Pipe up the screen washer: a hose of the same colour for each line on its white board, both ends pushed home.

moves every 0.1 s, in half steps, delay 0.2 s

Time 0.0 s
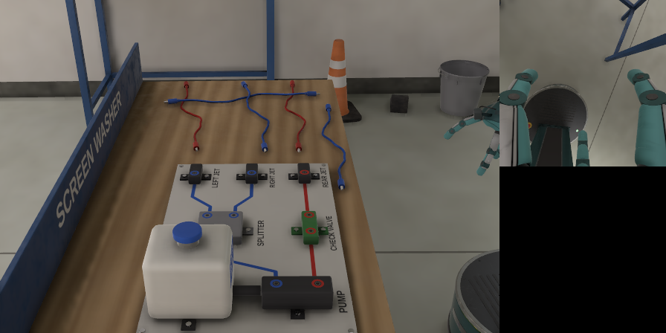C530 R644700607463592510513494599148t500416653i573542653m427542653e725615611

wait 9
R500500506498502496500
R503500535495512476500t500506500i495497500m505497500
R511498570490526458500t500512500i490494500m510494500
R525490597492538452500t500511500i490494500m510494500
R544482606498546458500t500509500i491495500m509495500
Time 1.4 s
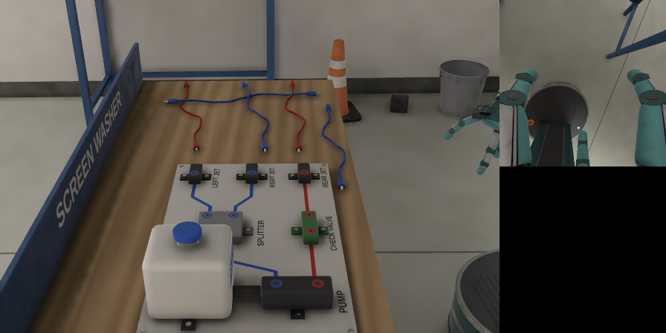C530 R644700610470595509516495599148t500417653i571541653m429541653e723615610

R558474605506554467500t500506500i491495500m509495500
R568470603515558475500t500505500i491495500m509495500
R576468600522560482500t500505500i491495500m509495500
R576466597525560485500t500507500i491495500m509495500
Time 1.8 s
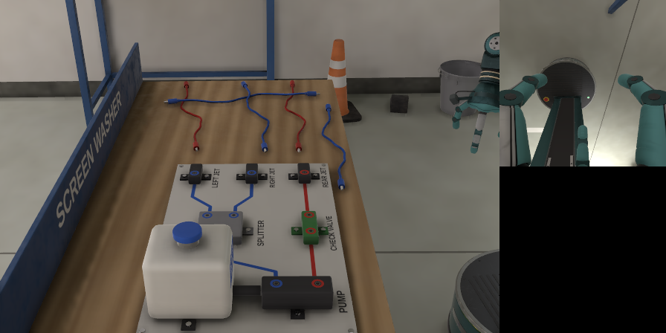C530 R653697631501599511544490589119t500431653i559534653m441534653e714617607

R576466595528558488500t500508500i490494500m510494500
R571468588528554488500t500508500i490494500m510494500
R546478556518536492500t500508499i490494498m510494498
R518490522t500508500i490494493m510494493
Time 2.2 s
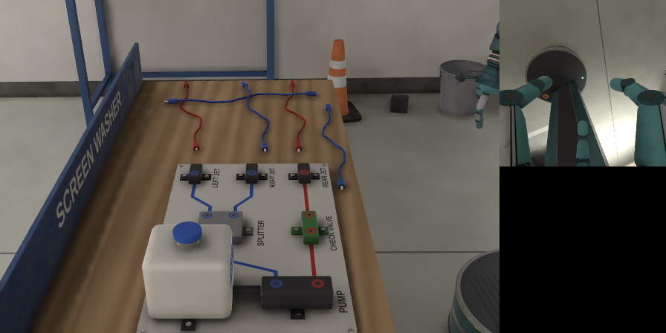C530 R669690652519596522575472560097t500439653i547527653m453527653e714616601

R504498504t500508500i490494488m510494488
Rt500510498i489494486m511494486
Rt500512493i490494491m510494491
R500500500501500499500t500512489i491495495m509495495
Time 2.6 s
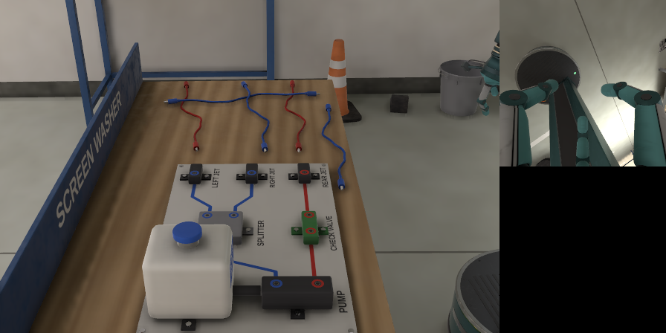C530 R676687660526593525582465545069t500449653i533519646m467519646e713616600

Rt500512487i493496499m507496499
Rt500511490i495497499m505497499 B502500502
Rt500509495 B508500508
Rt500506499 B517500518
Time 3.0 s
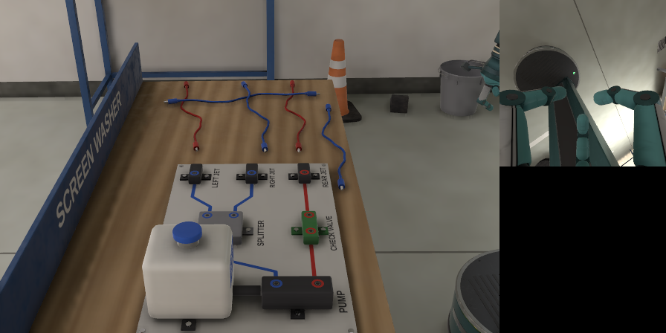C530 R676687660526593526582464545038t500467639i521512637m479512637e713616600

Rt500505500 B528501529
R493502499t500494502i497499499m503499499 B538501540
R491502498t500502500i500500501m500500501 B547502548
Ri501500500m499500500 B555503556
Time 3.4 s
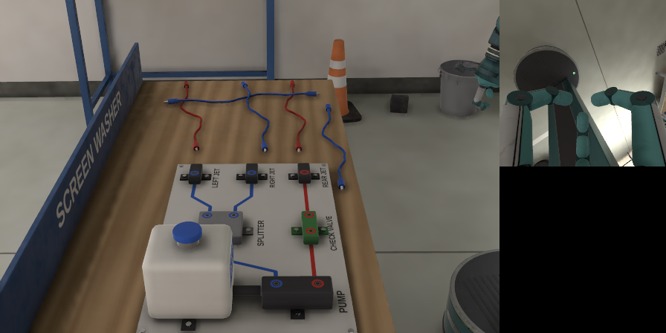C530 R665687656524593527579465550030t500475637i520511636m480511636e703616597

B561503562
B564504565
B567504569
B569505570
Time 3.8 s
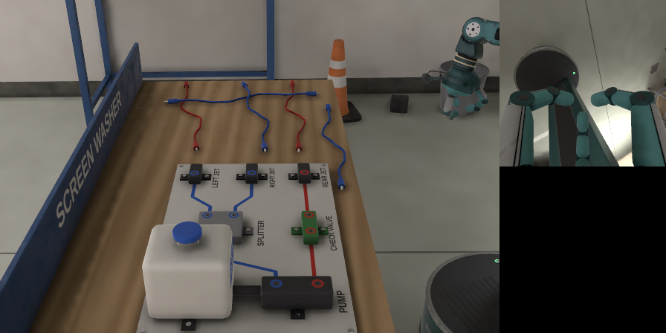C530 R635687641520593531570464562029t500477637i520511636m480511636e682616590

B569505569
B565504566
B562504561
B556503557
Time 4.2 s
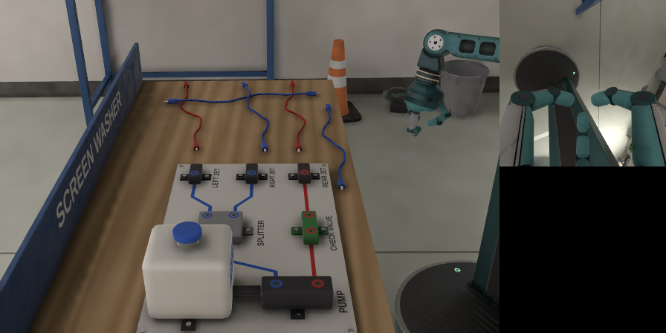C530 R606687619514593534557464574029t500477637i520511636m480511636e665616580

B549503550
B541502541
B532502531
B521501520
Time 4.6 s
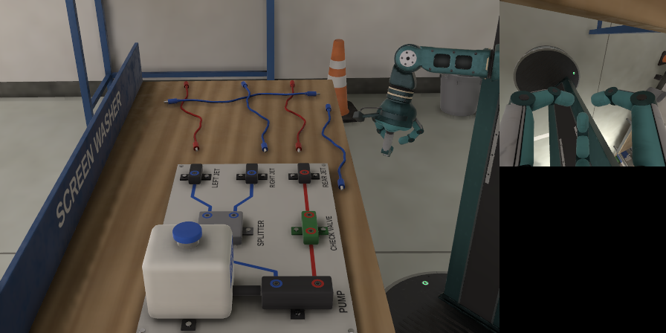C530 R583687594508593537543464583029t500477637i520511636m480511636e648616566

B511501510
hold
hold
hold
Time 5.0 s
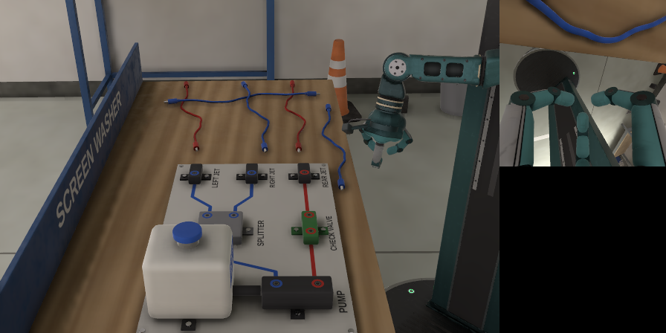C530 R575687583505593537537464585029t500477637i520511636m480511636e642616559

hold
R499500499
hold
hold
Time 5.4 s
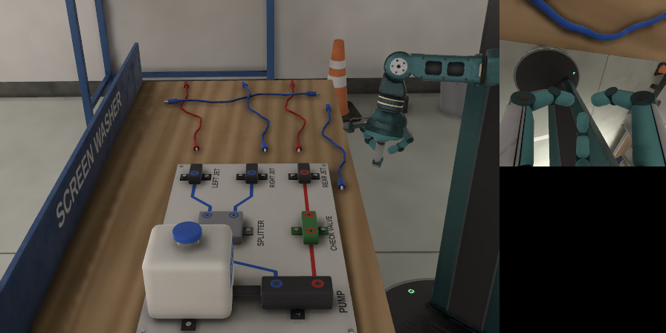C530 R576687584505593537538464586029t500477637i520511636m480511636e642616559

hold
R500494508500502503500
R492468541503510508500
R483440577506520517500
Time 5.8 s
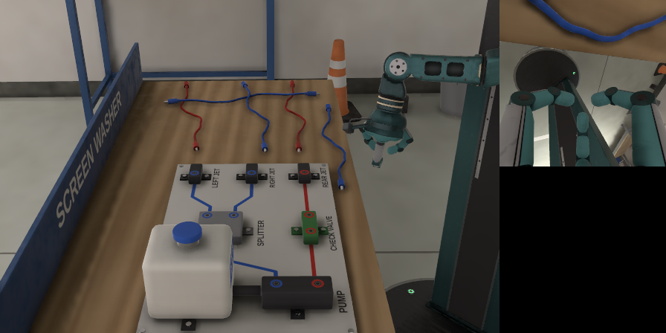C530 R576687584505593537537464586029t500477637i520511636m480511636e642616559

R469438599509528522500
R456452607514532524500
R444470608518534525500
R435484609521536522500
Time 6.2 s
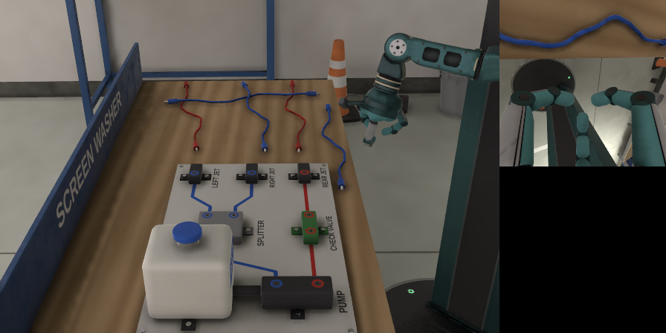C530 R571676600499591541555467577029t500477637i520511636m480511636e637617557

R432494606522534520500
R431502605523532519500
R432514603523530516500
R436520596522526512500
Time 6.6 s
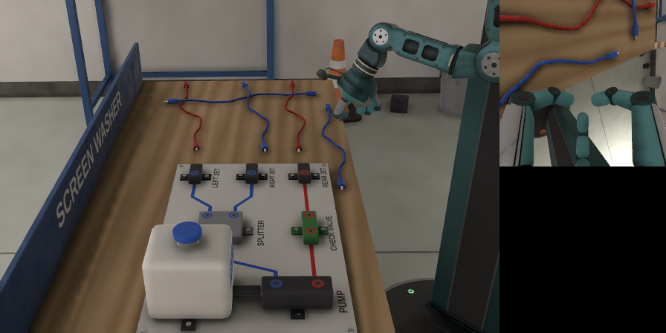C530 R559673621497585552575468558029t500477637i520511636m480511636e628618562

R459516560516516506500
R484506520
hold
hold
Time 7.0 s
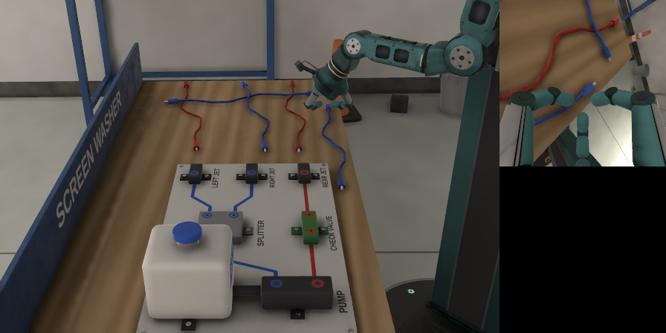C530 R547676641501577564587468538029t500477637i520511636m480511636e615617572

hold
hold
R505516515
R512530528
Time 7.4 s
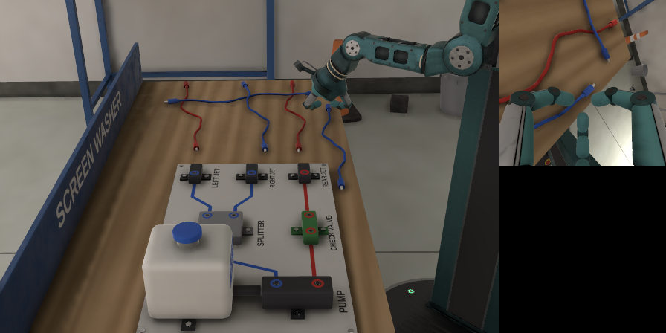C530 R547675640500576565587468537029t500477637i520511636m480511636e615617572

R517534535500502500500
R517532532
R515528525499502501500
R509524517
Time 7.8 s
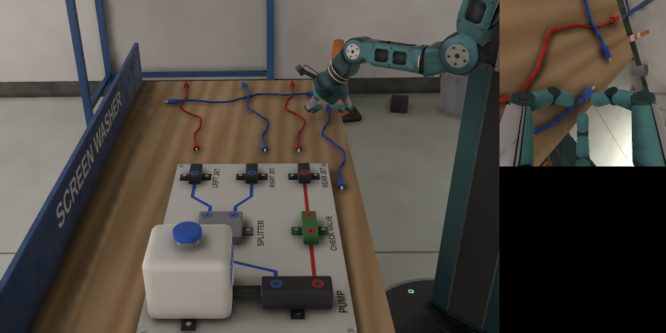C530 R549681646501576565587467537029t500477637i520511636m480511636e613617574

R503520508
R504520501
hold
Rm500500501
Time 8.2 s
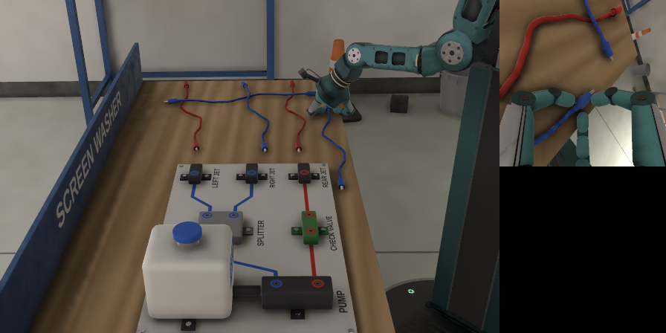C530 R550685649500576565588469537028t500478636i520511636m480511636e612616576

hold
hold
Rt500504501i496498500m503498501
hold
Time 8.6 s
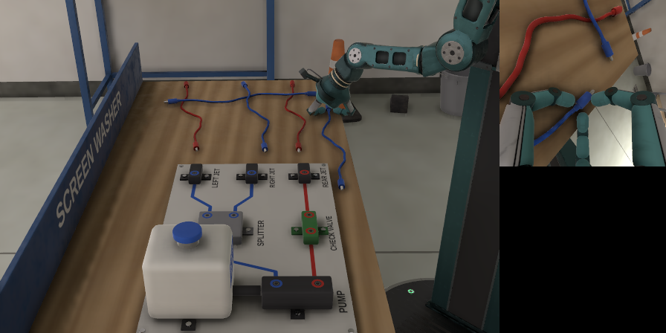C530 R550685649499577564588470537028t500478636i520511636m481511636e612616576

Rt500505500i496498500
R503518500t500504500i496498500m504498500
Ri496498500
Rt500503501i496498500m503498501
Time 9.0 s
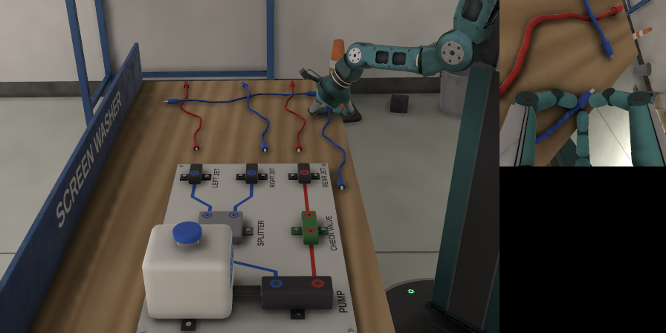C530 R551685649500577564588469537021t500482636i516509636m483510636e612616576

Rt500503501i496498500m503498501
Rt500504501i496498500m503498501
R499516501501500499500t500504500i498499500m503498500
Rt500499500i500500499m504498500
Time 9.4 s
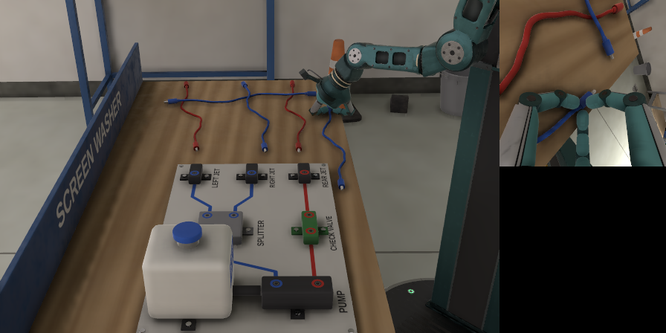C530 R551685649501577564588469537014t500486636i512507636m485509636e612616576

Ri500500499
hold
Rm504498500
Ri501500501
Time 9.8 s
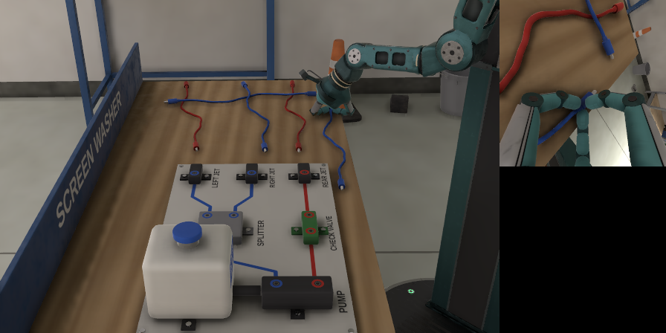C530 R551685649501577564587468537012t500487636i512507636m486508636e612616576

Rm504498500
Rm502499500
Rt500503498i496498497m504497497
hold
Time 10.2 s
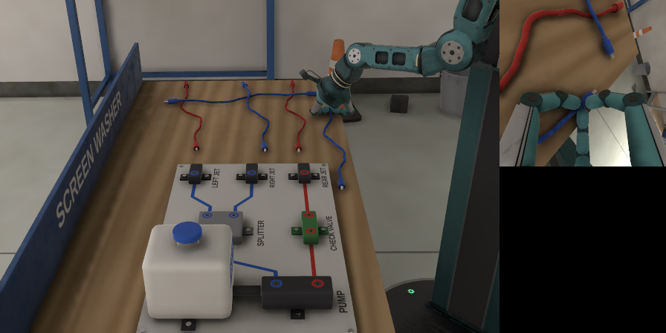C530 R551685649501577564587468536012t500487636i512507636m487508637e612616576

R496510502
R496500502
R496488504
R498474509t500502499m504498498
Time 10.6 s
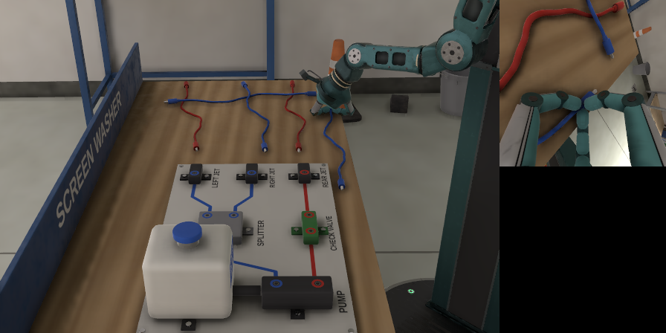C530 R551685649501577564587468537008t500488635i510506634m487507635e612616576

R502460510t500503498i498499500m504497497
R503452511t500504498m505497497
R503460511i497498499m506496496
R500480508t500505497i495497497
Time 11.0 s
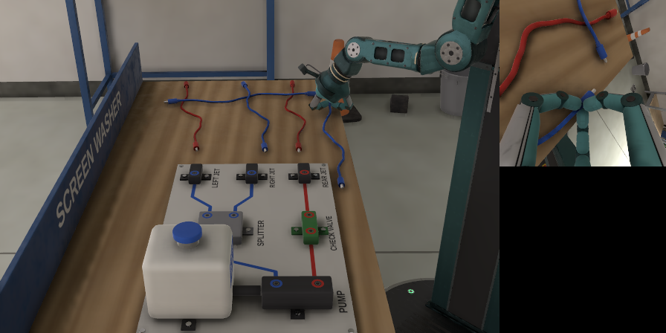C530 R551680651501577564587468537007t500488635i509505633m488507635e613616576

Rt500506497i494497497m508495495
Rt500506496i495497497m509495494
Rt500506496
hold
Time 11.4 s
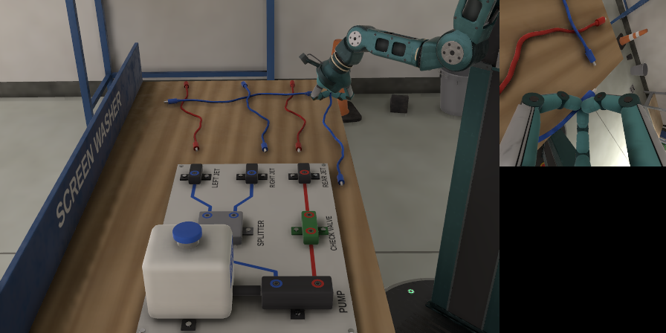C530 R551675652501576564587468537003t500489636i506503632m489506636e613616576

R495496482493498502500
R485492454482494505500
R477490433475490507500
R477490427472490507500
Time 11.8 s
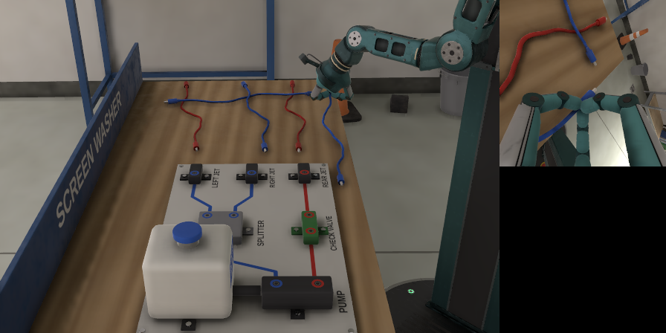C530 R551675651501578563587469537003t500489636i505503632m489506636e613616576

R482490443476492505500t500508495i495497497m510494493
R492494471t500509495m511494492
Rt500508495m510494493
Rt500507495i496498498m509495493
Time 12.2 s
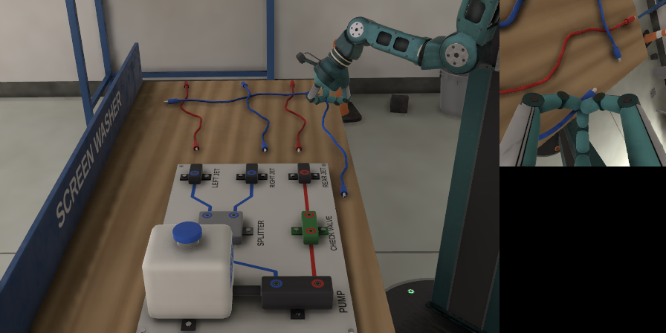C530 R546673637493588548586481548003t500489636i505503632m489506636e614617574

Rt500508495
hold
B501500499
B508500494
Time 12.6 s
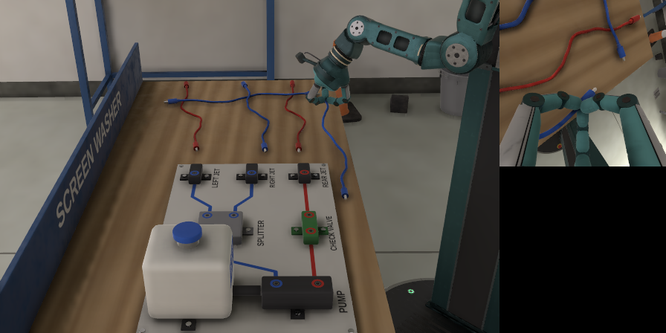C530 R546673636493588547586481548002t500489636i505503632m489506636e614617574

B520500484
B535499467
R494502495 B547497450
R494502495 B556496443
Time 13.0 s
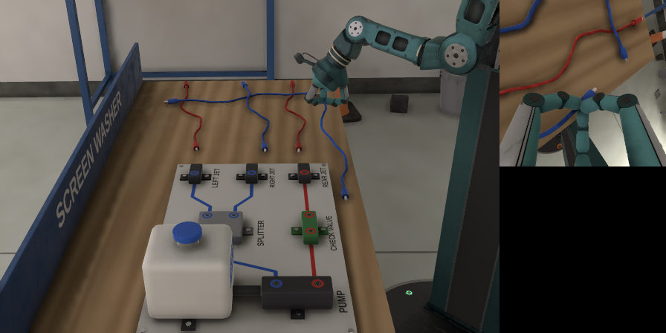C530 R543673633492588546586482548002t500489637i505503633m489506637e609617569

B560495443
B562495444
B557495449
R502500504 B550495456
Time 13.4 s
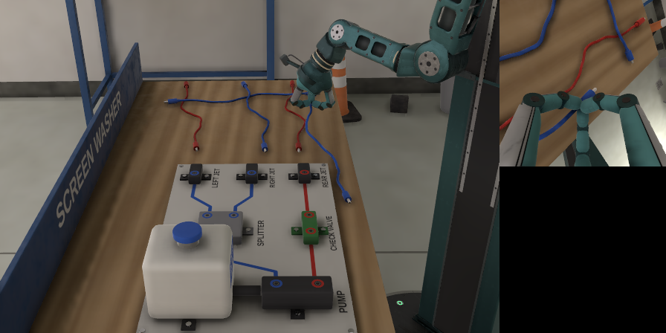C530 R534673630499588547591481537002t500489637i505503633m489506637e595617560

B539496466
B526497481
R504500501 B511497494
hold
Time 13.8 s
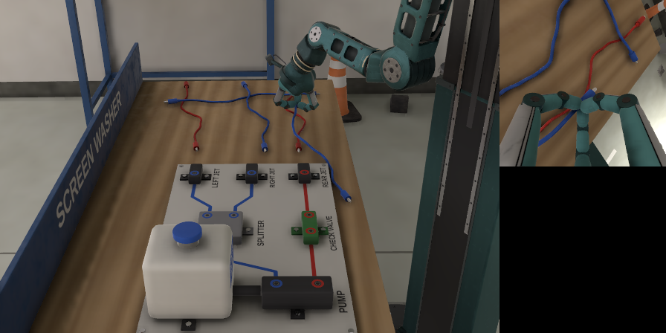C530 R525673629506588547595481524002t500489637i505503633m489506637e574617551

R507498501499498501500
hold
R499500499500500500500
hold
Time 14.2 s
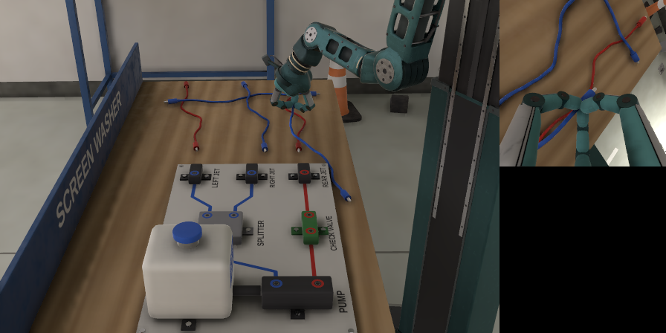C530 R525673629505588547595482525002t500489637i505503633m489506637e574617551

hold
hold
hold
R466492472482502511500 B500500500
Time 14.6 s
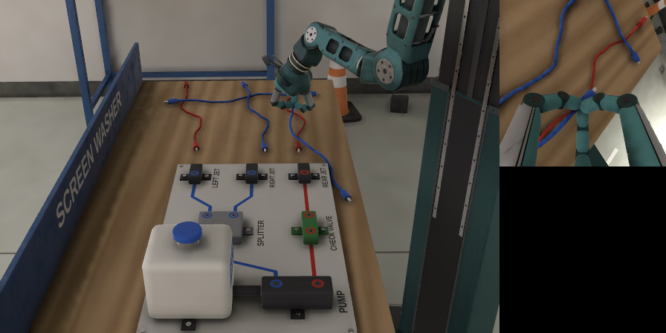C530 R524673629505588547595481525002t500489637i505503633m489506637e574617551

R428484439467504521500
R408480426459504524500i495497497m510494492
R409482424457504523500t500509494i494497496m512493491
R415480424457504523500t500510493i493496495m513493490
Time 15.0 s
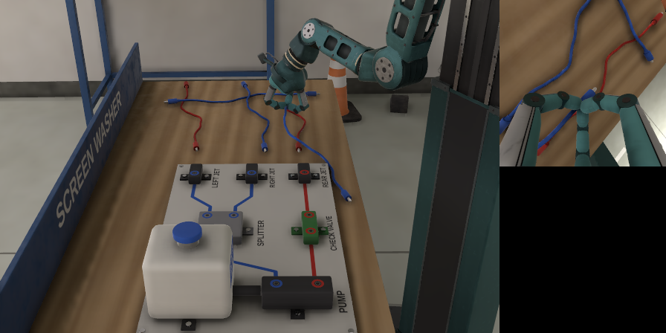C530 R515671620497594533597495525002t500489637i505503633m489506637e571616553

R419480423456504522500t500511492i492496494m513492489
R420480421456504522500
R422480420457504520500
R426480415455504519500
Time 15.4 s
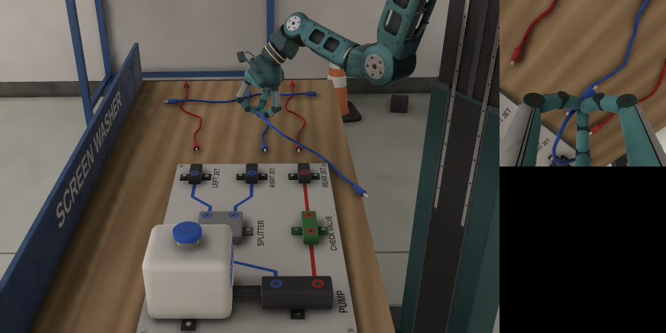C530 R498668605484599506597514521002t500489637i504503633m490506637e568615555

R430482411454502517500
R437484406453502516500
R441486405454504515500
R442492403455506513500
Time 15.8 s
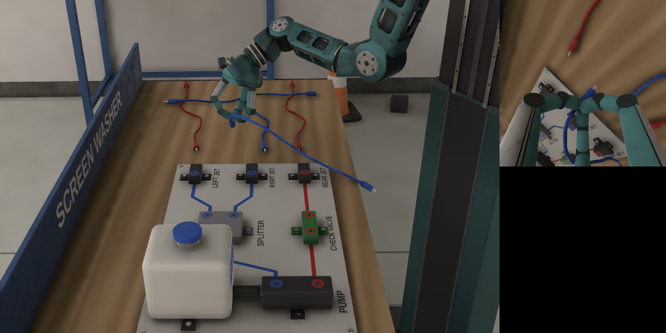C530 R482664586471592475594532511002t500489637i504502633m490506637e563614557

R444498399455506510500t500510493i493496495m512493490
R446510399458508505500t500511492i492496494m513492489
R451522406462508503500
R469530439476506502500
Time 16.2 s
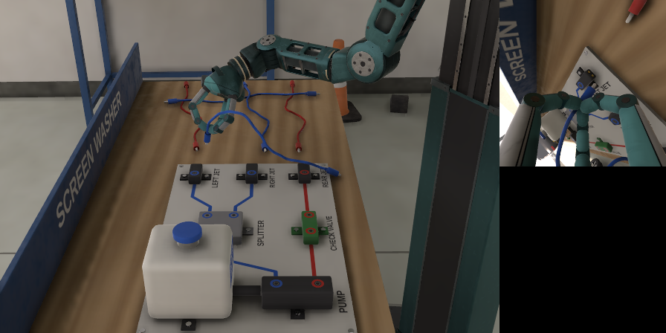C530 R468661561462574444591542492001t500490637i504502633m490506637e558613554

R488530475492504500500
R498518496t500510494i494496496m511493491
R500506500500500500500t500508495i496497497m510495492
hold
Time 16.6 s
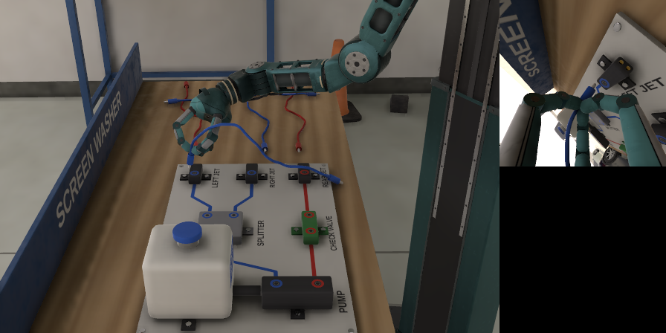C530 R462666550459565436590540483001t500490637i504502633m490506637e555612554

Rt500509494
hold
R507502501498500496500
R513506504497500492500
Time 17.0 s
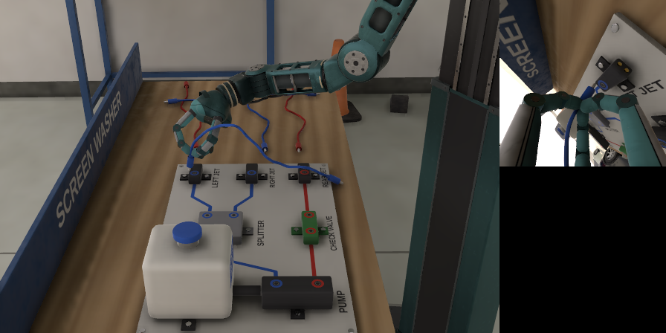C530 R462667550459565435590540483001t500490637i504503633m490506637e555612554

R513508504495500493500
R509508502497500494500
R503508503
R499510501
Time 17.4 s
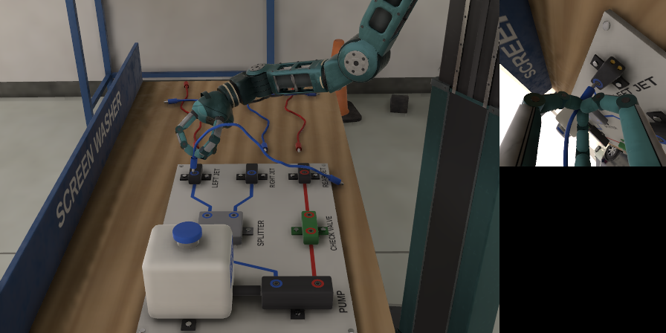C530 R464668550462565434592536482001t500490637i504503633m490506637e555612554

R500510500
R501510499
R501510499t500510494i494497496m511494491
Rt500511493i493496495m512493490
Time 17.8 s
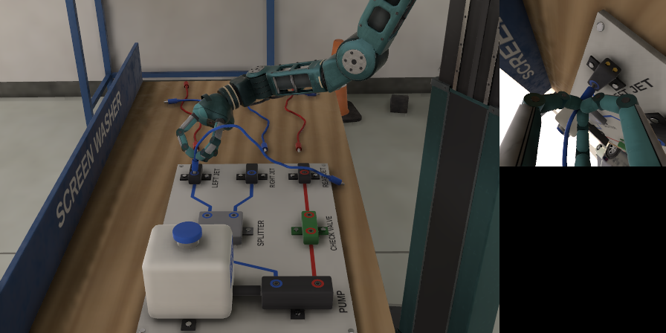C530 R464670551462565434592535482001t500490637i504503633m490506637e554612555

Rt500511492i492495494m514492489
hold
R500508500501500496500
R497508500504500487500
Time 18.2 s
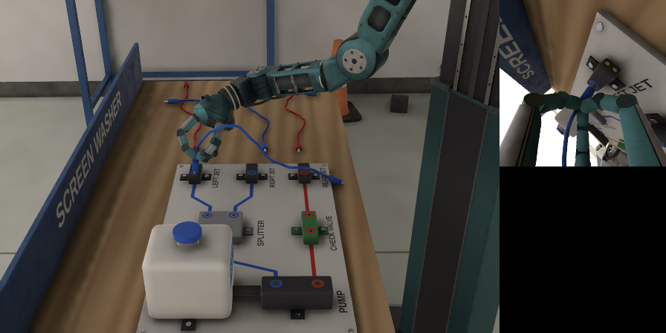C530 R464670551462565434592535482001t500490637i504502633m490506637e554612555

R494510500505498477500
R493510502506498473500
R493512502507500474500
R496514502505500483500
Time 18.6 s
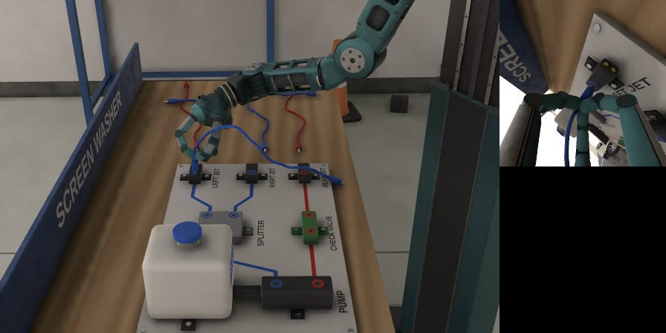C530 R464670551470570435595526483001t500489637i504502633m490506637e551610556

R501518499
R506522497
R506526497
R504530496
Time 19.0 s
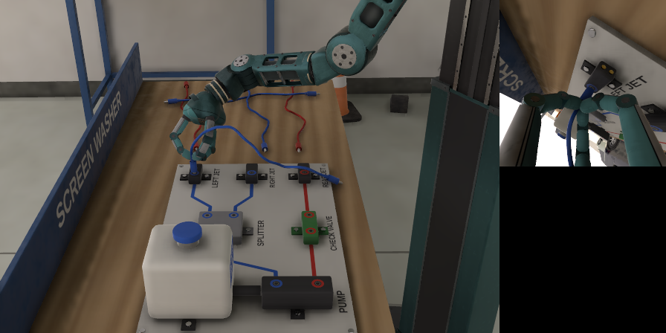C530 R463671551476573436597518483001t500489637i504502633m490506637e548609556

R504532496
R505532494
hold
hold
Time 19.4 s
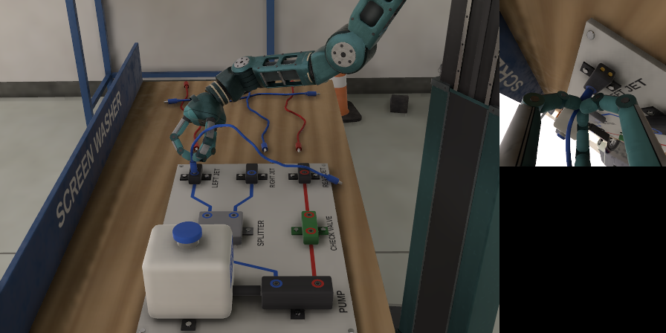C530 R463672552475573436597519483002t500489636i504502632m489506637e547609557

R508530491
R511532488
R512534487
R512536487
R508530488
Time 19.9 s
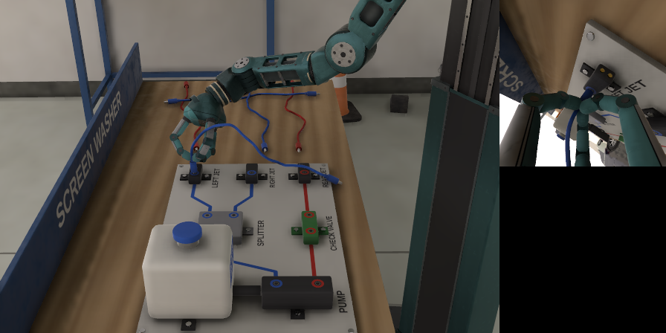C530 R462672552475573436597519483002t500489636i504502632m489506637e548609557

hold
R509530490
hold
R509528490
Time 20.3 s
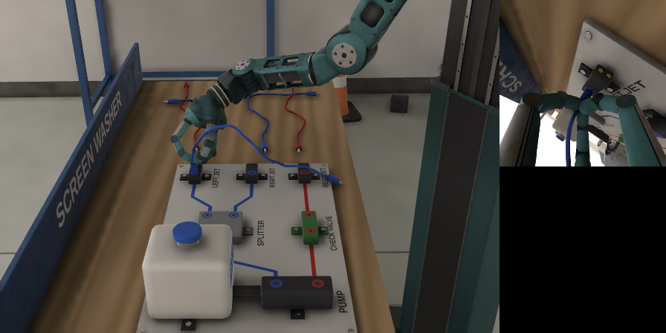C530 R463673551474573437597519483002t500489636i504502632m489506637e548609557

R508520491
R505512494
R504502496
R503494497
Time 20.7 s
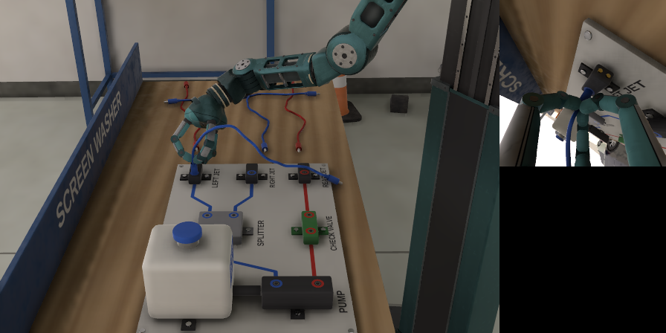C530 R463673551475573437597519483002t500489636i504502632m489506638e548609556

R500494497
Rt500511493i494497495m512493489
R501496499t500512493i493496494m513492488
Rt500512492i492495493m514492487
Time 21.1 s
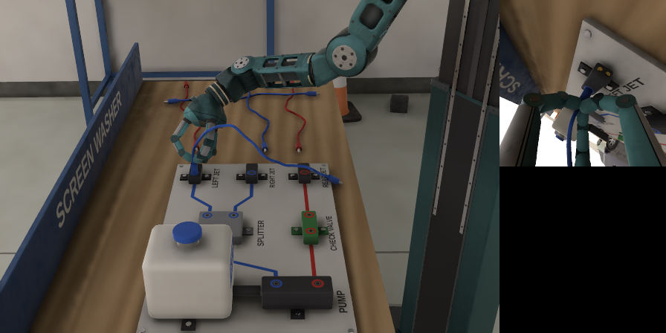C530 R463672551477574437597517484001t500489637i504502633m490506638e549610556

hold
hold
hold
Rt500507494i497498496m509495491
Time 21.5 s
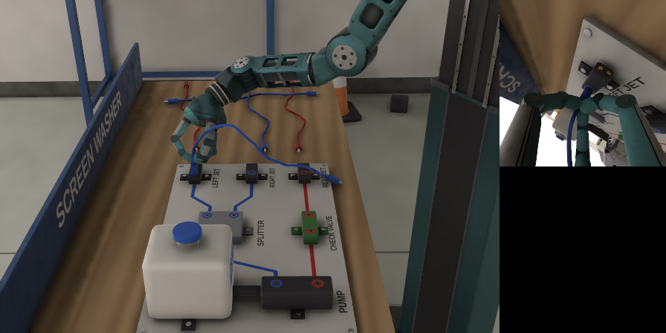C530 R463672551477574437597517484001t500489637i504502633m490506638e549610556

Rt500499498i506503501m501500496
Rt500492500i512507503m495503498
Rt500491500m493504499
Rm493504500
Rt500498500m495503501
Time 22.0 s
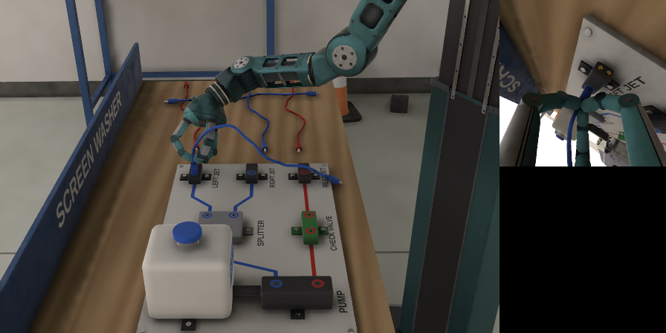C530 R463672551477574437597517484007t500487636i509505634m489506636e549610556

Rm496502501
hold
hold
Rm501500500
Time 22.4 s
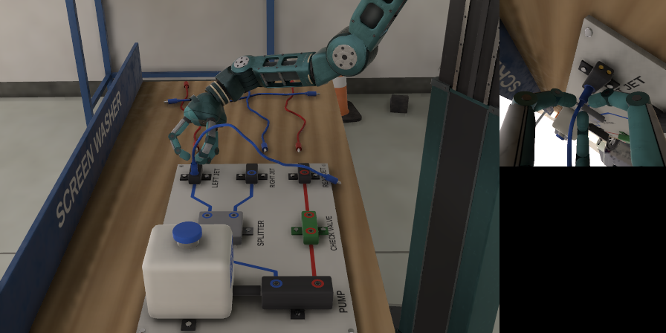C530 R463672551477574437597517484022t500481637i516509636m482510636e549610556

hold
hold
R502486507t500496500i504502500m498501500
R506470517m498501500
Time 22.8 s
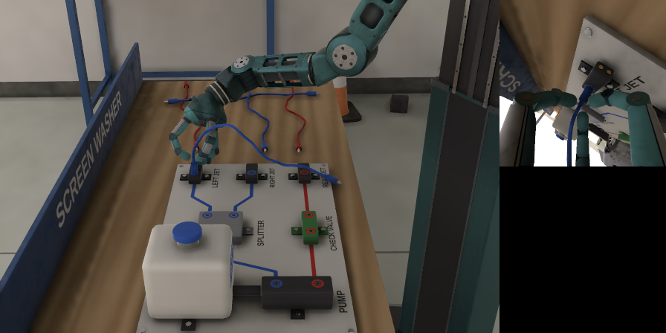C530 R463672551477574437597517484022t500481637i516509636m482511637e549610556

R511454526503498503500
R517444532507492504500
R525452529522474512500
R534466526536458523500
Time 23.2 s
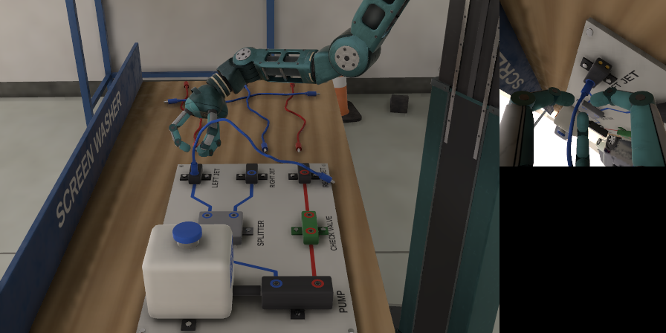C530 R464666554476574437597518484028t500477637i519511636m480511637e551610556

R538474521545450528500
R540476518546450529500
R540478515545448528500
R540478513544448529500
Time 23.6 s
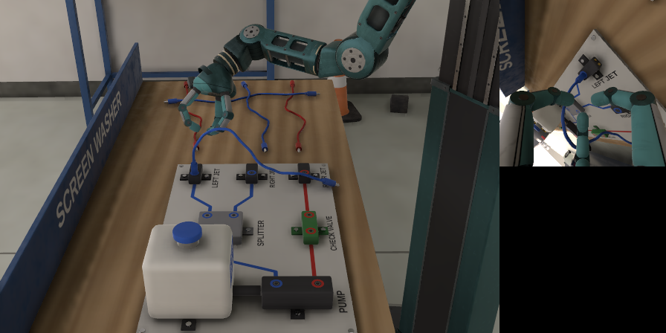C530 R471658561479584451594532515029t500477637i520511636m480512637e555612556

R540480510544448529500
R543484507545450528500
R541486503546450526500
R540488498545448525500
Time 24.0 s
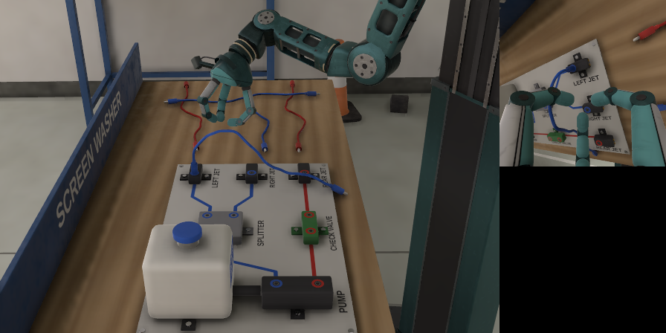C530 R481653564473593475567537564029t500477637i520511636m480512637e563615552

R538492497545448525500
R538494494545448525500
R538498491546448524500
R536500490548448522500
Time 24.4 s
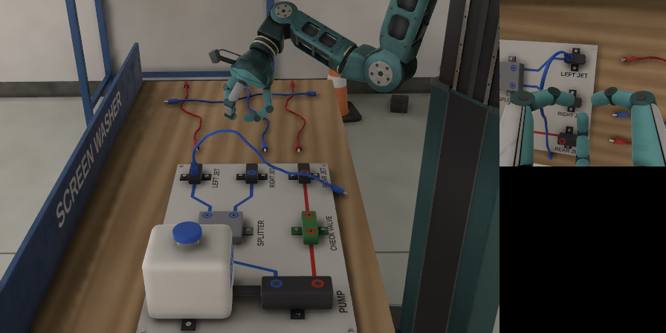C530 R488651565462592492536522591029t500477637i520511636m480512637e569616548

R536504487546446521500
R535506486546444521500
R533508485546444518500
R532510486545444517500
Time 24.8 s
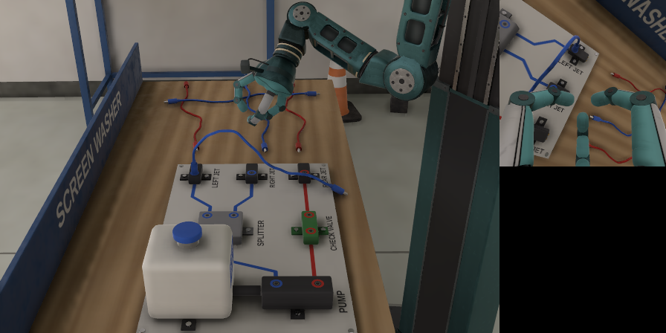C530 R496651563447584505497492600029t500477637i520511636m480512637e578618541

R532512486543442515500
R531514485543442512500
R529514483543440510500
R528514485541438508500
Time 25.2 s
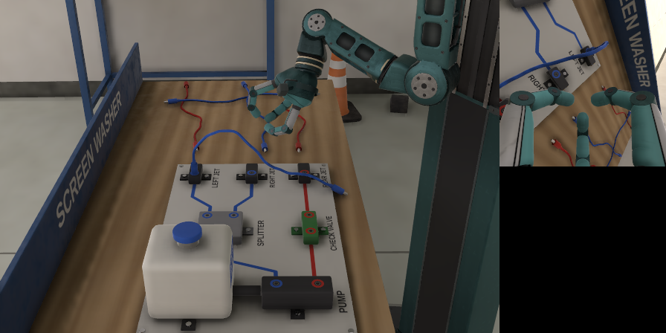C530 R503652560433574506461458582029t500477637i520511636m480512637e587618535

R528514485537436504500
R528514485537436501500
R526514486535436497500
R526514486535434494500
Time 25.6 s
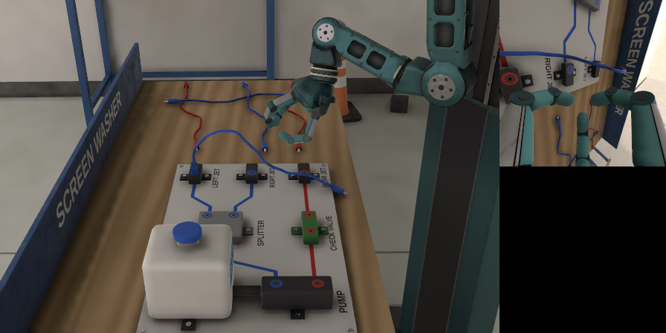C530 R509655557428569496435436541029t500477637i520511636m480512637e593617531

R526512486532432492500
R526512486531432490500
R526512486529434489500
R526512486526434486500
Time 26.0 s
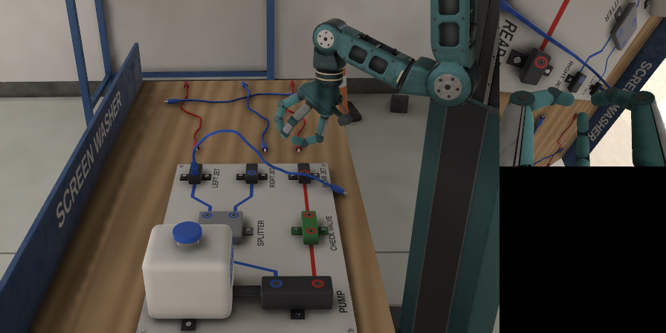C530 R516659553438576479426435483029t500477637i520511636m480512637e595617532

R526512489526434483500
R525512490526432481500
R522512491525432479500
R521512489523434478500
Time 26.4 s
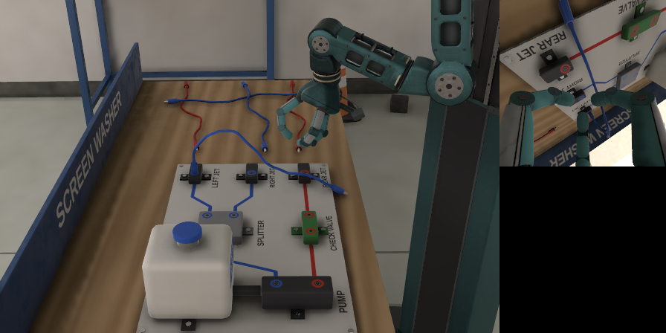C530 R521661550457585470437448442029t500477637i520511636m480512637e595617533

R522512491523436475500
R521514492521436471500
R518516492523436467500
R517518494524438465500
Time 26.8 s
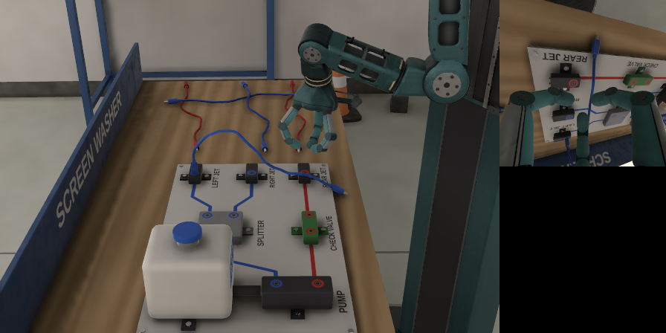C530 R527664549487595472467469411029t500477637i520511636m480512637e593617537

R514518494523442464500
R513520495522444461500
R511520497525446458500
R510516498524450459500
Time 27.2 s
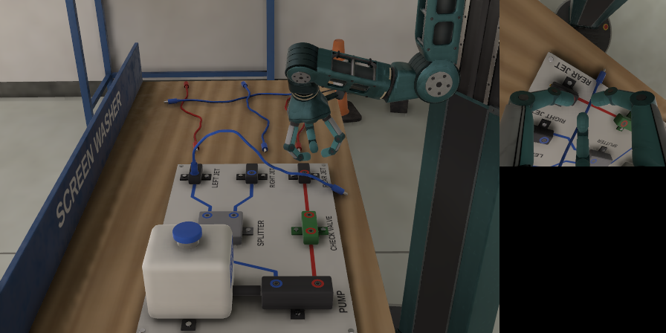C530 R532669548525597494511491401029t500477637i520511636m480512637e584618539

R506510500515470475500
R503504500505490491500
hold
hold
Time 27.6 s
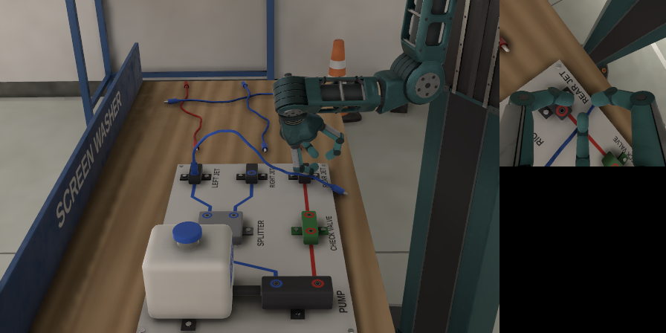C530 R534671548545588517538499408029t500477637i520511636m480512637e579618538

hold
hold
R522486523486514501500
R546474548476528502500
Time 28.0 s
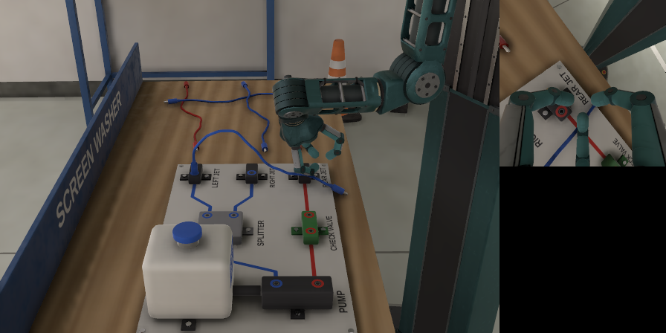C530 R535671548545587518538499408029t500477637i520511636m480512637e579618538

R554478566479542502500
R545490569487544499500
R524498544494530497500
R506500514
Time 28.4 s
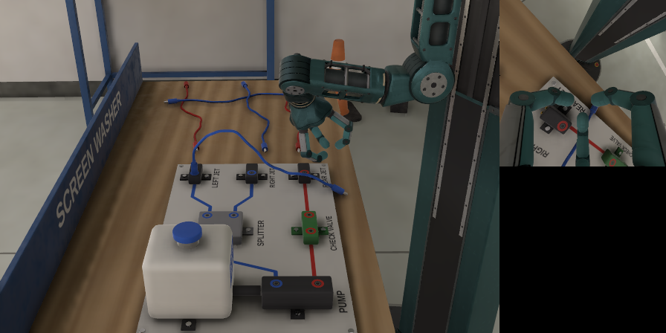C530 R543667558545589495516486402029t500477637i520511636m480512637e585618538

hold
R499500499
B500500501
B501500507
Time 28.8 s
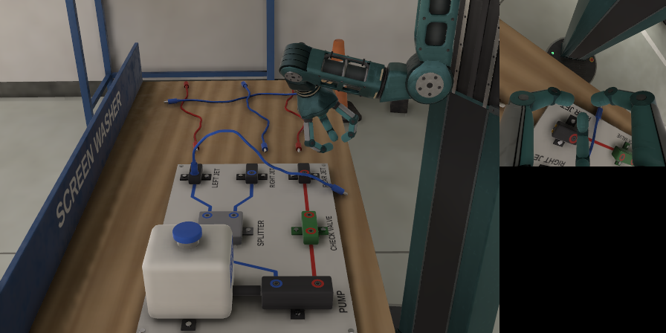C530 R545667561546588490508484401029t500477637i520511636m480512637e585618538

B503500520
B506500536
B508500550
B510501561
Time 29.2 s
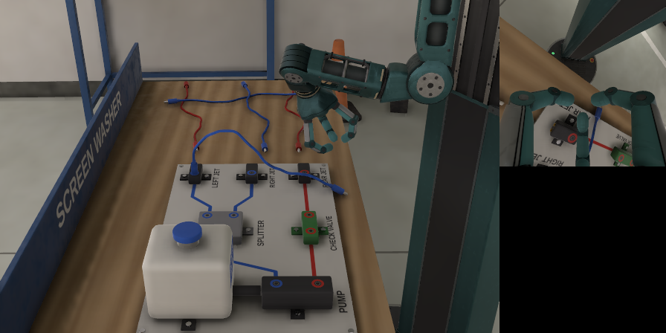C530 R544667559546588491511485402029t500477637i520511636m480512637e584618537

R500500497 B511501568
B512501572
B512501573
B512501573
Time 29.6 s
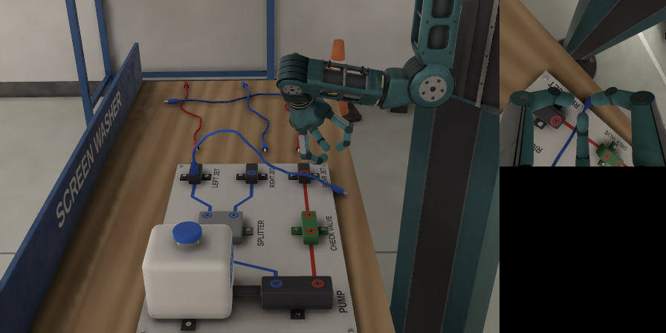C530 R540667548547588499527485405029t500477637i520511636m480512637e583618533

B511501568
B510501561
B508501550
B506500537
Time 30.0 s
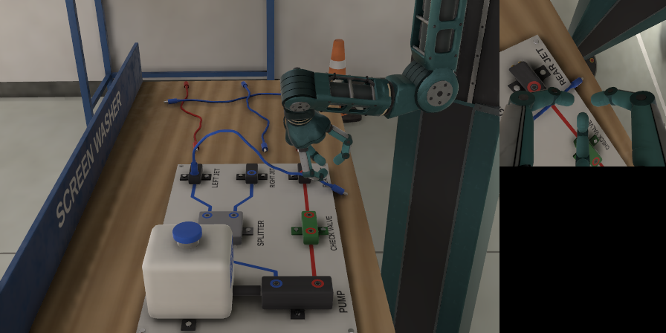C530 R537667533546588509546485413029t500477637i520511636m480512637e583618527

B503500522
hold
R500500503
hold
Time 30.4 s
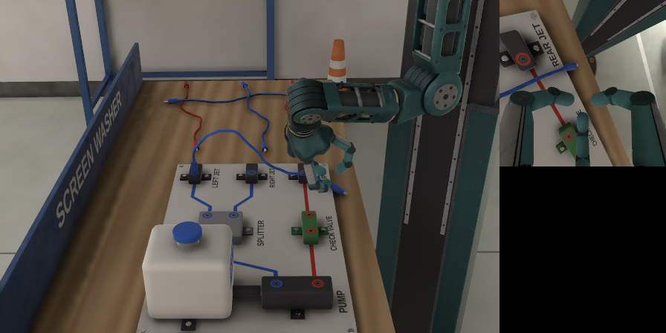C530 R537667524545588515556485419029t500477637i520511636m480512637e583618524

hold
hold
R500500506500504500500
R497504535498522496500
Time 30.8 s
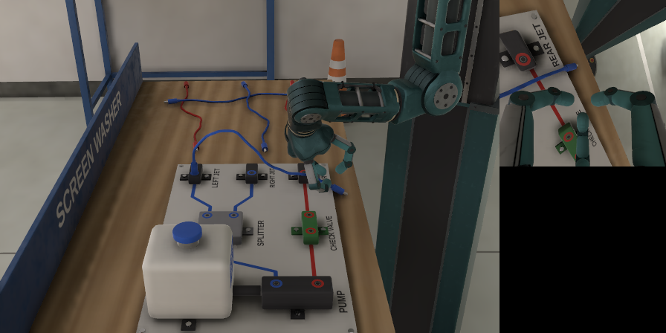C530 R537667524545588514556485419029t500477637i520511636m480512637e583618524

R494510568494542492500
R491524584488548492500
R491536581486542495500
R495528550490526499500
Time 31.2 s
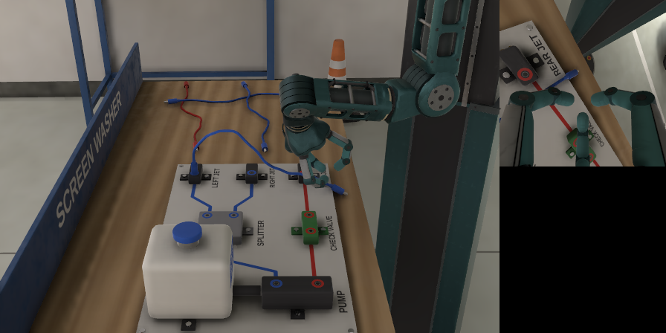C530 R537668531549587505542482411029t500477637i520511636m480512637e581618523

R499510518
hold
hold
hold
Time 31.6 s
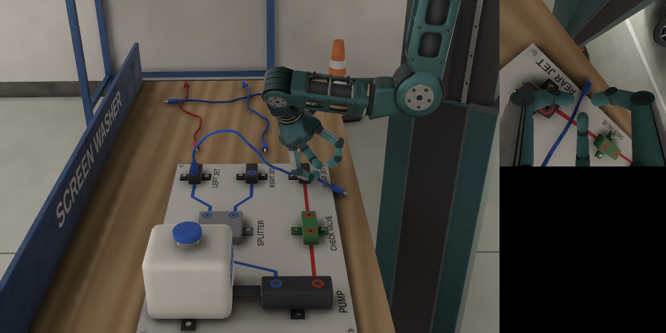C530 R535673542550586488523474406029t500477637i520511636m480512637e576618523

hold
R507516493502496504500
R516530482502492510500
R522534479502490513500
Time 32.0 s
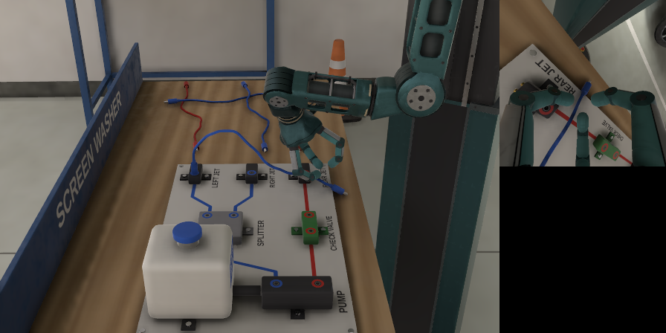C530 R535674542549586489524475406029t500477637i520511636m480512637e578618523

R522532482502490510500
R518526489500494506500
R510520495500498503500
R503512500
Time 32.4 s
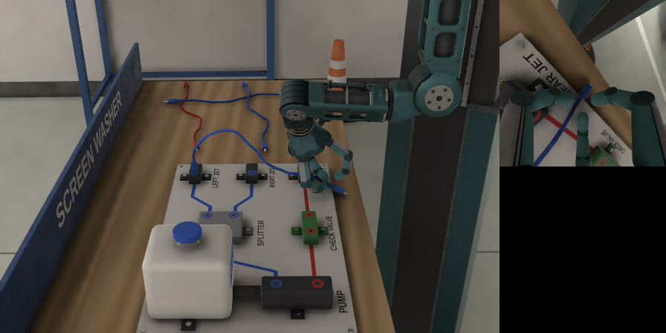C530 R540681538544590494532478408029t500477637i520511636m480512637e586618523

hold
hold
hold
Rt500506500i496497500m504497500
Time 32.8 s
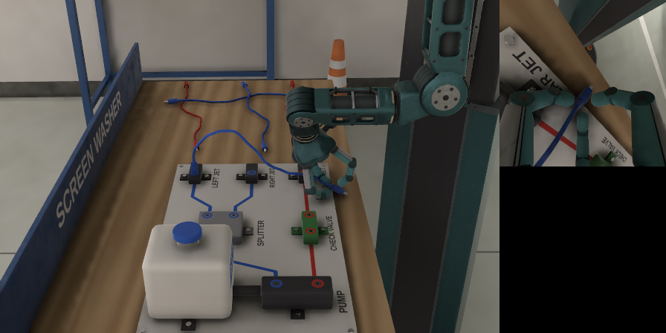C530 R541683538543590494533478408029t500477637i520511636m480512637e587618523

hold
Rt500505500i496497500m504497500
Rt500504500i496497500m505497500
Rt500503500i496497500
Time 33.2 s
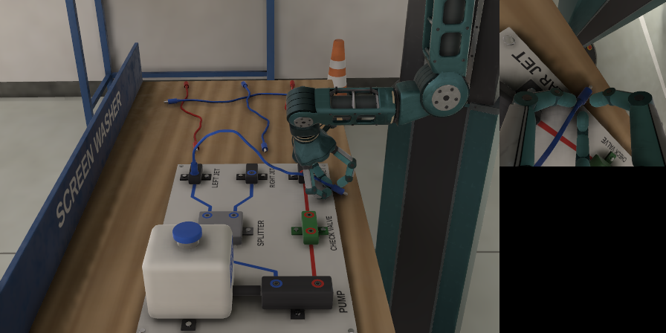C530 R541683538543590494533478408022t500481637i517510637m483510637e587618523

Rt500504500i496497500m505497500
Rt500504500i495497500m505497500
Rt500499500i500500499m505497500
Rt500499499i500500499m505497499
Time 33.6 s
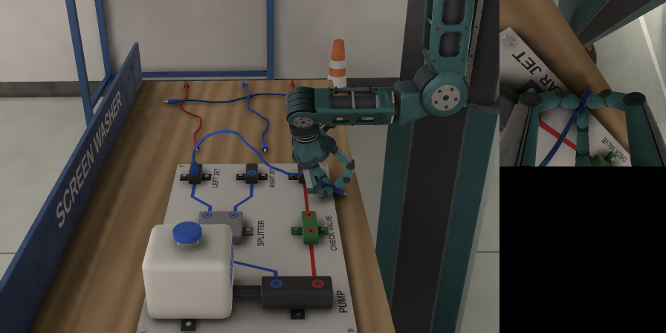C530 R541683538543590494533478408012t500486637i513507637m488507637e587618523

Rt500505497i494496496m505497496
R500496500t500506497i493496496m505497495
R500486500t500506497
R499476501t500504497i495497497m504498496
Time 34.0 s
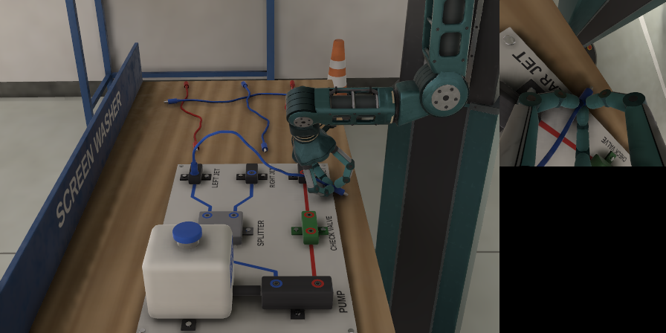C530 R541683538543590494533478408009t500486637i512507636m491505637e587618523

R494468500
R489462500t500504498i497499499m505497497
R485454502t500505497m505497496
R487460502i497498498m506496495
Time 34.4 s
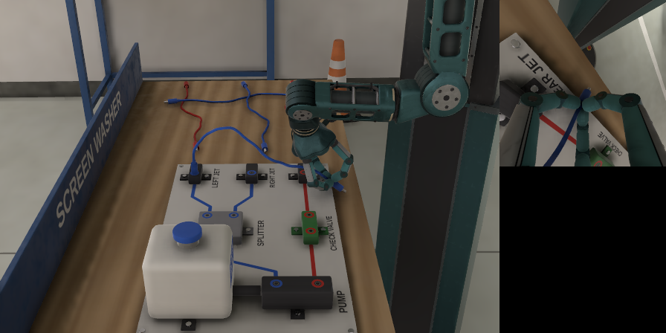C530 R540677538543590494533478408005t500487636i507504634m491505636e586618523

R494480500t500506497i496498498m507496495
Rt500507496i496497497m508496494
R500500500i495497497m509495494
Rt500508495i494497496m509495493
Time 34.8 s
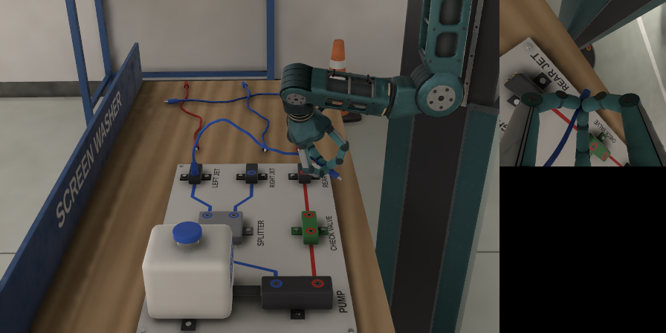C530 R538671538543590494533478408004t500487637i507504634m491505637e585618523

Rm510494492
R478496491505504507500t500509494i493496495m511494491
R439490471509510519500
R409486457513516531500t500510494i492495495m512493490
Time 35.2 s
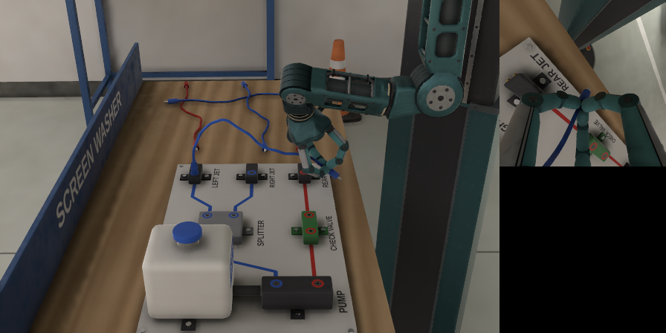C530 R538671538543590494533478408003t500488637i506504634m491505637e584618523

R400484452514518535500t500511493i492495494m513492489
R402484453514518535500
R402484453514518535500t500512491i491495493m515491487
R402484453514518535500i490494493
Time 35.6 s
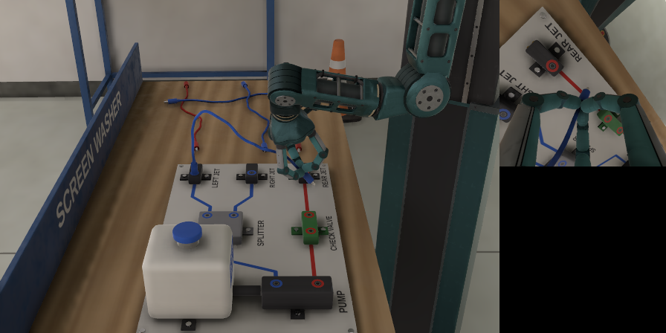C530 R518668529522598500525494403002t500488637i505503633m491505637e574618522

R403484452513516536500i490494492m516491486
R403486452511516538500
R403488452513516539500
R405494450512516541500
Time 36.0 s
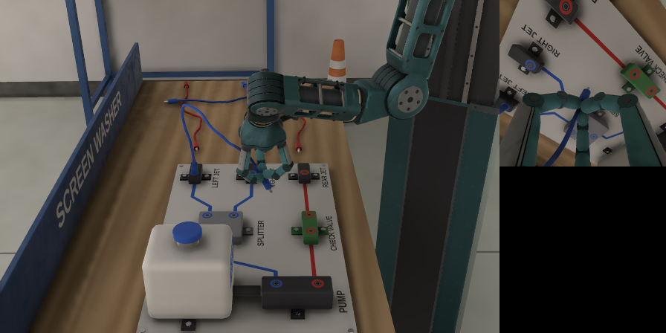C530 R499665520500600507514507401002t500488637i505503633m491505637e565616518

R405500450509514541500
R425510461506510532500t500513490i489494492m517490485
R464520480504506517500t500515489i487493490m519489483
R493520496t500516488i486492489m520488481
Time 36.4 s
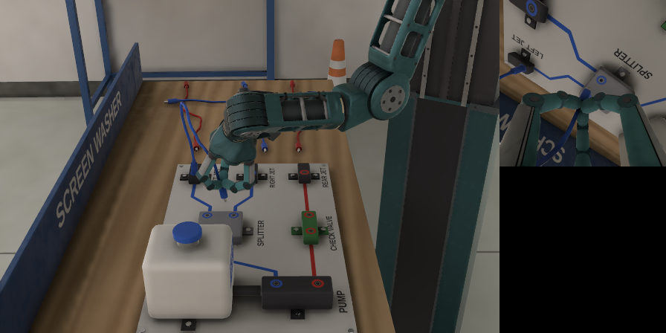C530 R478664510473595517499518402002t500488637i505503632m491505637e553613511

Rt500515488i487493490m519489482
Rt500513490i490494492m517490485
R501500501
hold
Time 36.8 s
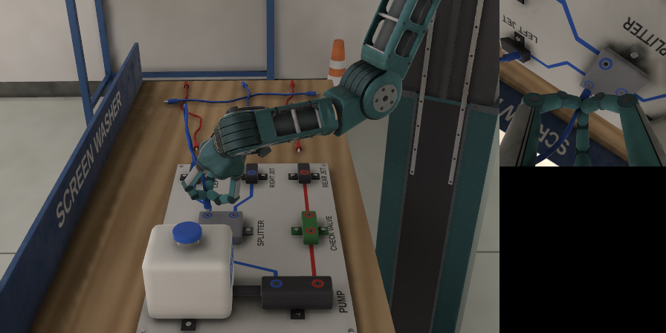C530 R473667508466592520495519402002t500489637i505503633m491505638e550611508

R497504500
R494510503
R494514503
R499514501
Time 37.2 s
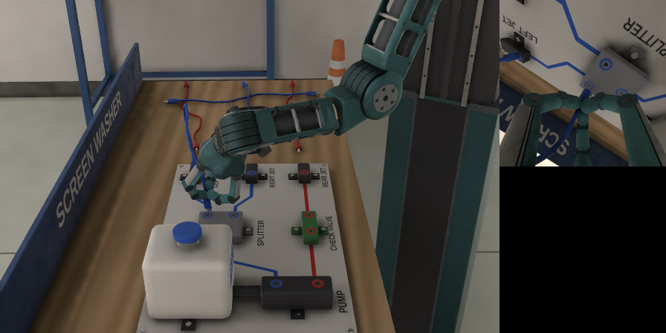C530 R473668508466592520495519402002t500489637i505503633m491505638e550611508

R500512500
R500512500
R500510500
R501508499500500500500t500514489i488493491m519489483
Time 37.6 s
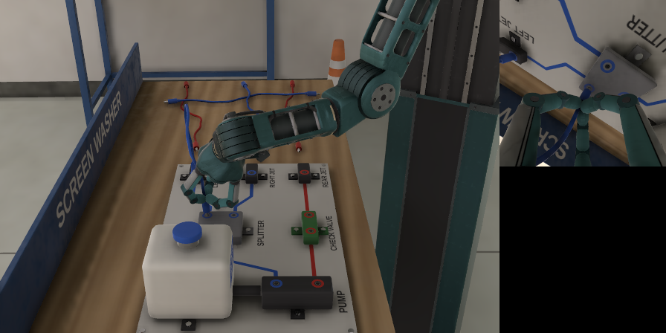C530 R472670508466592520495519402002t500489637i505503632m491505638e549611508

Rt500516488i486492489m520488481
Rt500517486i485491487m522487479
hold
R503510500501500501500t500519484i482490484m524486475
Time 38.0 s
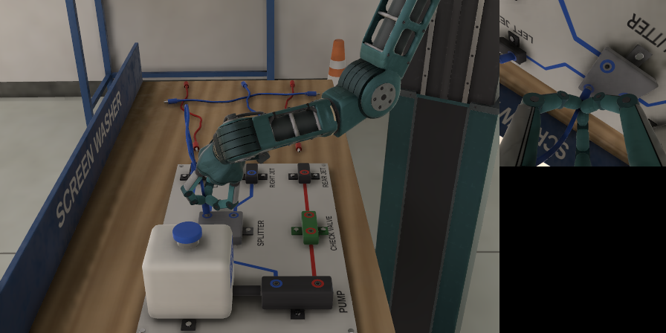C530 R472670508466592520494519402002t500489637i505503632m491505638e549611508

R504516498503500506500i482489483m525486474
R504520498t500520483
R504520498
R503524500500500500500
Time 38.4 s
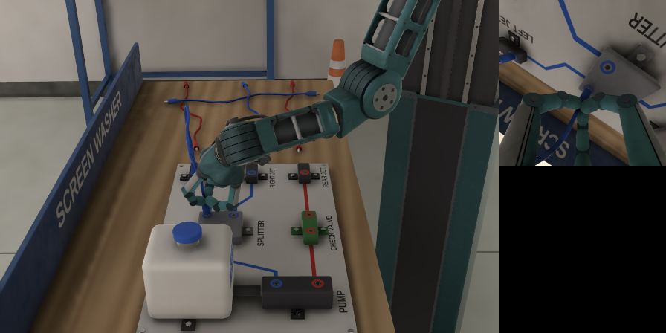C530 R472671508463590521494520402002t500489637i505503632m491505638e550611508

R503526500
R503530500
R501534499
R500528500
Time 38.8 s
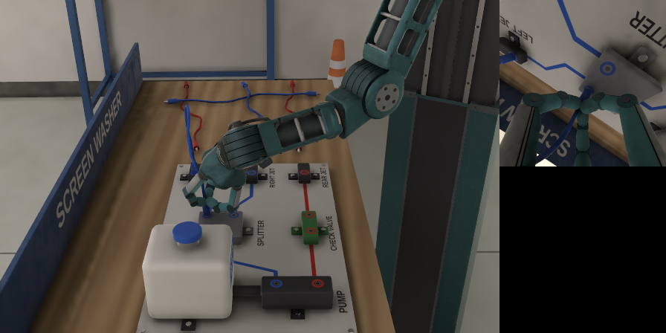C530 R472673508461590522493521402002t500489637i505503632m491505637e550611508

R500528500498498496500
hold
hold
R500520500
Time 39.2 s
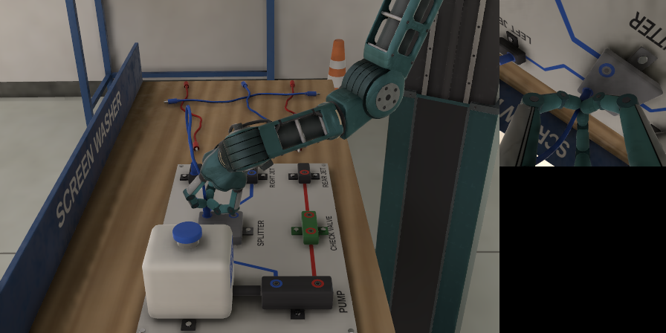C530 R472673508461589522493521402002t500489637i505503632m491505637e550611508

R500512500
R500504500
R499498499
R499498499
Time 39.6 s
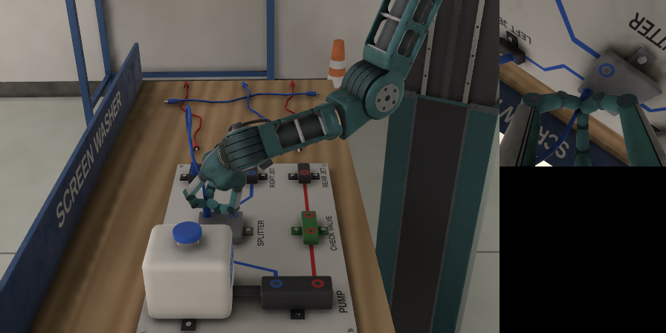C530 R473672508462590521494520402002t500489637i505503632m491505638e551611508

R500498500
Rt500518485i484490486m523486476
Rt500517486i485492488m522487479
Ri485491487m522487478
Rt500511490i491495493m516491485
Rt500500495i503502500m502499493
Rt500491499i513507504m492505498
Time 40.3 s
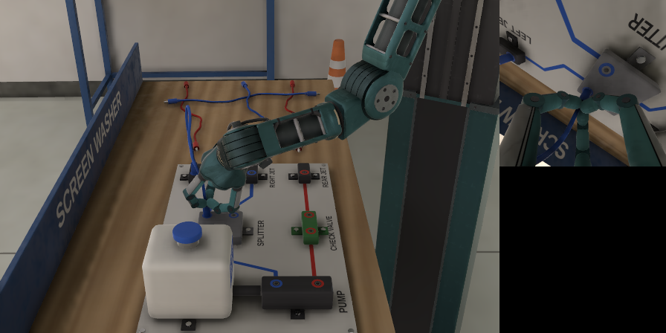C530 R473672508463590521494520402002t500489638i505503632m491505638e551611508

Rt500490500i515508505m490506499
Rt500490501m490506501
Rt500497501i505503502m496502501
Ri501501500
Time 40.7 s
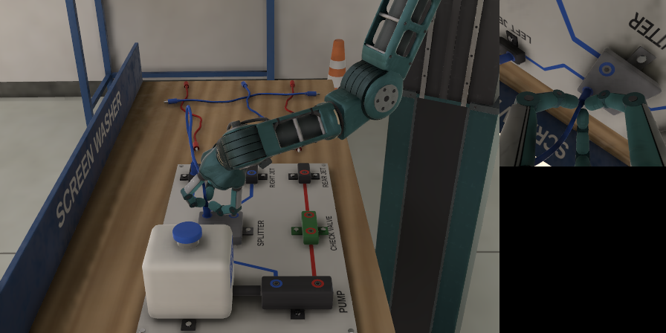C530 R472672508462590521494520402017t500482636i514508635m485508635e551611508

Rt500501500
hold
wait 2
R510488493t500499500i501501500m499501500
R522474485
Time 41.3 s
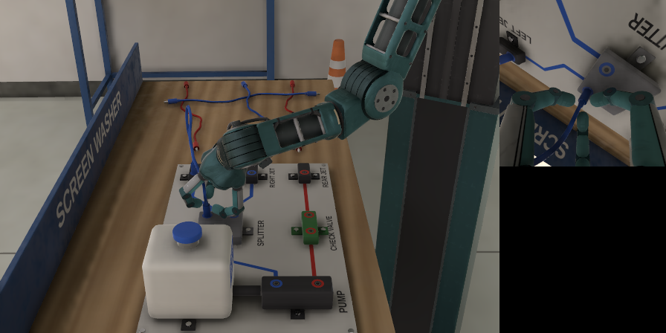C530 R472672508463590521494520402026t500478636i518511636m481511636e551611508

R536458476
R541448467503494503500
R526442451508476512500
R503440440515456522500
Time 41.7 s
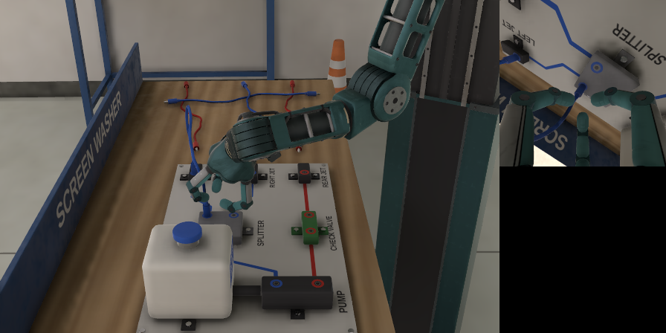C530 R479664503461590521495521402028t500478637i519511636m480511636e557613508

R476444443517444523500
R454448452515440522500
R441450464514440521500
R441454470514444521500
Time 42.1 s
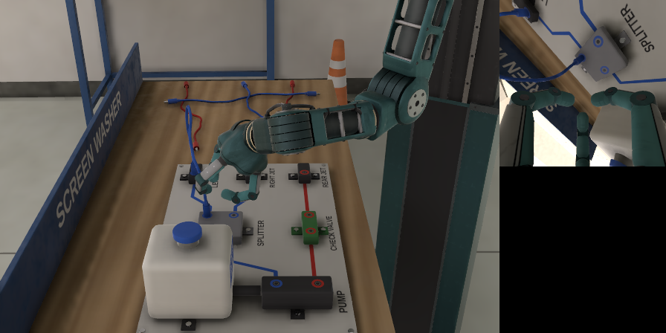C530 R475651491442580512527533409028t500478637i520511636m480511636e564615510

R462472482509464514500
R487490493
hold
R500500500
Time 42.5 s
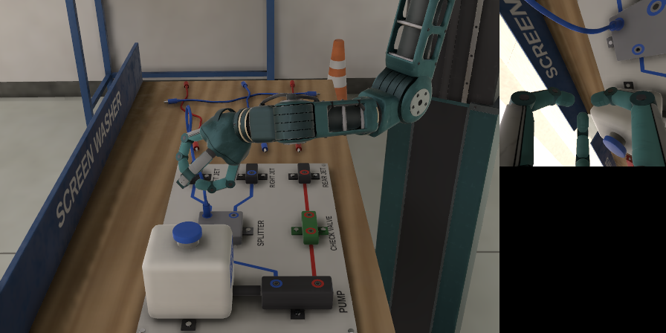C530 R466645487433574500546542422028t500478637i520511636m480511636e566616512

hold
B494500503
B485500507
B473500512
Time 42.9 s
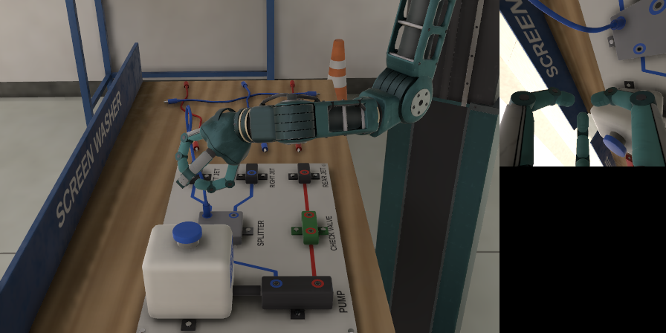C530 R467645487433574500546542422028t500478637i520511636m480511636e566616513

B463500516
B453499520
B446499524
R503498503 B440499525
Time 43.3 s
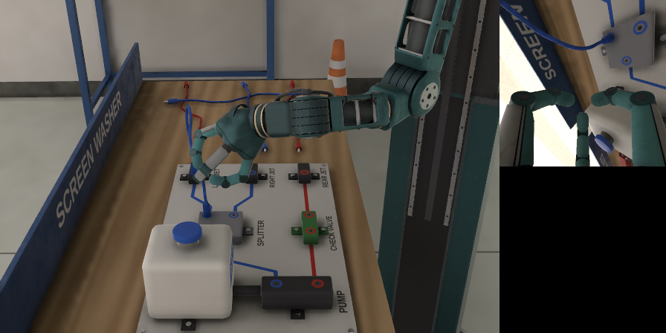C530 R477645494433574497550542424028t500478637i520511636m480511636e575616525

B436499527
B433498530
B432498531
B433498528
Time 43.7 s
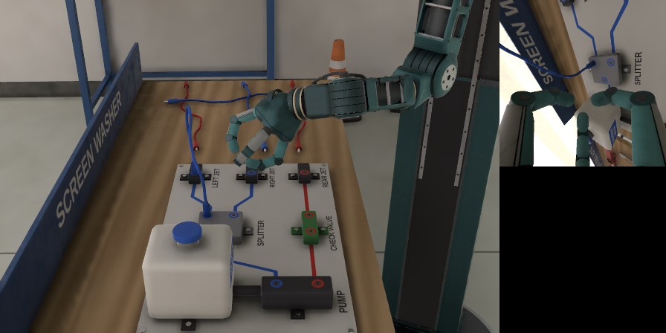C530 R494645508433574491556542428028t500478637i520511636m480511636e590616547

B435498526
B441499525
B449499522
B457499519
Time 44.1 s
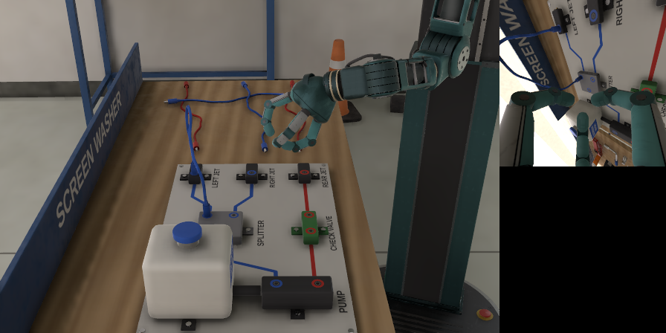C530 R509645523434574486561542433028t500478637i520511636m480511636e600616566

B466499515
R497502494 B476500510
B487500505
B496500497
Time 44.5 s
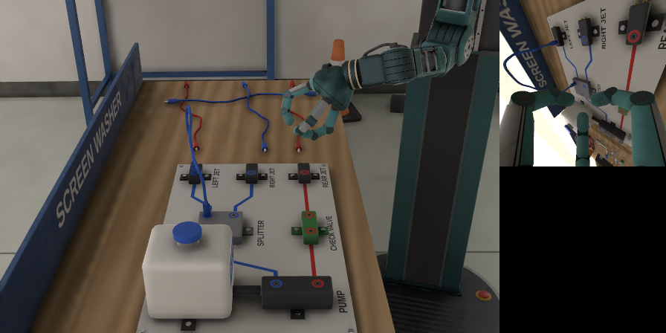C530 R519645534435574483564542436028t500478637i520511636m480511636e608616583

B500500482
B501500463
R497502500 B500500448
B500500440
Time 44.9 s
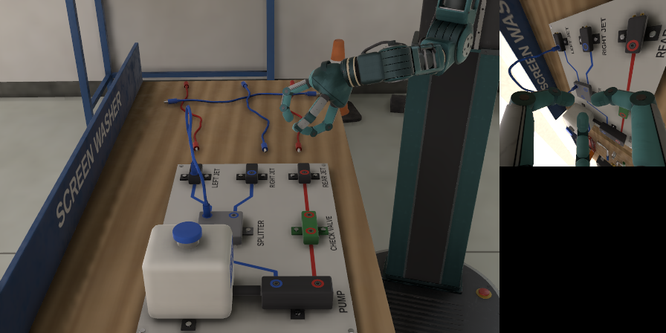C530 R515645540434574486561542433028t500478637i520511636m480511636e607616587

R499498507 B500500439
B500500446
R501500499 B500500460
B500500479
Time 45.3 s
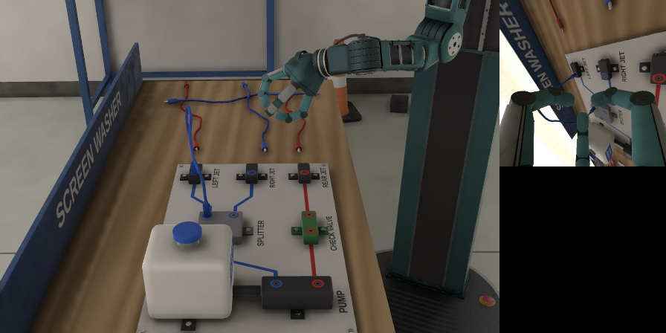C530 R503645562433574497549542423028t500478637i520511636m480511636e602616590

R501500496
R503500497
hold
hold
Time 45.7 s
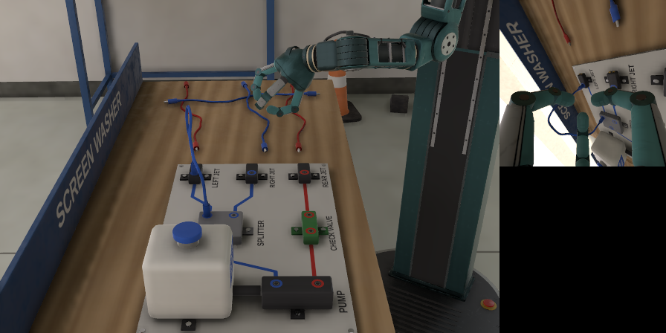C530 R501645566433574500546542422028t500478637i520511636m480511636e601616591

hold
hold
R500504500
R500516500e500518500
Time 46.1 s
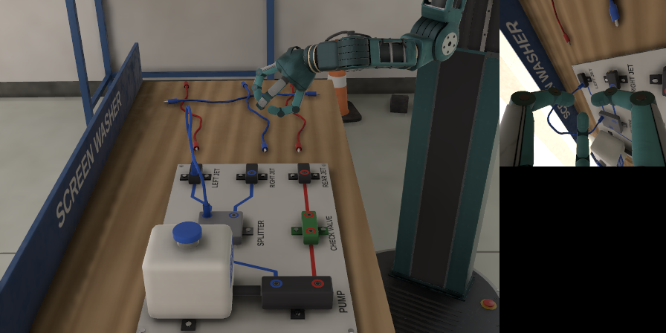C530 R501645565433574500546542422028t500478637i520511636m480511636e601616591

R500534500e500536500
R500548500e500546500
R500554500e500544500
R500552500e501542501
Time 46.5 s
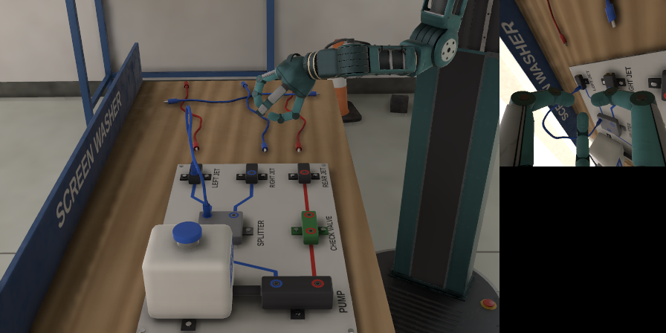C530 R501650565433574500546542422028t500478637i520511636m480511636e601620591

R500542500e500540500
R500536500e500540500
R500538500e500542500
R500538500e500542500
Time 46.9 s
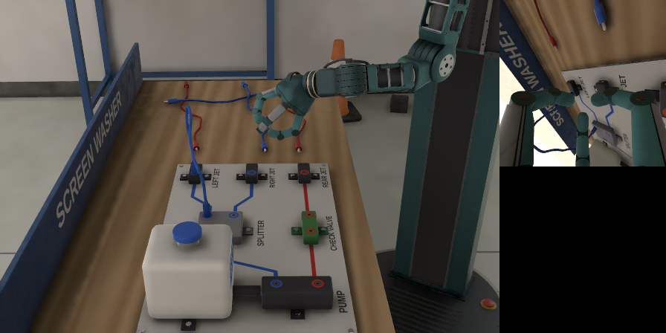C530 R501661565433574500546542422028t500478637i520511636m480511636e601631591

R500530500e500542500
R500516500e499526499
hold
hold
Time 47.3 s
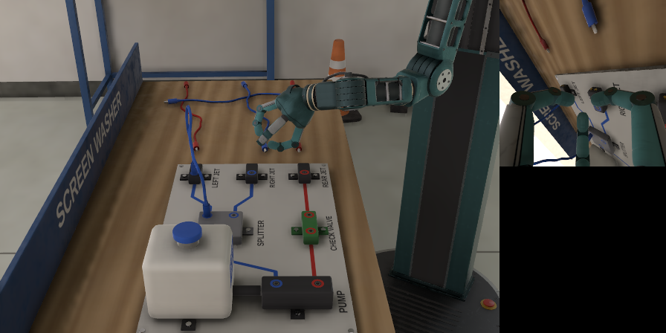C530 R501668566433574500546542422028t500478637i520511636m480511636e601638591

hold
hold
R498498509477518498500
R494498516455538496500
R492498520446546497500
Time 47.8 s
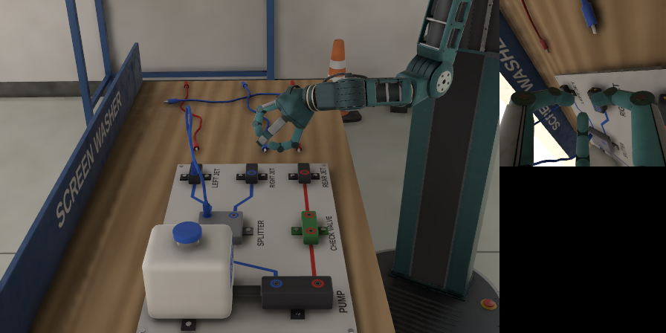C530 R501668566433574500546542422028t500478637i520511636m480511636e601639591

R494500521447546495500
R494500521447548495500
R492502520446548497500
R495506520447548495500
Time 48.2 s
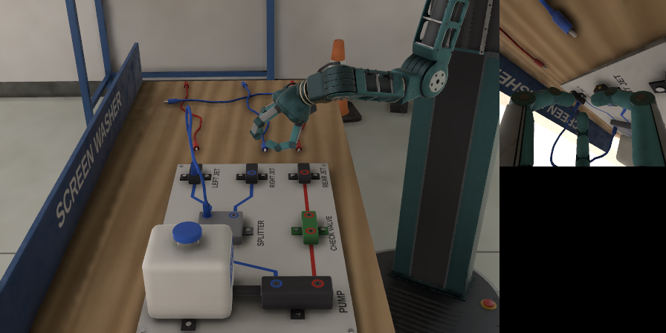C530 R500667569434574493520509402028t500478637i520511636m480511636e597638590

R495504520449548496500
R495504520450550495500
R497506519450550495500
R497506519450550495500
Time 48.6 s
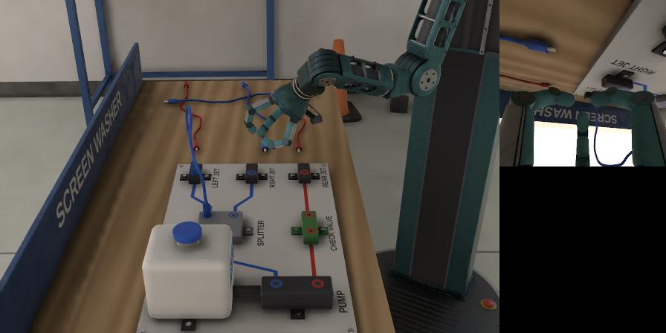C530 R499668573432573488484470406028t500478637i520511636m480511636e593637591

R497506519452550493500
R497508519453550492500
R498508517453552492500
R499508518451552491500
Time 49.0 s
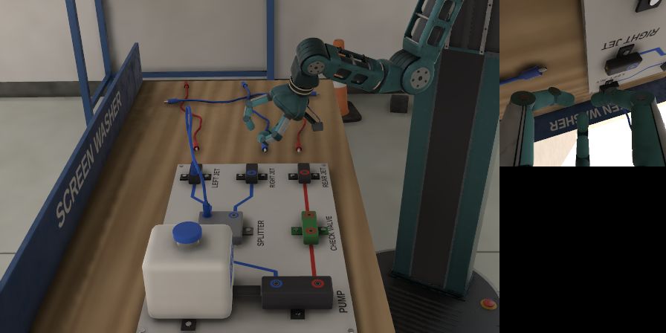C530 R498669577430571488452441435028t500478637i520511636m480511636e590636593

R499506518453552489500
R499506518454552488500
R499506518453552486500
R501508520454552482500
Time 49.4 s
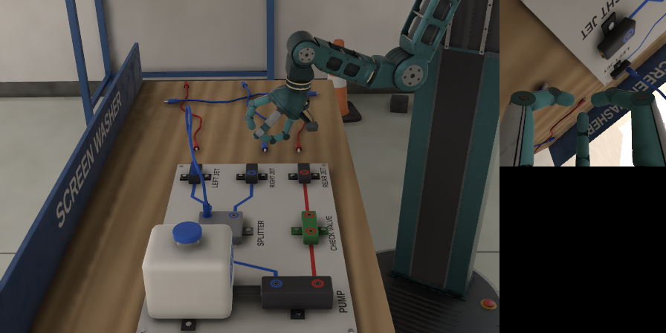C530 R498671581431572490430430482028t500478637i520511636m480511636e587636596

R501508520455550481500
R502508518455550478500
R504506520456550473500
R504504522456548471500
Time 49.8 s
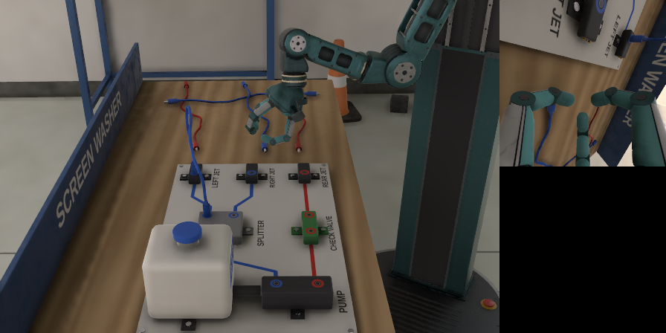C530 R498673585436577491425442532029t500478637i520511636m480511636e585635600

R505504524458546469500
R507502522456546468500
R507502522458546466500
R507504522458546466500
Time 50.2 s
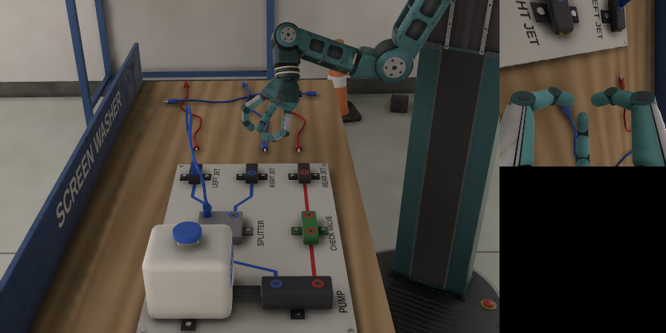C530 R499674590452586484438479576029t500478637i520511636m480511636e580633606

R508502524458544466500
R509504522457542464500
R511504524456542462500
R508506524456544465500
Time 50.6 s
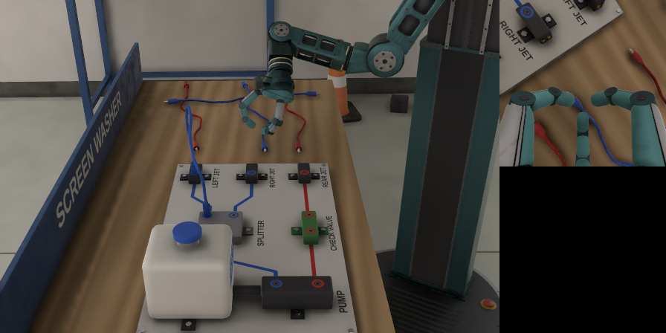C530 R501675594465589472462514592029t500478637i520511636m480511636e578632611

R511508524456544465500
R511508521456542465500
R509508519459538468500
R506506514475524480500
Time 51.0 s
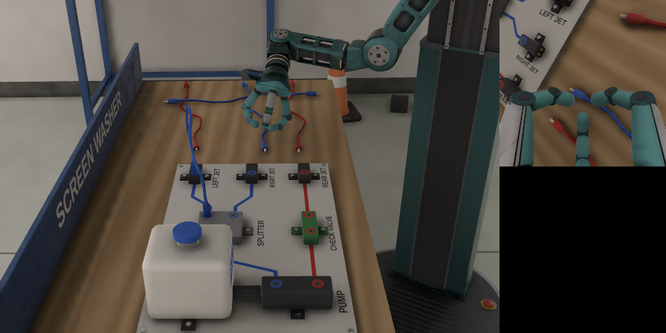C530 R504676599478583450506553585029t500478637i520511636m480511636e578630618

hold
R501502499500502500500
hold
R500502497
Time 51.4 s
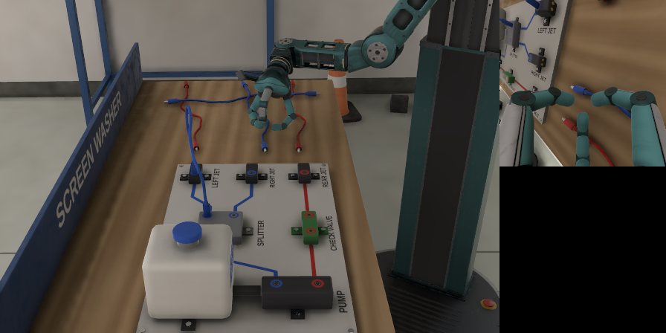C530 R505677601480577440525563573029t500478637i520511636m480511636e579630620

R495512487500498500500
R492524479
R489530474499498501500
R489532474499498501500
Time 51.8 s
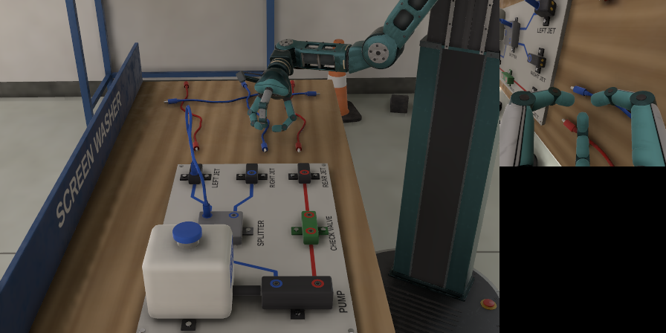C530 R504678599480577440525563573029t500478637i520511636m480511636e578630619

R494526480
R497518492
R500514497
R501514499
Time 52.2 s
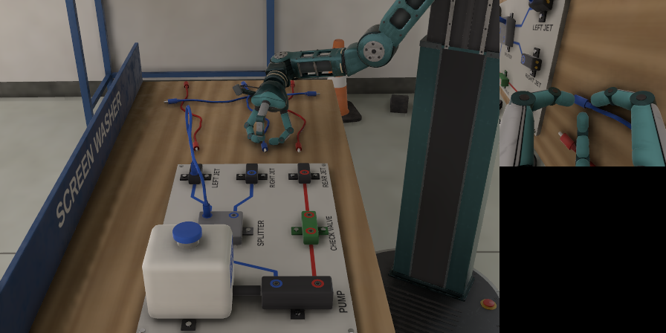C530 R503684595481577439524564573029t500478637i520511636m480511636e575629619

R501516499
hold
hold
Rt500503500i499499501m501499501
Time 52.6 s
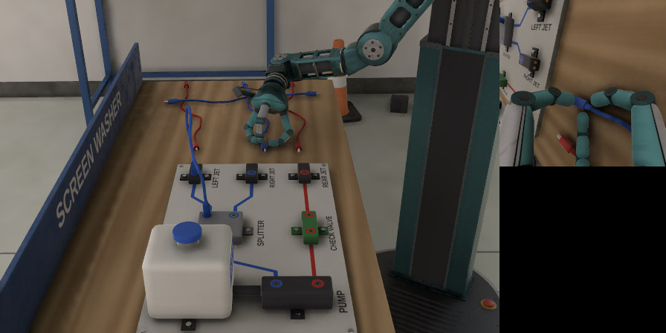C530 R502685595480577439523564573028t500478637i519511636m481511636e574628619

Rt500505500i497498501m503498501
Rt500505500
Rt500504500i496498500m503498501
Rt500504500i496498500m504498501
Rt500504500i496498500
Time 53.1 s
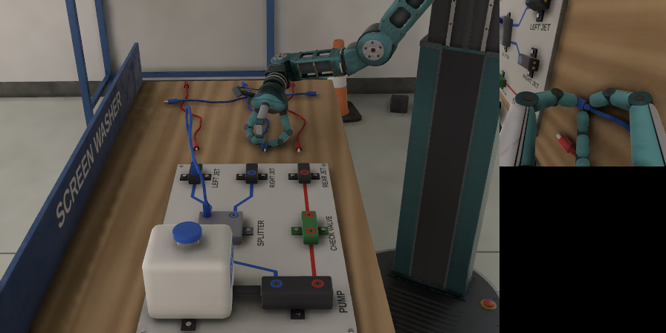C530 R502685595480577440524563574021t500482637i517510636m483510636e574628619

Rt500504500i496498500m504498500
Rt500504500i496498500m504498500
Rt500504500i496498501
Rt500502498i497498498m503498498
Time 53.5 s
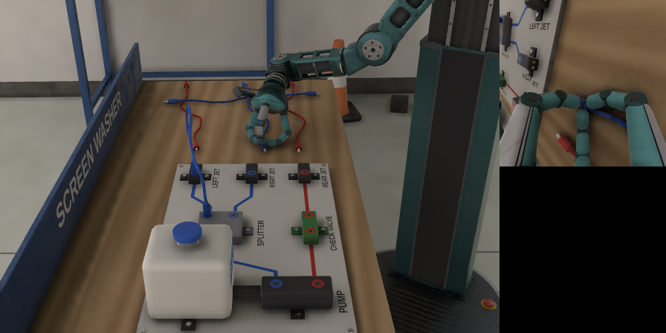C530 R503685595480577440524563574012t500487637i513507636m486508636e574628619

R501512496t500504497i495497496m505497497
R501504496
R501492496
R501478493
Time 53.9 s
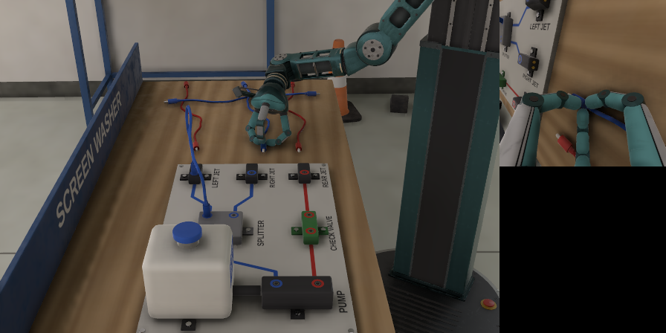C530 R502685595480577439524564573008t500489635i511506636m488507635e575629619

R501464490i495497496m505497497
R502454486t500502499i494497496
R504454484t500502499i494497496m506497496
R501470490t500502499i494496496
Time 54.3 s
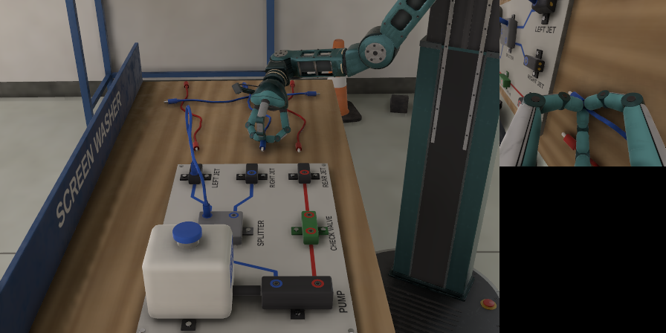C530 R502680594480577439524564573005t500492634i510506635m489506635e578631617

R501490496t500502499i493496495m507496495
Rt500503499i492495494m508496495
R500500500t500503499m509495494
R501498496501498501500t500503499i491495493
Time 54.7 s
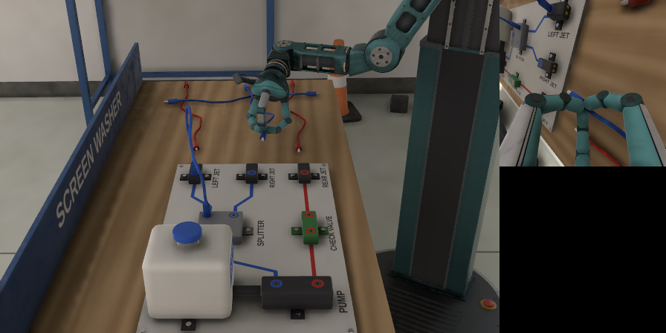C530 R503675592480577439524564573004t500493633i510506636m489506635e579631616

R509490473514484508500t500504499i490494492m510494493
R518480446530472514500t500504498i489494491m511494492
R523474431539466517500t500505498i488493491m512493491
R525474428539466517500t500505497i487493490
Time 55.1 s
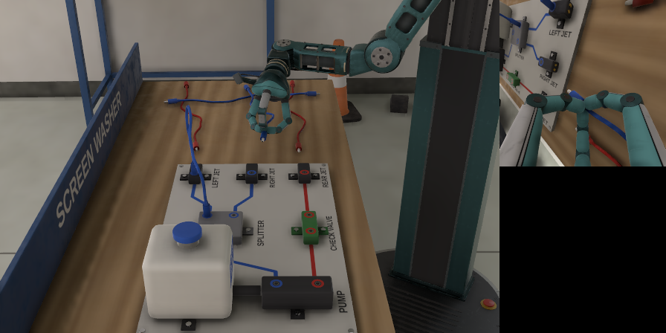C530 R504674590481579441519561577003t500494633i510506636m490506636e579632615

R527474430538466518500m513493490
R528476431538466518500t500505497
R528476431539466520500
R530478429539468520500
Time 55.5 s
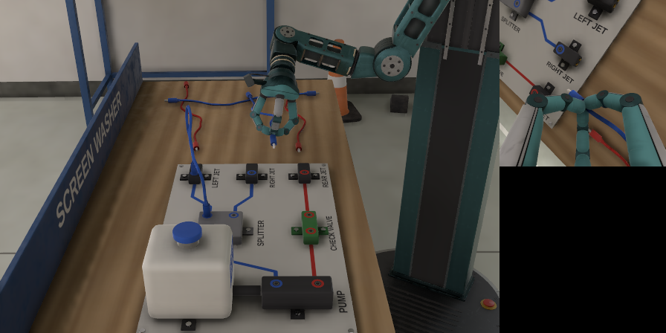C530 R510668574482592464487534593002t500495632i510506637m490506636e583634604

R535486429539468520500
R536492435535470518500
R524496459522482512500
R509498487507494504500
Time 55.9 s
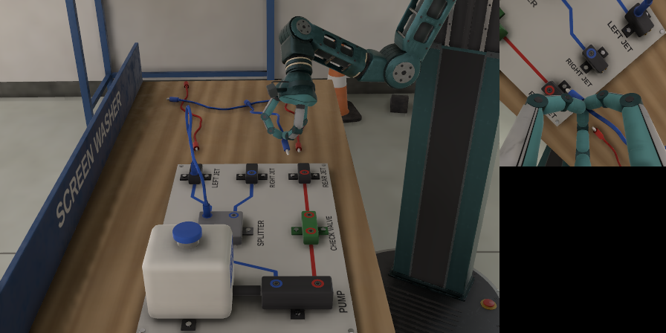C530 R515665561475595484465506593002t500495632i510506637m490506636e584635597

hold
hold
hold
hold
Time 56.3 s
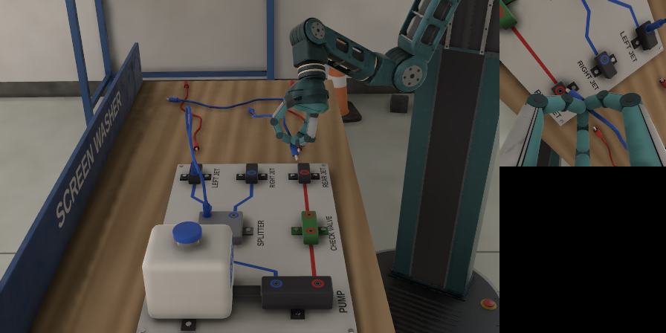C530 R518664556470595491457495590002t500495632i510506637m490506636e586635593

hold
B503500501
B512500503
B524500507
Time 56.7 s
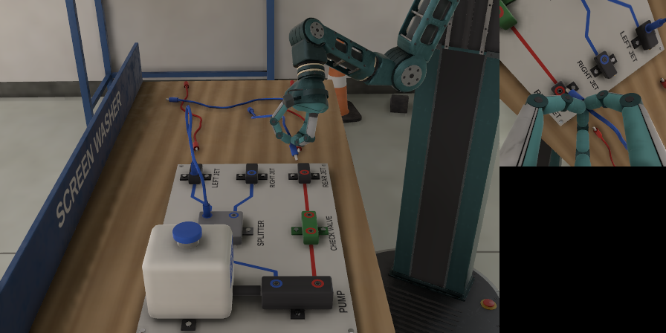C530 R518664556471595491457495590002t500495632i510506637m490506636e586635593

B536500511
R495504490503500500500 B547501514
B556501517
B562501517
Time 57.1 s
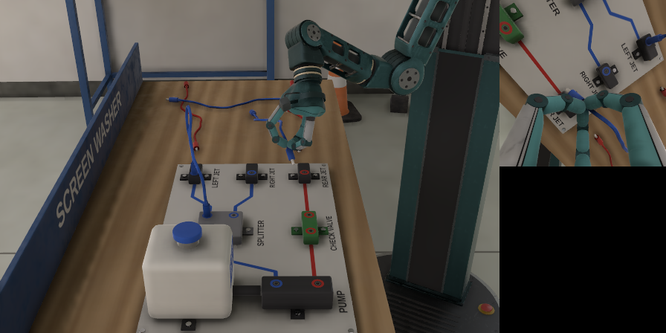C530 R515664548471595490456496590002t500495632i510506637m490506636e582635585

B565501517
R500500500 B565501518
B563501518
B557501517
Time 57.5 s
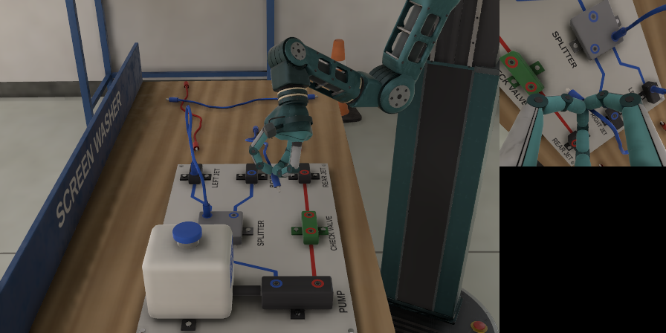C530 R506664519471595489451495587002t500495632i510506637m490506636e570635561

B550501514
B541501511
B529500507
B516500504
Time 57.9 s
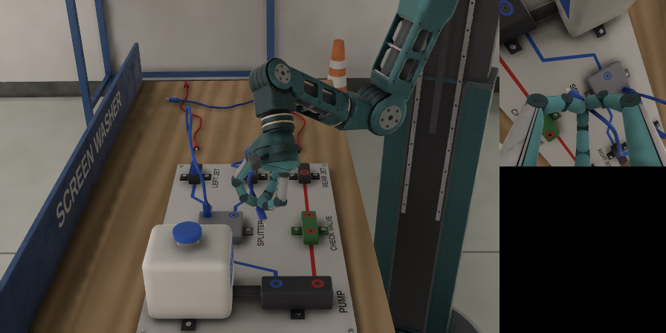C530 R498664491472595488447495584002t500495632i510506637m490506636e561635537

hold
hold
hold
hold
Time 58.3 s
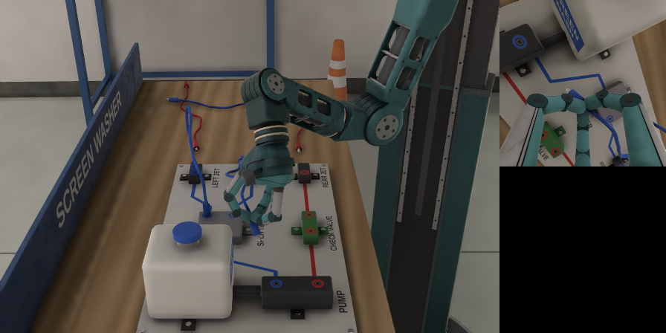C530 R496664482472595488446495584002t500495632i510506637m490506636e558635529

hold
R514496461523502505500
R528488428544504511500
R533482411552504518500
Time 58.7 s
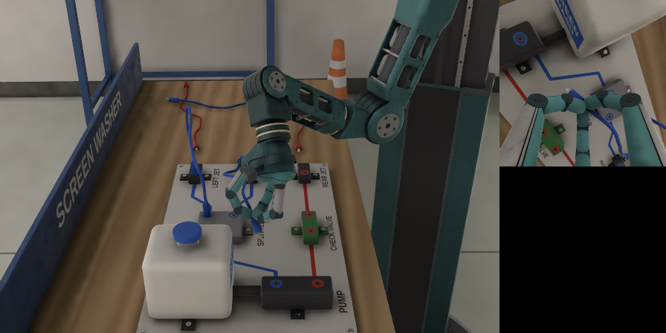C530 R496664483472595488445495584002t500495632i510506637m490506636e558635529

R529482410552506521500
R523482407549508523500t500505497i488493490
R516488412548508528500t500507496i489494491m510494492
R514498420544504529500t500499503i499500502m500500502
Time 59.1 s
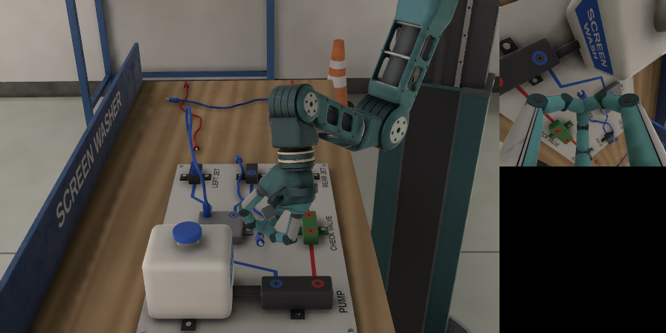C530 R502661467462590521451461578000t500495634i507504635m493504634e557630511

R513506433538500530500t500501503i497498502m503499502
R510516460522500520500
R505522488t500501499i495497496m504498497
R500516503t500503498i494496495m506497496
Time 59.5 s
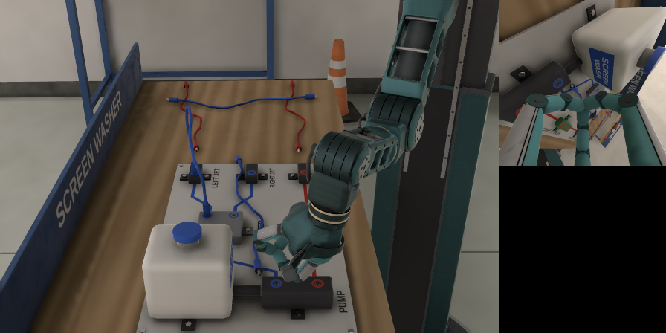C530 R505660451446568550466428561000t500494636i508505638m492505637e560619490

R497506503499498499500i495497495m505497496
Ri495497496
hold
Rt500502499
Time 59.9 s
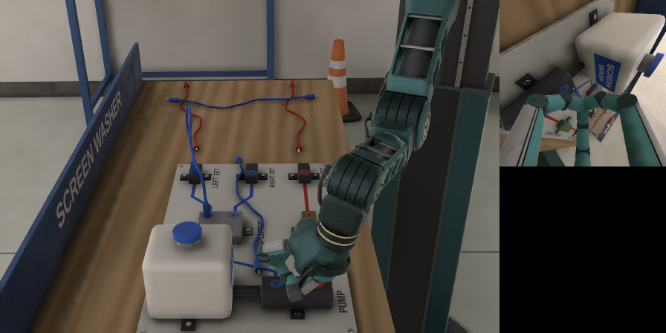C530 R505662449444565552468426559000t500494636i507504638m492504638e561618489

R500492500t500501499i497498497m503498497
R500474500t500495500i502501498m498501498
R500458500t500487500i510506498m491505498
R500454500t500483502i512507499m488507499
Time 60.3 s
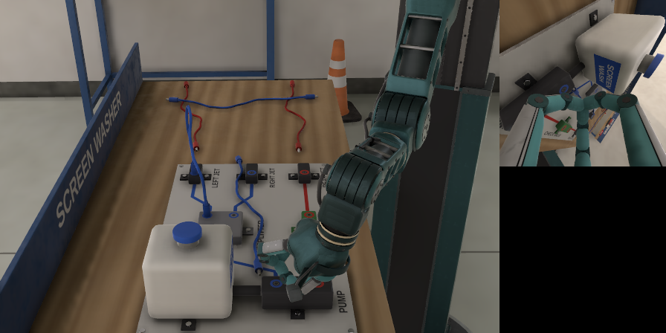C530 R505661449444565552468426559000t500494636i508504638m492504638e561618489

R500460500t500488500
R500478500
Rt500499499
hold
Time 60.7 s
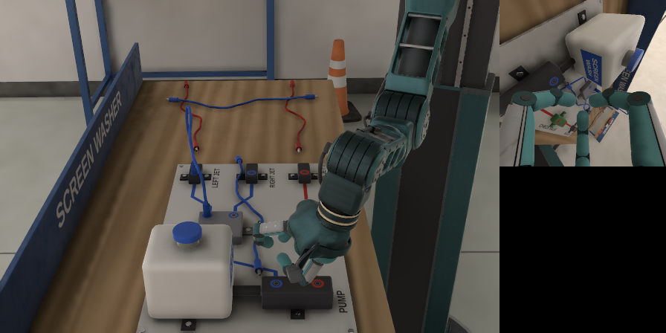C530 R505653449444565551468426559026t500478637i518510636m482510636e560617488

hold
R461474519512480508500
R424446538525460515500
R404438551529452516500
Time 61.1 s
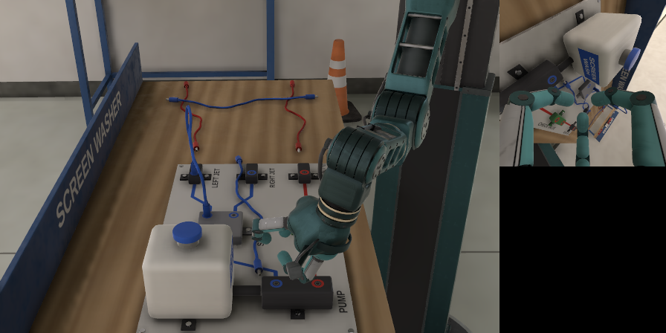C530 R502650450440562550466423555029t500477636i520511637m480512636e560617488

R402442554530452514500
R400454558534450510500
R403470558537450504500
R408490559539450496500
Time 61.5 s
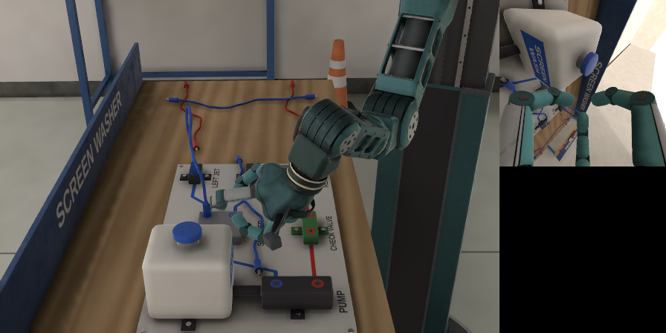C530 R480638461419545536460411522029t500477636i520511637m480512636e555620495

R413508559539450487500
R422530556539452476500
R435546549536460470500
R464534530522476479500
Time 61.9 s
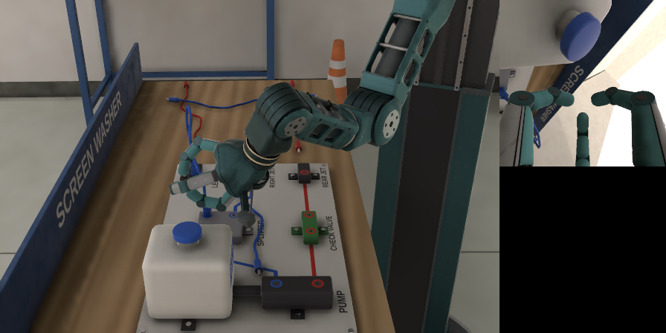C530 R462639473413546518452415481029t500477636i520511637m480512636e547621503

R489512509
hold
R503498497500500500500
hold
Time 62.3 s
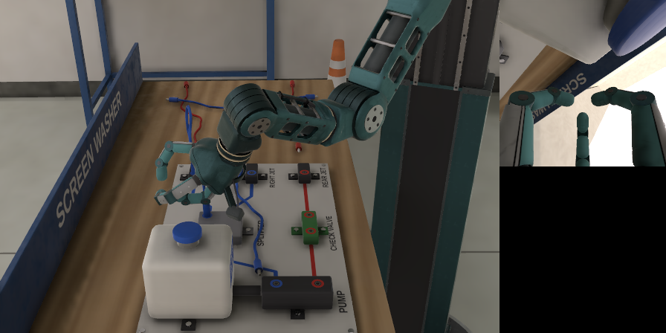C530 R457644477416552513447422468029t500477636i520511637m480512636e544620505

B500500499
B501500492
B504500479
R499500501 B506500464
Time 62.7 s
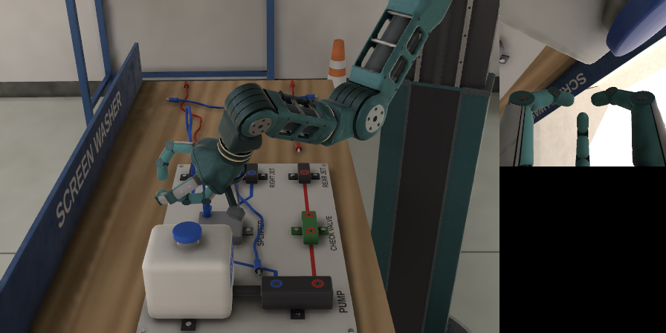C530 R457644477416552514447422468029t500477636i520511637m480512636e544620505

B508500451
R497502503 B510499440
B512499432
B513499427
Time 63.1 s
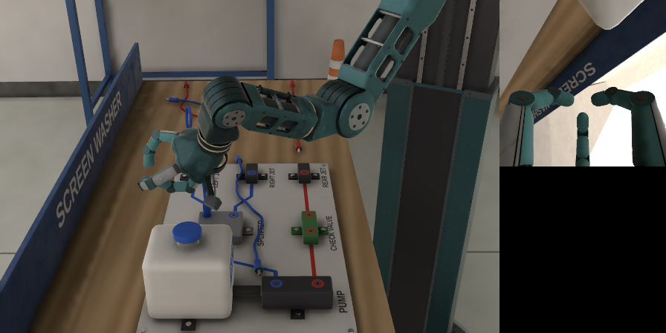C530 R447644491418552523443422474029t500477636i520511637m480512636e538620508

B513499426
B512499428
B511499433
B510499442
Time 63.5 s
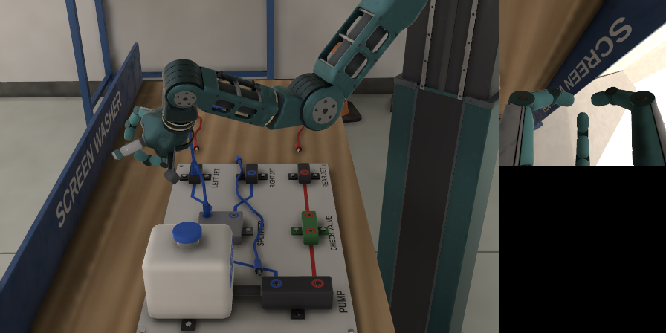C530 R432644524426552542439422489029t500477636i520511637m480512636e523620519

B508500452
B506500465
R501498499 B504500480
R503498497
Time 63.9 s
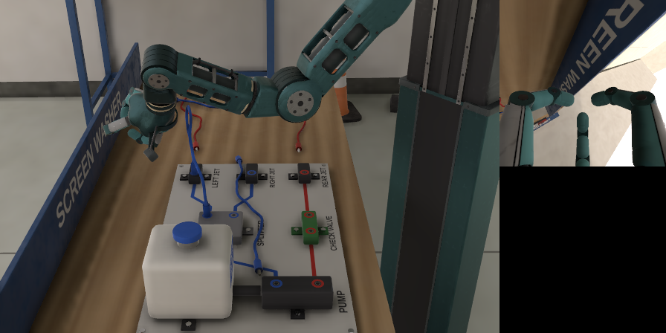C530 R427644544432552552438422497029t500477636i520511637m480512636e517620525

R501498496
hold
hold
hold
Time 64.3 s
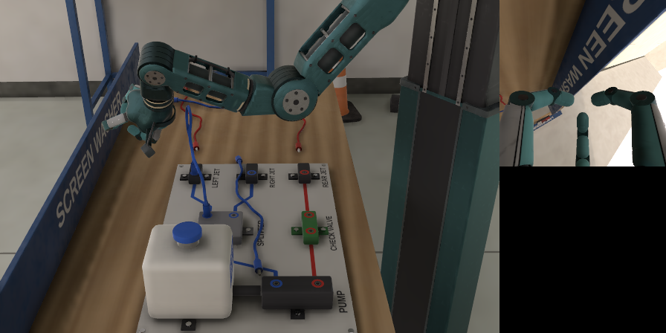C530 R426644546433552554438422499029t500477636i520511637m480512636e516620527

R492502536506480484500
R484504570514460470500
R488504587517452461500
R498502582517452458500
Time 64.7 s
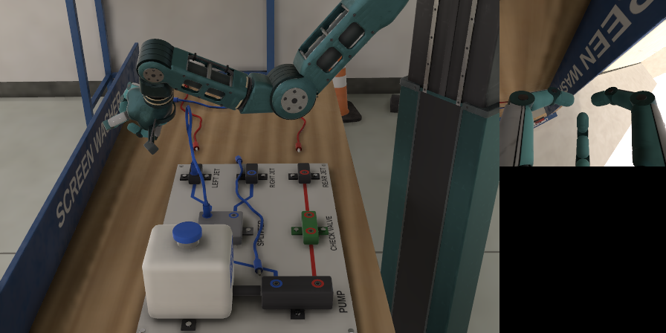C530 R425644551433555549433427490029t500477636i520511637m480512636e515620528

R511504573515452457500
R525506564517452455500
R549514553519452455500
R570520542522452455500
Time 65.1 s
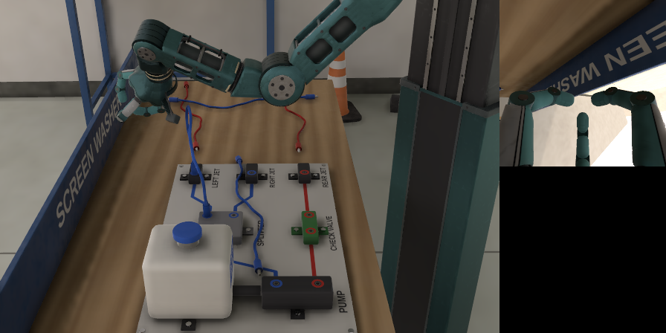C530 R426645567437571533424452456029t500477636i520511637m480512636e511617538

R588528529525452455500
R600532521529454454500
R606536508531458455500
R608538498531460455500
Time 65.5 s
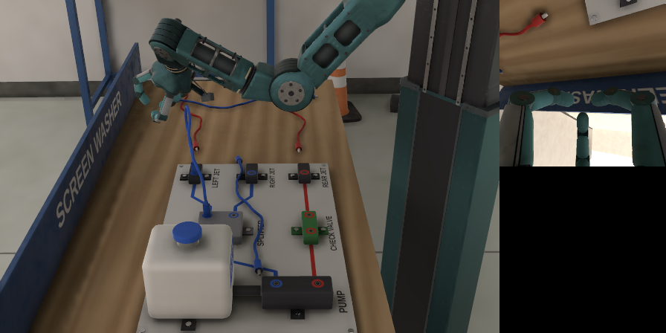C530 R442650576453584526435487425029t500477636i520511637m480512636e517622542

R607544490532462453500
R605548483534464455500
R602554477534466455500
R597560472535466453500
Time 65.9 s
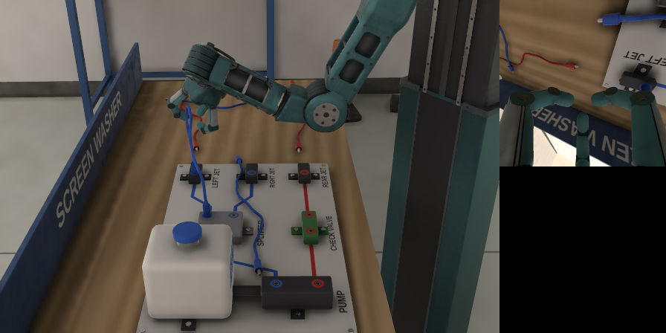C530 R468660575475589538465528411029t500477636i520511637m480512636e539635537

R586570465536464452500
R571572465535466456500
R540548477522480474500
R512518492
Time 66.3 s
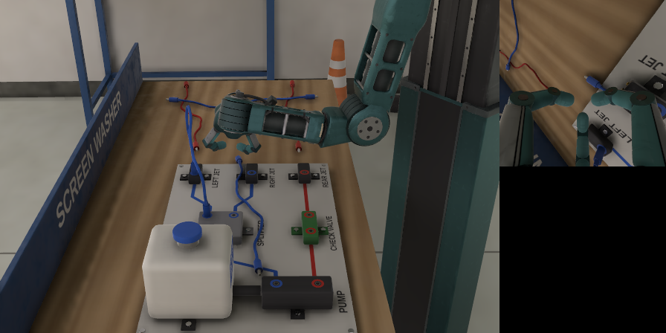C530 R486672570491583554498555416029t500477636i520511637m480512636e553639535

R499502499499500499500
hold
R499502501499498499500
R496510510493488499500
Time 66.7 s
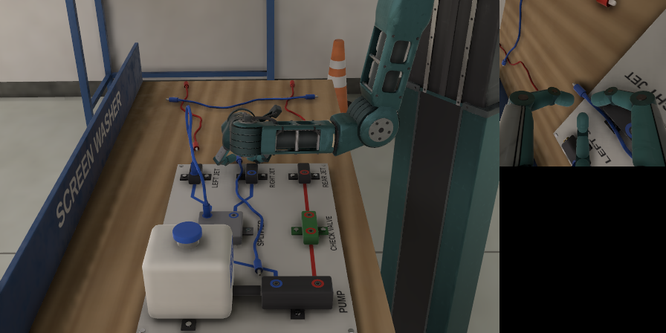C530 R489676568494580559508560420029t500477636i520512637m480512636e558640534

R492520520486478498500
R493524526483472498500
R493522526483472498500
R495518517490480499500
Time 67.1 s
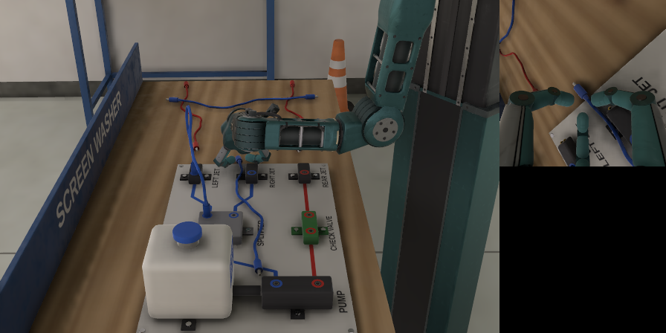C530 R488679571490584553517554417029t500477636i520511636m480512636e561640536

R498516509494490500500
R499514501
R500514500500498500500
Rm500500501
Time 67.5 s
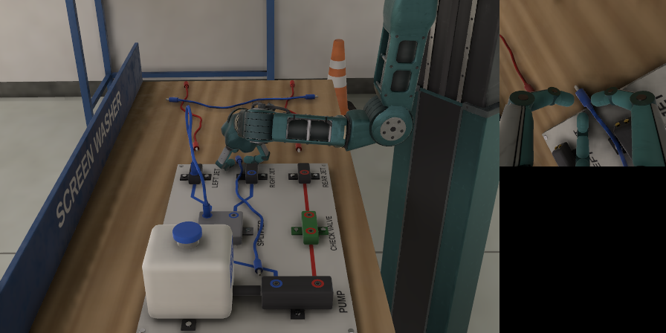C530 R487683574485588545528547417029t500477636i520511636m480511636e566641537

hold
hold
Rt500505500i496498500m503498501
hold
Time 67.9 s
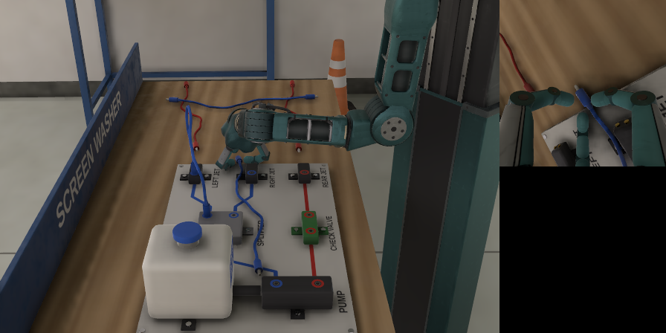C530 R487683573484588545529547417029t500477636i520511636m481511635e566640537

Rt500504500m503498501
Rt500504501i497498501m503498501
Ri497498501m503498501
Rt500504500i497498501m504498501
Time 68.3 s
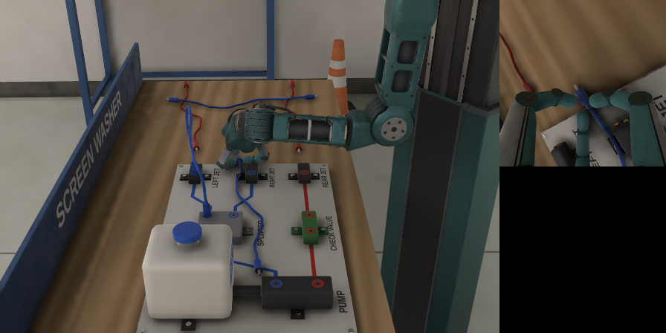C530 R487683573484588544529547417021t500482636i517510636m484509636e566641537

Rt500504499i496498500m504498500
Rt500505499i496498500m504498500
R499512501t500504500i496498500m504498500
Rt500504500i496498500m504498500
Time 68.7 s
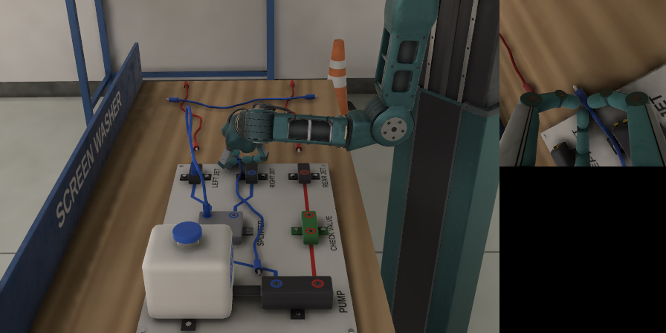C530 R487683573485588544529547417012t500487636i514508636m488507636e566641537

Rt500504500i501501500m499500500
Rt500504500
Rt500502498i495497497m505497496
hold
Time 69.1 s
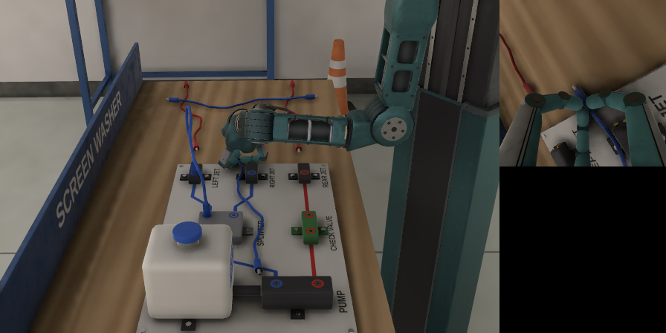C530 R487683573484588545529547417008t500491636i513508636m489506636e566641537

R500506500m505497498
R500498500t500501499m505497497
R500486503t500502499i494497496m506497496
R500470506t500502499i493496496m507496496
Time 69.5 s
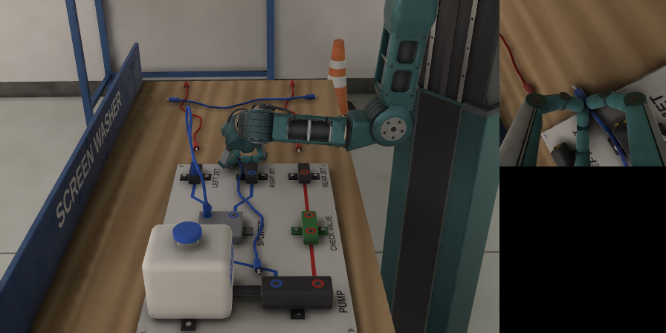C530 R487683573485588545529547417006t500492635i513508636m490506636e566641537

R500458511t500502499i492496495m507496495
R499452516i492495494m508495494
R499460513t500502498i491495493
R499480507i490494493m508495494
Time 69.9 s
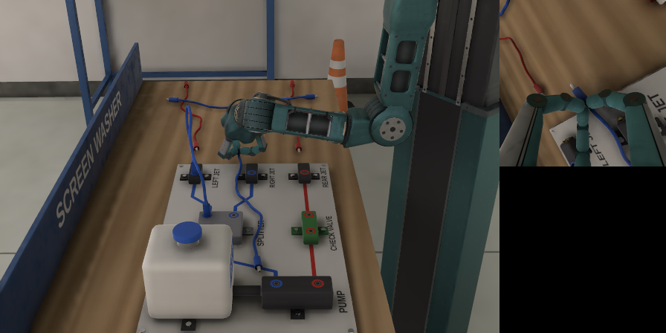C530 R487675576484588545529548417004t500494634i513508637m491505636e566641537

Rt500503498i490494492m509495493
Rt500504498i488493492m510494493
Rt500505497m509495493
Rt500500503i500500502m500500502
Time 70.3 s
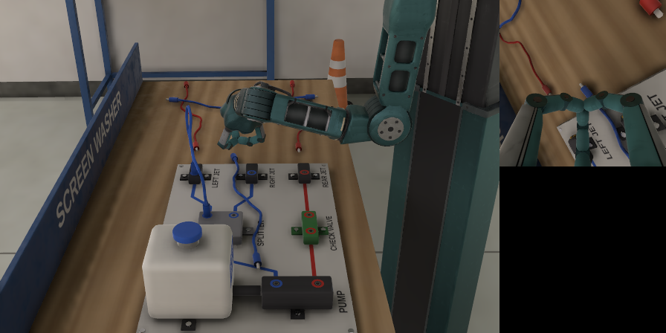C530 R486673577484588545529548417000t500494634i509505634m493504634e566641537

Rt500502503i498499503m503498502
R500490500t500491502i506503502m494504501
R500472500t500485501i510506500m489506499
R500458500t500485500i511506500m489507499
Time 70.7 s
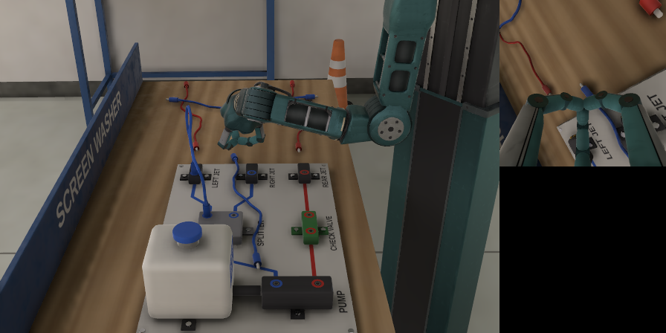C530 R486672577484588545529548417002t500492637i509505637m492505638e566641537

R499454499
R500464500t500497499
R500482500i501501500
hold
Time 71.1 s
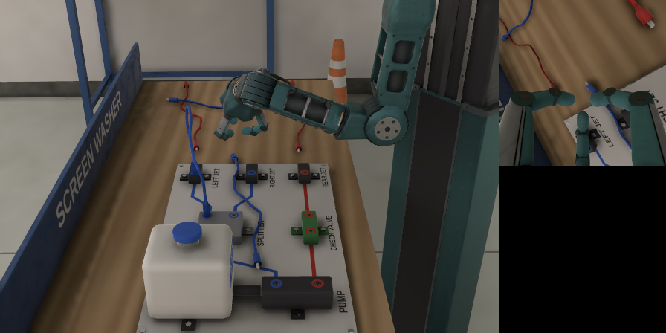C530 R486664576484588545529548417027t500478637i519511637m481511637e564640537

hold
hold
R517508461486502503500
R535516421473506505500
R544520402468506508500
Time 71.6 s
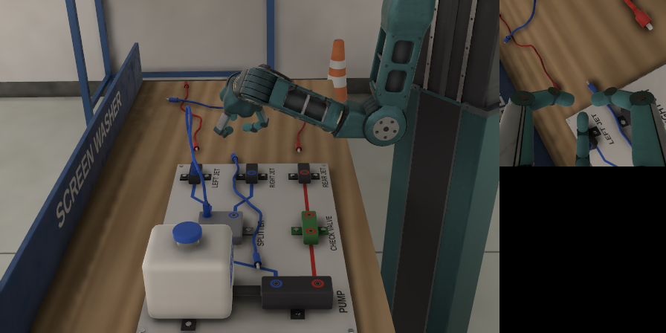C530 R487663576484588544528547416028t500477636i519511637m481511637e563640537

R544520402466506507500
R543522403465504506500
R541524405465504503500
R539532408463506501500
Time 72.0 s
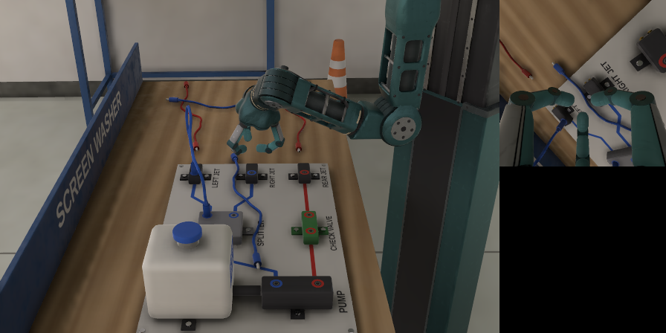C530 R497668552480596521522525406028t500477636i519511637m481511637e572641538

R536538416465506500500
R523526448477504498500
R509510481
R501502496
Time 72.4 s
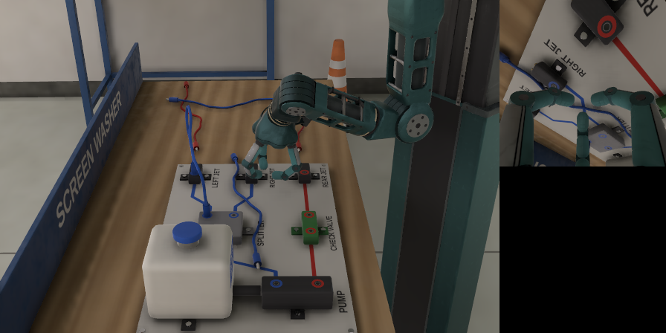C530 R504674536480598501519505402028t500477636i519511637m481511637e577640540

hold
hold
R500490500e500490500
R500474500e501476501
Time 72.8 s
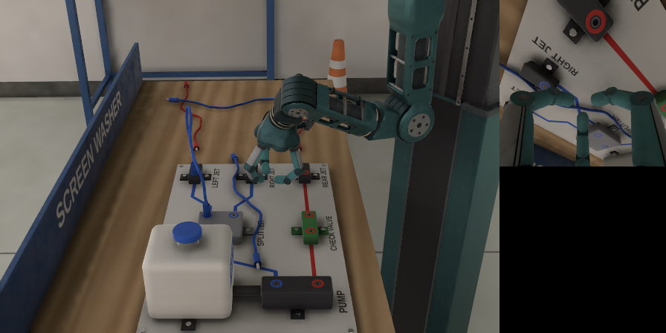C530 R504674535480598499519503402028t500477636i519511637m481511637e577640540

R500460500e500462500
R500450500e499458499
R500448500e499458499
R499454501e500458500
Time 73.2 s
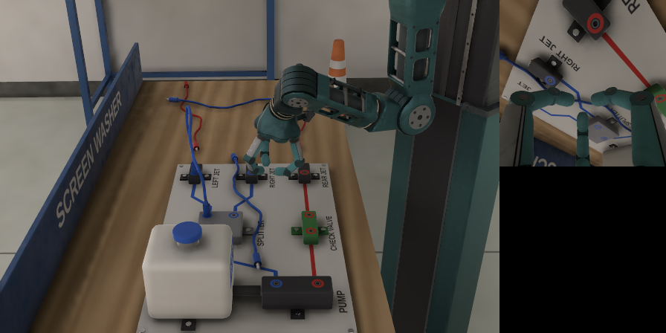C530 R504668535480598499519503402028t500477636i519511637m481511637e577636540

R500458500e500458500
R500460500e501458501
R500462500e503458500
R500472500e506458503
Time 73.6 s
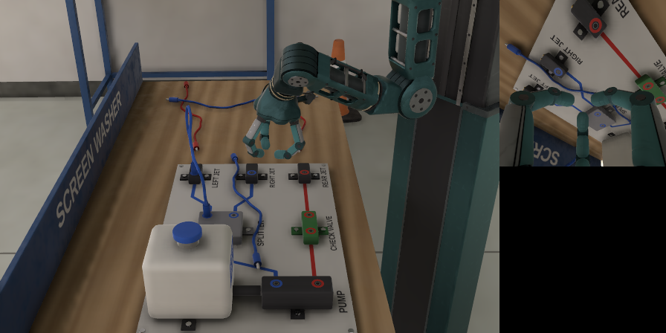C530 R504657535480598499519503402028t500477636i519511637m481511637e576624540

hold
R500498500
hold
hold
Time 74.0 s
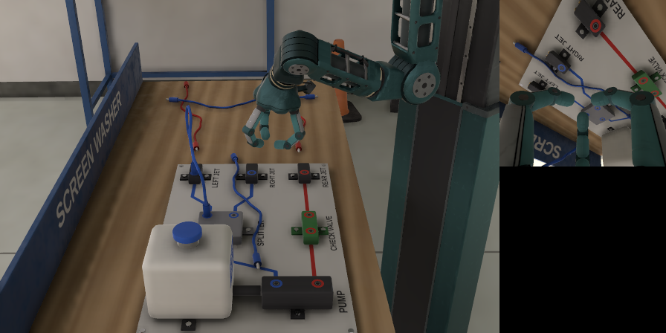C530 R504653535480598499519503402028t500477636i519511637m481511637e577619540

hold
hold
B501500494
B502500484
B503500471
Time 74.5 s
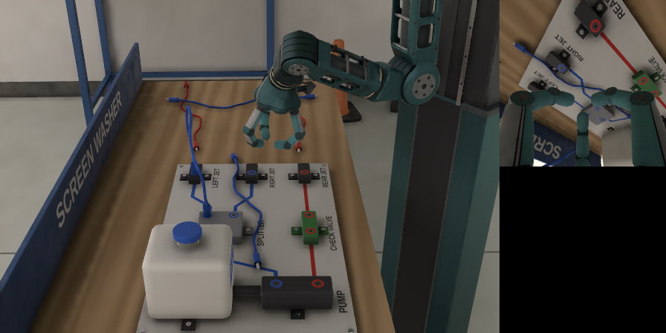C530 R504653536480598499518503402028t500477636i519511637m481511637e577619540

B504500460
R499500501 B505500449
B507500441
B508500433
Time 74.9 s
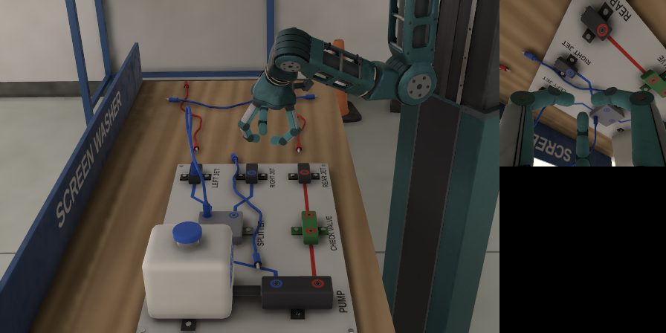C530 R502653542480598501510503401028t500477636i519511637m481511637e575619540

B508499428
B508499423
R501500501 B509499421
B509499420
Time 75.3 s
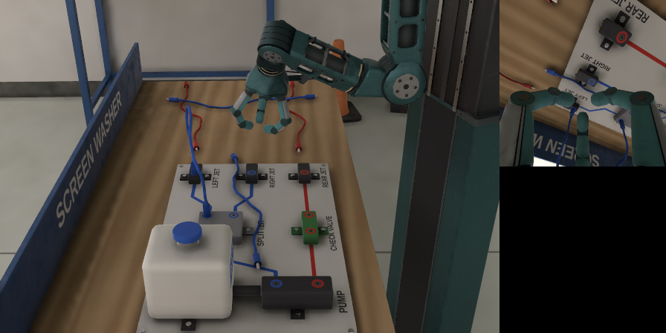C530 R499653560481598506486503401028t500477636i519511637m481511637e570619541

B509499421
B509499424
B508499429
B507499436
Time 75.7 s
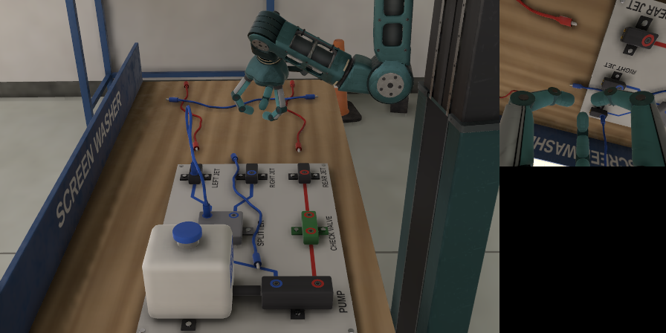C530 R501653576483598509467503406028t500477636i519511637m481511637e567619542

B506500444
B505500453
B504500463
B503500475
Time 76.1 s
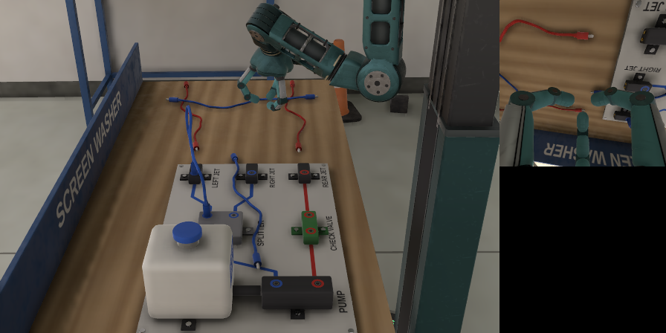C530 R505653591485598513448503414028t500477636i519511637m481511637e562619545

R499500499 B502500487
hold
hold
hold
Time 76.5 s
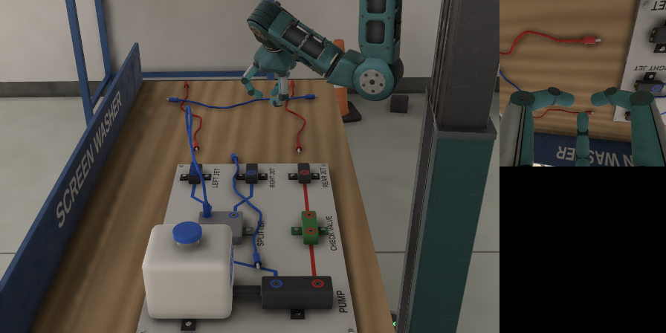C530 R506653594486598513444503417028t500477636i519511637m481511637e561619546

R456514486487500502500 B500500500
R411530472475502507500
R388536468469504507500
R388534465469504504500
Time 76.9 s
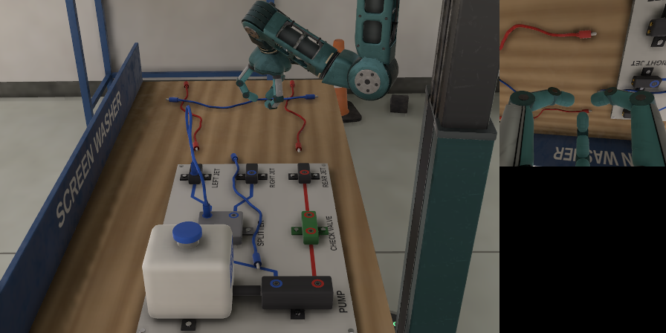C530 R498656591484599505444495417028t500477636i519511637m481511637e554619549

R392530463468504503500
R395528460469506501500
R395526458470510500500
R393522453470514497500
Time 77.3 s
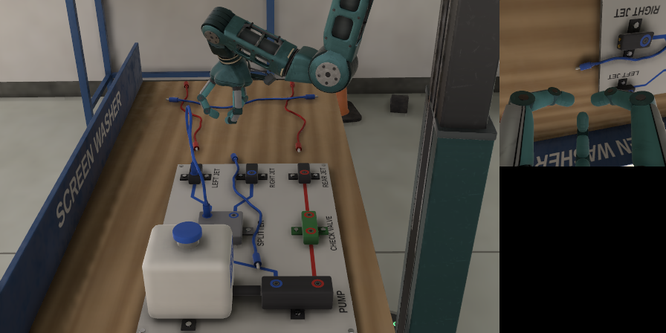C530 R477663584482597485442477422028t500477636i519511637m481511637e540618555

R395516446469520493500
R400510440470526488500
R411500431475532483500
R422492425481536480500
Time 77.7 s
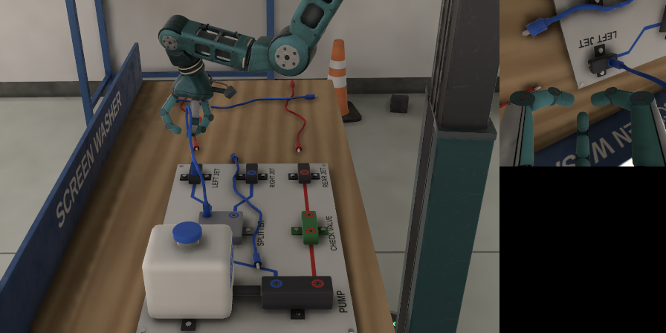C530 R452667570483592464429464439028t500477636i519511637m481511637e512607561

R437488412486542476500
R452486399490550472500
R471488389497552470500
R487492384503550473500
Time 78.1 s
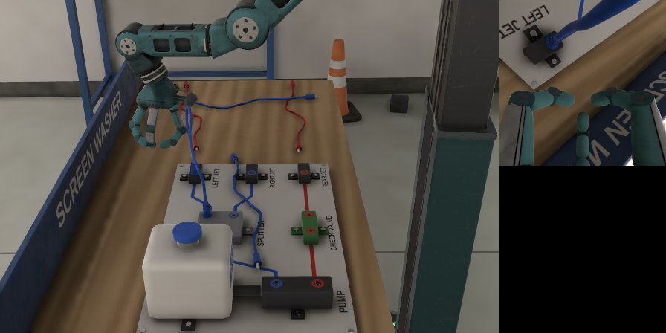C530 R438665551487590459409473469028t500477636i519511637m481511637e492592559

R504500381506546476500
R514502382508542477500
R524502386509540478500
R531502387511538480500
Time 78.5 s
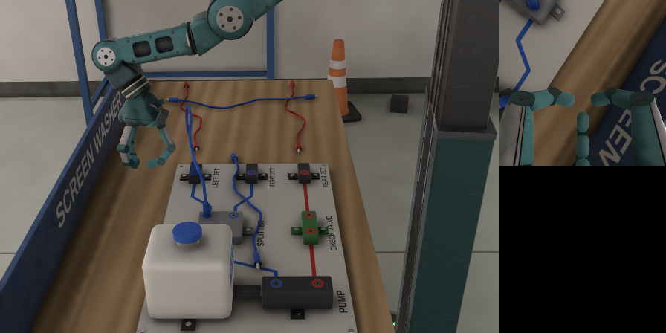C530 R437664526492594467400491501028t500477636i519511637m481511637e487586547

R539500389512536481500
R544496391511534483500
R554490395511530485500
R561484398511526485500
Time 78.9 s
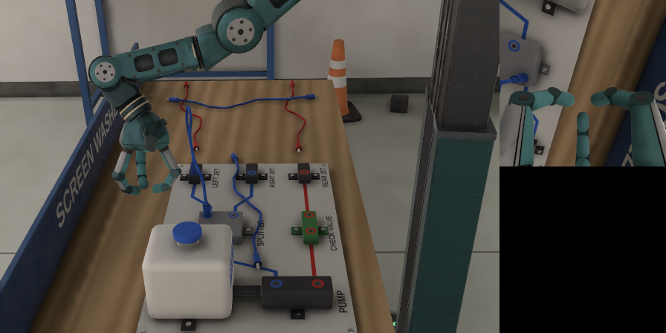C530 R444664505497597476403503524028t500477636i519511637m481511637e490589538

R566476405509524487500
R567472412508520491500
R549480441505512494500
R520492478
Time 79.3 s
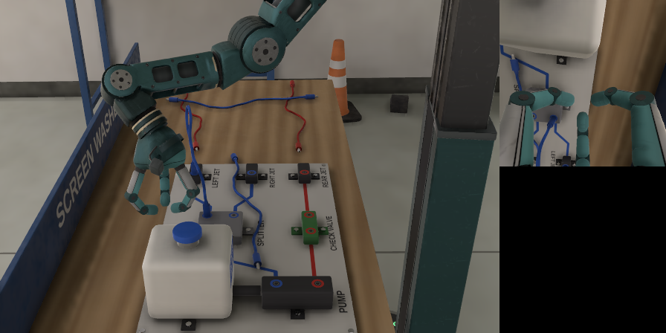C530 R457660484502599484410509543028t500477636i519511637m481511637e499595527

hold
hold
hold
hold
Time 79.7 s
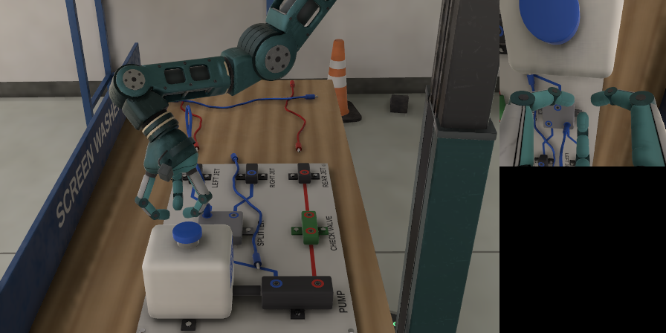C530 R462658479503599485412510546028t500477636i519511637m481511637e504598524

R507500495500502500500
R514500494500504500500
R511500497
hold
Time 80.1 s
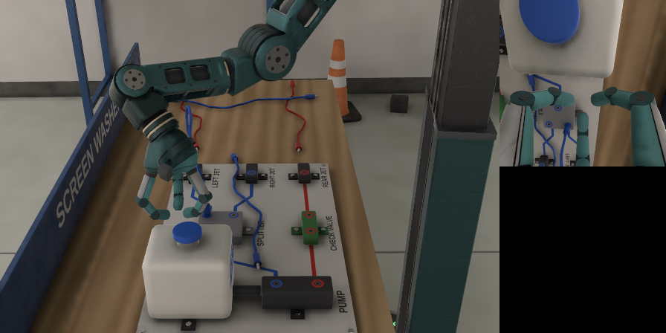C530 R463658478503599485412510547028t500477636i519511637m481511637e504598524

hold
hold
hold
R530498517487516496500
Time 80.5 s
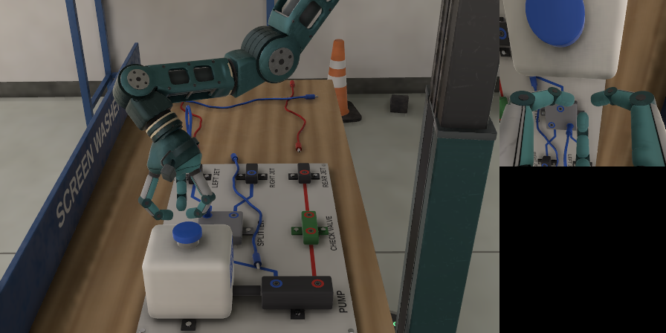C530 R464658478503599485413510548028t500477636i519511637m481511637e505600524

R561498534473534494500
R591514537466548490500
R606530527464556486500
R607546517465558476500
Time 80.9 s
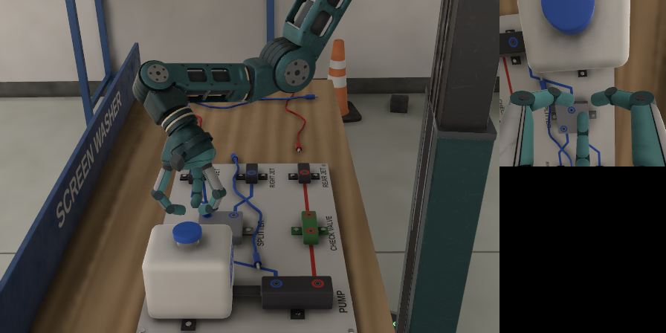C530 R474659483502595470425522562028t500477636i519511637m481511637e521611536

R594554510466556469500
R564558504471544457500
R538560503477528446500
R514538502486514460500
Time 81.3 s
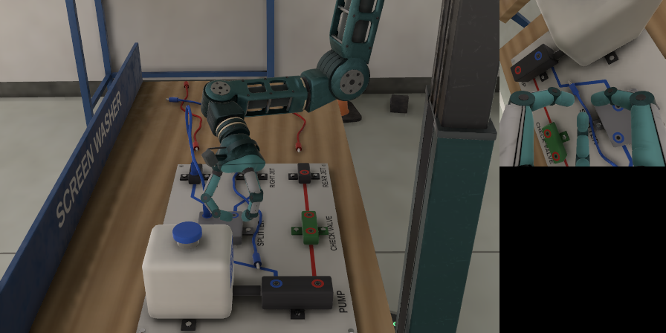C530 R493668485504586449457548577028t500477636i519511637m481511637e543619545

R503514503494506483500
hold
R503500500
hold
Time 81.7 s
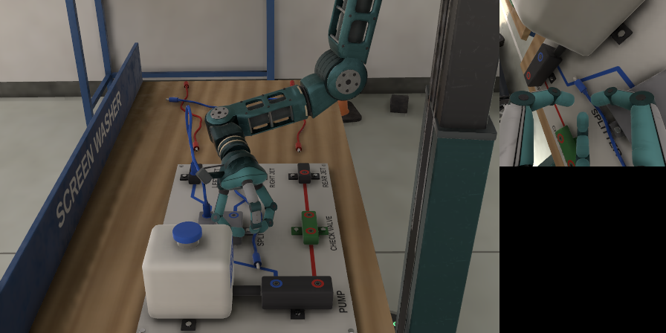C530 R496674485518578440478563575028t500477636i519511637m481511637e543619546

R505510488499500499500
R508524477497500497500
R510530471496500499500
R510530471493502499500
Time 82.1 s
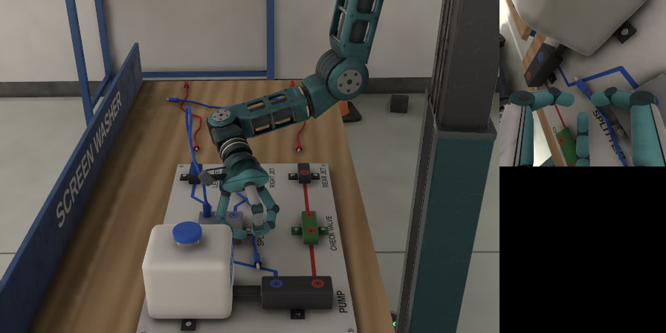C530 R497676483518578440478563574028t500477636i519511637m481511637e543619546

R509524478
R505518488
R501516496
R501518499500500500500
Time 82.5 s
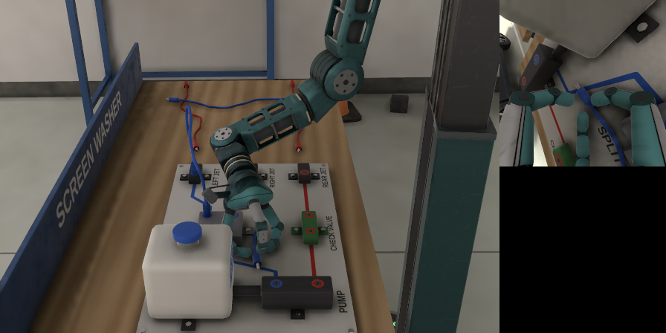C530 R499681478519575437479566572028t500477636i519511637m481511637e540618544

hold
R501518499
hold
hold
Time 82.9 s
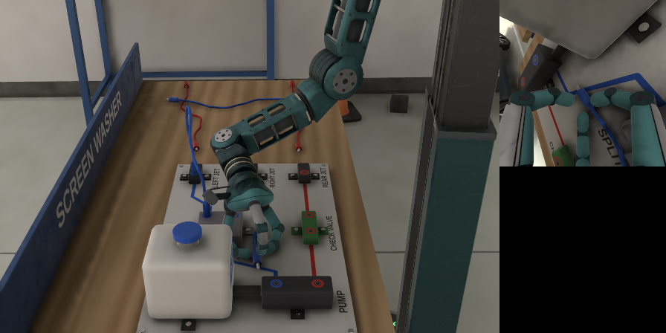C530 R499682478518575437479566572028t500477636i519511636m481511636e539618544

R501514499i502501501
R501512499
hold
hold
Rt500503500i499499501m501499501
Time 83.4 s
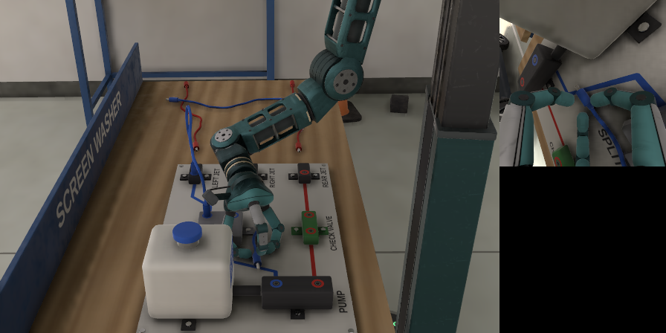C530 R499682478518576437479565573028t500477636i519511636m481511636e539618544

Rt500505500i497498501m503498501
hold
Rt500504500i496498500m504498500
R503510500t500504500i496498500m504498500
R503510500i496498500m504498500
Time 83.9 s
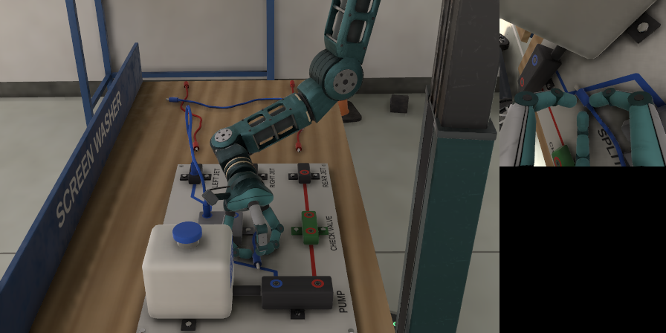C530 R499682478518576437479565573022t500481636i517510636m483510636e539618544

Rt500504500i496498500m503498500
Rt500504501i496498501m503498501
Rt500504500i499499500m501500501
Rt500504500i501501500m498501501
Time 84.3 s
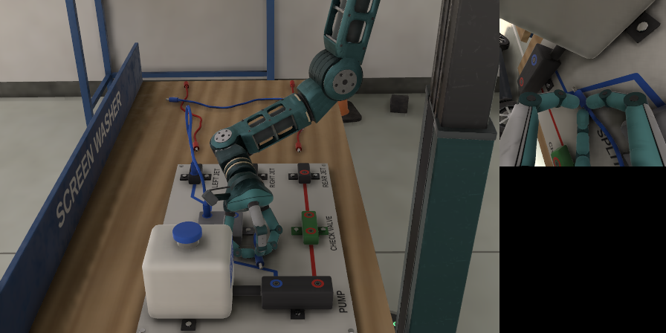C530 R499682478518576437479566572012t500486636i512507636m487507635e539618544

Rt500502498i496498497m504498497
hold
R501506499
R501498499i495497497m505497497
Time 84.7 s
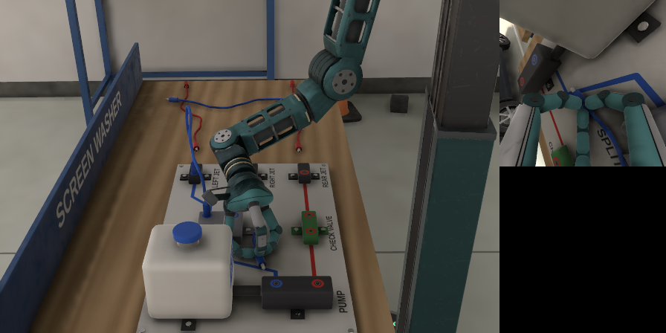C530 R499682478519575437479566572009t500489636i511506636m488507636e539618544

R501488499t500501499i494497497m506497496
R501474496t500502498i494497496
R502464491t500502498i493496495
R504456487t500502499m507496495
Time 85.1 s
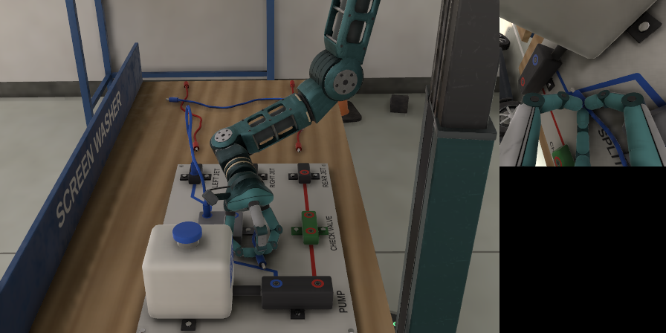C530 R499681478519575437479566572008t500490635i511506636m488507636e540618544

R502454486t500502499i492495494m508495494
R501470490m509495494
R498490496t500502499i491495493
Ri490494493m510494493
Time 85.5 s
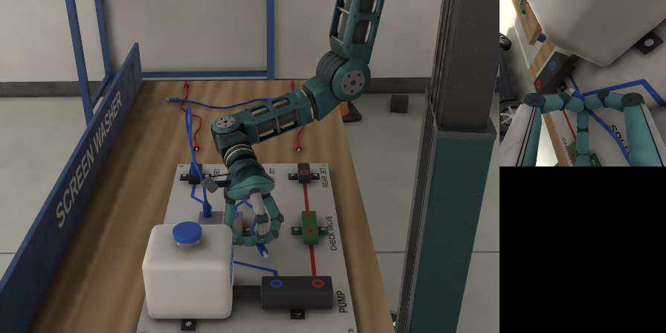C530 R499672475518575437479566572006t500492633i511506636m488507636e544619545

R500500500t500502499i490494492m511494492
Rt500503499i489494492m511494492
Rt500504499i488493491m512493491
R500500500
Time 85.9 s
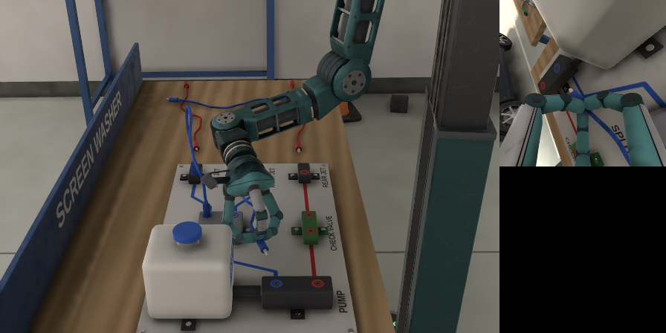C530 R499671475519575437479566572003t500494632i510506635m489506636e544619545

R501496499503498500500i487493490m513493490
R510476495521494503500t500504498
R521454489543492510500i487492490
R523440483551490512500
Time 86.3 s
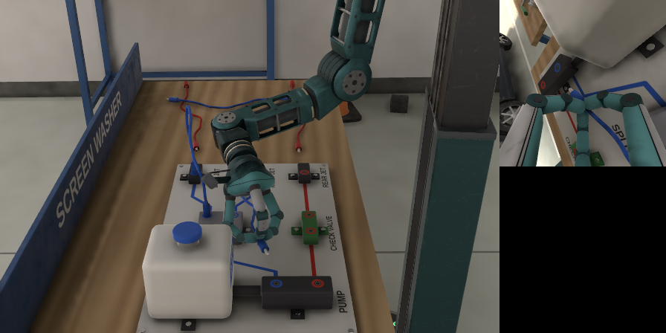C530 R499671475519576437479565573003t500495632i510506636m489506636e544619545

R522436479553490511500
R514442470554492509500
R507448460556494510500t500504498
R501454452556494510500i486492489
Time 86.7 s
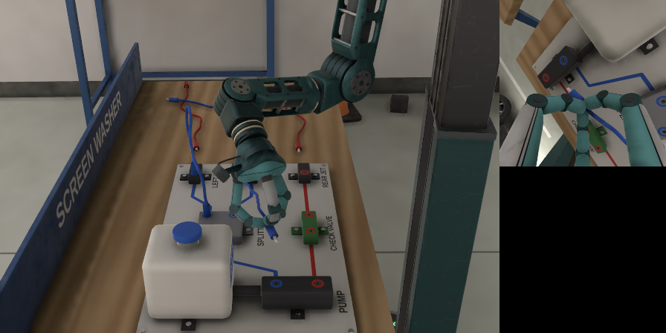C530 R504660473516593468469536588002t500495632i510506637m490506636e544619542

R498458449556496510500
R498460446556498513500m513492489
R498458446554498515500
R499458448554500518500
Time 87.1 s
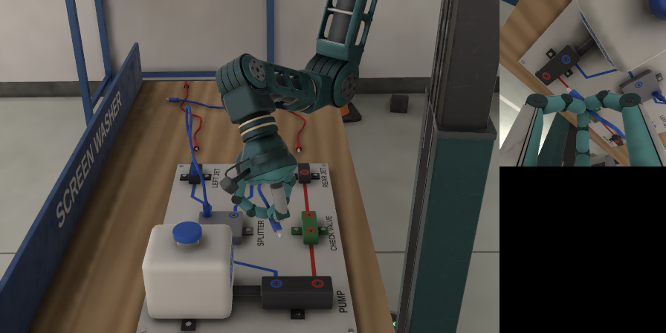C530 R504649463507599514464490593002t500495632i510505637m490506637e532610518

R500460453549500518500
R500472470530500512500
hold
R500500503
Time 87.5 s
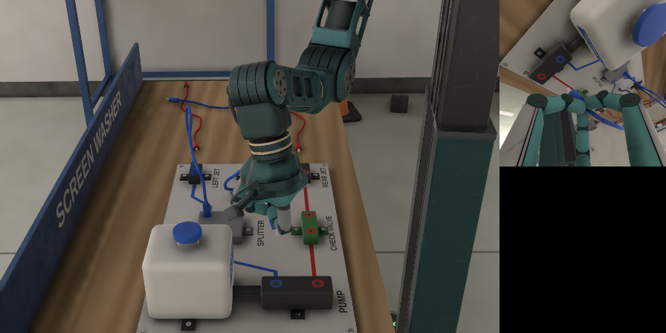C530 R504641454497589546467455583002t500495632i509505637m490506637e529599499

R499500504499498501500
R499500501
hold
hold
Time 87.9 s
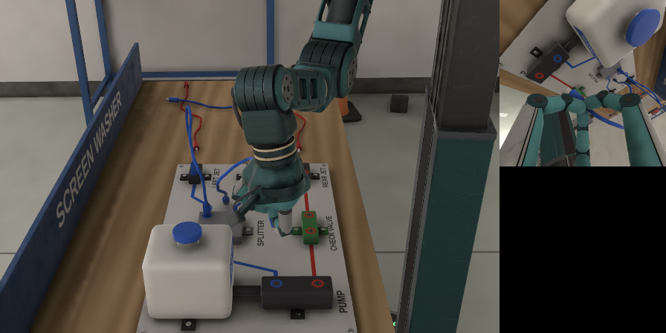C530 R504640454494586550467451581002t500495632i509505637m490506637e529596496

hold
hold
hold
hold
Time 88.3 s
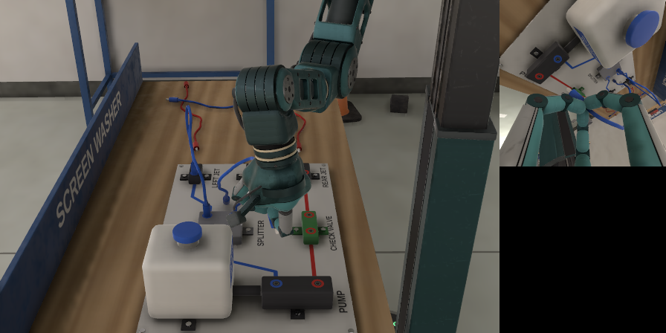C530 R504640453494586550467451581002t500495632i509505637m490506637e529596496

R500506500
R500520500e500518500
R500536500e500536500
R500548500e500546500
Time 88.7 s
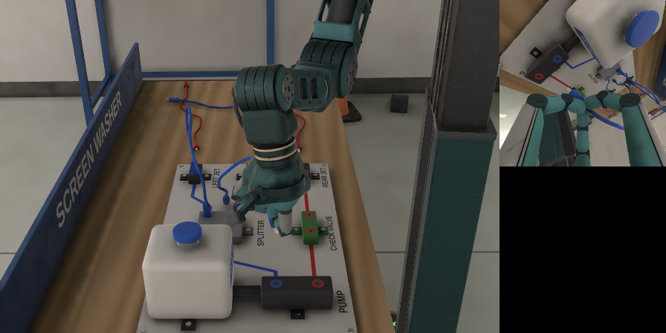C530 R504640453494586550467451581002t500495632i509505637m490506637e529596496

R500550500e500544500
R500546500e500542500
R500542500e500542500
R500540500e500542500
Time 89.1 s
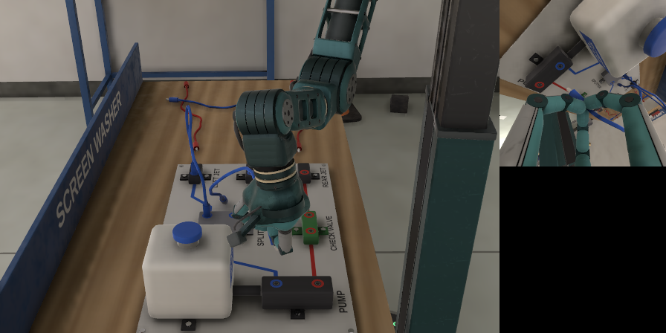C530 R504651453494586550467451581002t500495632i509505637m490506637e529607497

R500538500e500542500
R500532500e499540499
R500518500e499528499
hold
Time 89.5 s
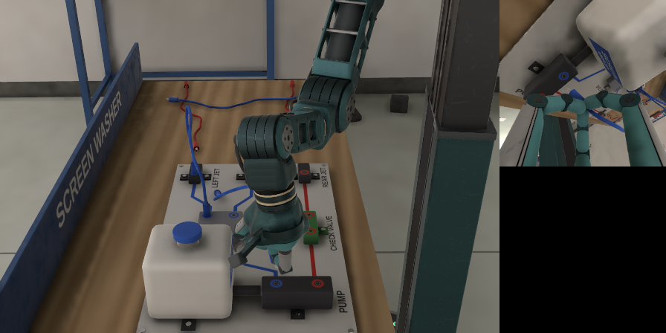C530 R504659453494586550467451581002t500495632i509505637m490506637e529614497

hold
hold
hold
R504492493515490514500
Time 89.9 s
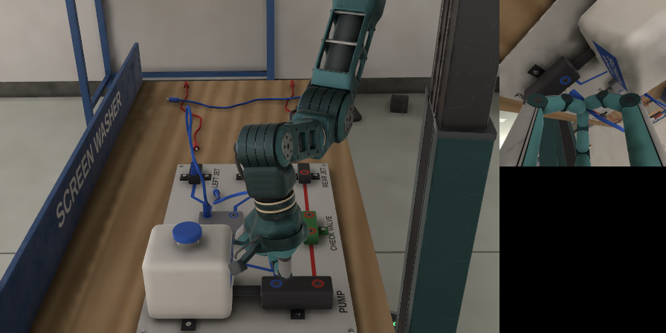C530 R504661453494586550467451581002t500495632i509505637m490506637e529618496

R509484484532478527500
R513492480538472535500
R513508482534472534500
R508522491521480522500
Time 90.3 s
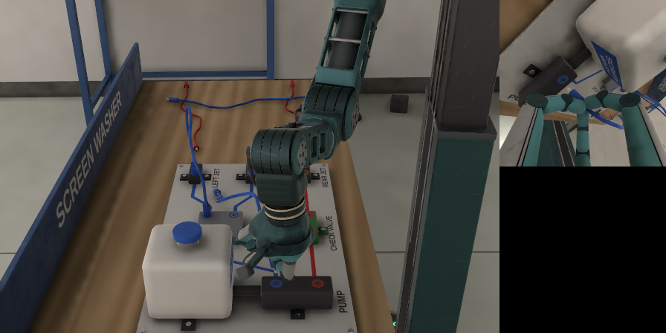C530 R504659452478576561467436569002t500495632i509505637m490506637e534612489

R503524500506492508500
R497516503
R499506501
hold
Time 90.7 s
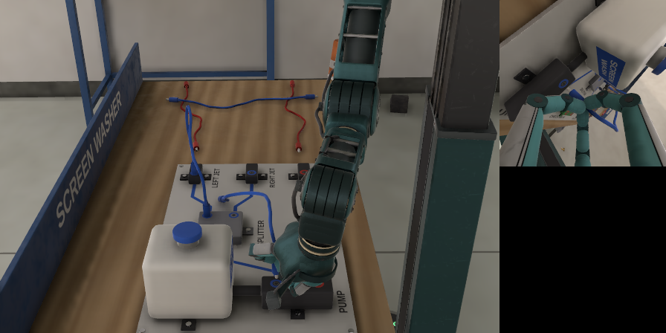C530 R505662450462564566469423556002t500495632i509505637m490506637e538610486

hold
hold
hold
hold
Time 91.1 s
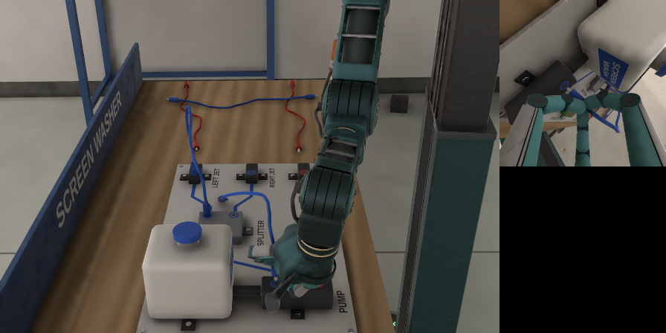C530 R505663450462565566469424557002t500495632i509505637m490506637e538610486

hold
hold
R501506501
R500512503
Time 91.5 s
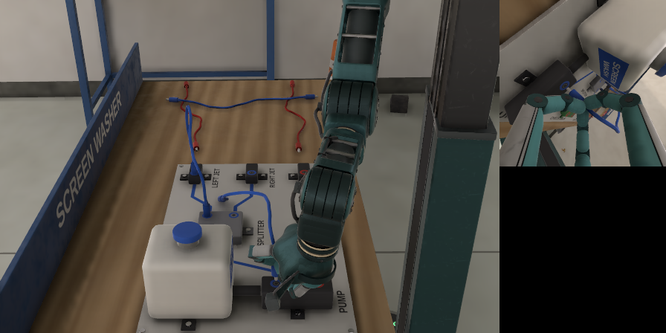C530 R505663450462565566469424557002t500495632i509505637m490506637e538610486

R500514503
R500512503
R500512503
R500512500
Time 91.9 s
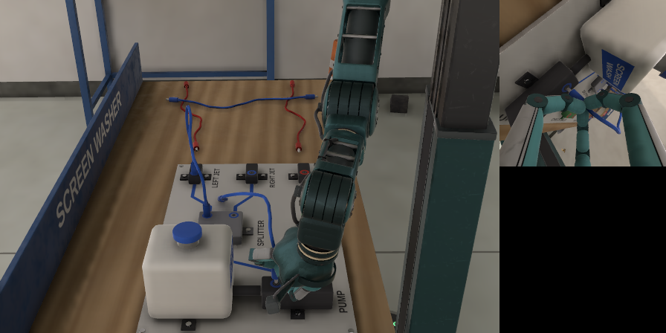C530 R505665450462565566469424557002t500495632i509505637m490506637e538611486

hold
hold
hold
hold
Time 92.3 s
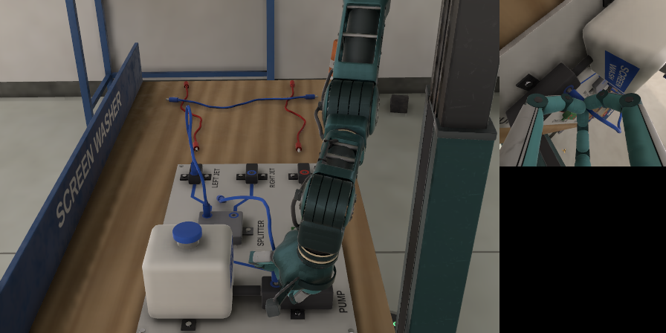C530 R505666450462565566469424557002t500495632i510506637m490506637e538610486

hold
R501508501490498496500
R503508500480498492500
R501510501477500490500
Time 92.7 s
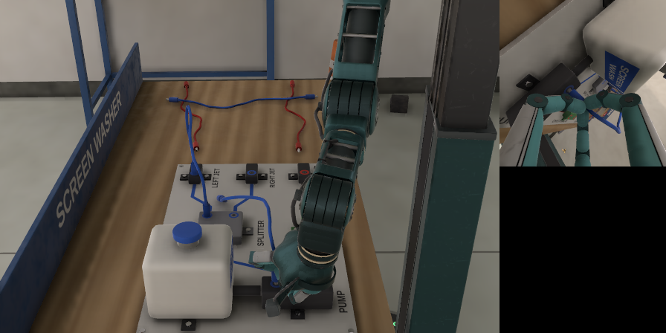C530 R505666450462565565469424557002t500495632i510506637m490506637e538612487

R500510500481500491500
R503514500490500493500
R503518500t500504498
R500522500
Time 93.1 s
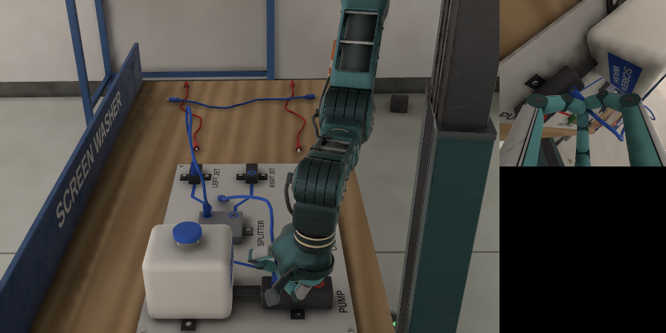C530 R506667450465576555465435567002t500495632i510506637m489506637e538617493

R499526501
R499530504
R500532506
hold
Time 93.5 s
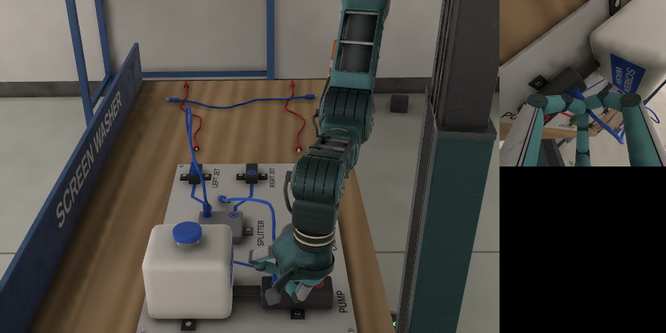C530 R506667449466577554465436568002t500496631i510506637m489506636e538617493

hold
hold
hold
R500518503
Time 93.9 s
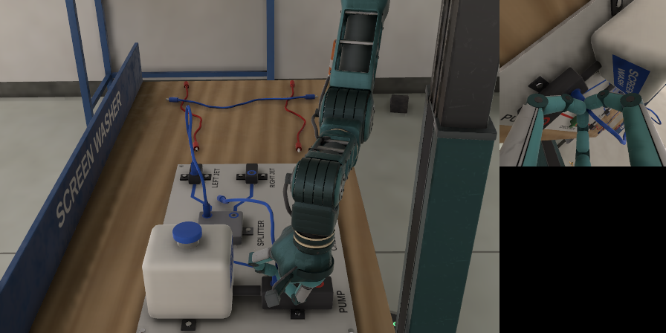C530 R506669450466577554465436568002t500496631i510506636m489506636e538618493

R500510503
R500502503
R501496501
R501494501500500500500
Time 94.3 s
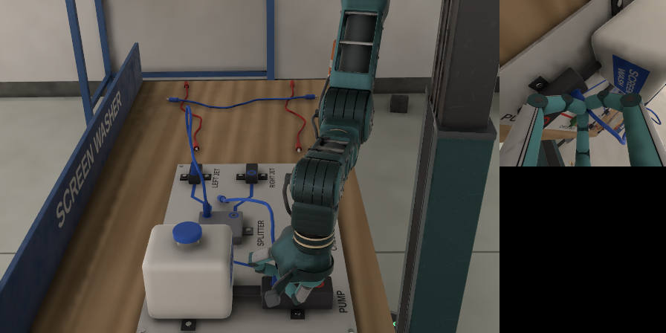C530 R506668450466577554464436568002t500496632i510506637m489506636e538618493

hold
hold
hold
hold
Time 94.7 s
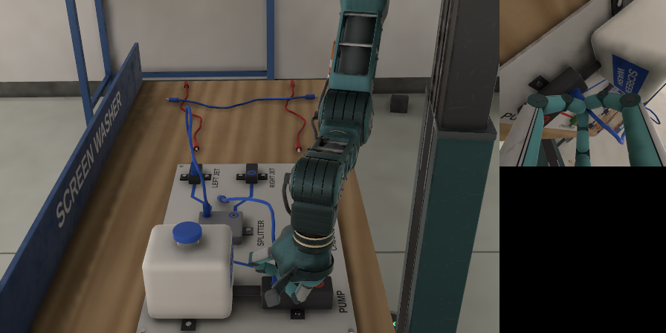C530 R506668450466577554464436568002t500496633i510506637m490506637e538618494

hold
Rt500503498i487493489m512493490
Rt500496501i495497494m505497494
Rt500488503i503502498m497502498
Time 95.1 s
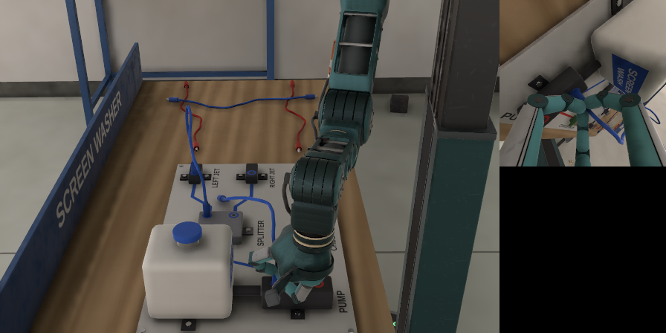C530 R506668450466577554464436568002t500495633i510506638m490506637e538618494

R500498500t500486504i507504499m494503499
Ri507504500m493504501
Rm495503501
Rm498501500
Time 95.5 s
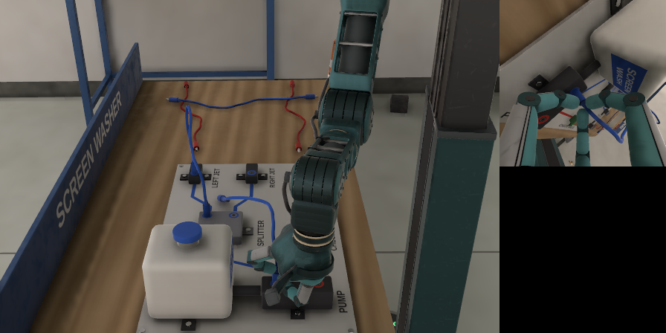C530 R506668450466577554464436568018t500482636i515509636m485509636e538618493

hold
Rm501500500
Ri499500500
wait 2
R504486493t500496500i503502500m497502500
R509470487
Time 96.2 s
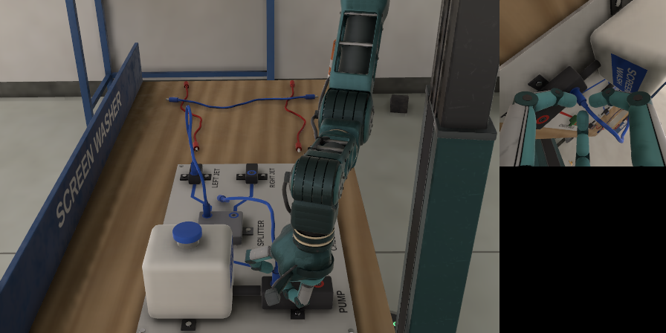C530 R506668450466577554464436568021t500481637i517510636m484509636e538618493

R513452480499500501500
R512438481496504504500
R500426500481522515500
R484426529466538525500
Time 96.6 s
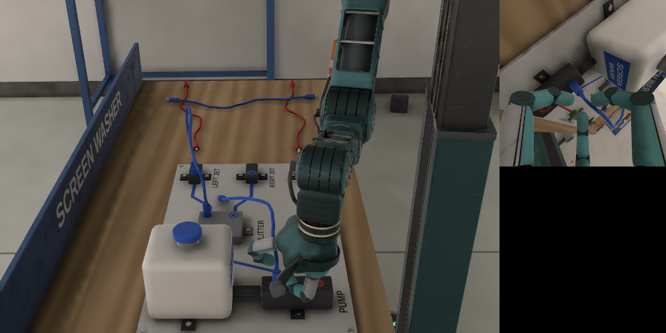C530 R508660447466577554465437569028t500477637i519511636m481511636e538616491

R468434558459548530500
R459444577457550529500
R453466595464550524500
R452486608472548518500
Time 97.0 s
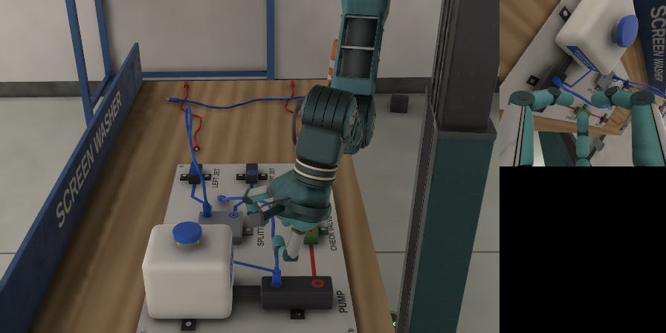C530 R504645453465584543496453588029t500477637i520511636m481511636e539621497

R455506614482544511500
R461524616492540503500
R466538616499536499500
R471544612503532494500
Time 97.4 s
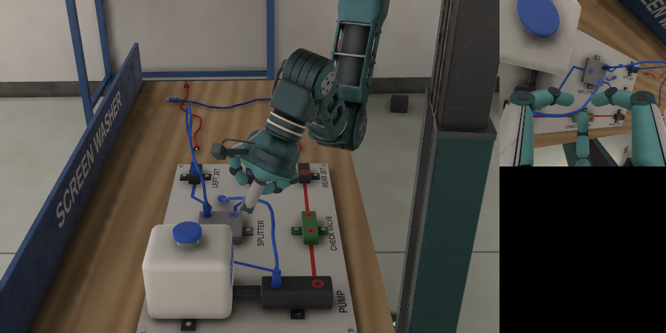C530 R493645479471588538534473590029t500477637i520511636m481511636e538633517

R470554606505526488500
R470564600506522484500
R470572595506516479500
R469572583505512477500
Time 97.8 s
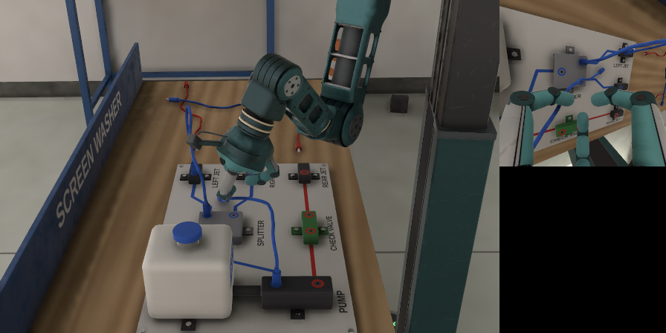C530 R487656502487589544549467581029t500477637i520511636m481511636e539637531

R481546550502506486500
R494516519
hold
R501498499500500500500
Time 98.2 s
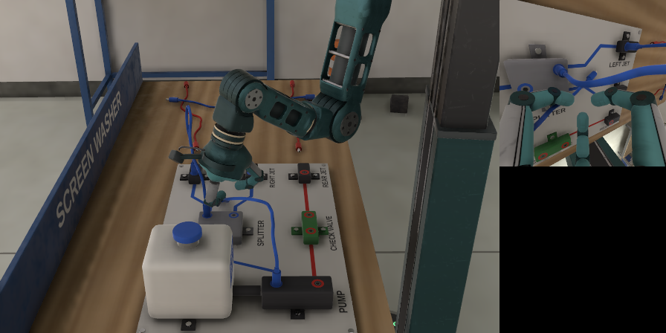C530 R483666514499589546549460577029t500477637i520511636m481511636e539638537

hold
R502496504501496501500
R516480536508478512500
R531462570516456521500
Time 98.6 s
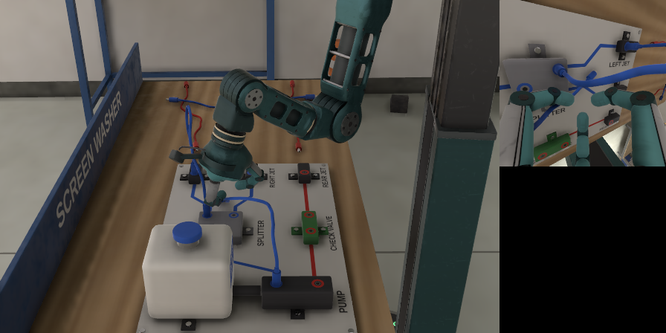C530 R483665514498588547549460578029t500477637i520511636m481511636e539638537

R533458585522446520500
R523466584527444514500
R509480585534446504500
R499490586540448498500
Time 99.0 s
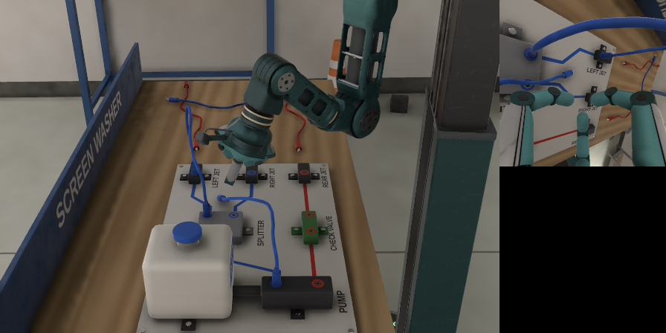C530 R488658528472581552529456585029t500477637i520511636m481511636e550640545

R489498588542452493500
R484502591543456488500
R477508596546458483500
R474512596547462478500
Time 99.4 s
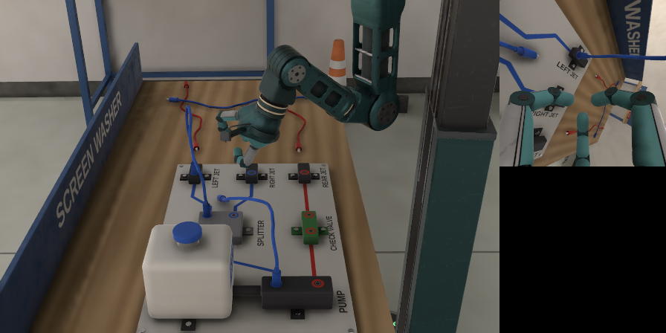C530 R487656547453566558497433574029t500477637i520511636m481511636e562640554

R474516596546462474500
R478518591543462471500
R487520588540464466500
R496520584537464463500
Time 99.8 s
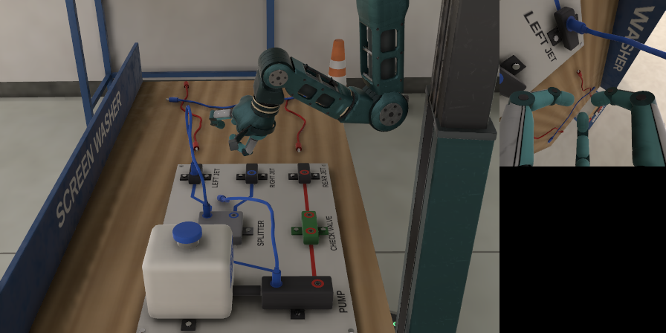C530 R482658568445554563467416543029t500477637i520511636m481511636e566640552

R509520579534464458500
R518522571531464455500
R527520565525466452500
R534516561523466448500
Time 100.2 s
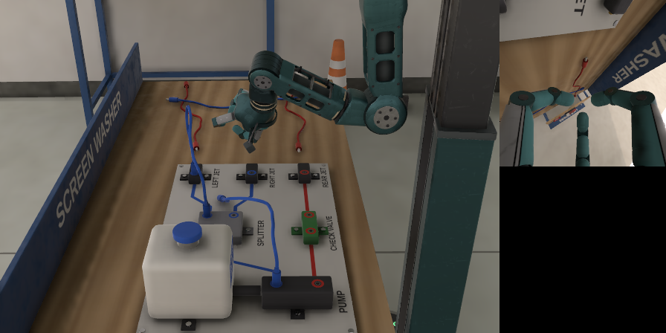C530 R482663585443554562436423509029t500477637i520511636m481511636e566640549

R540512554521468448500
R547512549519470447500
R551510545516474444500
R548508539513478444500
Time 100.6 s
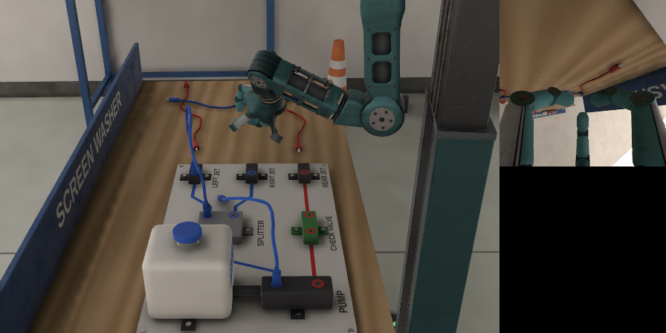C530 R490667597450565557414452480029t500477637i520511636m481511636e566640547

R528504523508486464500
R509502508
hold
hold
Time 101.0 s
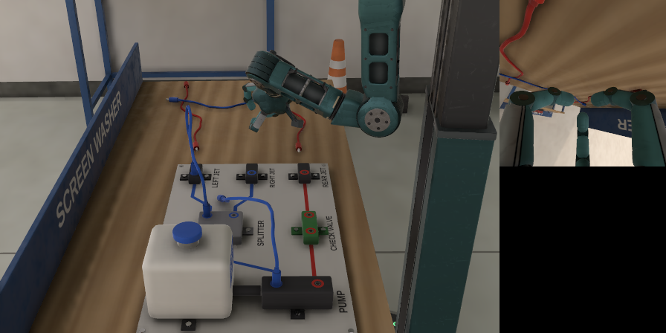C530 R499668604464574557408483465029t500477637i520511636m481511636e564640546

hold
B500500505
B499500514
B497500526
B496500536
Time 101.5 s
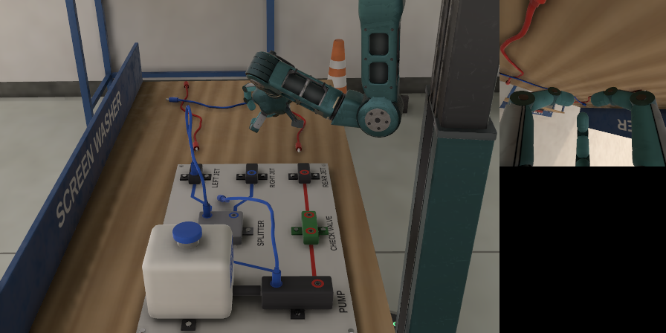C530 R499668604464574557408482465029t500477637i520511636m481511636e564640546

R501498499 B496500546
B495500554
R499500499 B494500562
B493500568
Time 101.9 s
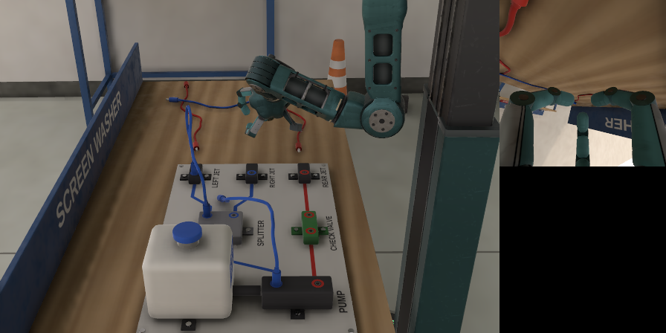C530 R495668596458574553412482456029t500477637i520511636m481511636e566640545

B493500573
B493499578
B493499580
B492499581
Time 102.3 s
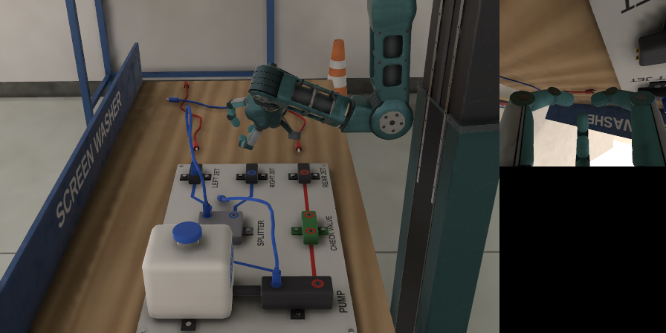C530 R489668579449574544422482439029t500477637i520511636m481511636e569640543

B492499581
B492499581
B493499577
B493499571
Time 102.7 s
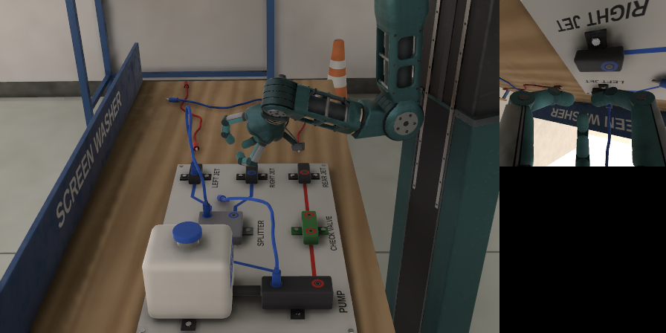C530 R487668554439574529442482421029t500477637i520511636m481511636e574640542

B494500566
B494500559
B495500552
B496500542
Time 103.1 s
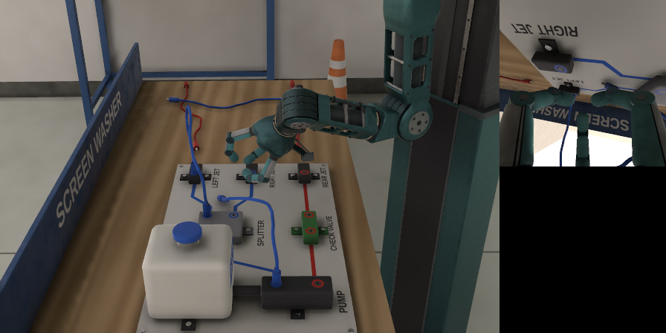C530 R490668538435574517457482411029t500477637i520511636m481511636e577640541

B497500533
B498500522
R499500501 B499500512
hold
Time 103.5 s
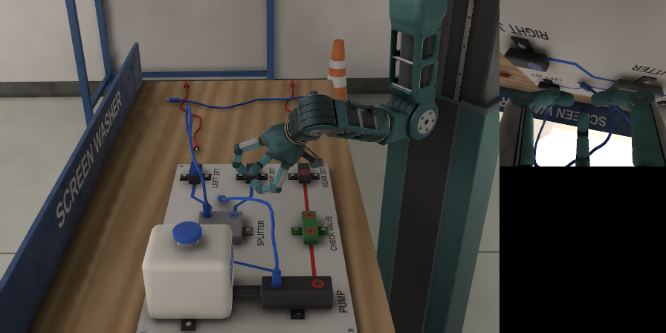C530 R493668527433574508469482406029t500477637i520511636m481511636e579640542

hold
hold
R469508493519482491500 B500500500
R441516487536468482500
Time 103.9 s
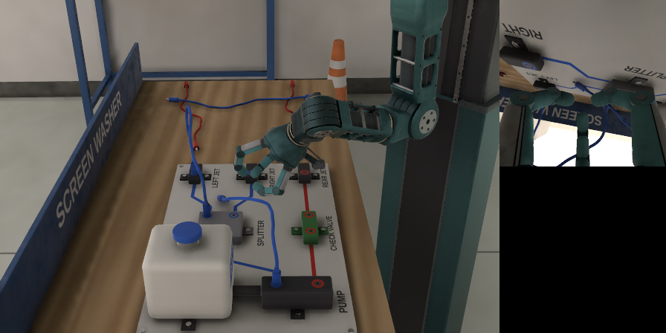C530 R494668525433574507472482406029t500477637i520511636m481511636e580640542

R453512489528476485500
hold
hold
hold
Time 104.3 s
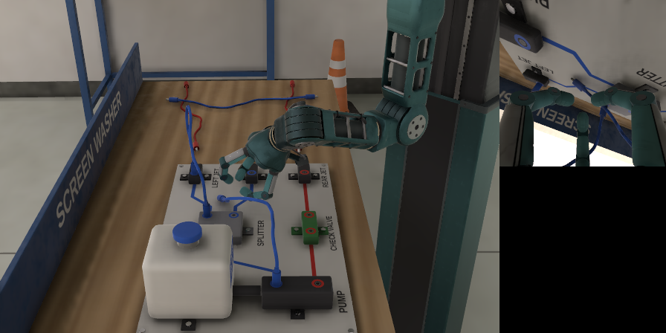C530 R486671523438578510485501401029t500477637i520511636m481511636e572641536

hold
R499500499
R501500501507492495500
R513496507519480488500
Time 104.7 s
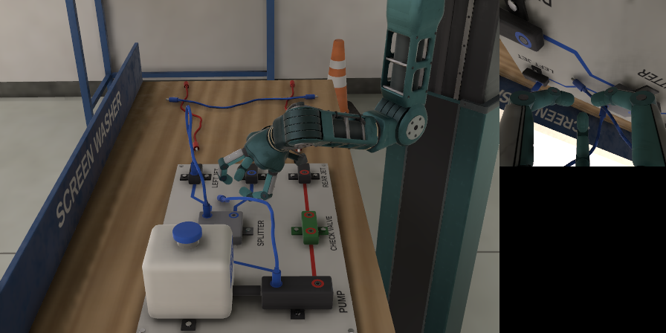C530 R486670524438578510486501401029t500477637i520511636m481511636e572641536

R512496508529472480500
R496500502533474473500
R484502496527482476500
hold
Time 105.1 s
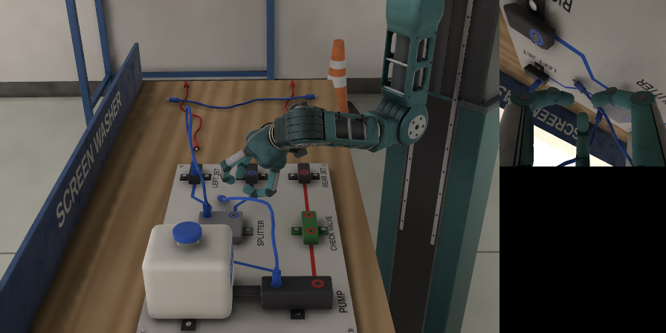C530 R488670525445583514502517402029t500477637i520511636m481511636e571641536

R496502499503498497500
hold
hold
hold
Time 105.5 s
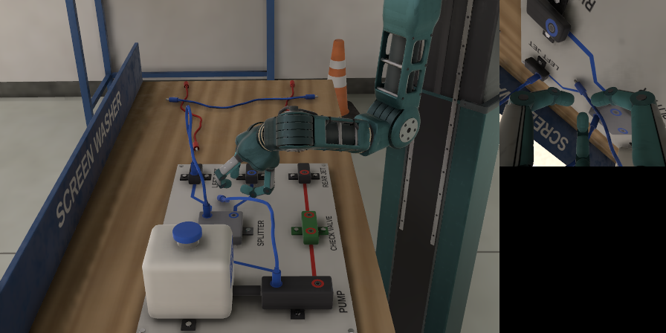C530 R486671524452586518509526404029t500477637i520511636m481511636e568640534

R491510498492508509500
R484520496484518515500
R483522498480522519500
R483520498480520519500
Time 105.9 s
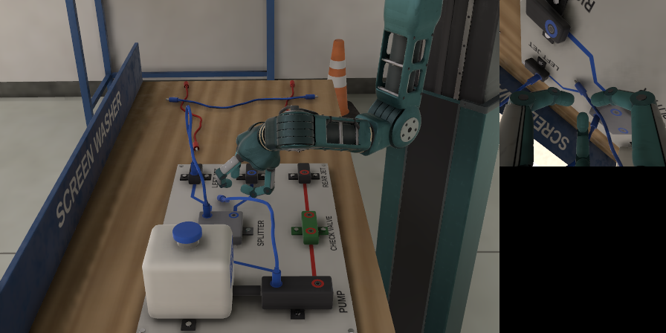C530 R486671524450585517506524403029t500477637i520511636m481511636e569640534

R483522498481518518500
R484522499482516516500
R484518499491510510500
R487516502
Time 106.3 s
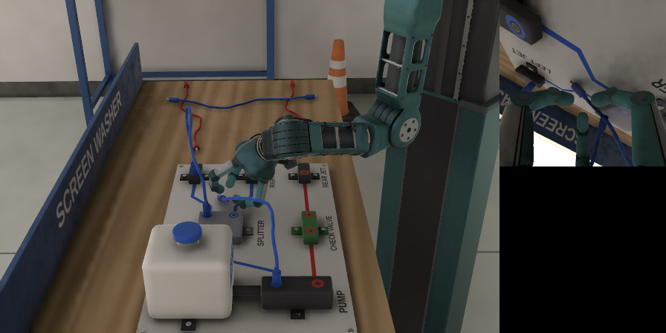C530 R482676524441580513489509401029t500477637i520511636m481511636e569640534

hold
R497502500
R500502500500500500500
hold
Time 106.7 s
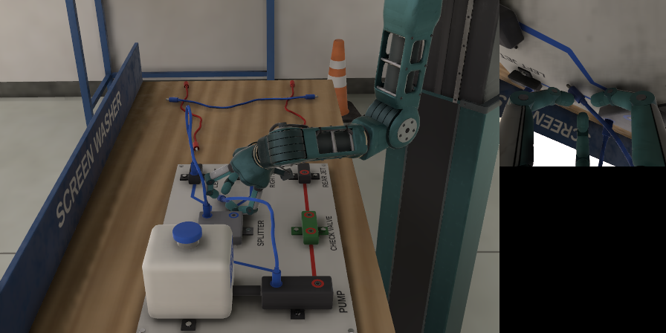C530 R479679524438577513485504401028t500477637i519511636m481511636e568640534

Rt500504500i499499501m502499500
Rt500506500i497498501m504498500
Rt500506500i496498501
Rt500505500i496498500m504498500
Rt500498500i495497500m504498500
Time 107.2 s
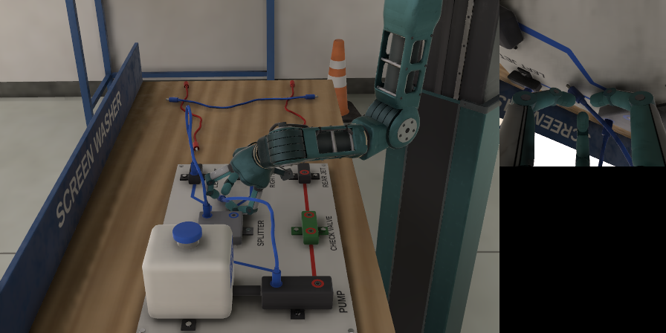C530 R479679524438578512485504401024t500480637i518510636m482510636e568640534

Ri495497500m504498500
Ri495497500m504498500
Ri495497500m504498500
Ri495497500m504498500
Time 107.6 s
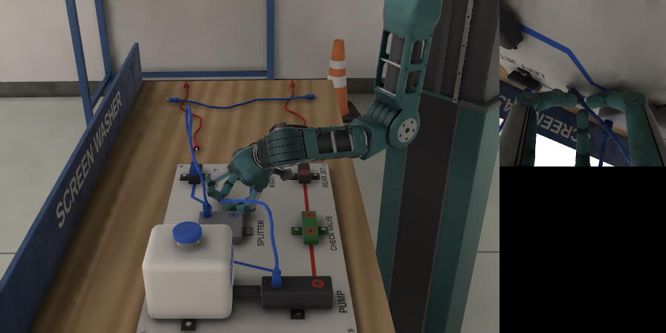C530 R479679524438577513485504401015t500481637i512507637m487508636e568640534

Ri495497500m505497500
Ri494497499m505497499
Ri498499498m506497499
Rt500503499i495497496m504498496
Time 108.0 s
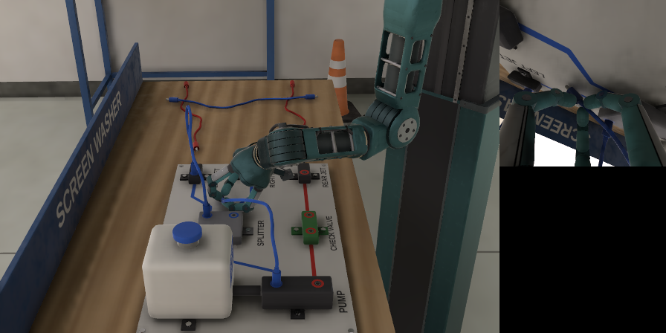C530 R479679524438577513485504401011t500480637i509505638m489506638e568640534

Rt500508496i489493490m511494491
Rt500506500i493496498m503498498
Rt500504501i498499499m502499499
Rt500503502
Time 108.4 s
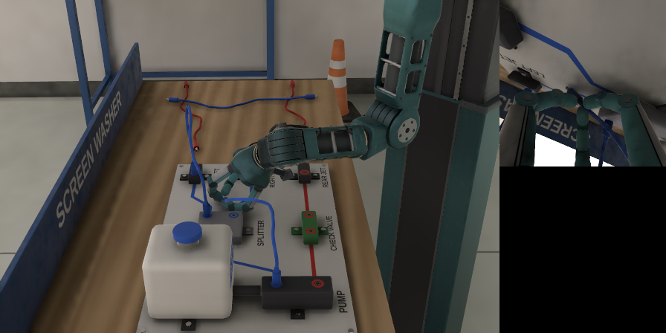C530 R479679524438577513485504401008t500484635i508505638m491505638e568640534

Rt500504500
R500498500t500505500
R500490500t500501499i495497496m504497496
R500482500t500502498i492495494m508495494
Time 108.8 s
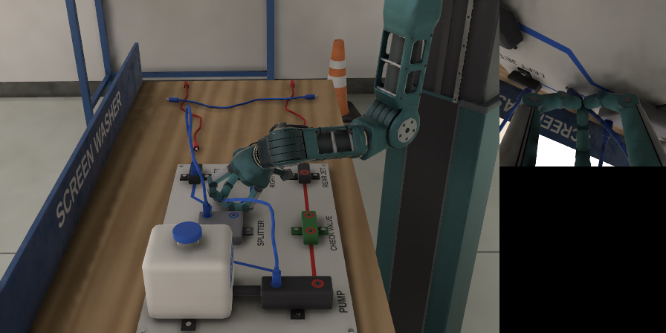C530 R479679524438577513485504401005t500490636i509505639m490506639e568640534

R501472496t500502498
R502464491t500502499
R502456486
R504456484
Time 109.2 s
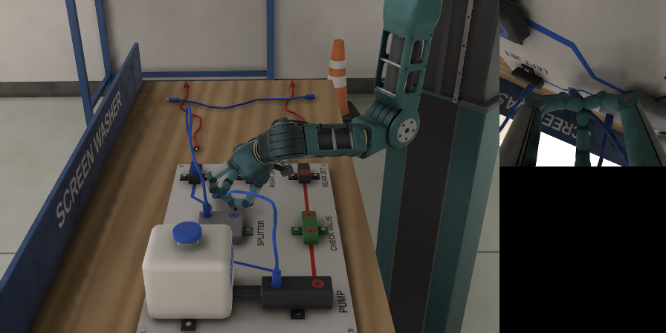C530 R479676523438577513485504401002t500492635i508505638m490506638e568640533

R504470490
hold
hold
hold
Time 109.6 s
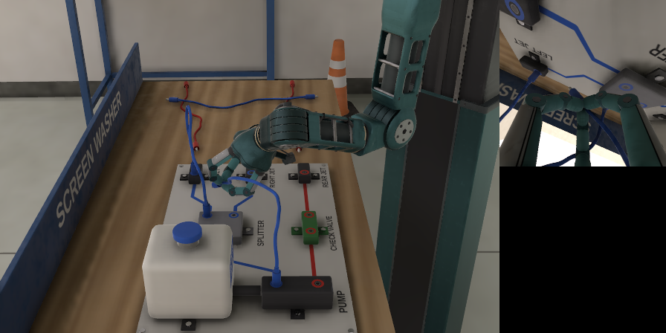C530 R480667521438577513485504401002t500492635i508505638m490505638e566640532

R517490472508478488500
R535482445516456477500
R533478435520448469500
R523478437520450467500
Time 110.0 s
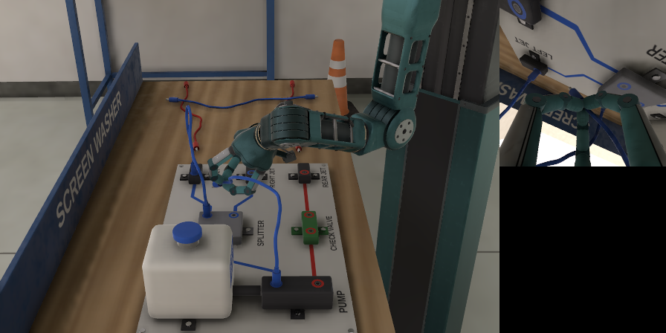C530 R482666517441580509495508400002t500492635i508505638m490505638e566640532

R509480440520452464500
R501482443518452462500
R494484448517454461500
R490486452515454460500t500502499i491495494m508495494
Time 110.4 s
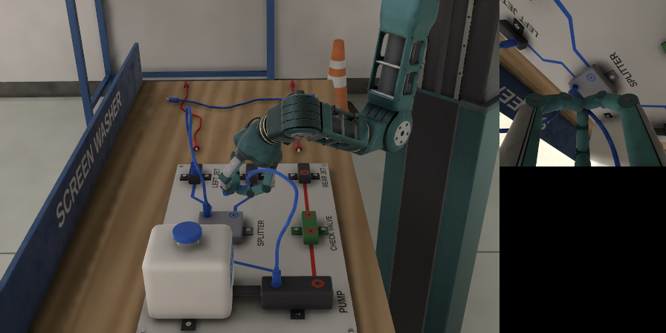C530 R487662505458591504530518406002t500492635i508505638m491505638e561639527

R484490458512454457500i490494493m509495494
R479492464510454457500m510494493
R473494473507456454500t500503498i489494492m510494492
R471496479504458455500i488493491m511494492
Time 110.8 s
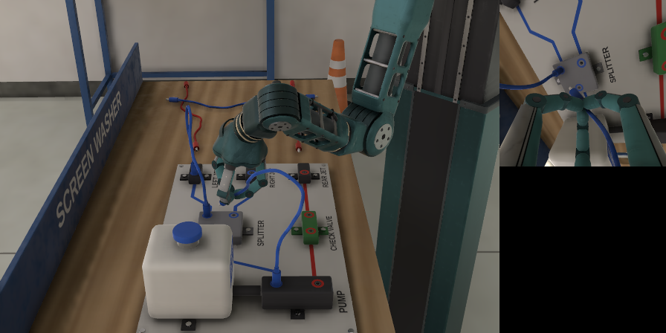C530 R486660495485599505564514425002t500492635i508505638m491505638e550636517

R470498486500460453500t500504497i488493490m512493491
R473502491494460454500m512493490
R477506501485464451500t500505497i486492489m513493490
R482510511477472451500i486492488m513492489
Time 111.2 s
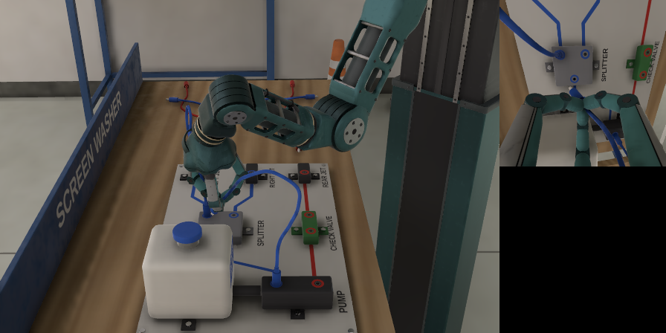C530 R481659490517598509585489449001t500493634i508505638m491505638e535628510

R494514524467486453500t500505497i485491488m514492489
R504520534462498459500t500506496i484491487m515491488
R507526528472502474500i484491486m516491487
R505526513485502489500t500507495i483490485m516491486
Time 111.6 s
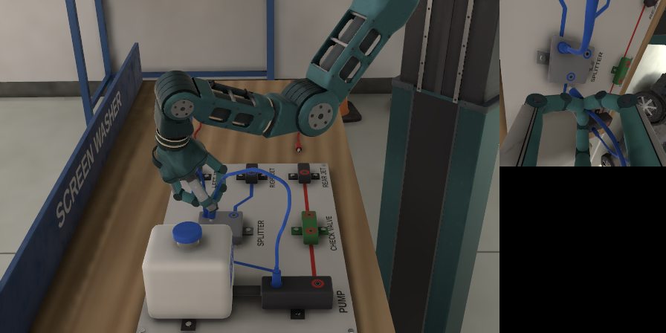C530 R478661491550587501583452472001t500494634i508505638m491505638e521620513

R504518501i482490485m517490486
Rt500507495i482489484m518490485
Rt500508494i481489483m518490484
Rm519489483
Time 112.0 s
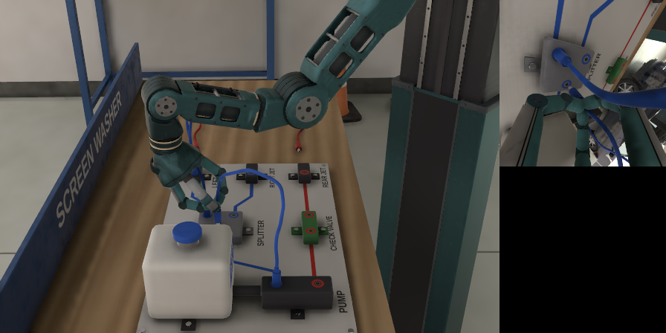C530 R479665495561579489576439478000t500494634i508504638m491505638e519620518

R500500500t500509493i480488481
R500506500m520488482
R500512497t500510492i479488480m521488481
R500514497
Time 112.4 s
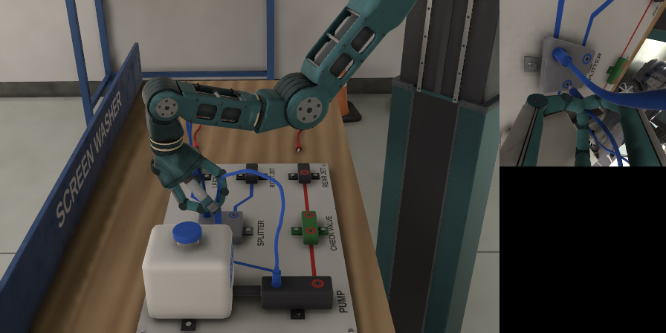C530 R479666495560579489576439478000t500495634i508504638m491505638e520621518

R500512500t500507494i481489483m518490484
R500512500
R500510500
R500508500t500509493i480488481m520489482
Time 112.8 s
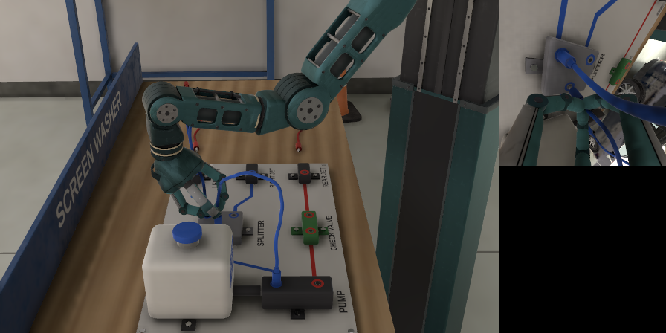C530 R479668494560579489576439478000t500494634i508504638m491505638e520621518

Rt500510492i478487479m521488480
Rt500512490i476486476m523487477
hold
R501508501t500511491i477487478m522487479
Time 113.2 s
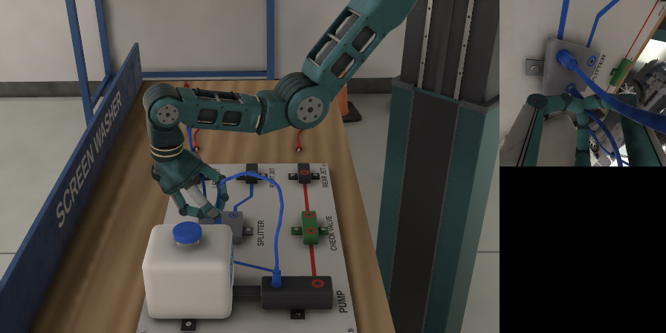C530 R479669494560579489576439478000t500495634i508504638m491505638e520621518

R501512501497500497500t500509492i479488480m521488481
R501518501494502497500t500509493i480488482m519489483
R501518501t500508494i481489483m518489484
R501522501499500499500t500507495i481489484m518490485
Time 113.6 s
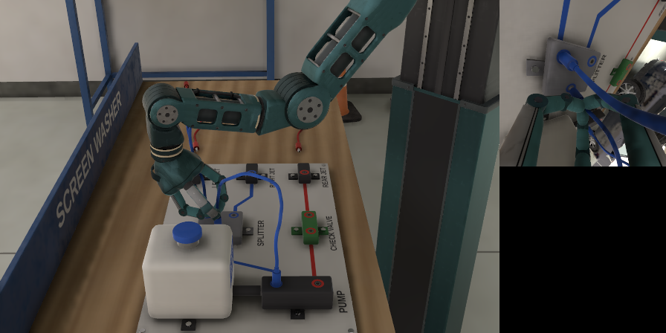C530 R479669495561579488576438479000t500495634i508504638m491505638e519621518

R503524500i482490484
R506528500i482490485m517490486
R506532500t500506496
R504528498
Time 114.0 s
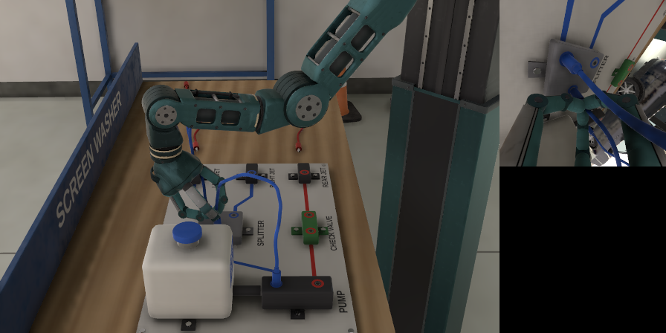C530 R479670495561578486576438480000t500495634i508505638m491505638e519621519

R503528500
hold
Ri483490486m517490487
hold
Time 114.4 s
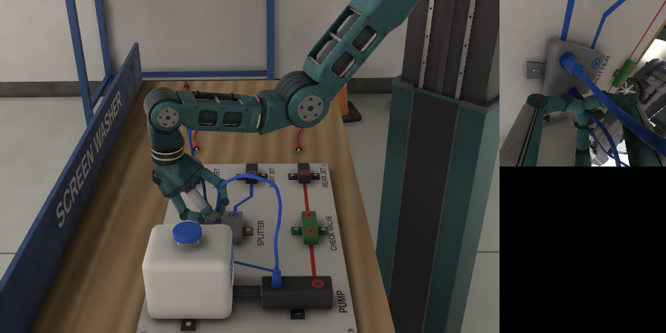C530 R479671495561578486576438480000t500495633i508505638m491505637e519621519

hold
R501518501
R501510501
R500502500
R500494500
R500494500i483490486m516491487
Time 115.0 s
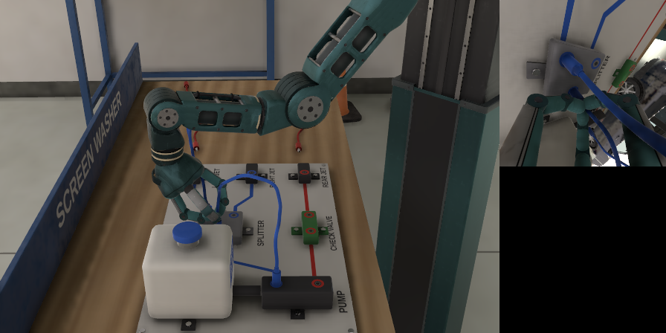C530 R479671495561578486576438480000t500495633i508505638m491505638e520621519

Rt500504497i485491488m514492489
Rt500505496i484491486m515491487
Ri483490486m516491487
hold
Rt500501498i489494490m511494490
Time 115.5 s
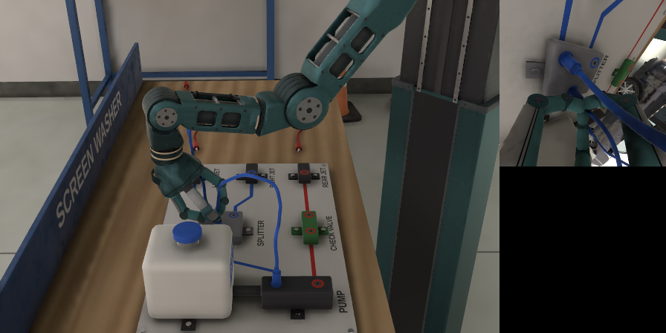C530 R479671495561578487575437480000t500495634i508504639m491505638e520621519

Rt500493501i500500495m500500495
Rt500487503i508505497m493504498
Rt500488503i509505498m492504498
Ri508505499m493504499
Ri504502500m497502500
Ri501500501
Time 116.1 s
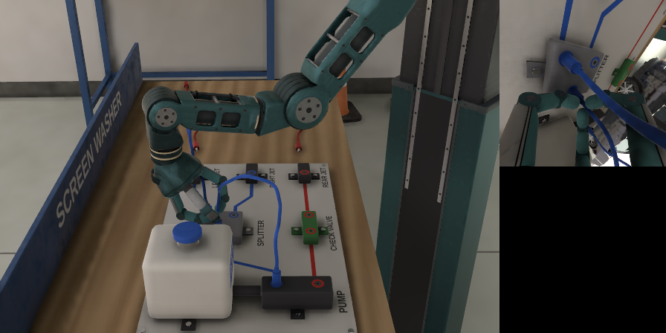C530 R479670494561578486575437480018t500483637i515509636m485509636e520621519

hold
hold
R493486502t500496500i503502500m497502501
R485470505
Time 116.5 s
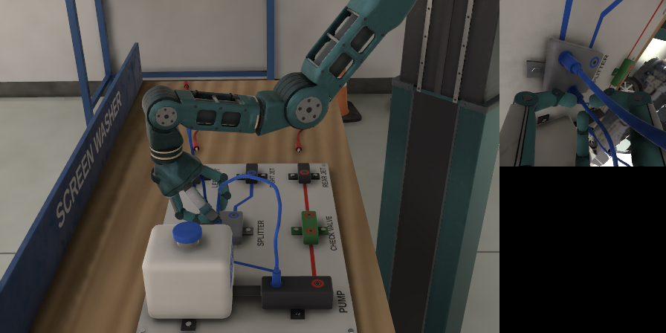C530 R479670495561578486575437480022t500481637i517510637m483510636e520621519

R473450505503500500500
R461436504507500501500
R437430510524502503500
R416436520541504505500
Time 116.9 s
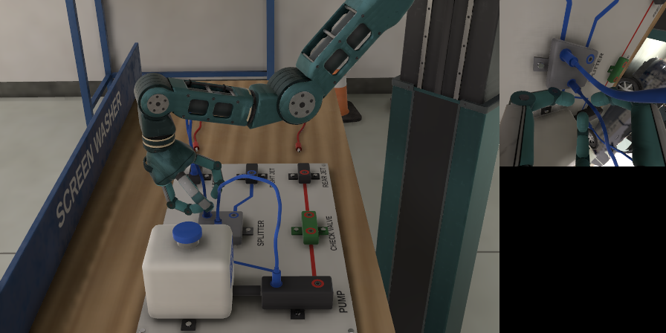C530 R475662495561578487575438479029t500477637i520511637m480511637e516618519

R416450550538504506500
R428470581527504506500
R445488607517506505500
R457496618513508504500
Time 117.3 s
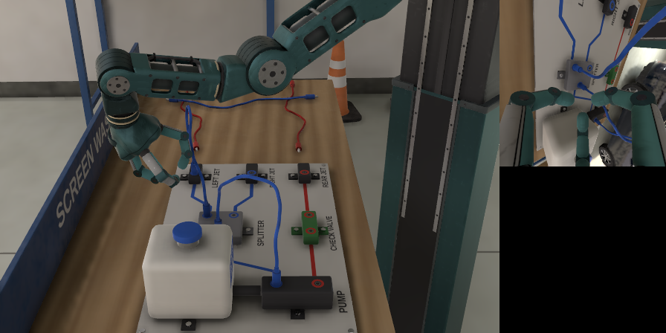C530 R459651503558581505576447463029t500477637i520512637m480511637e503601513

R471504623509510502500
R481508621507510501500
R496518622507514501500
R510524618508518500500
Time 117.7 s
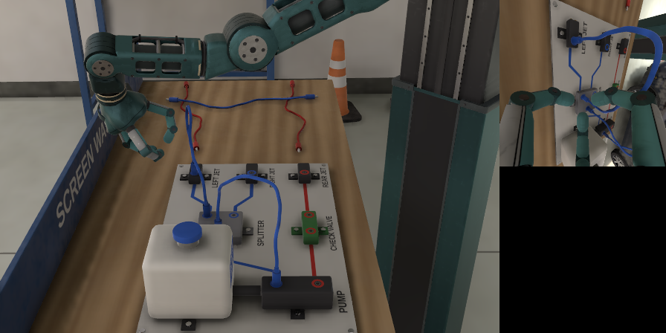C530 R450650529557581508574452454029t500477637i520512637m480511637e496593523

R529534616508522497500
R540538610508524497500
R552546603510526495500
R560552594513524495500
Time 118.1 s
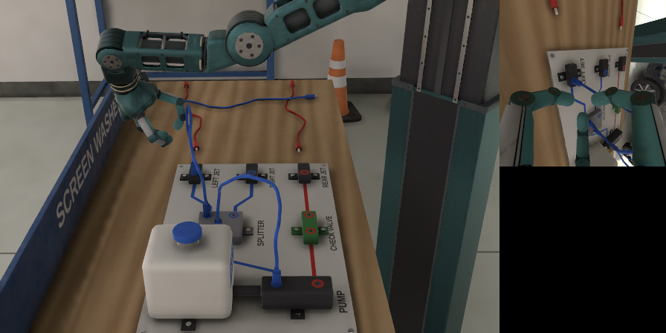C530 R454656554560580504566454441029t500477637i520512637m480511637e496596537

R567562581515520495500
R566564567517518494500
R544542541511510497500
hold
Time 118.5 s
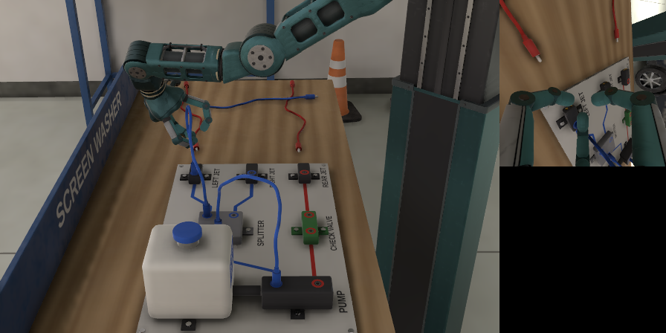C530 R467668573563578501553458427029t500477637i520512637m480511637e503605547

R500500500
hold
hold
B494500503
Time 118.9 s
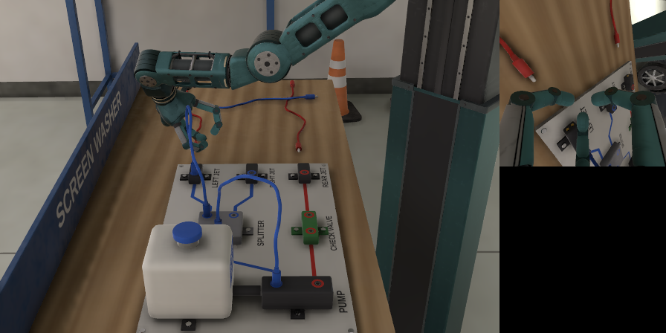C530 R470671576563577501551460424029t500477637i520512637m480511637e507609549

B483500509
B470500515
B459499521
B450499526
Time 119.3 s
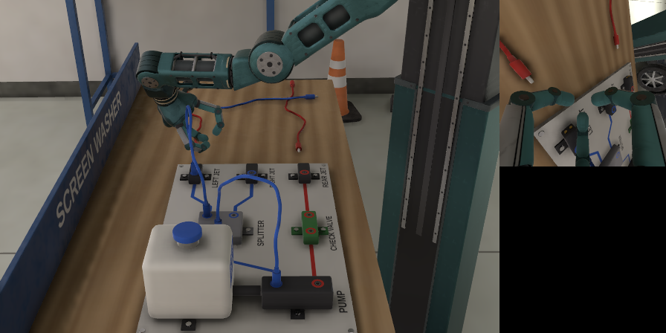C530 R472672577564577503552460424029t500477637i520512637m480511637e509609550

B443498529
B437498531
R500500500 B435498532
B434498531
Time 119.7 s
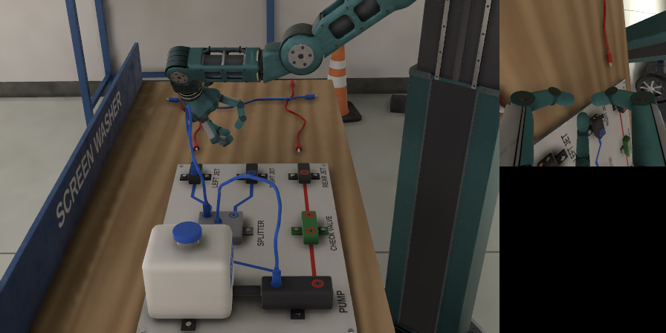C530 R487671584563577508558460429029t500477637i520512637m480511637e523609559

B436498531
B439498530
B446499527
B455499522
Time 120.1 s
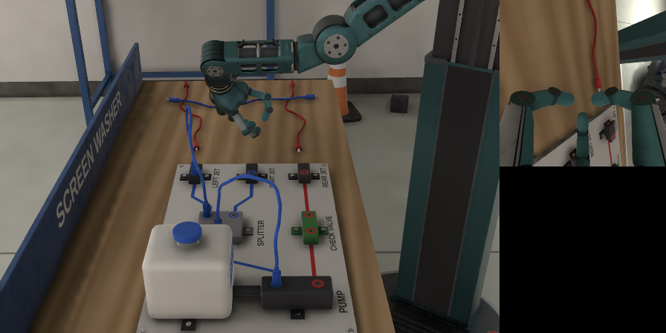C530 R505671597562577514565460435029t500477637i520512637m480511637e546609577

B465499517
B476500512
B488500505
B497500497
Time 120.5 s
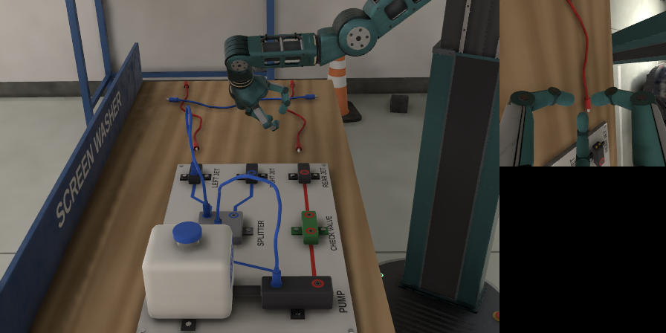C530 R513671603561578517568460439029t500477637i520512637m480511637e554609585

B501500484
B501500468
R500500503 B500500454
R502500507 B500500443
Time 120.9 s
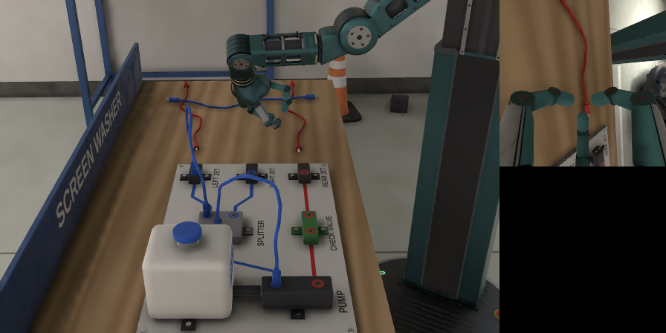C530 R513671607561577516567460437029t500477637i520512637m480511637e555609588

R502500507500502500500 B500500434
B500500429
B500500426
B500500426
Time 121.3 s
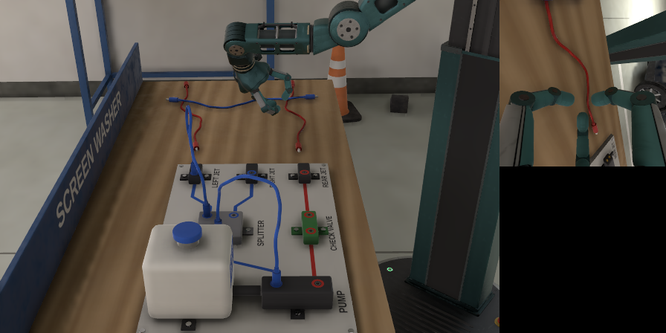C530 R516671632563577503552460424029t500477637i520512637m480511637e553609605

B500500430
B500500437
B500500448
B500500460
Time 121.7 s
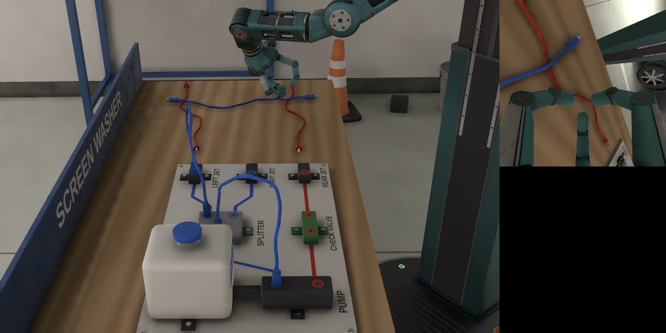C530 R523671655563577490535460415029t500477637i520512637m480511637e554609622

B500500474
B500500488
R498500496500498500500
hold
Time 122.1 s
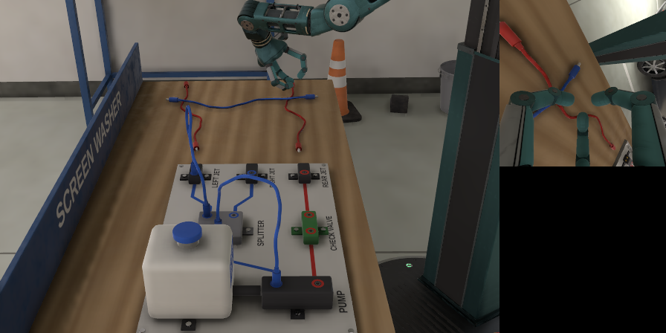C530 R528671664562577484528460413029t500477637i520512637m480511637e555609628

hold
hold
hold
R514520524511494500500
R523538543520490499500
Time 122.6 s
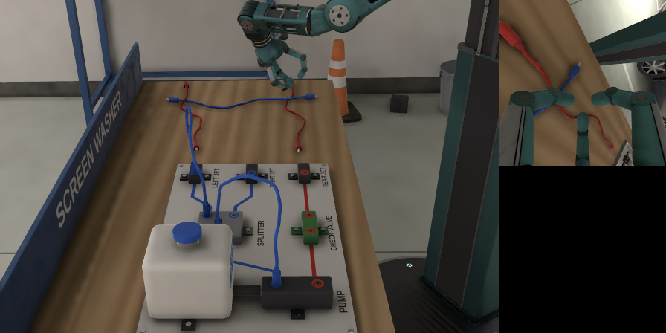C530 R528671664562577485529460413029t500477637i520512637m480511637e555609628

R518530533515492498500
R506510514
hold
hold
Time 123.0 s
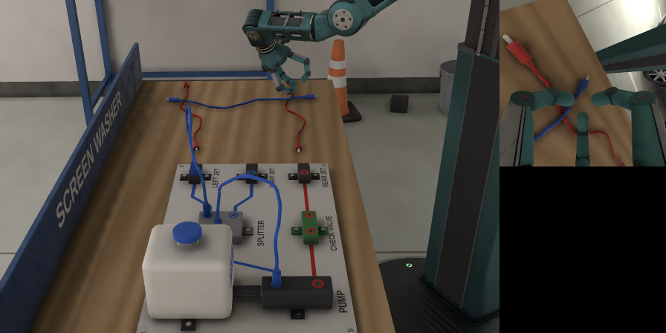C530 R531677670563578495533468411029t500477637i520512637m480511637e558612628

R513512495500496503500
R525526493500492506500
R532532492500490506500
R528528493500490503500
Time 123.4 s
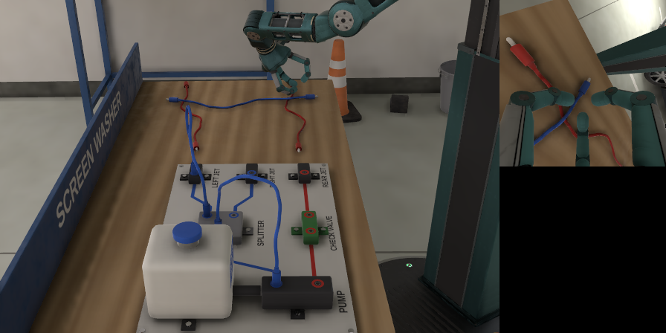C530 R532678670562578496534469411029t500477637i520512637m480511637e559614627

R520526496500494503500
R510522498
R503516500
R500514500500498500500
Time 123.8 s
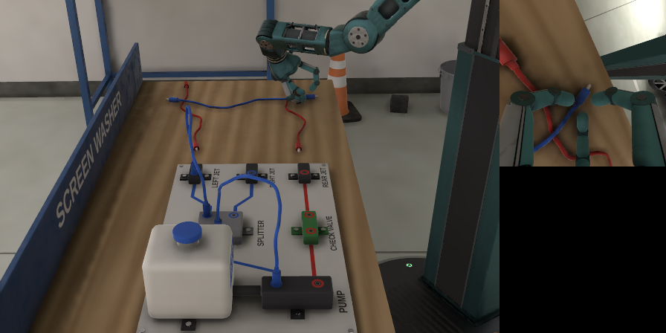C530 R537684669560580500541470414029t500477637i520512637m480511637e567622623

hold
hold
Rt500504500i497498500m502499500
Rt500506500i495497500m504498500
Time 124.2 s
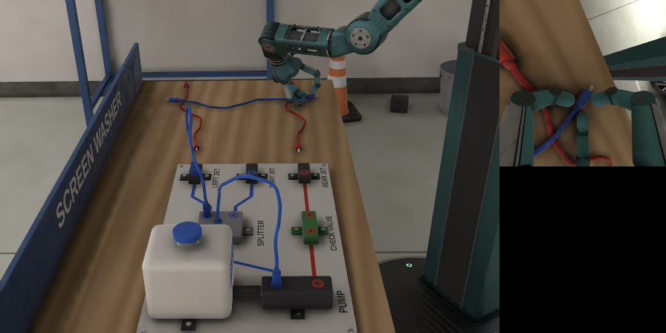C530 R538685669559581501542471414028t500478636i520512637m481511636e568622623

hold
Rt500504501i495497500m503498501
Rt500503501i495497500m503498501
Rt500503500i495497500m503498501
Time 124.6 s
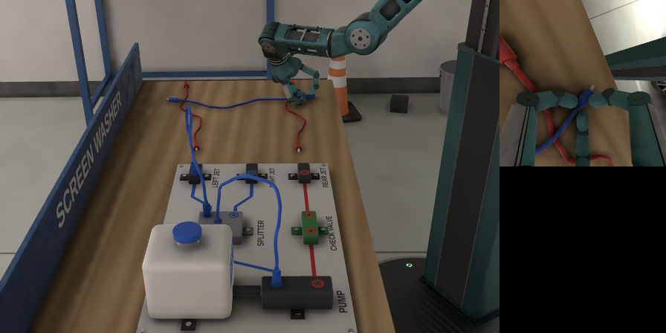C530 R537685669558581501542471414020t500483636i516509637m483510636e568622623

Rt500499500i500500499m504498501
Rm504498500
Rm504498500
Rm504498500
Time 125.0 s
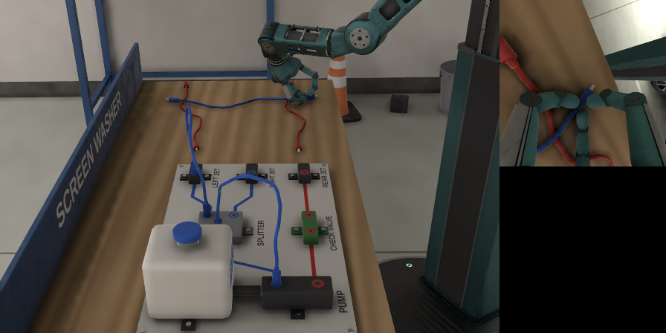C530 R537685669559581501542470414014t500485637i514508637m487508636e568622623

Rm504498500
Rt500502499i497498499m502499499
R506508500t500504498i495497497m504498497
R506500500i495497498m503498497
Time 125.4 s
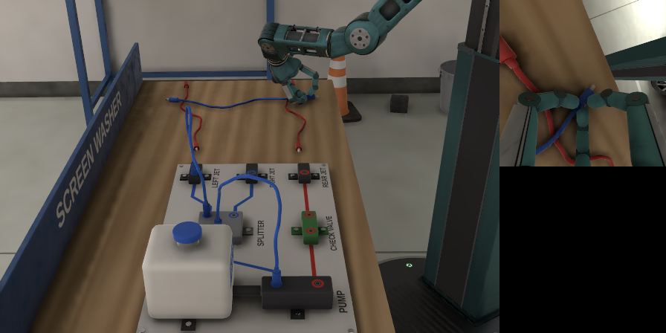C530 R537686669559581501542471414012t500485636i514508636m490506636e568622623

R506490500
R506476500t500504498i497498499m504498497
R508464500t500504498i497498499m505497496
R514454502t500505497i497498498m506496495
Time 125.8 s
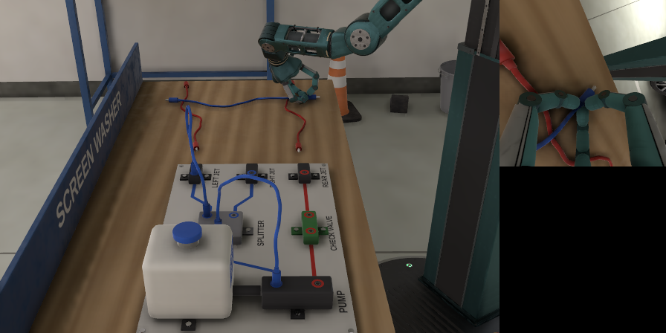C530 R538685669559580501542470414008t500486636i511506634m491505636e568623623

R517454502t500505497i496498498m507496495
R511470502t500506497i496498498m508495494
R504488501t500506497i497498499m509495494
Rt500504498i500500501m506496496
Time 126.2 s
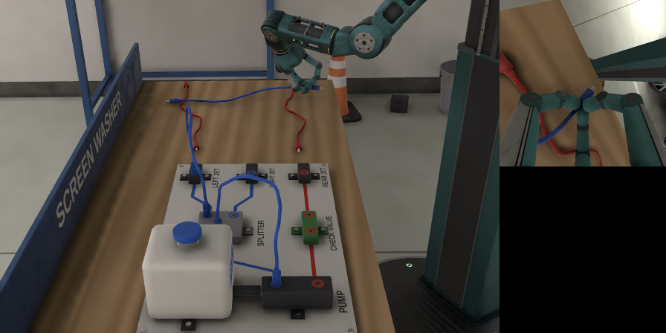C530 R540676670559581501542470414005t500487636i508504632m491505636e571625622

Rt500505498
Rt500505497i499500500m508496495
Rt500506497i498499499m509495494
R498500493t500505497i499500500m507496495
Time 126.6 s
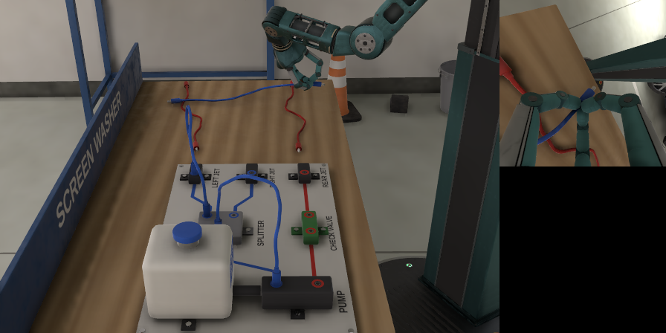C530 R541675670560580501541470414003t500488636i506504633m491505637e571625622

R492498449502500507500
R488494401504498517500
R488492375504496522500t500506496i499499499m508495494
R489490373502494524500t500507496i497499498m509495493
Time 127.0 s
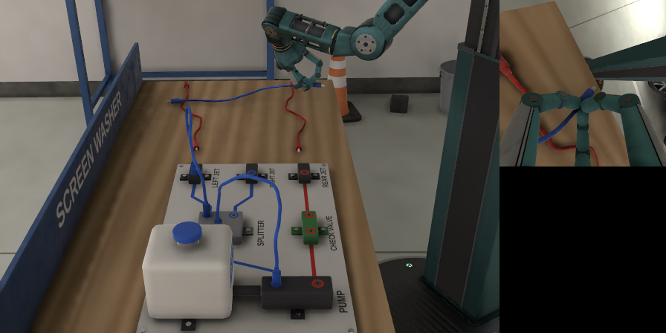C530 R540674666558581501542471414003t500488636i506503633m491505637e572626620

R489488376500494524500t500508495i496498497m511494492
R489488379500494524500t500509495i495497497m512493491
R488490377500494527500t500510494i494497496m513492490
R489490376498492528500t500511493i493496495m515491488
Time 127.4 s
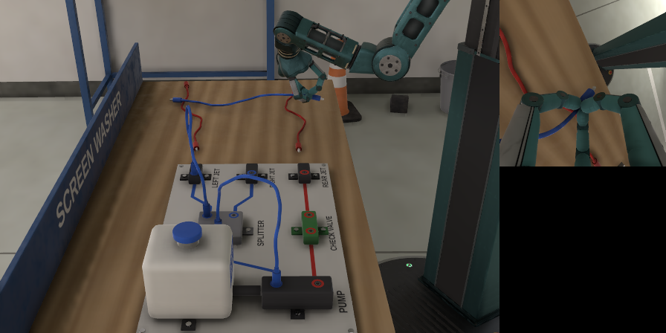C530 R537673639543590505550482415003t500488636i505503633m491505637e583634606

R489488376495490528500
R488486375494490530500
R485486377493490531500
R484488379491490533500
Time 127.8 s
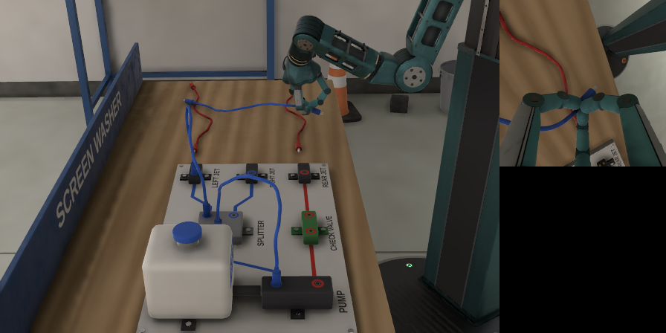C530 R534670610520598507559494420001t500489637i505503633m491505638e594638596

R480488381491488533500t500511492
R474488381489488533500
R468488381487488534500
R460488384487488534500
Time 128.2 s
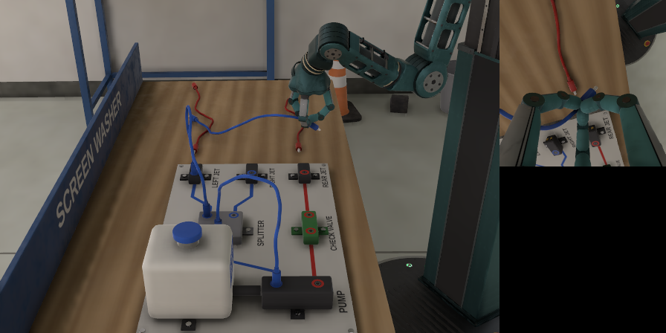C530 R530667587498600504565504424001t500489637i505503633m491505638e599639592

R450490389487488534500
R445492392487488534500
R441494396487488534500
R435496396486488536500
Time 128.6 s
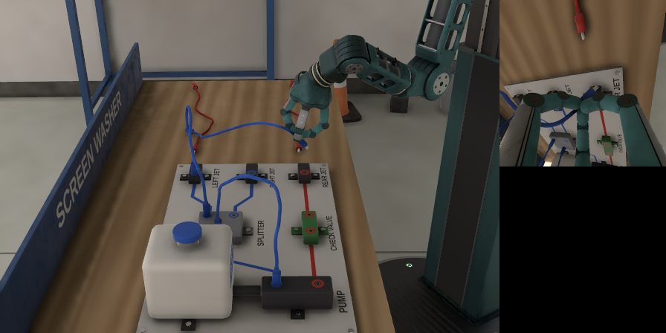C530 R521665562474596494569515429001t500489637i505503633m491505638e599638587

R432498399484488535500
R431500401484486532500
R430502402486486530500
R428504401484484529500
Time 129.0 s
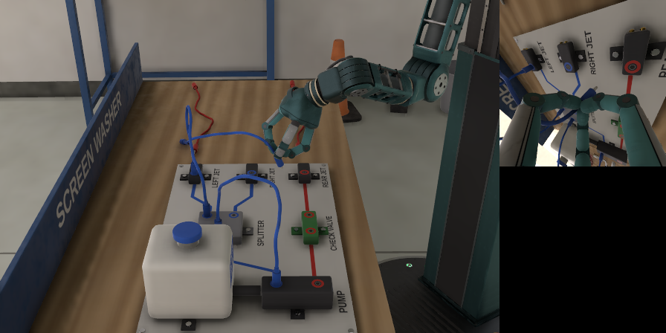C530 R506664536450584480570526434001t500489637i505503633m491505638e594636579

R427504402483482528500
R430506408483482525500
R452514440488486516500
R478522474
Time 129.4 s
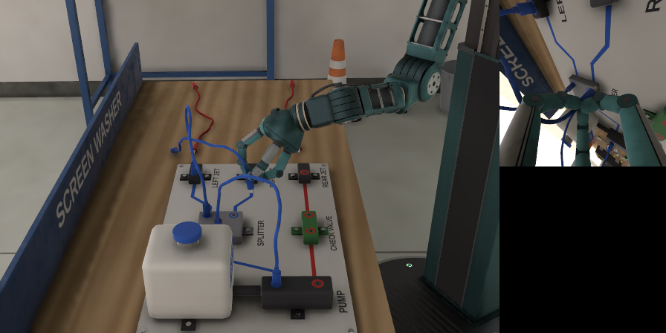C530 R490664515437569464572534439001t500489637i505503633m491505638e585630569

R493516496499498501500
Rt500508494i496498497m512493491
hold
hold
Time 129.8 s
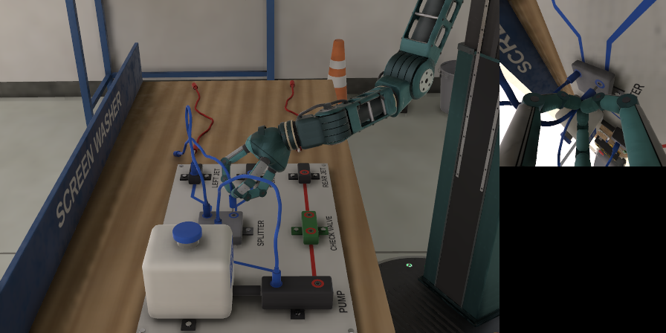C530 R486667508436565458573535441001t500489637i505503633m491505638e583628567

hold
hold
R497500503
hold
hold
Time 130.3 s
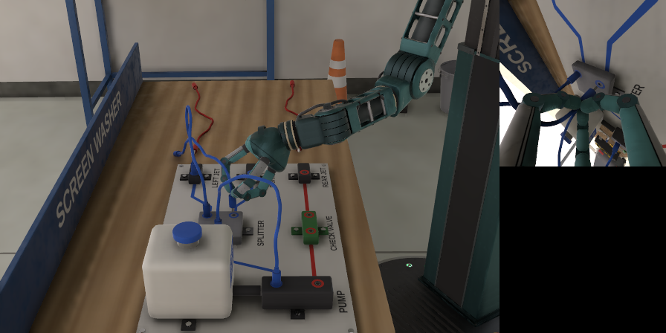C530 R486667509436565458573534441002t500489637i505503633m491505638e583628568

hold
R503506497
R504512496
R504514496
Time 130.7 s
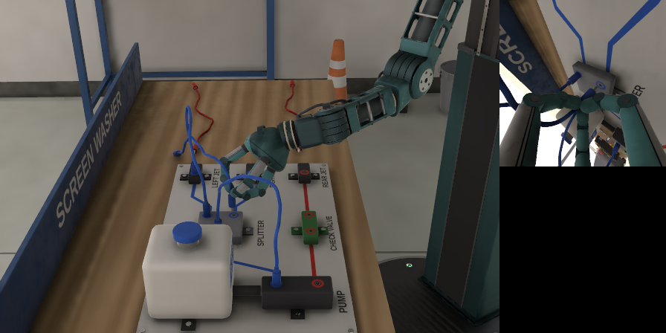C530 R485667509436565458573535441002t500489637i505503633m491505638e583628568

R501512499
R500512500
R500512500
R501510501500500500500t500509494
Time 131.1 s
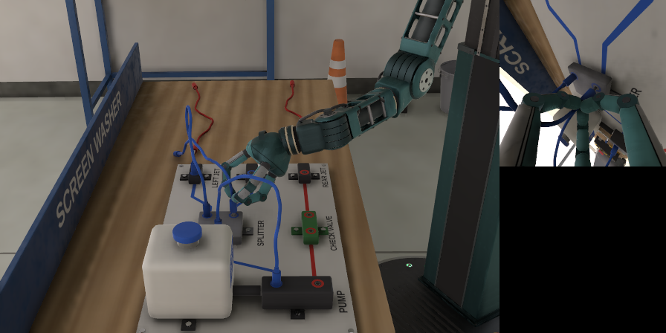C530 R486670508436564458573535441002t500489637i505503633m491505638e583628567

Rt500510493i495497496m514492489
Rt500511493i493496495m515491488
Rt500511492m516491487
hold
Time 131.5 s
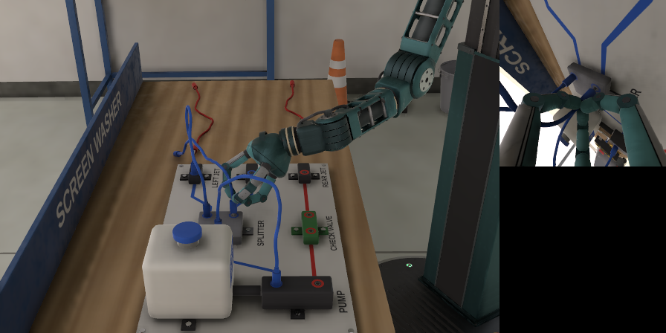C530 R486670508436564458573535441002t500489637i505503633m491505638e583628567

R500510500i493496494
R500514500503500500500
R501518499506500500500
R503522500
R501526501
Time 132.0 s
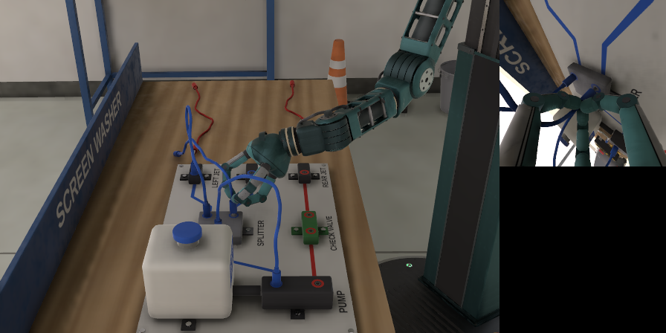C530 R486670508435564458573536441001t500489637i505503633m491505638e582628566

R501526501
R501530501
R501534501
R501536501
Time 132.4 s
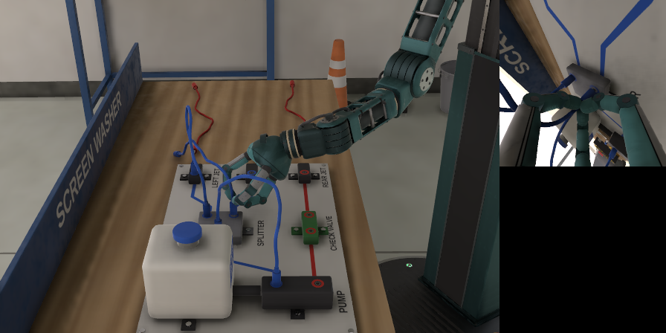C530 R486671508435563459572536441001t500489637i505503632m491505637e582627566

R501536501
hold
R500536503504500496500
hold
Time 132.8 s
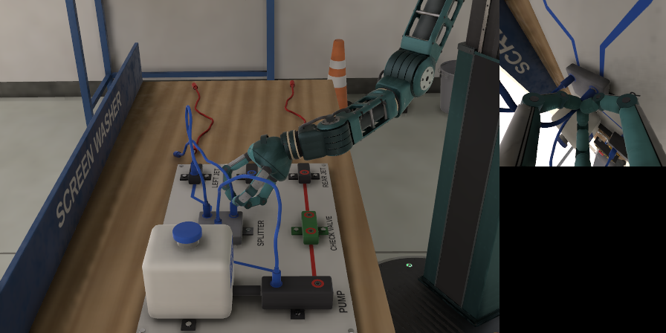C530 R486671508434563459572537441002t500489636i504503632m490506637e582627566

hold
hold
hold
R501536501
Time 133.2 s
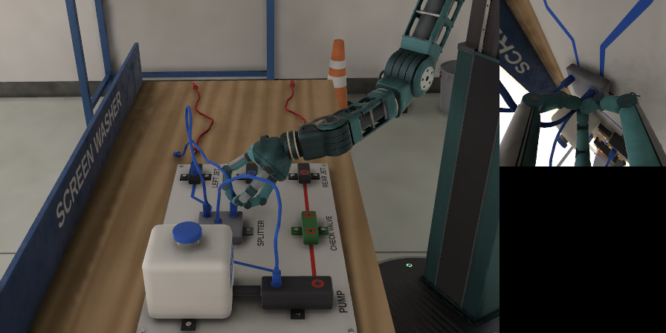C530 R486671508434563459572537441002t500489636i504503632m490506637e582627566

R501538501
hold
hold
hold
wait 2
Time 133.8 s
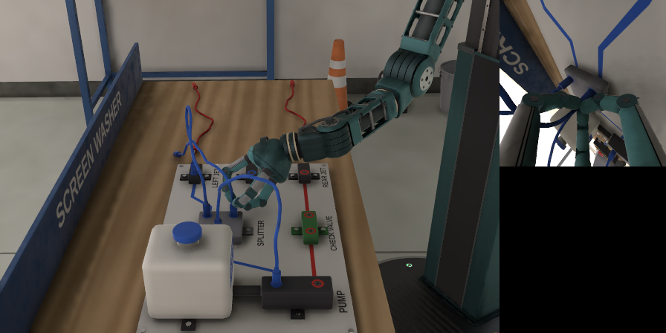C530 R486672508434563459572537441002t500489636i504502632m490506637e582627566

R501520501
R501512501
R501504501
R501496501
R501494501
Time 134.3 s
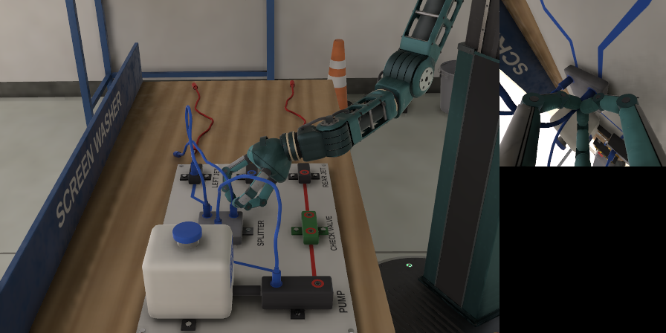C530 R486672508435564459572536442002t500489637i504502632m490506637e582627566

Rt500510493i495497496m514492489
Rt500511493i494496495m515491488
Rt500511492i493496494m516491487
Ri493496494
Rt500507494i497498497m511494491
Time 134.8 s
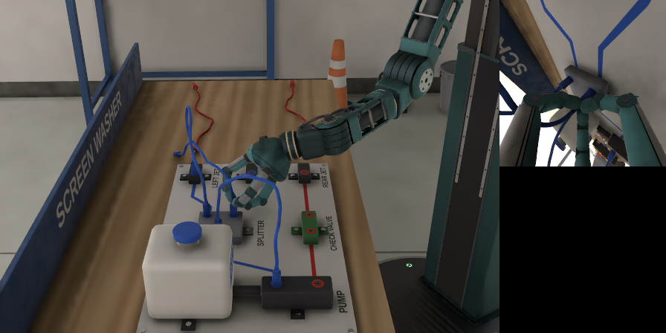C530 R486672508436565460573536442001t500489637i505503633m491505638e582628566

Rt500498497i505503501m501500496
Rt500493499i511506503m494504498
Rt500492500i511506504m492504499
Rt500493501i508504503
Rt500497500
Rt500499500
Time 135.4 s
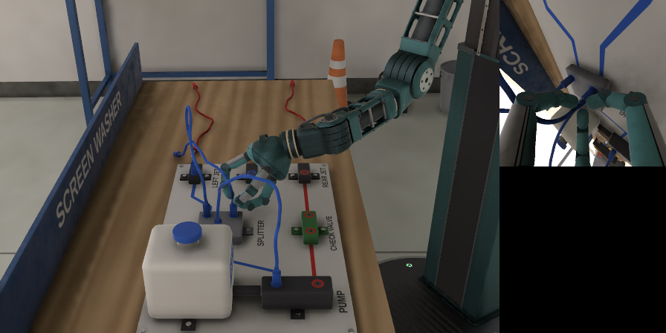C530 R486671508435565460573536442019t500481637i515509636m484509636e583628566

Rt500501500
R500502500
Rm501500500
hold
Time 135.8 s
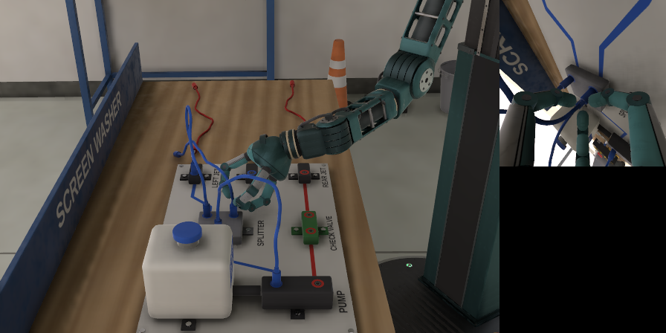C530 R486672508435565460573536442022t500481637i516509637m483510637e583628566

hold
R506490505
R515476511
R526458516
R532448519
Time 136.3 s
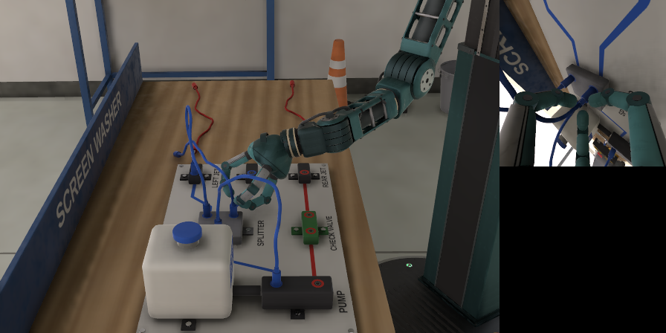C530 R487670509435565460573536442021t500481637i516509637m484509637e583628567

R522464512
R507488504
hold
R497502500
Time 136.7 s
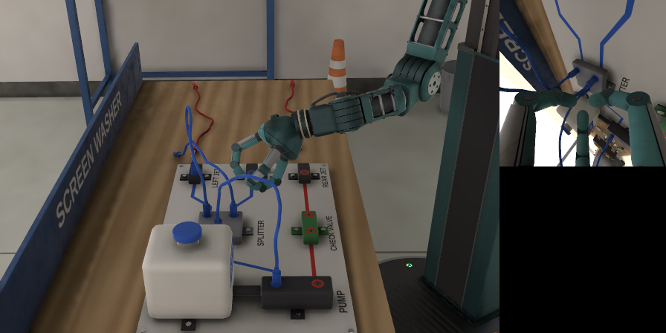C530 R492662511435565460573536442021t500481637i516509637m484509637e588632571

R504496501497500503500t500497500i502501500m498501500
R536474511488502519500t500496500i503502500m497502500
R570452518476504535500
R586436519469504545500
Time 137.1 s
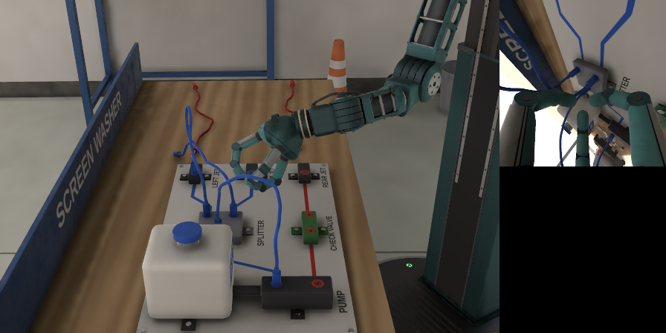C530 R494660512432560458570538440025t500479637i518510637m482510637e592634574

R584430515467504548500
R583430511465500547500
R575436510468498544500
R547460505480498528500
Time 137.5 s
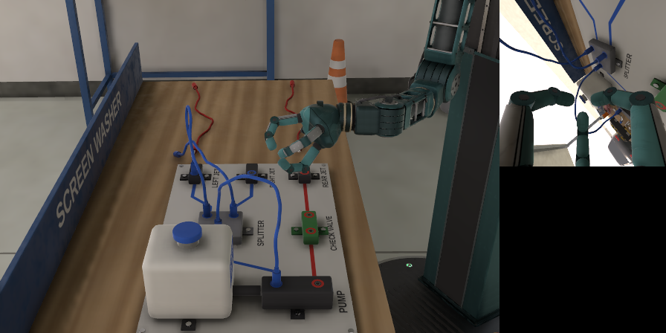C530 R510647515418529451557543430028t500477636i519511637m481511637e604639584

R517484502492498512500
hold
hold
hold
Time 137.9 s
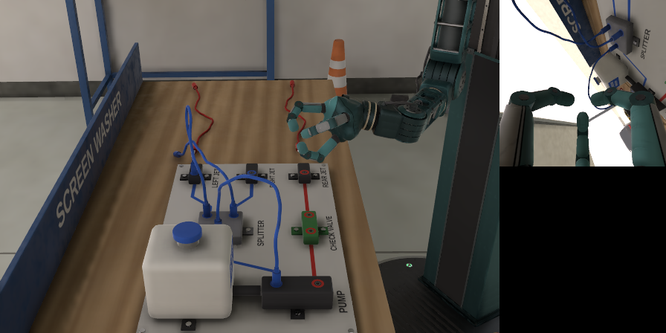C530 R518639516415509447551543426028t500477636i519511637m481511637e610640590

hold
B504500502
B516500509
B532501519
B545501528
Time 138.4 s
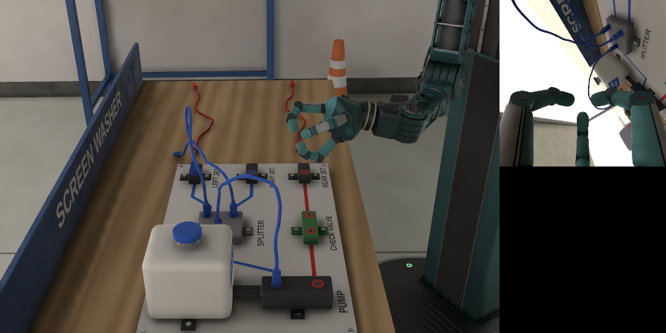C530 R518639516416509447551544426028t500477636i519511637m481511637e608640589

R490508491 B552501531
B551501530
B544501527
B530501519
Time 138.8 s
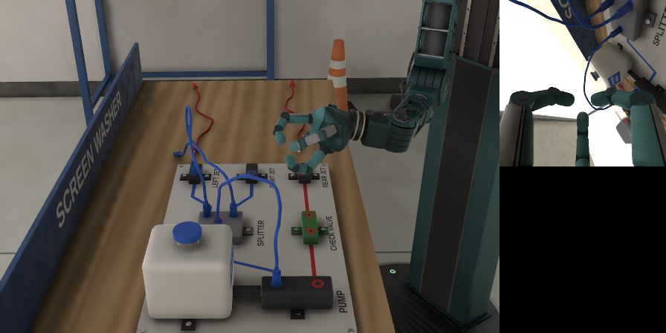C530 R508640497420509441557543430028t500477636i519511637m481511637e592640576

R507492507499500501500
hold
hold
R504498504
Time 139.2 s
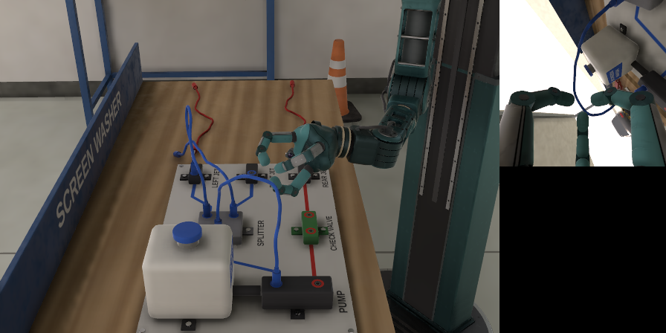C530 R504640485423509437560543433028t500477636i519511637m481511637e586640571

hold
hold
hold
R501498501
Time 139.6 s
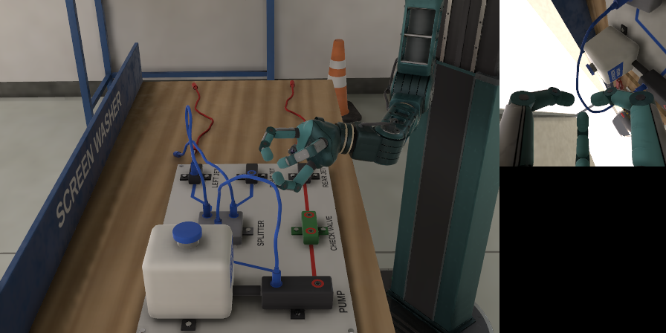C530 R505639487423509437560543433028t500477636i519511637m481511637e587640571

hold
hold
R502500518473508491500
R504500537443514482500
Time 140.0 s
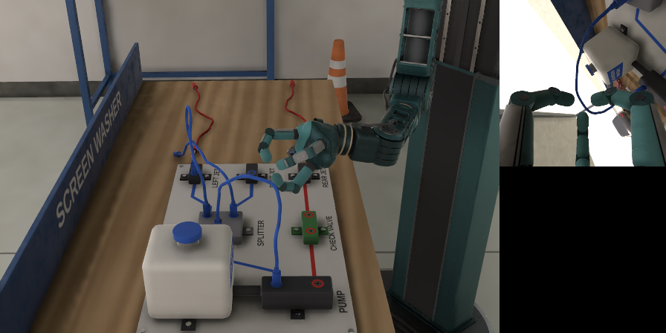C530 R505639487423509437560543433028t500477636i519511637m481511637e586640571

R506500546431516480500
R505500548431518480500
R503500547431518480500
R500502544433520481500
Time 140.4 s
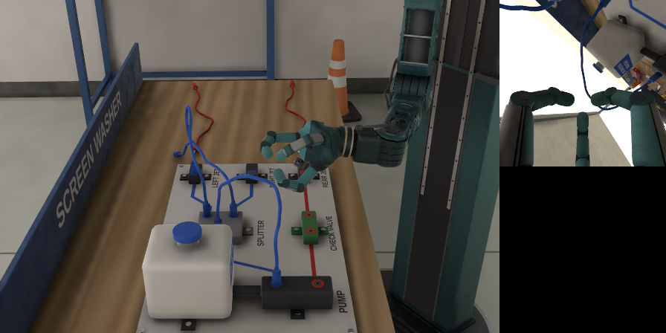C530 R505639493418497442557513419028t500477636i519511637m481511637e587640573

R497504541433520481500
R496502540431520483500
R496502540431522486500
R495504541431522486500
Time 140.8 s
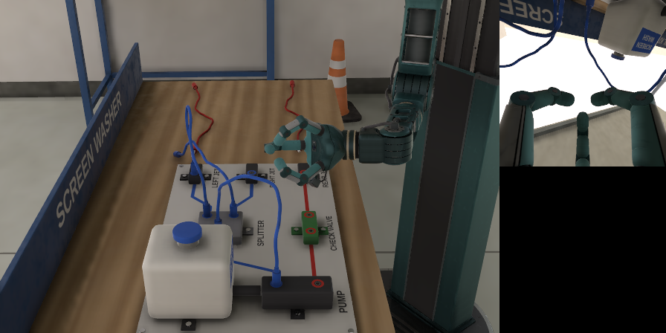C530 R505639503410484460543463418028t500477636i519511637m481511637e588640574

R493504540431522486500
R493504540433524484500
R493504537433524484500
R492506536433526487500
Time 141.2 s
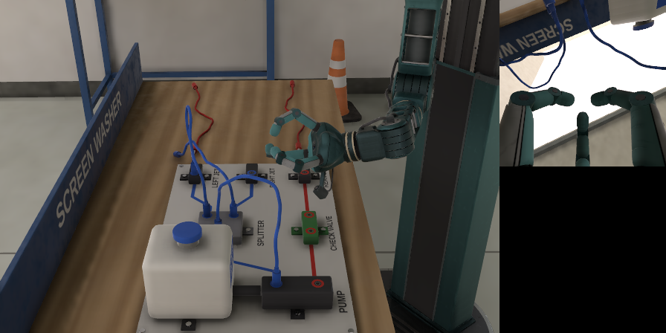C530 R504640514403480488523419447028t500477636i519511637m481511637e587640573

R490506534433526487500
R490506534433528487500
R490506534434530488500
R490508532434530488500
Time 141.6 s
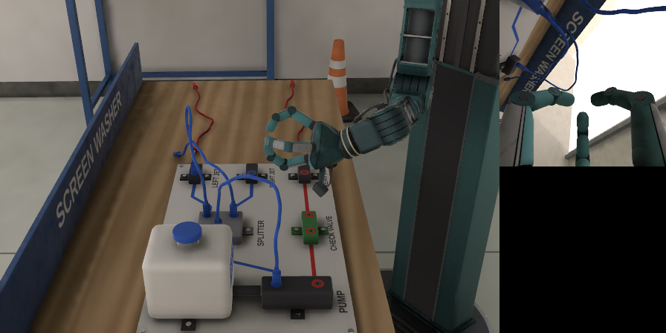C530 R502641521401489511509402484028t500477636i519511637m481511637e587640572

R487508529433530490500
R486510527435532491500
R484512526436534490500
R481514523437536488500
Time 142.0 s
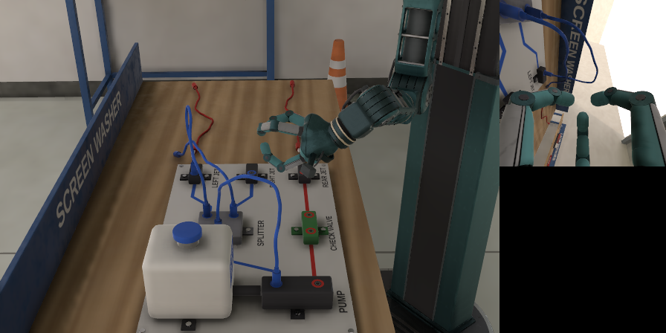C530 R500644529407512536502407538028t500477636i519511637m481511637e584640570

R477518519439538490500
R472522515439538490500
R468526508441542487500
R462530503444544487500
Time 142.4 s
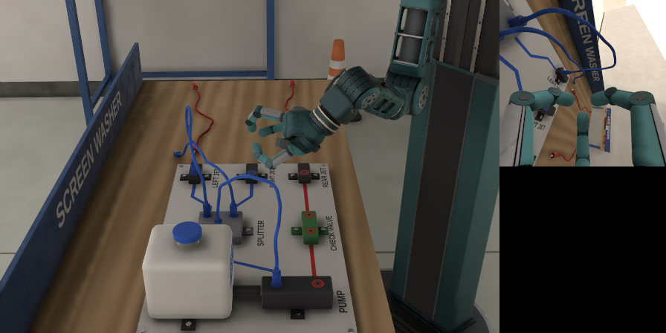C530 R496647534419535547510429570028t500477636i519511637m481511637e582639568

R457536496447546484500
R453544486450548481500
R445550477454552476500
R439556468458554475500
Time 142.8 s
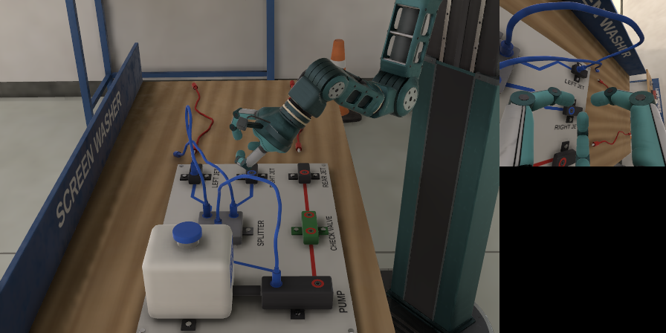C530 R489655535440563549530461587028t500477636i519511637m481511637e573637564

R436560463463552472500
R440558461469548472500
R461538475479532481500
R487516491491512492500
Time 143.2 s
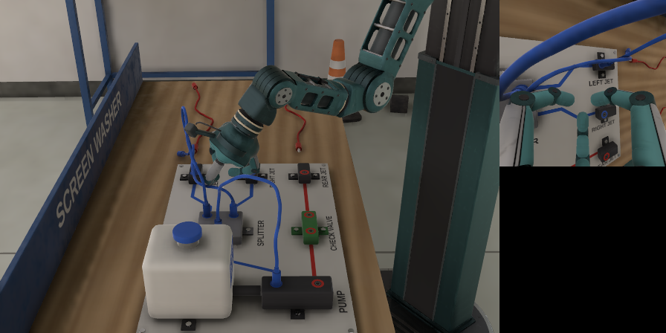C530 R478667528473586543558479579028t500477636i519511637m481511637e555629555

hold
hold
hold
R499502499
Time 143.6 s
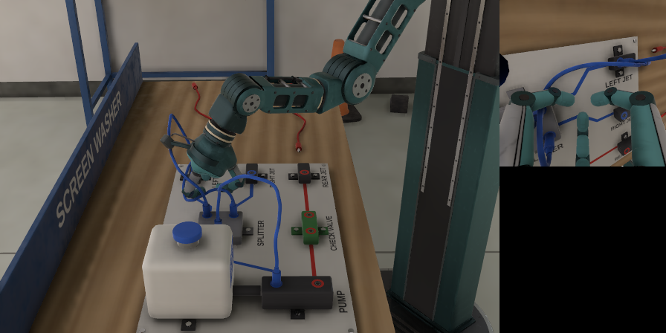C530 R473672525487592538567480572028t500478636i519511637m481511637e547624552

hold
hold
hold
R454488506494514500500
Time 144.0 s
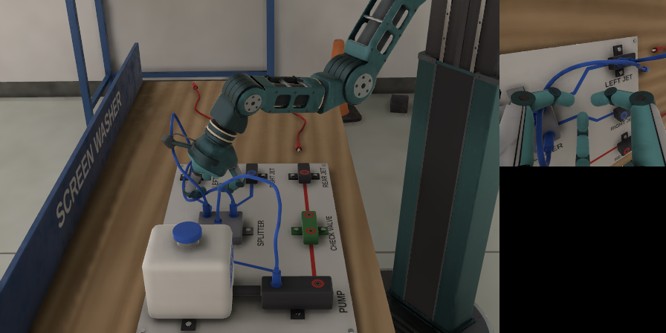C530 R473672525487592538567480572028t500478636i519511637m481511637e547624552

R404478512487526499500
R381468520483532501500t500499501
R385466530482530502500
R393460540480526506500
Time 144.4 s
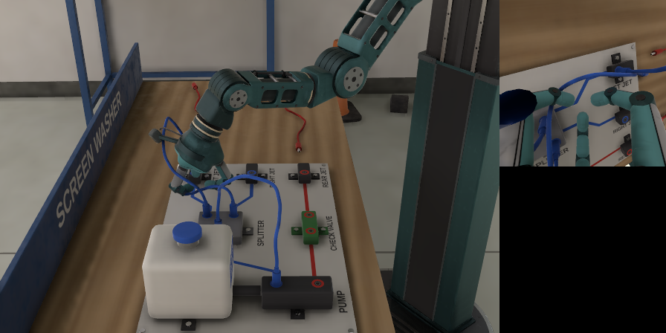C530 R464670526490593535573483566028t500478636i519511637m481511637e539617550

R400456549482524508500t500499500
R405446573488522510500i501501500
R408440603493522507500m505497498
R490506505499500499500t500499500i505503501m508495497 B500500500
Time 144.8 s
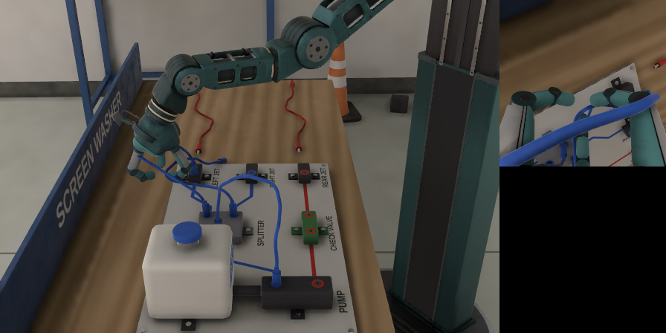C530 R445666533495597525585491552030t500478637i517510636m475514639e522600554

Ri506504501m515491493
Rt500501499i507504501m511494494
Ri502501500m503498498
R510498493t500501500
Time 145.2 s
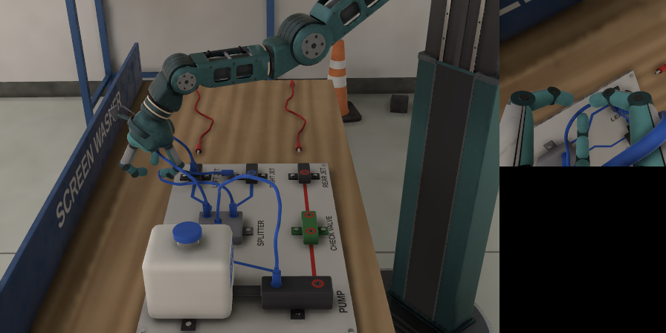C530 R442667536493597524586493551028t500477637i519511636m481511636e523601554

Rm499501501
R500502500500498497500m498501501
Rm498501502
Ri499500501m498501501
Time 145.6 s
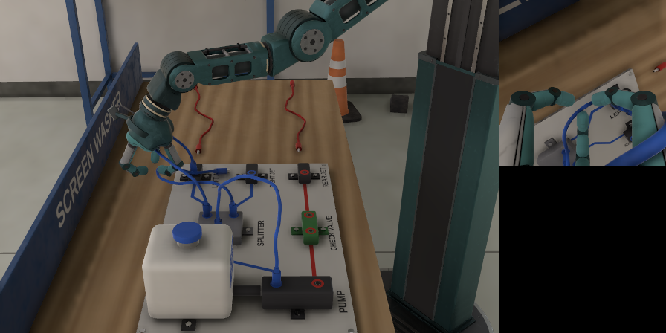C530 R443666534494597524586492551027t500478636i520512636m483510635e522600553

R503498500
R501498501
R500500503
hold
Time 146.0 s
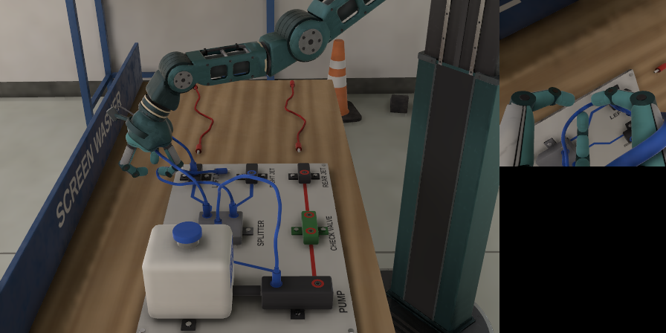C530 R443667534495597524585492552028t500478637i520511637m481511636e522600553

R504498501t500496500i503502500m497502501
R521492498t500491500i509505499m492505500
R537484496t500488505i516509506m488507507
R544480497t500490506i516509507m490506506
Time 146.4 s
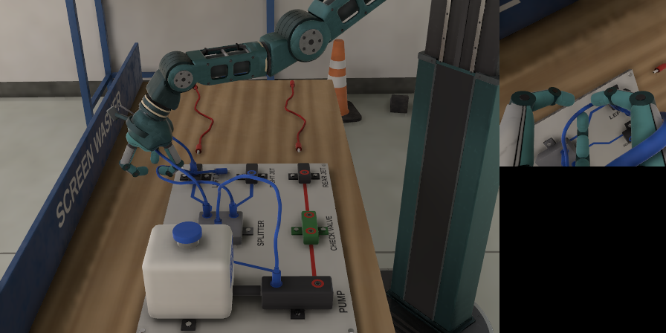C530 R443667535495597524585492552029t500477637i520511637m480511636e523601554

R545480498t500494505i507504505
R542482498i501500502
R541484497i498499500
R541482497i498499500
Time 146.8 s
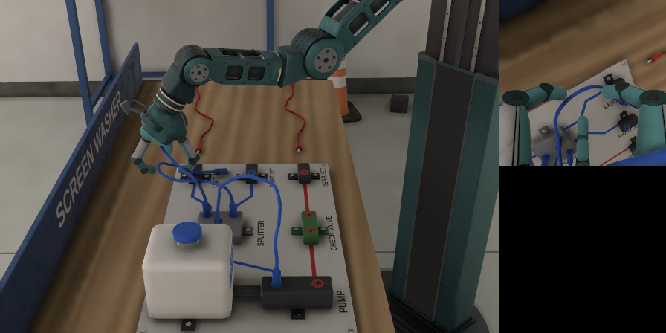C530 R453662534494597524585492552059t500464643i535520643m468518643e533613555

R544480497t500500499
R544478497t500499499
R542476495
R542474495
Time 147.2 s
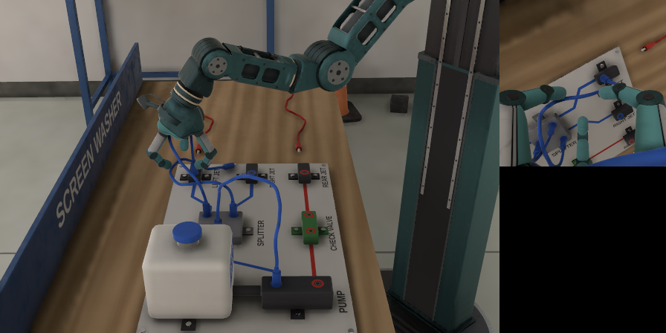C530 R462659534495597523585492552056t500463643i530518643m468518643e539620556

R538474497i504502500
R524480498i505503500
Rt500500501i507504500
hold
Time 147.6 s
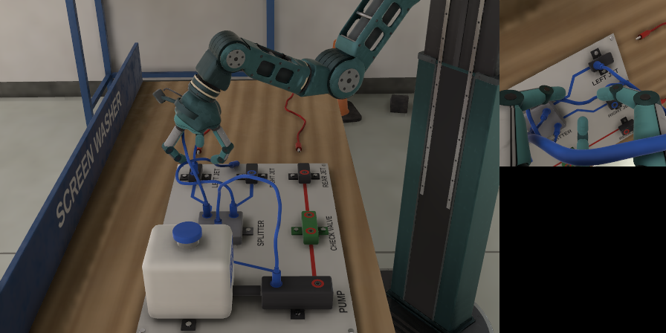C530 R469656533495597522585492553054t500463642i528516643m468518643e543623557

R503490500i508505500
hold
Ri508505500
R503486500t500497503i511507505m497502505
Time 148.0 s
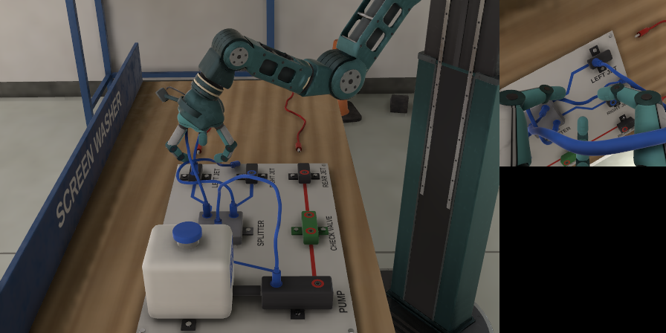C530 R470656533495597522585492553056t500463643i530517643m468518643e543623557

R501476499t500494508i518510510m492505510
R499466499t500488509i524514509m488507509
R499462499t500483506i527516504m487508505
R499464499t500484502i522513499m491505501
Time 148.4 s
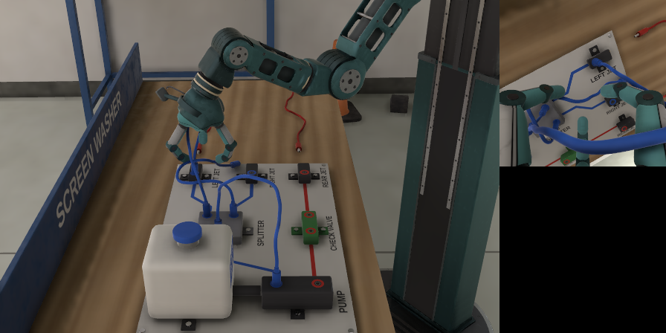C530 R470655533496597522584492553066t500460647i537521648m464521648e543622556

R499472499t500489500i501501499
R494476497i490494500
R494476497i488493500
R496470499
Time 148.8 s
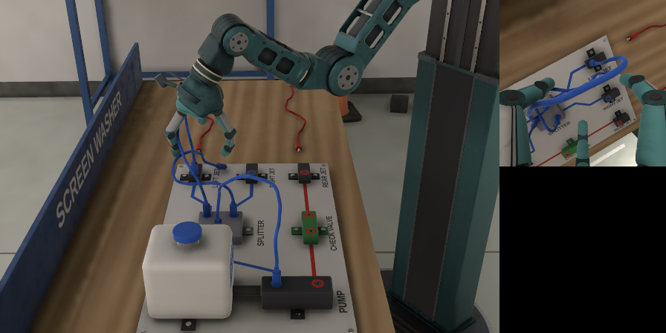C530 R470647533495597524585492552106t500440653i559534652m451528653e540619554

R499460499t500501500
R501450499t500503500
R500446500
R499446499t500503500
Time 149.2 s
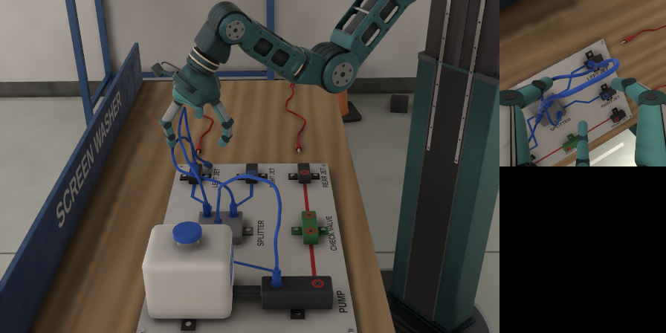C530 R469641532495597524585491552100t500439653i550529652m451528652e538617553

R496446499
R499446499
R500446500
R500452500
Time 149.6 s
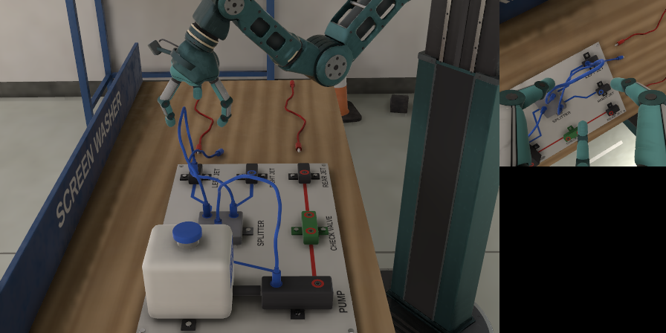C530 R468630532495597524585492552097t500443653i550529652m451528652e533612551

R499472499
hold
R500500500
hold
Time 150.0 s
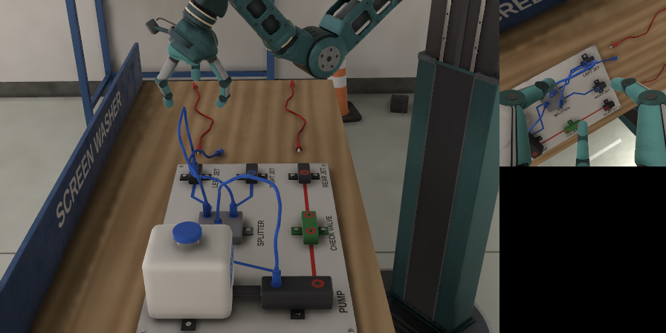C530 R468620532495597524585492552097t500443653i550529652m451528652e530608549

R498506514501504501500t500503500i497498500m503498500
R490524556500510506500t500508500i492495500m508495500
R483542593499516507500t500511500i490494500m510494500
R483552610499518507500t500511497i490494497m510494496
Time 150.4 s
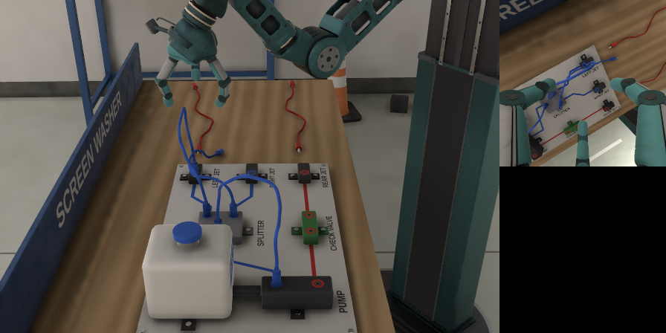C530 R467622537494597525587493549090t500446653i547527652m454527652e530610552

R487558608500516508500t500512491i490494491m510494490
R501570599505512507500t500511488i489494487m511494486
R513582586509506502500t500512488i490494488m510494489
R523592573511500500500t500510492i490494492m510494493
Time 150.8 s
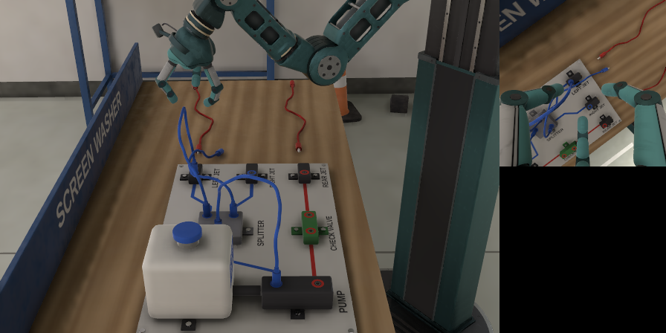C530 R464633557492596525592497540062t500461647i534520647m467519646e534617562

R527596563514494497500i491495496m509495497
R529604554520490494500i494497499m506497499
R529610543525486490500t500503500i496498500
R528616526532482486500t500505500
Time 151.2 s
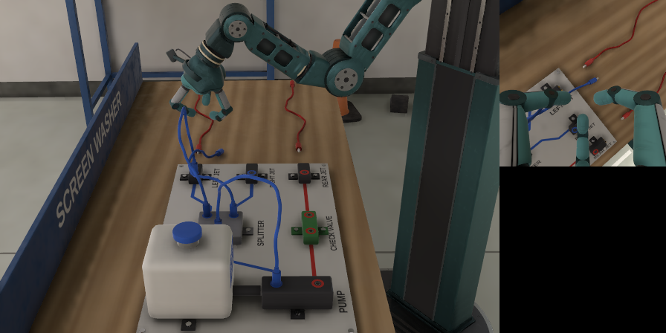C530 R469653572493594534591492540036t500472637i522513636m478513637e545627571

R522604512533482485500t500502498i494496497m506497497
R510560504522488491500t500499500i499500500m501500500
R503518500t500501500i501501500m499501500
Rt500502501
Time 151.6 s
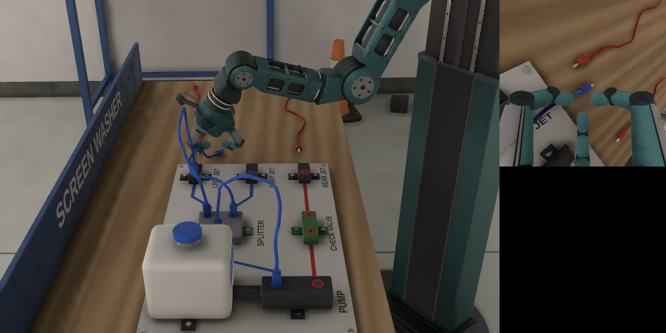C530 R475675578497585553584474547027t500476635i517510635m482510635e554632571

Rm499501501
hold
hold
R500500497
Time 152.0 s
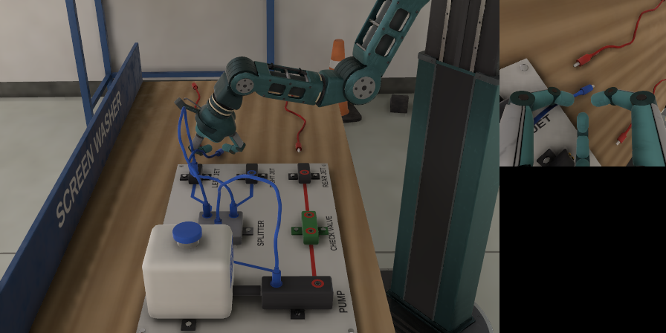C530 R475676578496584554584473547029t500477636i520511636m480511636e555632571

hold
R501498499
hold
hold
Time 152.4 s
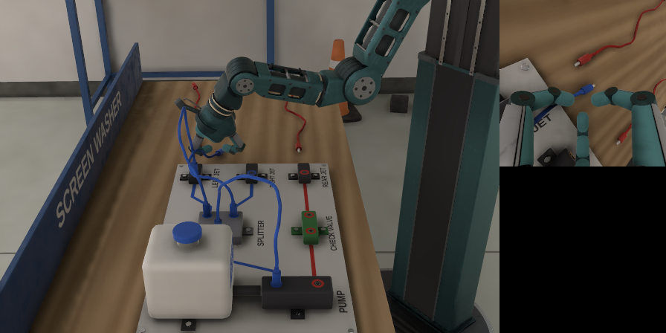C530 R475676578496584554584473547029t500477636i520511636m480511637e555632571

R500516511497500500500
R498532523493500499500
R498538528493502499500
R498534526494502500500
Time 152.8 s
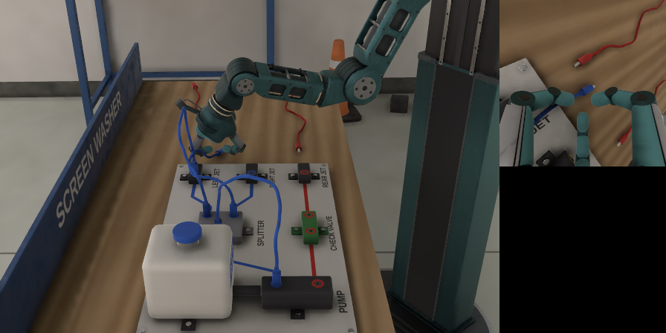C530 R475678579496585553584474548029t500477636i520511636m480511637e555633571

R501528520
R500522511497500500500
R500512506
hold
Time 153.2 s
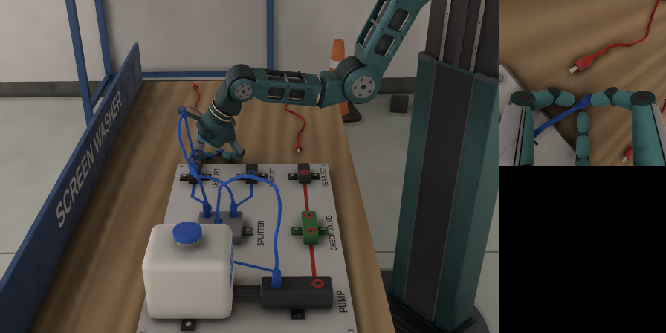C530 R474684584497587550584475548029t500477636i520511636m480511637e556633574

R500500500
hold
Rt500503500i498499500m503498500
Rt500505500i496498500m505497500
Rt500505500
Rt500504500i496498500m505497500
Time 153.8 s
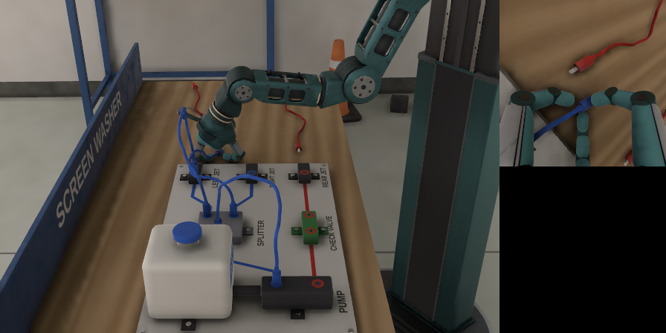C530 R474686585497587549584476548028t500478636i520511636m481511637e556633575

Rt500504500i501500500m505497500
Rm505497500
Rt500499500i499500500m501499499
Rt500503497i493496497m506497495
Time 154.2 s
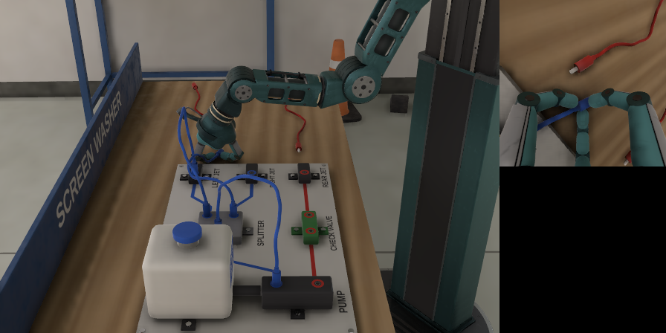C530 R474685585497587549584476548017t500484637i516509636m486508637e556633575

Rt500507495i488493494m510494492
Rt500508495i489494494m510494492
R500500500t500506497i493496497m509495494
R499494499t500506496i495497498m510494493
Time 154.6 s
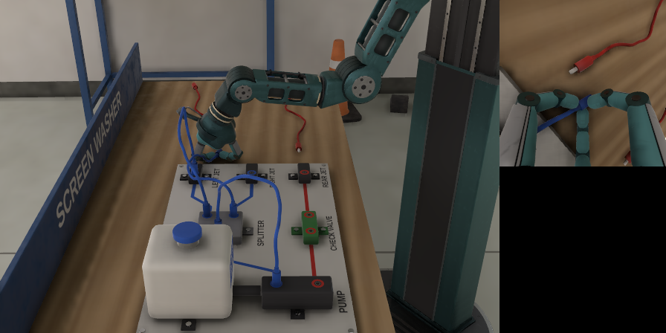C530 R474685585497587549584476548012t500485636i512507633m488507636e556633575

R499484499t500507495i496498499m511494492
R498472496t500507496i497498500m510494493
R498462493
R498454487t500507496m511494492
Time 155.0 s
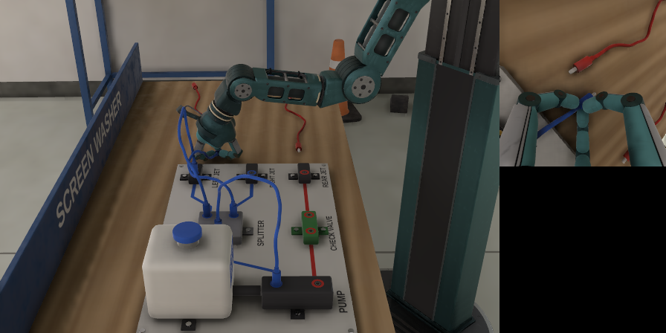C530 R474683584497587549584476548008t500485636i508504631m489507637e556633574

R495454485t500505498i499499501m508496495
R497470489t500502500i502501503m504498498
Rt500503499i501501502m505497497
R500500500t500504498i500500501m507496496
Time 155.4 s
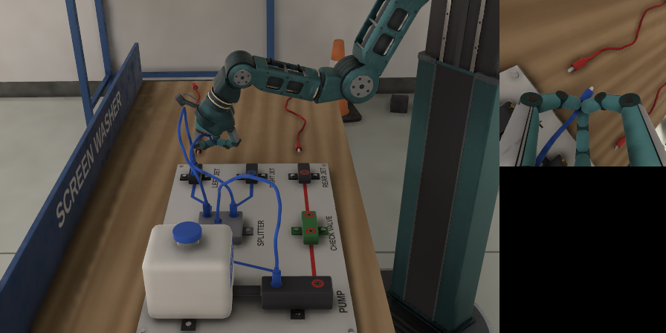C530 R474675582497587549584476548003t500488635i506504632m491505636e554632573

Rt500505497i498499499m507496495
R503498497497500500500m508495494
R515490478476500500500t500506497i497498498m509495494
R529480459453502498500t500507496m510494493
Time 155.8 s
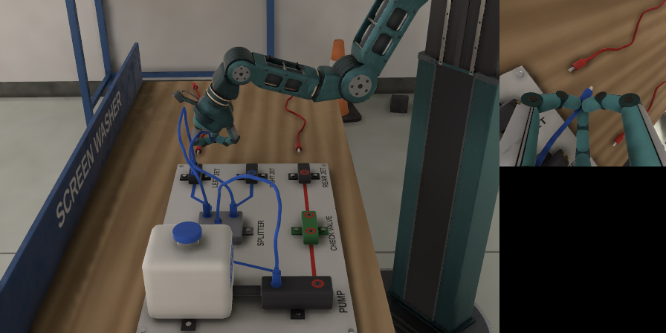C530 R474673582497587549584476548004t500488636i507504633m491505637e554632573

R538474450442504498500i496498497
R539474449440504497500t500508495i496497497m511493491
R540476447440504497500t500509495i495497497m512493491
R540476447440502497500t500509494i495497496m513493490
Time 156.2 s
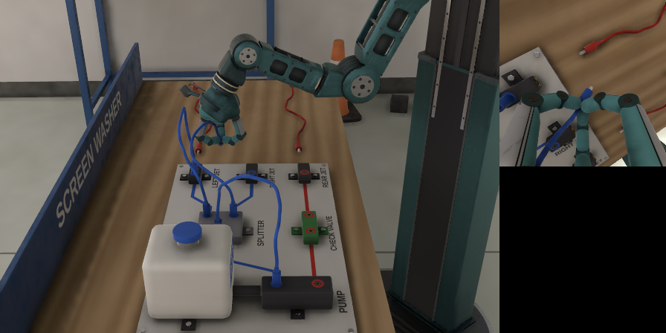C530 R480670572499598517585492552003t500488636i506503633m491505637e558634577

R542478446439502495500t500510493i494496495m514492489
R543482447439502495500
R545492446440504494500t500511493i493496495m515491488
R542502449443504494500
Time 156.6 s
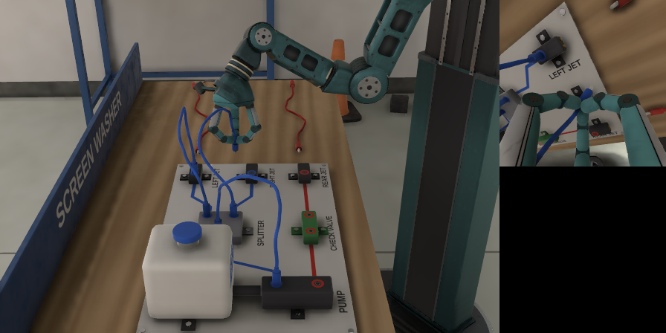C530 R489665559501597474586512550002t500488637i505503632m491505637e565637581

R528514466463502496500
R512522487484500496500
R501518496496500499500
hold
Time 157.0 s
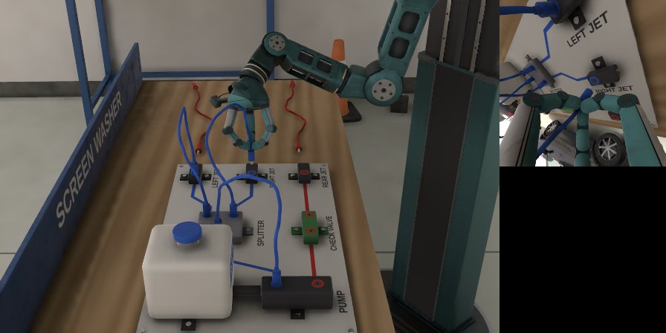C530 R496665550504583444588524542002t500489637i505503633m491505638e573639582

hold
hold
R499506501
R496512504
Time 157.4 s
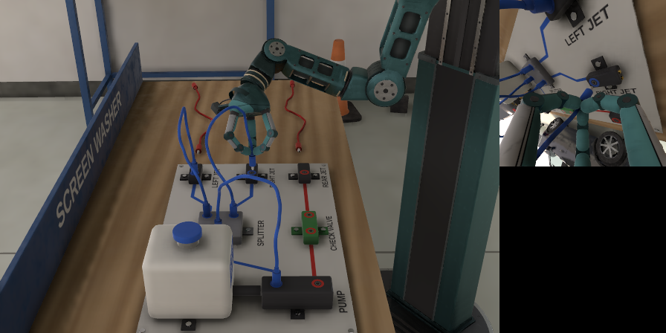C530 R496667550504582443588524541002t500489637i505503633m491505638e573639582

R494514503
R497512500
R500512500
R503512500
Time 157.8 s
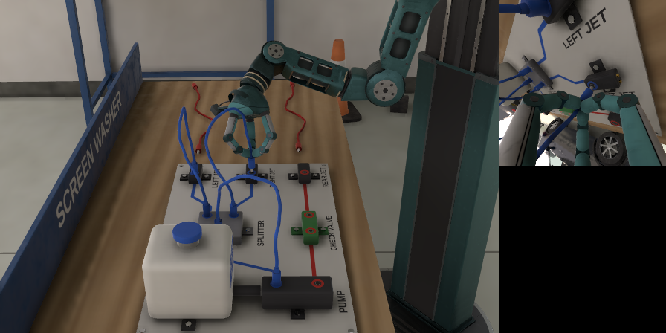C530 R495670550504582443588524541002t500489637i505503633m491505638e573639582

hold
hold
hold
R501514501496500496500
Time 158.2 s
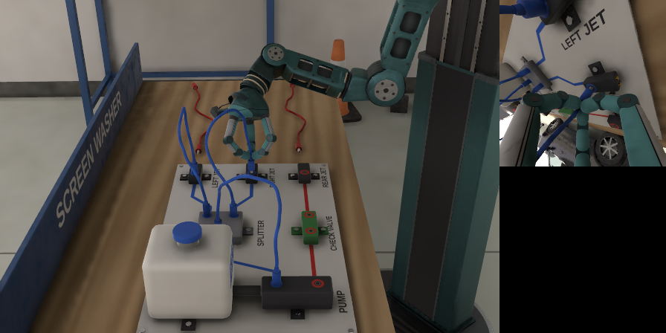C530 R496670550503582443588525541002t500488637i505503633m491505638e573639582

R502518504490500493500
R502520504
R501520501
R503524497
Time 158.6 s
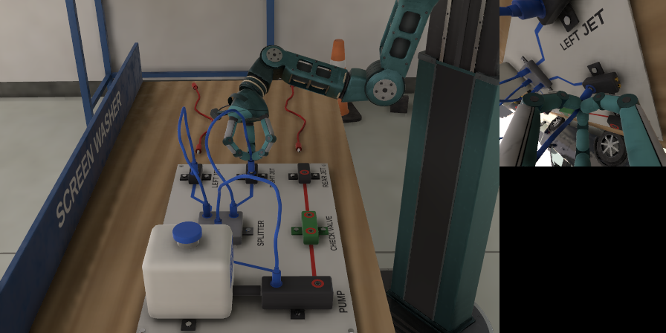C530 R495671551505579439588525540002t500488637i505503633m491505638e572639583

R503528497501500499500
R504532496
R504536498
Rt500509495i496498498m512493492
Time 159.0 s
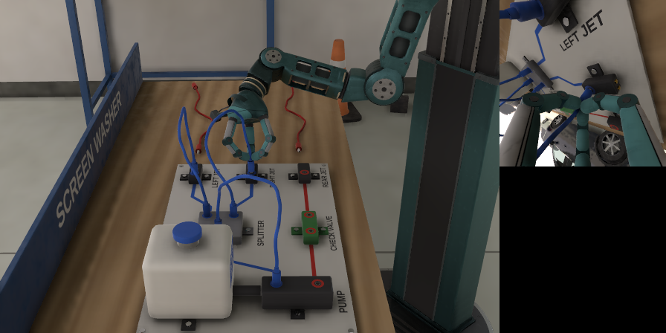C530 R495672551504579438588526540002t500488637i505503632m491505637e572639583

Rt500507497i498499500m510494494
R503526497
Rt500505498i501501502m508495496
R503524497
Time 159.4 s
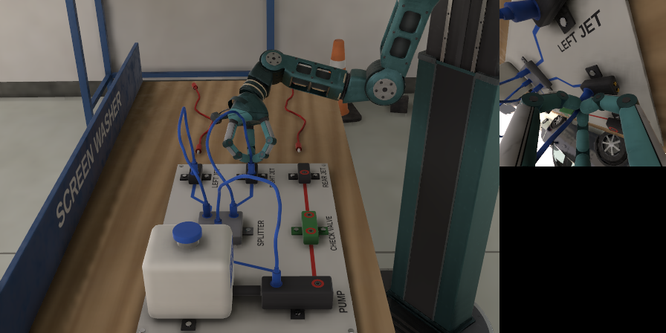C530 R495673551504579438588527540002t500488636i504503632m490506637e573639583

R503518497
R503510497
R501502499
R501496499
R501494499
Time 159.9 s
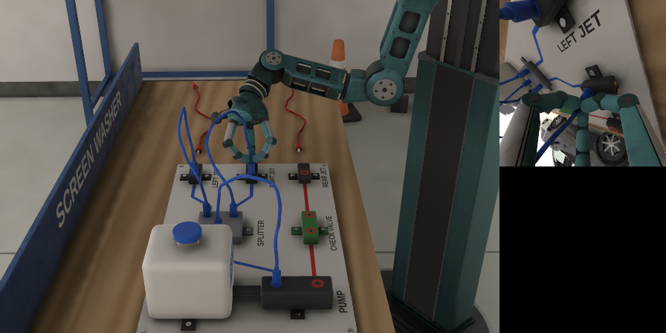C530 R495673551505579439588526540003t500488636i505503633m490506637e573639583

R501496499t500506497i499499499m509495494
hold
Rt500507496i497498498m510494493
Rt500507495m510494492
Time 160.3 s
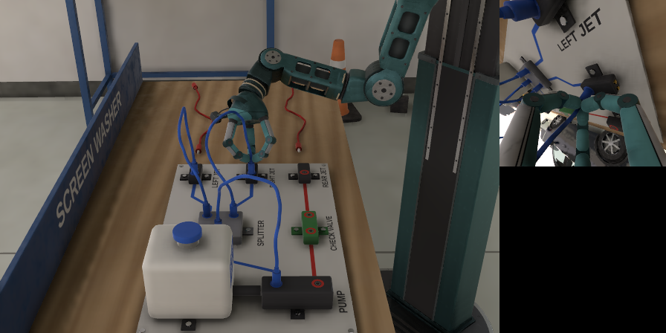C530 R496672551505579439588525540002t500489637i506503634m491505638e573639582

Rt500504496i500500499m506496494
Rt500497498i506504501m499501497
Rt500493499i511506502m494504498
Rt500493500i510506503m493504499
Rm493504500
Rm497502500
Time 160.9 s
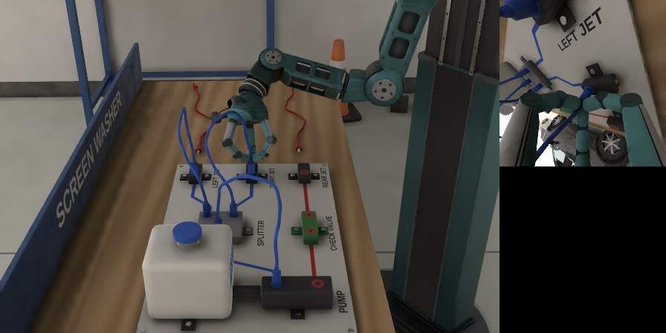C530 R496672551505579439588525540013t500484636i512507635m488507636e573639582

hold
hold
hold
R500488506t500496500i503502500m497502500
R499474513
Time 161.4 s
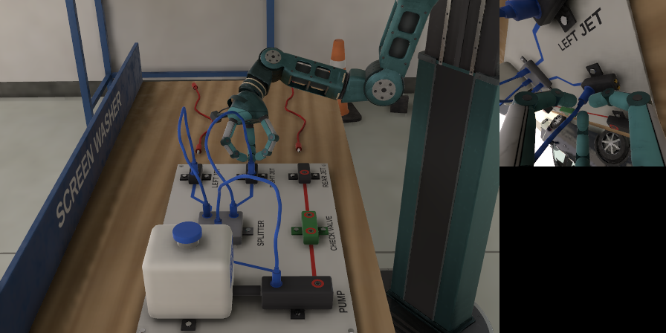C530 R496672551505579439588525540022t500481637i516509636m483510636e573639582

R497456524
R496448534499498501500
R494478560500488511500
R490514578499482521500
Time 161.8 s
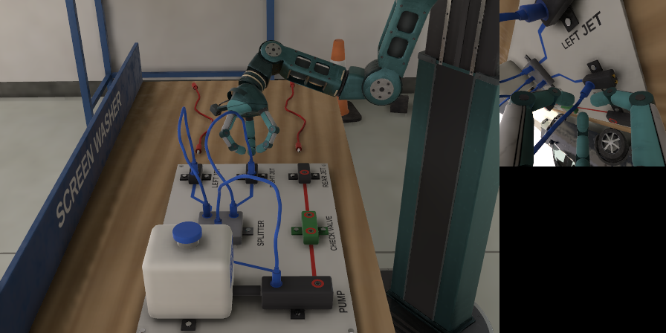C530 R495665554505579439588525540028t500477637i519511636m480511636e570638584

R492520558499486516500
hold
hold
R501502496500500500500
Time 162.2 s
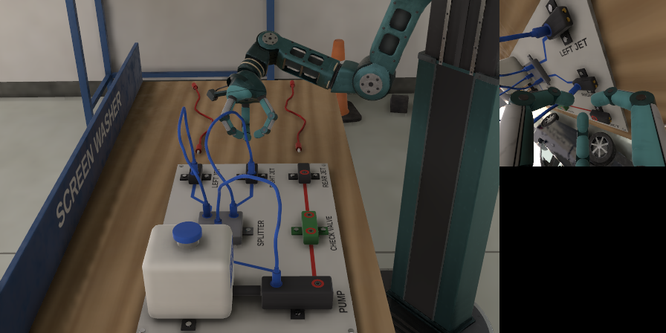C530 R493666567503579439581534548029t500477637i519511637m480512636e568637588

hold
hold
hold
hold
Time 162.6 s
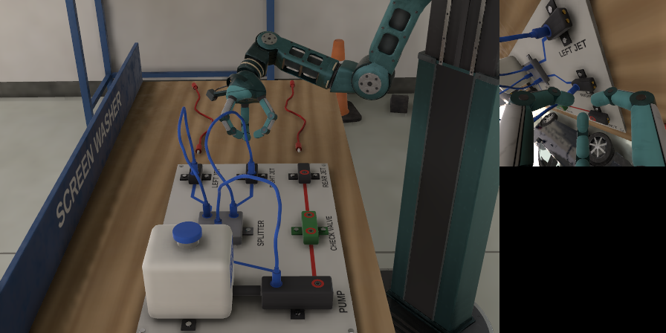C530 R494666566503579439581534548029t500477637i519511637m480512636e568637588

B497500503
B487500512
R501498501 B474499526
R506496503 B460499540
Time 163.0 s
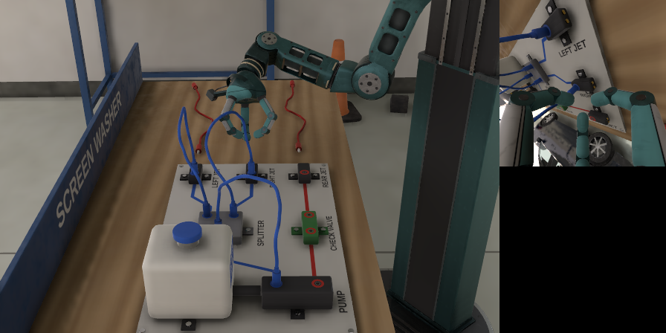C530 R494666566503579439581534548029t500477637i519511637m480512636e568637588

B450498549
B442497556
B438497560
B437497560
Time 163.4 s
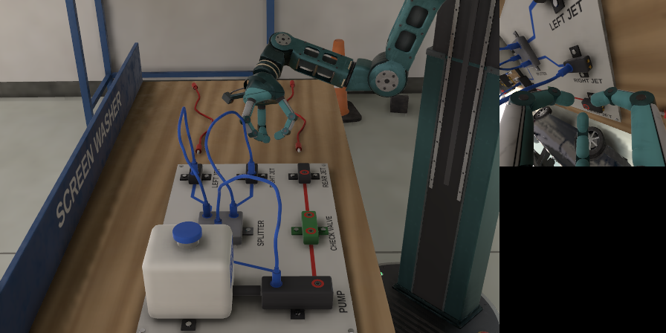C530 R509666564509579440575534556029t500477637i519511637m480512636e580637594

B441497558
B447497553
B456498543
B467499531
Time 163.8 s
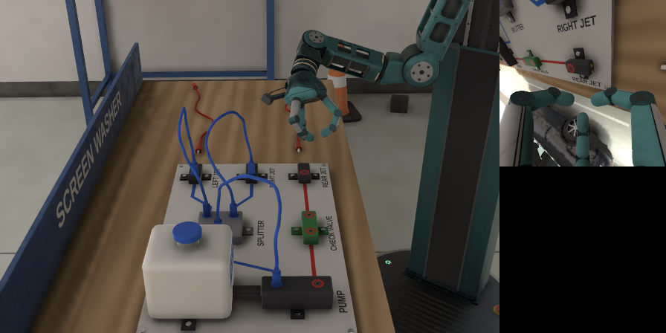C530 R535666565519579442564534569029t500477637i519511637m480512636e600637606

B481499517
R494504497
hold
hold
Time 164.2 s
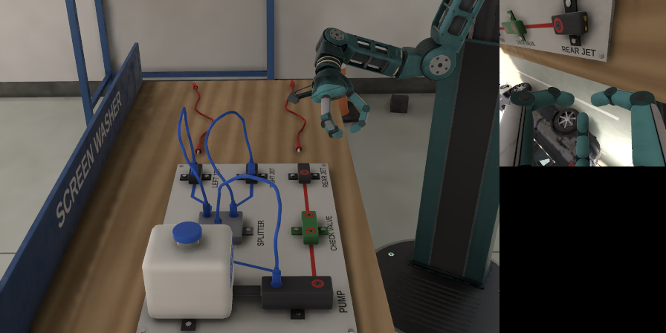C530 R550665568525579444557535575029t500477637i519511637m480512636e610637615

hold
hold
R477508536496488516500
R452522567493476531500
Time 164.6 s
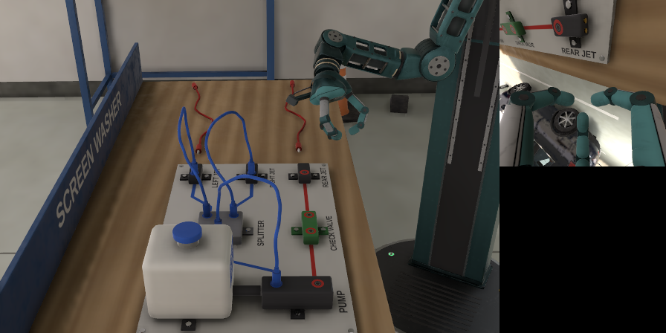C530 R549666567525579445557534575029t500477637i519511637m480512636e610637615

R438528579490472537500
R441528579490472537500
R444526579490476540500
R448524577492478541500
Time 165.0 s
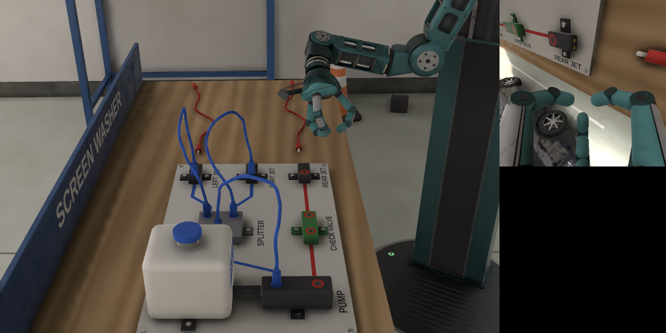C530 R541670578518580444539547579029t500477637i519511637m480512636e603635619

R451522574493480540500
R456520565494482536500
R473512541497490521500
R491504513499496510500
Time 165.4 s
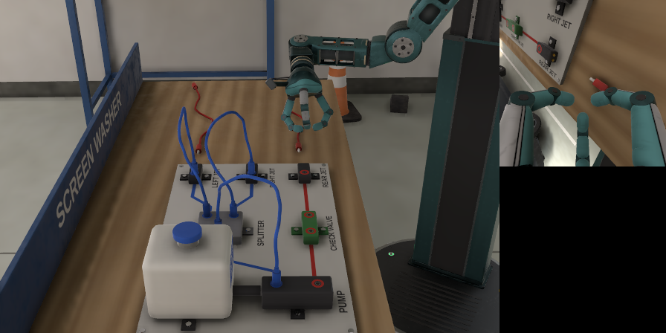C530 R529675595505580440510560580029t500477637i519511637m480512636e591628627

R500502500
hold
hold
R500512489499502499500
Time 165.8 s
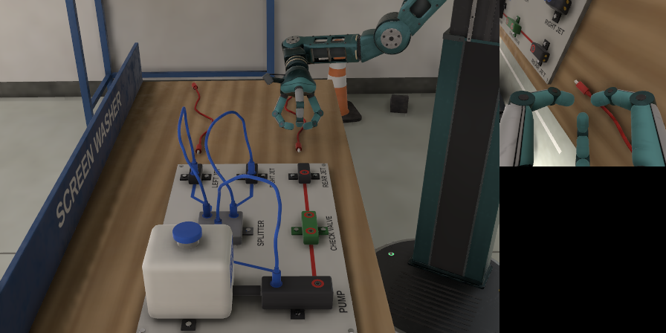C530 R526676600499579438500562579029t500477637i519511637m480512636e587625630

R498528479497504500500
R499534475497504500500
R500532476497504500500
R499524483497504500500
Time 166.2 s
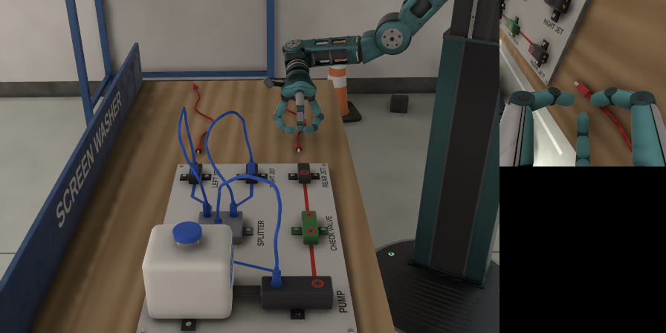C530 R526680597498578437502563578029t500477637i519511637m480512636e587625629

R500518492
R499514499
R500514500
hold
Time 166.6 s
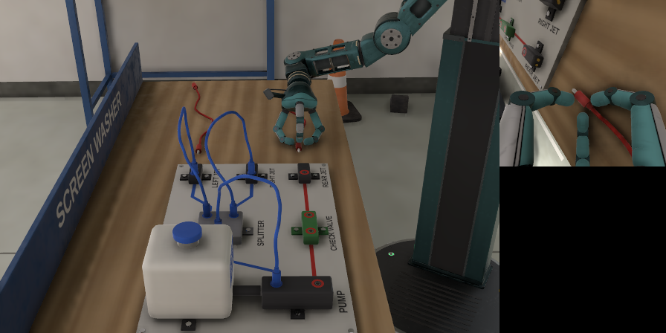C530 R526685594497577436503564577029t500477637i519511636m480511636e586624629

Rm500500501
Ri501501501
hold
Rt500504500i499499501m501499501
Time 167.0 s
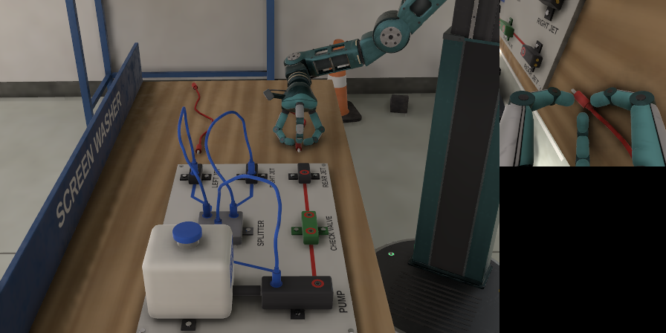C530 R525685594497577437503564577028t500477637i519511636m481511636e585624629

Rt500506500i497498501m503498501
hold
Rt500504500i496498500m503498501
Rt500504500i496498500m504498501
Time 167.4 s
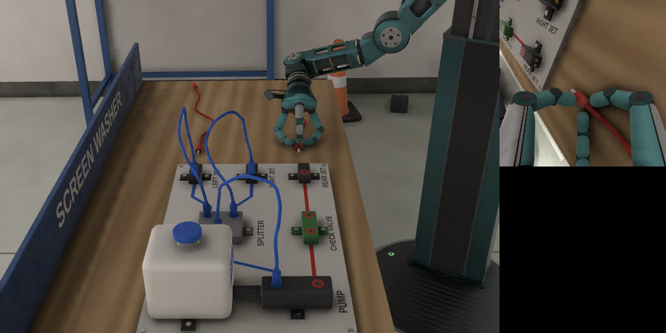C530 R525685594497577437503563577024t500480637i518510636m482511636e585624629

R503512497t500504500i496498500
Rt500504500i496498500m504498500
Rt500504500i496498500m504498500
Rt500502500i498499501m504498501
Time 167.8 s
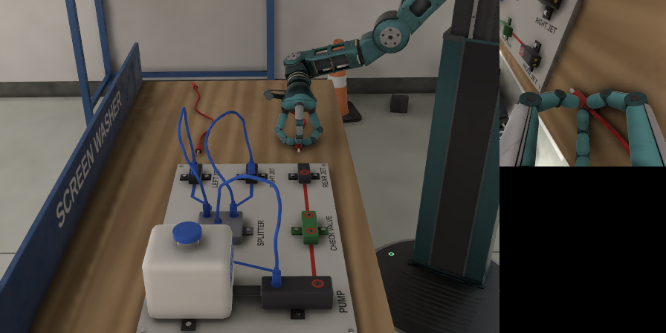C530 R525685594497577437503563577014t500486637i513508636m486508636e585624629

Rt500500499i501500500m504498501
Rt500502498i497498498m502499499
Rt500503498i495497496m503498497
Rt500503498
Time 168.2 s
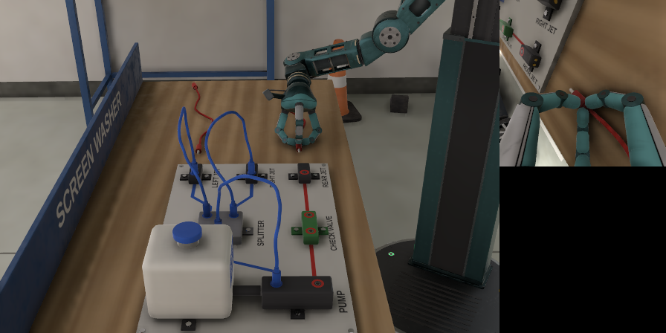C530 R525685594497577436503564577009t500487637i512507637m489506637e585624629

R503500497t500503499i494496496m504498496
R503490497m505497496
R501476493i493496495
R501464490i492495494m507496495
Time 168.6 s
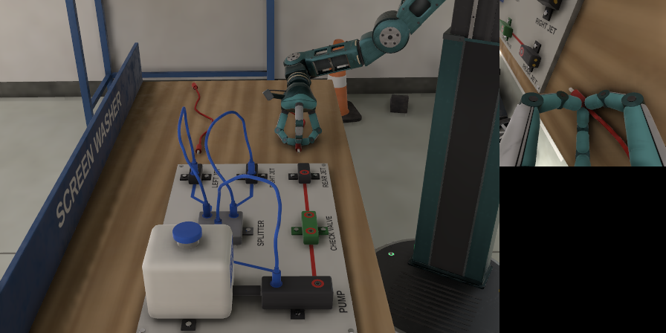C530 R525685594497577437503563577008t500489634i511506636m489506636e585624629

R501456487t500504498i491495494m508496495
R501454484t500505497i491495493m508495494
R500470489i490494493m509495494
R501490496t500503499i490494492m510494493
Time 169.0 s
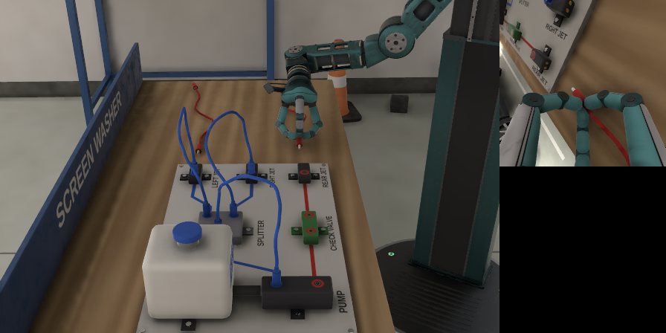C530 R525678592497577436503564577006t500490635i510506637m489506636e589627627

R500498500t500503499i489494491m511494492
Rt500503499i488493491
R500498500t500504499i487493490m512493491
R508488497513504504500t500504498i487492489m513493490
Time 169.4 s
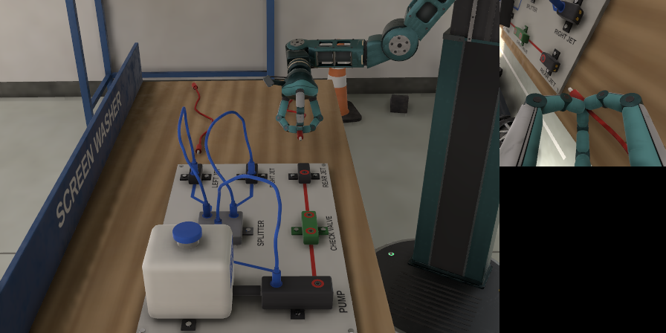C530 R525674591497577436503564577002t500494632i510506636m490506636e591628626

R515474492526508507500i486492489
R522464488533512511500t500504498
R525460488537514513500
R528456488540518515500m513492489
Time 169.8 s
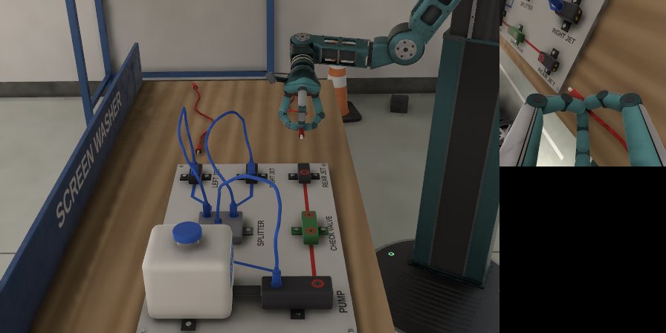C530 R527671590492584446504554584002t500495632i509505637m490506637e599633622

R528456488537520515500
R518470492523514510500
R507488498509506505500
hold
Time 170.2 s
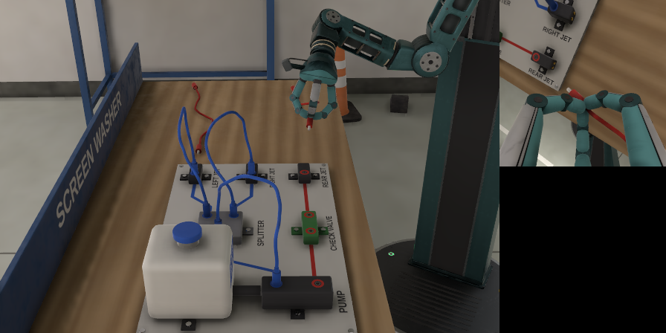C530 R533663588477594473511530595002t500495632i509505637m490506637e610637617

hold
hold
hold
B503500501
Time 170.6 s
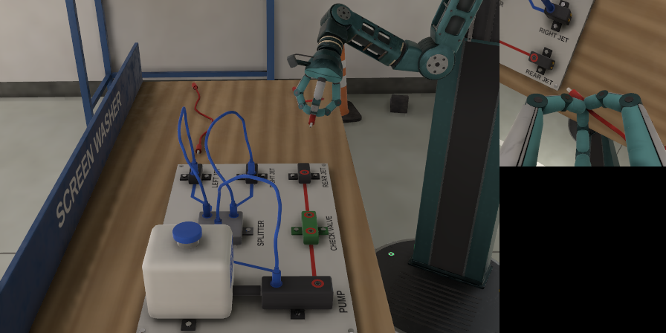C530 R533662589476594475512529595002t500495632i509505637m490506637e610637617

B510500505
R499500499 B520500513
B530501524
B540502535
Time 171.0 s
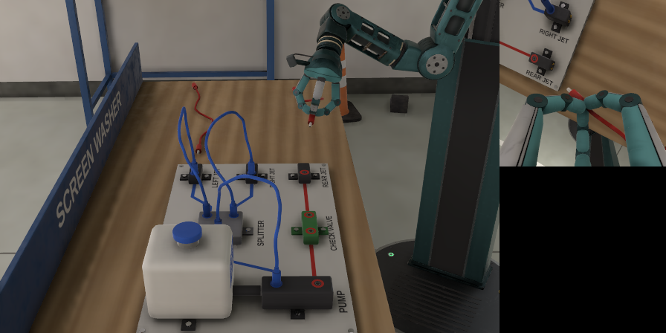C530 R532662588476594475513529595002t500495632i509505637m490506637e609637616

R497502492 B548503540
B556503542
R501502496 B561504544
B566505546
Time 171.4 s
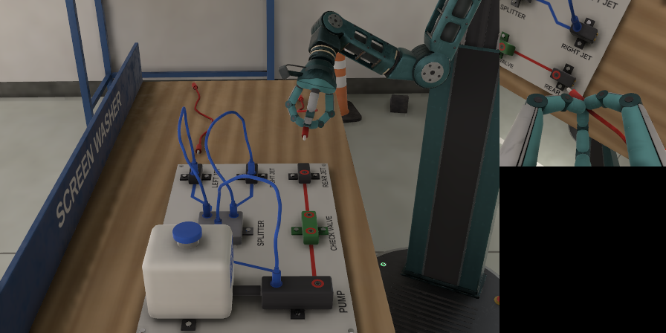C530 R527662567477594473507529595002t500495632i509505637m490506637e602637600

B568505545
B570505543
B569505541
B566505539
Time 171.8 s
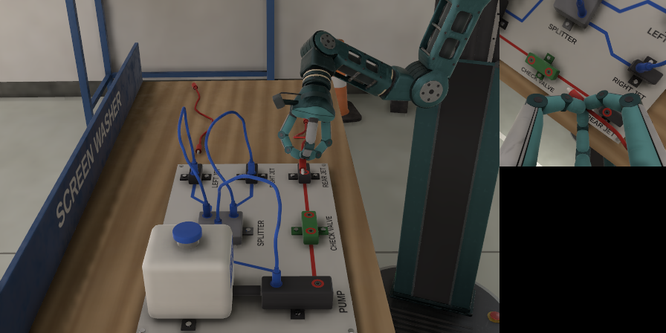C530 R522662529481594471495529596002t500495632i509505637m490506637e593637571

B563504535
B557504530
B550503526
B542503521
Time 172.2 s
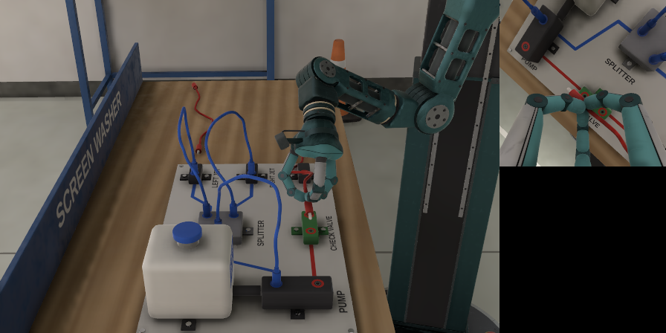C530 R522662489485594469483529594002t500495632i509505637m490506637e588637540

B534502516
R500494497 B524502510
Rt500503498i485491488m520489484 B513502505
Rt500506496m511493491
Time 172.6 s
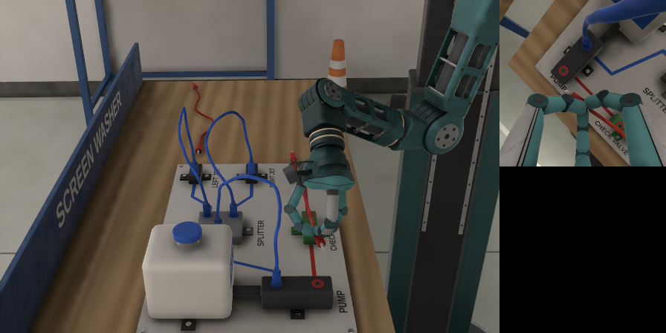C530 R524663466487594469477528593005t500496632i510506637m485509640e586637520

R502498504
hold
hold
hold
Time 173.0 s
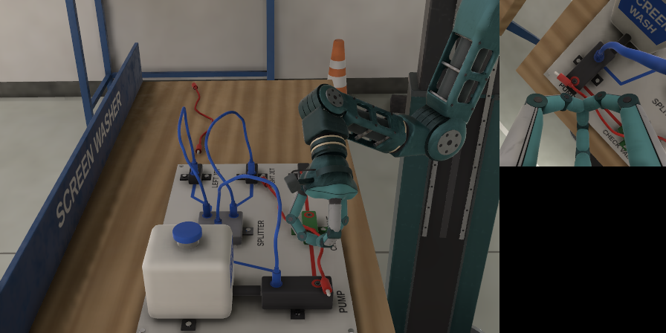C530 R524662460487594468475529593000t500494634i507504635m493504635e585637516

Rt500505497i489494492m509495493
Rt500501500i495497497m504498498
Rt500498501i499499499m500500501
Rm500500499
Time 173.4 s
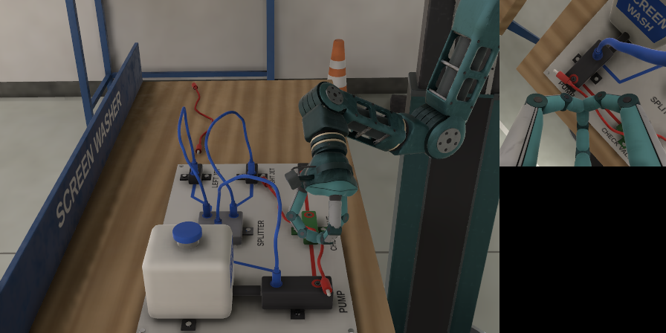C530 R525662460487594467475529592000t500494634i507504636m493504635e585637516

Rt500499501
R500502497496502499500t500498501i499499498m500500499 B500500500
R501504493487508493500t500493502i504502499m496502500
R502506491480514489500t500487503i510506500m491505501
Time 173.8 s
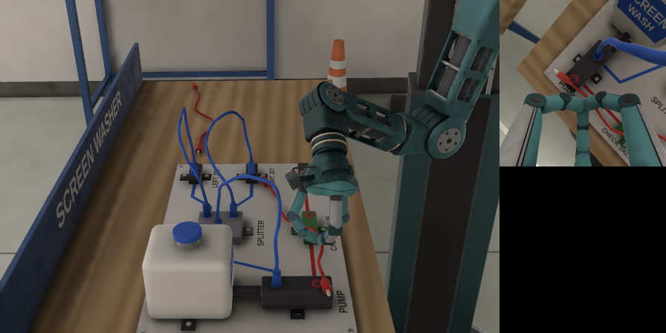C530 R525662460487594467475529592001t500493634i508504636m492505636e586637516

R502506491475516488500t500486501i512507501m489506501
R504506493475516488500t500491500
R504506490477516490500
R504508490477516490500
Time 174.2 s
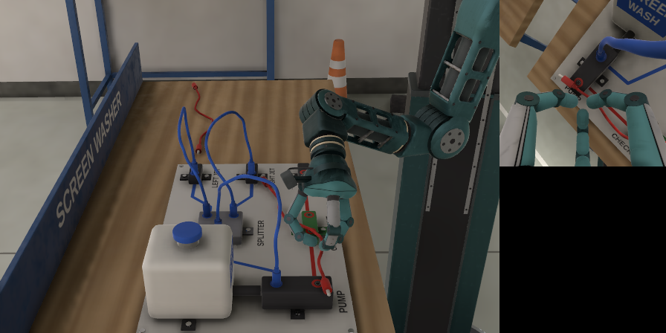C530 R525663458490589456485542590020t500481637i515509636m485509636e588638518

R504508490477514490500
R504508490477514490500
R502506491475516488500t500501500
R503506494480514489500
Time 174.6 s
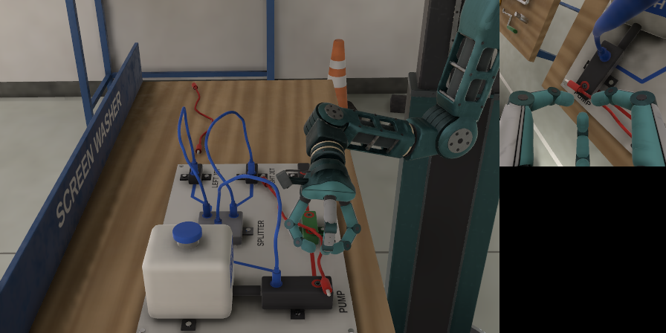C530 R526664456492580441500559581029t500477636i520512637m480511636e594639521

R501504496
hold
hold
hold
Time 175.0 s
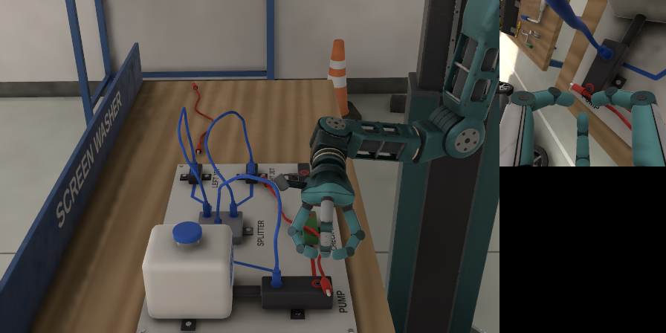C530 R526665454491574433510567573029t500477636i520512637m480511636e597640522

R499510486497500500500
R498520473496500502500
R496524469496502502500
R497524470496502502500
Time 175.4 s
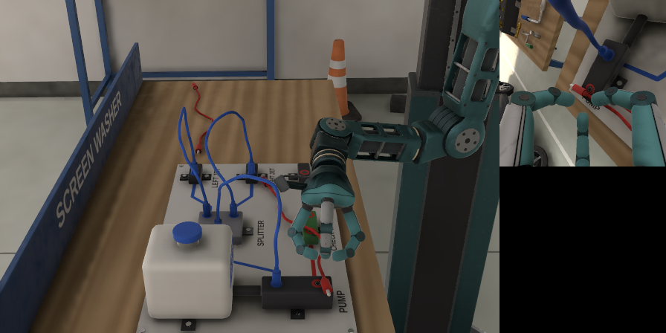C530 R526666453491573433510568573029t500478636i520512637m480511636e597640521

R498520482
R498516493
R499512499
R501514499499500499500
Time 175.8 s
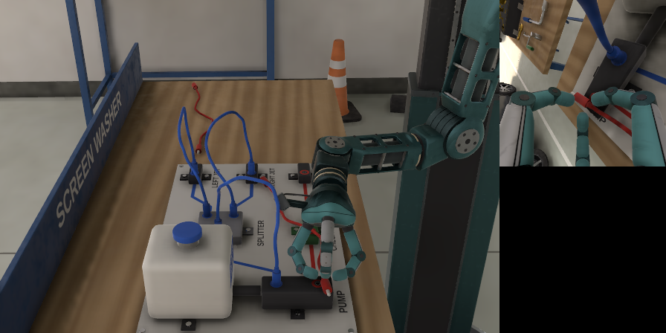C530 R526671447490572431510570571029t500478636i520512637m480511636e596640520

R501514499
hold
R504514498i502501502
Ri503502503
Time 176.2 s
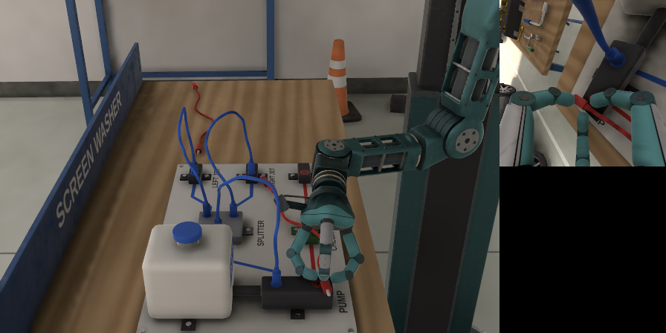C530 R525671447489571430509571570027t500478636i518510635m480511636e595639520

Rt500502500i500500502m502499500
Rt500505500i498499502m504497500
hold
Rt500504500i497498501m504497500
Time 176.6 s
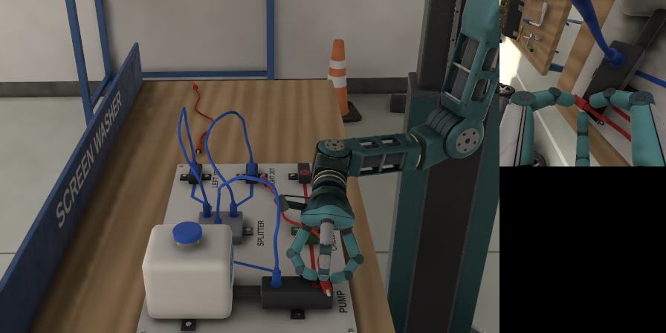C530 R525672447488571431509570571024t500480636i517510635m482510637e596640520

Rt500504500i497498501m504497500
Ri497498501m504497500
Rt500504500i497498501m505497500
Rt500504500i500500501m502499500
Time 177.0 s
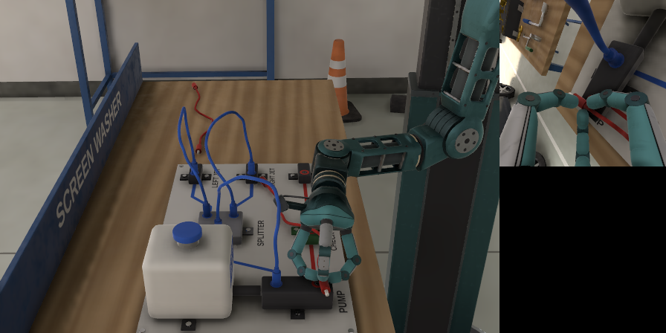C530 R525672447489571431509570571014t500485636i513507635m486508637e596640520

Rt500504500i502501501m500500499
Rt500504500
Rt500504500
Rt500501498i498499499m503498498
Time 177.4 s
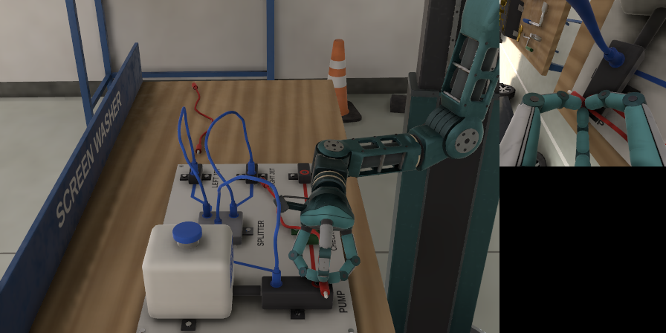C530 R525672447489571430509570570009t500489636i512507635m488507636e596640520

Rt500502497i496498498m505497497
Rt500502498
R504508498t500502499i496498498m505497497
R504500498i496498498m506496496
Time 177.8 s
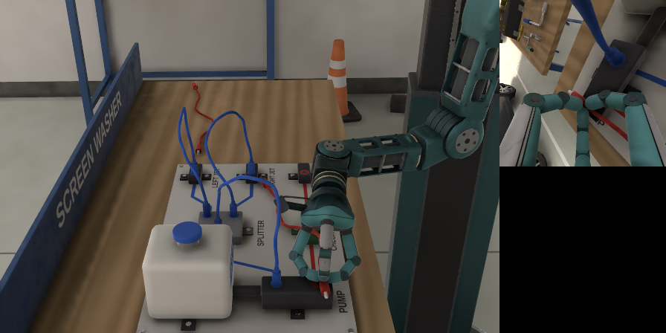C530 R525672447489571430509570570007t500491634i511506635m488507636e595640520

R504490498t500502499i495497497m507496496
R503476494m507496495
R501464490t500502499i493496496m508495495
R501456487t500502499i492496495m508495494
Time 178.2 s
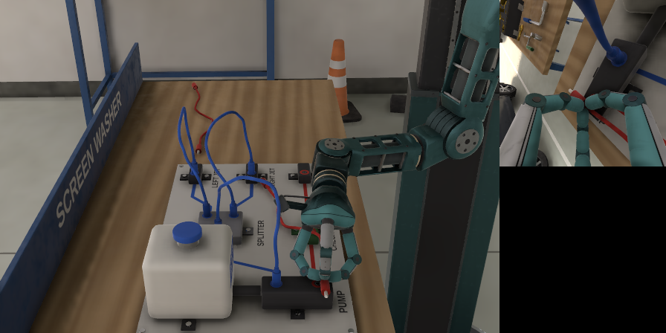C530 R525670447490571431510570571006t500493634i512507635m489506636e596640520

R501454487t500503499i492496495m508495494
R501470490
R501490496m509495494
Ri494497496m507496495
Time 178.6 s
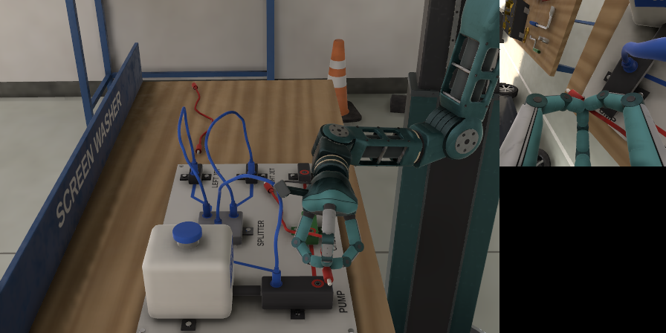C530 R526661444490571430510570570001t500494633i509505635m491505636e595639519

R500500500t500499501i497498499m504498498
hold
Rt500500501
Rt500501500m505497497
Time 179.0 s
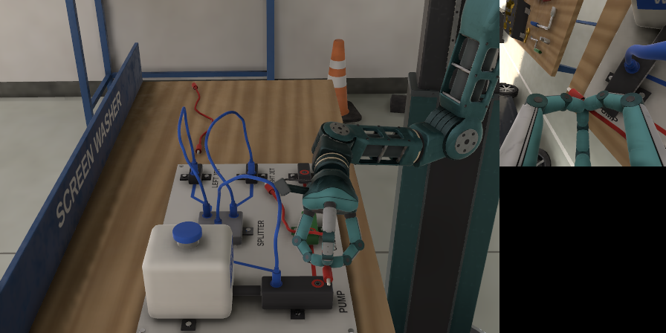C530 R526661444490571430510570570002t500494634i510506635m491505636e595639519

Ri495497497m506496496
Ri496498498m505497497
Ri496498497
Rt500502500i495497497m506496496
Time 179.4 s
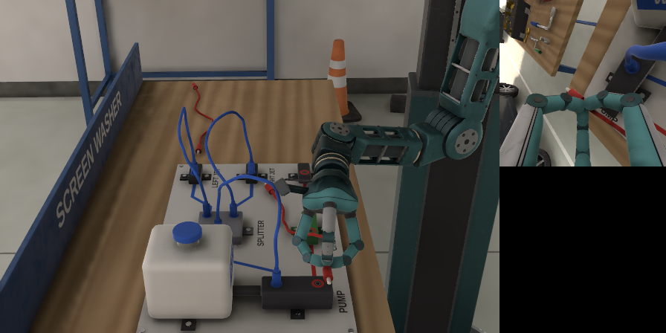C530 R526661444490571430510570570002t500494634i510505636m491505637e595639519

R500498500507498501500t500502499i495497496m507496495
R501496499527490509500
R501494499546484512500t500501499i496498497m506497496
R500492500554484515500t500501500
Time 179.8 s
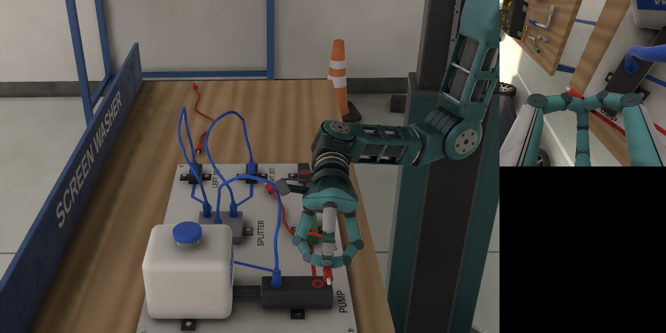C530 R526661444490576436506565576001t500494635i509505636m491505637e593639518

R500492500556486513500
R500492500557486512500
R499492499557488512500
R496494499557490512500
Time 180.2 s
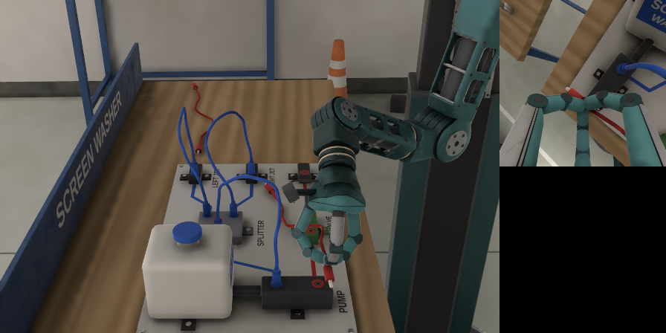C530 R526660445487595470491529595001t500494635i509505636m491505637e584636510

R496494499557492512500t500502499i496498497
R496494499557492512500i495497497m506497496
R494494500557494512500t500503498i494497496m506496495
R496494502557494512500t500504498m507496495
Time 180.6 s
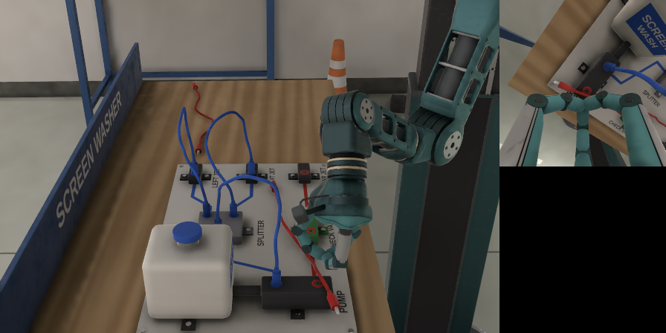C530 R525659446479597510484487598000t500494635i508505636m492504636e578630497

R496496502557494512500i494496495m508496494
R497498503557494512500t500504497
R496500504559492513500t500501500i499499499m502499498
R497506506557490515500t500500501m502499499
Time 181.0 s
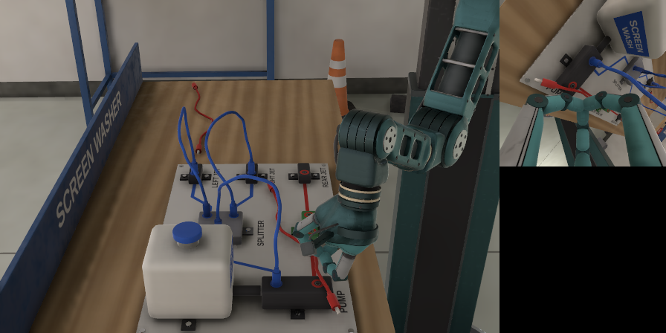C530 R524658448470583548483446583000t500494635i508504635m493504636e576623484

R500512506549492512500t500500501
R502520504529494507500t500500499
R500522503t500500499
R500514503
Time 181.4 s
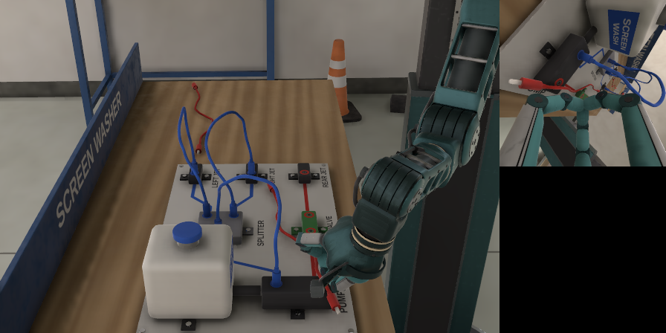C530 R523659449461559570485420559000t500494635i508505636m492505637e578618475

R499506501500500500500t500501500
R500502500
hold
hold
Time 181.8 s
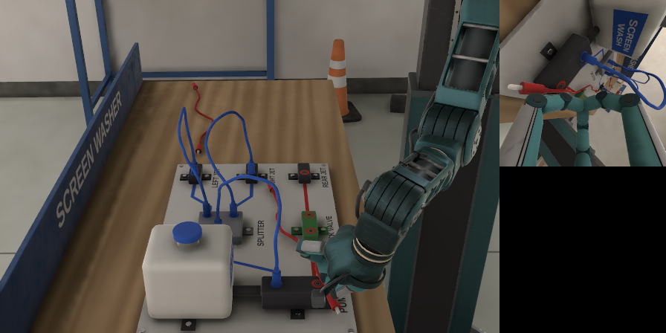C530 R523661450460558571485420558000t500493635i508505636m492504637e578618475

R505506513474504493500
R508512527447508487500t500498500i500500499m500500498
R510514539434508486500t500491501i505503500m494503499
R509512541433506487500t500485503i510506501m489506500
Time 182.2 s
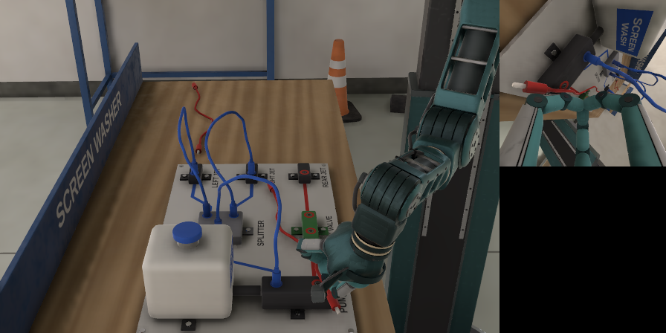C530 R524663451465572559483433572001t500493635i508505636m492505636e578624483

R507510539433506487500t500486501i510506501m489507501
R503510535434506486500t500493500
R501512534436508487500
R500514535434510488500
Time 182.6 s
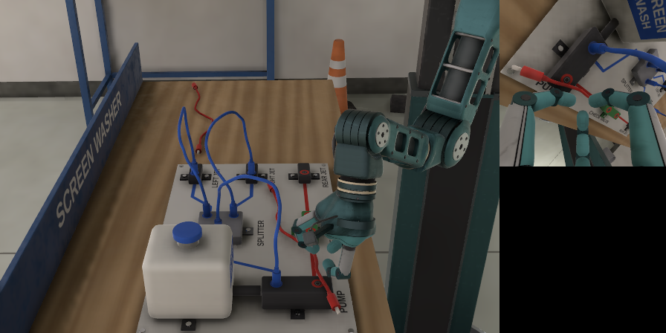C530 R526666458474594523482472594025t500478637i517510636m482510636e582632499

R499516537434514486500
R494514536436518484500
R491516533438522481500
R490520529441524481500
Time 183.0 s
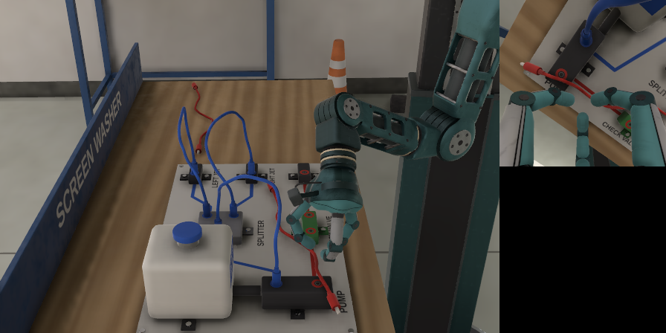C530 R526669465485595473492526596028t500478637i519511636m480512637e592639519

R491522522450522484500
R492522514461518486500
R494522500477510492500
R495522487
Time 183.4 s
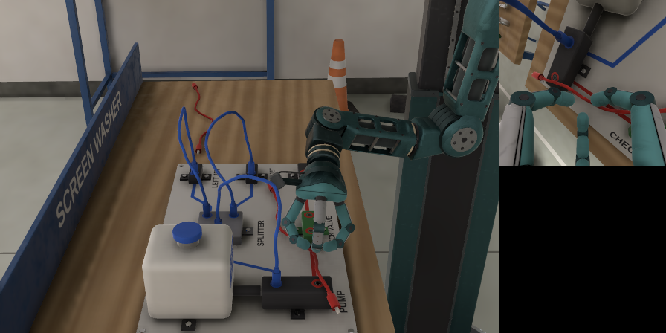C530 R524673469489582444510557582028t500478637i519511636m480512637e597640523

R496522480
R498522482
R500514489
hold
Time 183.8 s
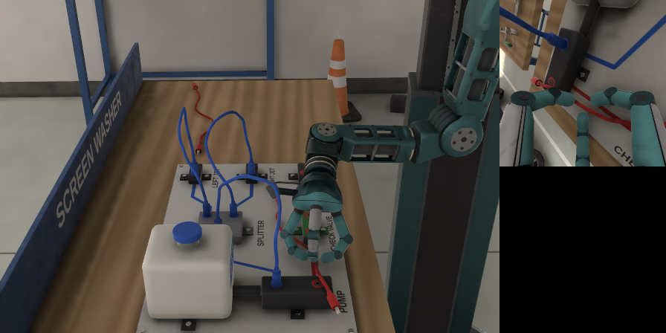C530 R523678466489579439514562577028t500478637i519511636m480512637e597640523

R500500500
hold
hold
hold
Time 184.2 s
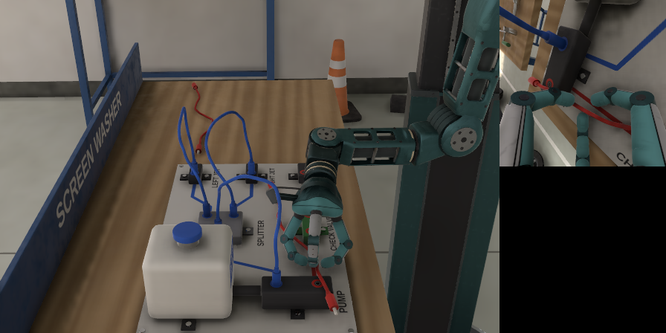C530 R523679466489579439513562577028t500478637i519511636m480512637e597640523

hold
hold
Rt500506500i496498500m504498500
hold
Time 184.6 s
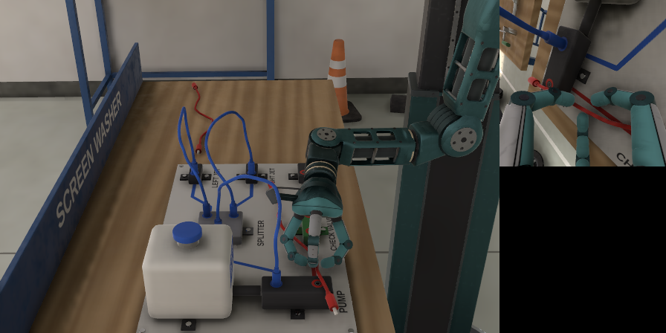C530 R523679466489579439513562578028t500478637i519511636m480512637e597640523

Rt500505500i496497500m504497500
Rt500504500i496497500m505497500
Rt500504500i496497500
Rt500504500i496497500m505497500
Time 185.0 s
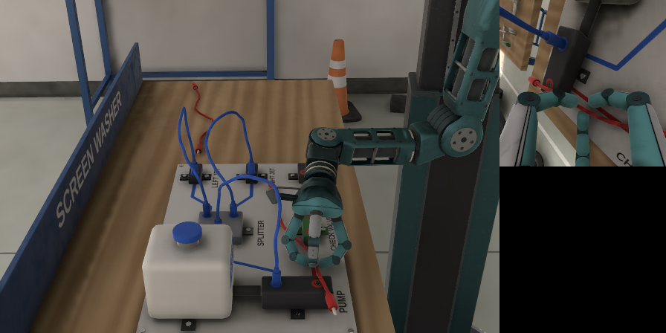C530 R523679466489579439513562578017t500484637i515508637m485509637e597640523

Rt500504500i495497500m505497500
Rt500505500i495497500m505497500
Rt500505499i495497500m505497499
Rt500505499i495497500m505497499
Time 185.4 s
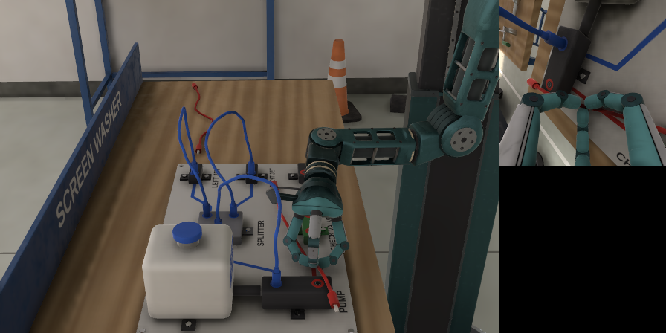C530 R523679466489579439513562578007t500488637i510506637m489506637e597640523

Rt500506499i495497499m506497499
Rt500506499i498499498m502499498
Rt500503497i495497496m505497496
Rt500508494i489494492m511494491
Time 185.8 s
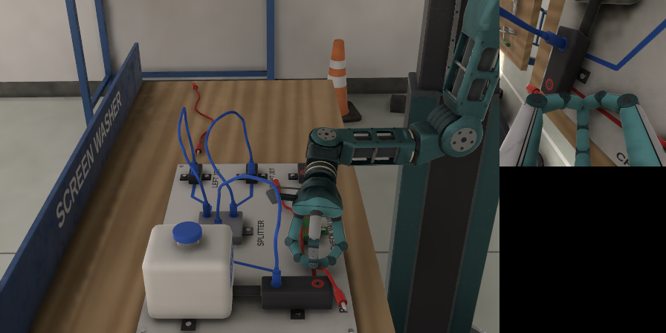C530 R523679466489579439514562578002t500492639i508505639m490506640e597640523

Rt500511491i486492488m516491487
Rt500512491i484491487m517490486
R500498494
R498494485
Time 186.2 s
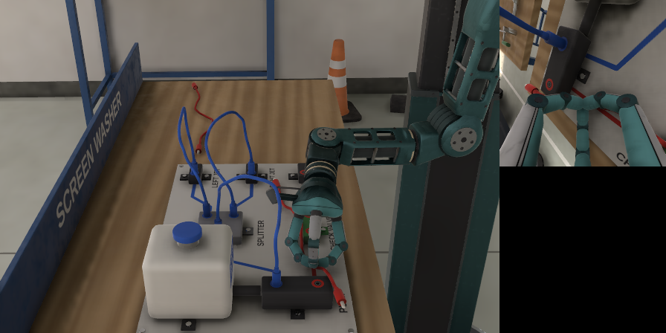C530 R523679466489579439513562577001t500492638i507504638m490506639e597640523

R498490476
R499490469
R499490469
R497490470
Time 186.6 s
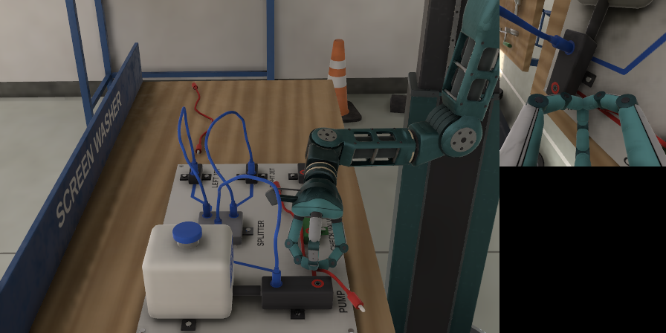C530 R522677462489579439514562578001t500493638i507504638m490506639e596640522

R496492475
R498496485
Rm518490485
Rt500510491
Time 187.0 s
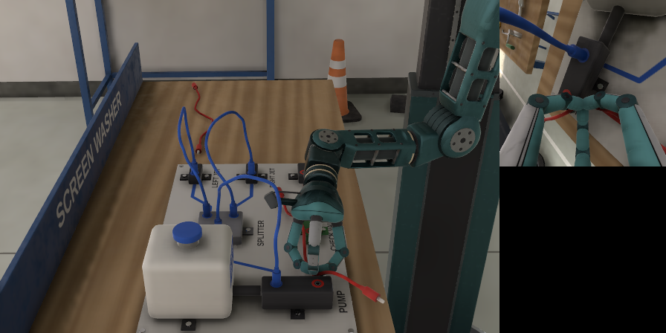C530 R522675457489579439513562578000t500494637i506504638m490506639e594639521

hold
hold
hold
hold
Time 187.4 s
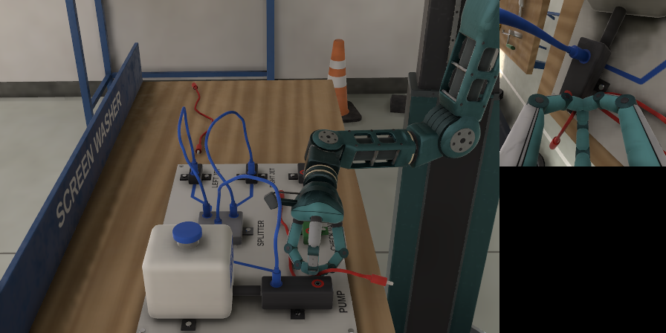C530 R522675457489579439513562578000t500494637i505503637m491505639e594639521

Rt500507493i489494490m513492488
Rt500497498i500500496m503498494
Rt500487500i511506499m492504497
Rt500484502i514508501m489507499
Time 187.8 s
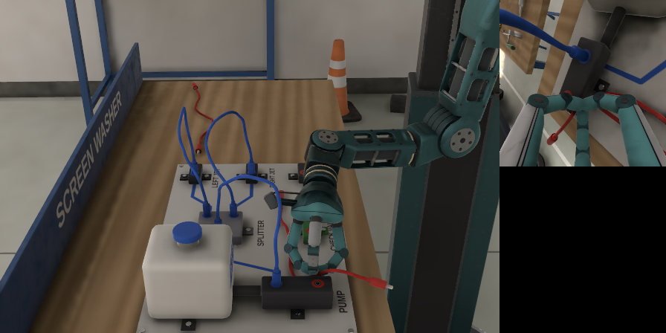C530 R522675457489579439513562578000t500494636i505503636m491505638e594639521

Rt500484502i512507502m488507501
Rt500493500m494504501
Rt500499499
R501500501t500501500
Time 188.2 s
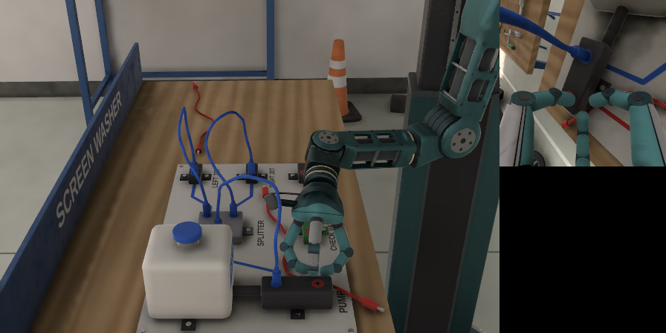C530 R522675456489579439513562578029t500476637i519511636m481511636e594639521

R500490497
R501472490
R501460487
R501460487
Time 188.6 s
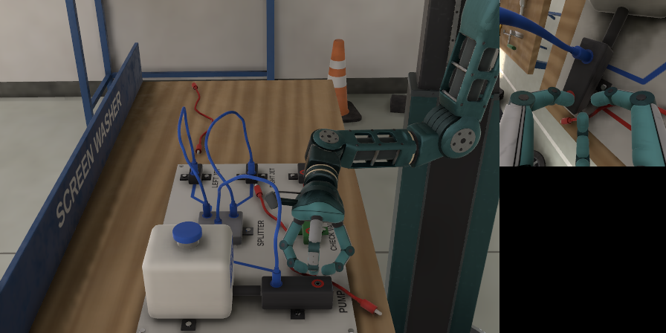C530 R522673455489579439513562578029t500477637i520511636m480511636e594639521

R500470489
hold
hold
hold
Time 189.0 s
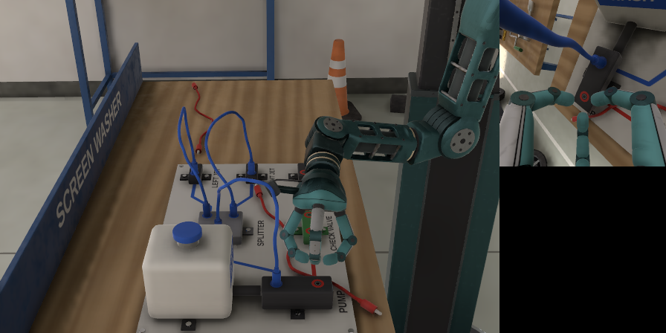C530 R522667453489579439513562578029t500477637i520511636m480511636e594639520

hold
R497494519516486521500
R494490536531472543500
R493488543537464551500
R496490543540462551500
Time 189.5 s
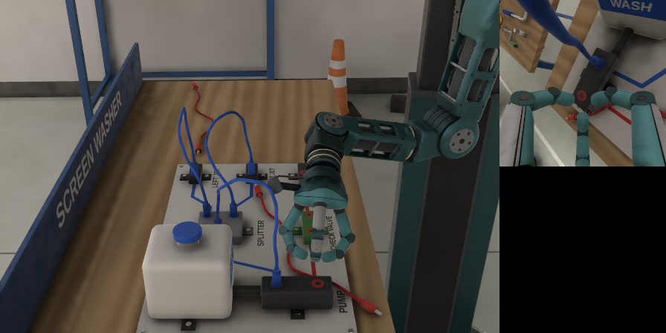C530 R521666456485582445502556583029t500477637i520511636m480511636e593639520

R493492543542462549500
R493494543542462546500
R492494541542462546500
R493494540542462546500
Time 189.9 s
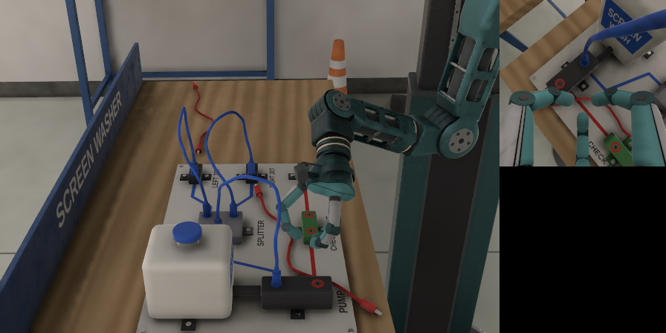C530 R519664467463586465458518589029t500477637i520511636m480511636e593639520

R493496543543462545500
R493496543543460542500
R493496543544458541500
R492496541545458539500
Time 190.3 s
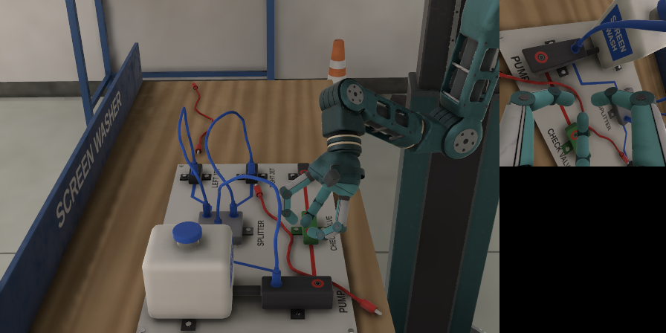C530 R517663475445580476437480575029t500477637i520511636m480511636e595639520

R492498544547458538500
R492496544548458536500
R492496544549456532500
R492498544551456528500
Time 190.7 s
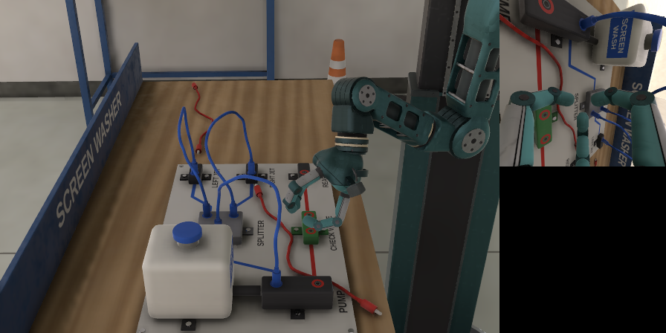C530 R515662486428567481431436534029t500477637i520511636m480511636e600640522

R490498543552456523500
R490500543555454520500
R492502544557454515500
R492504544557456509500
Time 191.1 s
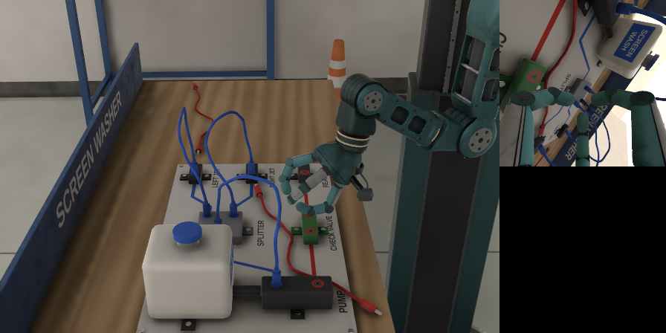C530 R513661495423561480441421484029t500477637i520511636m480511636e603640523

R490506543558456502500
R489506541561458496500
R490506540560460490500
R490508537560462485500
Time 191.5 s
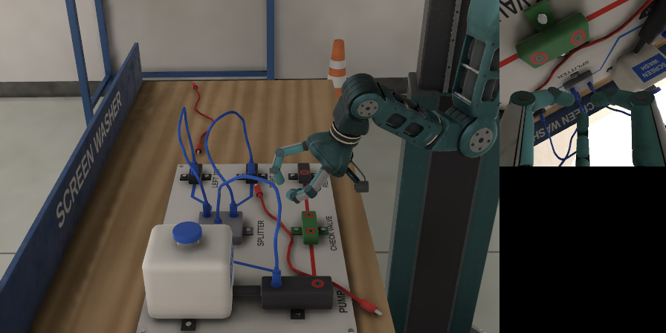C530 R511662505428567483457437435029t500477637i520511636m480511636e602640522

R489508536561466478500
R490508534561468475500
R489508533561472469500
R487510532559474465500
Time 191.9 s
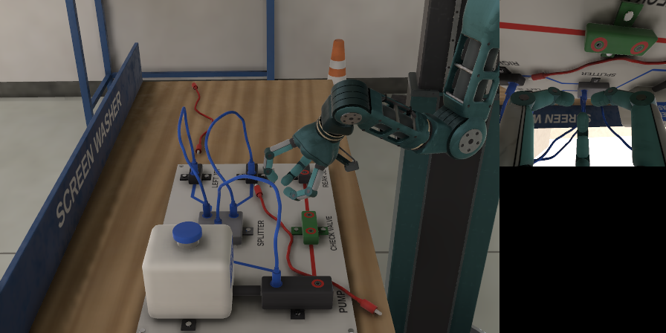C530 R509664512439579496470473408029t500477637i520511636m480511636e597640520

R484512529559478462500
R481518526561480461500
R475522524559482459500
R473526524556484460500
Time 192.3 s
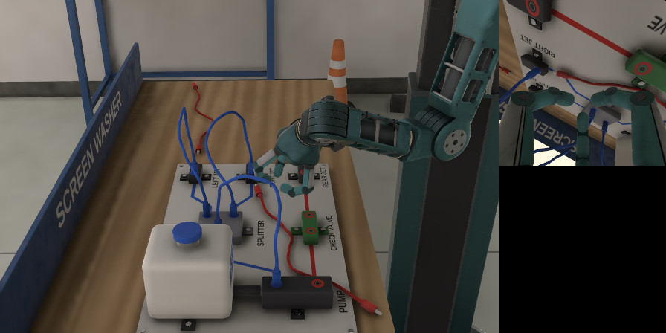C530 R507667520460588524488521403029t500477637i520511636m480511636e587638515

R470530521552486461500
R467530518548488463500
R478520512530492476500
R493508505511496491500
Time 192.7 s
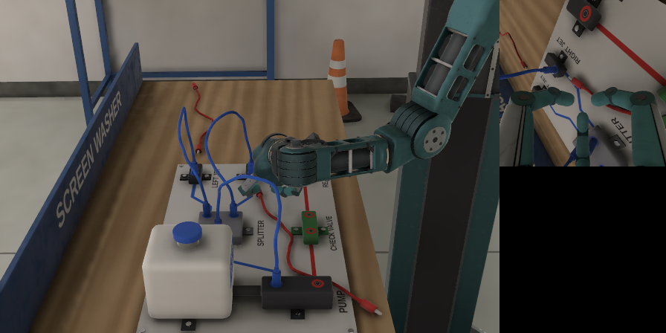C530 R501672525481581556510558419029t500477637i520511636m480511636e575632509

R501504501
hold
hold
hold
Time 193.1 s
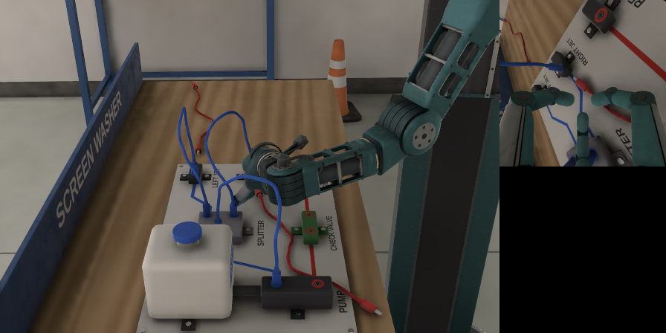C530 R499674527485576563517565426029t500477637i520511636m480511636e569629506

hold
hold
R500502500
hold
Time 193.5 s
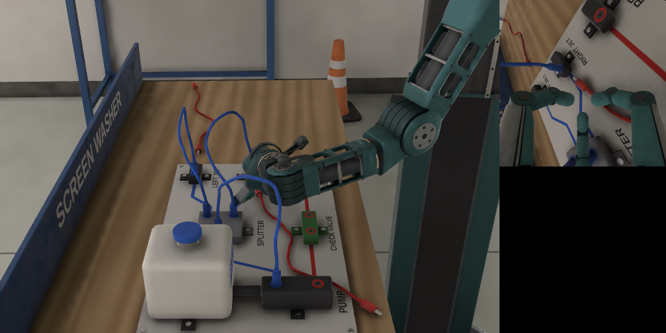C530 R499674527485576563517564425029t500477637i520511636m480511636e569629506

hold
R499512513506502500500
R500524527513506501500
R497530533516506504500
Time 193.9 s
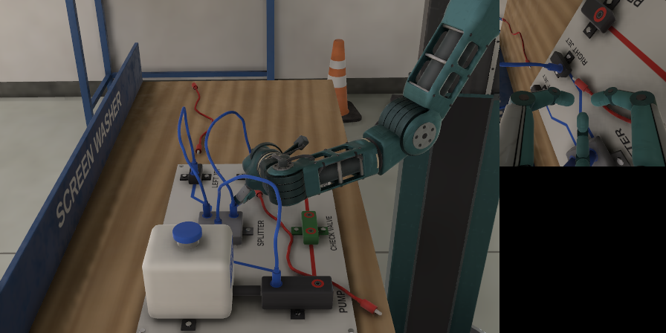C530 R499675527485576563517565425029t500477637i520511636m480511636e569629506

R497528530516506504500
R499524521
R500518511504502501500
R502518504
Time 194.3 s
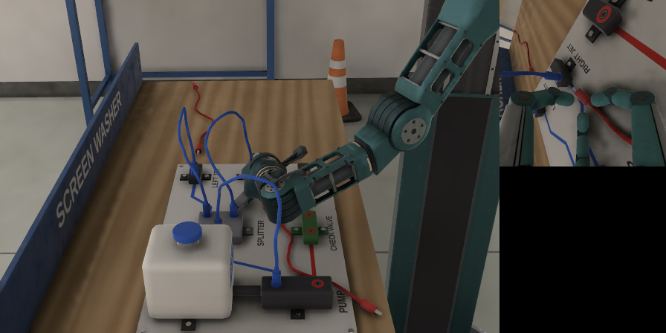C530 R499681534487569572512573433028t500477637i519511636m481511636e563625505

R502522504
R502522504
Ri501501502
Rm500500501
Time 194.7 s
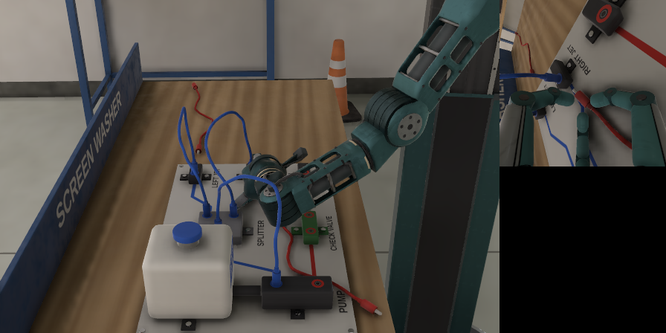C530 R499681534487568572511573433028t500477637i519511635m480511636e561623504

hold
R504522504503500500500i502501503
R504518504m499501502
R504514504
R503512506
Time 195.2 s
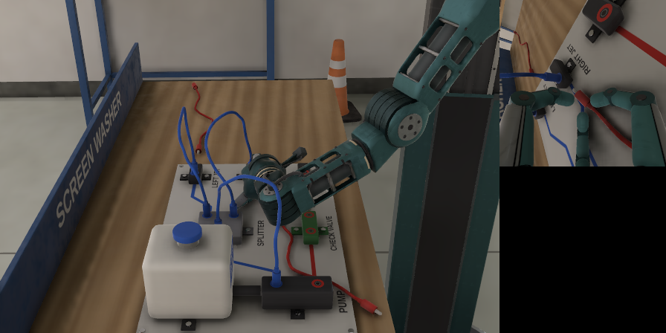C530 R499681534487569571512573432027t500477637i519511636m481511636e561624504

hold
Ri503501502
Rm498501502
Rt500503500i499499501m502499501
Rt500505500i496498500m504498500
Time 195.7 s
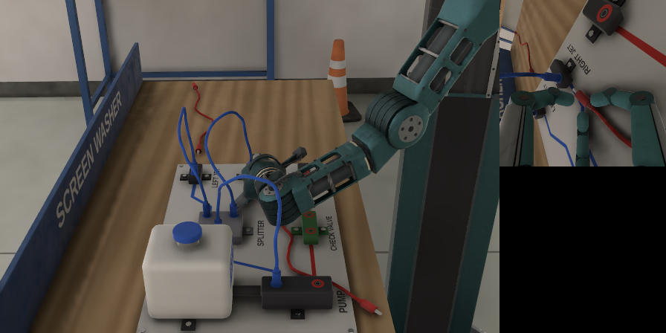C530 R499681534487569571512573432028t500477637i519511637m481511637e562624504

Rt500505500m505497500
Rt500504500i496498500m505497500
Rt500504500i496498501m504498500
Rt500504500i497498501m504498500
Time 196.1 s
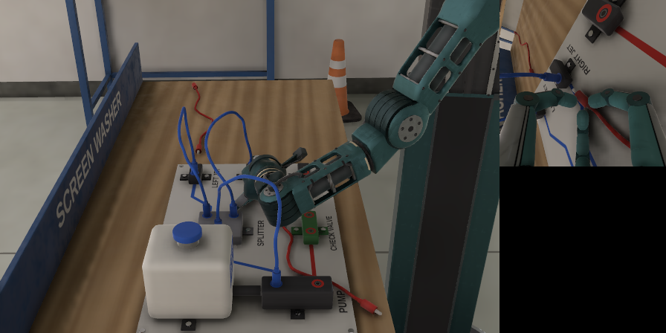C530 R499681534487569572512573433017t500483637i515508636m486508637e562624504

Rt500504500i497498501m504498500
Rt500505499i496498500m504498500
Rt500505500i501500500m500500499
Rt500505500m500500499
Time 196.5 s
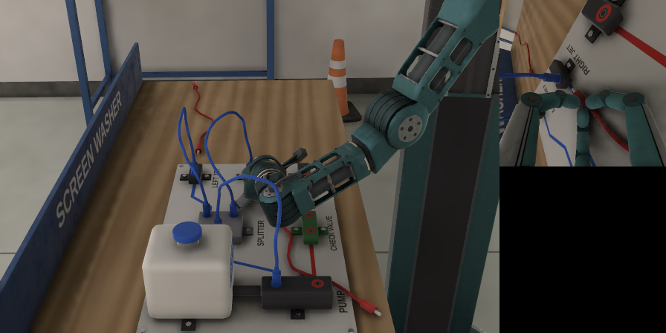C530 R499681534487568572512573433010t500487637i512507637m489507637e562624504

Rt500504500
hold
Rt500503497i495497497m505497496
Rt500506495i491495494m510494493
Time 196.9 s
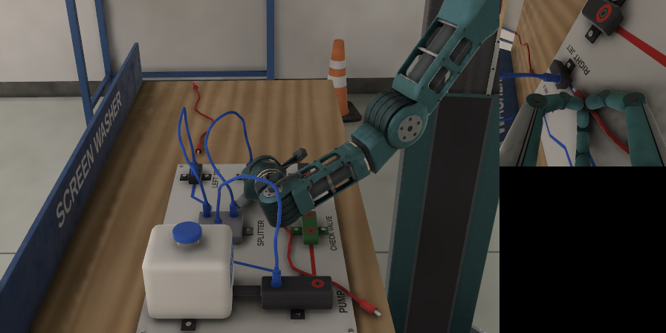C530 R499681534487568572512573433007t500492637i512507636m488507636e562624504

Rt500508493i487493491m513492490
R500500503t500506496
R502490504t500503498
R500476506
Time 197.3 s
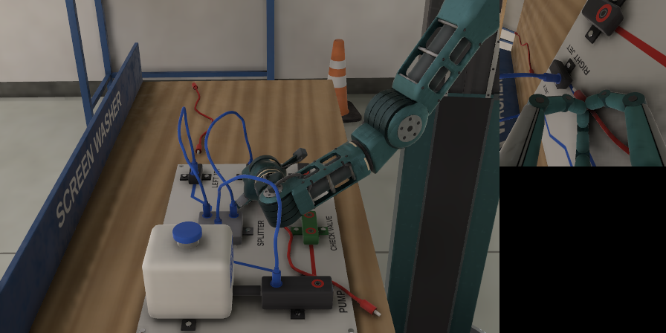C530 R499681534487568572512573433003t500498632i512507636m488507636e562624504

R500464508
R499454513
R499452516
R499470510
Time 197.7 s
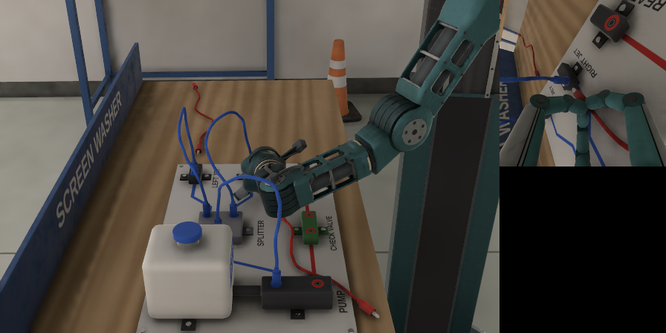C530 R499674536487568572512573433003t500498632i512507636m488507637e566628507

Rt500499501i492495495m509495494
Rt500495503i497499498m504498497
Rt500495503i498499499m503498498
Rt500498501i496498497m505497496
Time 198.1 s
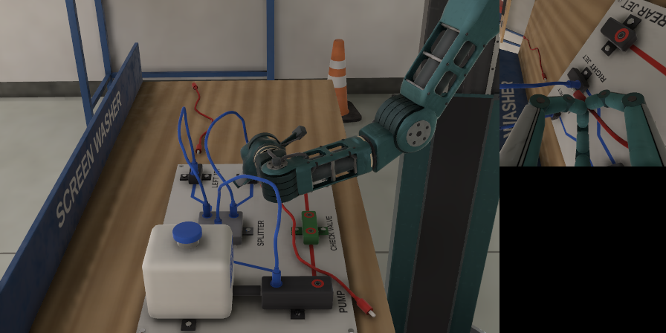C530 R499671537487568572512573433003t500497633i512507636m488507637e568629508

Rt500502500i496498498m505497498
R500498500t500500502i500500501m501500501
R500498500t500502502i498499502m503498501
Ri497498501
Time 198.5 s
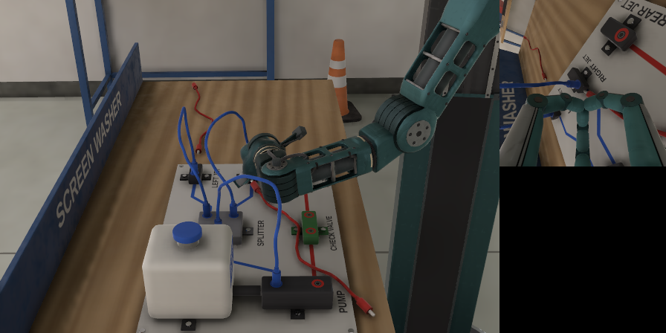C530 R498670537487568572512573433001t500494635i509505635m492505635e568629508

Ri496498500m505497499
Ri495497500m505497499
Rt500503498i496498497m504497497
Rt500504497
R501502496500498500500t500503497
R506506484496492499500t500498499i500500498m500500498
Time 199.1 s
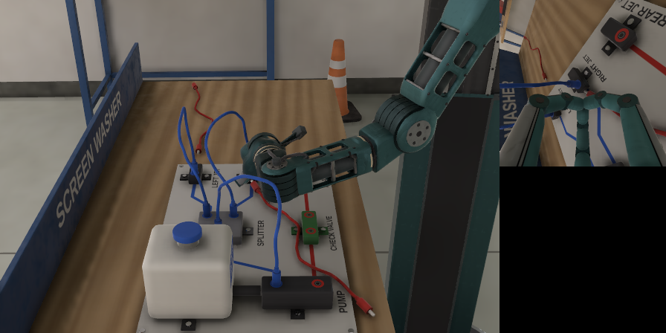C530 R498670537487568572512573433000t500494637i508505638m492504638e568629508

R512510473491484498500t500488501i507504499m493504499
R516514465490480496500t500483500i511507499m488507499
R514514464490480496500
R514514464490480496500
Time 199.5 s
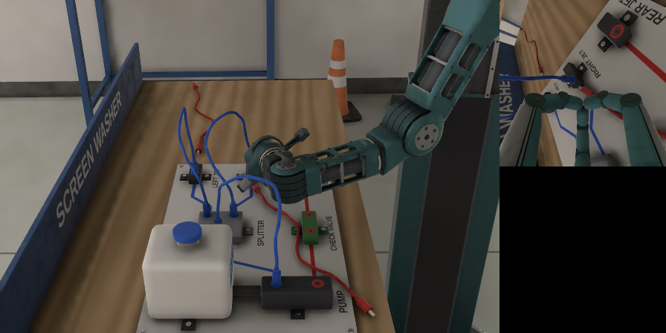C530 R500672532481572567520570431015t500484637i513508636m487508636e574632509

R513514466490480496500
R513516466491480498500
R512516470491482498500
R506514484494488497500
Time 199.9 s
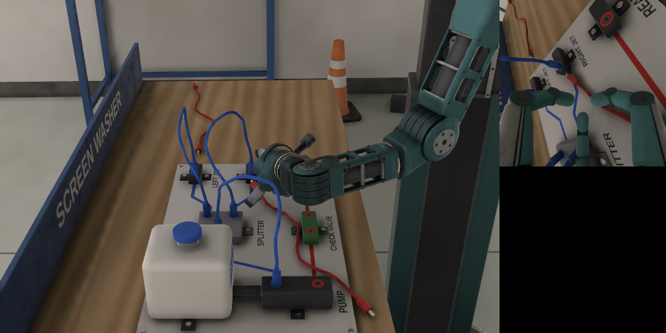C530 R503675525475576560530565430029t500477636i519511636m480511636e580634509

R497514500496494499500
R492514512
R491516516
R493514513
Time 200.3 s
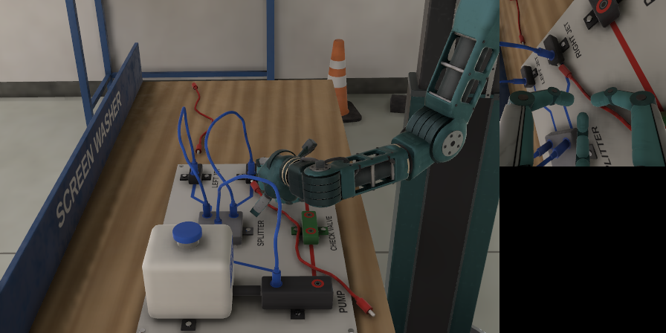C530 R503678523471579554537562430029t500477636i519511636m480511637e584636511

R496514507
R499514504
R501512501
R500508500
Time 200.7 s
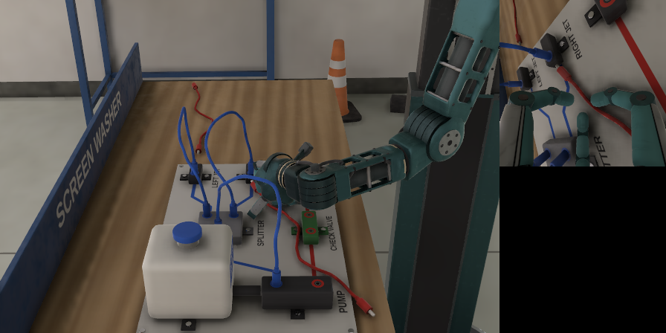C530 R502682525471579554537562430029t500477636i519511636m480511636e583636511

R500508500
Ri501501501
hold
Rt500505500i498499501m502499500
Ri497498501m504498501
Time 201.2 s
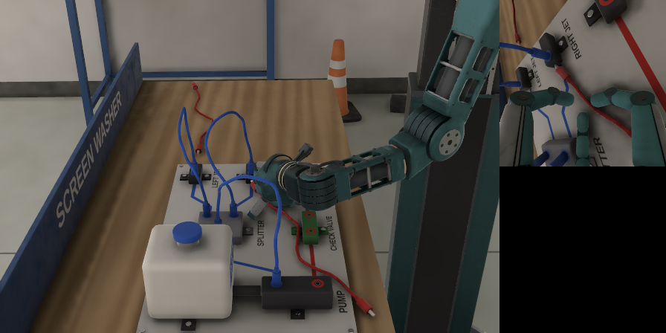C530 R502682525471579554537561430029t500477636i519511636m481511636e583636511

Rt500505500i496498500
Rt500504500i496498500m504498500
Rt500504500i496498500m505497500
Rt500504500i496498500
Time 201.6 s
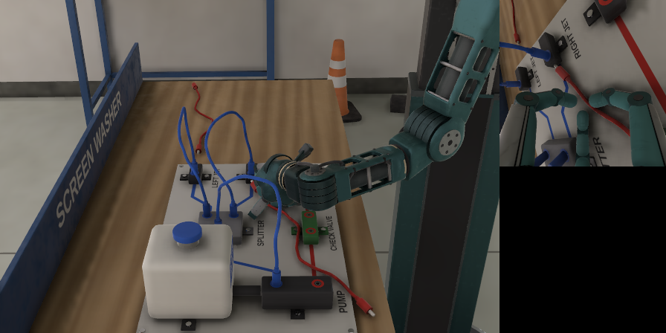C530 R502682525471579554537561430019t500483636i516509636m484509637e583636511

Rt500504500i496498500m504498500
Rt500504500i496498501m504497500
Rt500504500i496498501m504498500
Rt500504500i496498500m504498500
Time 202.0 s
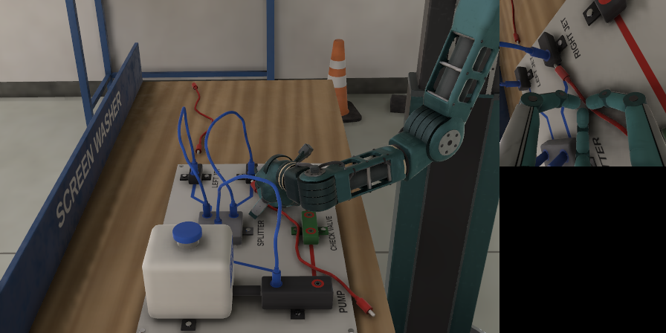C530 R502682525471579554537561430008t500488637i511507636m489506636e583636511

Rt500505500i496498500m504497500
Rt500505500i496498500m504497500
R503504503500504500500t500505500i495497500m505497500
R514502508500516500500t500506499m506497499
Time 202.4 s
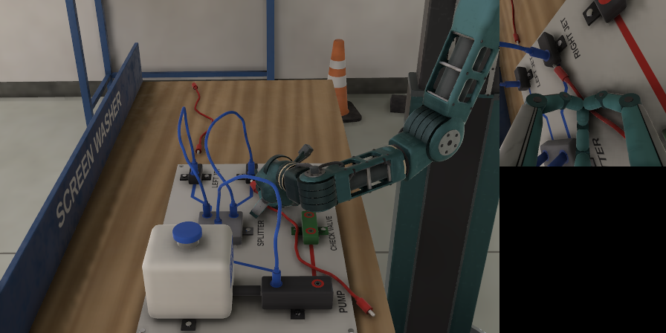C530 R502682525471579554537561430001t500492637i509505637m492505637e583636511

R527500514500528500500t500503498i497499497m503498497
R535500518501536499500t500505496i494496495m507496494
R533500520501536499500t500508494i490494492m510494492
R525498526500530500500t500509493i488493490m513493490
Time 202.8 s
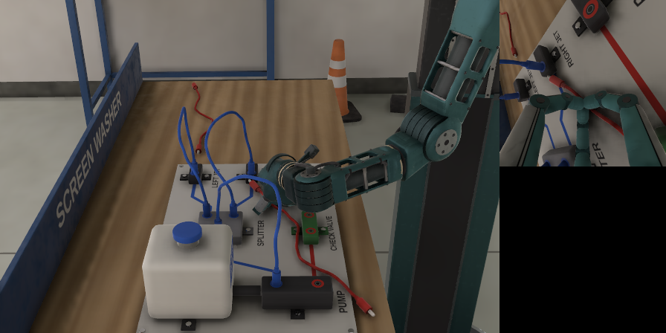C530 R506682527479579558527561426000t500494638i508505639m492505639e581635510

R517500535500522500500
R512500541500518500500
R510500542500516500500
R505500542
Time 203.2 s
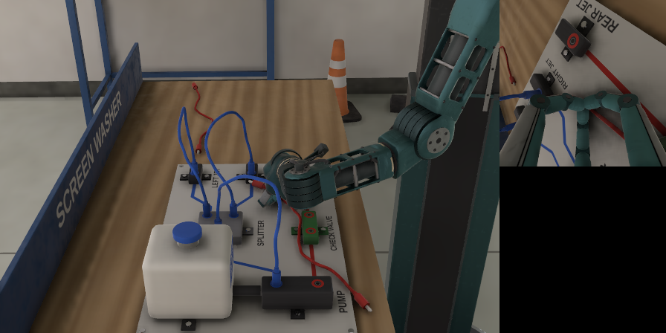C530 R511682533491579561511561422000t500495637i508505638m492505639e578634510

R500500541
R499500543
R499500540501502501500
R500500524
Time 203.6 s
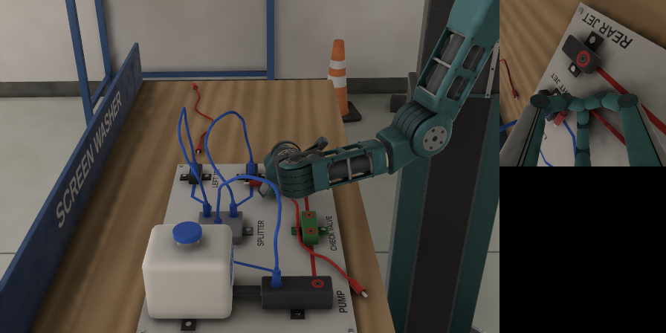C530 R512682542495579561507561421000t500495637i508505638m492505639e578634514

R499500507
Rt500508494
hold
hold
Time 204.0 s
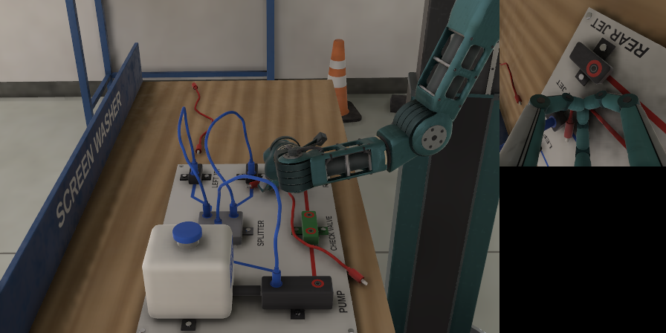C530 R512682546494579561506562421000t500495637i508505638m492505639e578635515

hold
hold
hold
hold
hold
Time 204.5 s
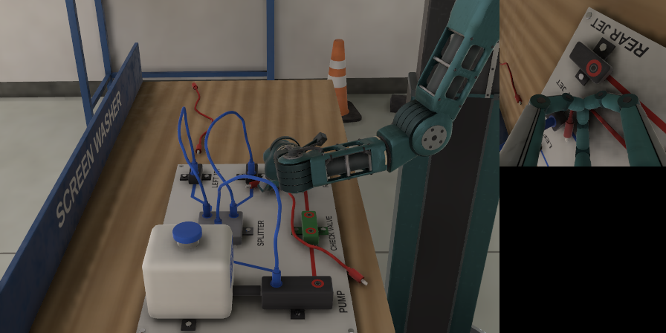C530 R512682546494579561506562421000t500495637i508505638m492505639e578635515

hold
hold
hold
hold
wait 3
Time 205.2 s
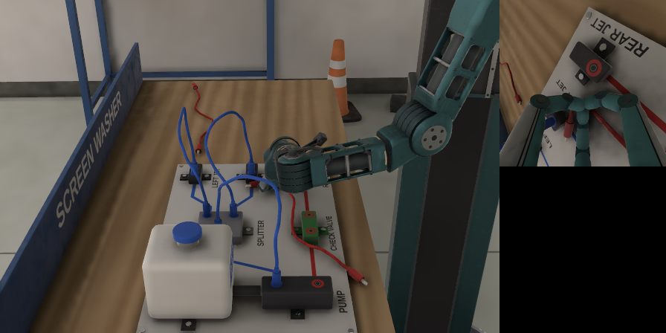C530 R512682546494579561506562421000t500495637i508505638m492505639e578635515

hold
hold
hold
hold
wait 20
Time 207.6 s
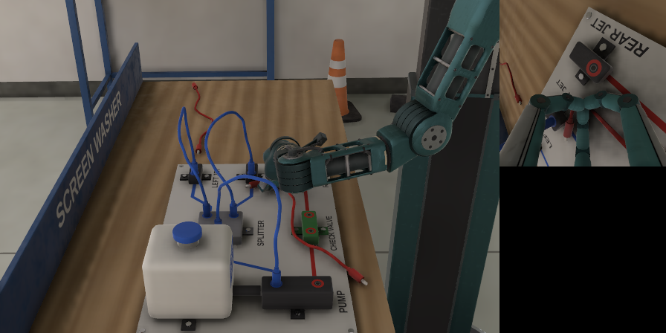C530 R512682546494579561506562421000t500495637i508505638m492505639e578635515

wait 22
R506490503
R512482505
R514480508
R516482512501498499500
R518484519
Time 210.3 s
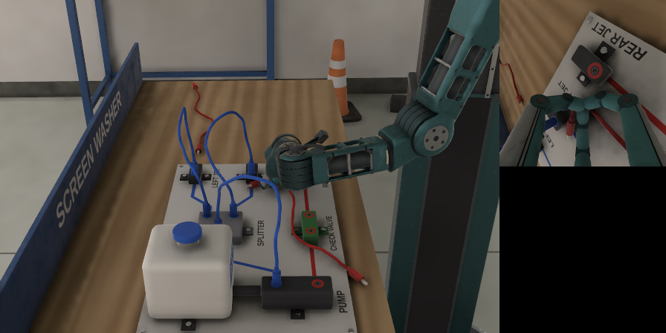C530 R513680547494579561506561421000t500495637i508505638m492505639e581636516

R521488525500496500500
R524490527500494500500
R527490530500494500500
R524490530500494500500
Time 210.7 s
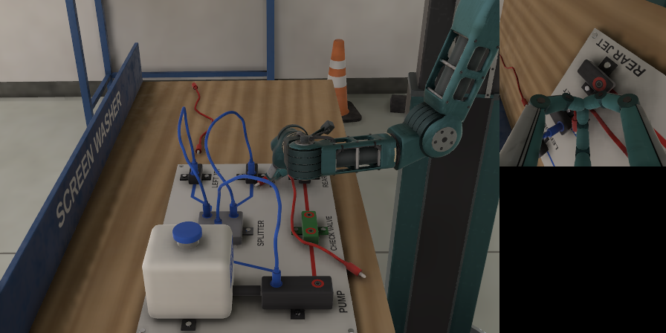C530 R516677550493579561508562422000t500495637i508505638m492505639e585637518

R521492527500492500500
R508494524501488499500
R492496517501486501500
R476500508501484501500
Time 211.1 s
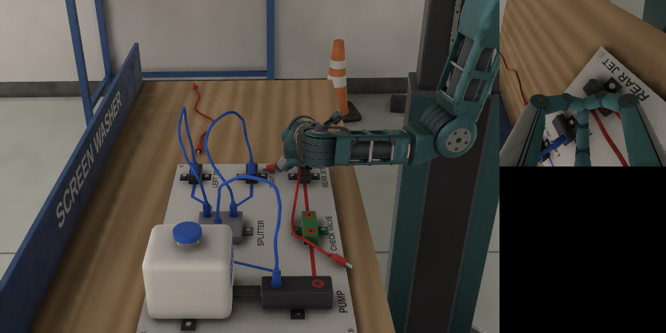C530 R521675556491579560512561422000t500495637i508505638m492505639e594639521

R468502503500484500500
R463502496500482500500
R466502493500484500500
R479502494500490500500
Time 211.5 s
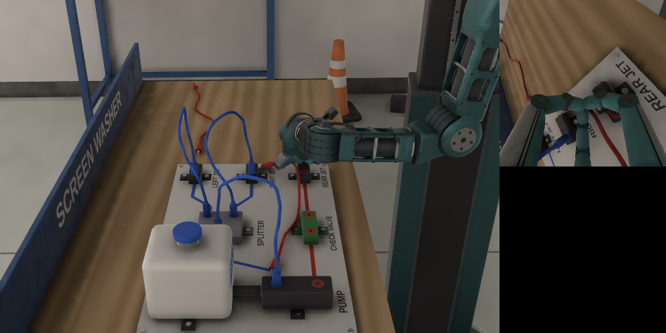C530 R516675558483579559522561424000t500495637i508505638m492505639e595640522

R493500499
hold
hold
hold
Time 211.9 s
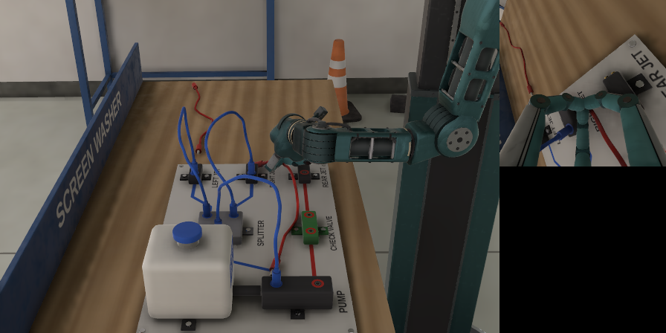C530 R512675557480579558527561426000t500495637i508505638m492505639e594639522

hold
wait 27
Rt500504495i491495492m509495492
Rt500494499i500500496m500500496
Rt500485499i509505498m490506498
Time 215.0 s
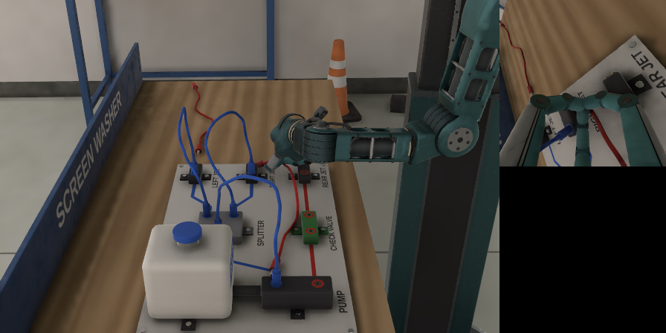C530 R513675558479579558527561426000t500495637i508505638m492505639e594639522

Rt500483501i511507499m488507499
Rt500488500i511506500m489507500
Ri506503501m495503501
Rm498501500
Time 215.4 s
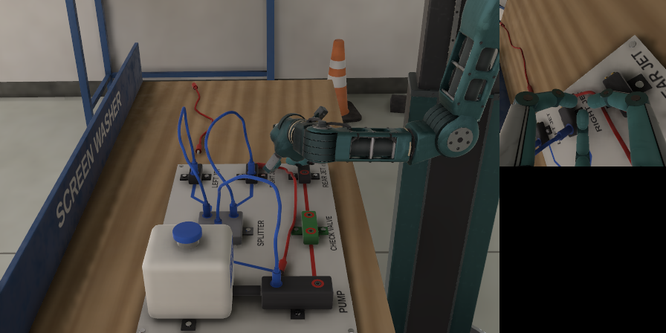C530 R513675558479579558527561426025t500478637i518510636m482510636e594639522

hold
R501490496
R504478490
R505470486
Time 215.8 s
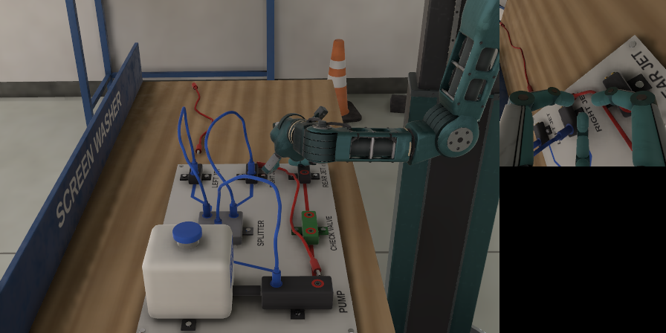C530 R513675557479579558527561426030t500477636i520512637m480511636e594639522

R505470486
R504478490
R501490496
hold
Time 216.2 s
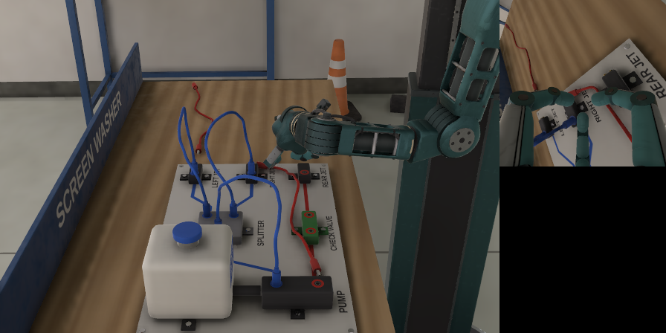C530 R514669555479579558526561426030t500477636i520512637m480511636e595639522

hold
R501496484478512518500
R502492469458526534500
R500492462449532540500
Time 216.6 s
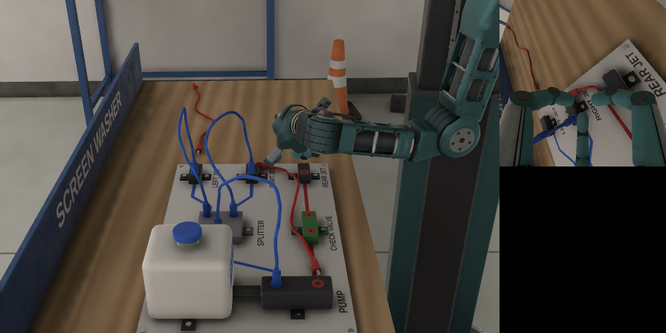C530 R514668553477581554521558421030t500477636i520512637m480512636e595639522

R501494460446532540500
R501494460446532538500
R503494459446534538500
R501494457448536536500
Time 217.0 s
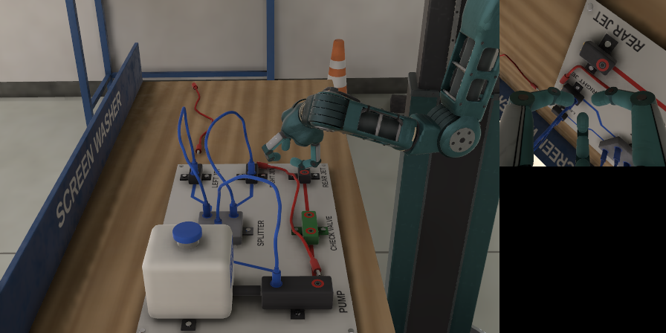C530 R513667544462588528487525404030t500477636i520512637m480512636e596640522

R501494457446536535500
R502496456445536533500
R502496456446536532500
R504494457446538529500
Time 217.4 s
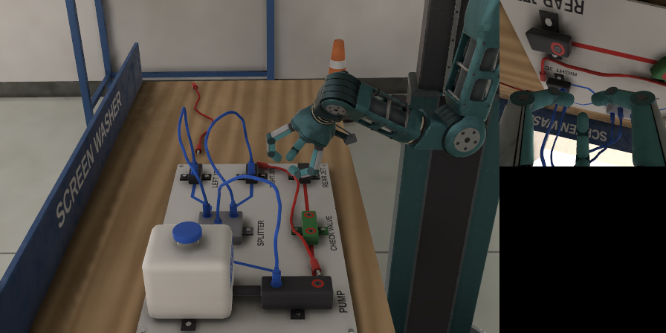C530 R513665535445583508464485408030t500477636i520512637m480512636e598640523

R502492456443540526500
R502494453443542521500
R504494452443544518500
R504492452444544514500
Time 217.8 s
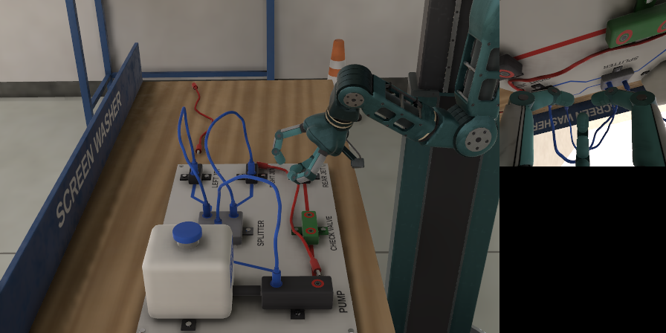C530 R514664524428569494446439441030t500477636i520512637m480512636e605641524

R504492452444544508500
R502494450442546501500
R504496449442546495500
R504498449444546490500
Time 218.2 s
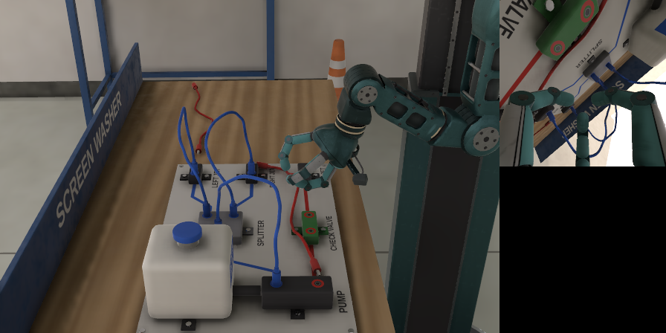C530 R514662515422562493440422484030t500477636i520512637m480512636e608641524

R505500450446546482500
R504502452447544475500
R504504452449544469500
R504506455452542464500
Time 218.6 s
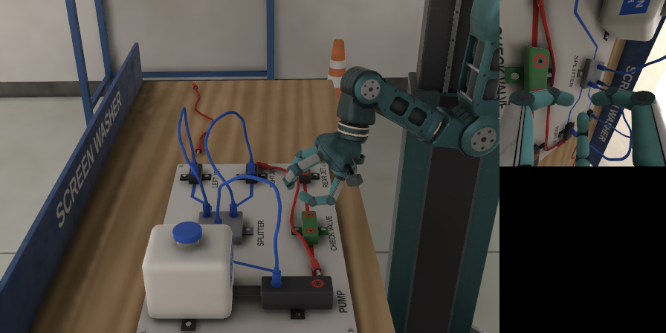C530 R515662502427568493436436542030t500477636i520512637m480512636e605640524

R504506455453538459500
R505506456454534452500
R507508460458532448500
R507512463462528443500
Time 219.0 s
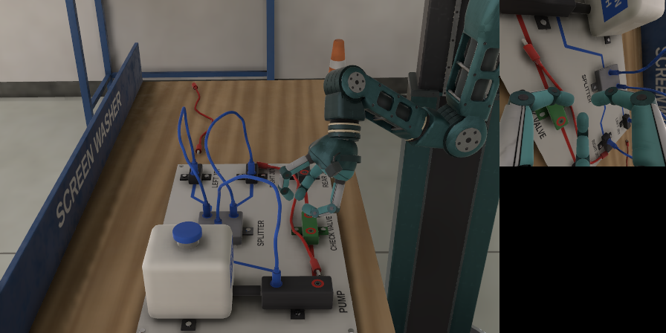C530 R517664493444582488440470574030t500477636i520512637m480512636e599640523

R506514464462524441500
R507518466464520439500
R509524470464520439500
R510532471464520439500
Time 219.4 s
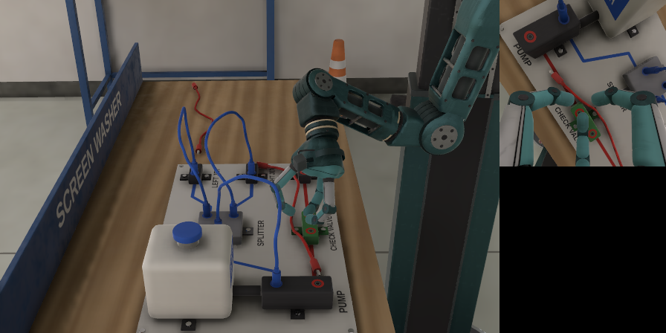C530 R519666485477593471453516587030t500477636i520512637m480512636e587638522

R510536474465518443500
R506524484479512464500
hold
hold
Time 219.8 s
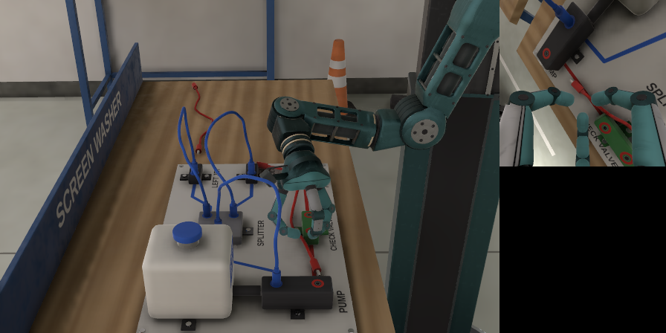C530 R522673478511585449480552583030t500477636i520512637m480512636e579635524

hold
R505514491499500501500
R508528480497502500500
R509534476
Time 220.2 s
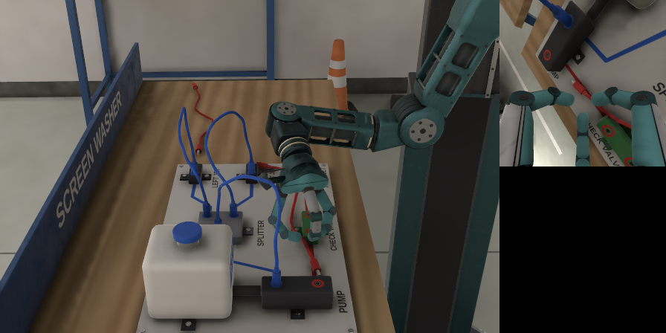C530 R522674478512584448482554582030t500477636i520512637m480512636e578635524

R508530477499502499500
R506526484
R505522488499502501500
R501516496
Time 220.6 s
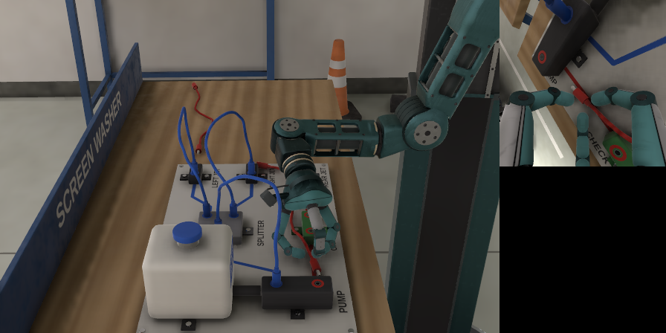C530 R524681473512583446483555582030t500477636i520512637m480512636e580636523

R501512499
R500510500
hold
Rm500500501
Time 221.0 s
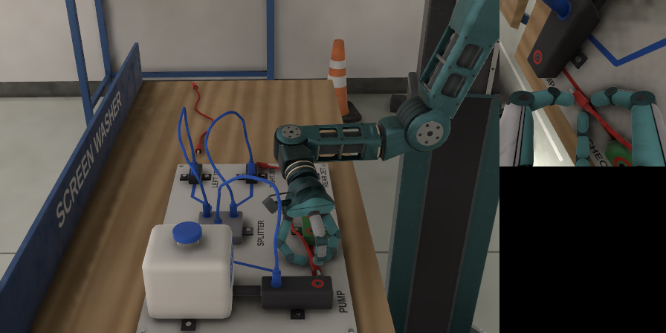C530 R524682472511583446483555582029t500477636i520511637m480511636e580636522

Ri499500500
Rt500504500i498499500m502499501
Rt500505500i496498500m504498500
Rt500505500i496498500m504498500
R500508500t500504500i496498500m504498500
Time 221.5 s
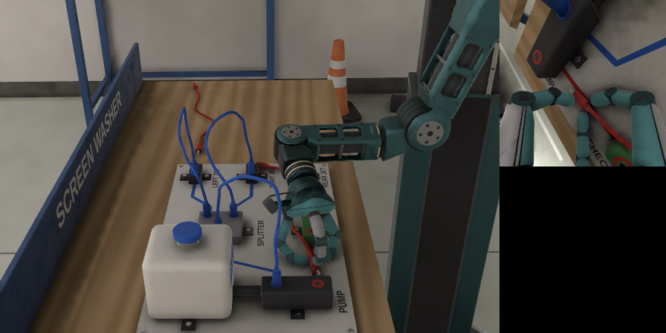C530 R524682472511584446483555582027t500479636i519511636m481511636e580636522

Rt500503500i496498500m504498500
Rt500498500i496498500m504498500
Ri496498500m504498500
Ri496498500m504498500
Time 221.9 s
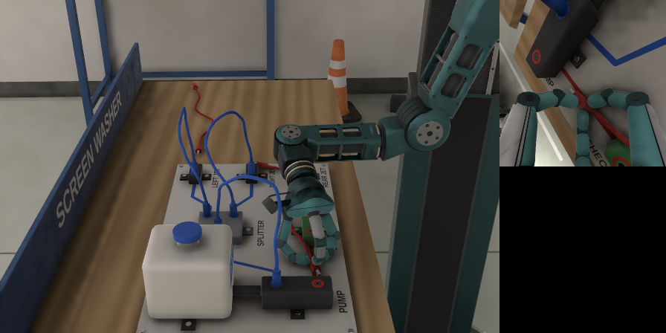C530 R524683472511584446483555582017t500483636i514508636m485509636e580636522

Ri501500500
Rt500501500i500500499m499500500
Rt500504498i495497497m504498497
Rt500506497i494496496m505497496
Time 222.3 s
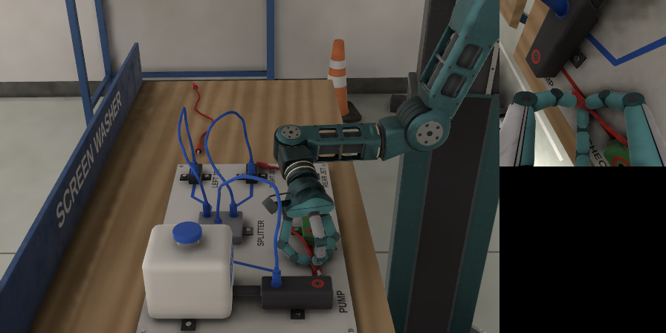C530 R524683472511583446483555582014t500481636i512507636m488507636e580636522

R501504499t500503499i496498498m503498498
R501496499t500502500m503498499
R500486500i496498498m504498498
R500472503t500502499i495497497m505497497
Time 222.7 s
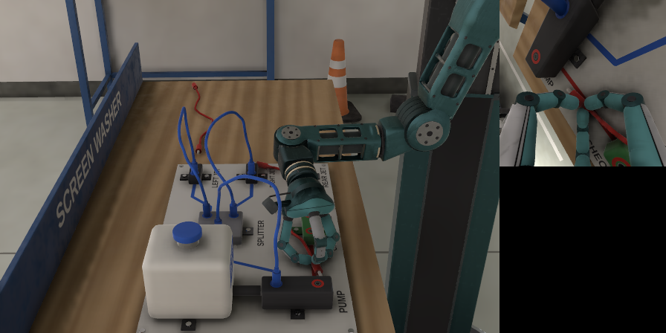C530 R524683472511583446483555582010t500485634i510506635m489506635e580636522

R499464507t500503499i494496497m506497497
R498456514t500503499i493496496m507496496
R496454516t500503499i492496495
R498470511t500503499i491495494m509495494
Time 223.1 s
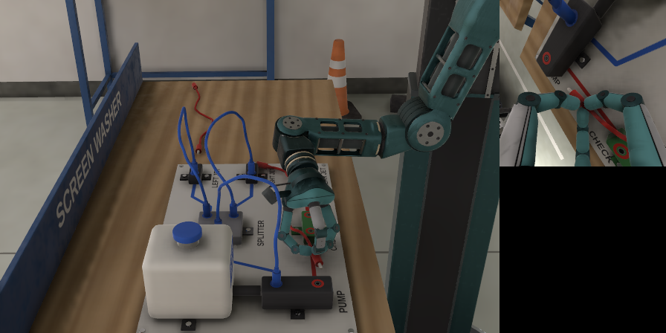C530 R524675474511583446483555582008t500487634i510506636m490506636e581636523

Rt500503499i490494493
R500498500t500503499i489494492m510494492
Rt500503499i488493491m511493491
Rt500503499m512493491
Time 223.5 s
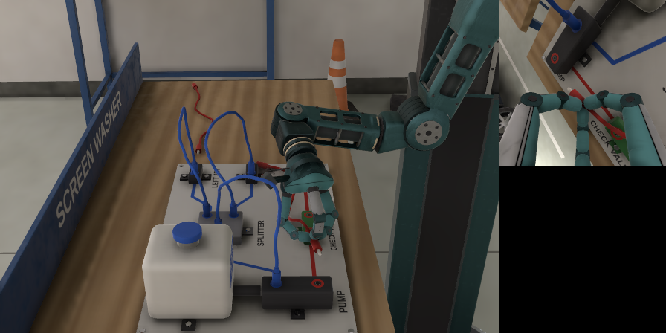C530 R524672475511583446483555582006t500490632i510506637m490506637e581636523

R501498496t500503499i487492490m513492490
R505482480500506500500t500503499i486492489
R508466461500514500500m514492490
R511460450500516500500m514492489
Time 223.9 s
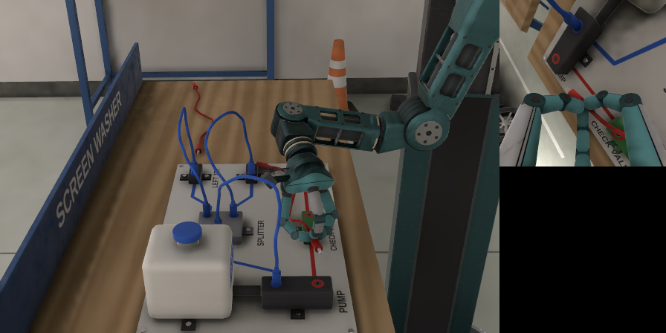C530 R524671475511583446484555582002t500493631i509505637m490506637e580636523

R512464446500516500500t500502500i485492489
R513476441500514500500t500503499i485491488m515492488
R513490436499512499500
R514496434499512499500
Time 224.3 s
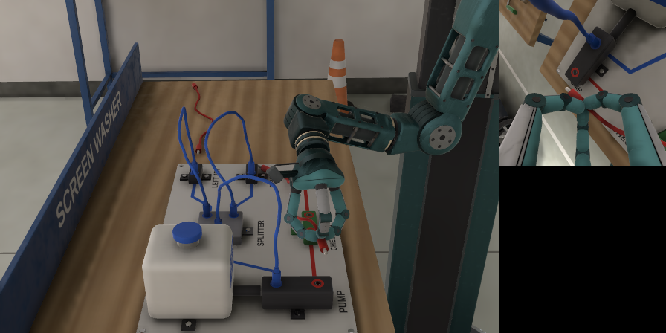C530 R526663462504584445494555584002t500494632i509505637m490506637e586638520

R514498434499512501500m515491488
R516498436499512501500
R515496440499510501500
R510496463500506500500
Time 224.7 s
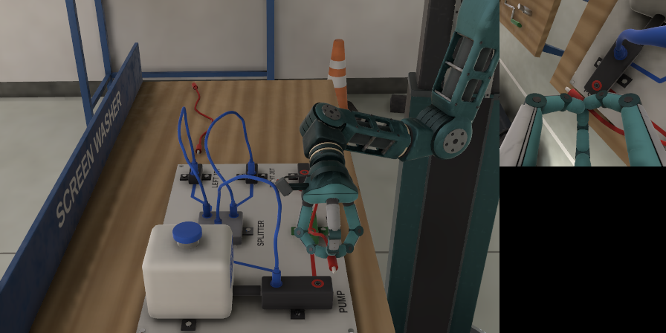C530 R529662448499583445502555583001t500494632i509505638m491505637e590638518

hold
hold
R499500501
R500500500500498503500
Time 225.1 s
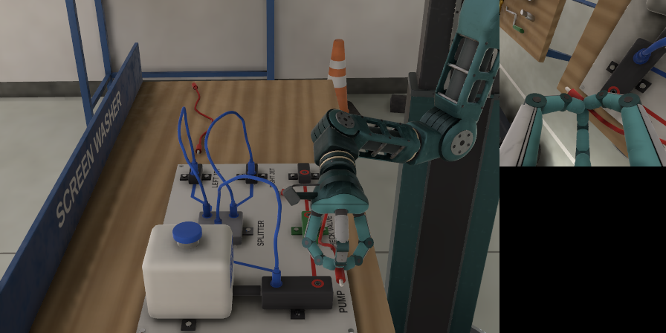C530 R531662443498584445504555583001t500494632i509505638m491505637e591638516

R497500500515490514500
R494500500528480526500
R493498502535476530500
R493498502535474530500
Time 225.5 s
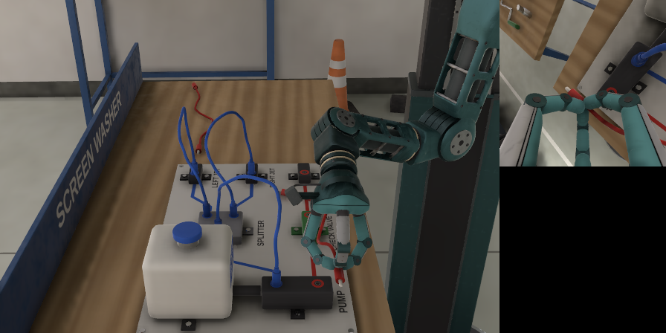C530 R530662443495587451496549587001t500494632i509505638m491505637e590638516

R493498502537474531500
R494498503537474531500
R496496502537476528500t500503499
R496498502538476527500
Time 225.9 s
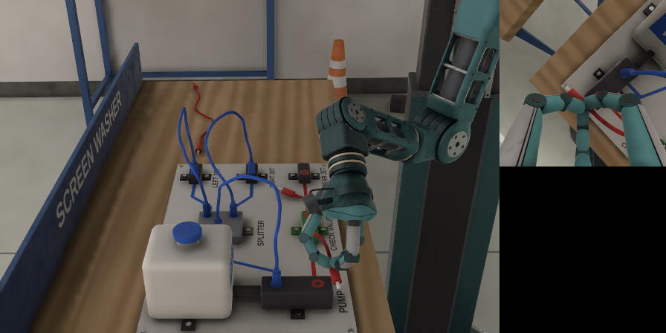C530 R528662444481594472470521593001t500494632i509505638m491505637e586636511

R494498503538474530500i484491487
R494498503539474528500t500503498
R496496502538476527500
R497498503538476527500m516491487
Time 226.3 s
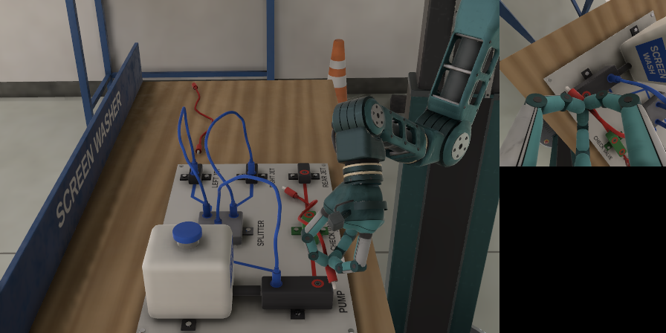C530 R526662446464593494452487587001t500494632i509505638m491505638e584635504

R497498506538474527500
R496496504541474527500
R496496504541476527500
R497498506539476525500
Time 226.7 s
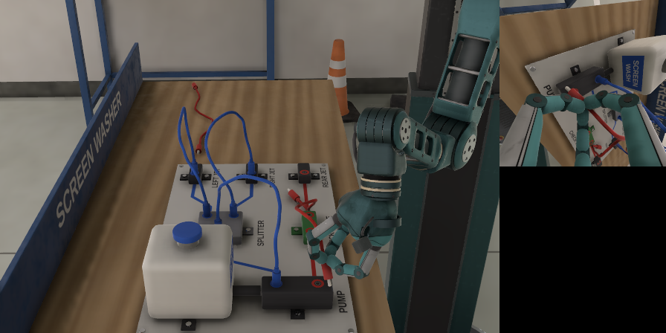C530 R525660447443581512443450565001t500494632i509505638m491505638e586633498

R497500506539476525500
R497500506541476524500
R497500506541476524500
R497500506539476522500
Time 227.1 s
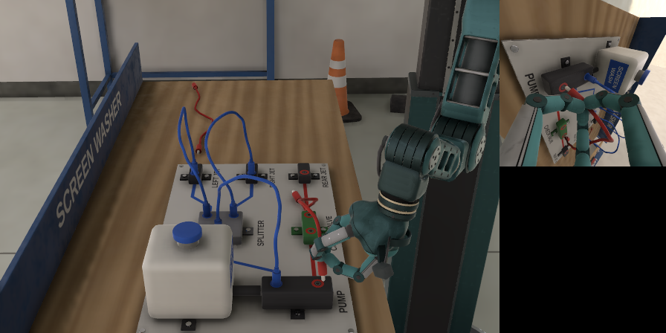C530 R524660448428566521445427541001t500494632i509505638m491505638e589633495

R499512504526484516500
R499520501512494508500
R500516500
hold
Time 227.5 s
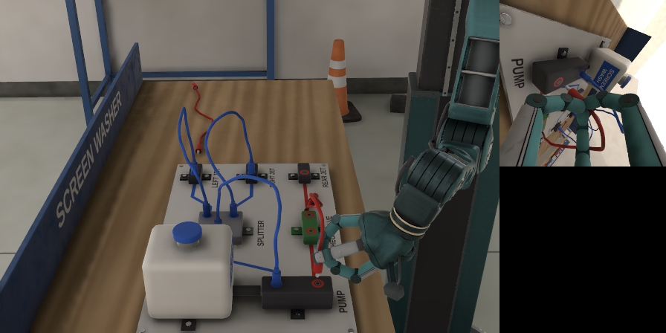C530 R523661450417550523452413515001t500494632i509505638m491505638e592634495

hold
hold
R503504503501500499500
R504510504
R504514501
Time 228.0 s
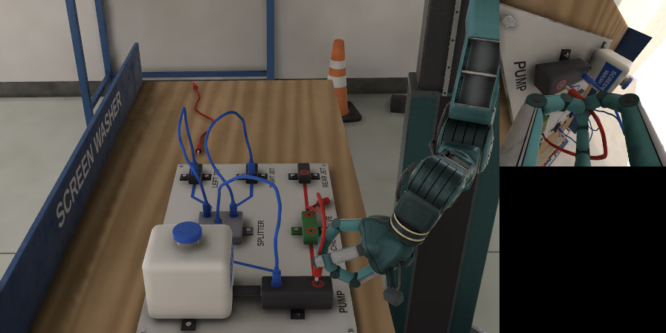C530 R523662450416549524453413514001t500494632i509505638m491505638e593634495

R503512500
R500510500
R500510500t500504498
hold
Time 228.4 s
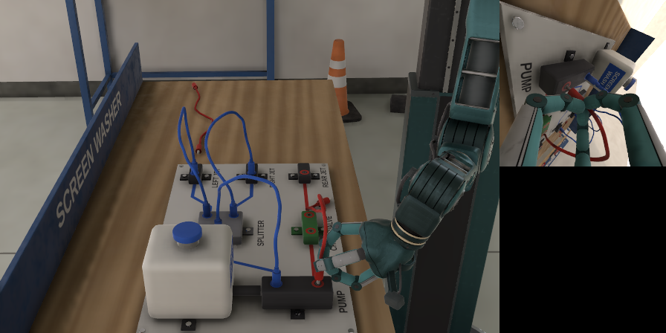C530 R524665450417550524452413514001t500494632i509505638m491505638e593634496

R501506501
R499506501
hold
Ri483490487
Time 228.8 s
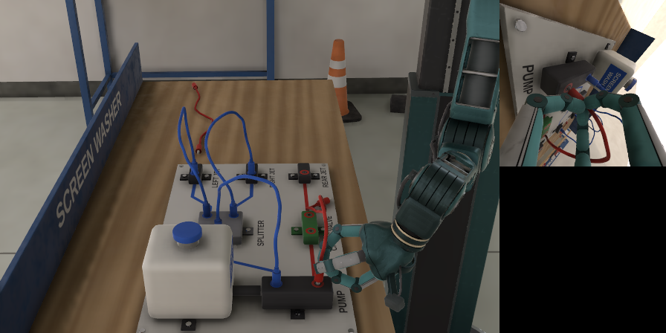C530 R524666450416550524452413514001t500495633i509505638m491505638e593634496

hold
hold
hold
R500502500499500486500
R499502499498500473500
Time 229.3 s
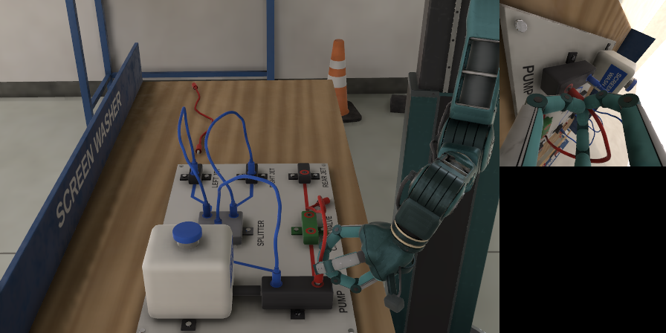C530 R524666450417550524452413514001t500495633i509505638m491505638e593634496

R497502500497500468500
R497504500499500469500
R499508499501500479500t500504497m517490487
R500514500502500489500
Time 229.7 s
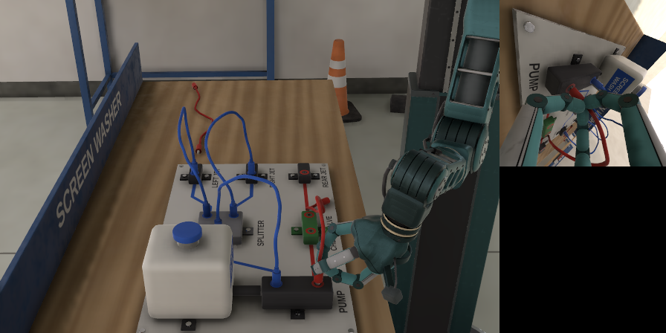C530 R523666450426564523438423515001t500495633i509505638m491505638e589633494

R501520501
R503524503
R503528503
R500526503t500504497
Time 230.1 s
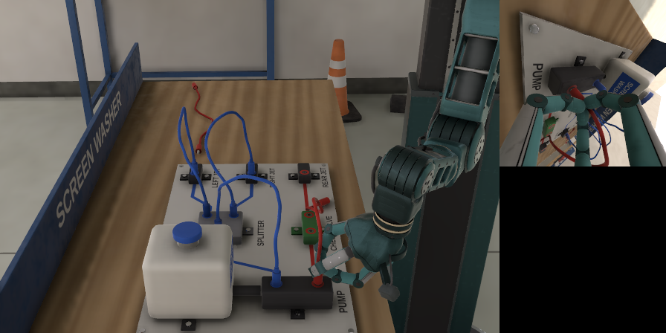C530 R523667449431568523433427516001t500495633i509505638m490506638e586631492

R502526504501500496500
hold
hold
R503518503
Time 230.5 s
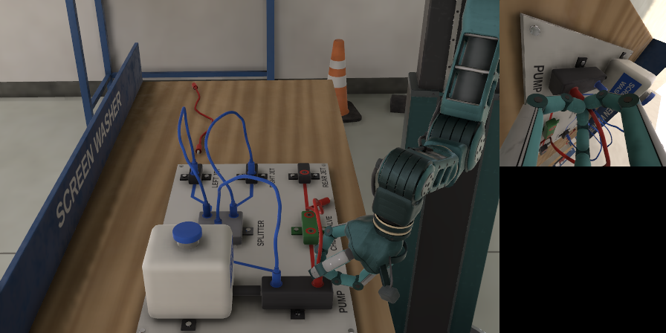C530 R523668449430568522434427516001t500495633i509505638m490506638e587631492

R503510503
R501502501
R501494501m517490486
R501494501
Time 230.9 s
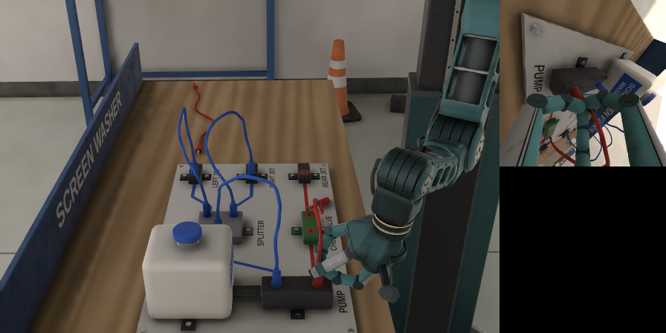C530 R523667449431569523433428516001t500495633i509505638m491505639e587631492

Rt500505497
hold
Ri482490485
hold
Rt500500498i488493489m512493489
Rt500492501i499499495m501499495
Rt500487503i507504497m494504497
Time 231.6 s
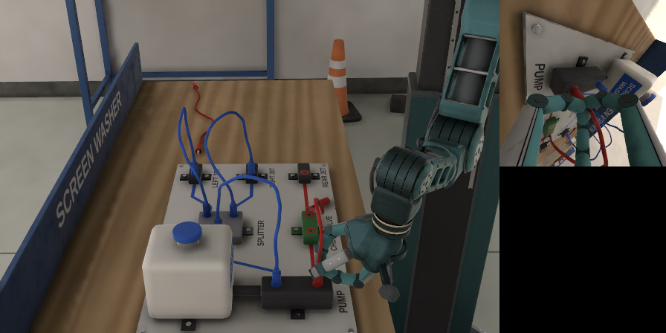C530 R523667450432569523432428515001t500495634i509505639m491505639e586631492

Rt500488503i508505498m492504498
Ri508505499m492505499
Ri504502500m496502500
Ri501500500m499500500
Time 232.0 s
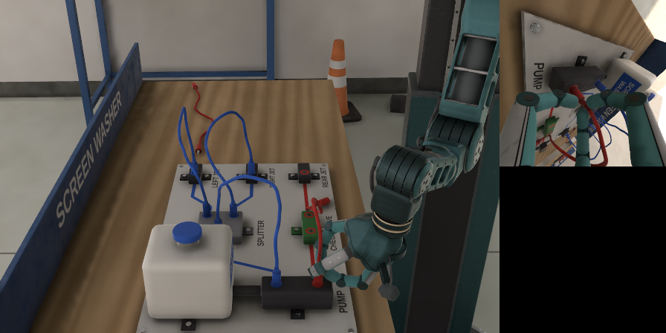C530 R523667450432569523432428515020t500481637i516509636m484509636e586631492

hold
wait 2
R510488498493500505500t500497500i503502501m497502501
R518472495488498510500
R529456492482494513500
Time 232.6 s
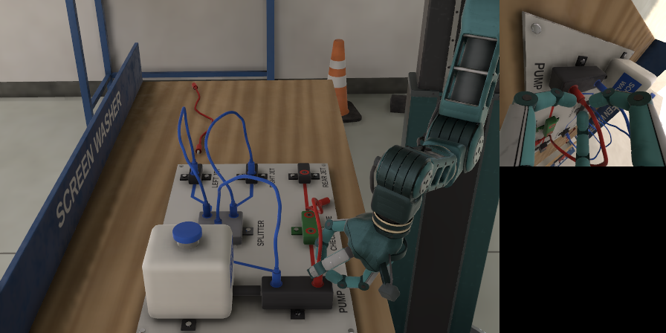C530 R523667450432569523432428515022t500481637i517510636m483510636e586631492

R536454487479490514500t500499500
R534480477490470507500
R528510466507450501500
R521528460515440498500
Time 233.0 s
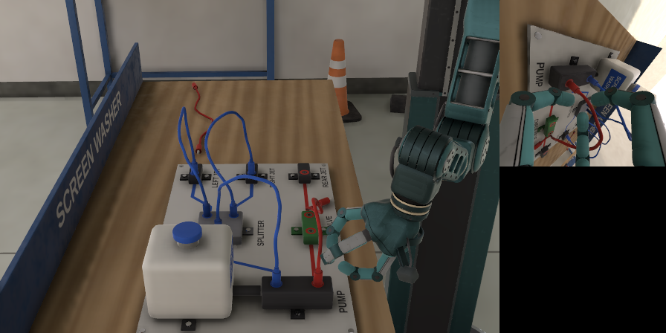C530 R529659448425565512438425522028t500478637i520511637m480511637e592634497

R520532458515438495500
R518530460515438495500
R518528462514438497500
R518528462514438497500
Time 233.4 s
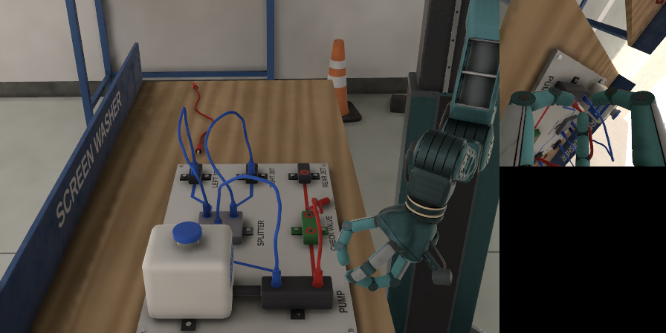C530 R534663439426566486435425490029t500478637i520511637m480511637e594636499

R518530462514438497500
R517530458511438497500
R515528463511442497500
R510518477507462498500
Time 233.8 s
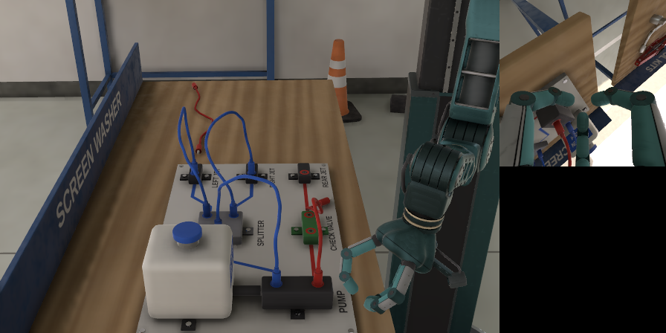C530 R539669430440571462446430454029t500478637i520511637m480511637e594635499

hold
hold
R501500501
B499500500
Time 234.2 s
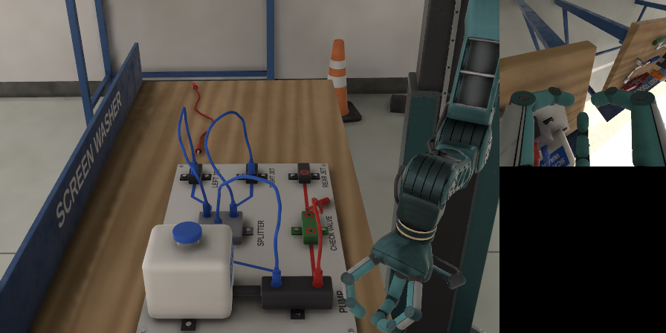C530 R541673424453573451461433437029t500478637i520511637m480511637e593635498

B492500500
B480500500
B465500500
B453500500
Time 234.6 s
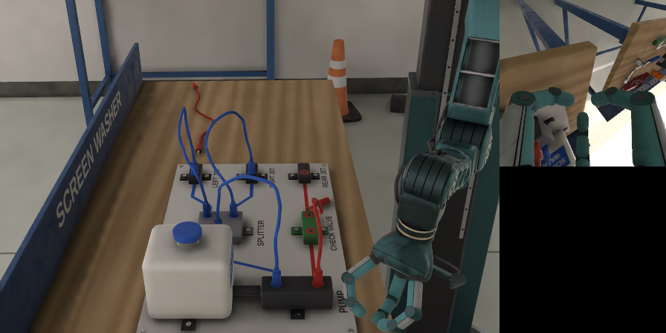C530 R541674425453574451460433437029t500478637i520511637m480511637e593635499

B444500500
B439500500
B439500500
B443500500
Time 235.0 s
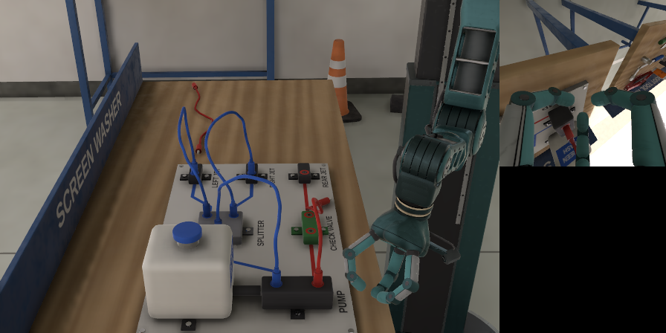C530 R544673444453574451460433437029t500478637i520511637m480511637e596635517

B451500500
B462500500
B476500500
B490500500
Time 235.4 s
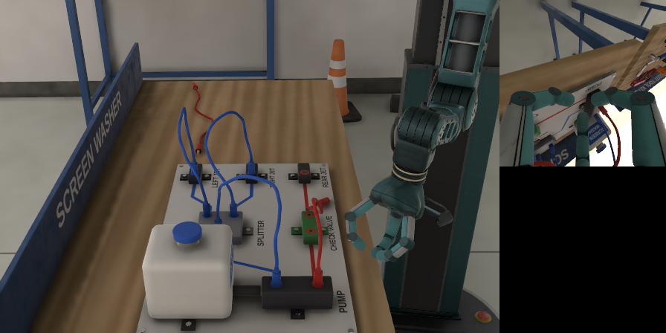C530 R548673468453573451461433437029t500478637i520511637m480511637e600635541

hold
hold
hold
hold
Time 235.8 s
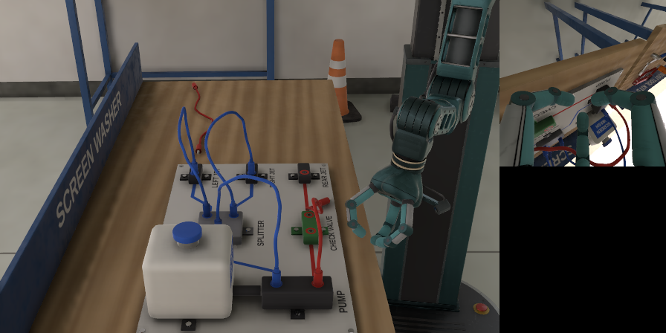C530 R549673475453573451461433438029t500478637i520511637m480511637e601635547

hold
R488490516505476507500
R476486526512450514500
R470486535516440515500
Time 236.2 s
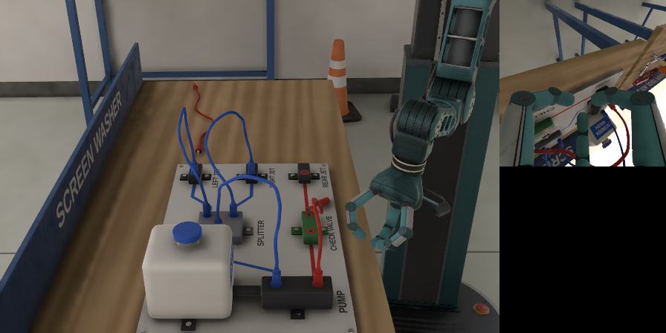C530 R549673474453573451460433437029t500478637i520511637m480511637e601635547

R472486539519440512500
R473486541522440509500
R475486539523440508500
R475490539526440505500
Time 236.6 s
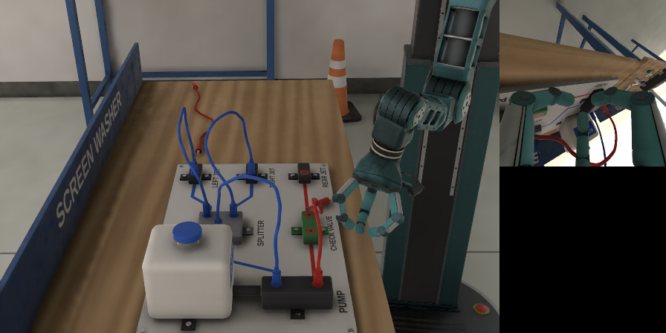C530 R544670481468575443495438422029t500478637i520511637m480511637e599636551

R475492542528440505500
R475492545530440500500
R476492546534440496500
R475494548535442492500
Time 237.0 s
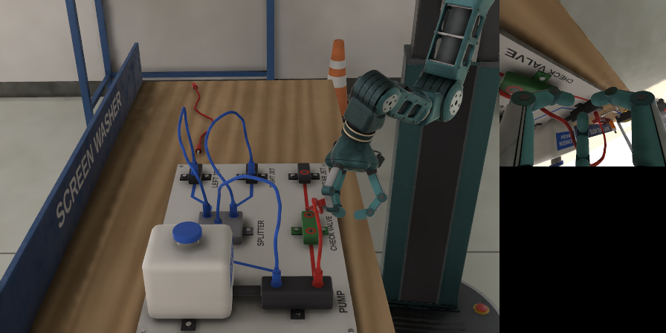C530 R539668490489585448534454418029t500478637i520511637m480511637e594634550

R477498549536444487500
R477500549539446484500
R479502549540448480500
R481506547542448479500
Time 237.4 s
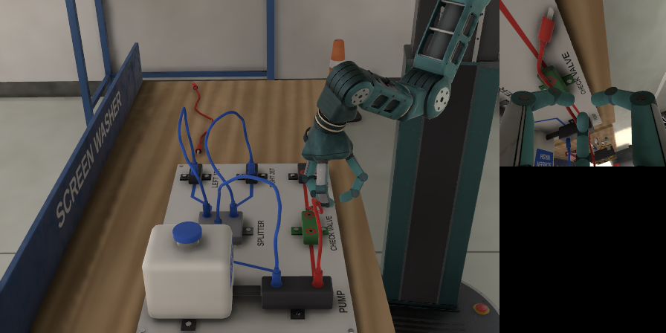C530 R534667502516596475568471432029t500478637i520511637m480511637e582628545

R482512549542448479500
R484520550542450479500
R485526546539454479500
R491520527525472488500
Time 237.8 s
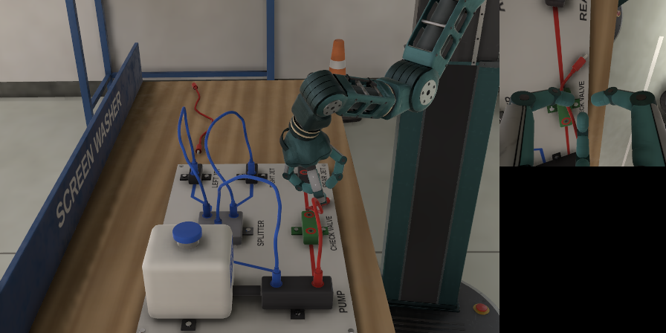C530 R530669512532594509584476451029t500478637i520511637m480511637e576623540

R498508509508490497500
hold
hold
R510518507
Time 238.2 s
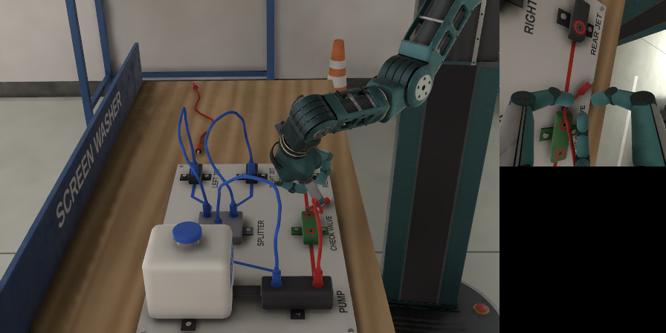C530 R528672519537587533591475466029t500478637i520511637m480511637e573619537

R518536513
R520542516501500499500
R518538513
R512530508
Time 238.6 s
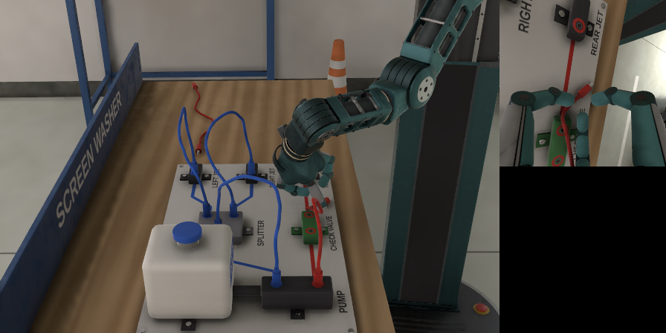C530 R530676521536587533591475466029t500478637i520511637m480511637e575622539

R504520501
R500510500
hold
hold
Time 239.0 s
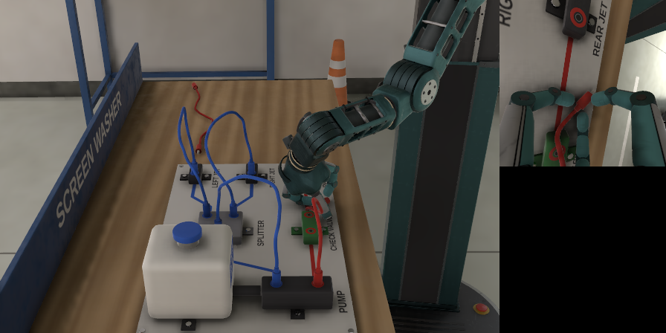C530 R533683523537587534590475466029t500478637i520511637m480511637e577623540

Rt500503500i497498500m503499500
Rt500505500i495497500m504497500
Rt500505500
Rt500504500i501500500m505497500
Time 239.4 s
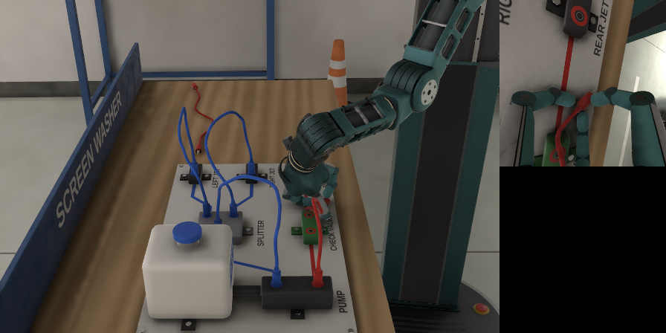C530 R533683523537587533591475466026t500479636i519511637m482511637e577623540

Rt500504500m505497500
hold
Rt500499500i499500500m501500500
Rt500502498i494496497m504498497
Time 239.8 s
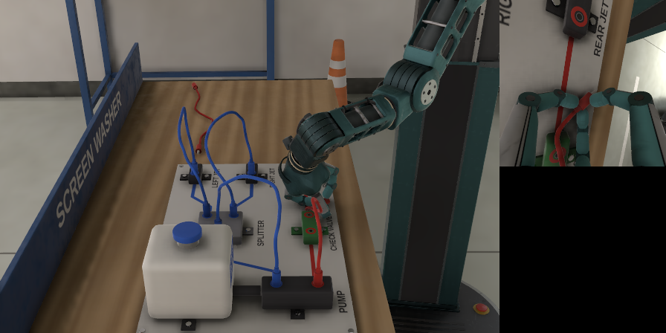C530 R533683523537587534591475466018t500485637i518510637m487508637e577623540

R501498499
R500490500t500503498m504498497
R500482500t500503498i498499499
R497472497t500503499i498499499m504498498
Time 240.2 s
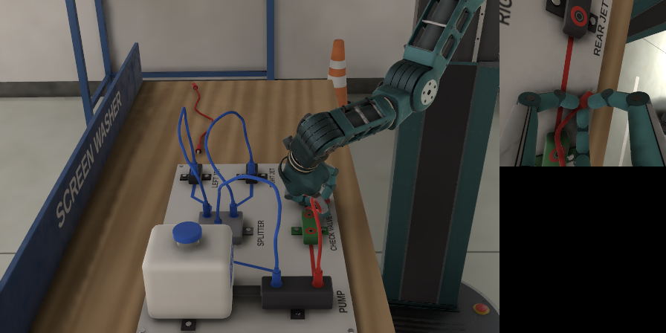C530 R533682522537587534591475466013t500485636i514508635m489507636e577623540

R494464495i497498499m504498498
R490456491t500503499m505497497
R488454489t500504498i496498498m506496496
R493470493t500505497i496498498m507496495
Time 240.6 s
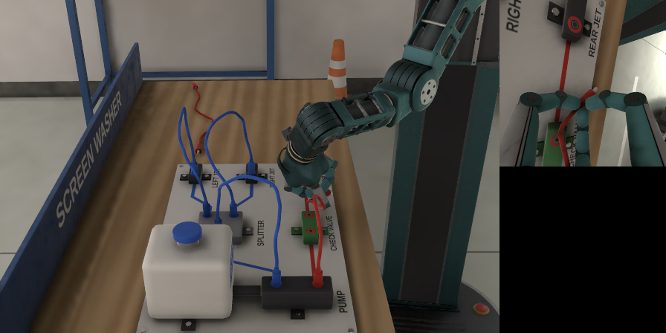C530 R532676522537587534591475466008t500487635i511507634m490506635e577623540

R499488499i496498498m508495495
R500498500t500506497i496498498m509495494
Rt500507496i496498498m510494493
Rt500506497i498499500m509495494
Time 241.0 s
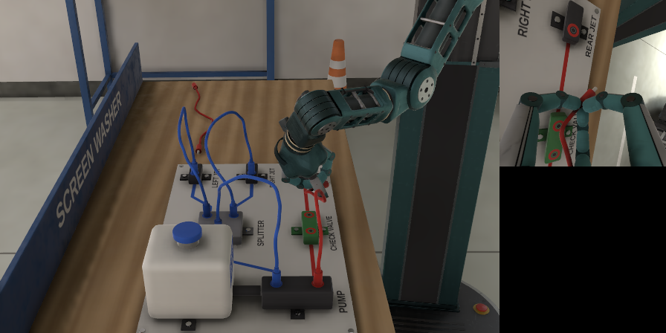C530 R531671521537587534591475466004t500488635i507504631m491505636e575621538

Rt500507496i498499500
Rm510494493
Rt500507496i498499499
hold
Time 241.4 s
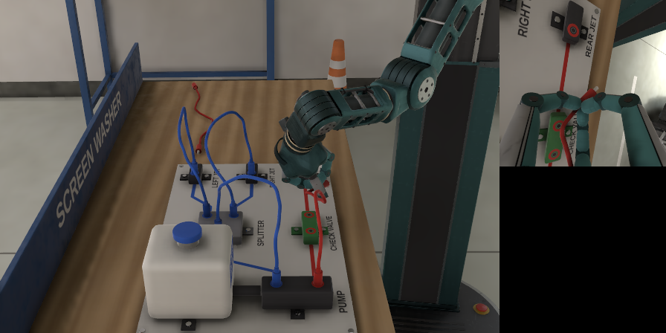C530 R531671521537587534591475466003t500489636i506503631m491505637e575621538

Rt500508495i497498499m511494492
Ri497498498
Rm512493491
Rt500509495i496498498
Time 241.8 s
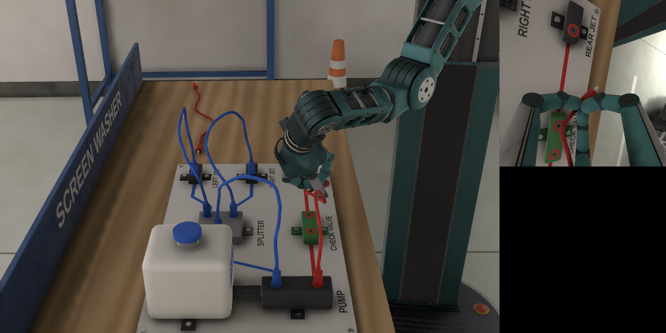C530 R531671521537587534591475466002t500489636i506503632m491505637e575621538

Rt500509494
Ri496497497m513493490
Rt500510493m514492489
Ri495497496
hold
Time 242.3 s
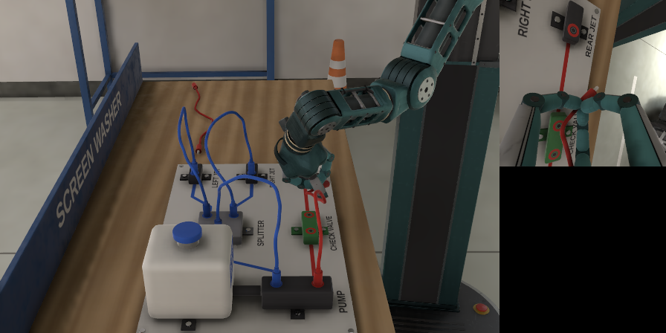C530 R531671521537587534591475466002t500489637i505503632m491505637e575621538

Ri494497496
Rt500511493
Rm515491488
Rt500511492i494496495
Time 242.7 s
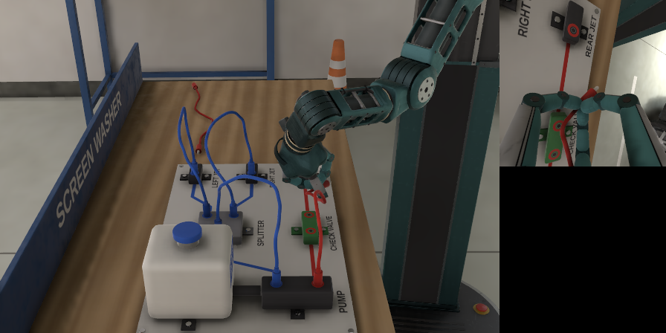C530 R531671521537587534591475466001t500489637i505503632m491505638e575621538

hold
hold
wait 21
R495492482488506525500
R492486465476512546500
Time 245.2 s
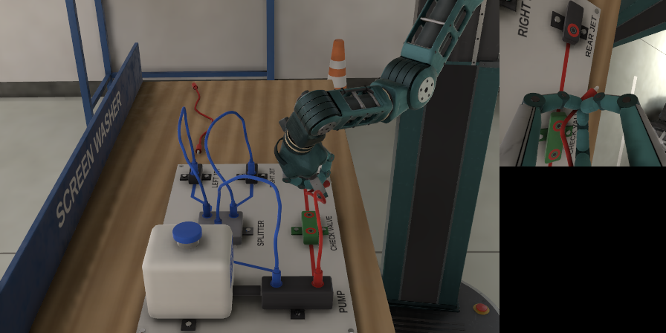C530 R531671521537587534591475466001t500489637i505503633m491505638e575621538

R496484461470514556500
R498484460468512555500
R497482462467510554500
R494482462467510554500
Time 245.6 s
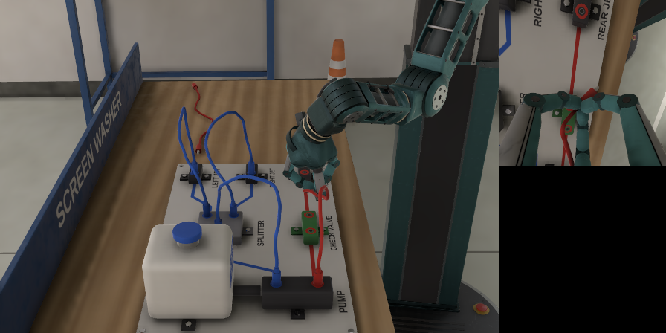C530 R528668513508598515592498461001t500489637i505503633m491505638e583627542

R496486463464508554500
R497488462462506552500
R497490465461504551500
R496492466458500551500
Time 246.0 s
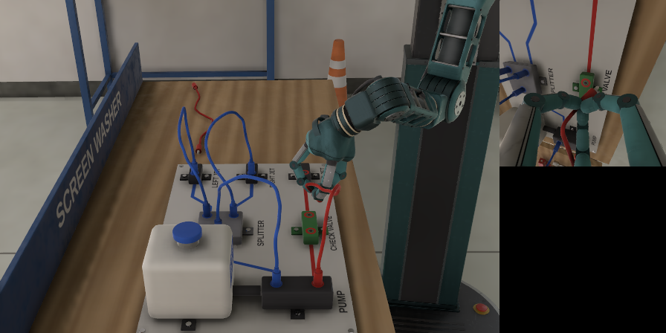C530 R526665504469595490585523452001t500489637i505503633m491505638e596634549

R494500468455498549500
R496506469458494543500
R498518479471494528500
R500524489485496513500
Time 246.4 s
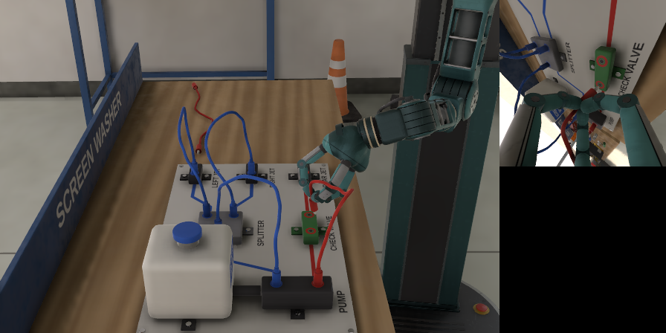C530 R525663496439571464574535443001t500489637i505503633m491505638e607639560

R500518497
hold
hold
R500500500
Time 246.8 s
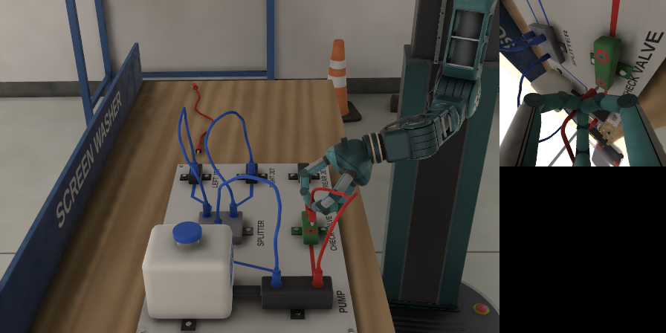C530 R524666494434561456572536441001t500489637i505503633m491505638e610640565

hold
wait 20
R497506497
R494512495
R496514496
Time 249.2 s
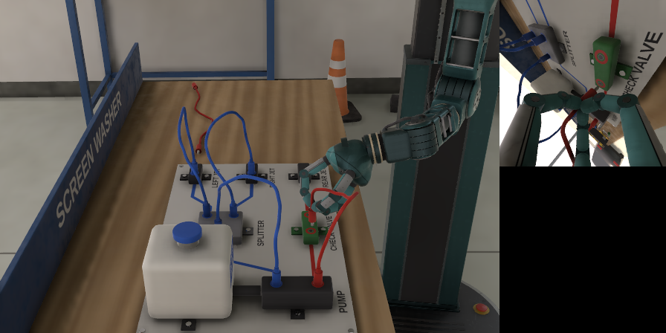C530 R524667494434561456572536441001t500489637i505503633m491505638e610640565

R499514499
R500512500
R500512500
hold
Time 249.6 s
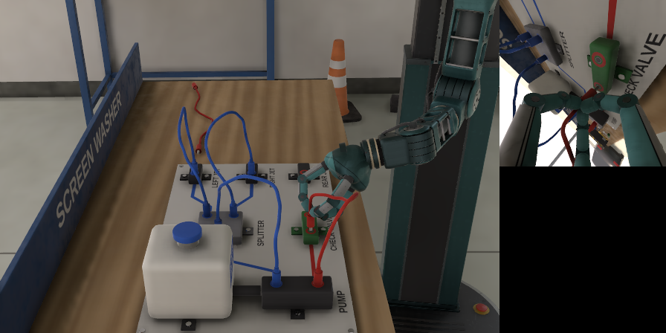C530 R524669493434561456572536441001t500489637i505503633m491505638e610640564

Ri493496495m516491487
R500506500
hold
R500506500500500500500t500512492
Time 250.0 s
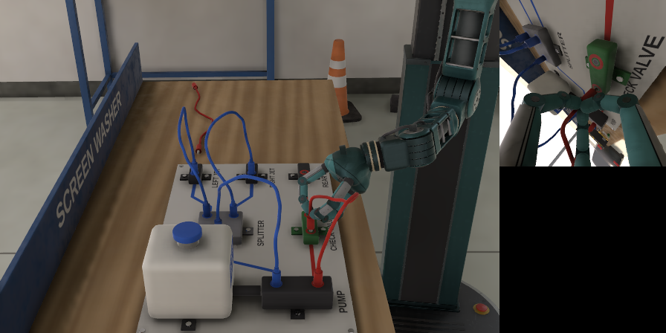C530 R524670493434561456572536441001t500489637i505503633m491505638e610640564

R501508501502500504500
R503514500500500508500
R503518500
R503520500501500501500
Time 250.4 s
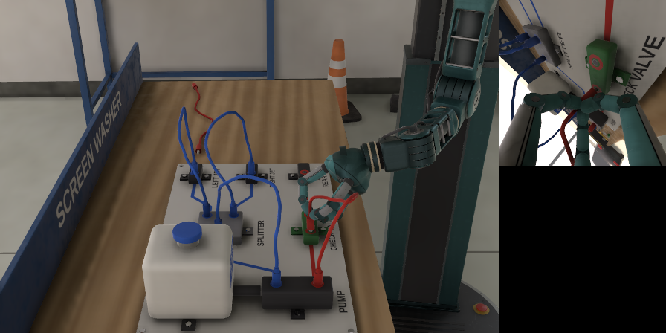C530 R524670493433560456572537441001t500489637i505503633m491505638e610640564

R500524500
R500528500
R500530500
R499528499
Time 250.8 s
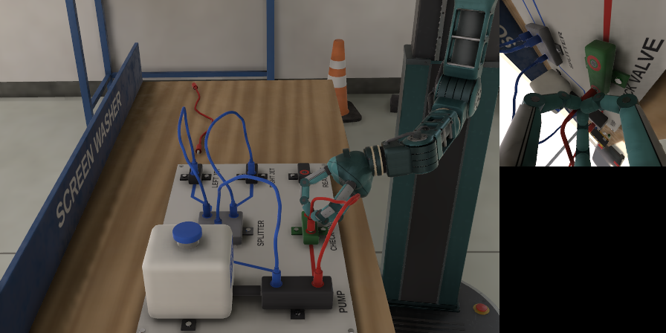C530 R524671493431557456570540441001t500489637i505503632m491505638e610640564

hold
hold
R500520500
R500512500
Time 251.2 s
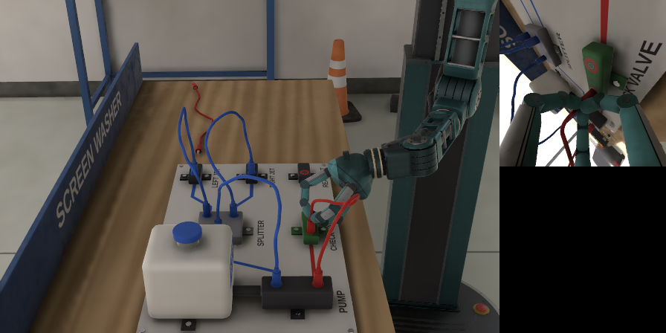C530 R524672493430556455570540441001t500489637i505503632m491505638e610640564

R500504500
R500496500
hold
hold
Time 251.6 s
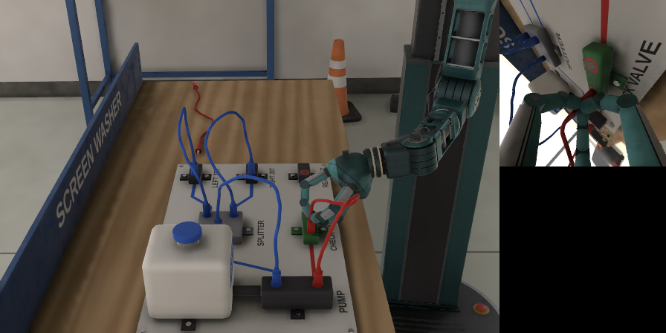C530 R524672493431558456571539441001t500489637i505503633m491505638e610640564

hold
Rt500507493i497498497m511494490
Rt500498497i505503501m501500496
Rt500492499i511506503m494504498
R500496500t500491500i511506504m492505499
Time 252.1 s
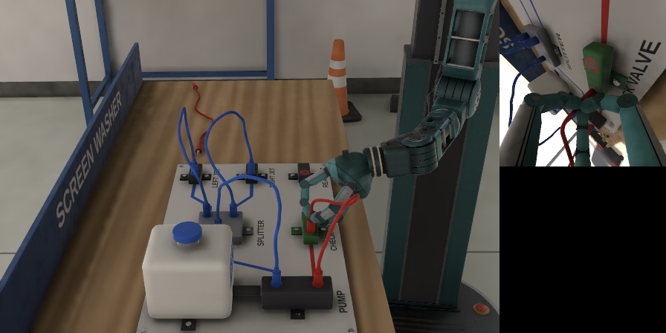C530 R524672493431558456571539441002t500489637i506503633m491505638e610640564

Ri510506504m492505501
Rt500498500m496502500
Ri502501501m499500500
hold
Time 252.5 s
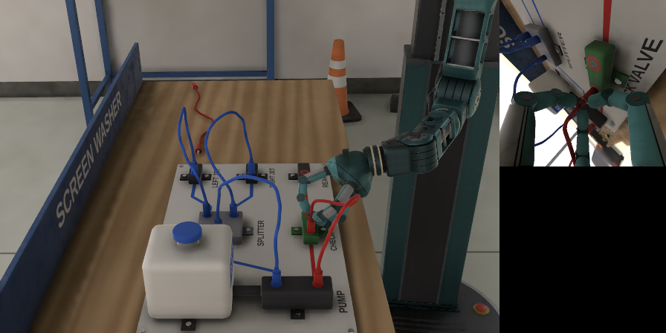C530 R524671493431558456571539441022t500480637i516509637m483510637e610640564

Ri499499499
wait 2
R499500499508500488500
R497498497515502478500
R496496496517500472500
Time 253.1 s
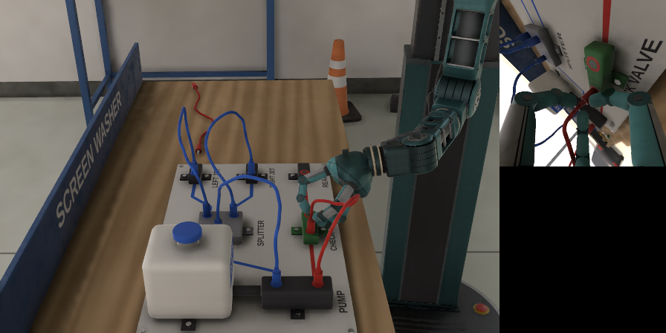C530 R524671493431558456571539441022t500481636i517510636m483510636e610640564

R496498499517500472500
R496498499517500472500
R497498497517500472500
R497498497517500472500
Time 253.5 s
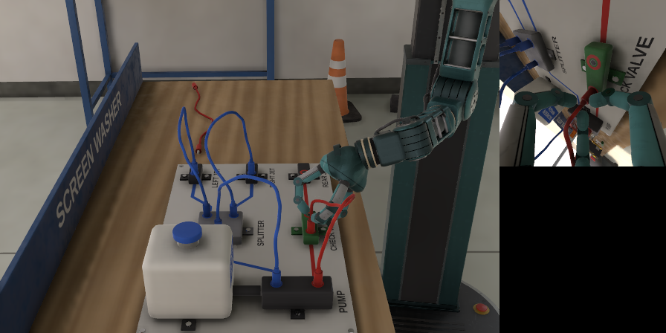C530 R524672493443574464577533445022t500481636i517510636m483510636e606639559

R496498499517500472500
R496498499519500471500
R496498499517500472500
R499498499511500483500
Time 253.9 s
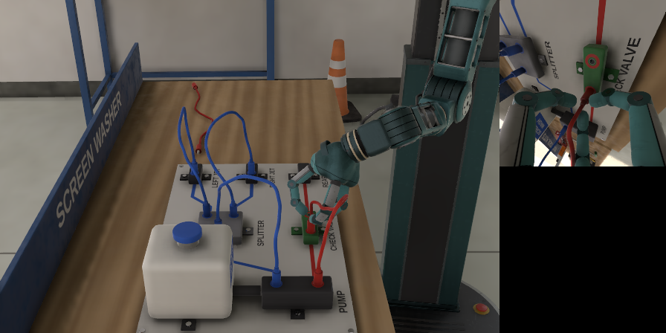C530 R523672493459588475583523449022t500481636i517510636m483510636e600636551

hold
hold
hold
hold
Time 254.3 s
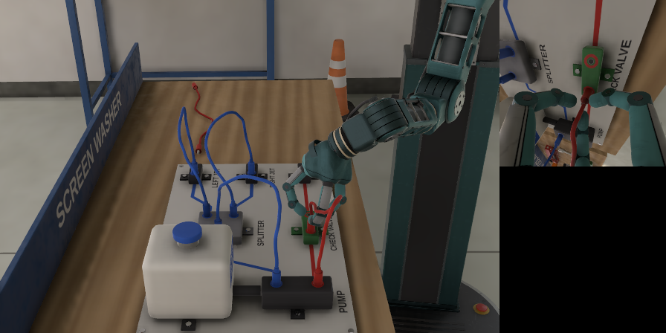C530 R523672493472594482585516451022t500481636i517510636m483510636e594633546

R499500499t500505500i496498500m504498500
hold
Rt500504500i496498500m504498500
Rt500504500i496498500m504498500
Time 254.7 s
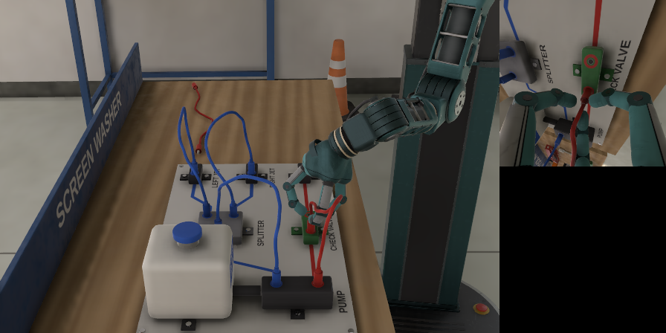C530 R523671493471594482585517451017t500483636i515509636m485509636e594633546

Rt500504500i496498500m504498500
Rt500504500i496498500m504497500
Rt500504500i500500501m504497500
Rt500505500i500500499m505497500
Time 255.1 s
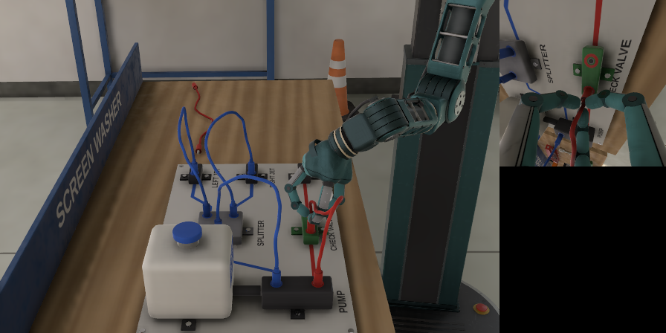C530 R523671493471594482585517451009t500488636i511507636m489506637e594633546

Rt500505499i500500499m505497499
Rt500504497i494497497m506497496
Rt500505496i493496496m507496494
Ri494497497m506497495
hold
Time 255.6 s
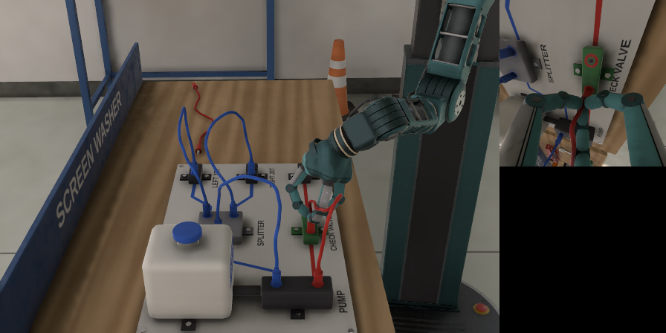C530 R524671493471594482585517451005t500490637i510506636m491505638e594633546

hold
R499508499
R500514500
R500518500
R500522500
R500526500
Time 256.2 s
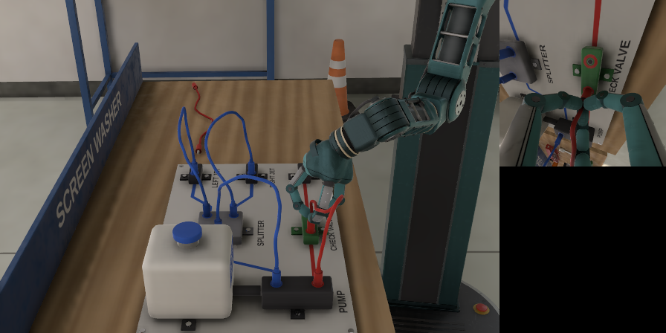C530 R524672493471594482585517450004t500490637i509505635m491505637e595633546

R500530500
R500530500t500504498
R500530500
hold
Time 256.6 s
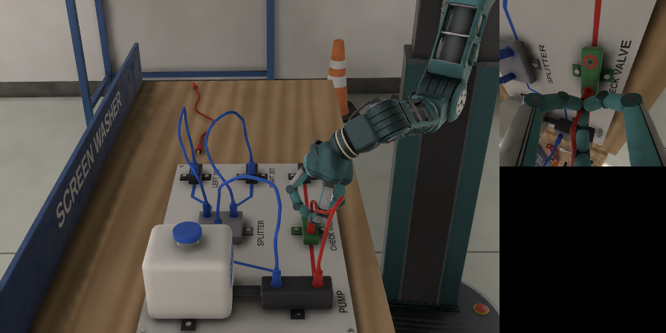C530 R524672493470593481585517450004t500490635i509505633m491505636e595633546

hold
R500520500
R500514500
R499506499
R499500499
R499500499
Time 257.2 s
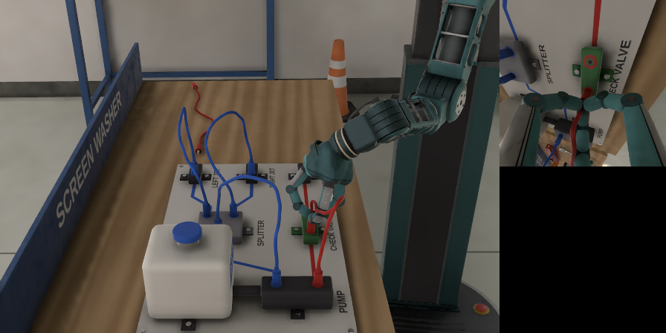C530 R524672493471594481585517450004t500490635i509505634m491505636e595633546

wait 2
Rt500503498i497498498m504497497
Rt500497499i502501500m499501498
Rt500491500i507504501m493504500
R500502500t500490500i508505501m491505500
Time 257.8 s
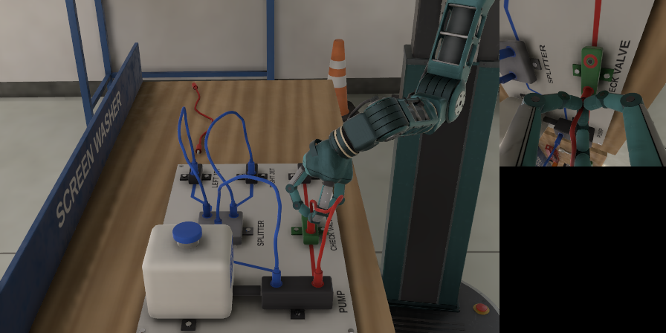C530 R524671493471594482585517451005t500490636i510506635m491505637e595633546

Ri507504501m491505500
Rm493504500
hold
Rt500499500
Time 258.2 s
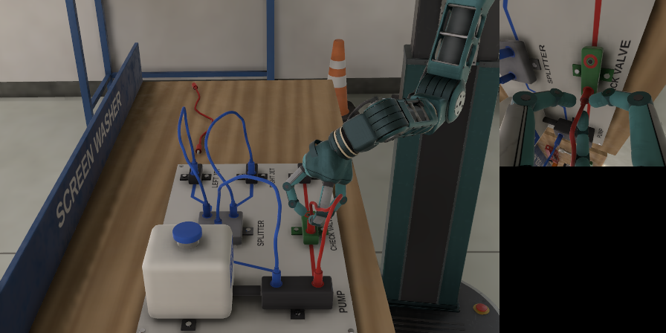C530 R524672493471594482585517451025t500480636i518510636m481511636e595633546

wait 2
Rm501500500
hold
Rm502499500
R503496503t500499500i501501500m500500501
R512486508
R525472515t500499500m499500500
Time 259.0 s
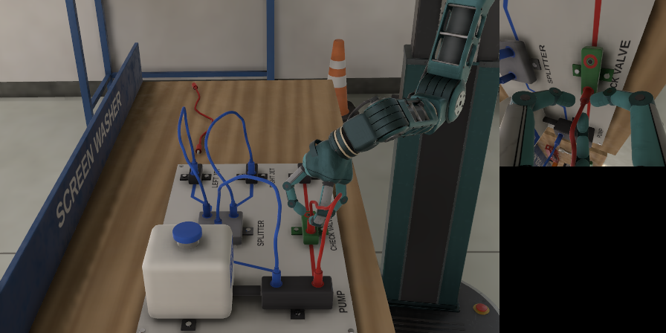C530 R524671493471594482585517451027t500479636i519511636m480511636e595633546

R536458520
R545466536499510501500
R556490560494528503500
R557512580493542505500m501500500
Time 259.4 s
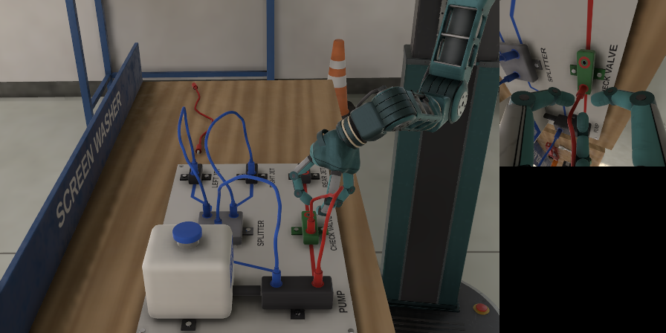C530 R529665497471594482585517450029t500478636i520511637m480512637e599635550

R552522588492552506500
R548528593492558506500
R548528593490558507500
R537522572495546506500
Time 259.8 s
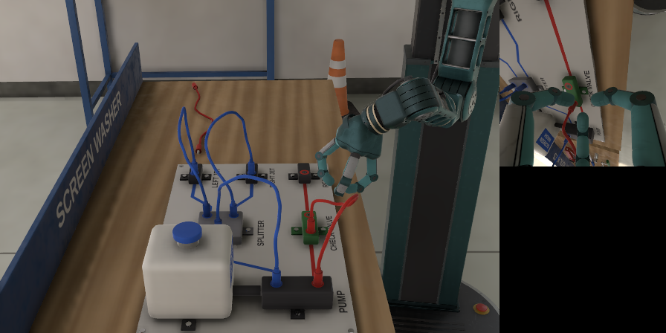C530 R539666511463592486568516428029t500477636i520511637m480512637e606639559

R517512538
R503504508500506500500
hold
hold
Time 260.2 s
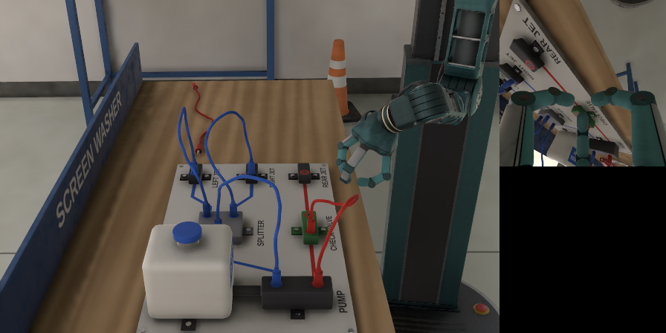C530 R547671526456590494542514410029t500477636i520511637m480511637e612640568

B500500498
B497500491
B494500479
B491500468
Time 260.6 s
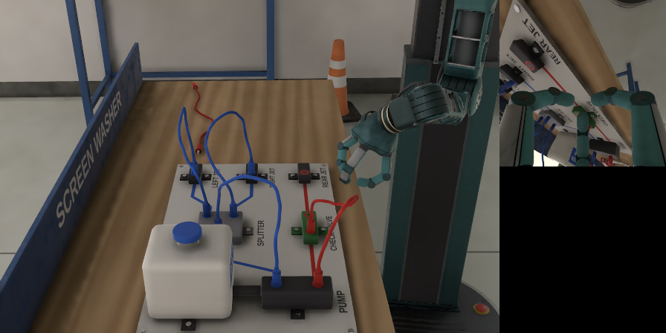C530 R546671526456590494541514410029t500477636i520511637m480511637e612640568

R497498503 B488500458
B485501449
B483501441
B481501434
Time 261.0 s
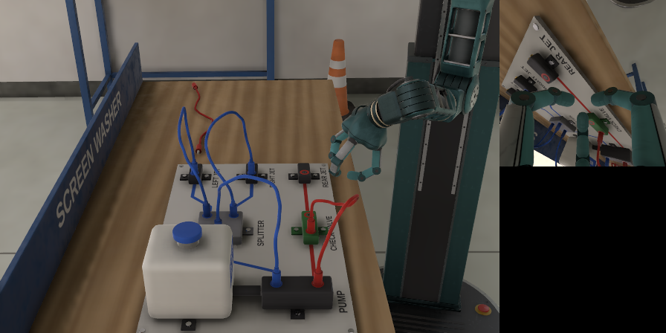C530 R542671536456590498534515407029t500477636i520511637m480511637e611640572

R501500501 B479501429
B477502423
R500500503 B476502421
B476502420
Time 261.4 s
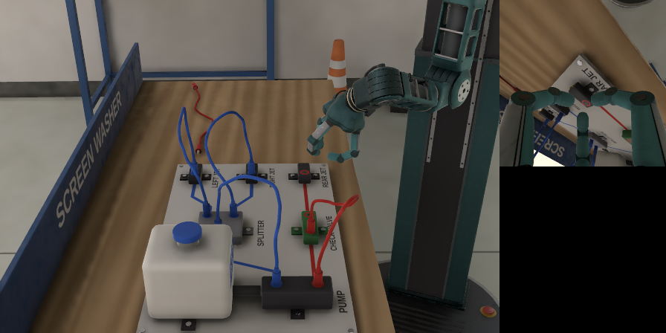C530 R534671560457590507515514402029t500477636i520511637m480511637e609640582

B476502420
B477502421
B478502424
B479502429
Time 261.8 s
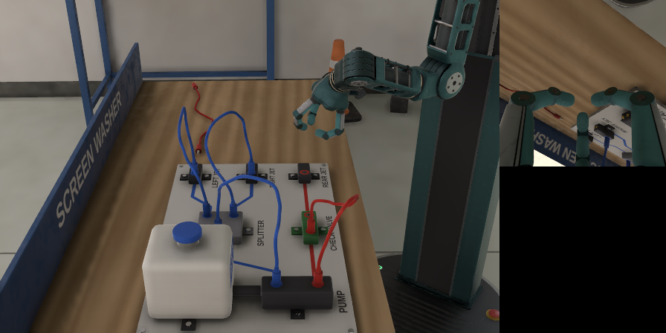C530 R531671591459590516492514401029t500477636i520511637m480511637e609640594

B480502434
B482501441
B485501450
R500500497 B488501458
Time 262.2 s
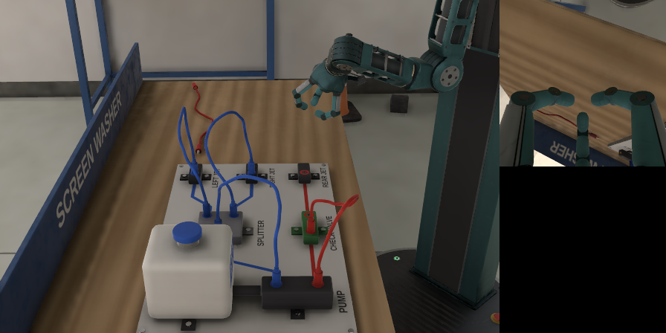C530 R535671619464590525470514406029t500477636i520511637m480511637e612640605

R498500496 B491501467
B494501478
B497501489
R500500497 B501501492
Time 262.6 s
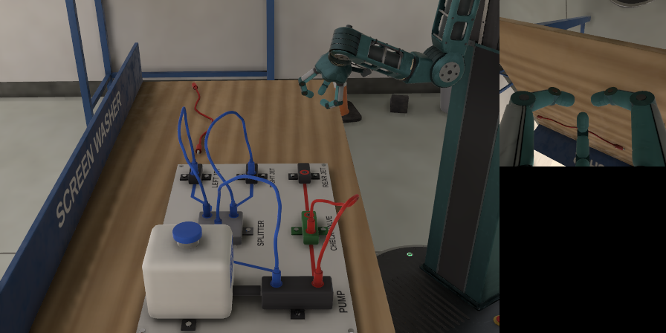C530 R541671636468590530458514411029t500477636i520511637m480511637e615640612

B509500485
R499500499 B518500469
B526499453
B533499440
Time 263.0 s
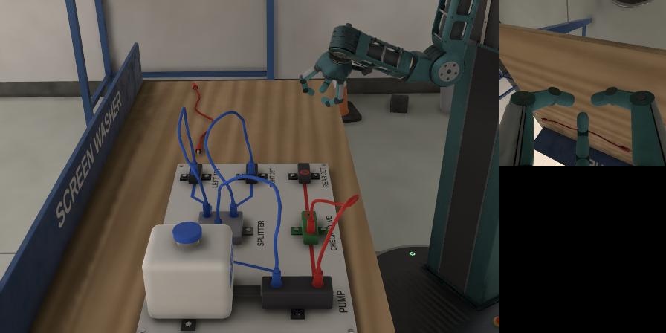C530 R541670638468590530455514412029t500477636i520511637m480511637e614640612

R496502502 B539498431
B543497424
B544497421
B544497423
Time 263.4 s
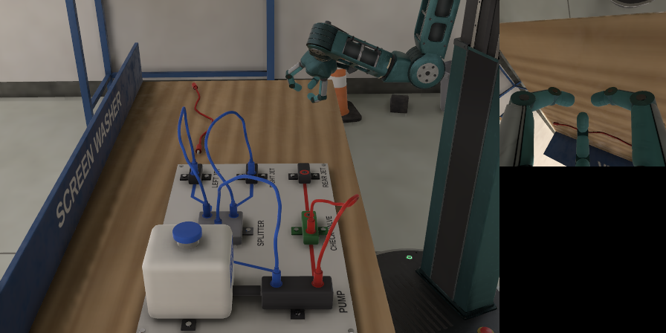C530 R532671647473590535443514419029t500477636i520511637m480511637e600640610

B542497426
B538497433
B531498444
B524498457
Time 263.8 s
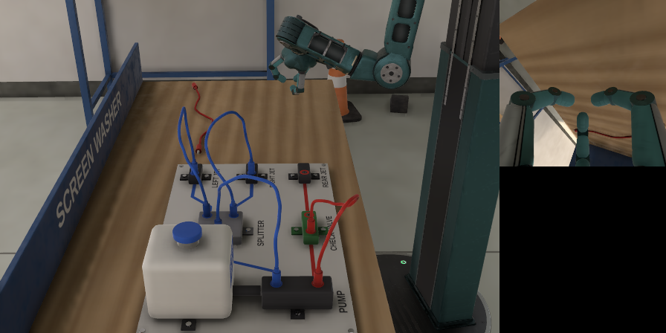C530 R523671662482590540426514434029t500477636i520511637m480511637e582640612

B516499472
B508499489
R503498497
hold
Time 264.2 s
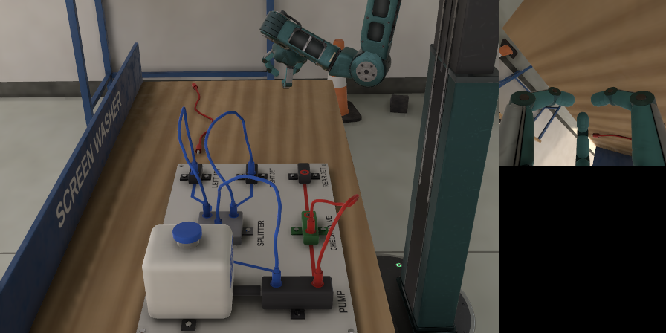C530 R519671673488590542418515445029t500477636i520511637m480511637e571640615

hold
hold
hold
hold
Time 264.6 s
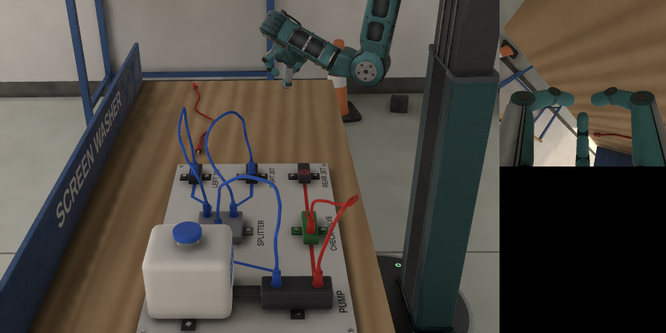C530 R519671672487590542418514445029t500477636i520511637m480511637e570640615

R500500500
R500500500
hold
R499500499500502503500 B500500500
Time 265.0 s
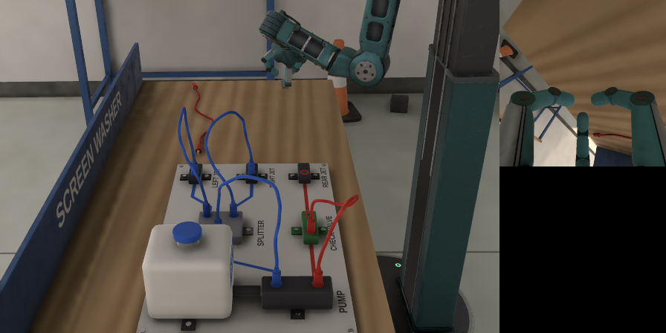C530 R519671672487590542418514445029t500477636i520511637m480511637e570640615

R484502485493508526500
R466506469485518552500
R457506461480526563500
R453504457474532563500
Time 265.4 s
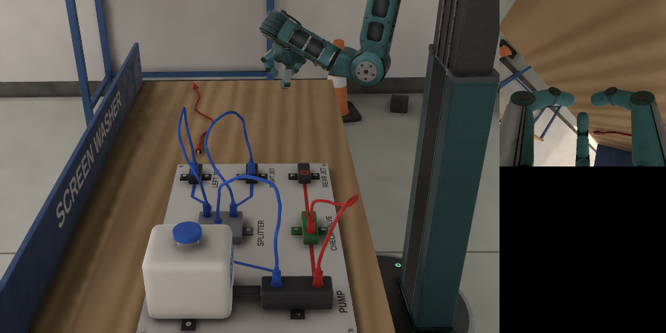C530 R517671671482589541416507446029t500477636i520511637m480511637e571640614

R451502452470536559500
R450500451465538555500
R448500450462542550500
R448498450459544544500
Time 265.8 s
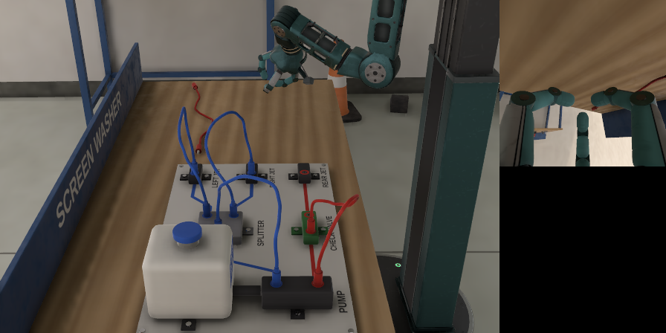C530 R507672662451580534414460469029t500477636i520511637m480511637e576641612

R448498447455546537500
R447500446449548532500
R447504446444548522500
R447506446442546512500
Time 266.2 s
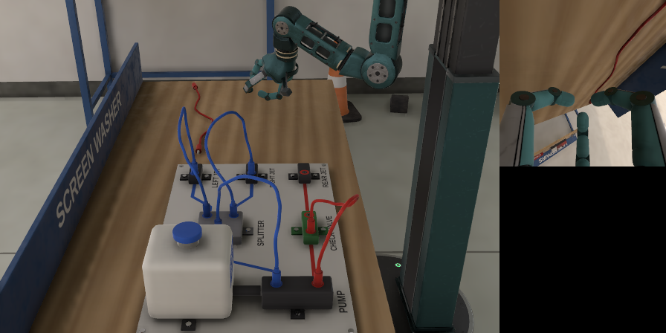C530 R495671651436571530429431512029t500477636i520511637m480511637e577641612

R448508447442544504500
R450508448440544497500
R451508450437542488500
R451508450437538480500
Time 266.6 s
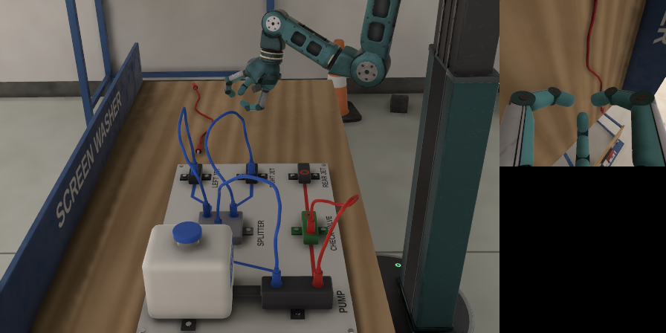C530 R483673637439577522452443567029t500477636i520511637m480511637e567640616

R456508451437534474500
R458506454437532471500
R460504455439530468500
R463504455441528467500
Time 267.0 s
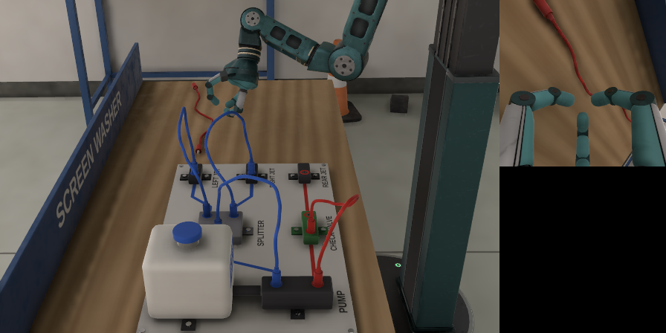C530 R474675625456590498470487594029t500477636i520511637m480511637e552636621

R466504455439530466500
R467506456441530464500
R467506456442530463500
R471508457445530465500
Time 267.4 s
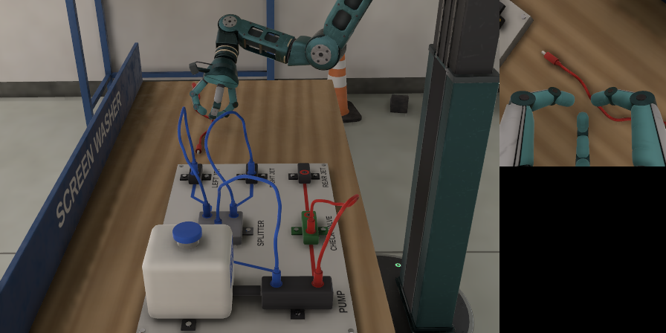C530 R468676616473591469491529595029t500477636i520511637m480511637e542632626

R483506474464520477500
R495502490
hold
hold
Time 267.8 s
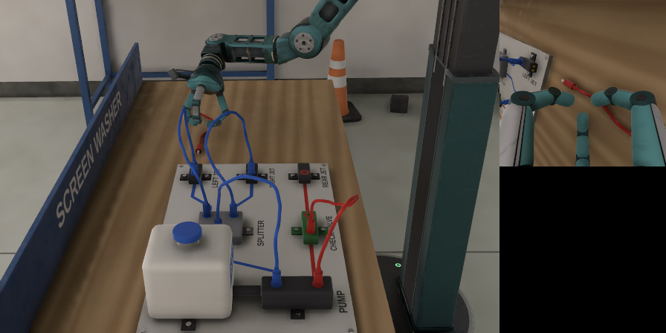C530 R462677607486579441519561577029t500477636i520511637m480511637e533626630

hold
hold
R501502479499496501500
R504502460496494502500
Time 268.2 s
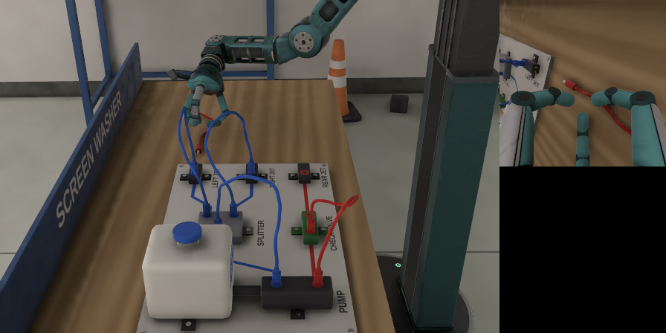C530 R462677607485579441519561577029t500477636i520511637m480511637e533626630

R504500469
R502500489
R501500499
hold
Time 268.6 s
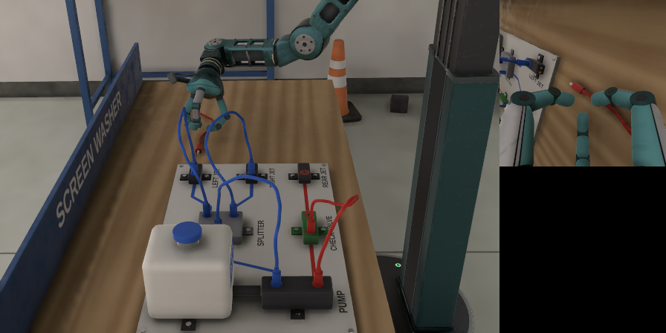C530 R463677601486578439517563576029t500477636i520511637m480511637e534627628

R500502497
R498514487
R495524476
R492528471
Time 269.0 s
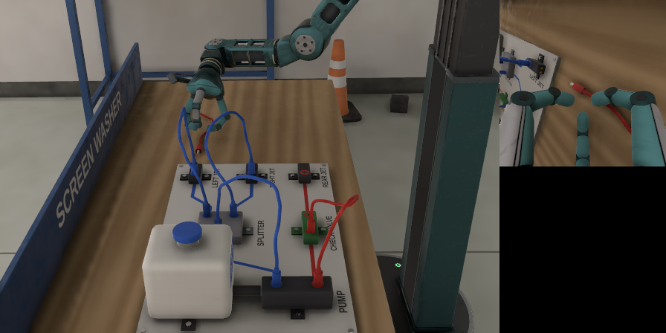C530 R463677601486578439517563576029t500477636i520511637m480511637e534627628

R493528472
R495524482
R497518492
R499516499
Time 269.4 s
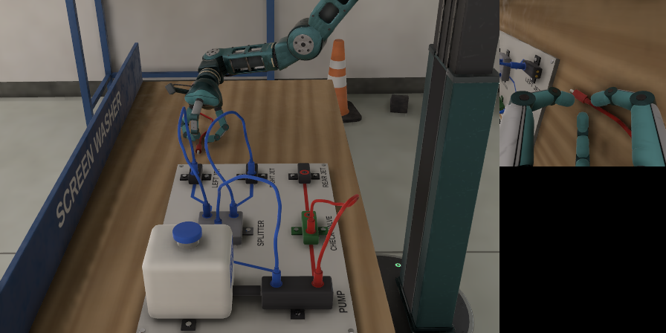C530 R462683596487578439517563576029t500477636i520511637m480511637e532626626

R501514499
R501514499500500500500
hold
hold
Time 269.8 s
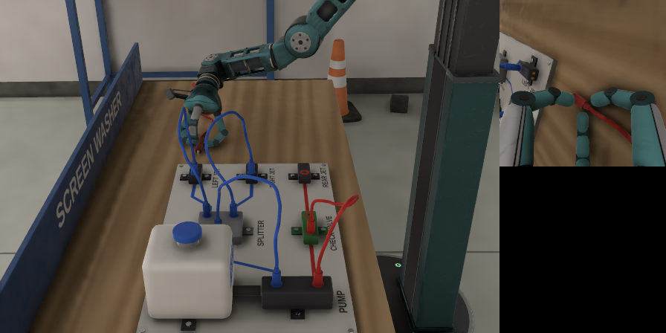C530 R461685595486578439517563576028t500477636i519511636m481511636e530625626

Rt500502501i498499501m501499501
Rt500505500i496498500m503498500
hold
Rt500504500i496498500m504498501
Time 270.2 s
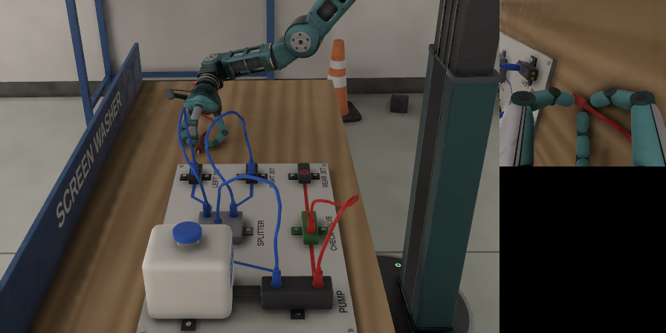C530 R461685595486578439517563576027t500478636i519511636m481511636e530625626

Rt500504500i496498501m503498501
Rm503498501
Rt500504500i496498500m504498500
Rt500504500i496498500
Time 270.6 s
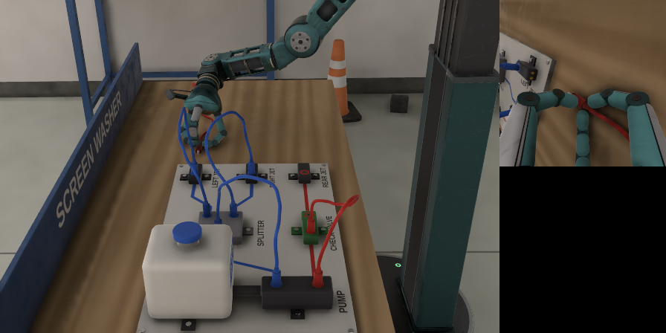C530 R461685595486578439517562576017t500484637i514508636m485509636e529625626

Rt500504500i496498500m503498501
Rt500499500i496498500m499501501
Rt500502499i498499498m502499499
Rt500504497i495497496m504497497
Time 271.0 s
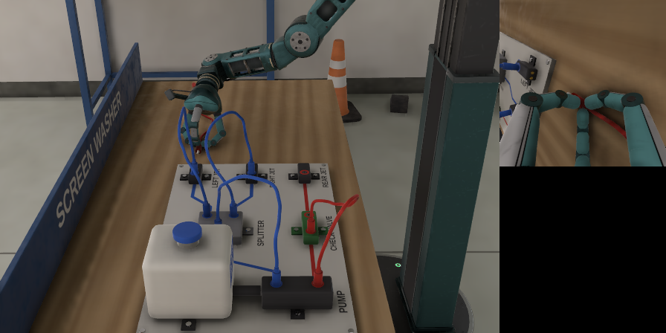C530 R461685595486578439517563576010t500487637i511506637m487507636e529625626

R500508497
R500500497
R500490497t500503499i495497496m505497498
R500476494i494497495m505497497
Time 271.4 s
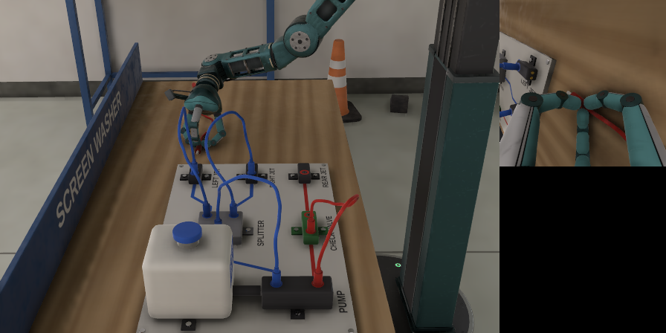C530 R461685595487578439517563576008t500489634i510506637m488507635e530625626

R501464490i493496495m506496496
R502456486t500502500i493496495m507496496
R501454484t500502499i492496494m508496495
R501470490t500503499i491495494m508495495
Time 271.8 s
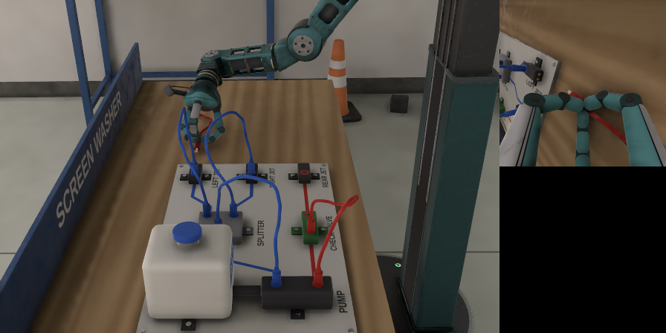C530 R461681594486578439517563576005t500492633i509505636m489507636e532627625

R500488497i491495493m509495494
Ri490494493
Rt500503499m510494493
Ri490494492
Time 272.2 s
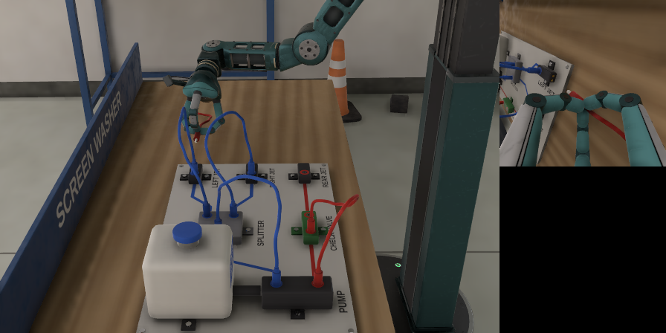C530 R461674591486578439517563576003t500493633i509505636m489506636e535628623

Ri489494491
R519496488506492505500t500504498m511494492
R557490465520478513500i488493491
R588484448531466520500i488493490m512493491
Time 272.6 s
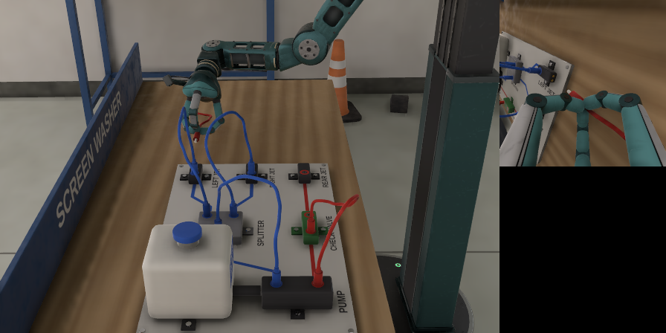C530 R462674592486578439516563576003t500494633i509505637m489506636e535628623

R604480441536464523500t500505497i487492489
R609478438538462524500i486492488m514492489
R608478436538462524500
R605478436536462525500t500505497
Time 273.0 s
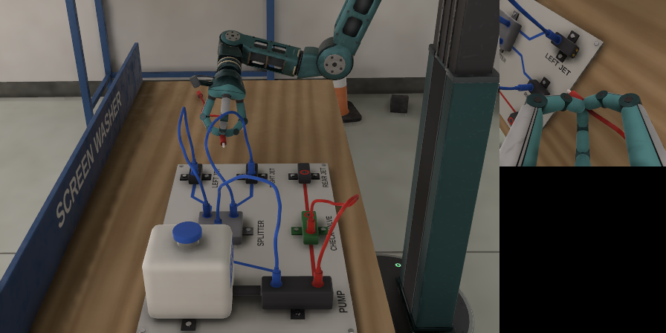C530 R480671581486588455489544589002t500494633i509505637m489506637e549636616

R604480435536460525500
R602482431538460527500
R596484425535458527500
R587486417534456528500
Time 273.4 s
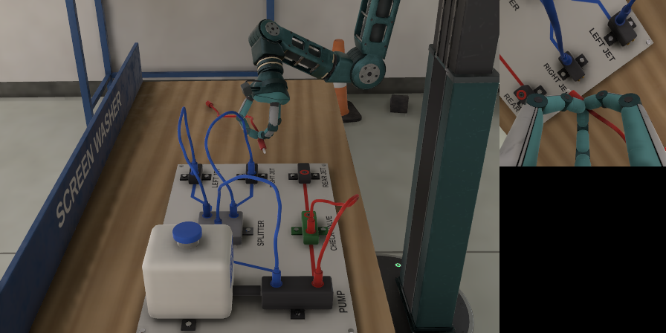C530 R506667566477595479453508588002t500495633i509505637m489506637e569640610

R573488409532456530500
R554492400532458533500
R535494388533460535500
R522496379533462538500
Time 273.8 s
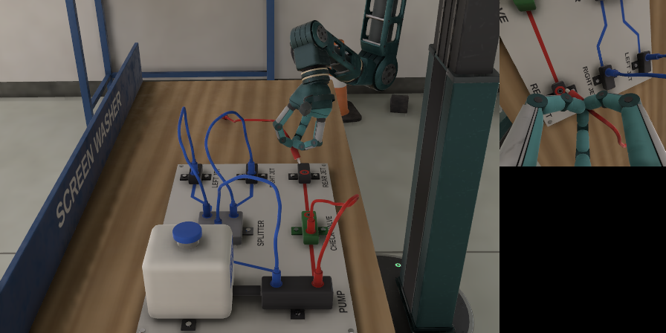C530 R521664548459591493431474567002t500495633i509505637m490506637e571640605

R513498376533464538500
R509500375533466538500
R506504375533468541500
R504510392528472537500
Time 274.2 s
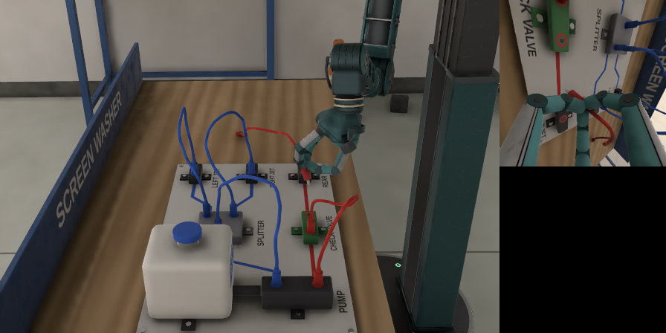C530 R523663525438579500429444541002t500495633i509505637m490506637e568638591

R502518436516482521500
R499522475506492508500
hold
hold
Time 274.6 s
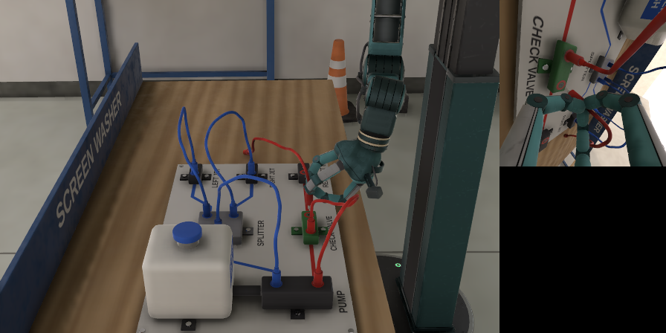C530 R524666506422563501438423518002t500495633i509505637m490506637e570631573

hold
R500502500
hold
hold
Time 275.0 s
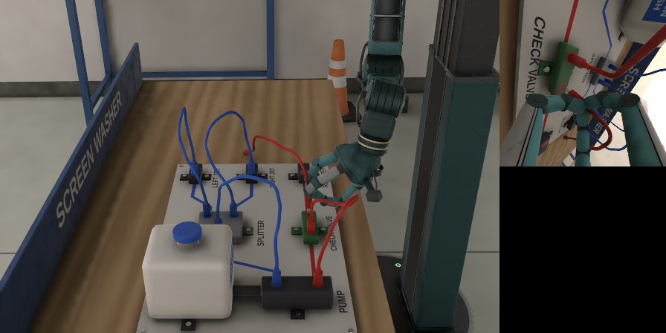C530 R524667507422563501438423518002t500495633i509505637m490506637e570631573

hold
hold
hold
hold
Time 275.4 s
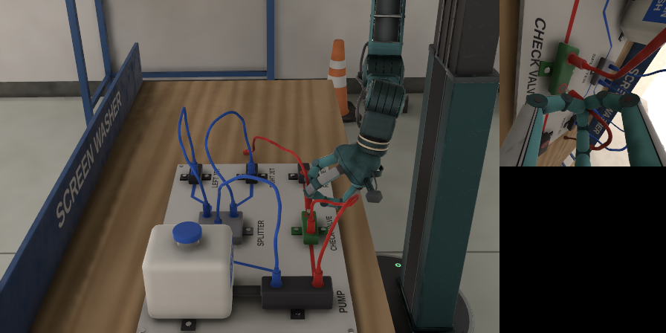C530 R524667507422563501438424518002t500495633i509505637m490506637e570631573

R501504501
R502510504
R502512504
R501512501
R500512500
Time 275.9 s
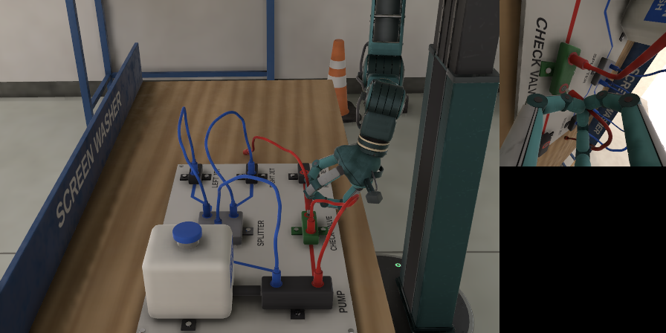C530 R524668507422563501438424519002t500495633i509505637m490506637e570631574

R500510500
hold
R501508501
R500508500
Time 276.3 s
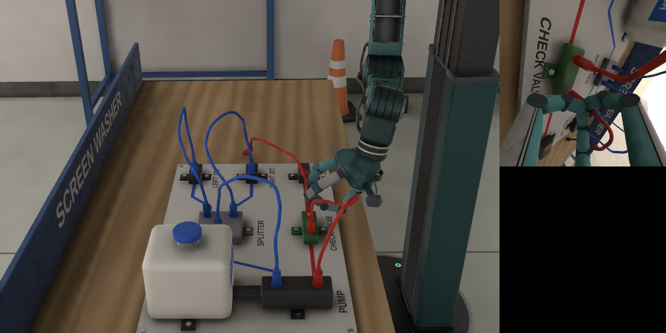C530 R524670507422563501439423519002t500495633i509505637m490506637e570631574

hold
hold
hold
R501510499509500502500
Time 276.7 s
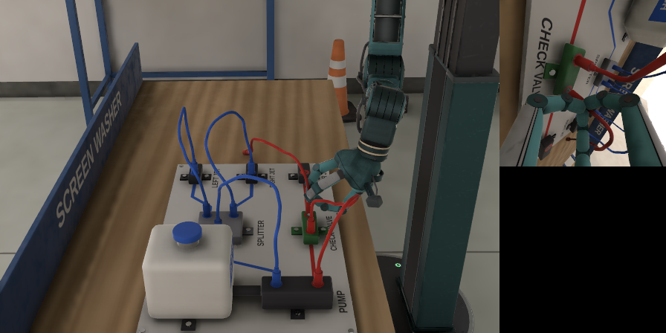C530 R524670507422563501439423519002t500495632i509505637m490506637e570631574

R504516496513500504500
R503520497510500504500
R500520500
R500524503
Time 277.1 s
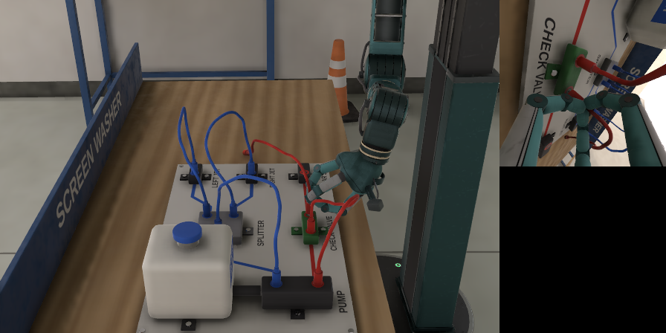C530 R524671507421561503440421516002t500495632i509505637m490506637e570630572

R499528504
R497532503
R496534502
hold
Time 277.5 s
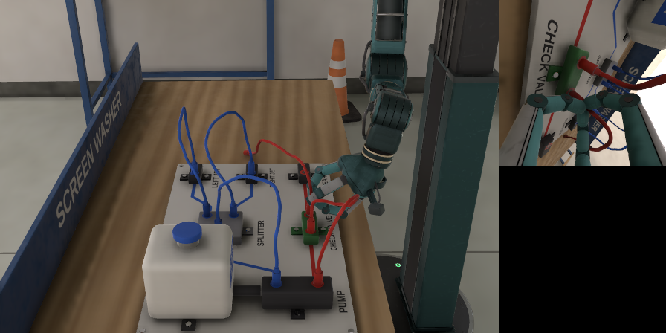C530 R525671507420560504442420515002t500496632i510506637m489506636e571630571

hold
R499524501
hold
hold
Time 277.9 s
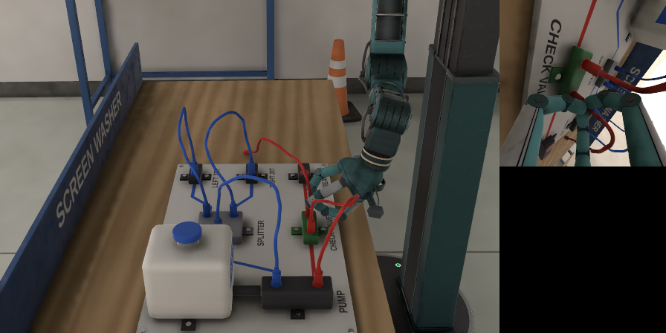C530 R525673507420560504441420515002t500496631i510506637m489506635e571630571

hold
R500516500
R500508500
R499502499
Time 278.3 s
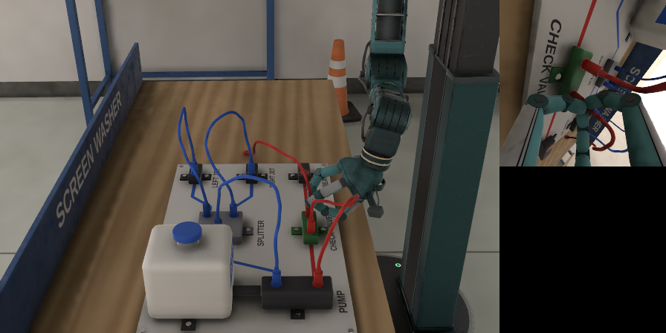C530 R525673507420560504441420515002t500496631i510506637m489506636e571630571

R499496499i484491488
R499494499
hold
Ri484491487
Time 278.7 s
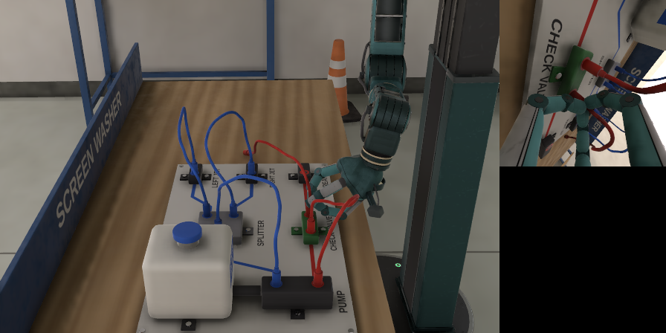C530 R525672507421561505440421514002t500496632i510506638m489506636e571630571

Rt500505497
hold
Rm514492489
hold
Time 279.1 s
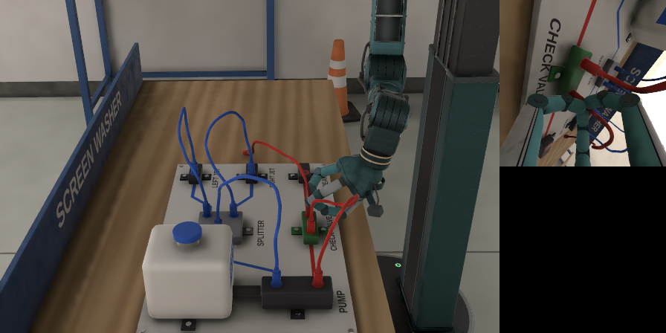C530 R524672507421561505441421514001t500496633i510506638m490506637e571630571

hold
Rt500504497i485491487m513492489
Rt500499500i491495491m508496493
Rt500490502i501501496m499501497
Rt500486504i507504498m494503499
Rt500487504i508505499m493504500
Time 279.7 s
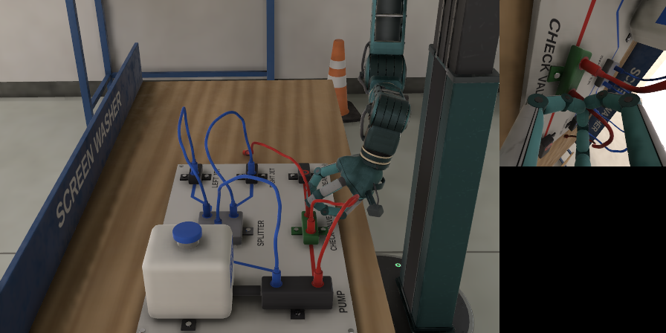C530 R524672507420560505441421514002t500495633i509505638m490506637e571630571

Rt500491503i506504501
Rt500497501m498501501
Rt500500499
Rt500501499
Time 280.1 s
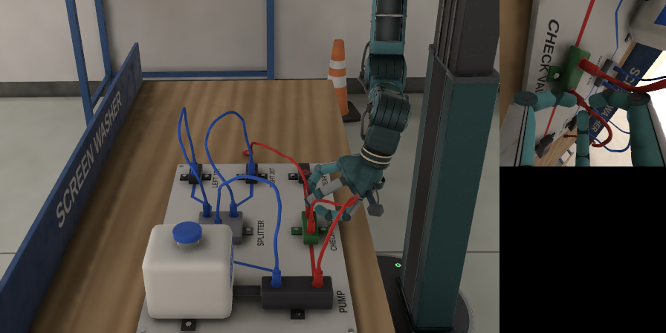C530 R524672506420560504441421514022t500480637i517510636m483510636e571630571

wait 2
R511488500t500497501i503502501m497502500
R521474501
R531458502499502499500t500497500i502501500
R536448511494508500500
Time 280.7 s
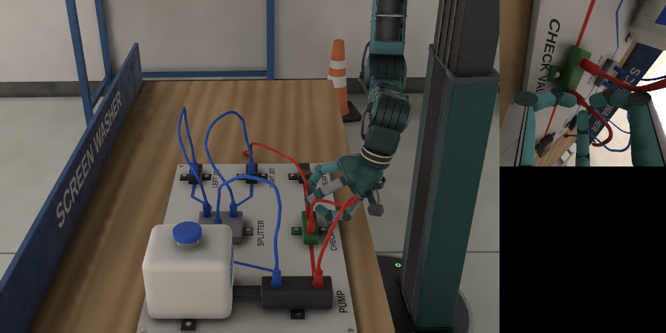C530 R525671507420560505441421514023t500480636i517510636m483510637e571630571

R527450547480528501500
R508462586467550500500
R486474607462560497500
R470482609462562497500
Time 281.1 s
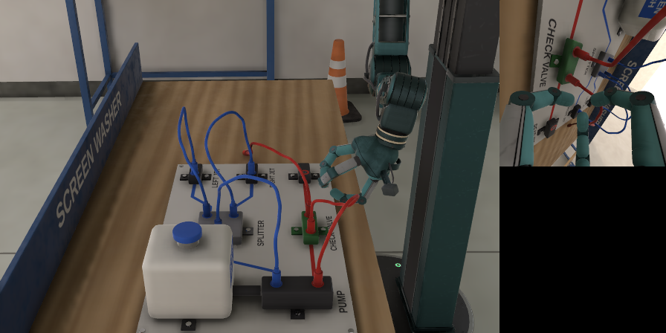C530 R532660513422561509443423530028t500477636i519511636m481511637e574633578

R460488605463564496500
R454492599464564494500
R450494598464564494500
R449496597466564496500
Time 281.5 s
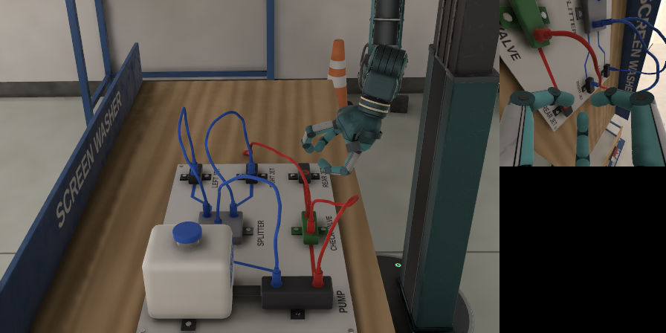C530 R527657533430568523461437567028t500477636i519511636m480511637e572637589

R447498596466564496500
R446500594466564496500
R443504591467564497500
R443510586470566497500
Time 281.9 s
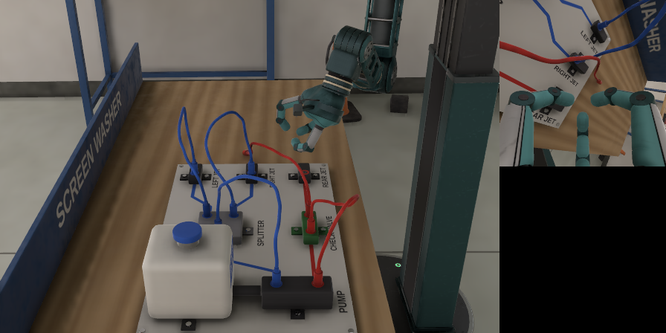C530 R516656554447579533497460592028t500477636i519511636m480511637e572640601

R439522575474566495500
R436536561477566492500
R434564537482560487500
R440582515491552483500
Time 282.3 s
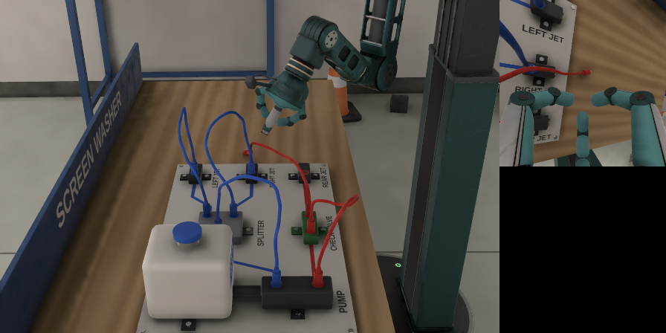C530 R505659573468588534541481589028t500477636i519511636m480511637e572640607

R463558501497530489500
R489522498
R501504499500500500500
R503500500
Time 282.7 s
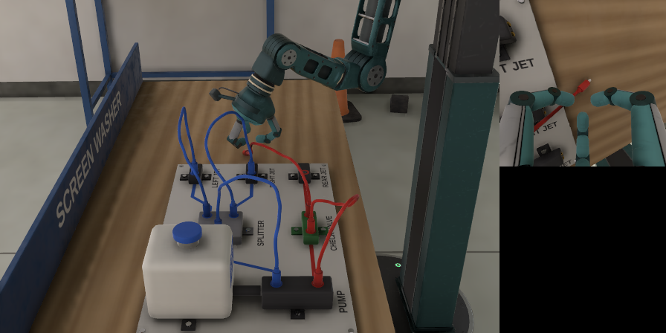C530 R494673578490594534569482570028t500477636i519511636m480511637e564639604

R500502500
R500518506501500501500
R502536513503502500500
R505544515503504500500
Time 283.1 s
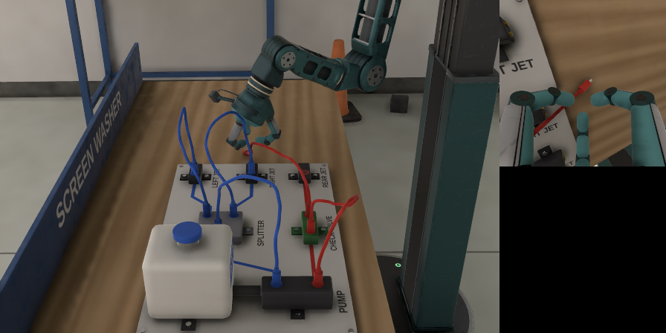C530 R494673578490594534570482570028t500477636i519511636m480511637e564639604

R505542515
R502534513501502501500
R499524510501500501500
R497514506
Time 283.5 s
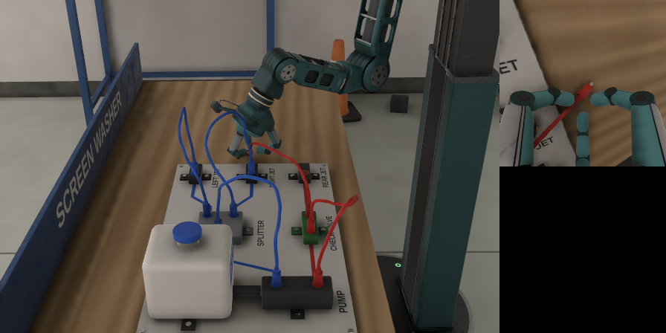C530 R495682581491593536571481568028t500477636i519511636m480511637e568640606

hold
hold
hold
Rt500506500i496498500m505497500
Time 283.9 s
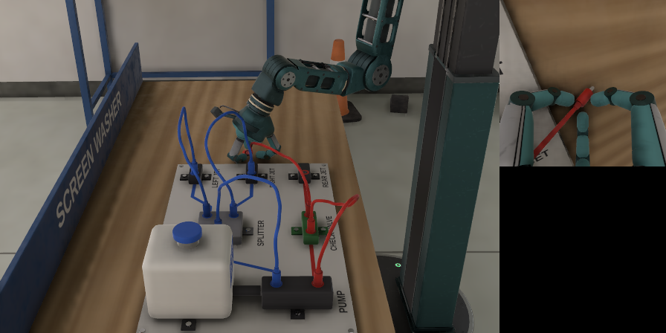C530 R494685582490593536571481568028t500477636i519511636m480511637e568640607

hold
Rt500505500i496498500m505497500
Rt500499500i500500499m505497500
Ri500500499m505497499
Rm505497499
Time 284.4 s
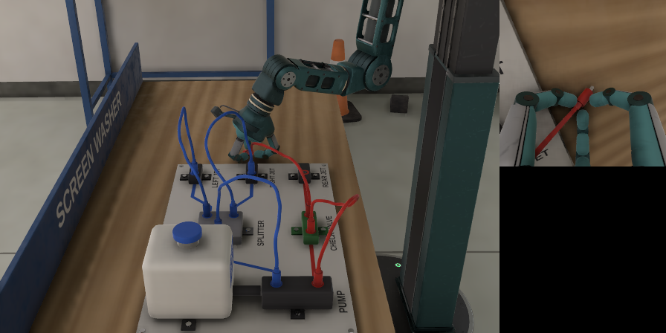C530 R494685582490593536571481568021t500481637i517510637m485509637e568640607

R500500500m505497500
hold
Rm504498500
Rt500501499m501500499
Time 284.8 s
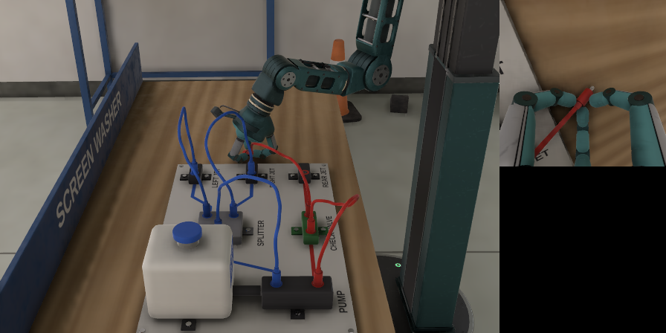C530 R494685582490593536571481568017t500480637i517510636m491505637e568640607

Rt500507496i492495495m507496493
Rt500512493i486492490m513493488
R500496500t500512493i486492490m513492489
R500488500t500513492i486492491m514492488
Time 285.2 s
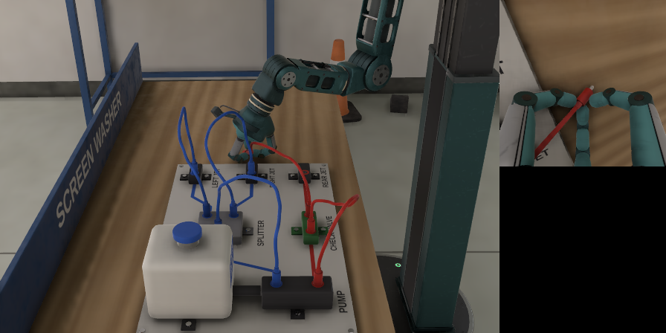C530 R494685582490593536571481568014t500481636i517510635m494504635e568640607

R500476497t500511494i490494495m509495493
R501468493t500505498i492496497m506497496
R502460489t500506498i491495496m507496495
R504452487t500501503i500500504m499500505
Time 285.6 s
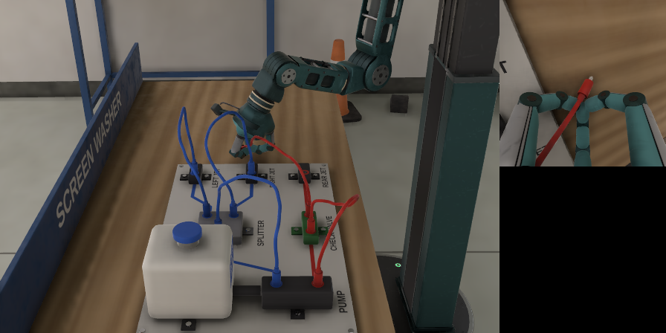C530 R494682582490593536571481568000t500488632i511506632m501500631e568640606

R504462490t500502503i499499504
R501484493t500504501i498499502
Rt500506499i496497500
R500500500t500507499i495497499
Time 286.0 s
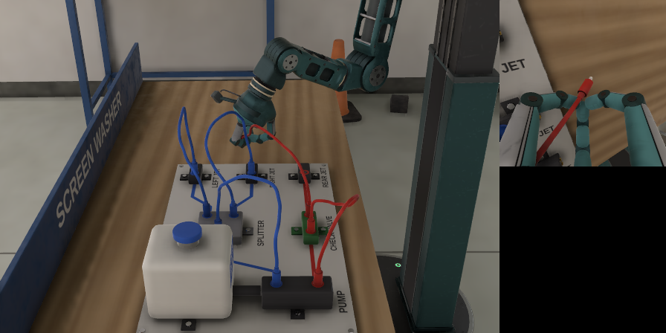C530 R495673580490593536571481568001t500487638i511507637m499500636e566639604

Rt500507498i494497499
Rt500508498i494496499
Rt500509497i493496498
Rt500509497i493496497
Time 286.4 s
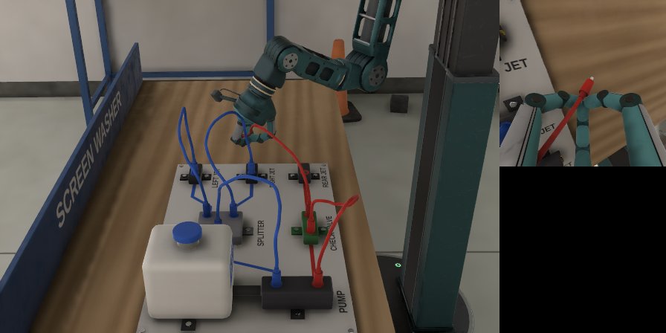C530 R495673579490593536571481568000t500489639i510506639m498501638e565639604

Rt500509496i492495497
Rt500508494i493496494m507496494
Rt500514488i485491486m515491486
Rt500520482i478487477m522487477
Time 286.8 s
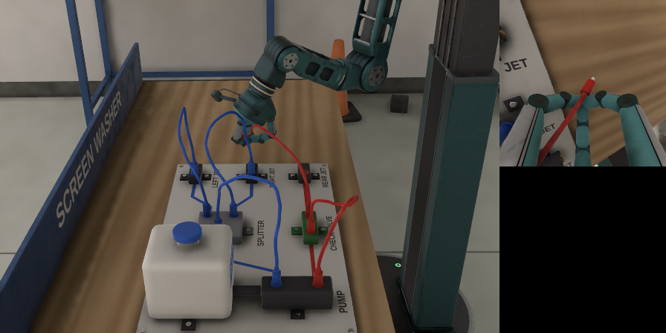C530 R495673579490593536571481568000t500491641i508505640m496502640e565639604

Rt500521481i476486475m524486474
Rt500520483
Ri477487476m524486475
hold
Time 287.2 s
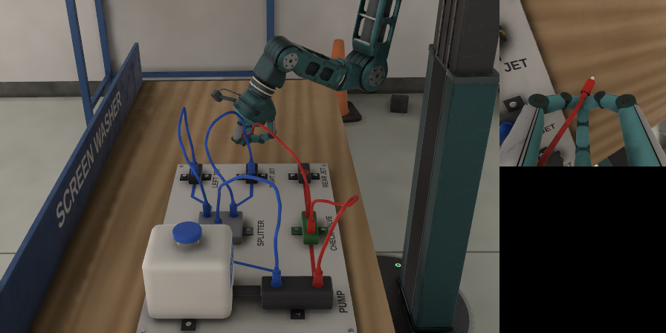C530 R495673579490593536571481568000t500493639i507504639m496502639e565639604

hold
hold
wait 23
R506512511
R512524519497498500500
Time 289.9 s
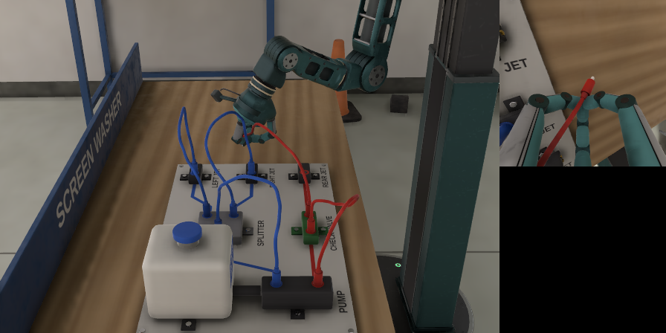C530 R495673579490593536571481568000t500493639i506504639m496502639e565639604

R515530525496498499500
R515528525496498499500
R511526521497498500500
R506524514497498500500
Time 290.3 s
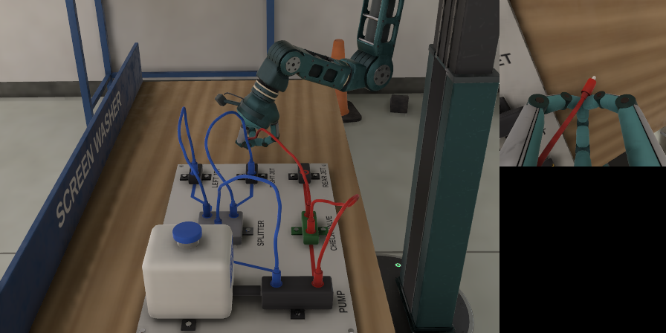C530 R498679584491594534570482569000t500493639i506504639m496502639e571640608

R503520506
R501514501
R500508500
hold
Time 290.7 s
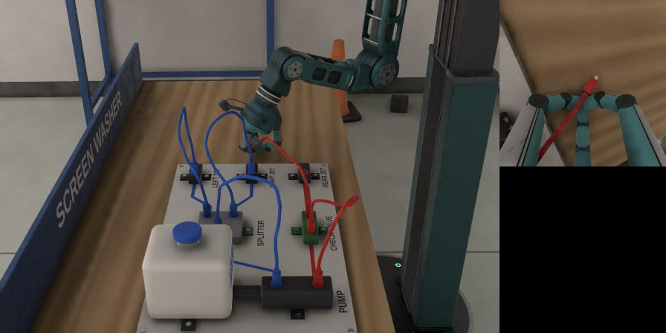C530 R499683586490594533570483570000t500493639i506504639m496502639e574640610

hold
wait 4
Rt500514487i483490482m518490481
Rt500500494i497498492m502499492
Rt500487499i510506497m487507497
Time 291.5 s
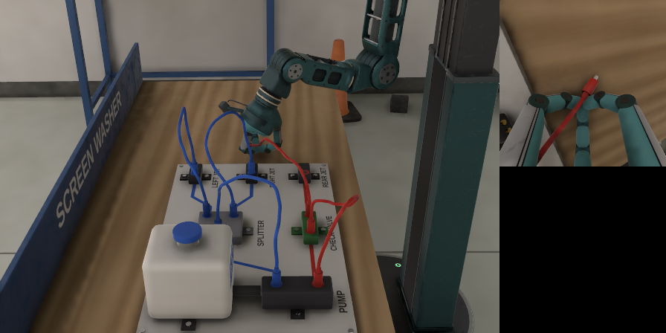C530 R499683586490594533570483570000t500493639i506504639m496502639e574640610

Rt500485499i513508499m485509499
hold
hold
hold
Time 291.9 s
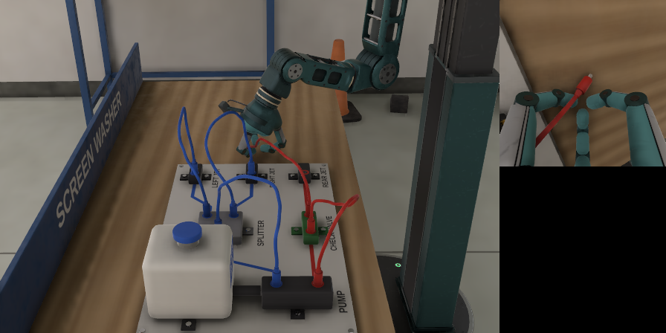C530 R499683586490594533570483570020t500480637i516509636m485509635e574640610

hold
hold
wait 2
R492500500500496500500
R482500499500490500500
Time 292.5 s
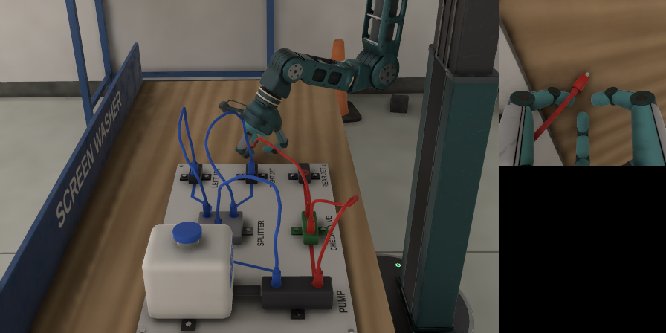C530 R499683586490594533570483570029t500477637i520511636m481511636e574640610

R479502499497488500500
R479502499497490500500
R479500499499490499500
R482500499499490499500
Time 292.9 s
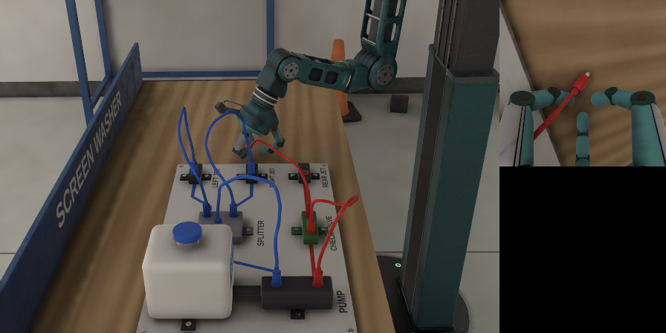C530 R495684586488594531565484574029t500477637i520511636m481511636e571640609

R489500500
R494500500499498501500
hold
hold
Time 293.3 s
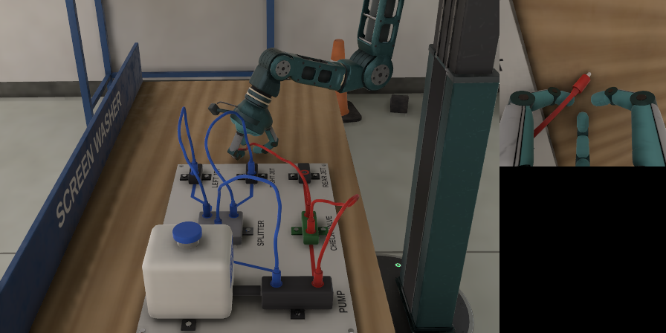C530 R492684586487595530561484578029t500477637i520511636m481511636e569640608

R511494502t500498500i502501500m498501500
R521488503t500492500i507504500m493504500
R526486505t500488504i511507506m488507506
R524484503501500499500t500489507i510506507m489506507
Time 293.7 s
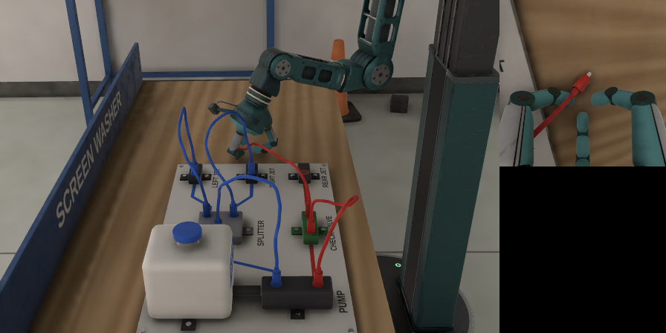C530 R493683586487595529561484578030t500477636i520512636m480511636e570640609

R524486503
R521486503
R513492504
hold
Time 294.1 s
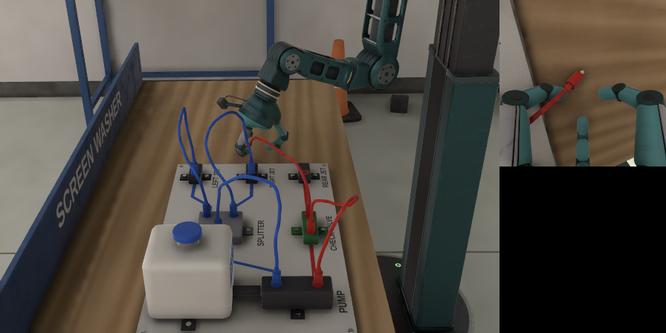C530 R498680587487595530560484578056t500464643i531518643m468518643e574640610

R500500500
hold
hold
R500510500
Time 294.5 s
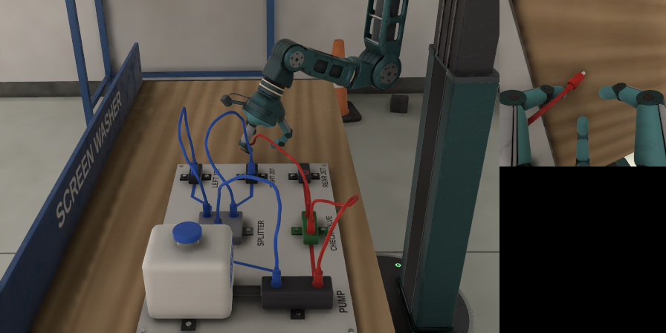C530 R500679587487595530560484578057t500463644i532518643m468519643e575641611

R500518500
R501524501
R500520500
R500514500
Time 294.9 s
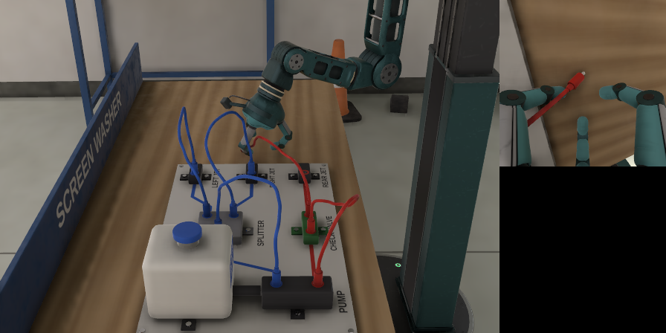C530 R500681587487594530560483578057t500463644i532518643m468519643e576641611

R499504499
R490500499
R482500499
R477500498
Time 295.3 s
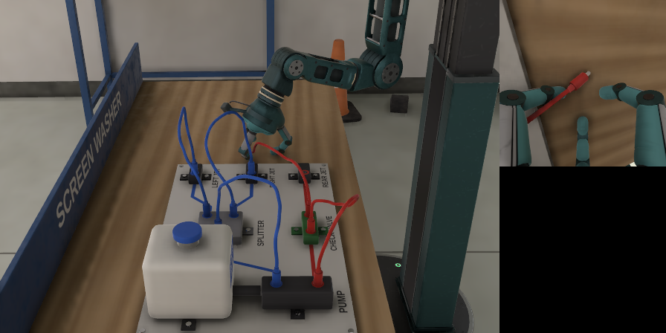C530 R500684587487594530560483578057t500463643i532518643m468519643e576641611

R477500498
R477500498
R479500499t500499500
R487500499
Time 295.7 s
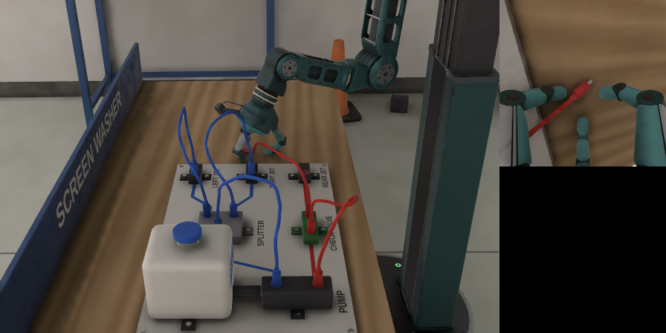C530 R495684587487595530560483578057t500464643i532518643m468519643e572640610

hold
hold
R500500500
Rt500502497i498499496m502499496
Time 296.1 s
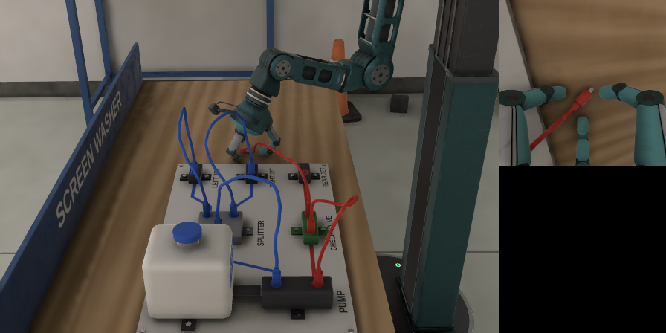C530 R492684586487595530560484578057t500463643i532518643m468519643e570640609

Rt500508493i493496493m507496493
Rt500511494i490494494m510494494
Ri491495497m510494497
Rt500505499m505497499
Rm503498500
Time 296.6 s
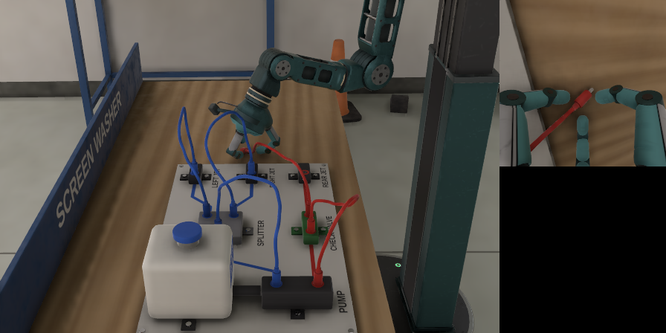C530 R492684586487595530560484578039t500472637i524514637m476514637e570640609

Rt500503500
Rt500496501i496497498m505497498
Rt500502500i499500500m501500500
R497500497
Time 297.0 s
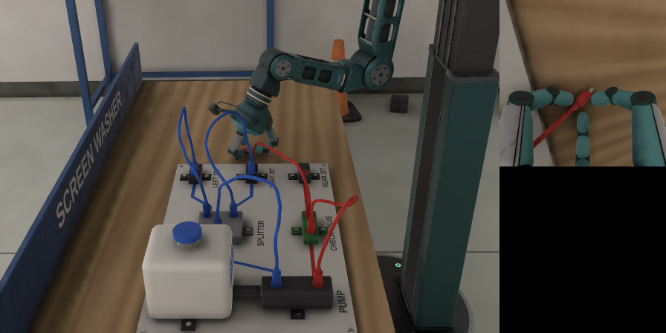C530 R492684586487595530560484578030t500476637i520512637m480512637e570640609

R495500493497502500500
hold
hold
hold
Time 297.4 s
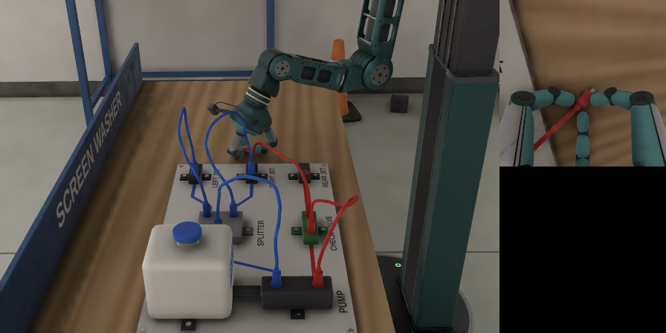C530 R492684585487595529561485578028t500477637i519511637m481511637e569640608

hold
R500502500
R500506500
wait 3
Rt500505500i496497500m504497500
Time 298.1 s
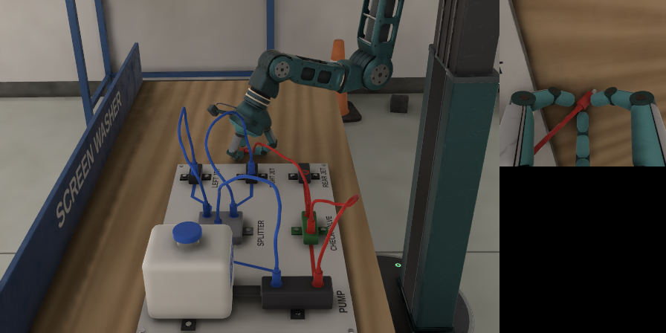C530 R492685585487595529561485578028t500477637i519511637m481511637e569640608

R501500501
Rt500504500i495497500m505497500
Rt500504500i501500500m505497500
Rt500504500m505497500
Rt500504500m505497500
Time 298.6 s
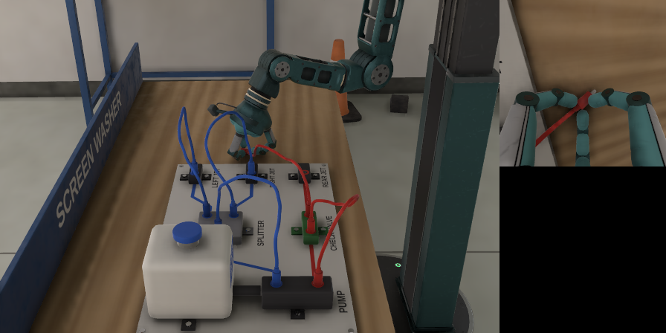C530 R492685586487595529561485578018t500482637i515509637m485509637e570640608

Rt500500499i498499499m502499498
Rt500502498i493496497m504498497
R500496500
R500486500i495497498m504498497
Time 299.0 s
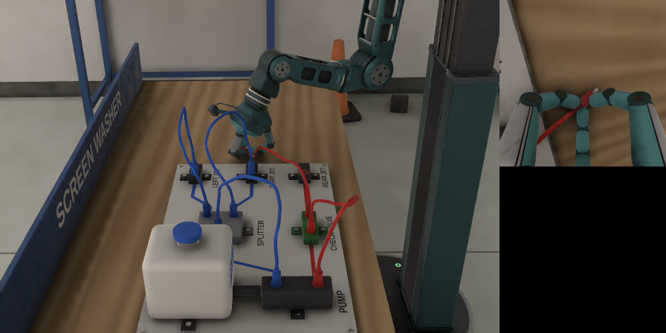C530 R492685586487595529561485578014t500485637i517510636m489506637e570640608

R500476497t500503499i498499500
R500468494i498499499m504498497
R504460490t500504498i497498499m505497497
R507452487i496498498m506496496
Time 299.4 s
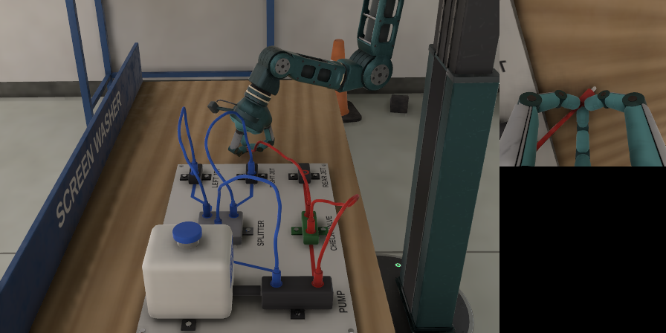C530 R492682585487595529561485578008t500486636i511506634m490506635e569640608

R505460488t500505497i496498498m507496496
R503480494t500506497i496498498m508495495
Rt500507496i497498498m509495494
Ri497498498m510494493
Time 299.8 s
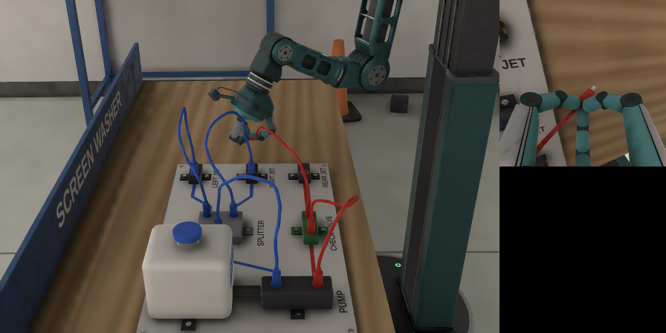C530 R493673583487595529561485578005t500487636i507504633m490506636e567640607

Rt500507495i496498498m511494492
R512496487487498493500t500508495
R534488466464496483500i496498498m512493491
R551482454447494475500
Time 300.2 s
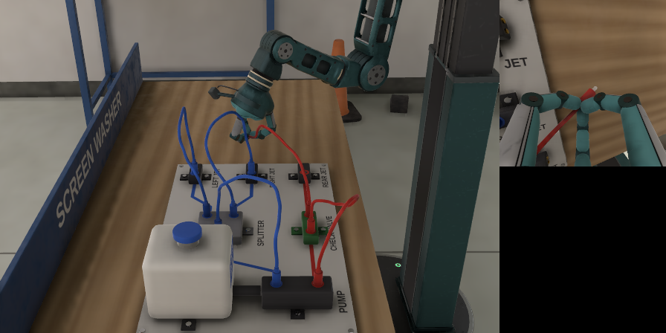C530 R493673583487595529561485578003t500488636i505503632m491505637e567640607

R557478450439494471500t500509494i495497496m513492490
R557478447439494468500t500510493i494496495m514492488
R556478445441492470500
R556480443441492470500m515491488
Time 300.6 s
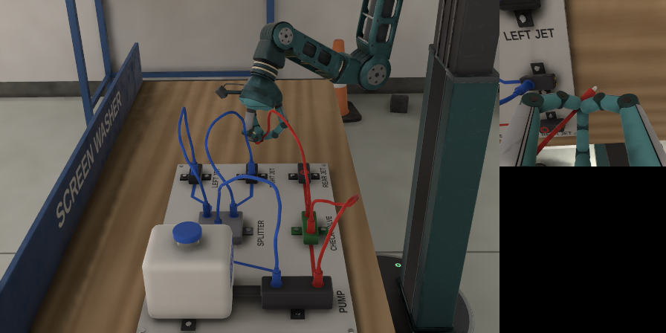C530 R505669572505599490557505582002t500489636i505503632m490505637e569640610

R554482441441492467500
R554488441442494466500
R554496441443494464500
R546508453455496469500
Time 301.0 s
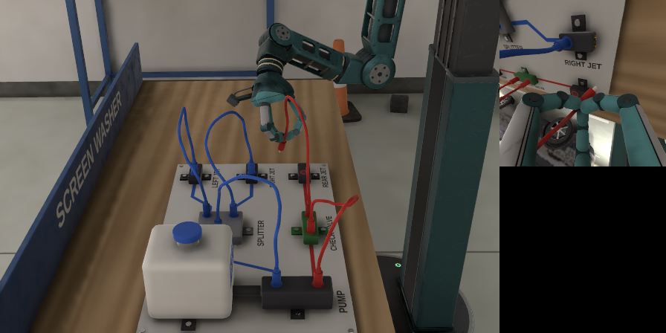C530 R517664558529582451556527578002t500489636i505503632m491505637e574640611

R526522472474498481500
R511522488488498492500
R504512496
hold
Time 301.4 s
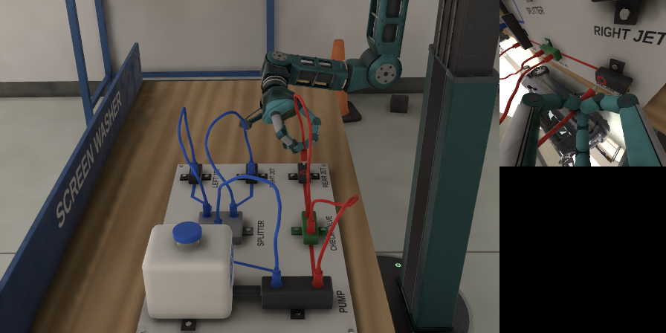C530 R525666550543561433560536571002t500489636i505503632m491505637e576641612

hold
R499506504
R496512507
R496514504
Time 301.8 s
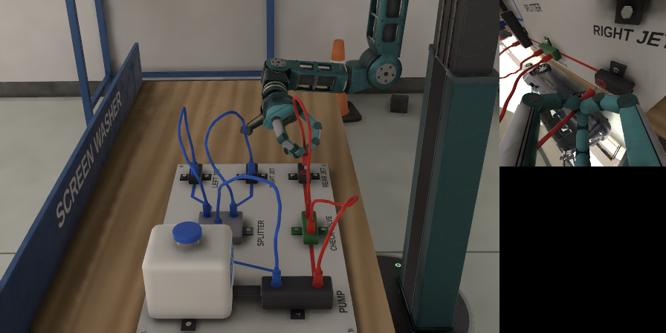C530 R526667549544559432560537571002t500489636i505503632m491505637e576641612

R499514501
R500512500
R500512500
hold
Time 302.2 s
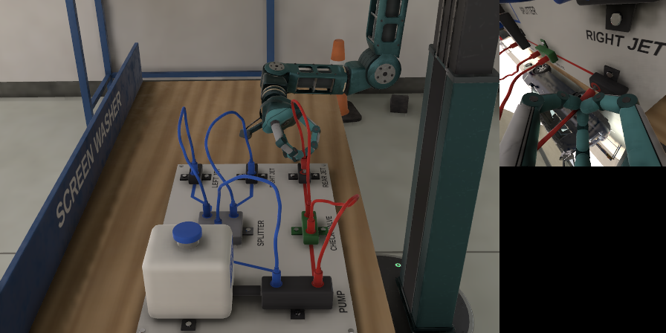C530 R525670550544559432560537571002t500489636i505503632m490505637e576641611

hold
hold
R501506499512500505500
R501506499522500512500
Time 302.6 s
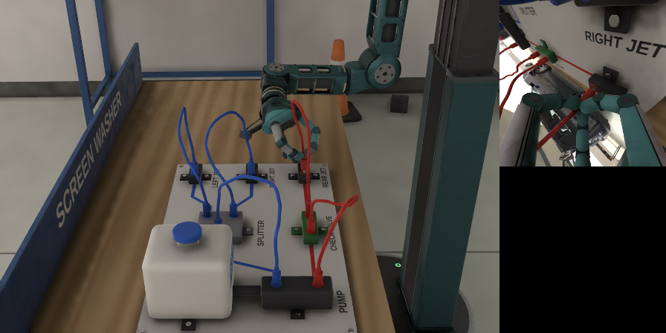C530 R525670550544559432560538571002t500489636i505503632m490506637e575640611

R503506497527500514500
R503508497527500514500
R503508497526498513500
R501508499522498512500
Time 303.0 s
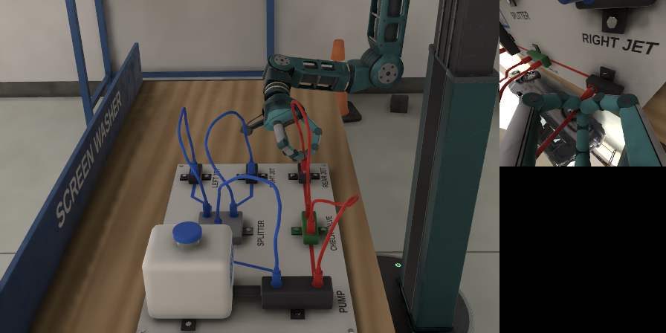C530 R525671550539571441557532576002t500489636i505503632m490506637e577641612

R500512500513500507500
R501518501
R501522501
R501526501
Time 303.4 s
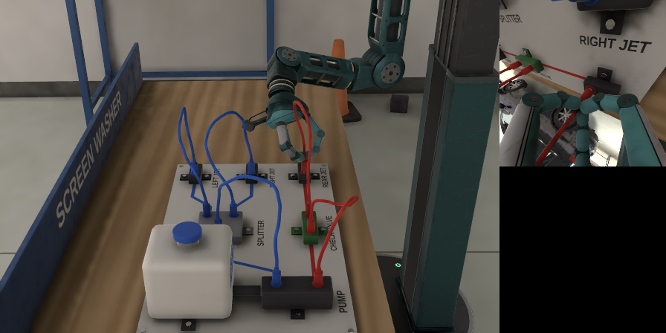C530 R525671550534580450555527579002t500488636i504503632m490506637e578640612

R500530500
R500532500
R501528499
hold
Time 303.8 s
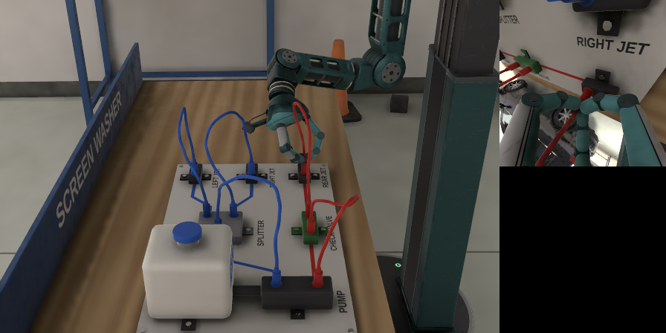C530 R525673550534579449555527579002t500488635i504503631m490506636e578640612

hold
R501516501
R500510503
R499502501
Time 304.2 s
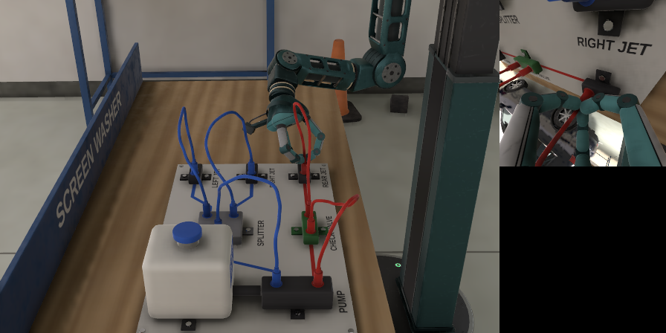C530 R525673550534579449555527579002t500488635i504503631m490506636e578640612

R499496501
R499494501
hold
hold
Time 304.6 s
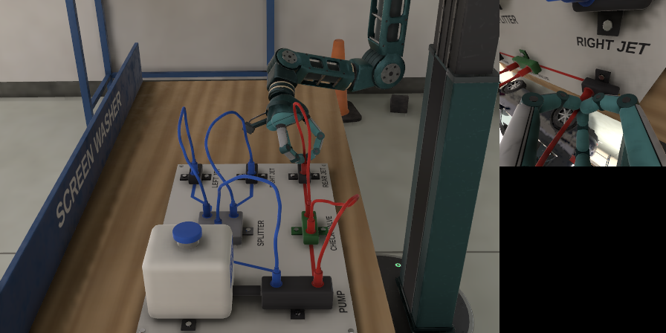C530 R525673550534580451555526580002t500488636i504503632m490506637e578641612

hold
Rt500506495i498499498m510494491
Rt500499498i506503502m501500496
Rt500493500i511506504m494503499
Rt500492500i511506504m493504499
Rm493504501
Rt500498500m497502500
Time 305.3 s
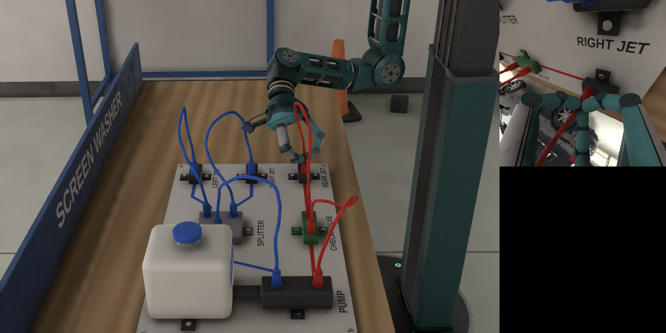C530 R525672550534580450555526580012t500484636i511507635m488507636e578641612

Rm499501500
hold
hold
R497490506t500497500i503502500m498501500
R493474510t500492500i508504500m493504500
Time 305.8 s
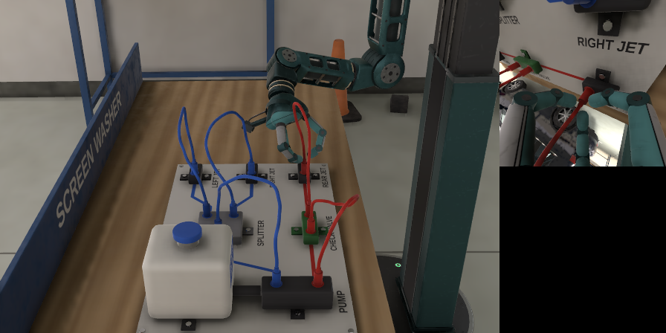C530 R525672550534580451555526580021t500481636i516509636m483510636e578641612

R488456519t500487501i512507501m488507501
R483440525500500503500t500486507i514508509m485509509
R470426538498500517500t500489508
R461418551494498533500t500494506
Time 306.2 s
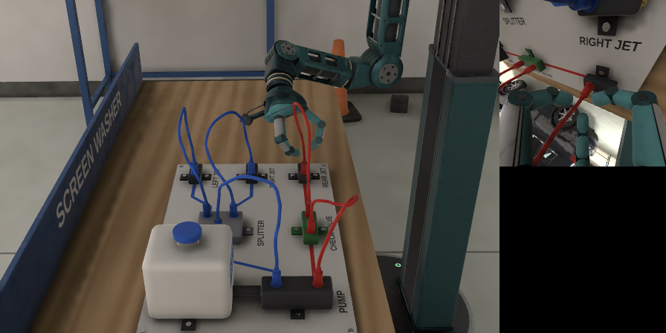C530 R524667552534580451555526580036t500473636i523513637m477513636e576641611

R459414560493498543500
R459412560493498546500
R460410558496498548500
R463418555498498544500
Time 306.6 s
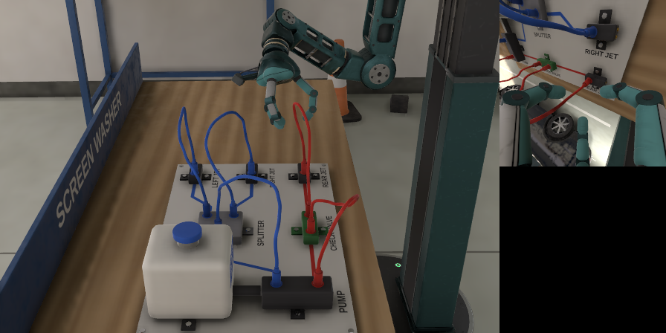C530 R516650562517584448548540579060t500462644i533519645m466519645e572640611

R476450535500498527500
R492484512
hold
R501500499500500500500
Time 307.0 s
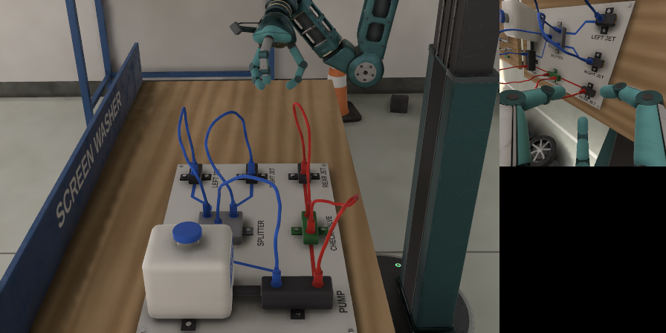C530 R508634573492584446532554578060t500462645i533519645m466519645e566640613

hold
hold
hold
hold
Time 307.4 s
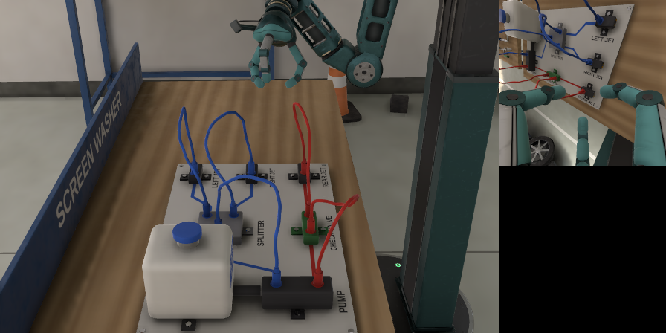C530 R508634573492584446532554578060t500462645i533519645m466519645e566640613

hold
hold
hold
hold
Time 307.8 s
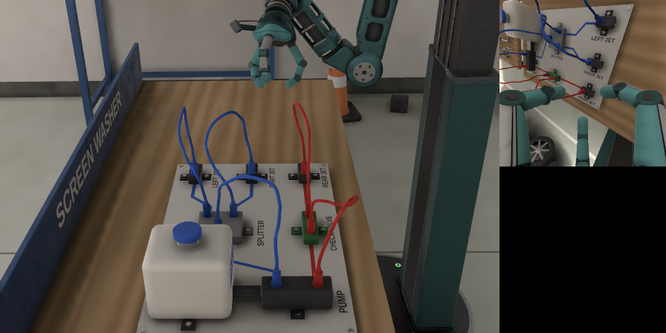C530 R508634573492584446532554578060t500462645i533519645m466519645e566640613

hold
hold
hold
hold
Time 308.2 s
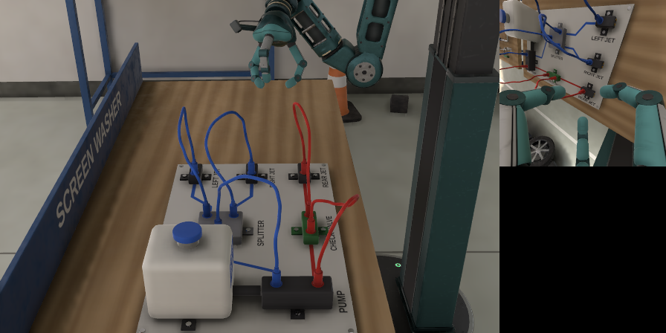C530 R508634573492584446532554578060t500462645i533519645m466519645e566640613

done
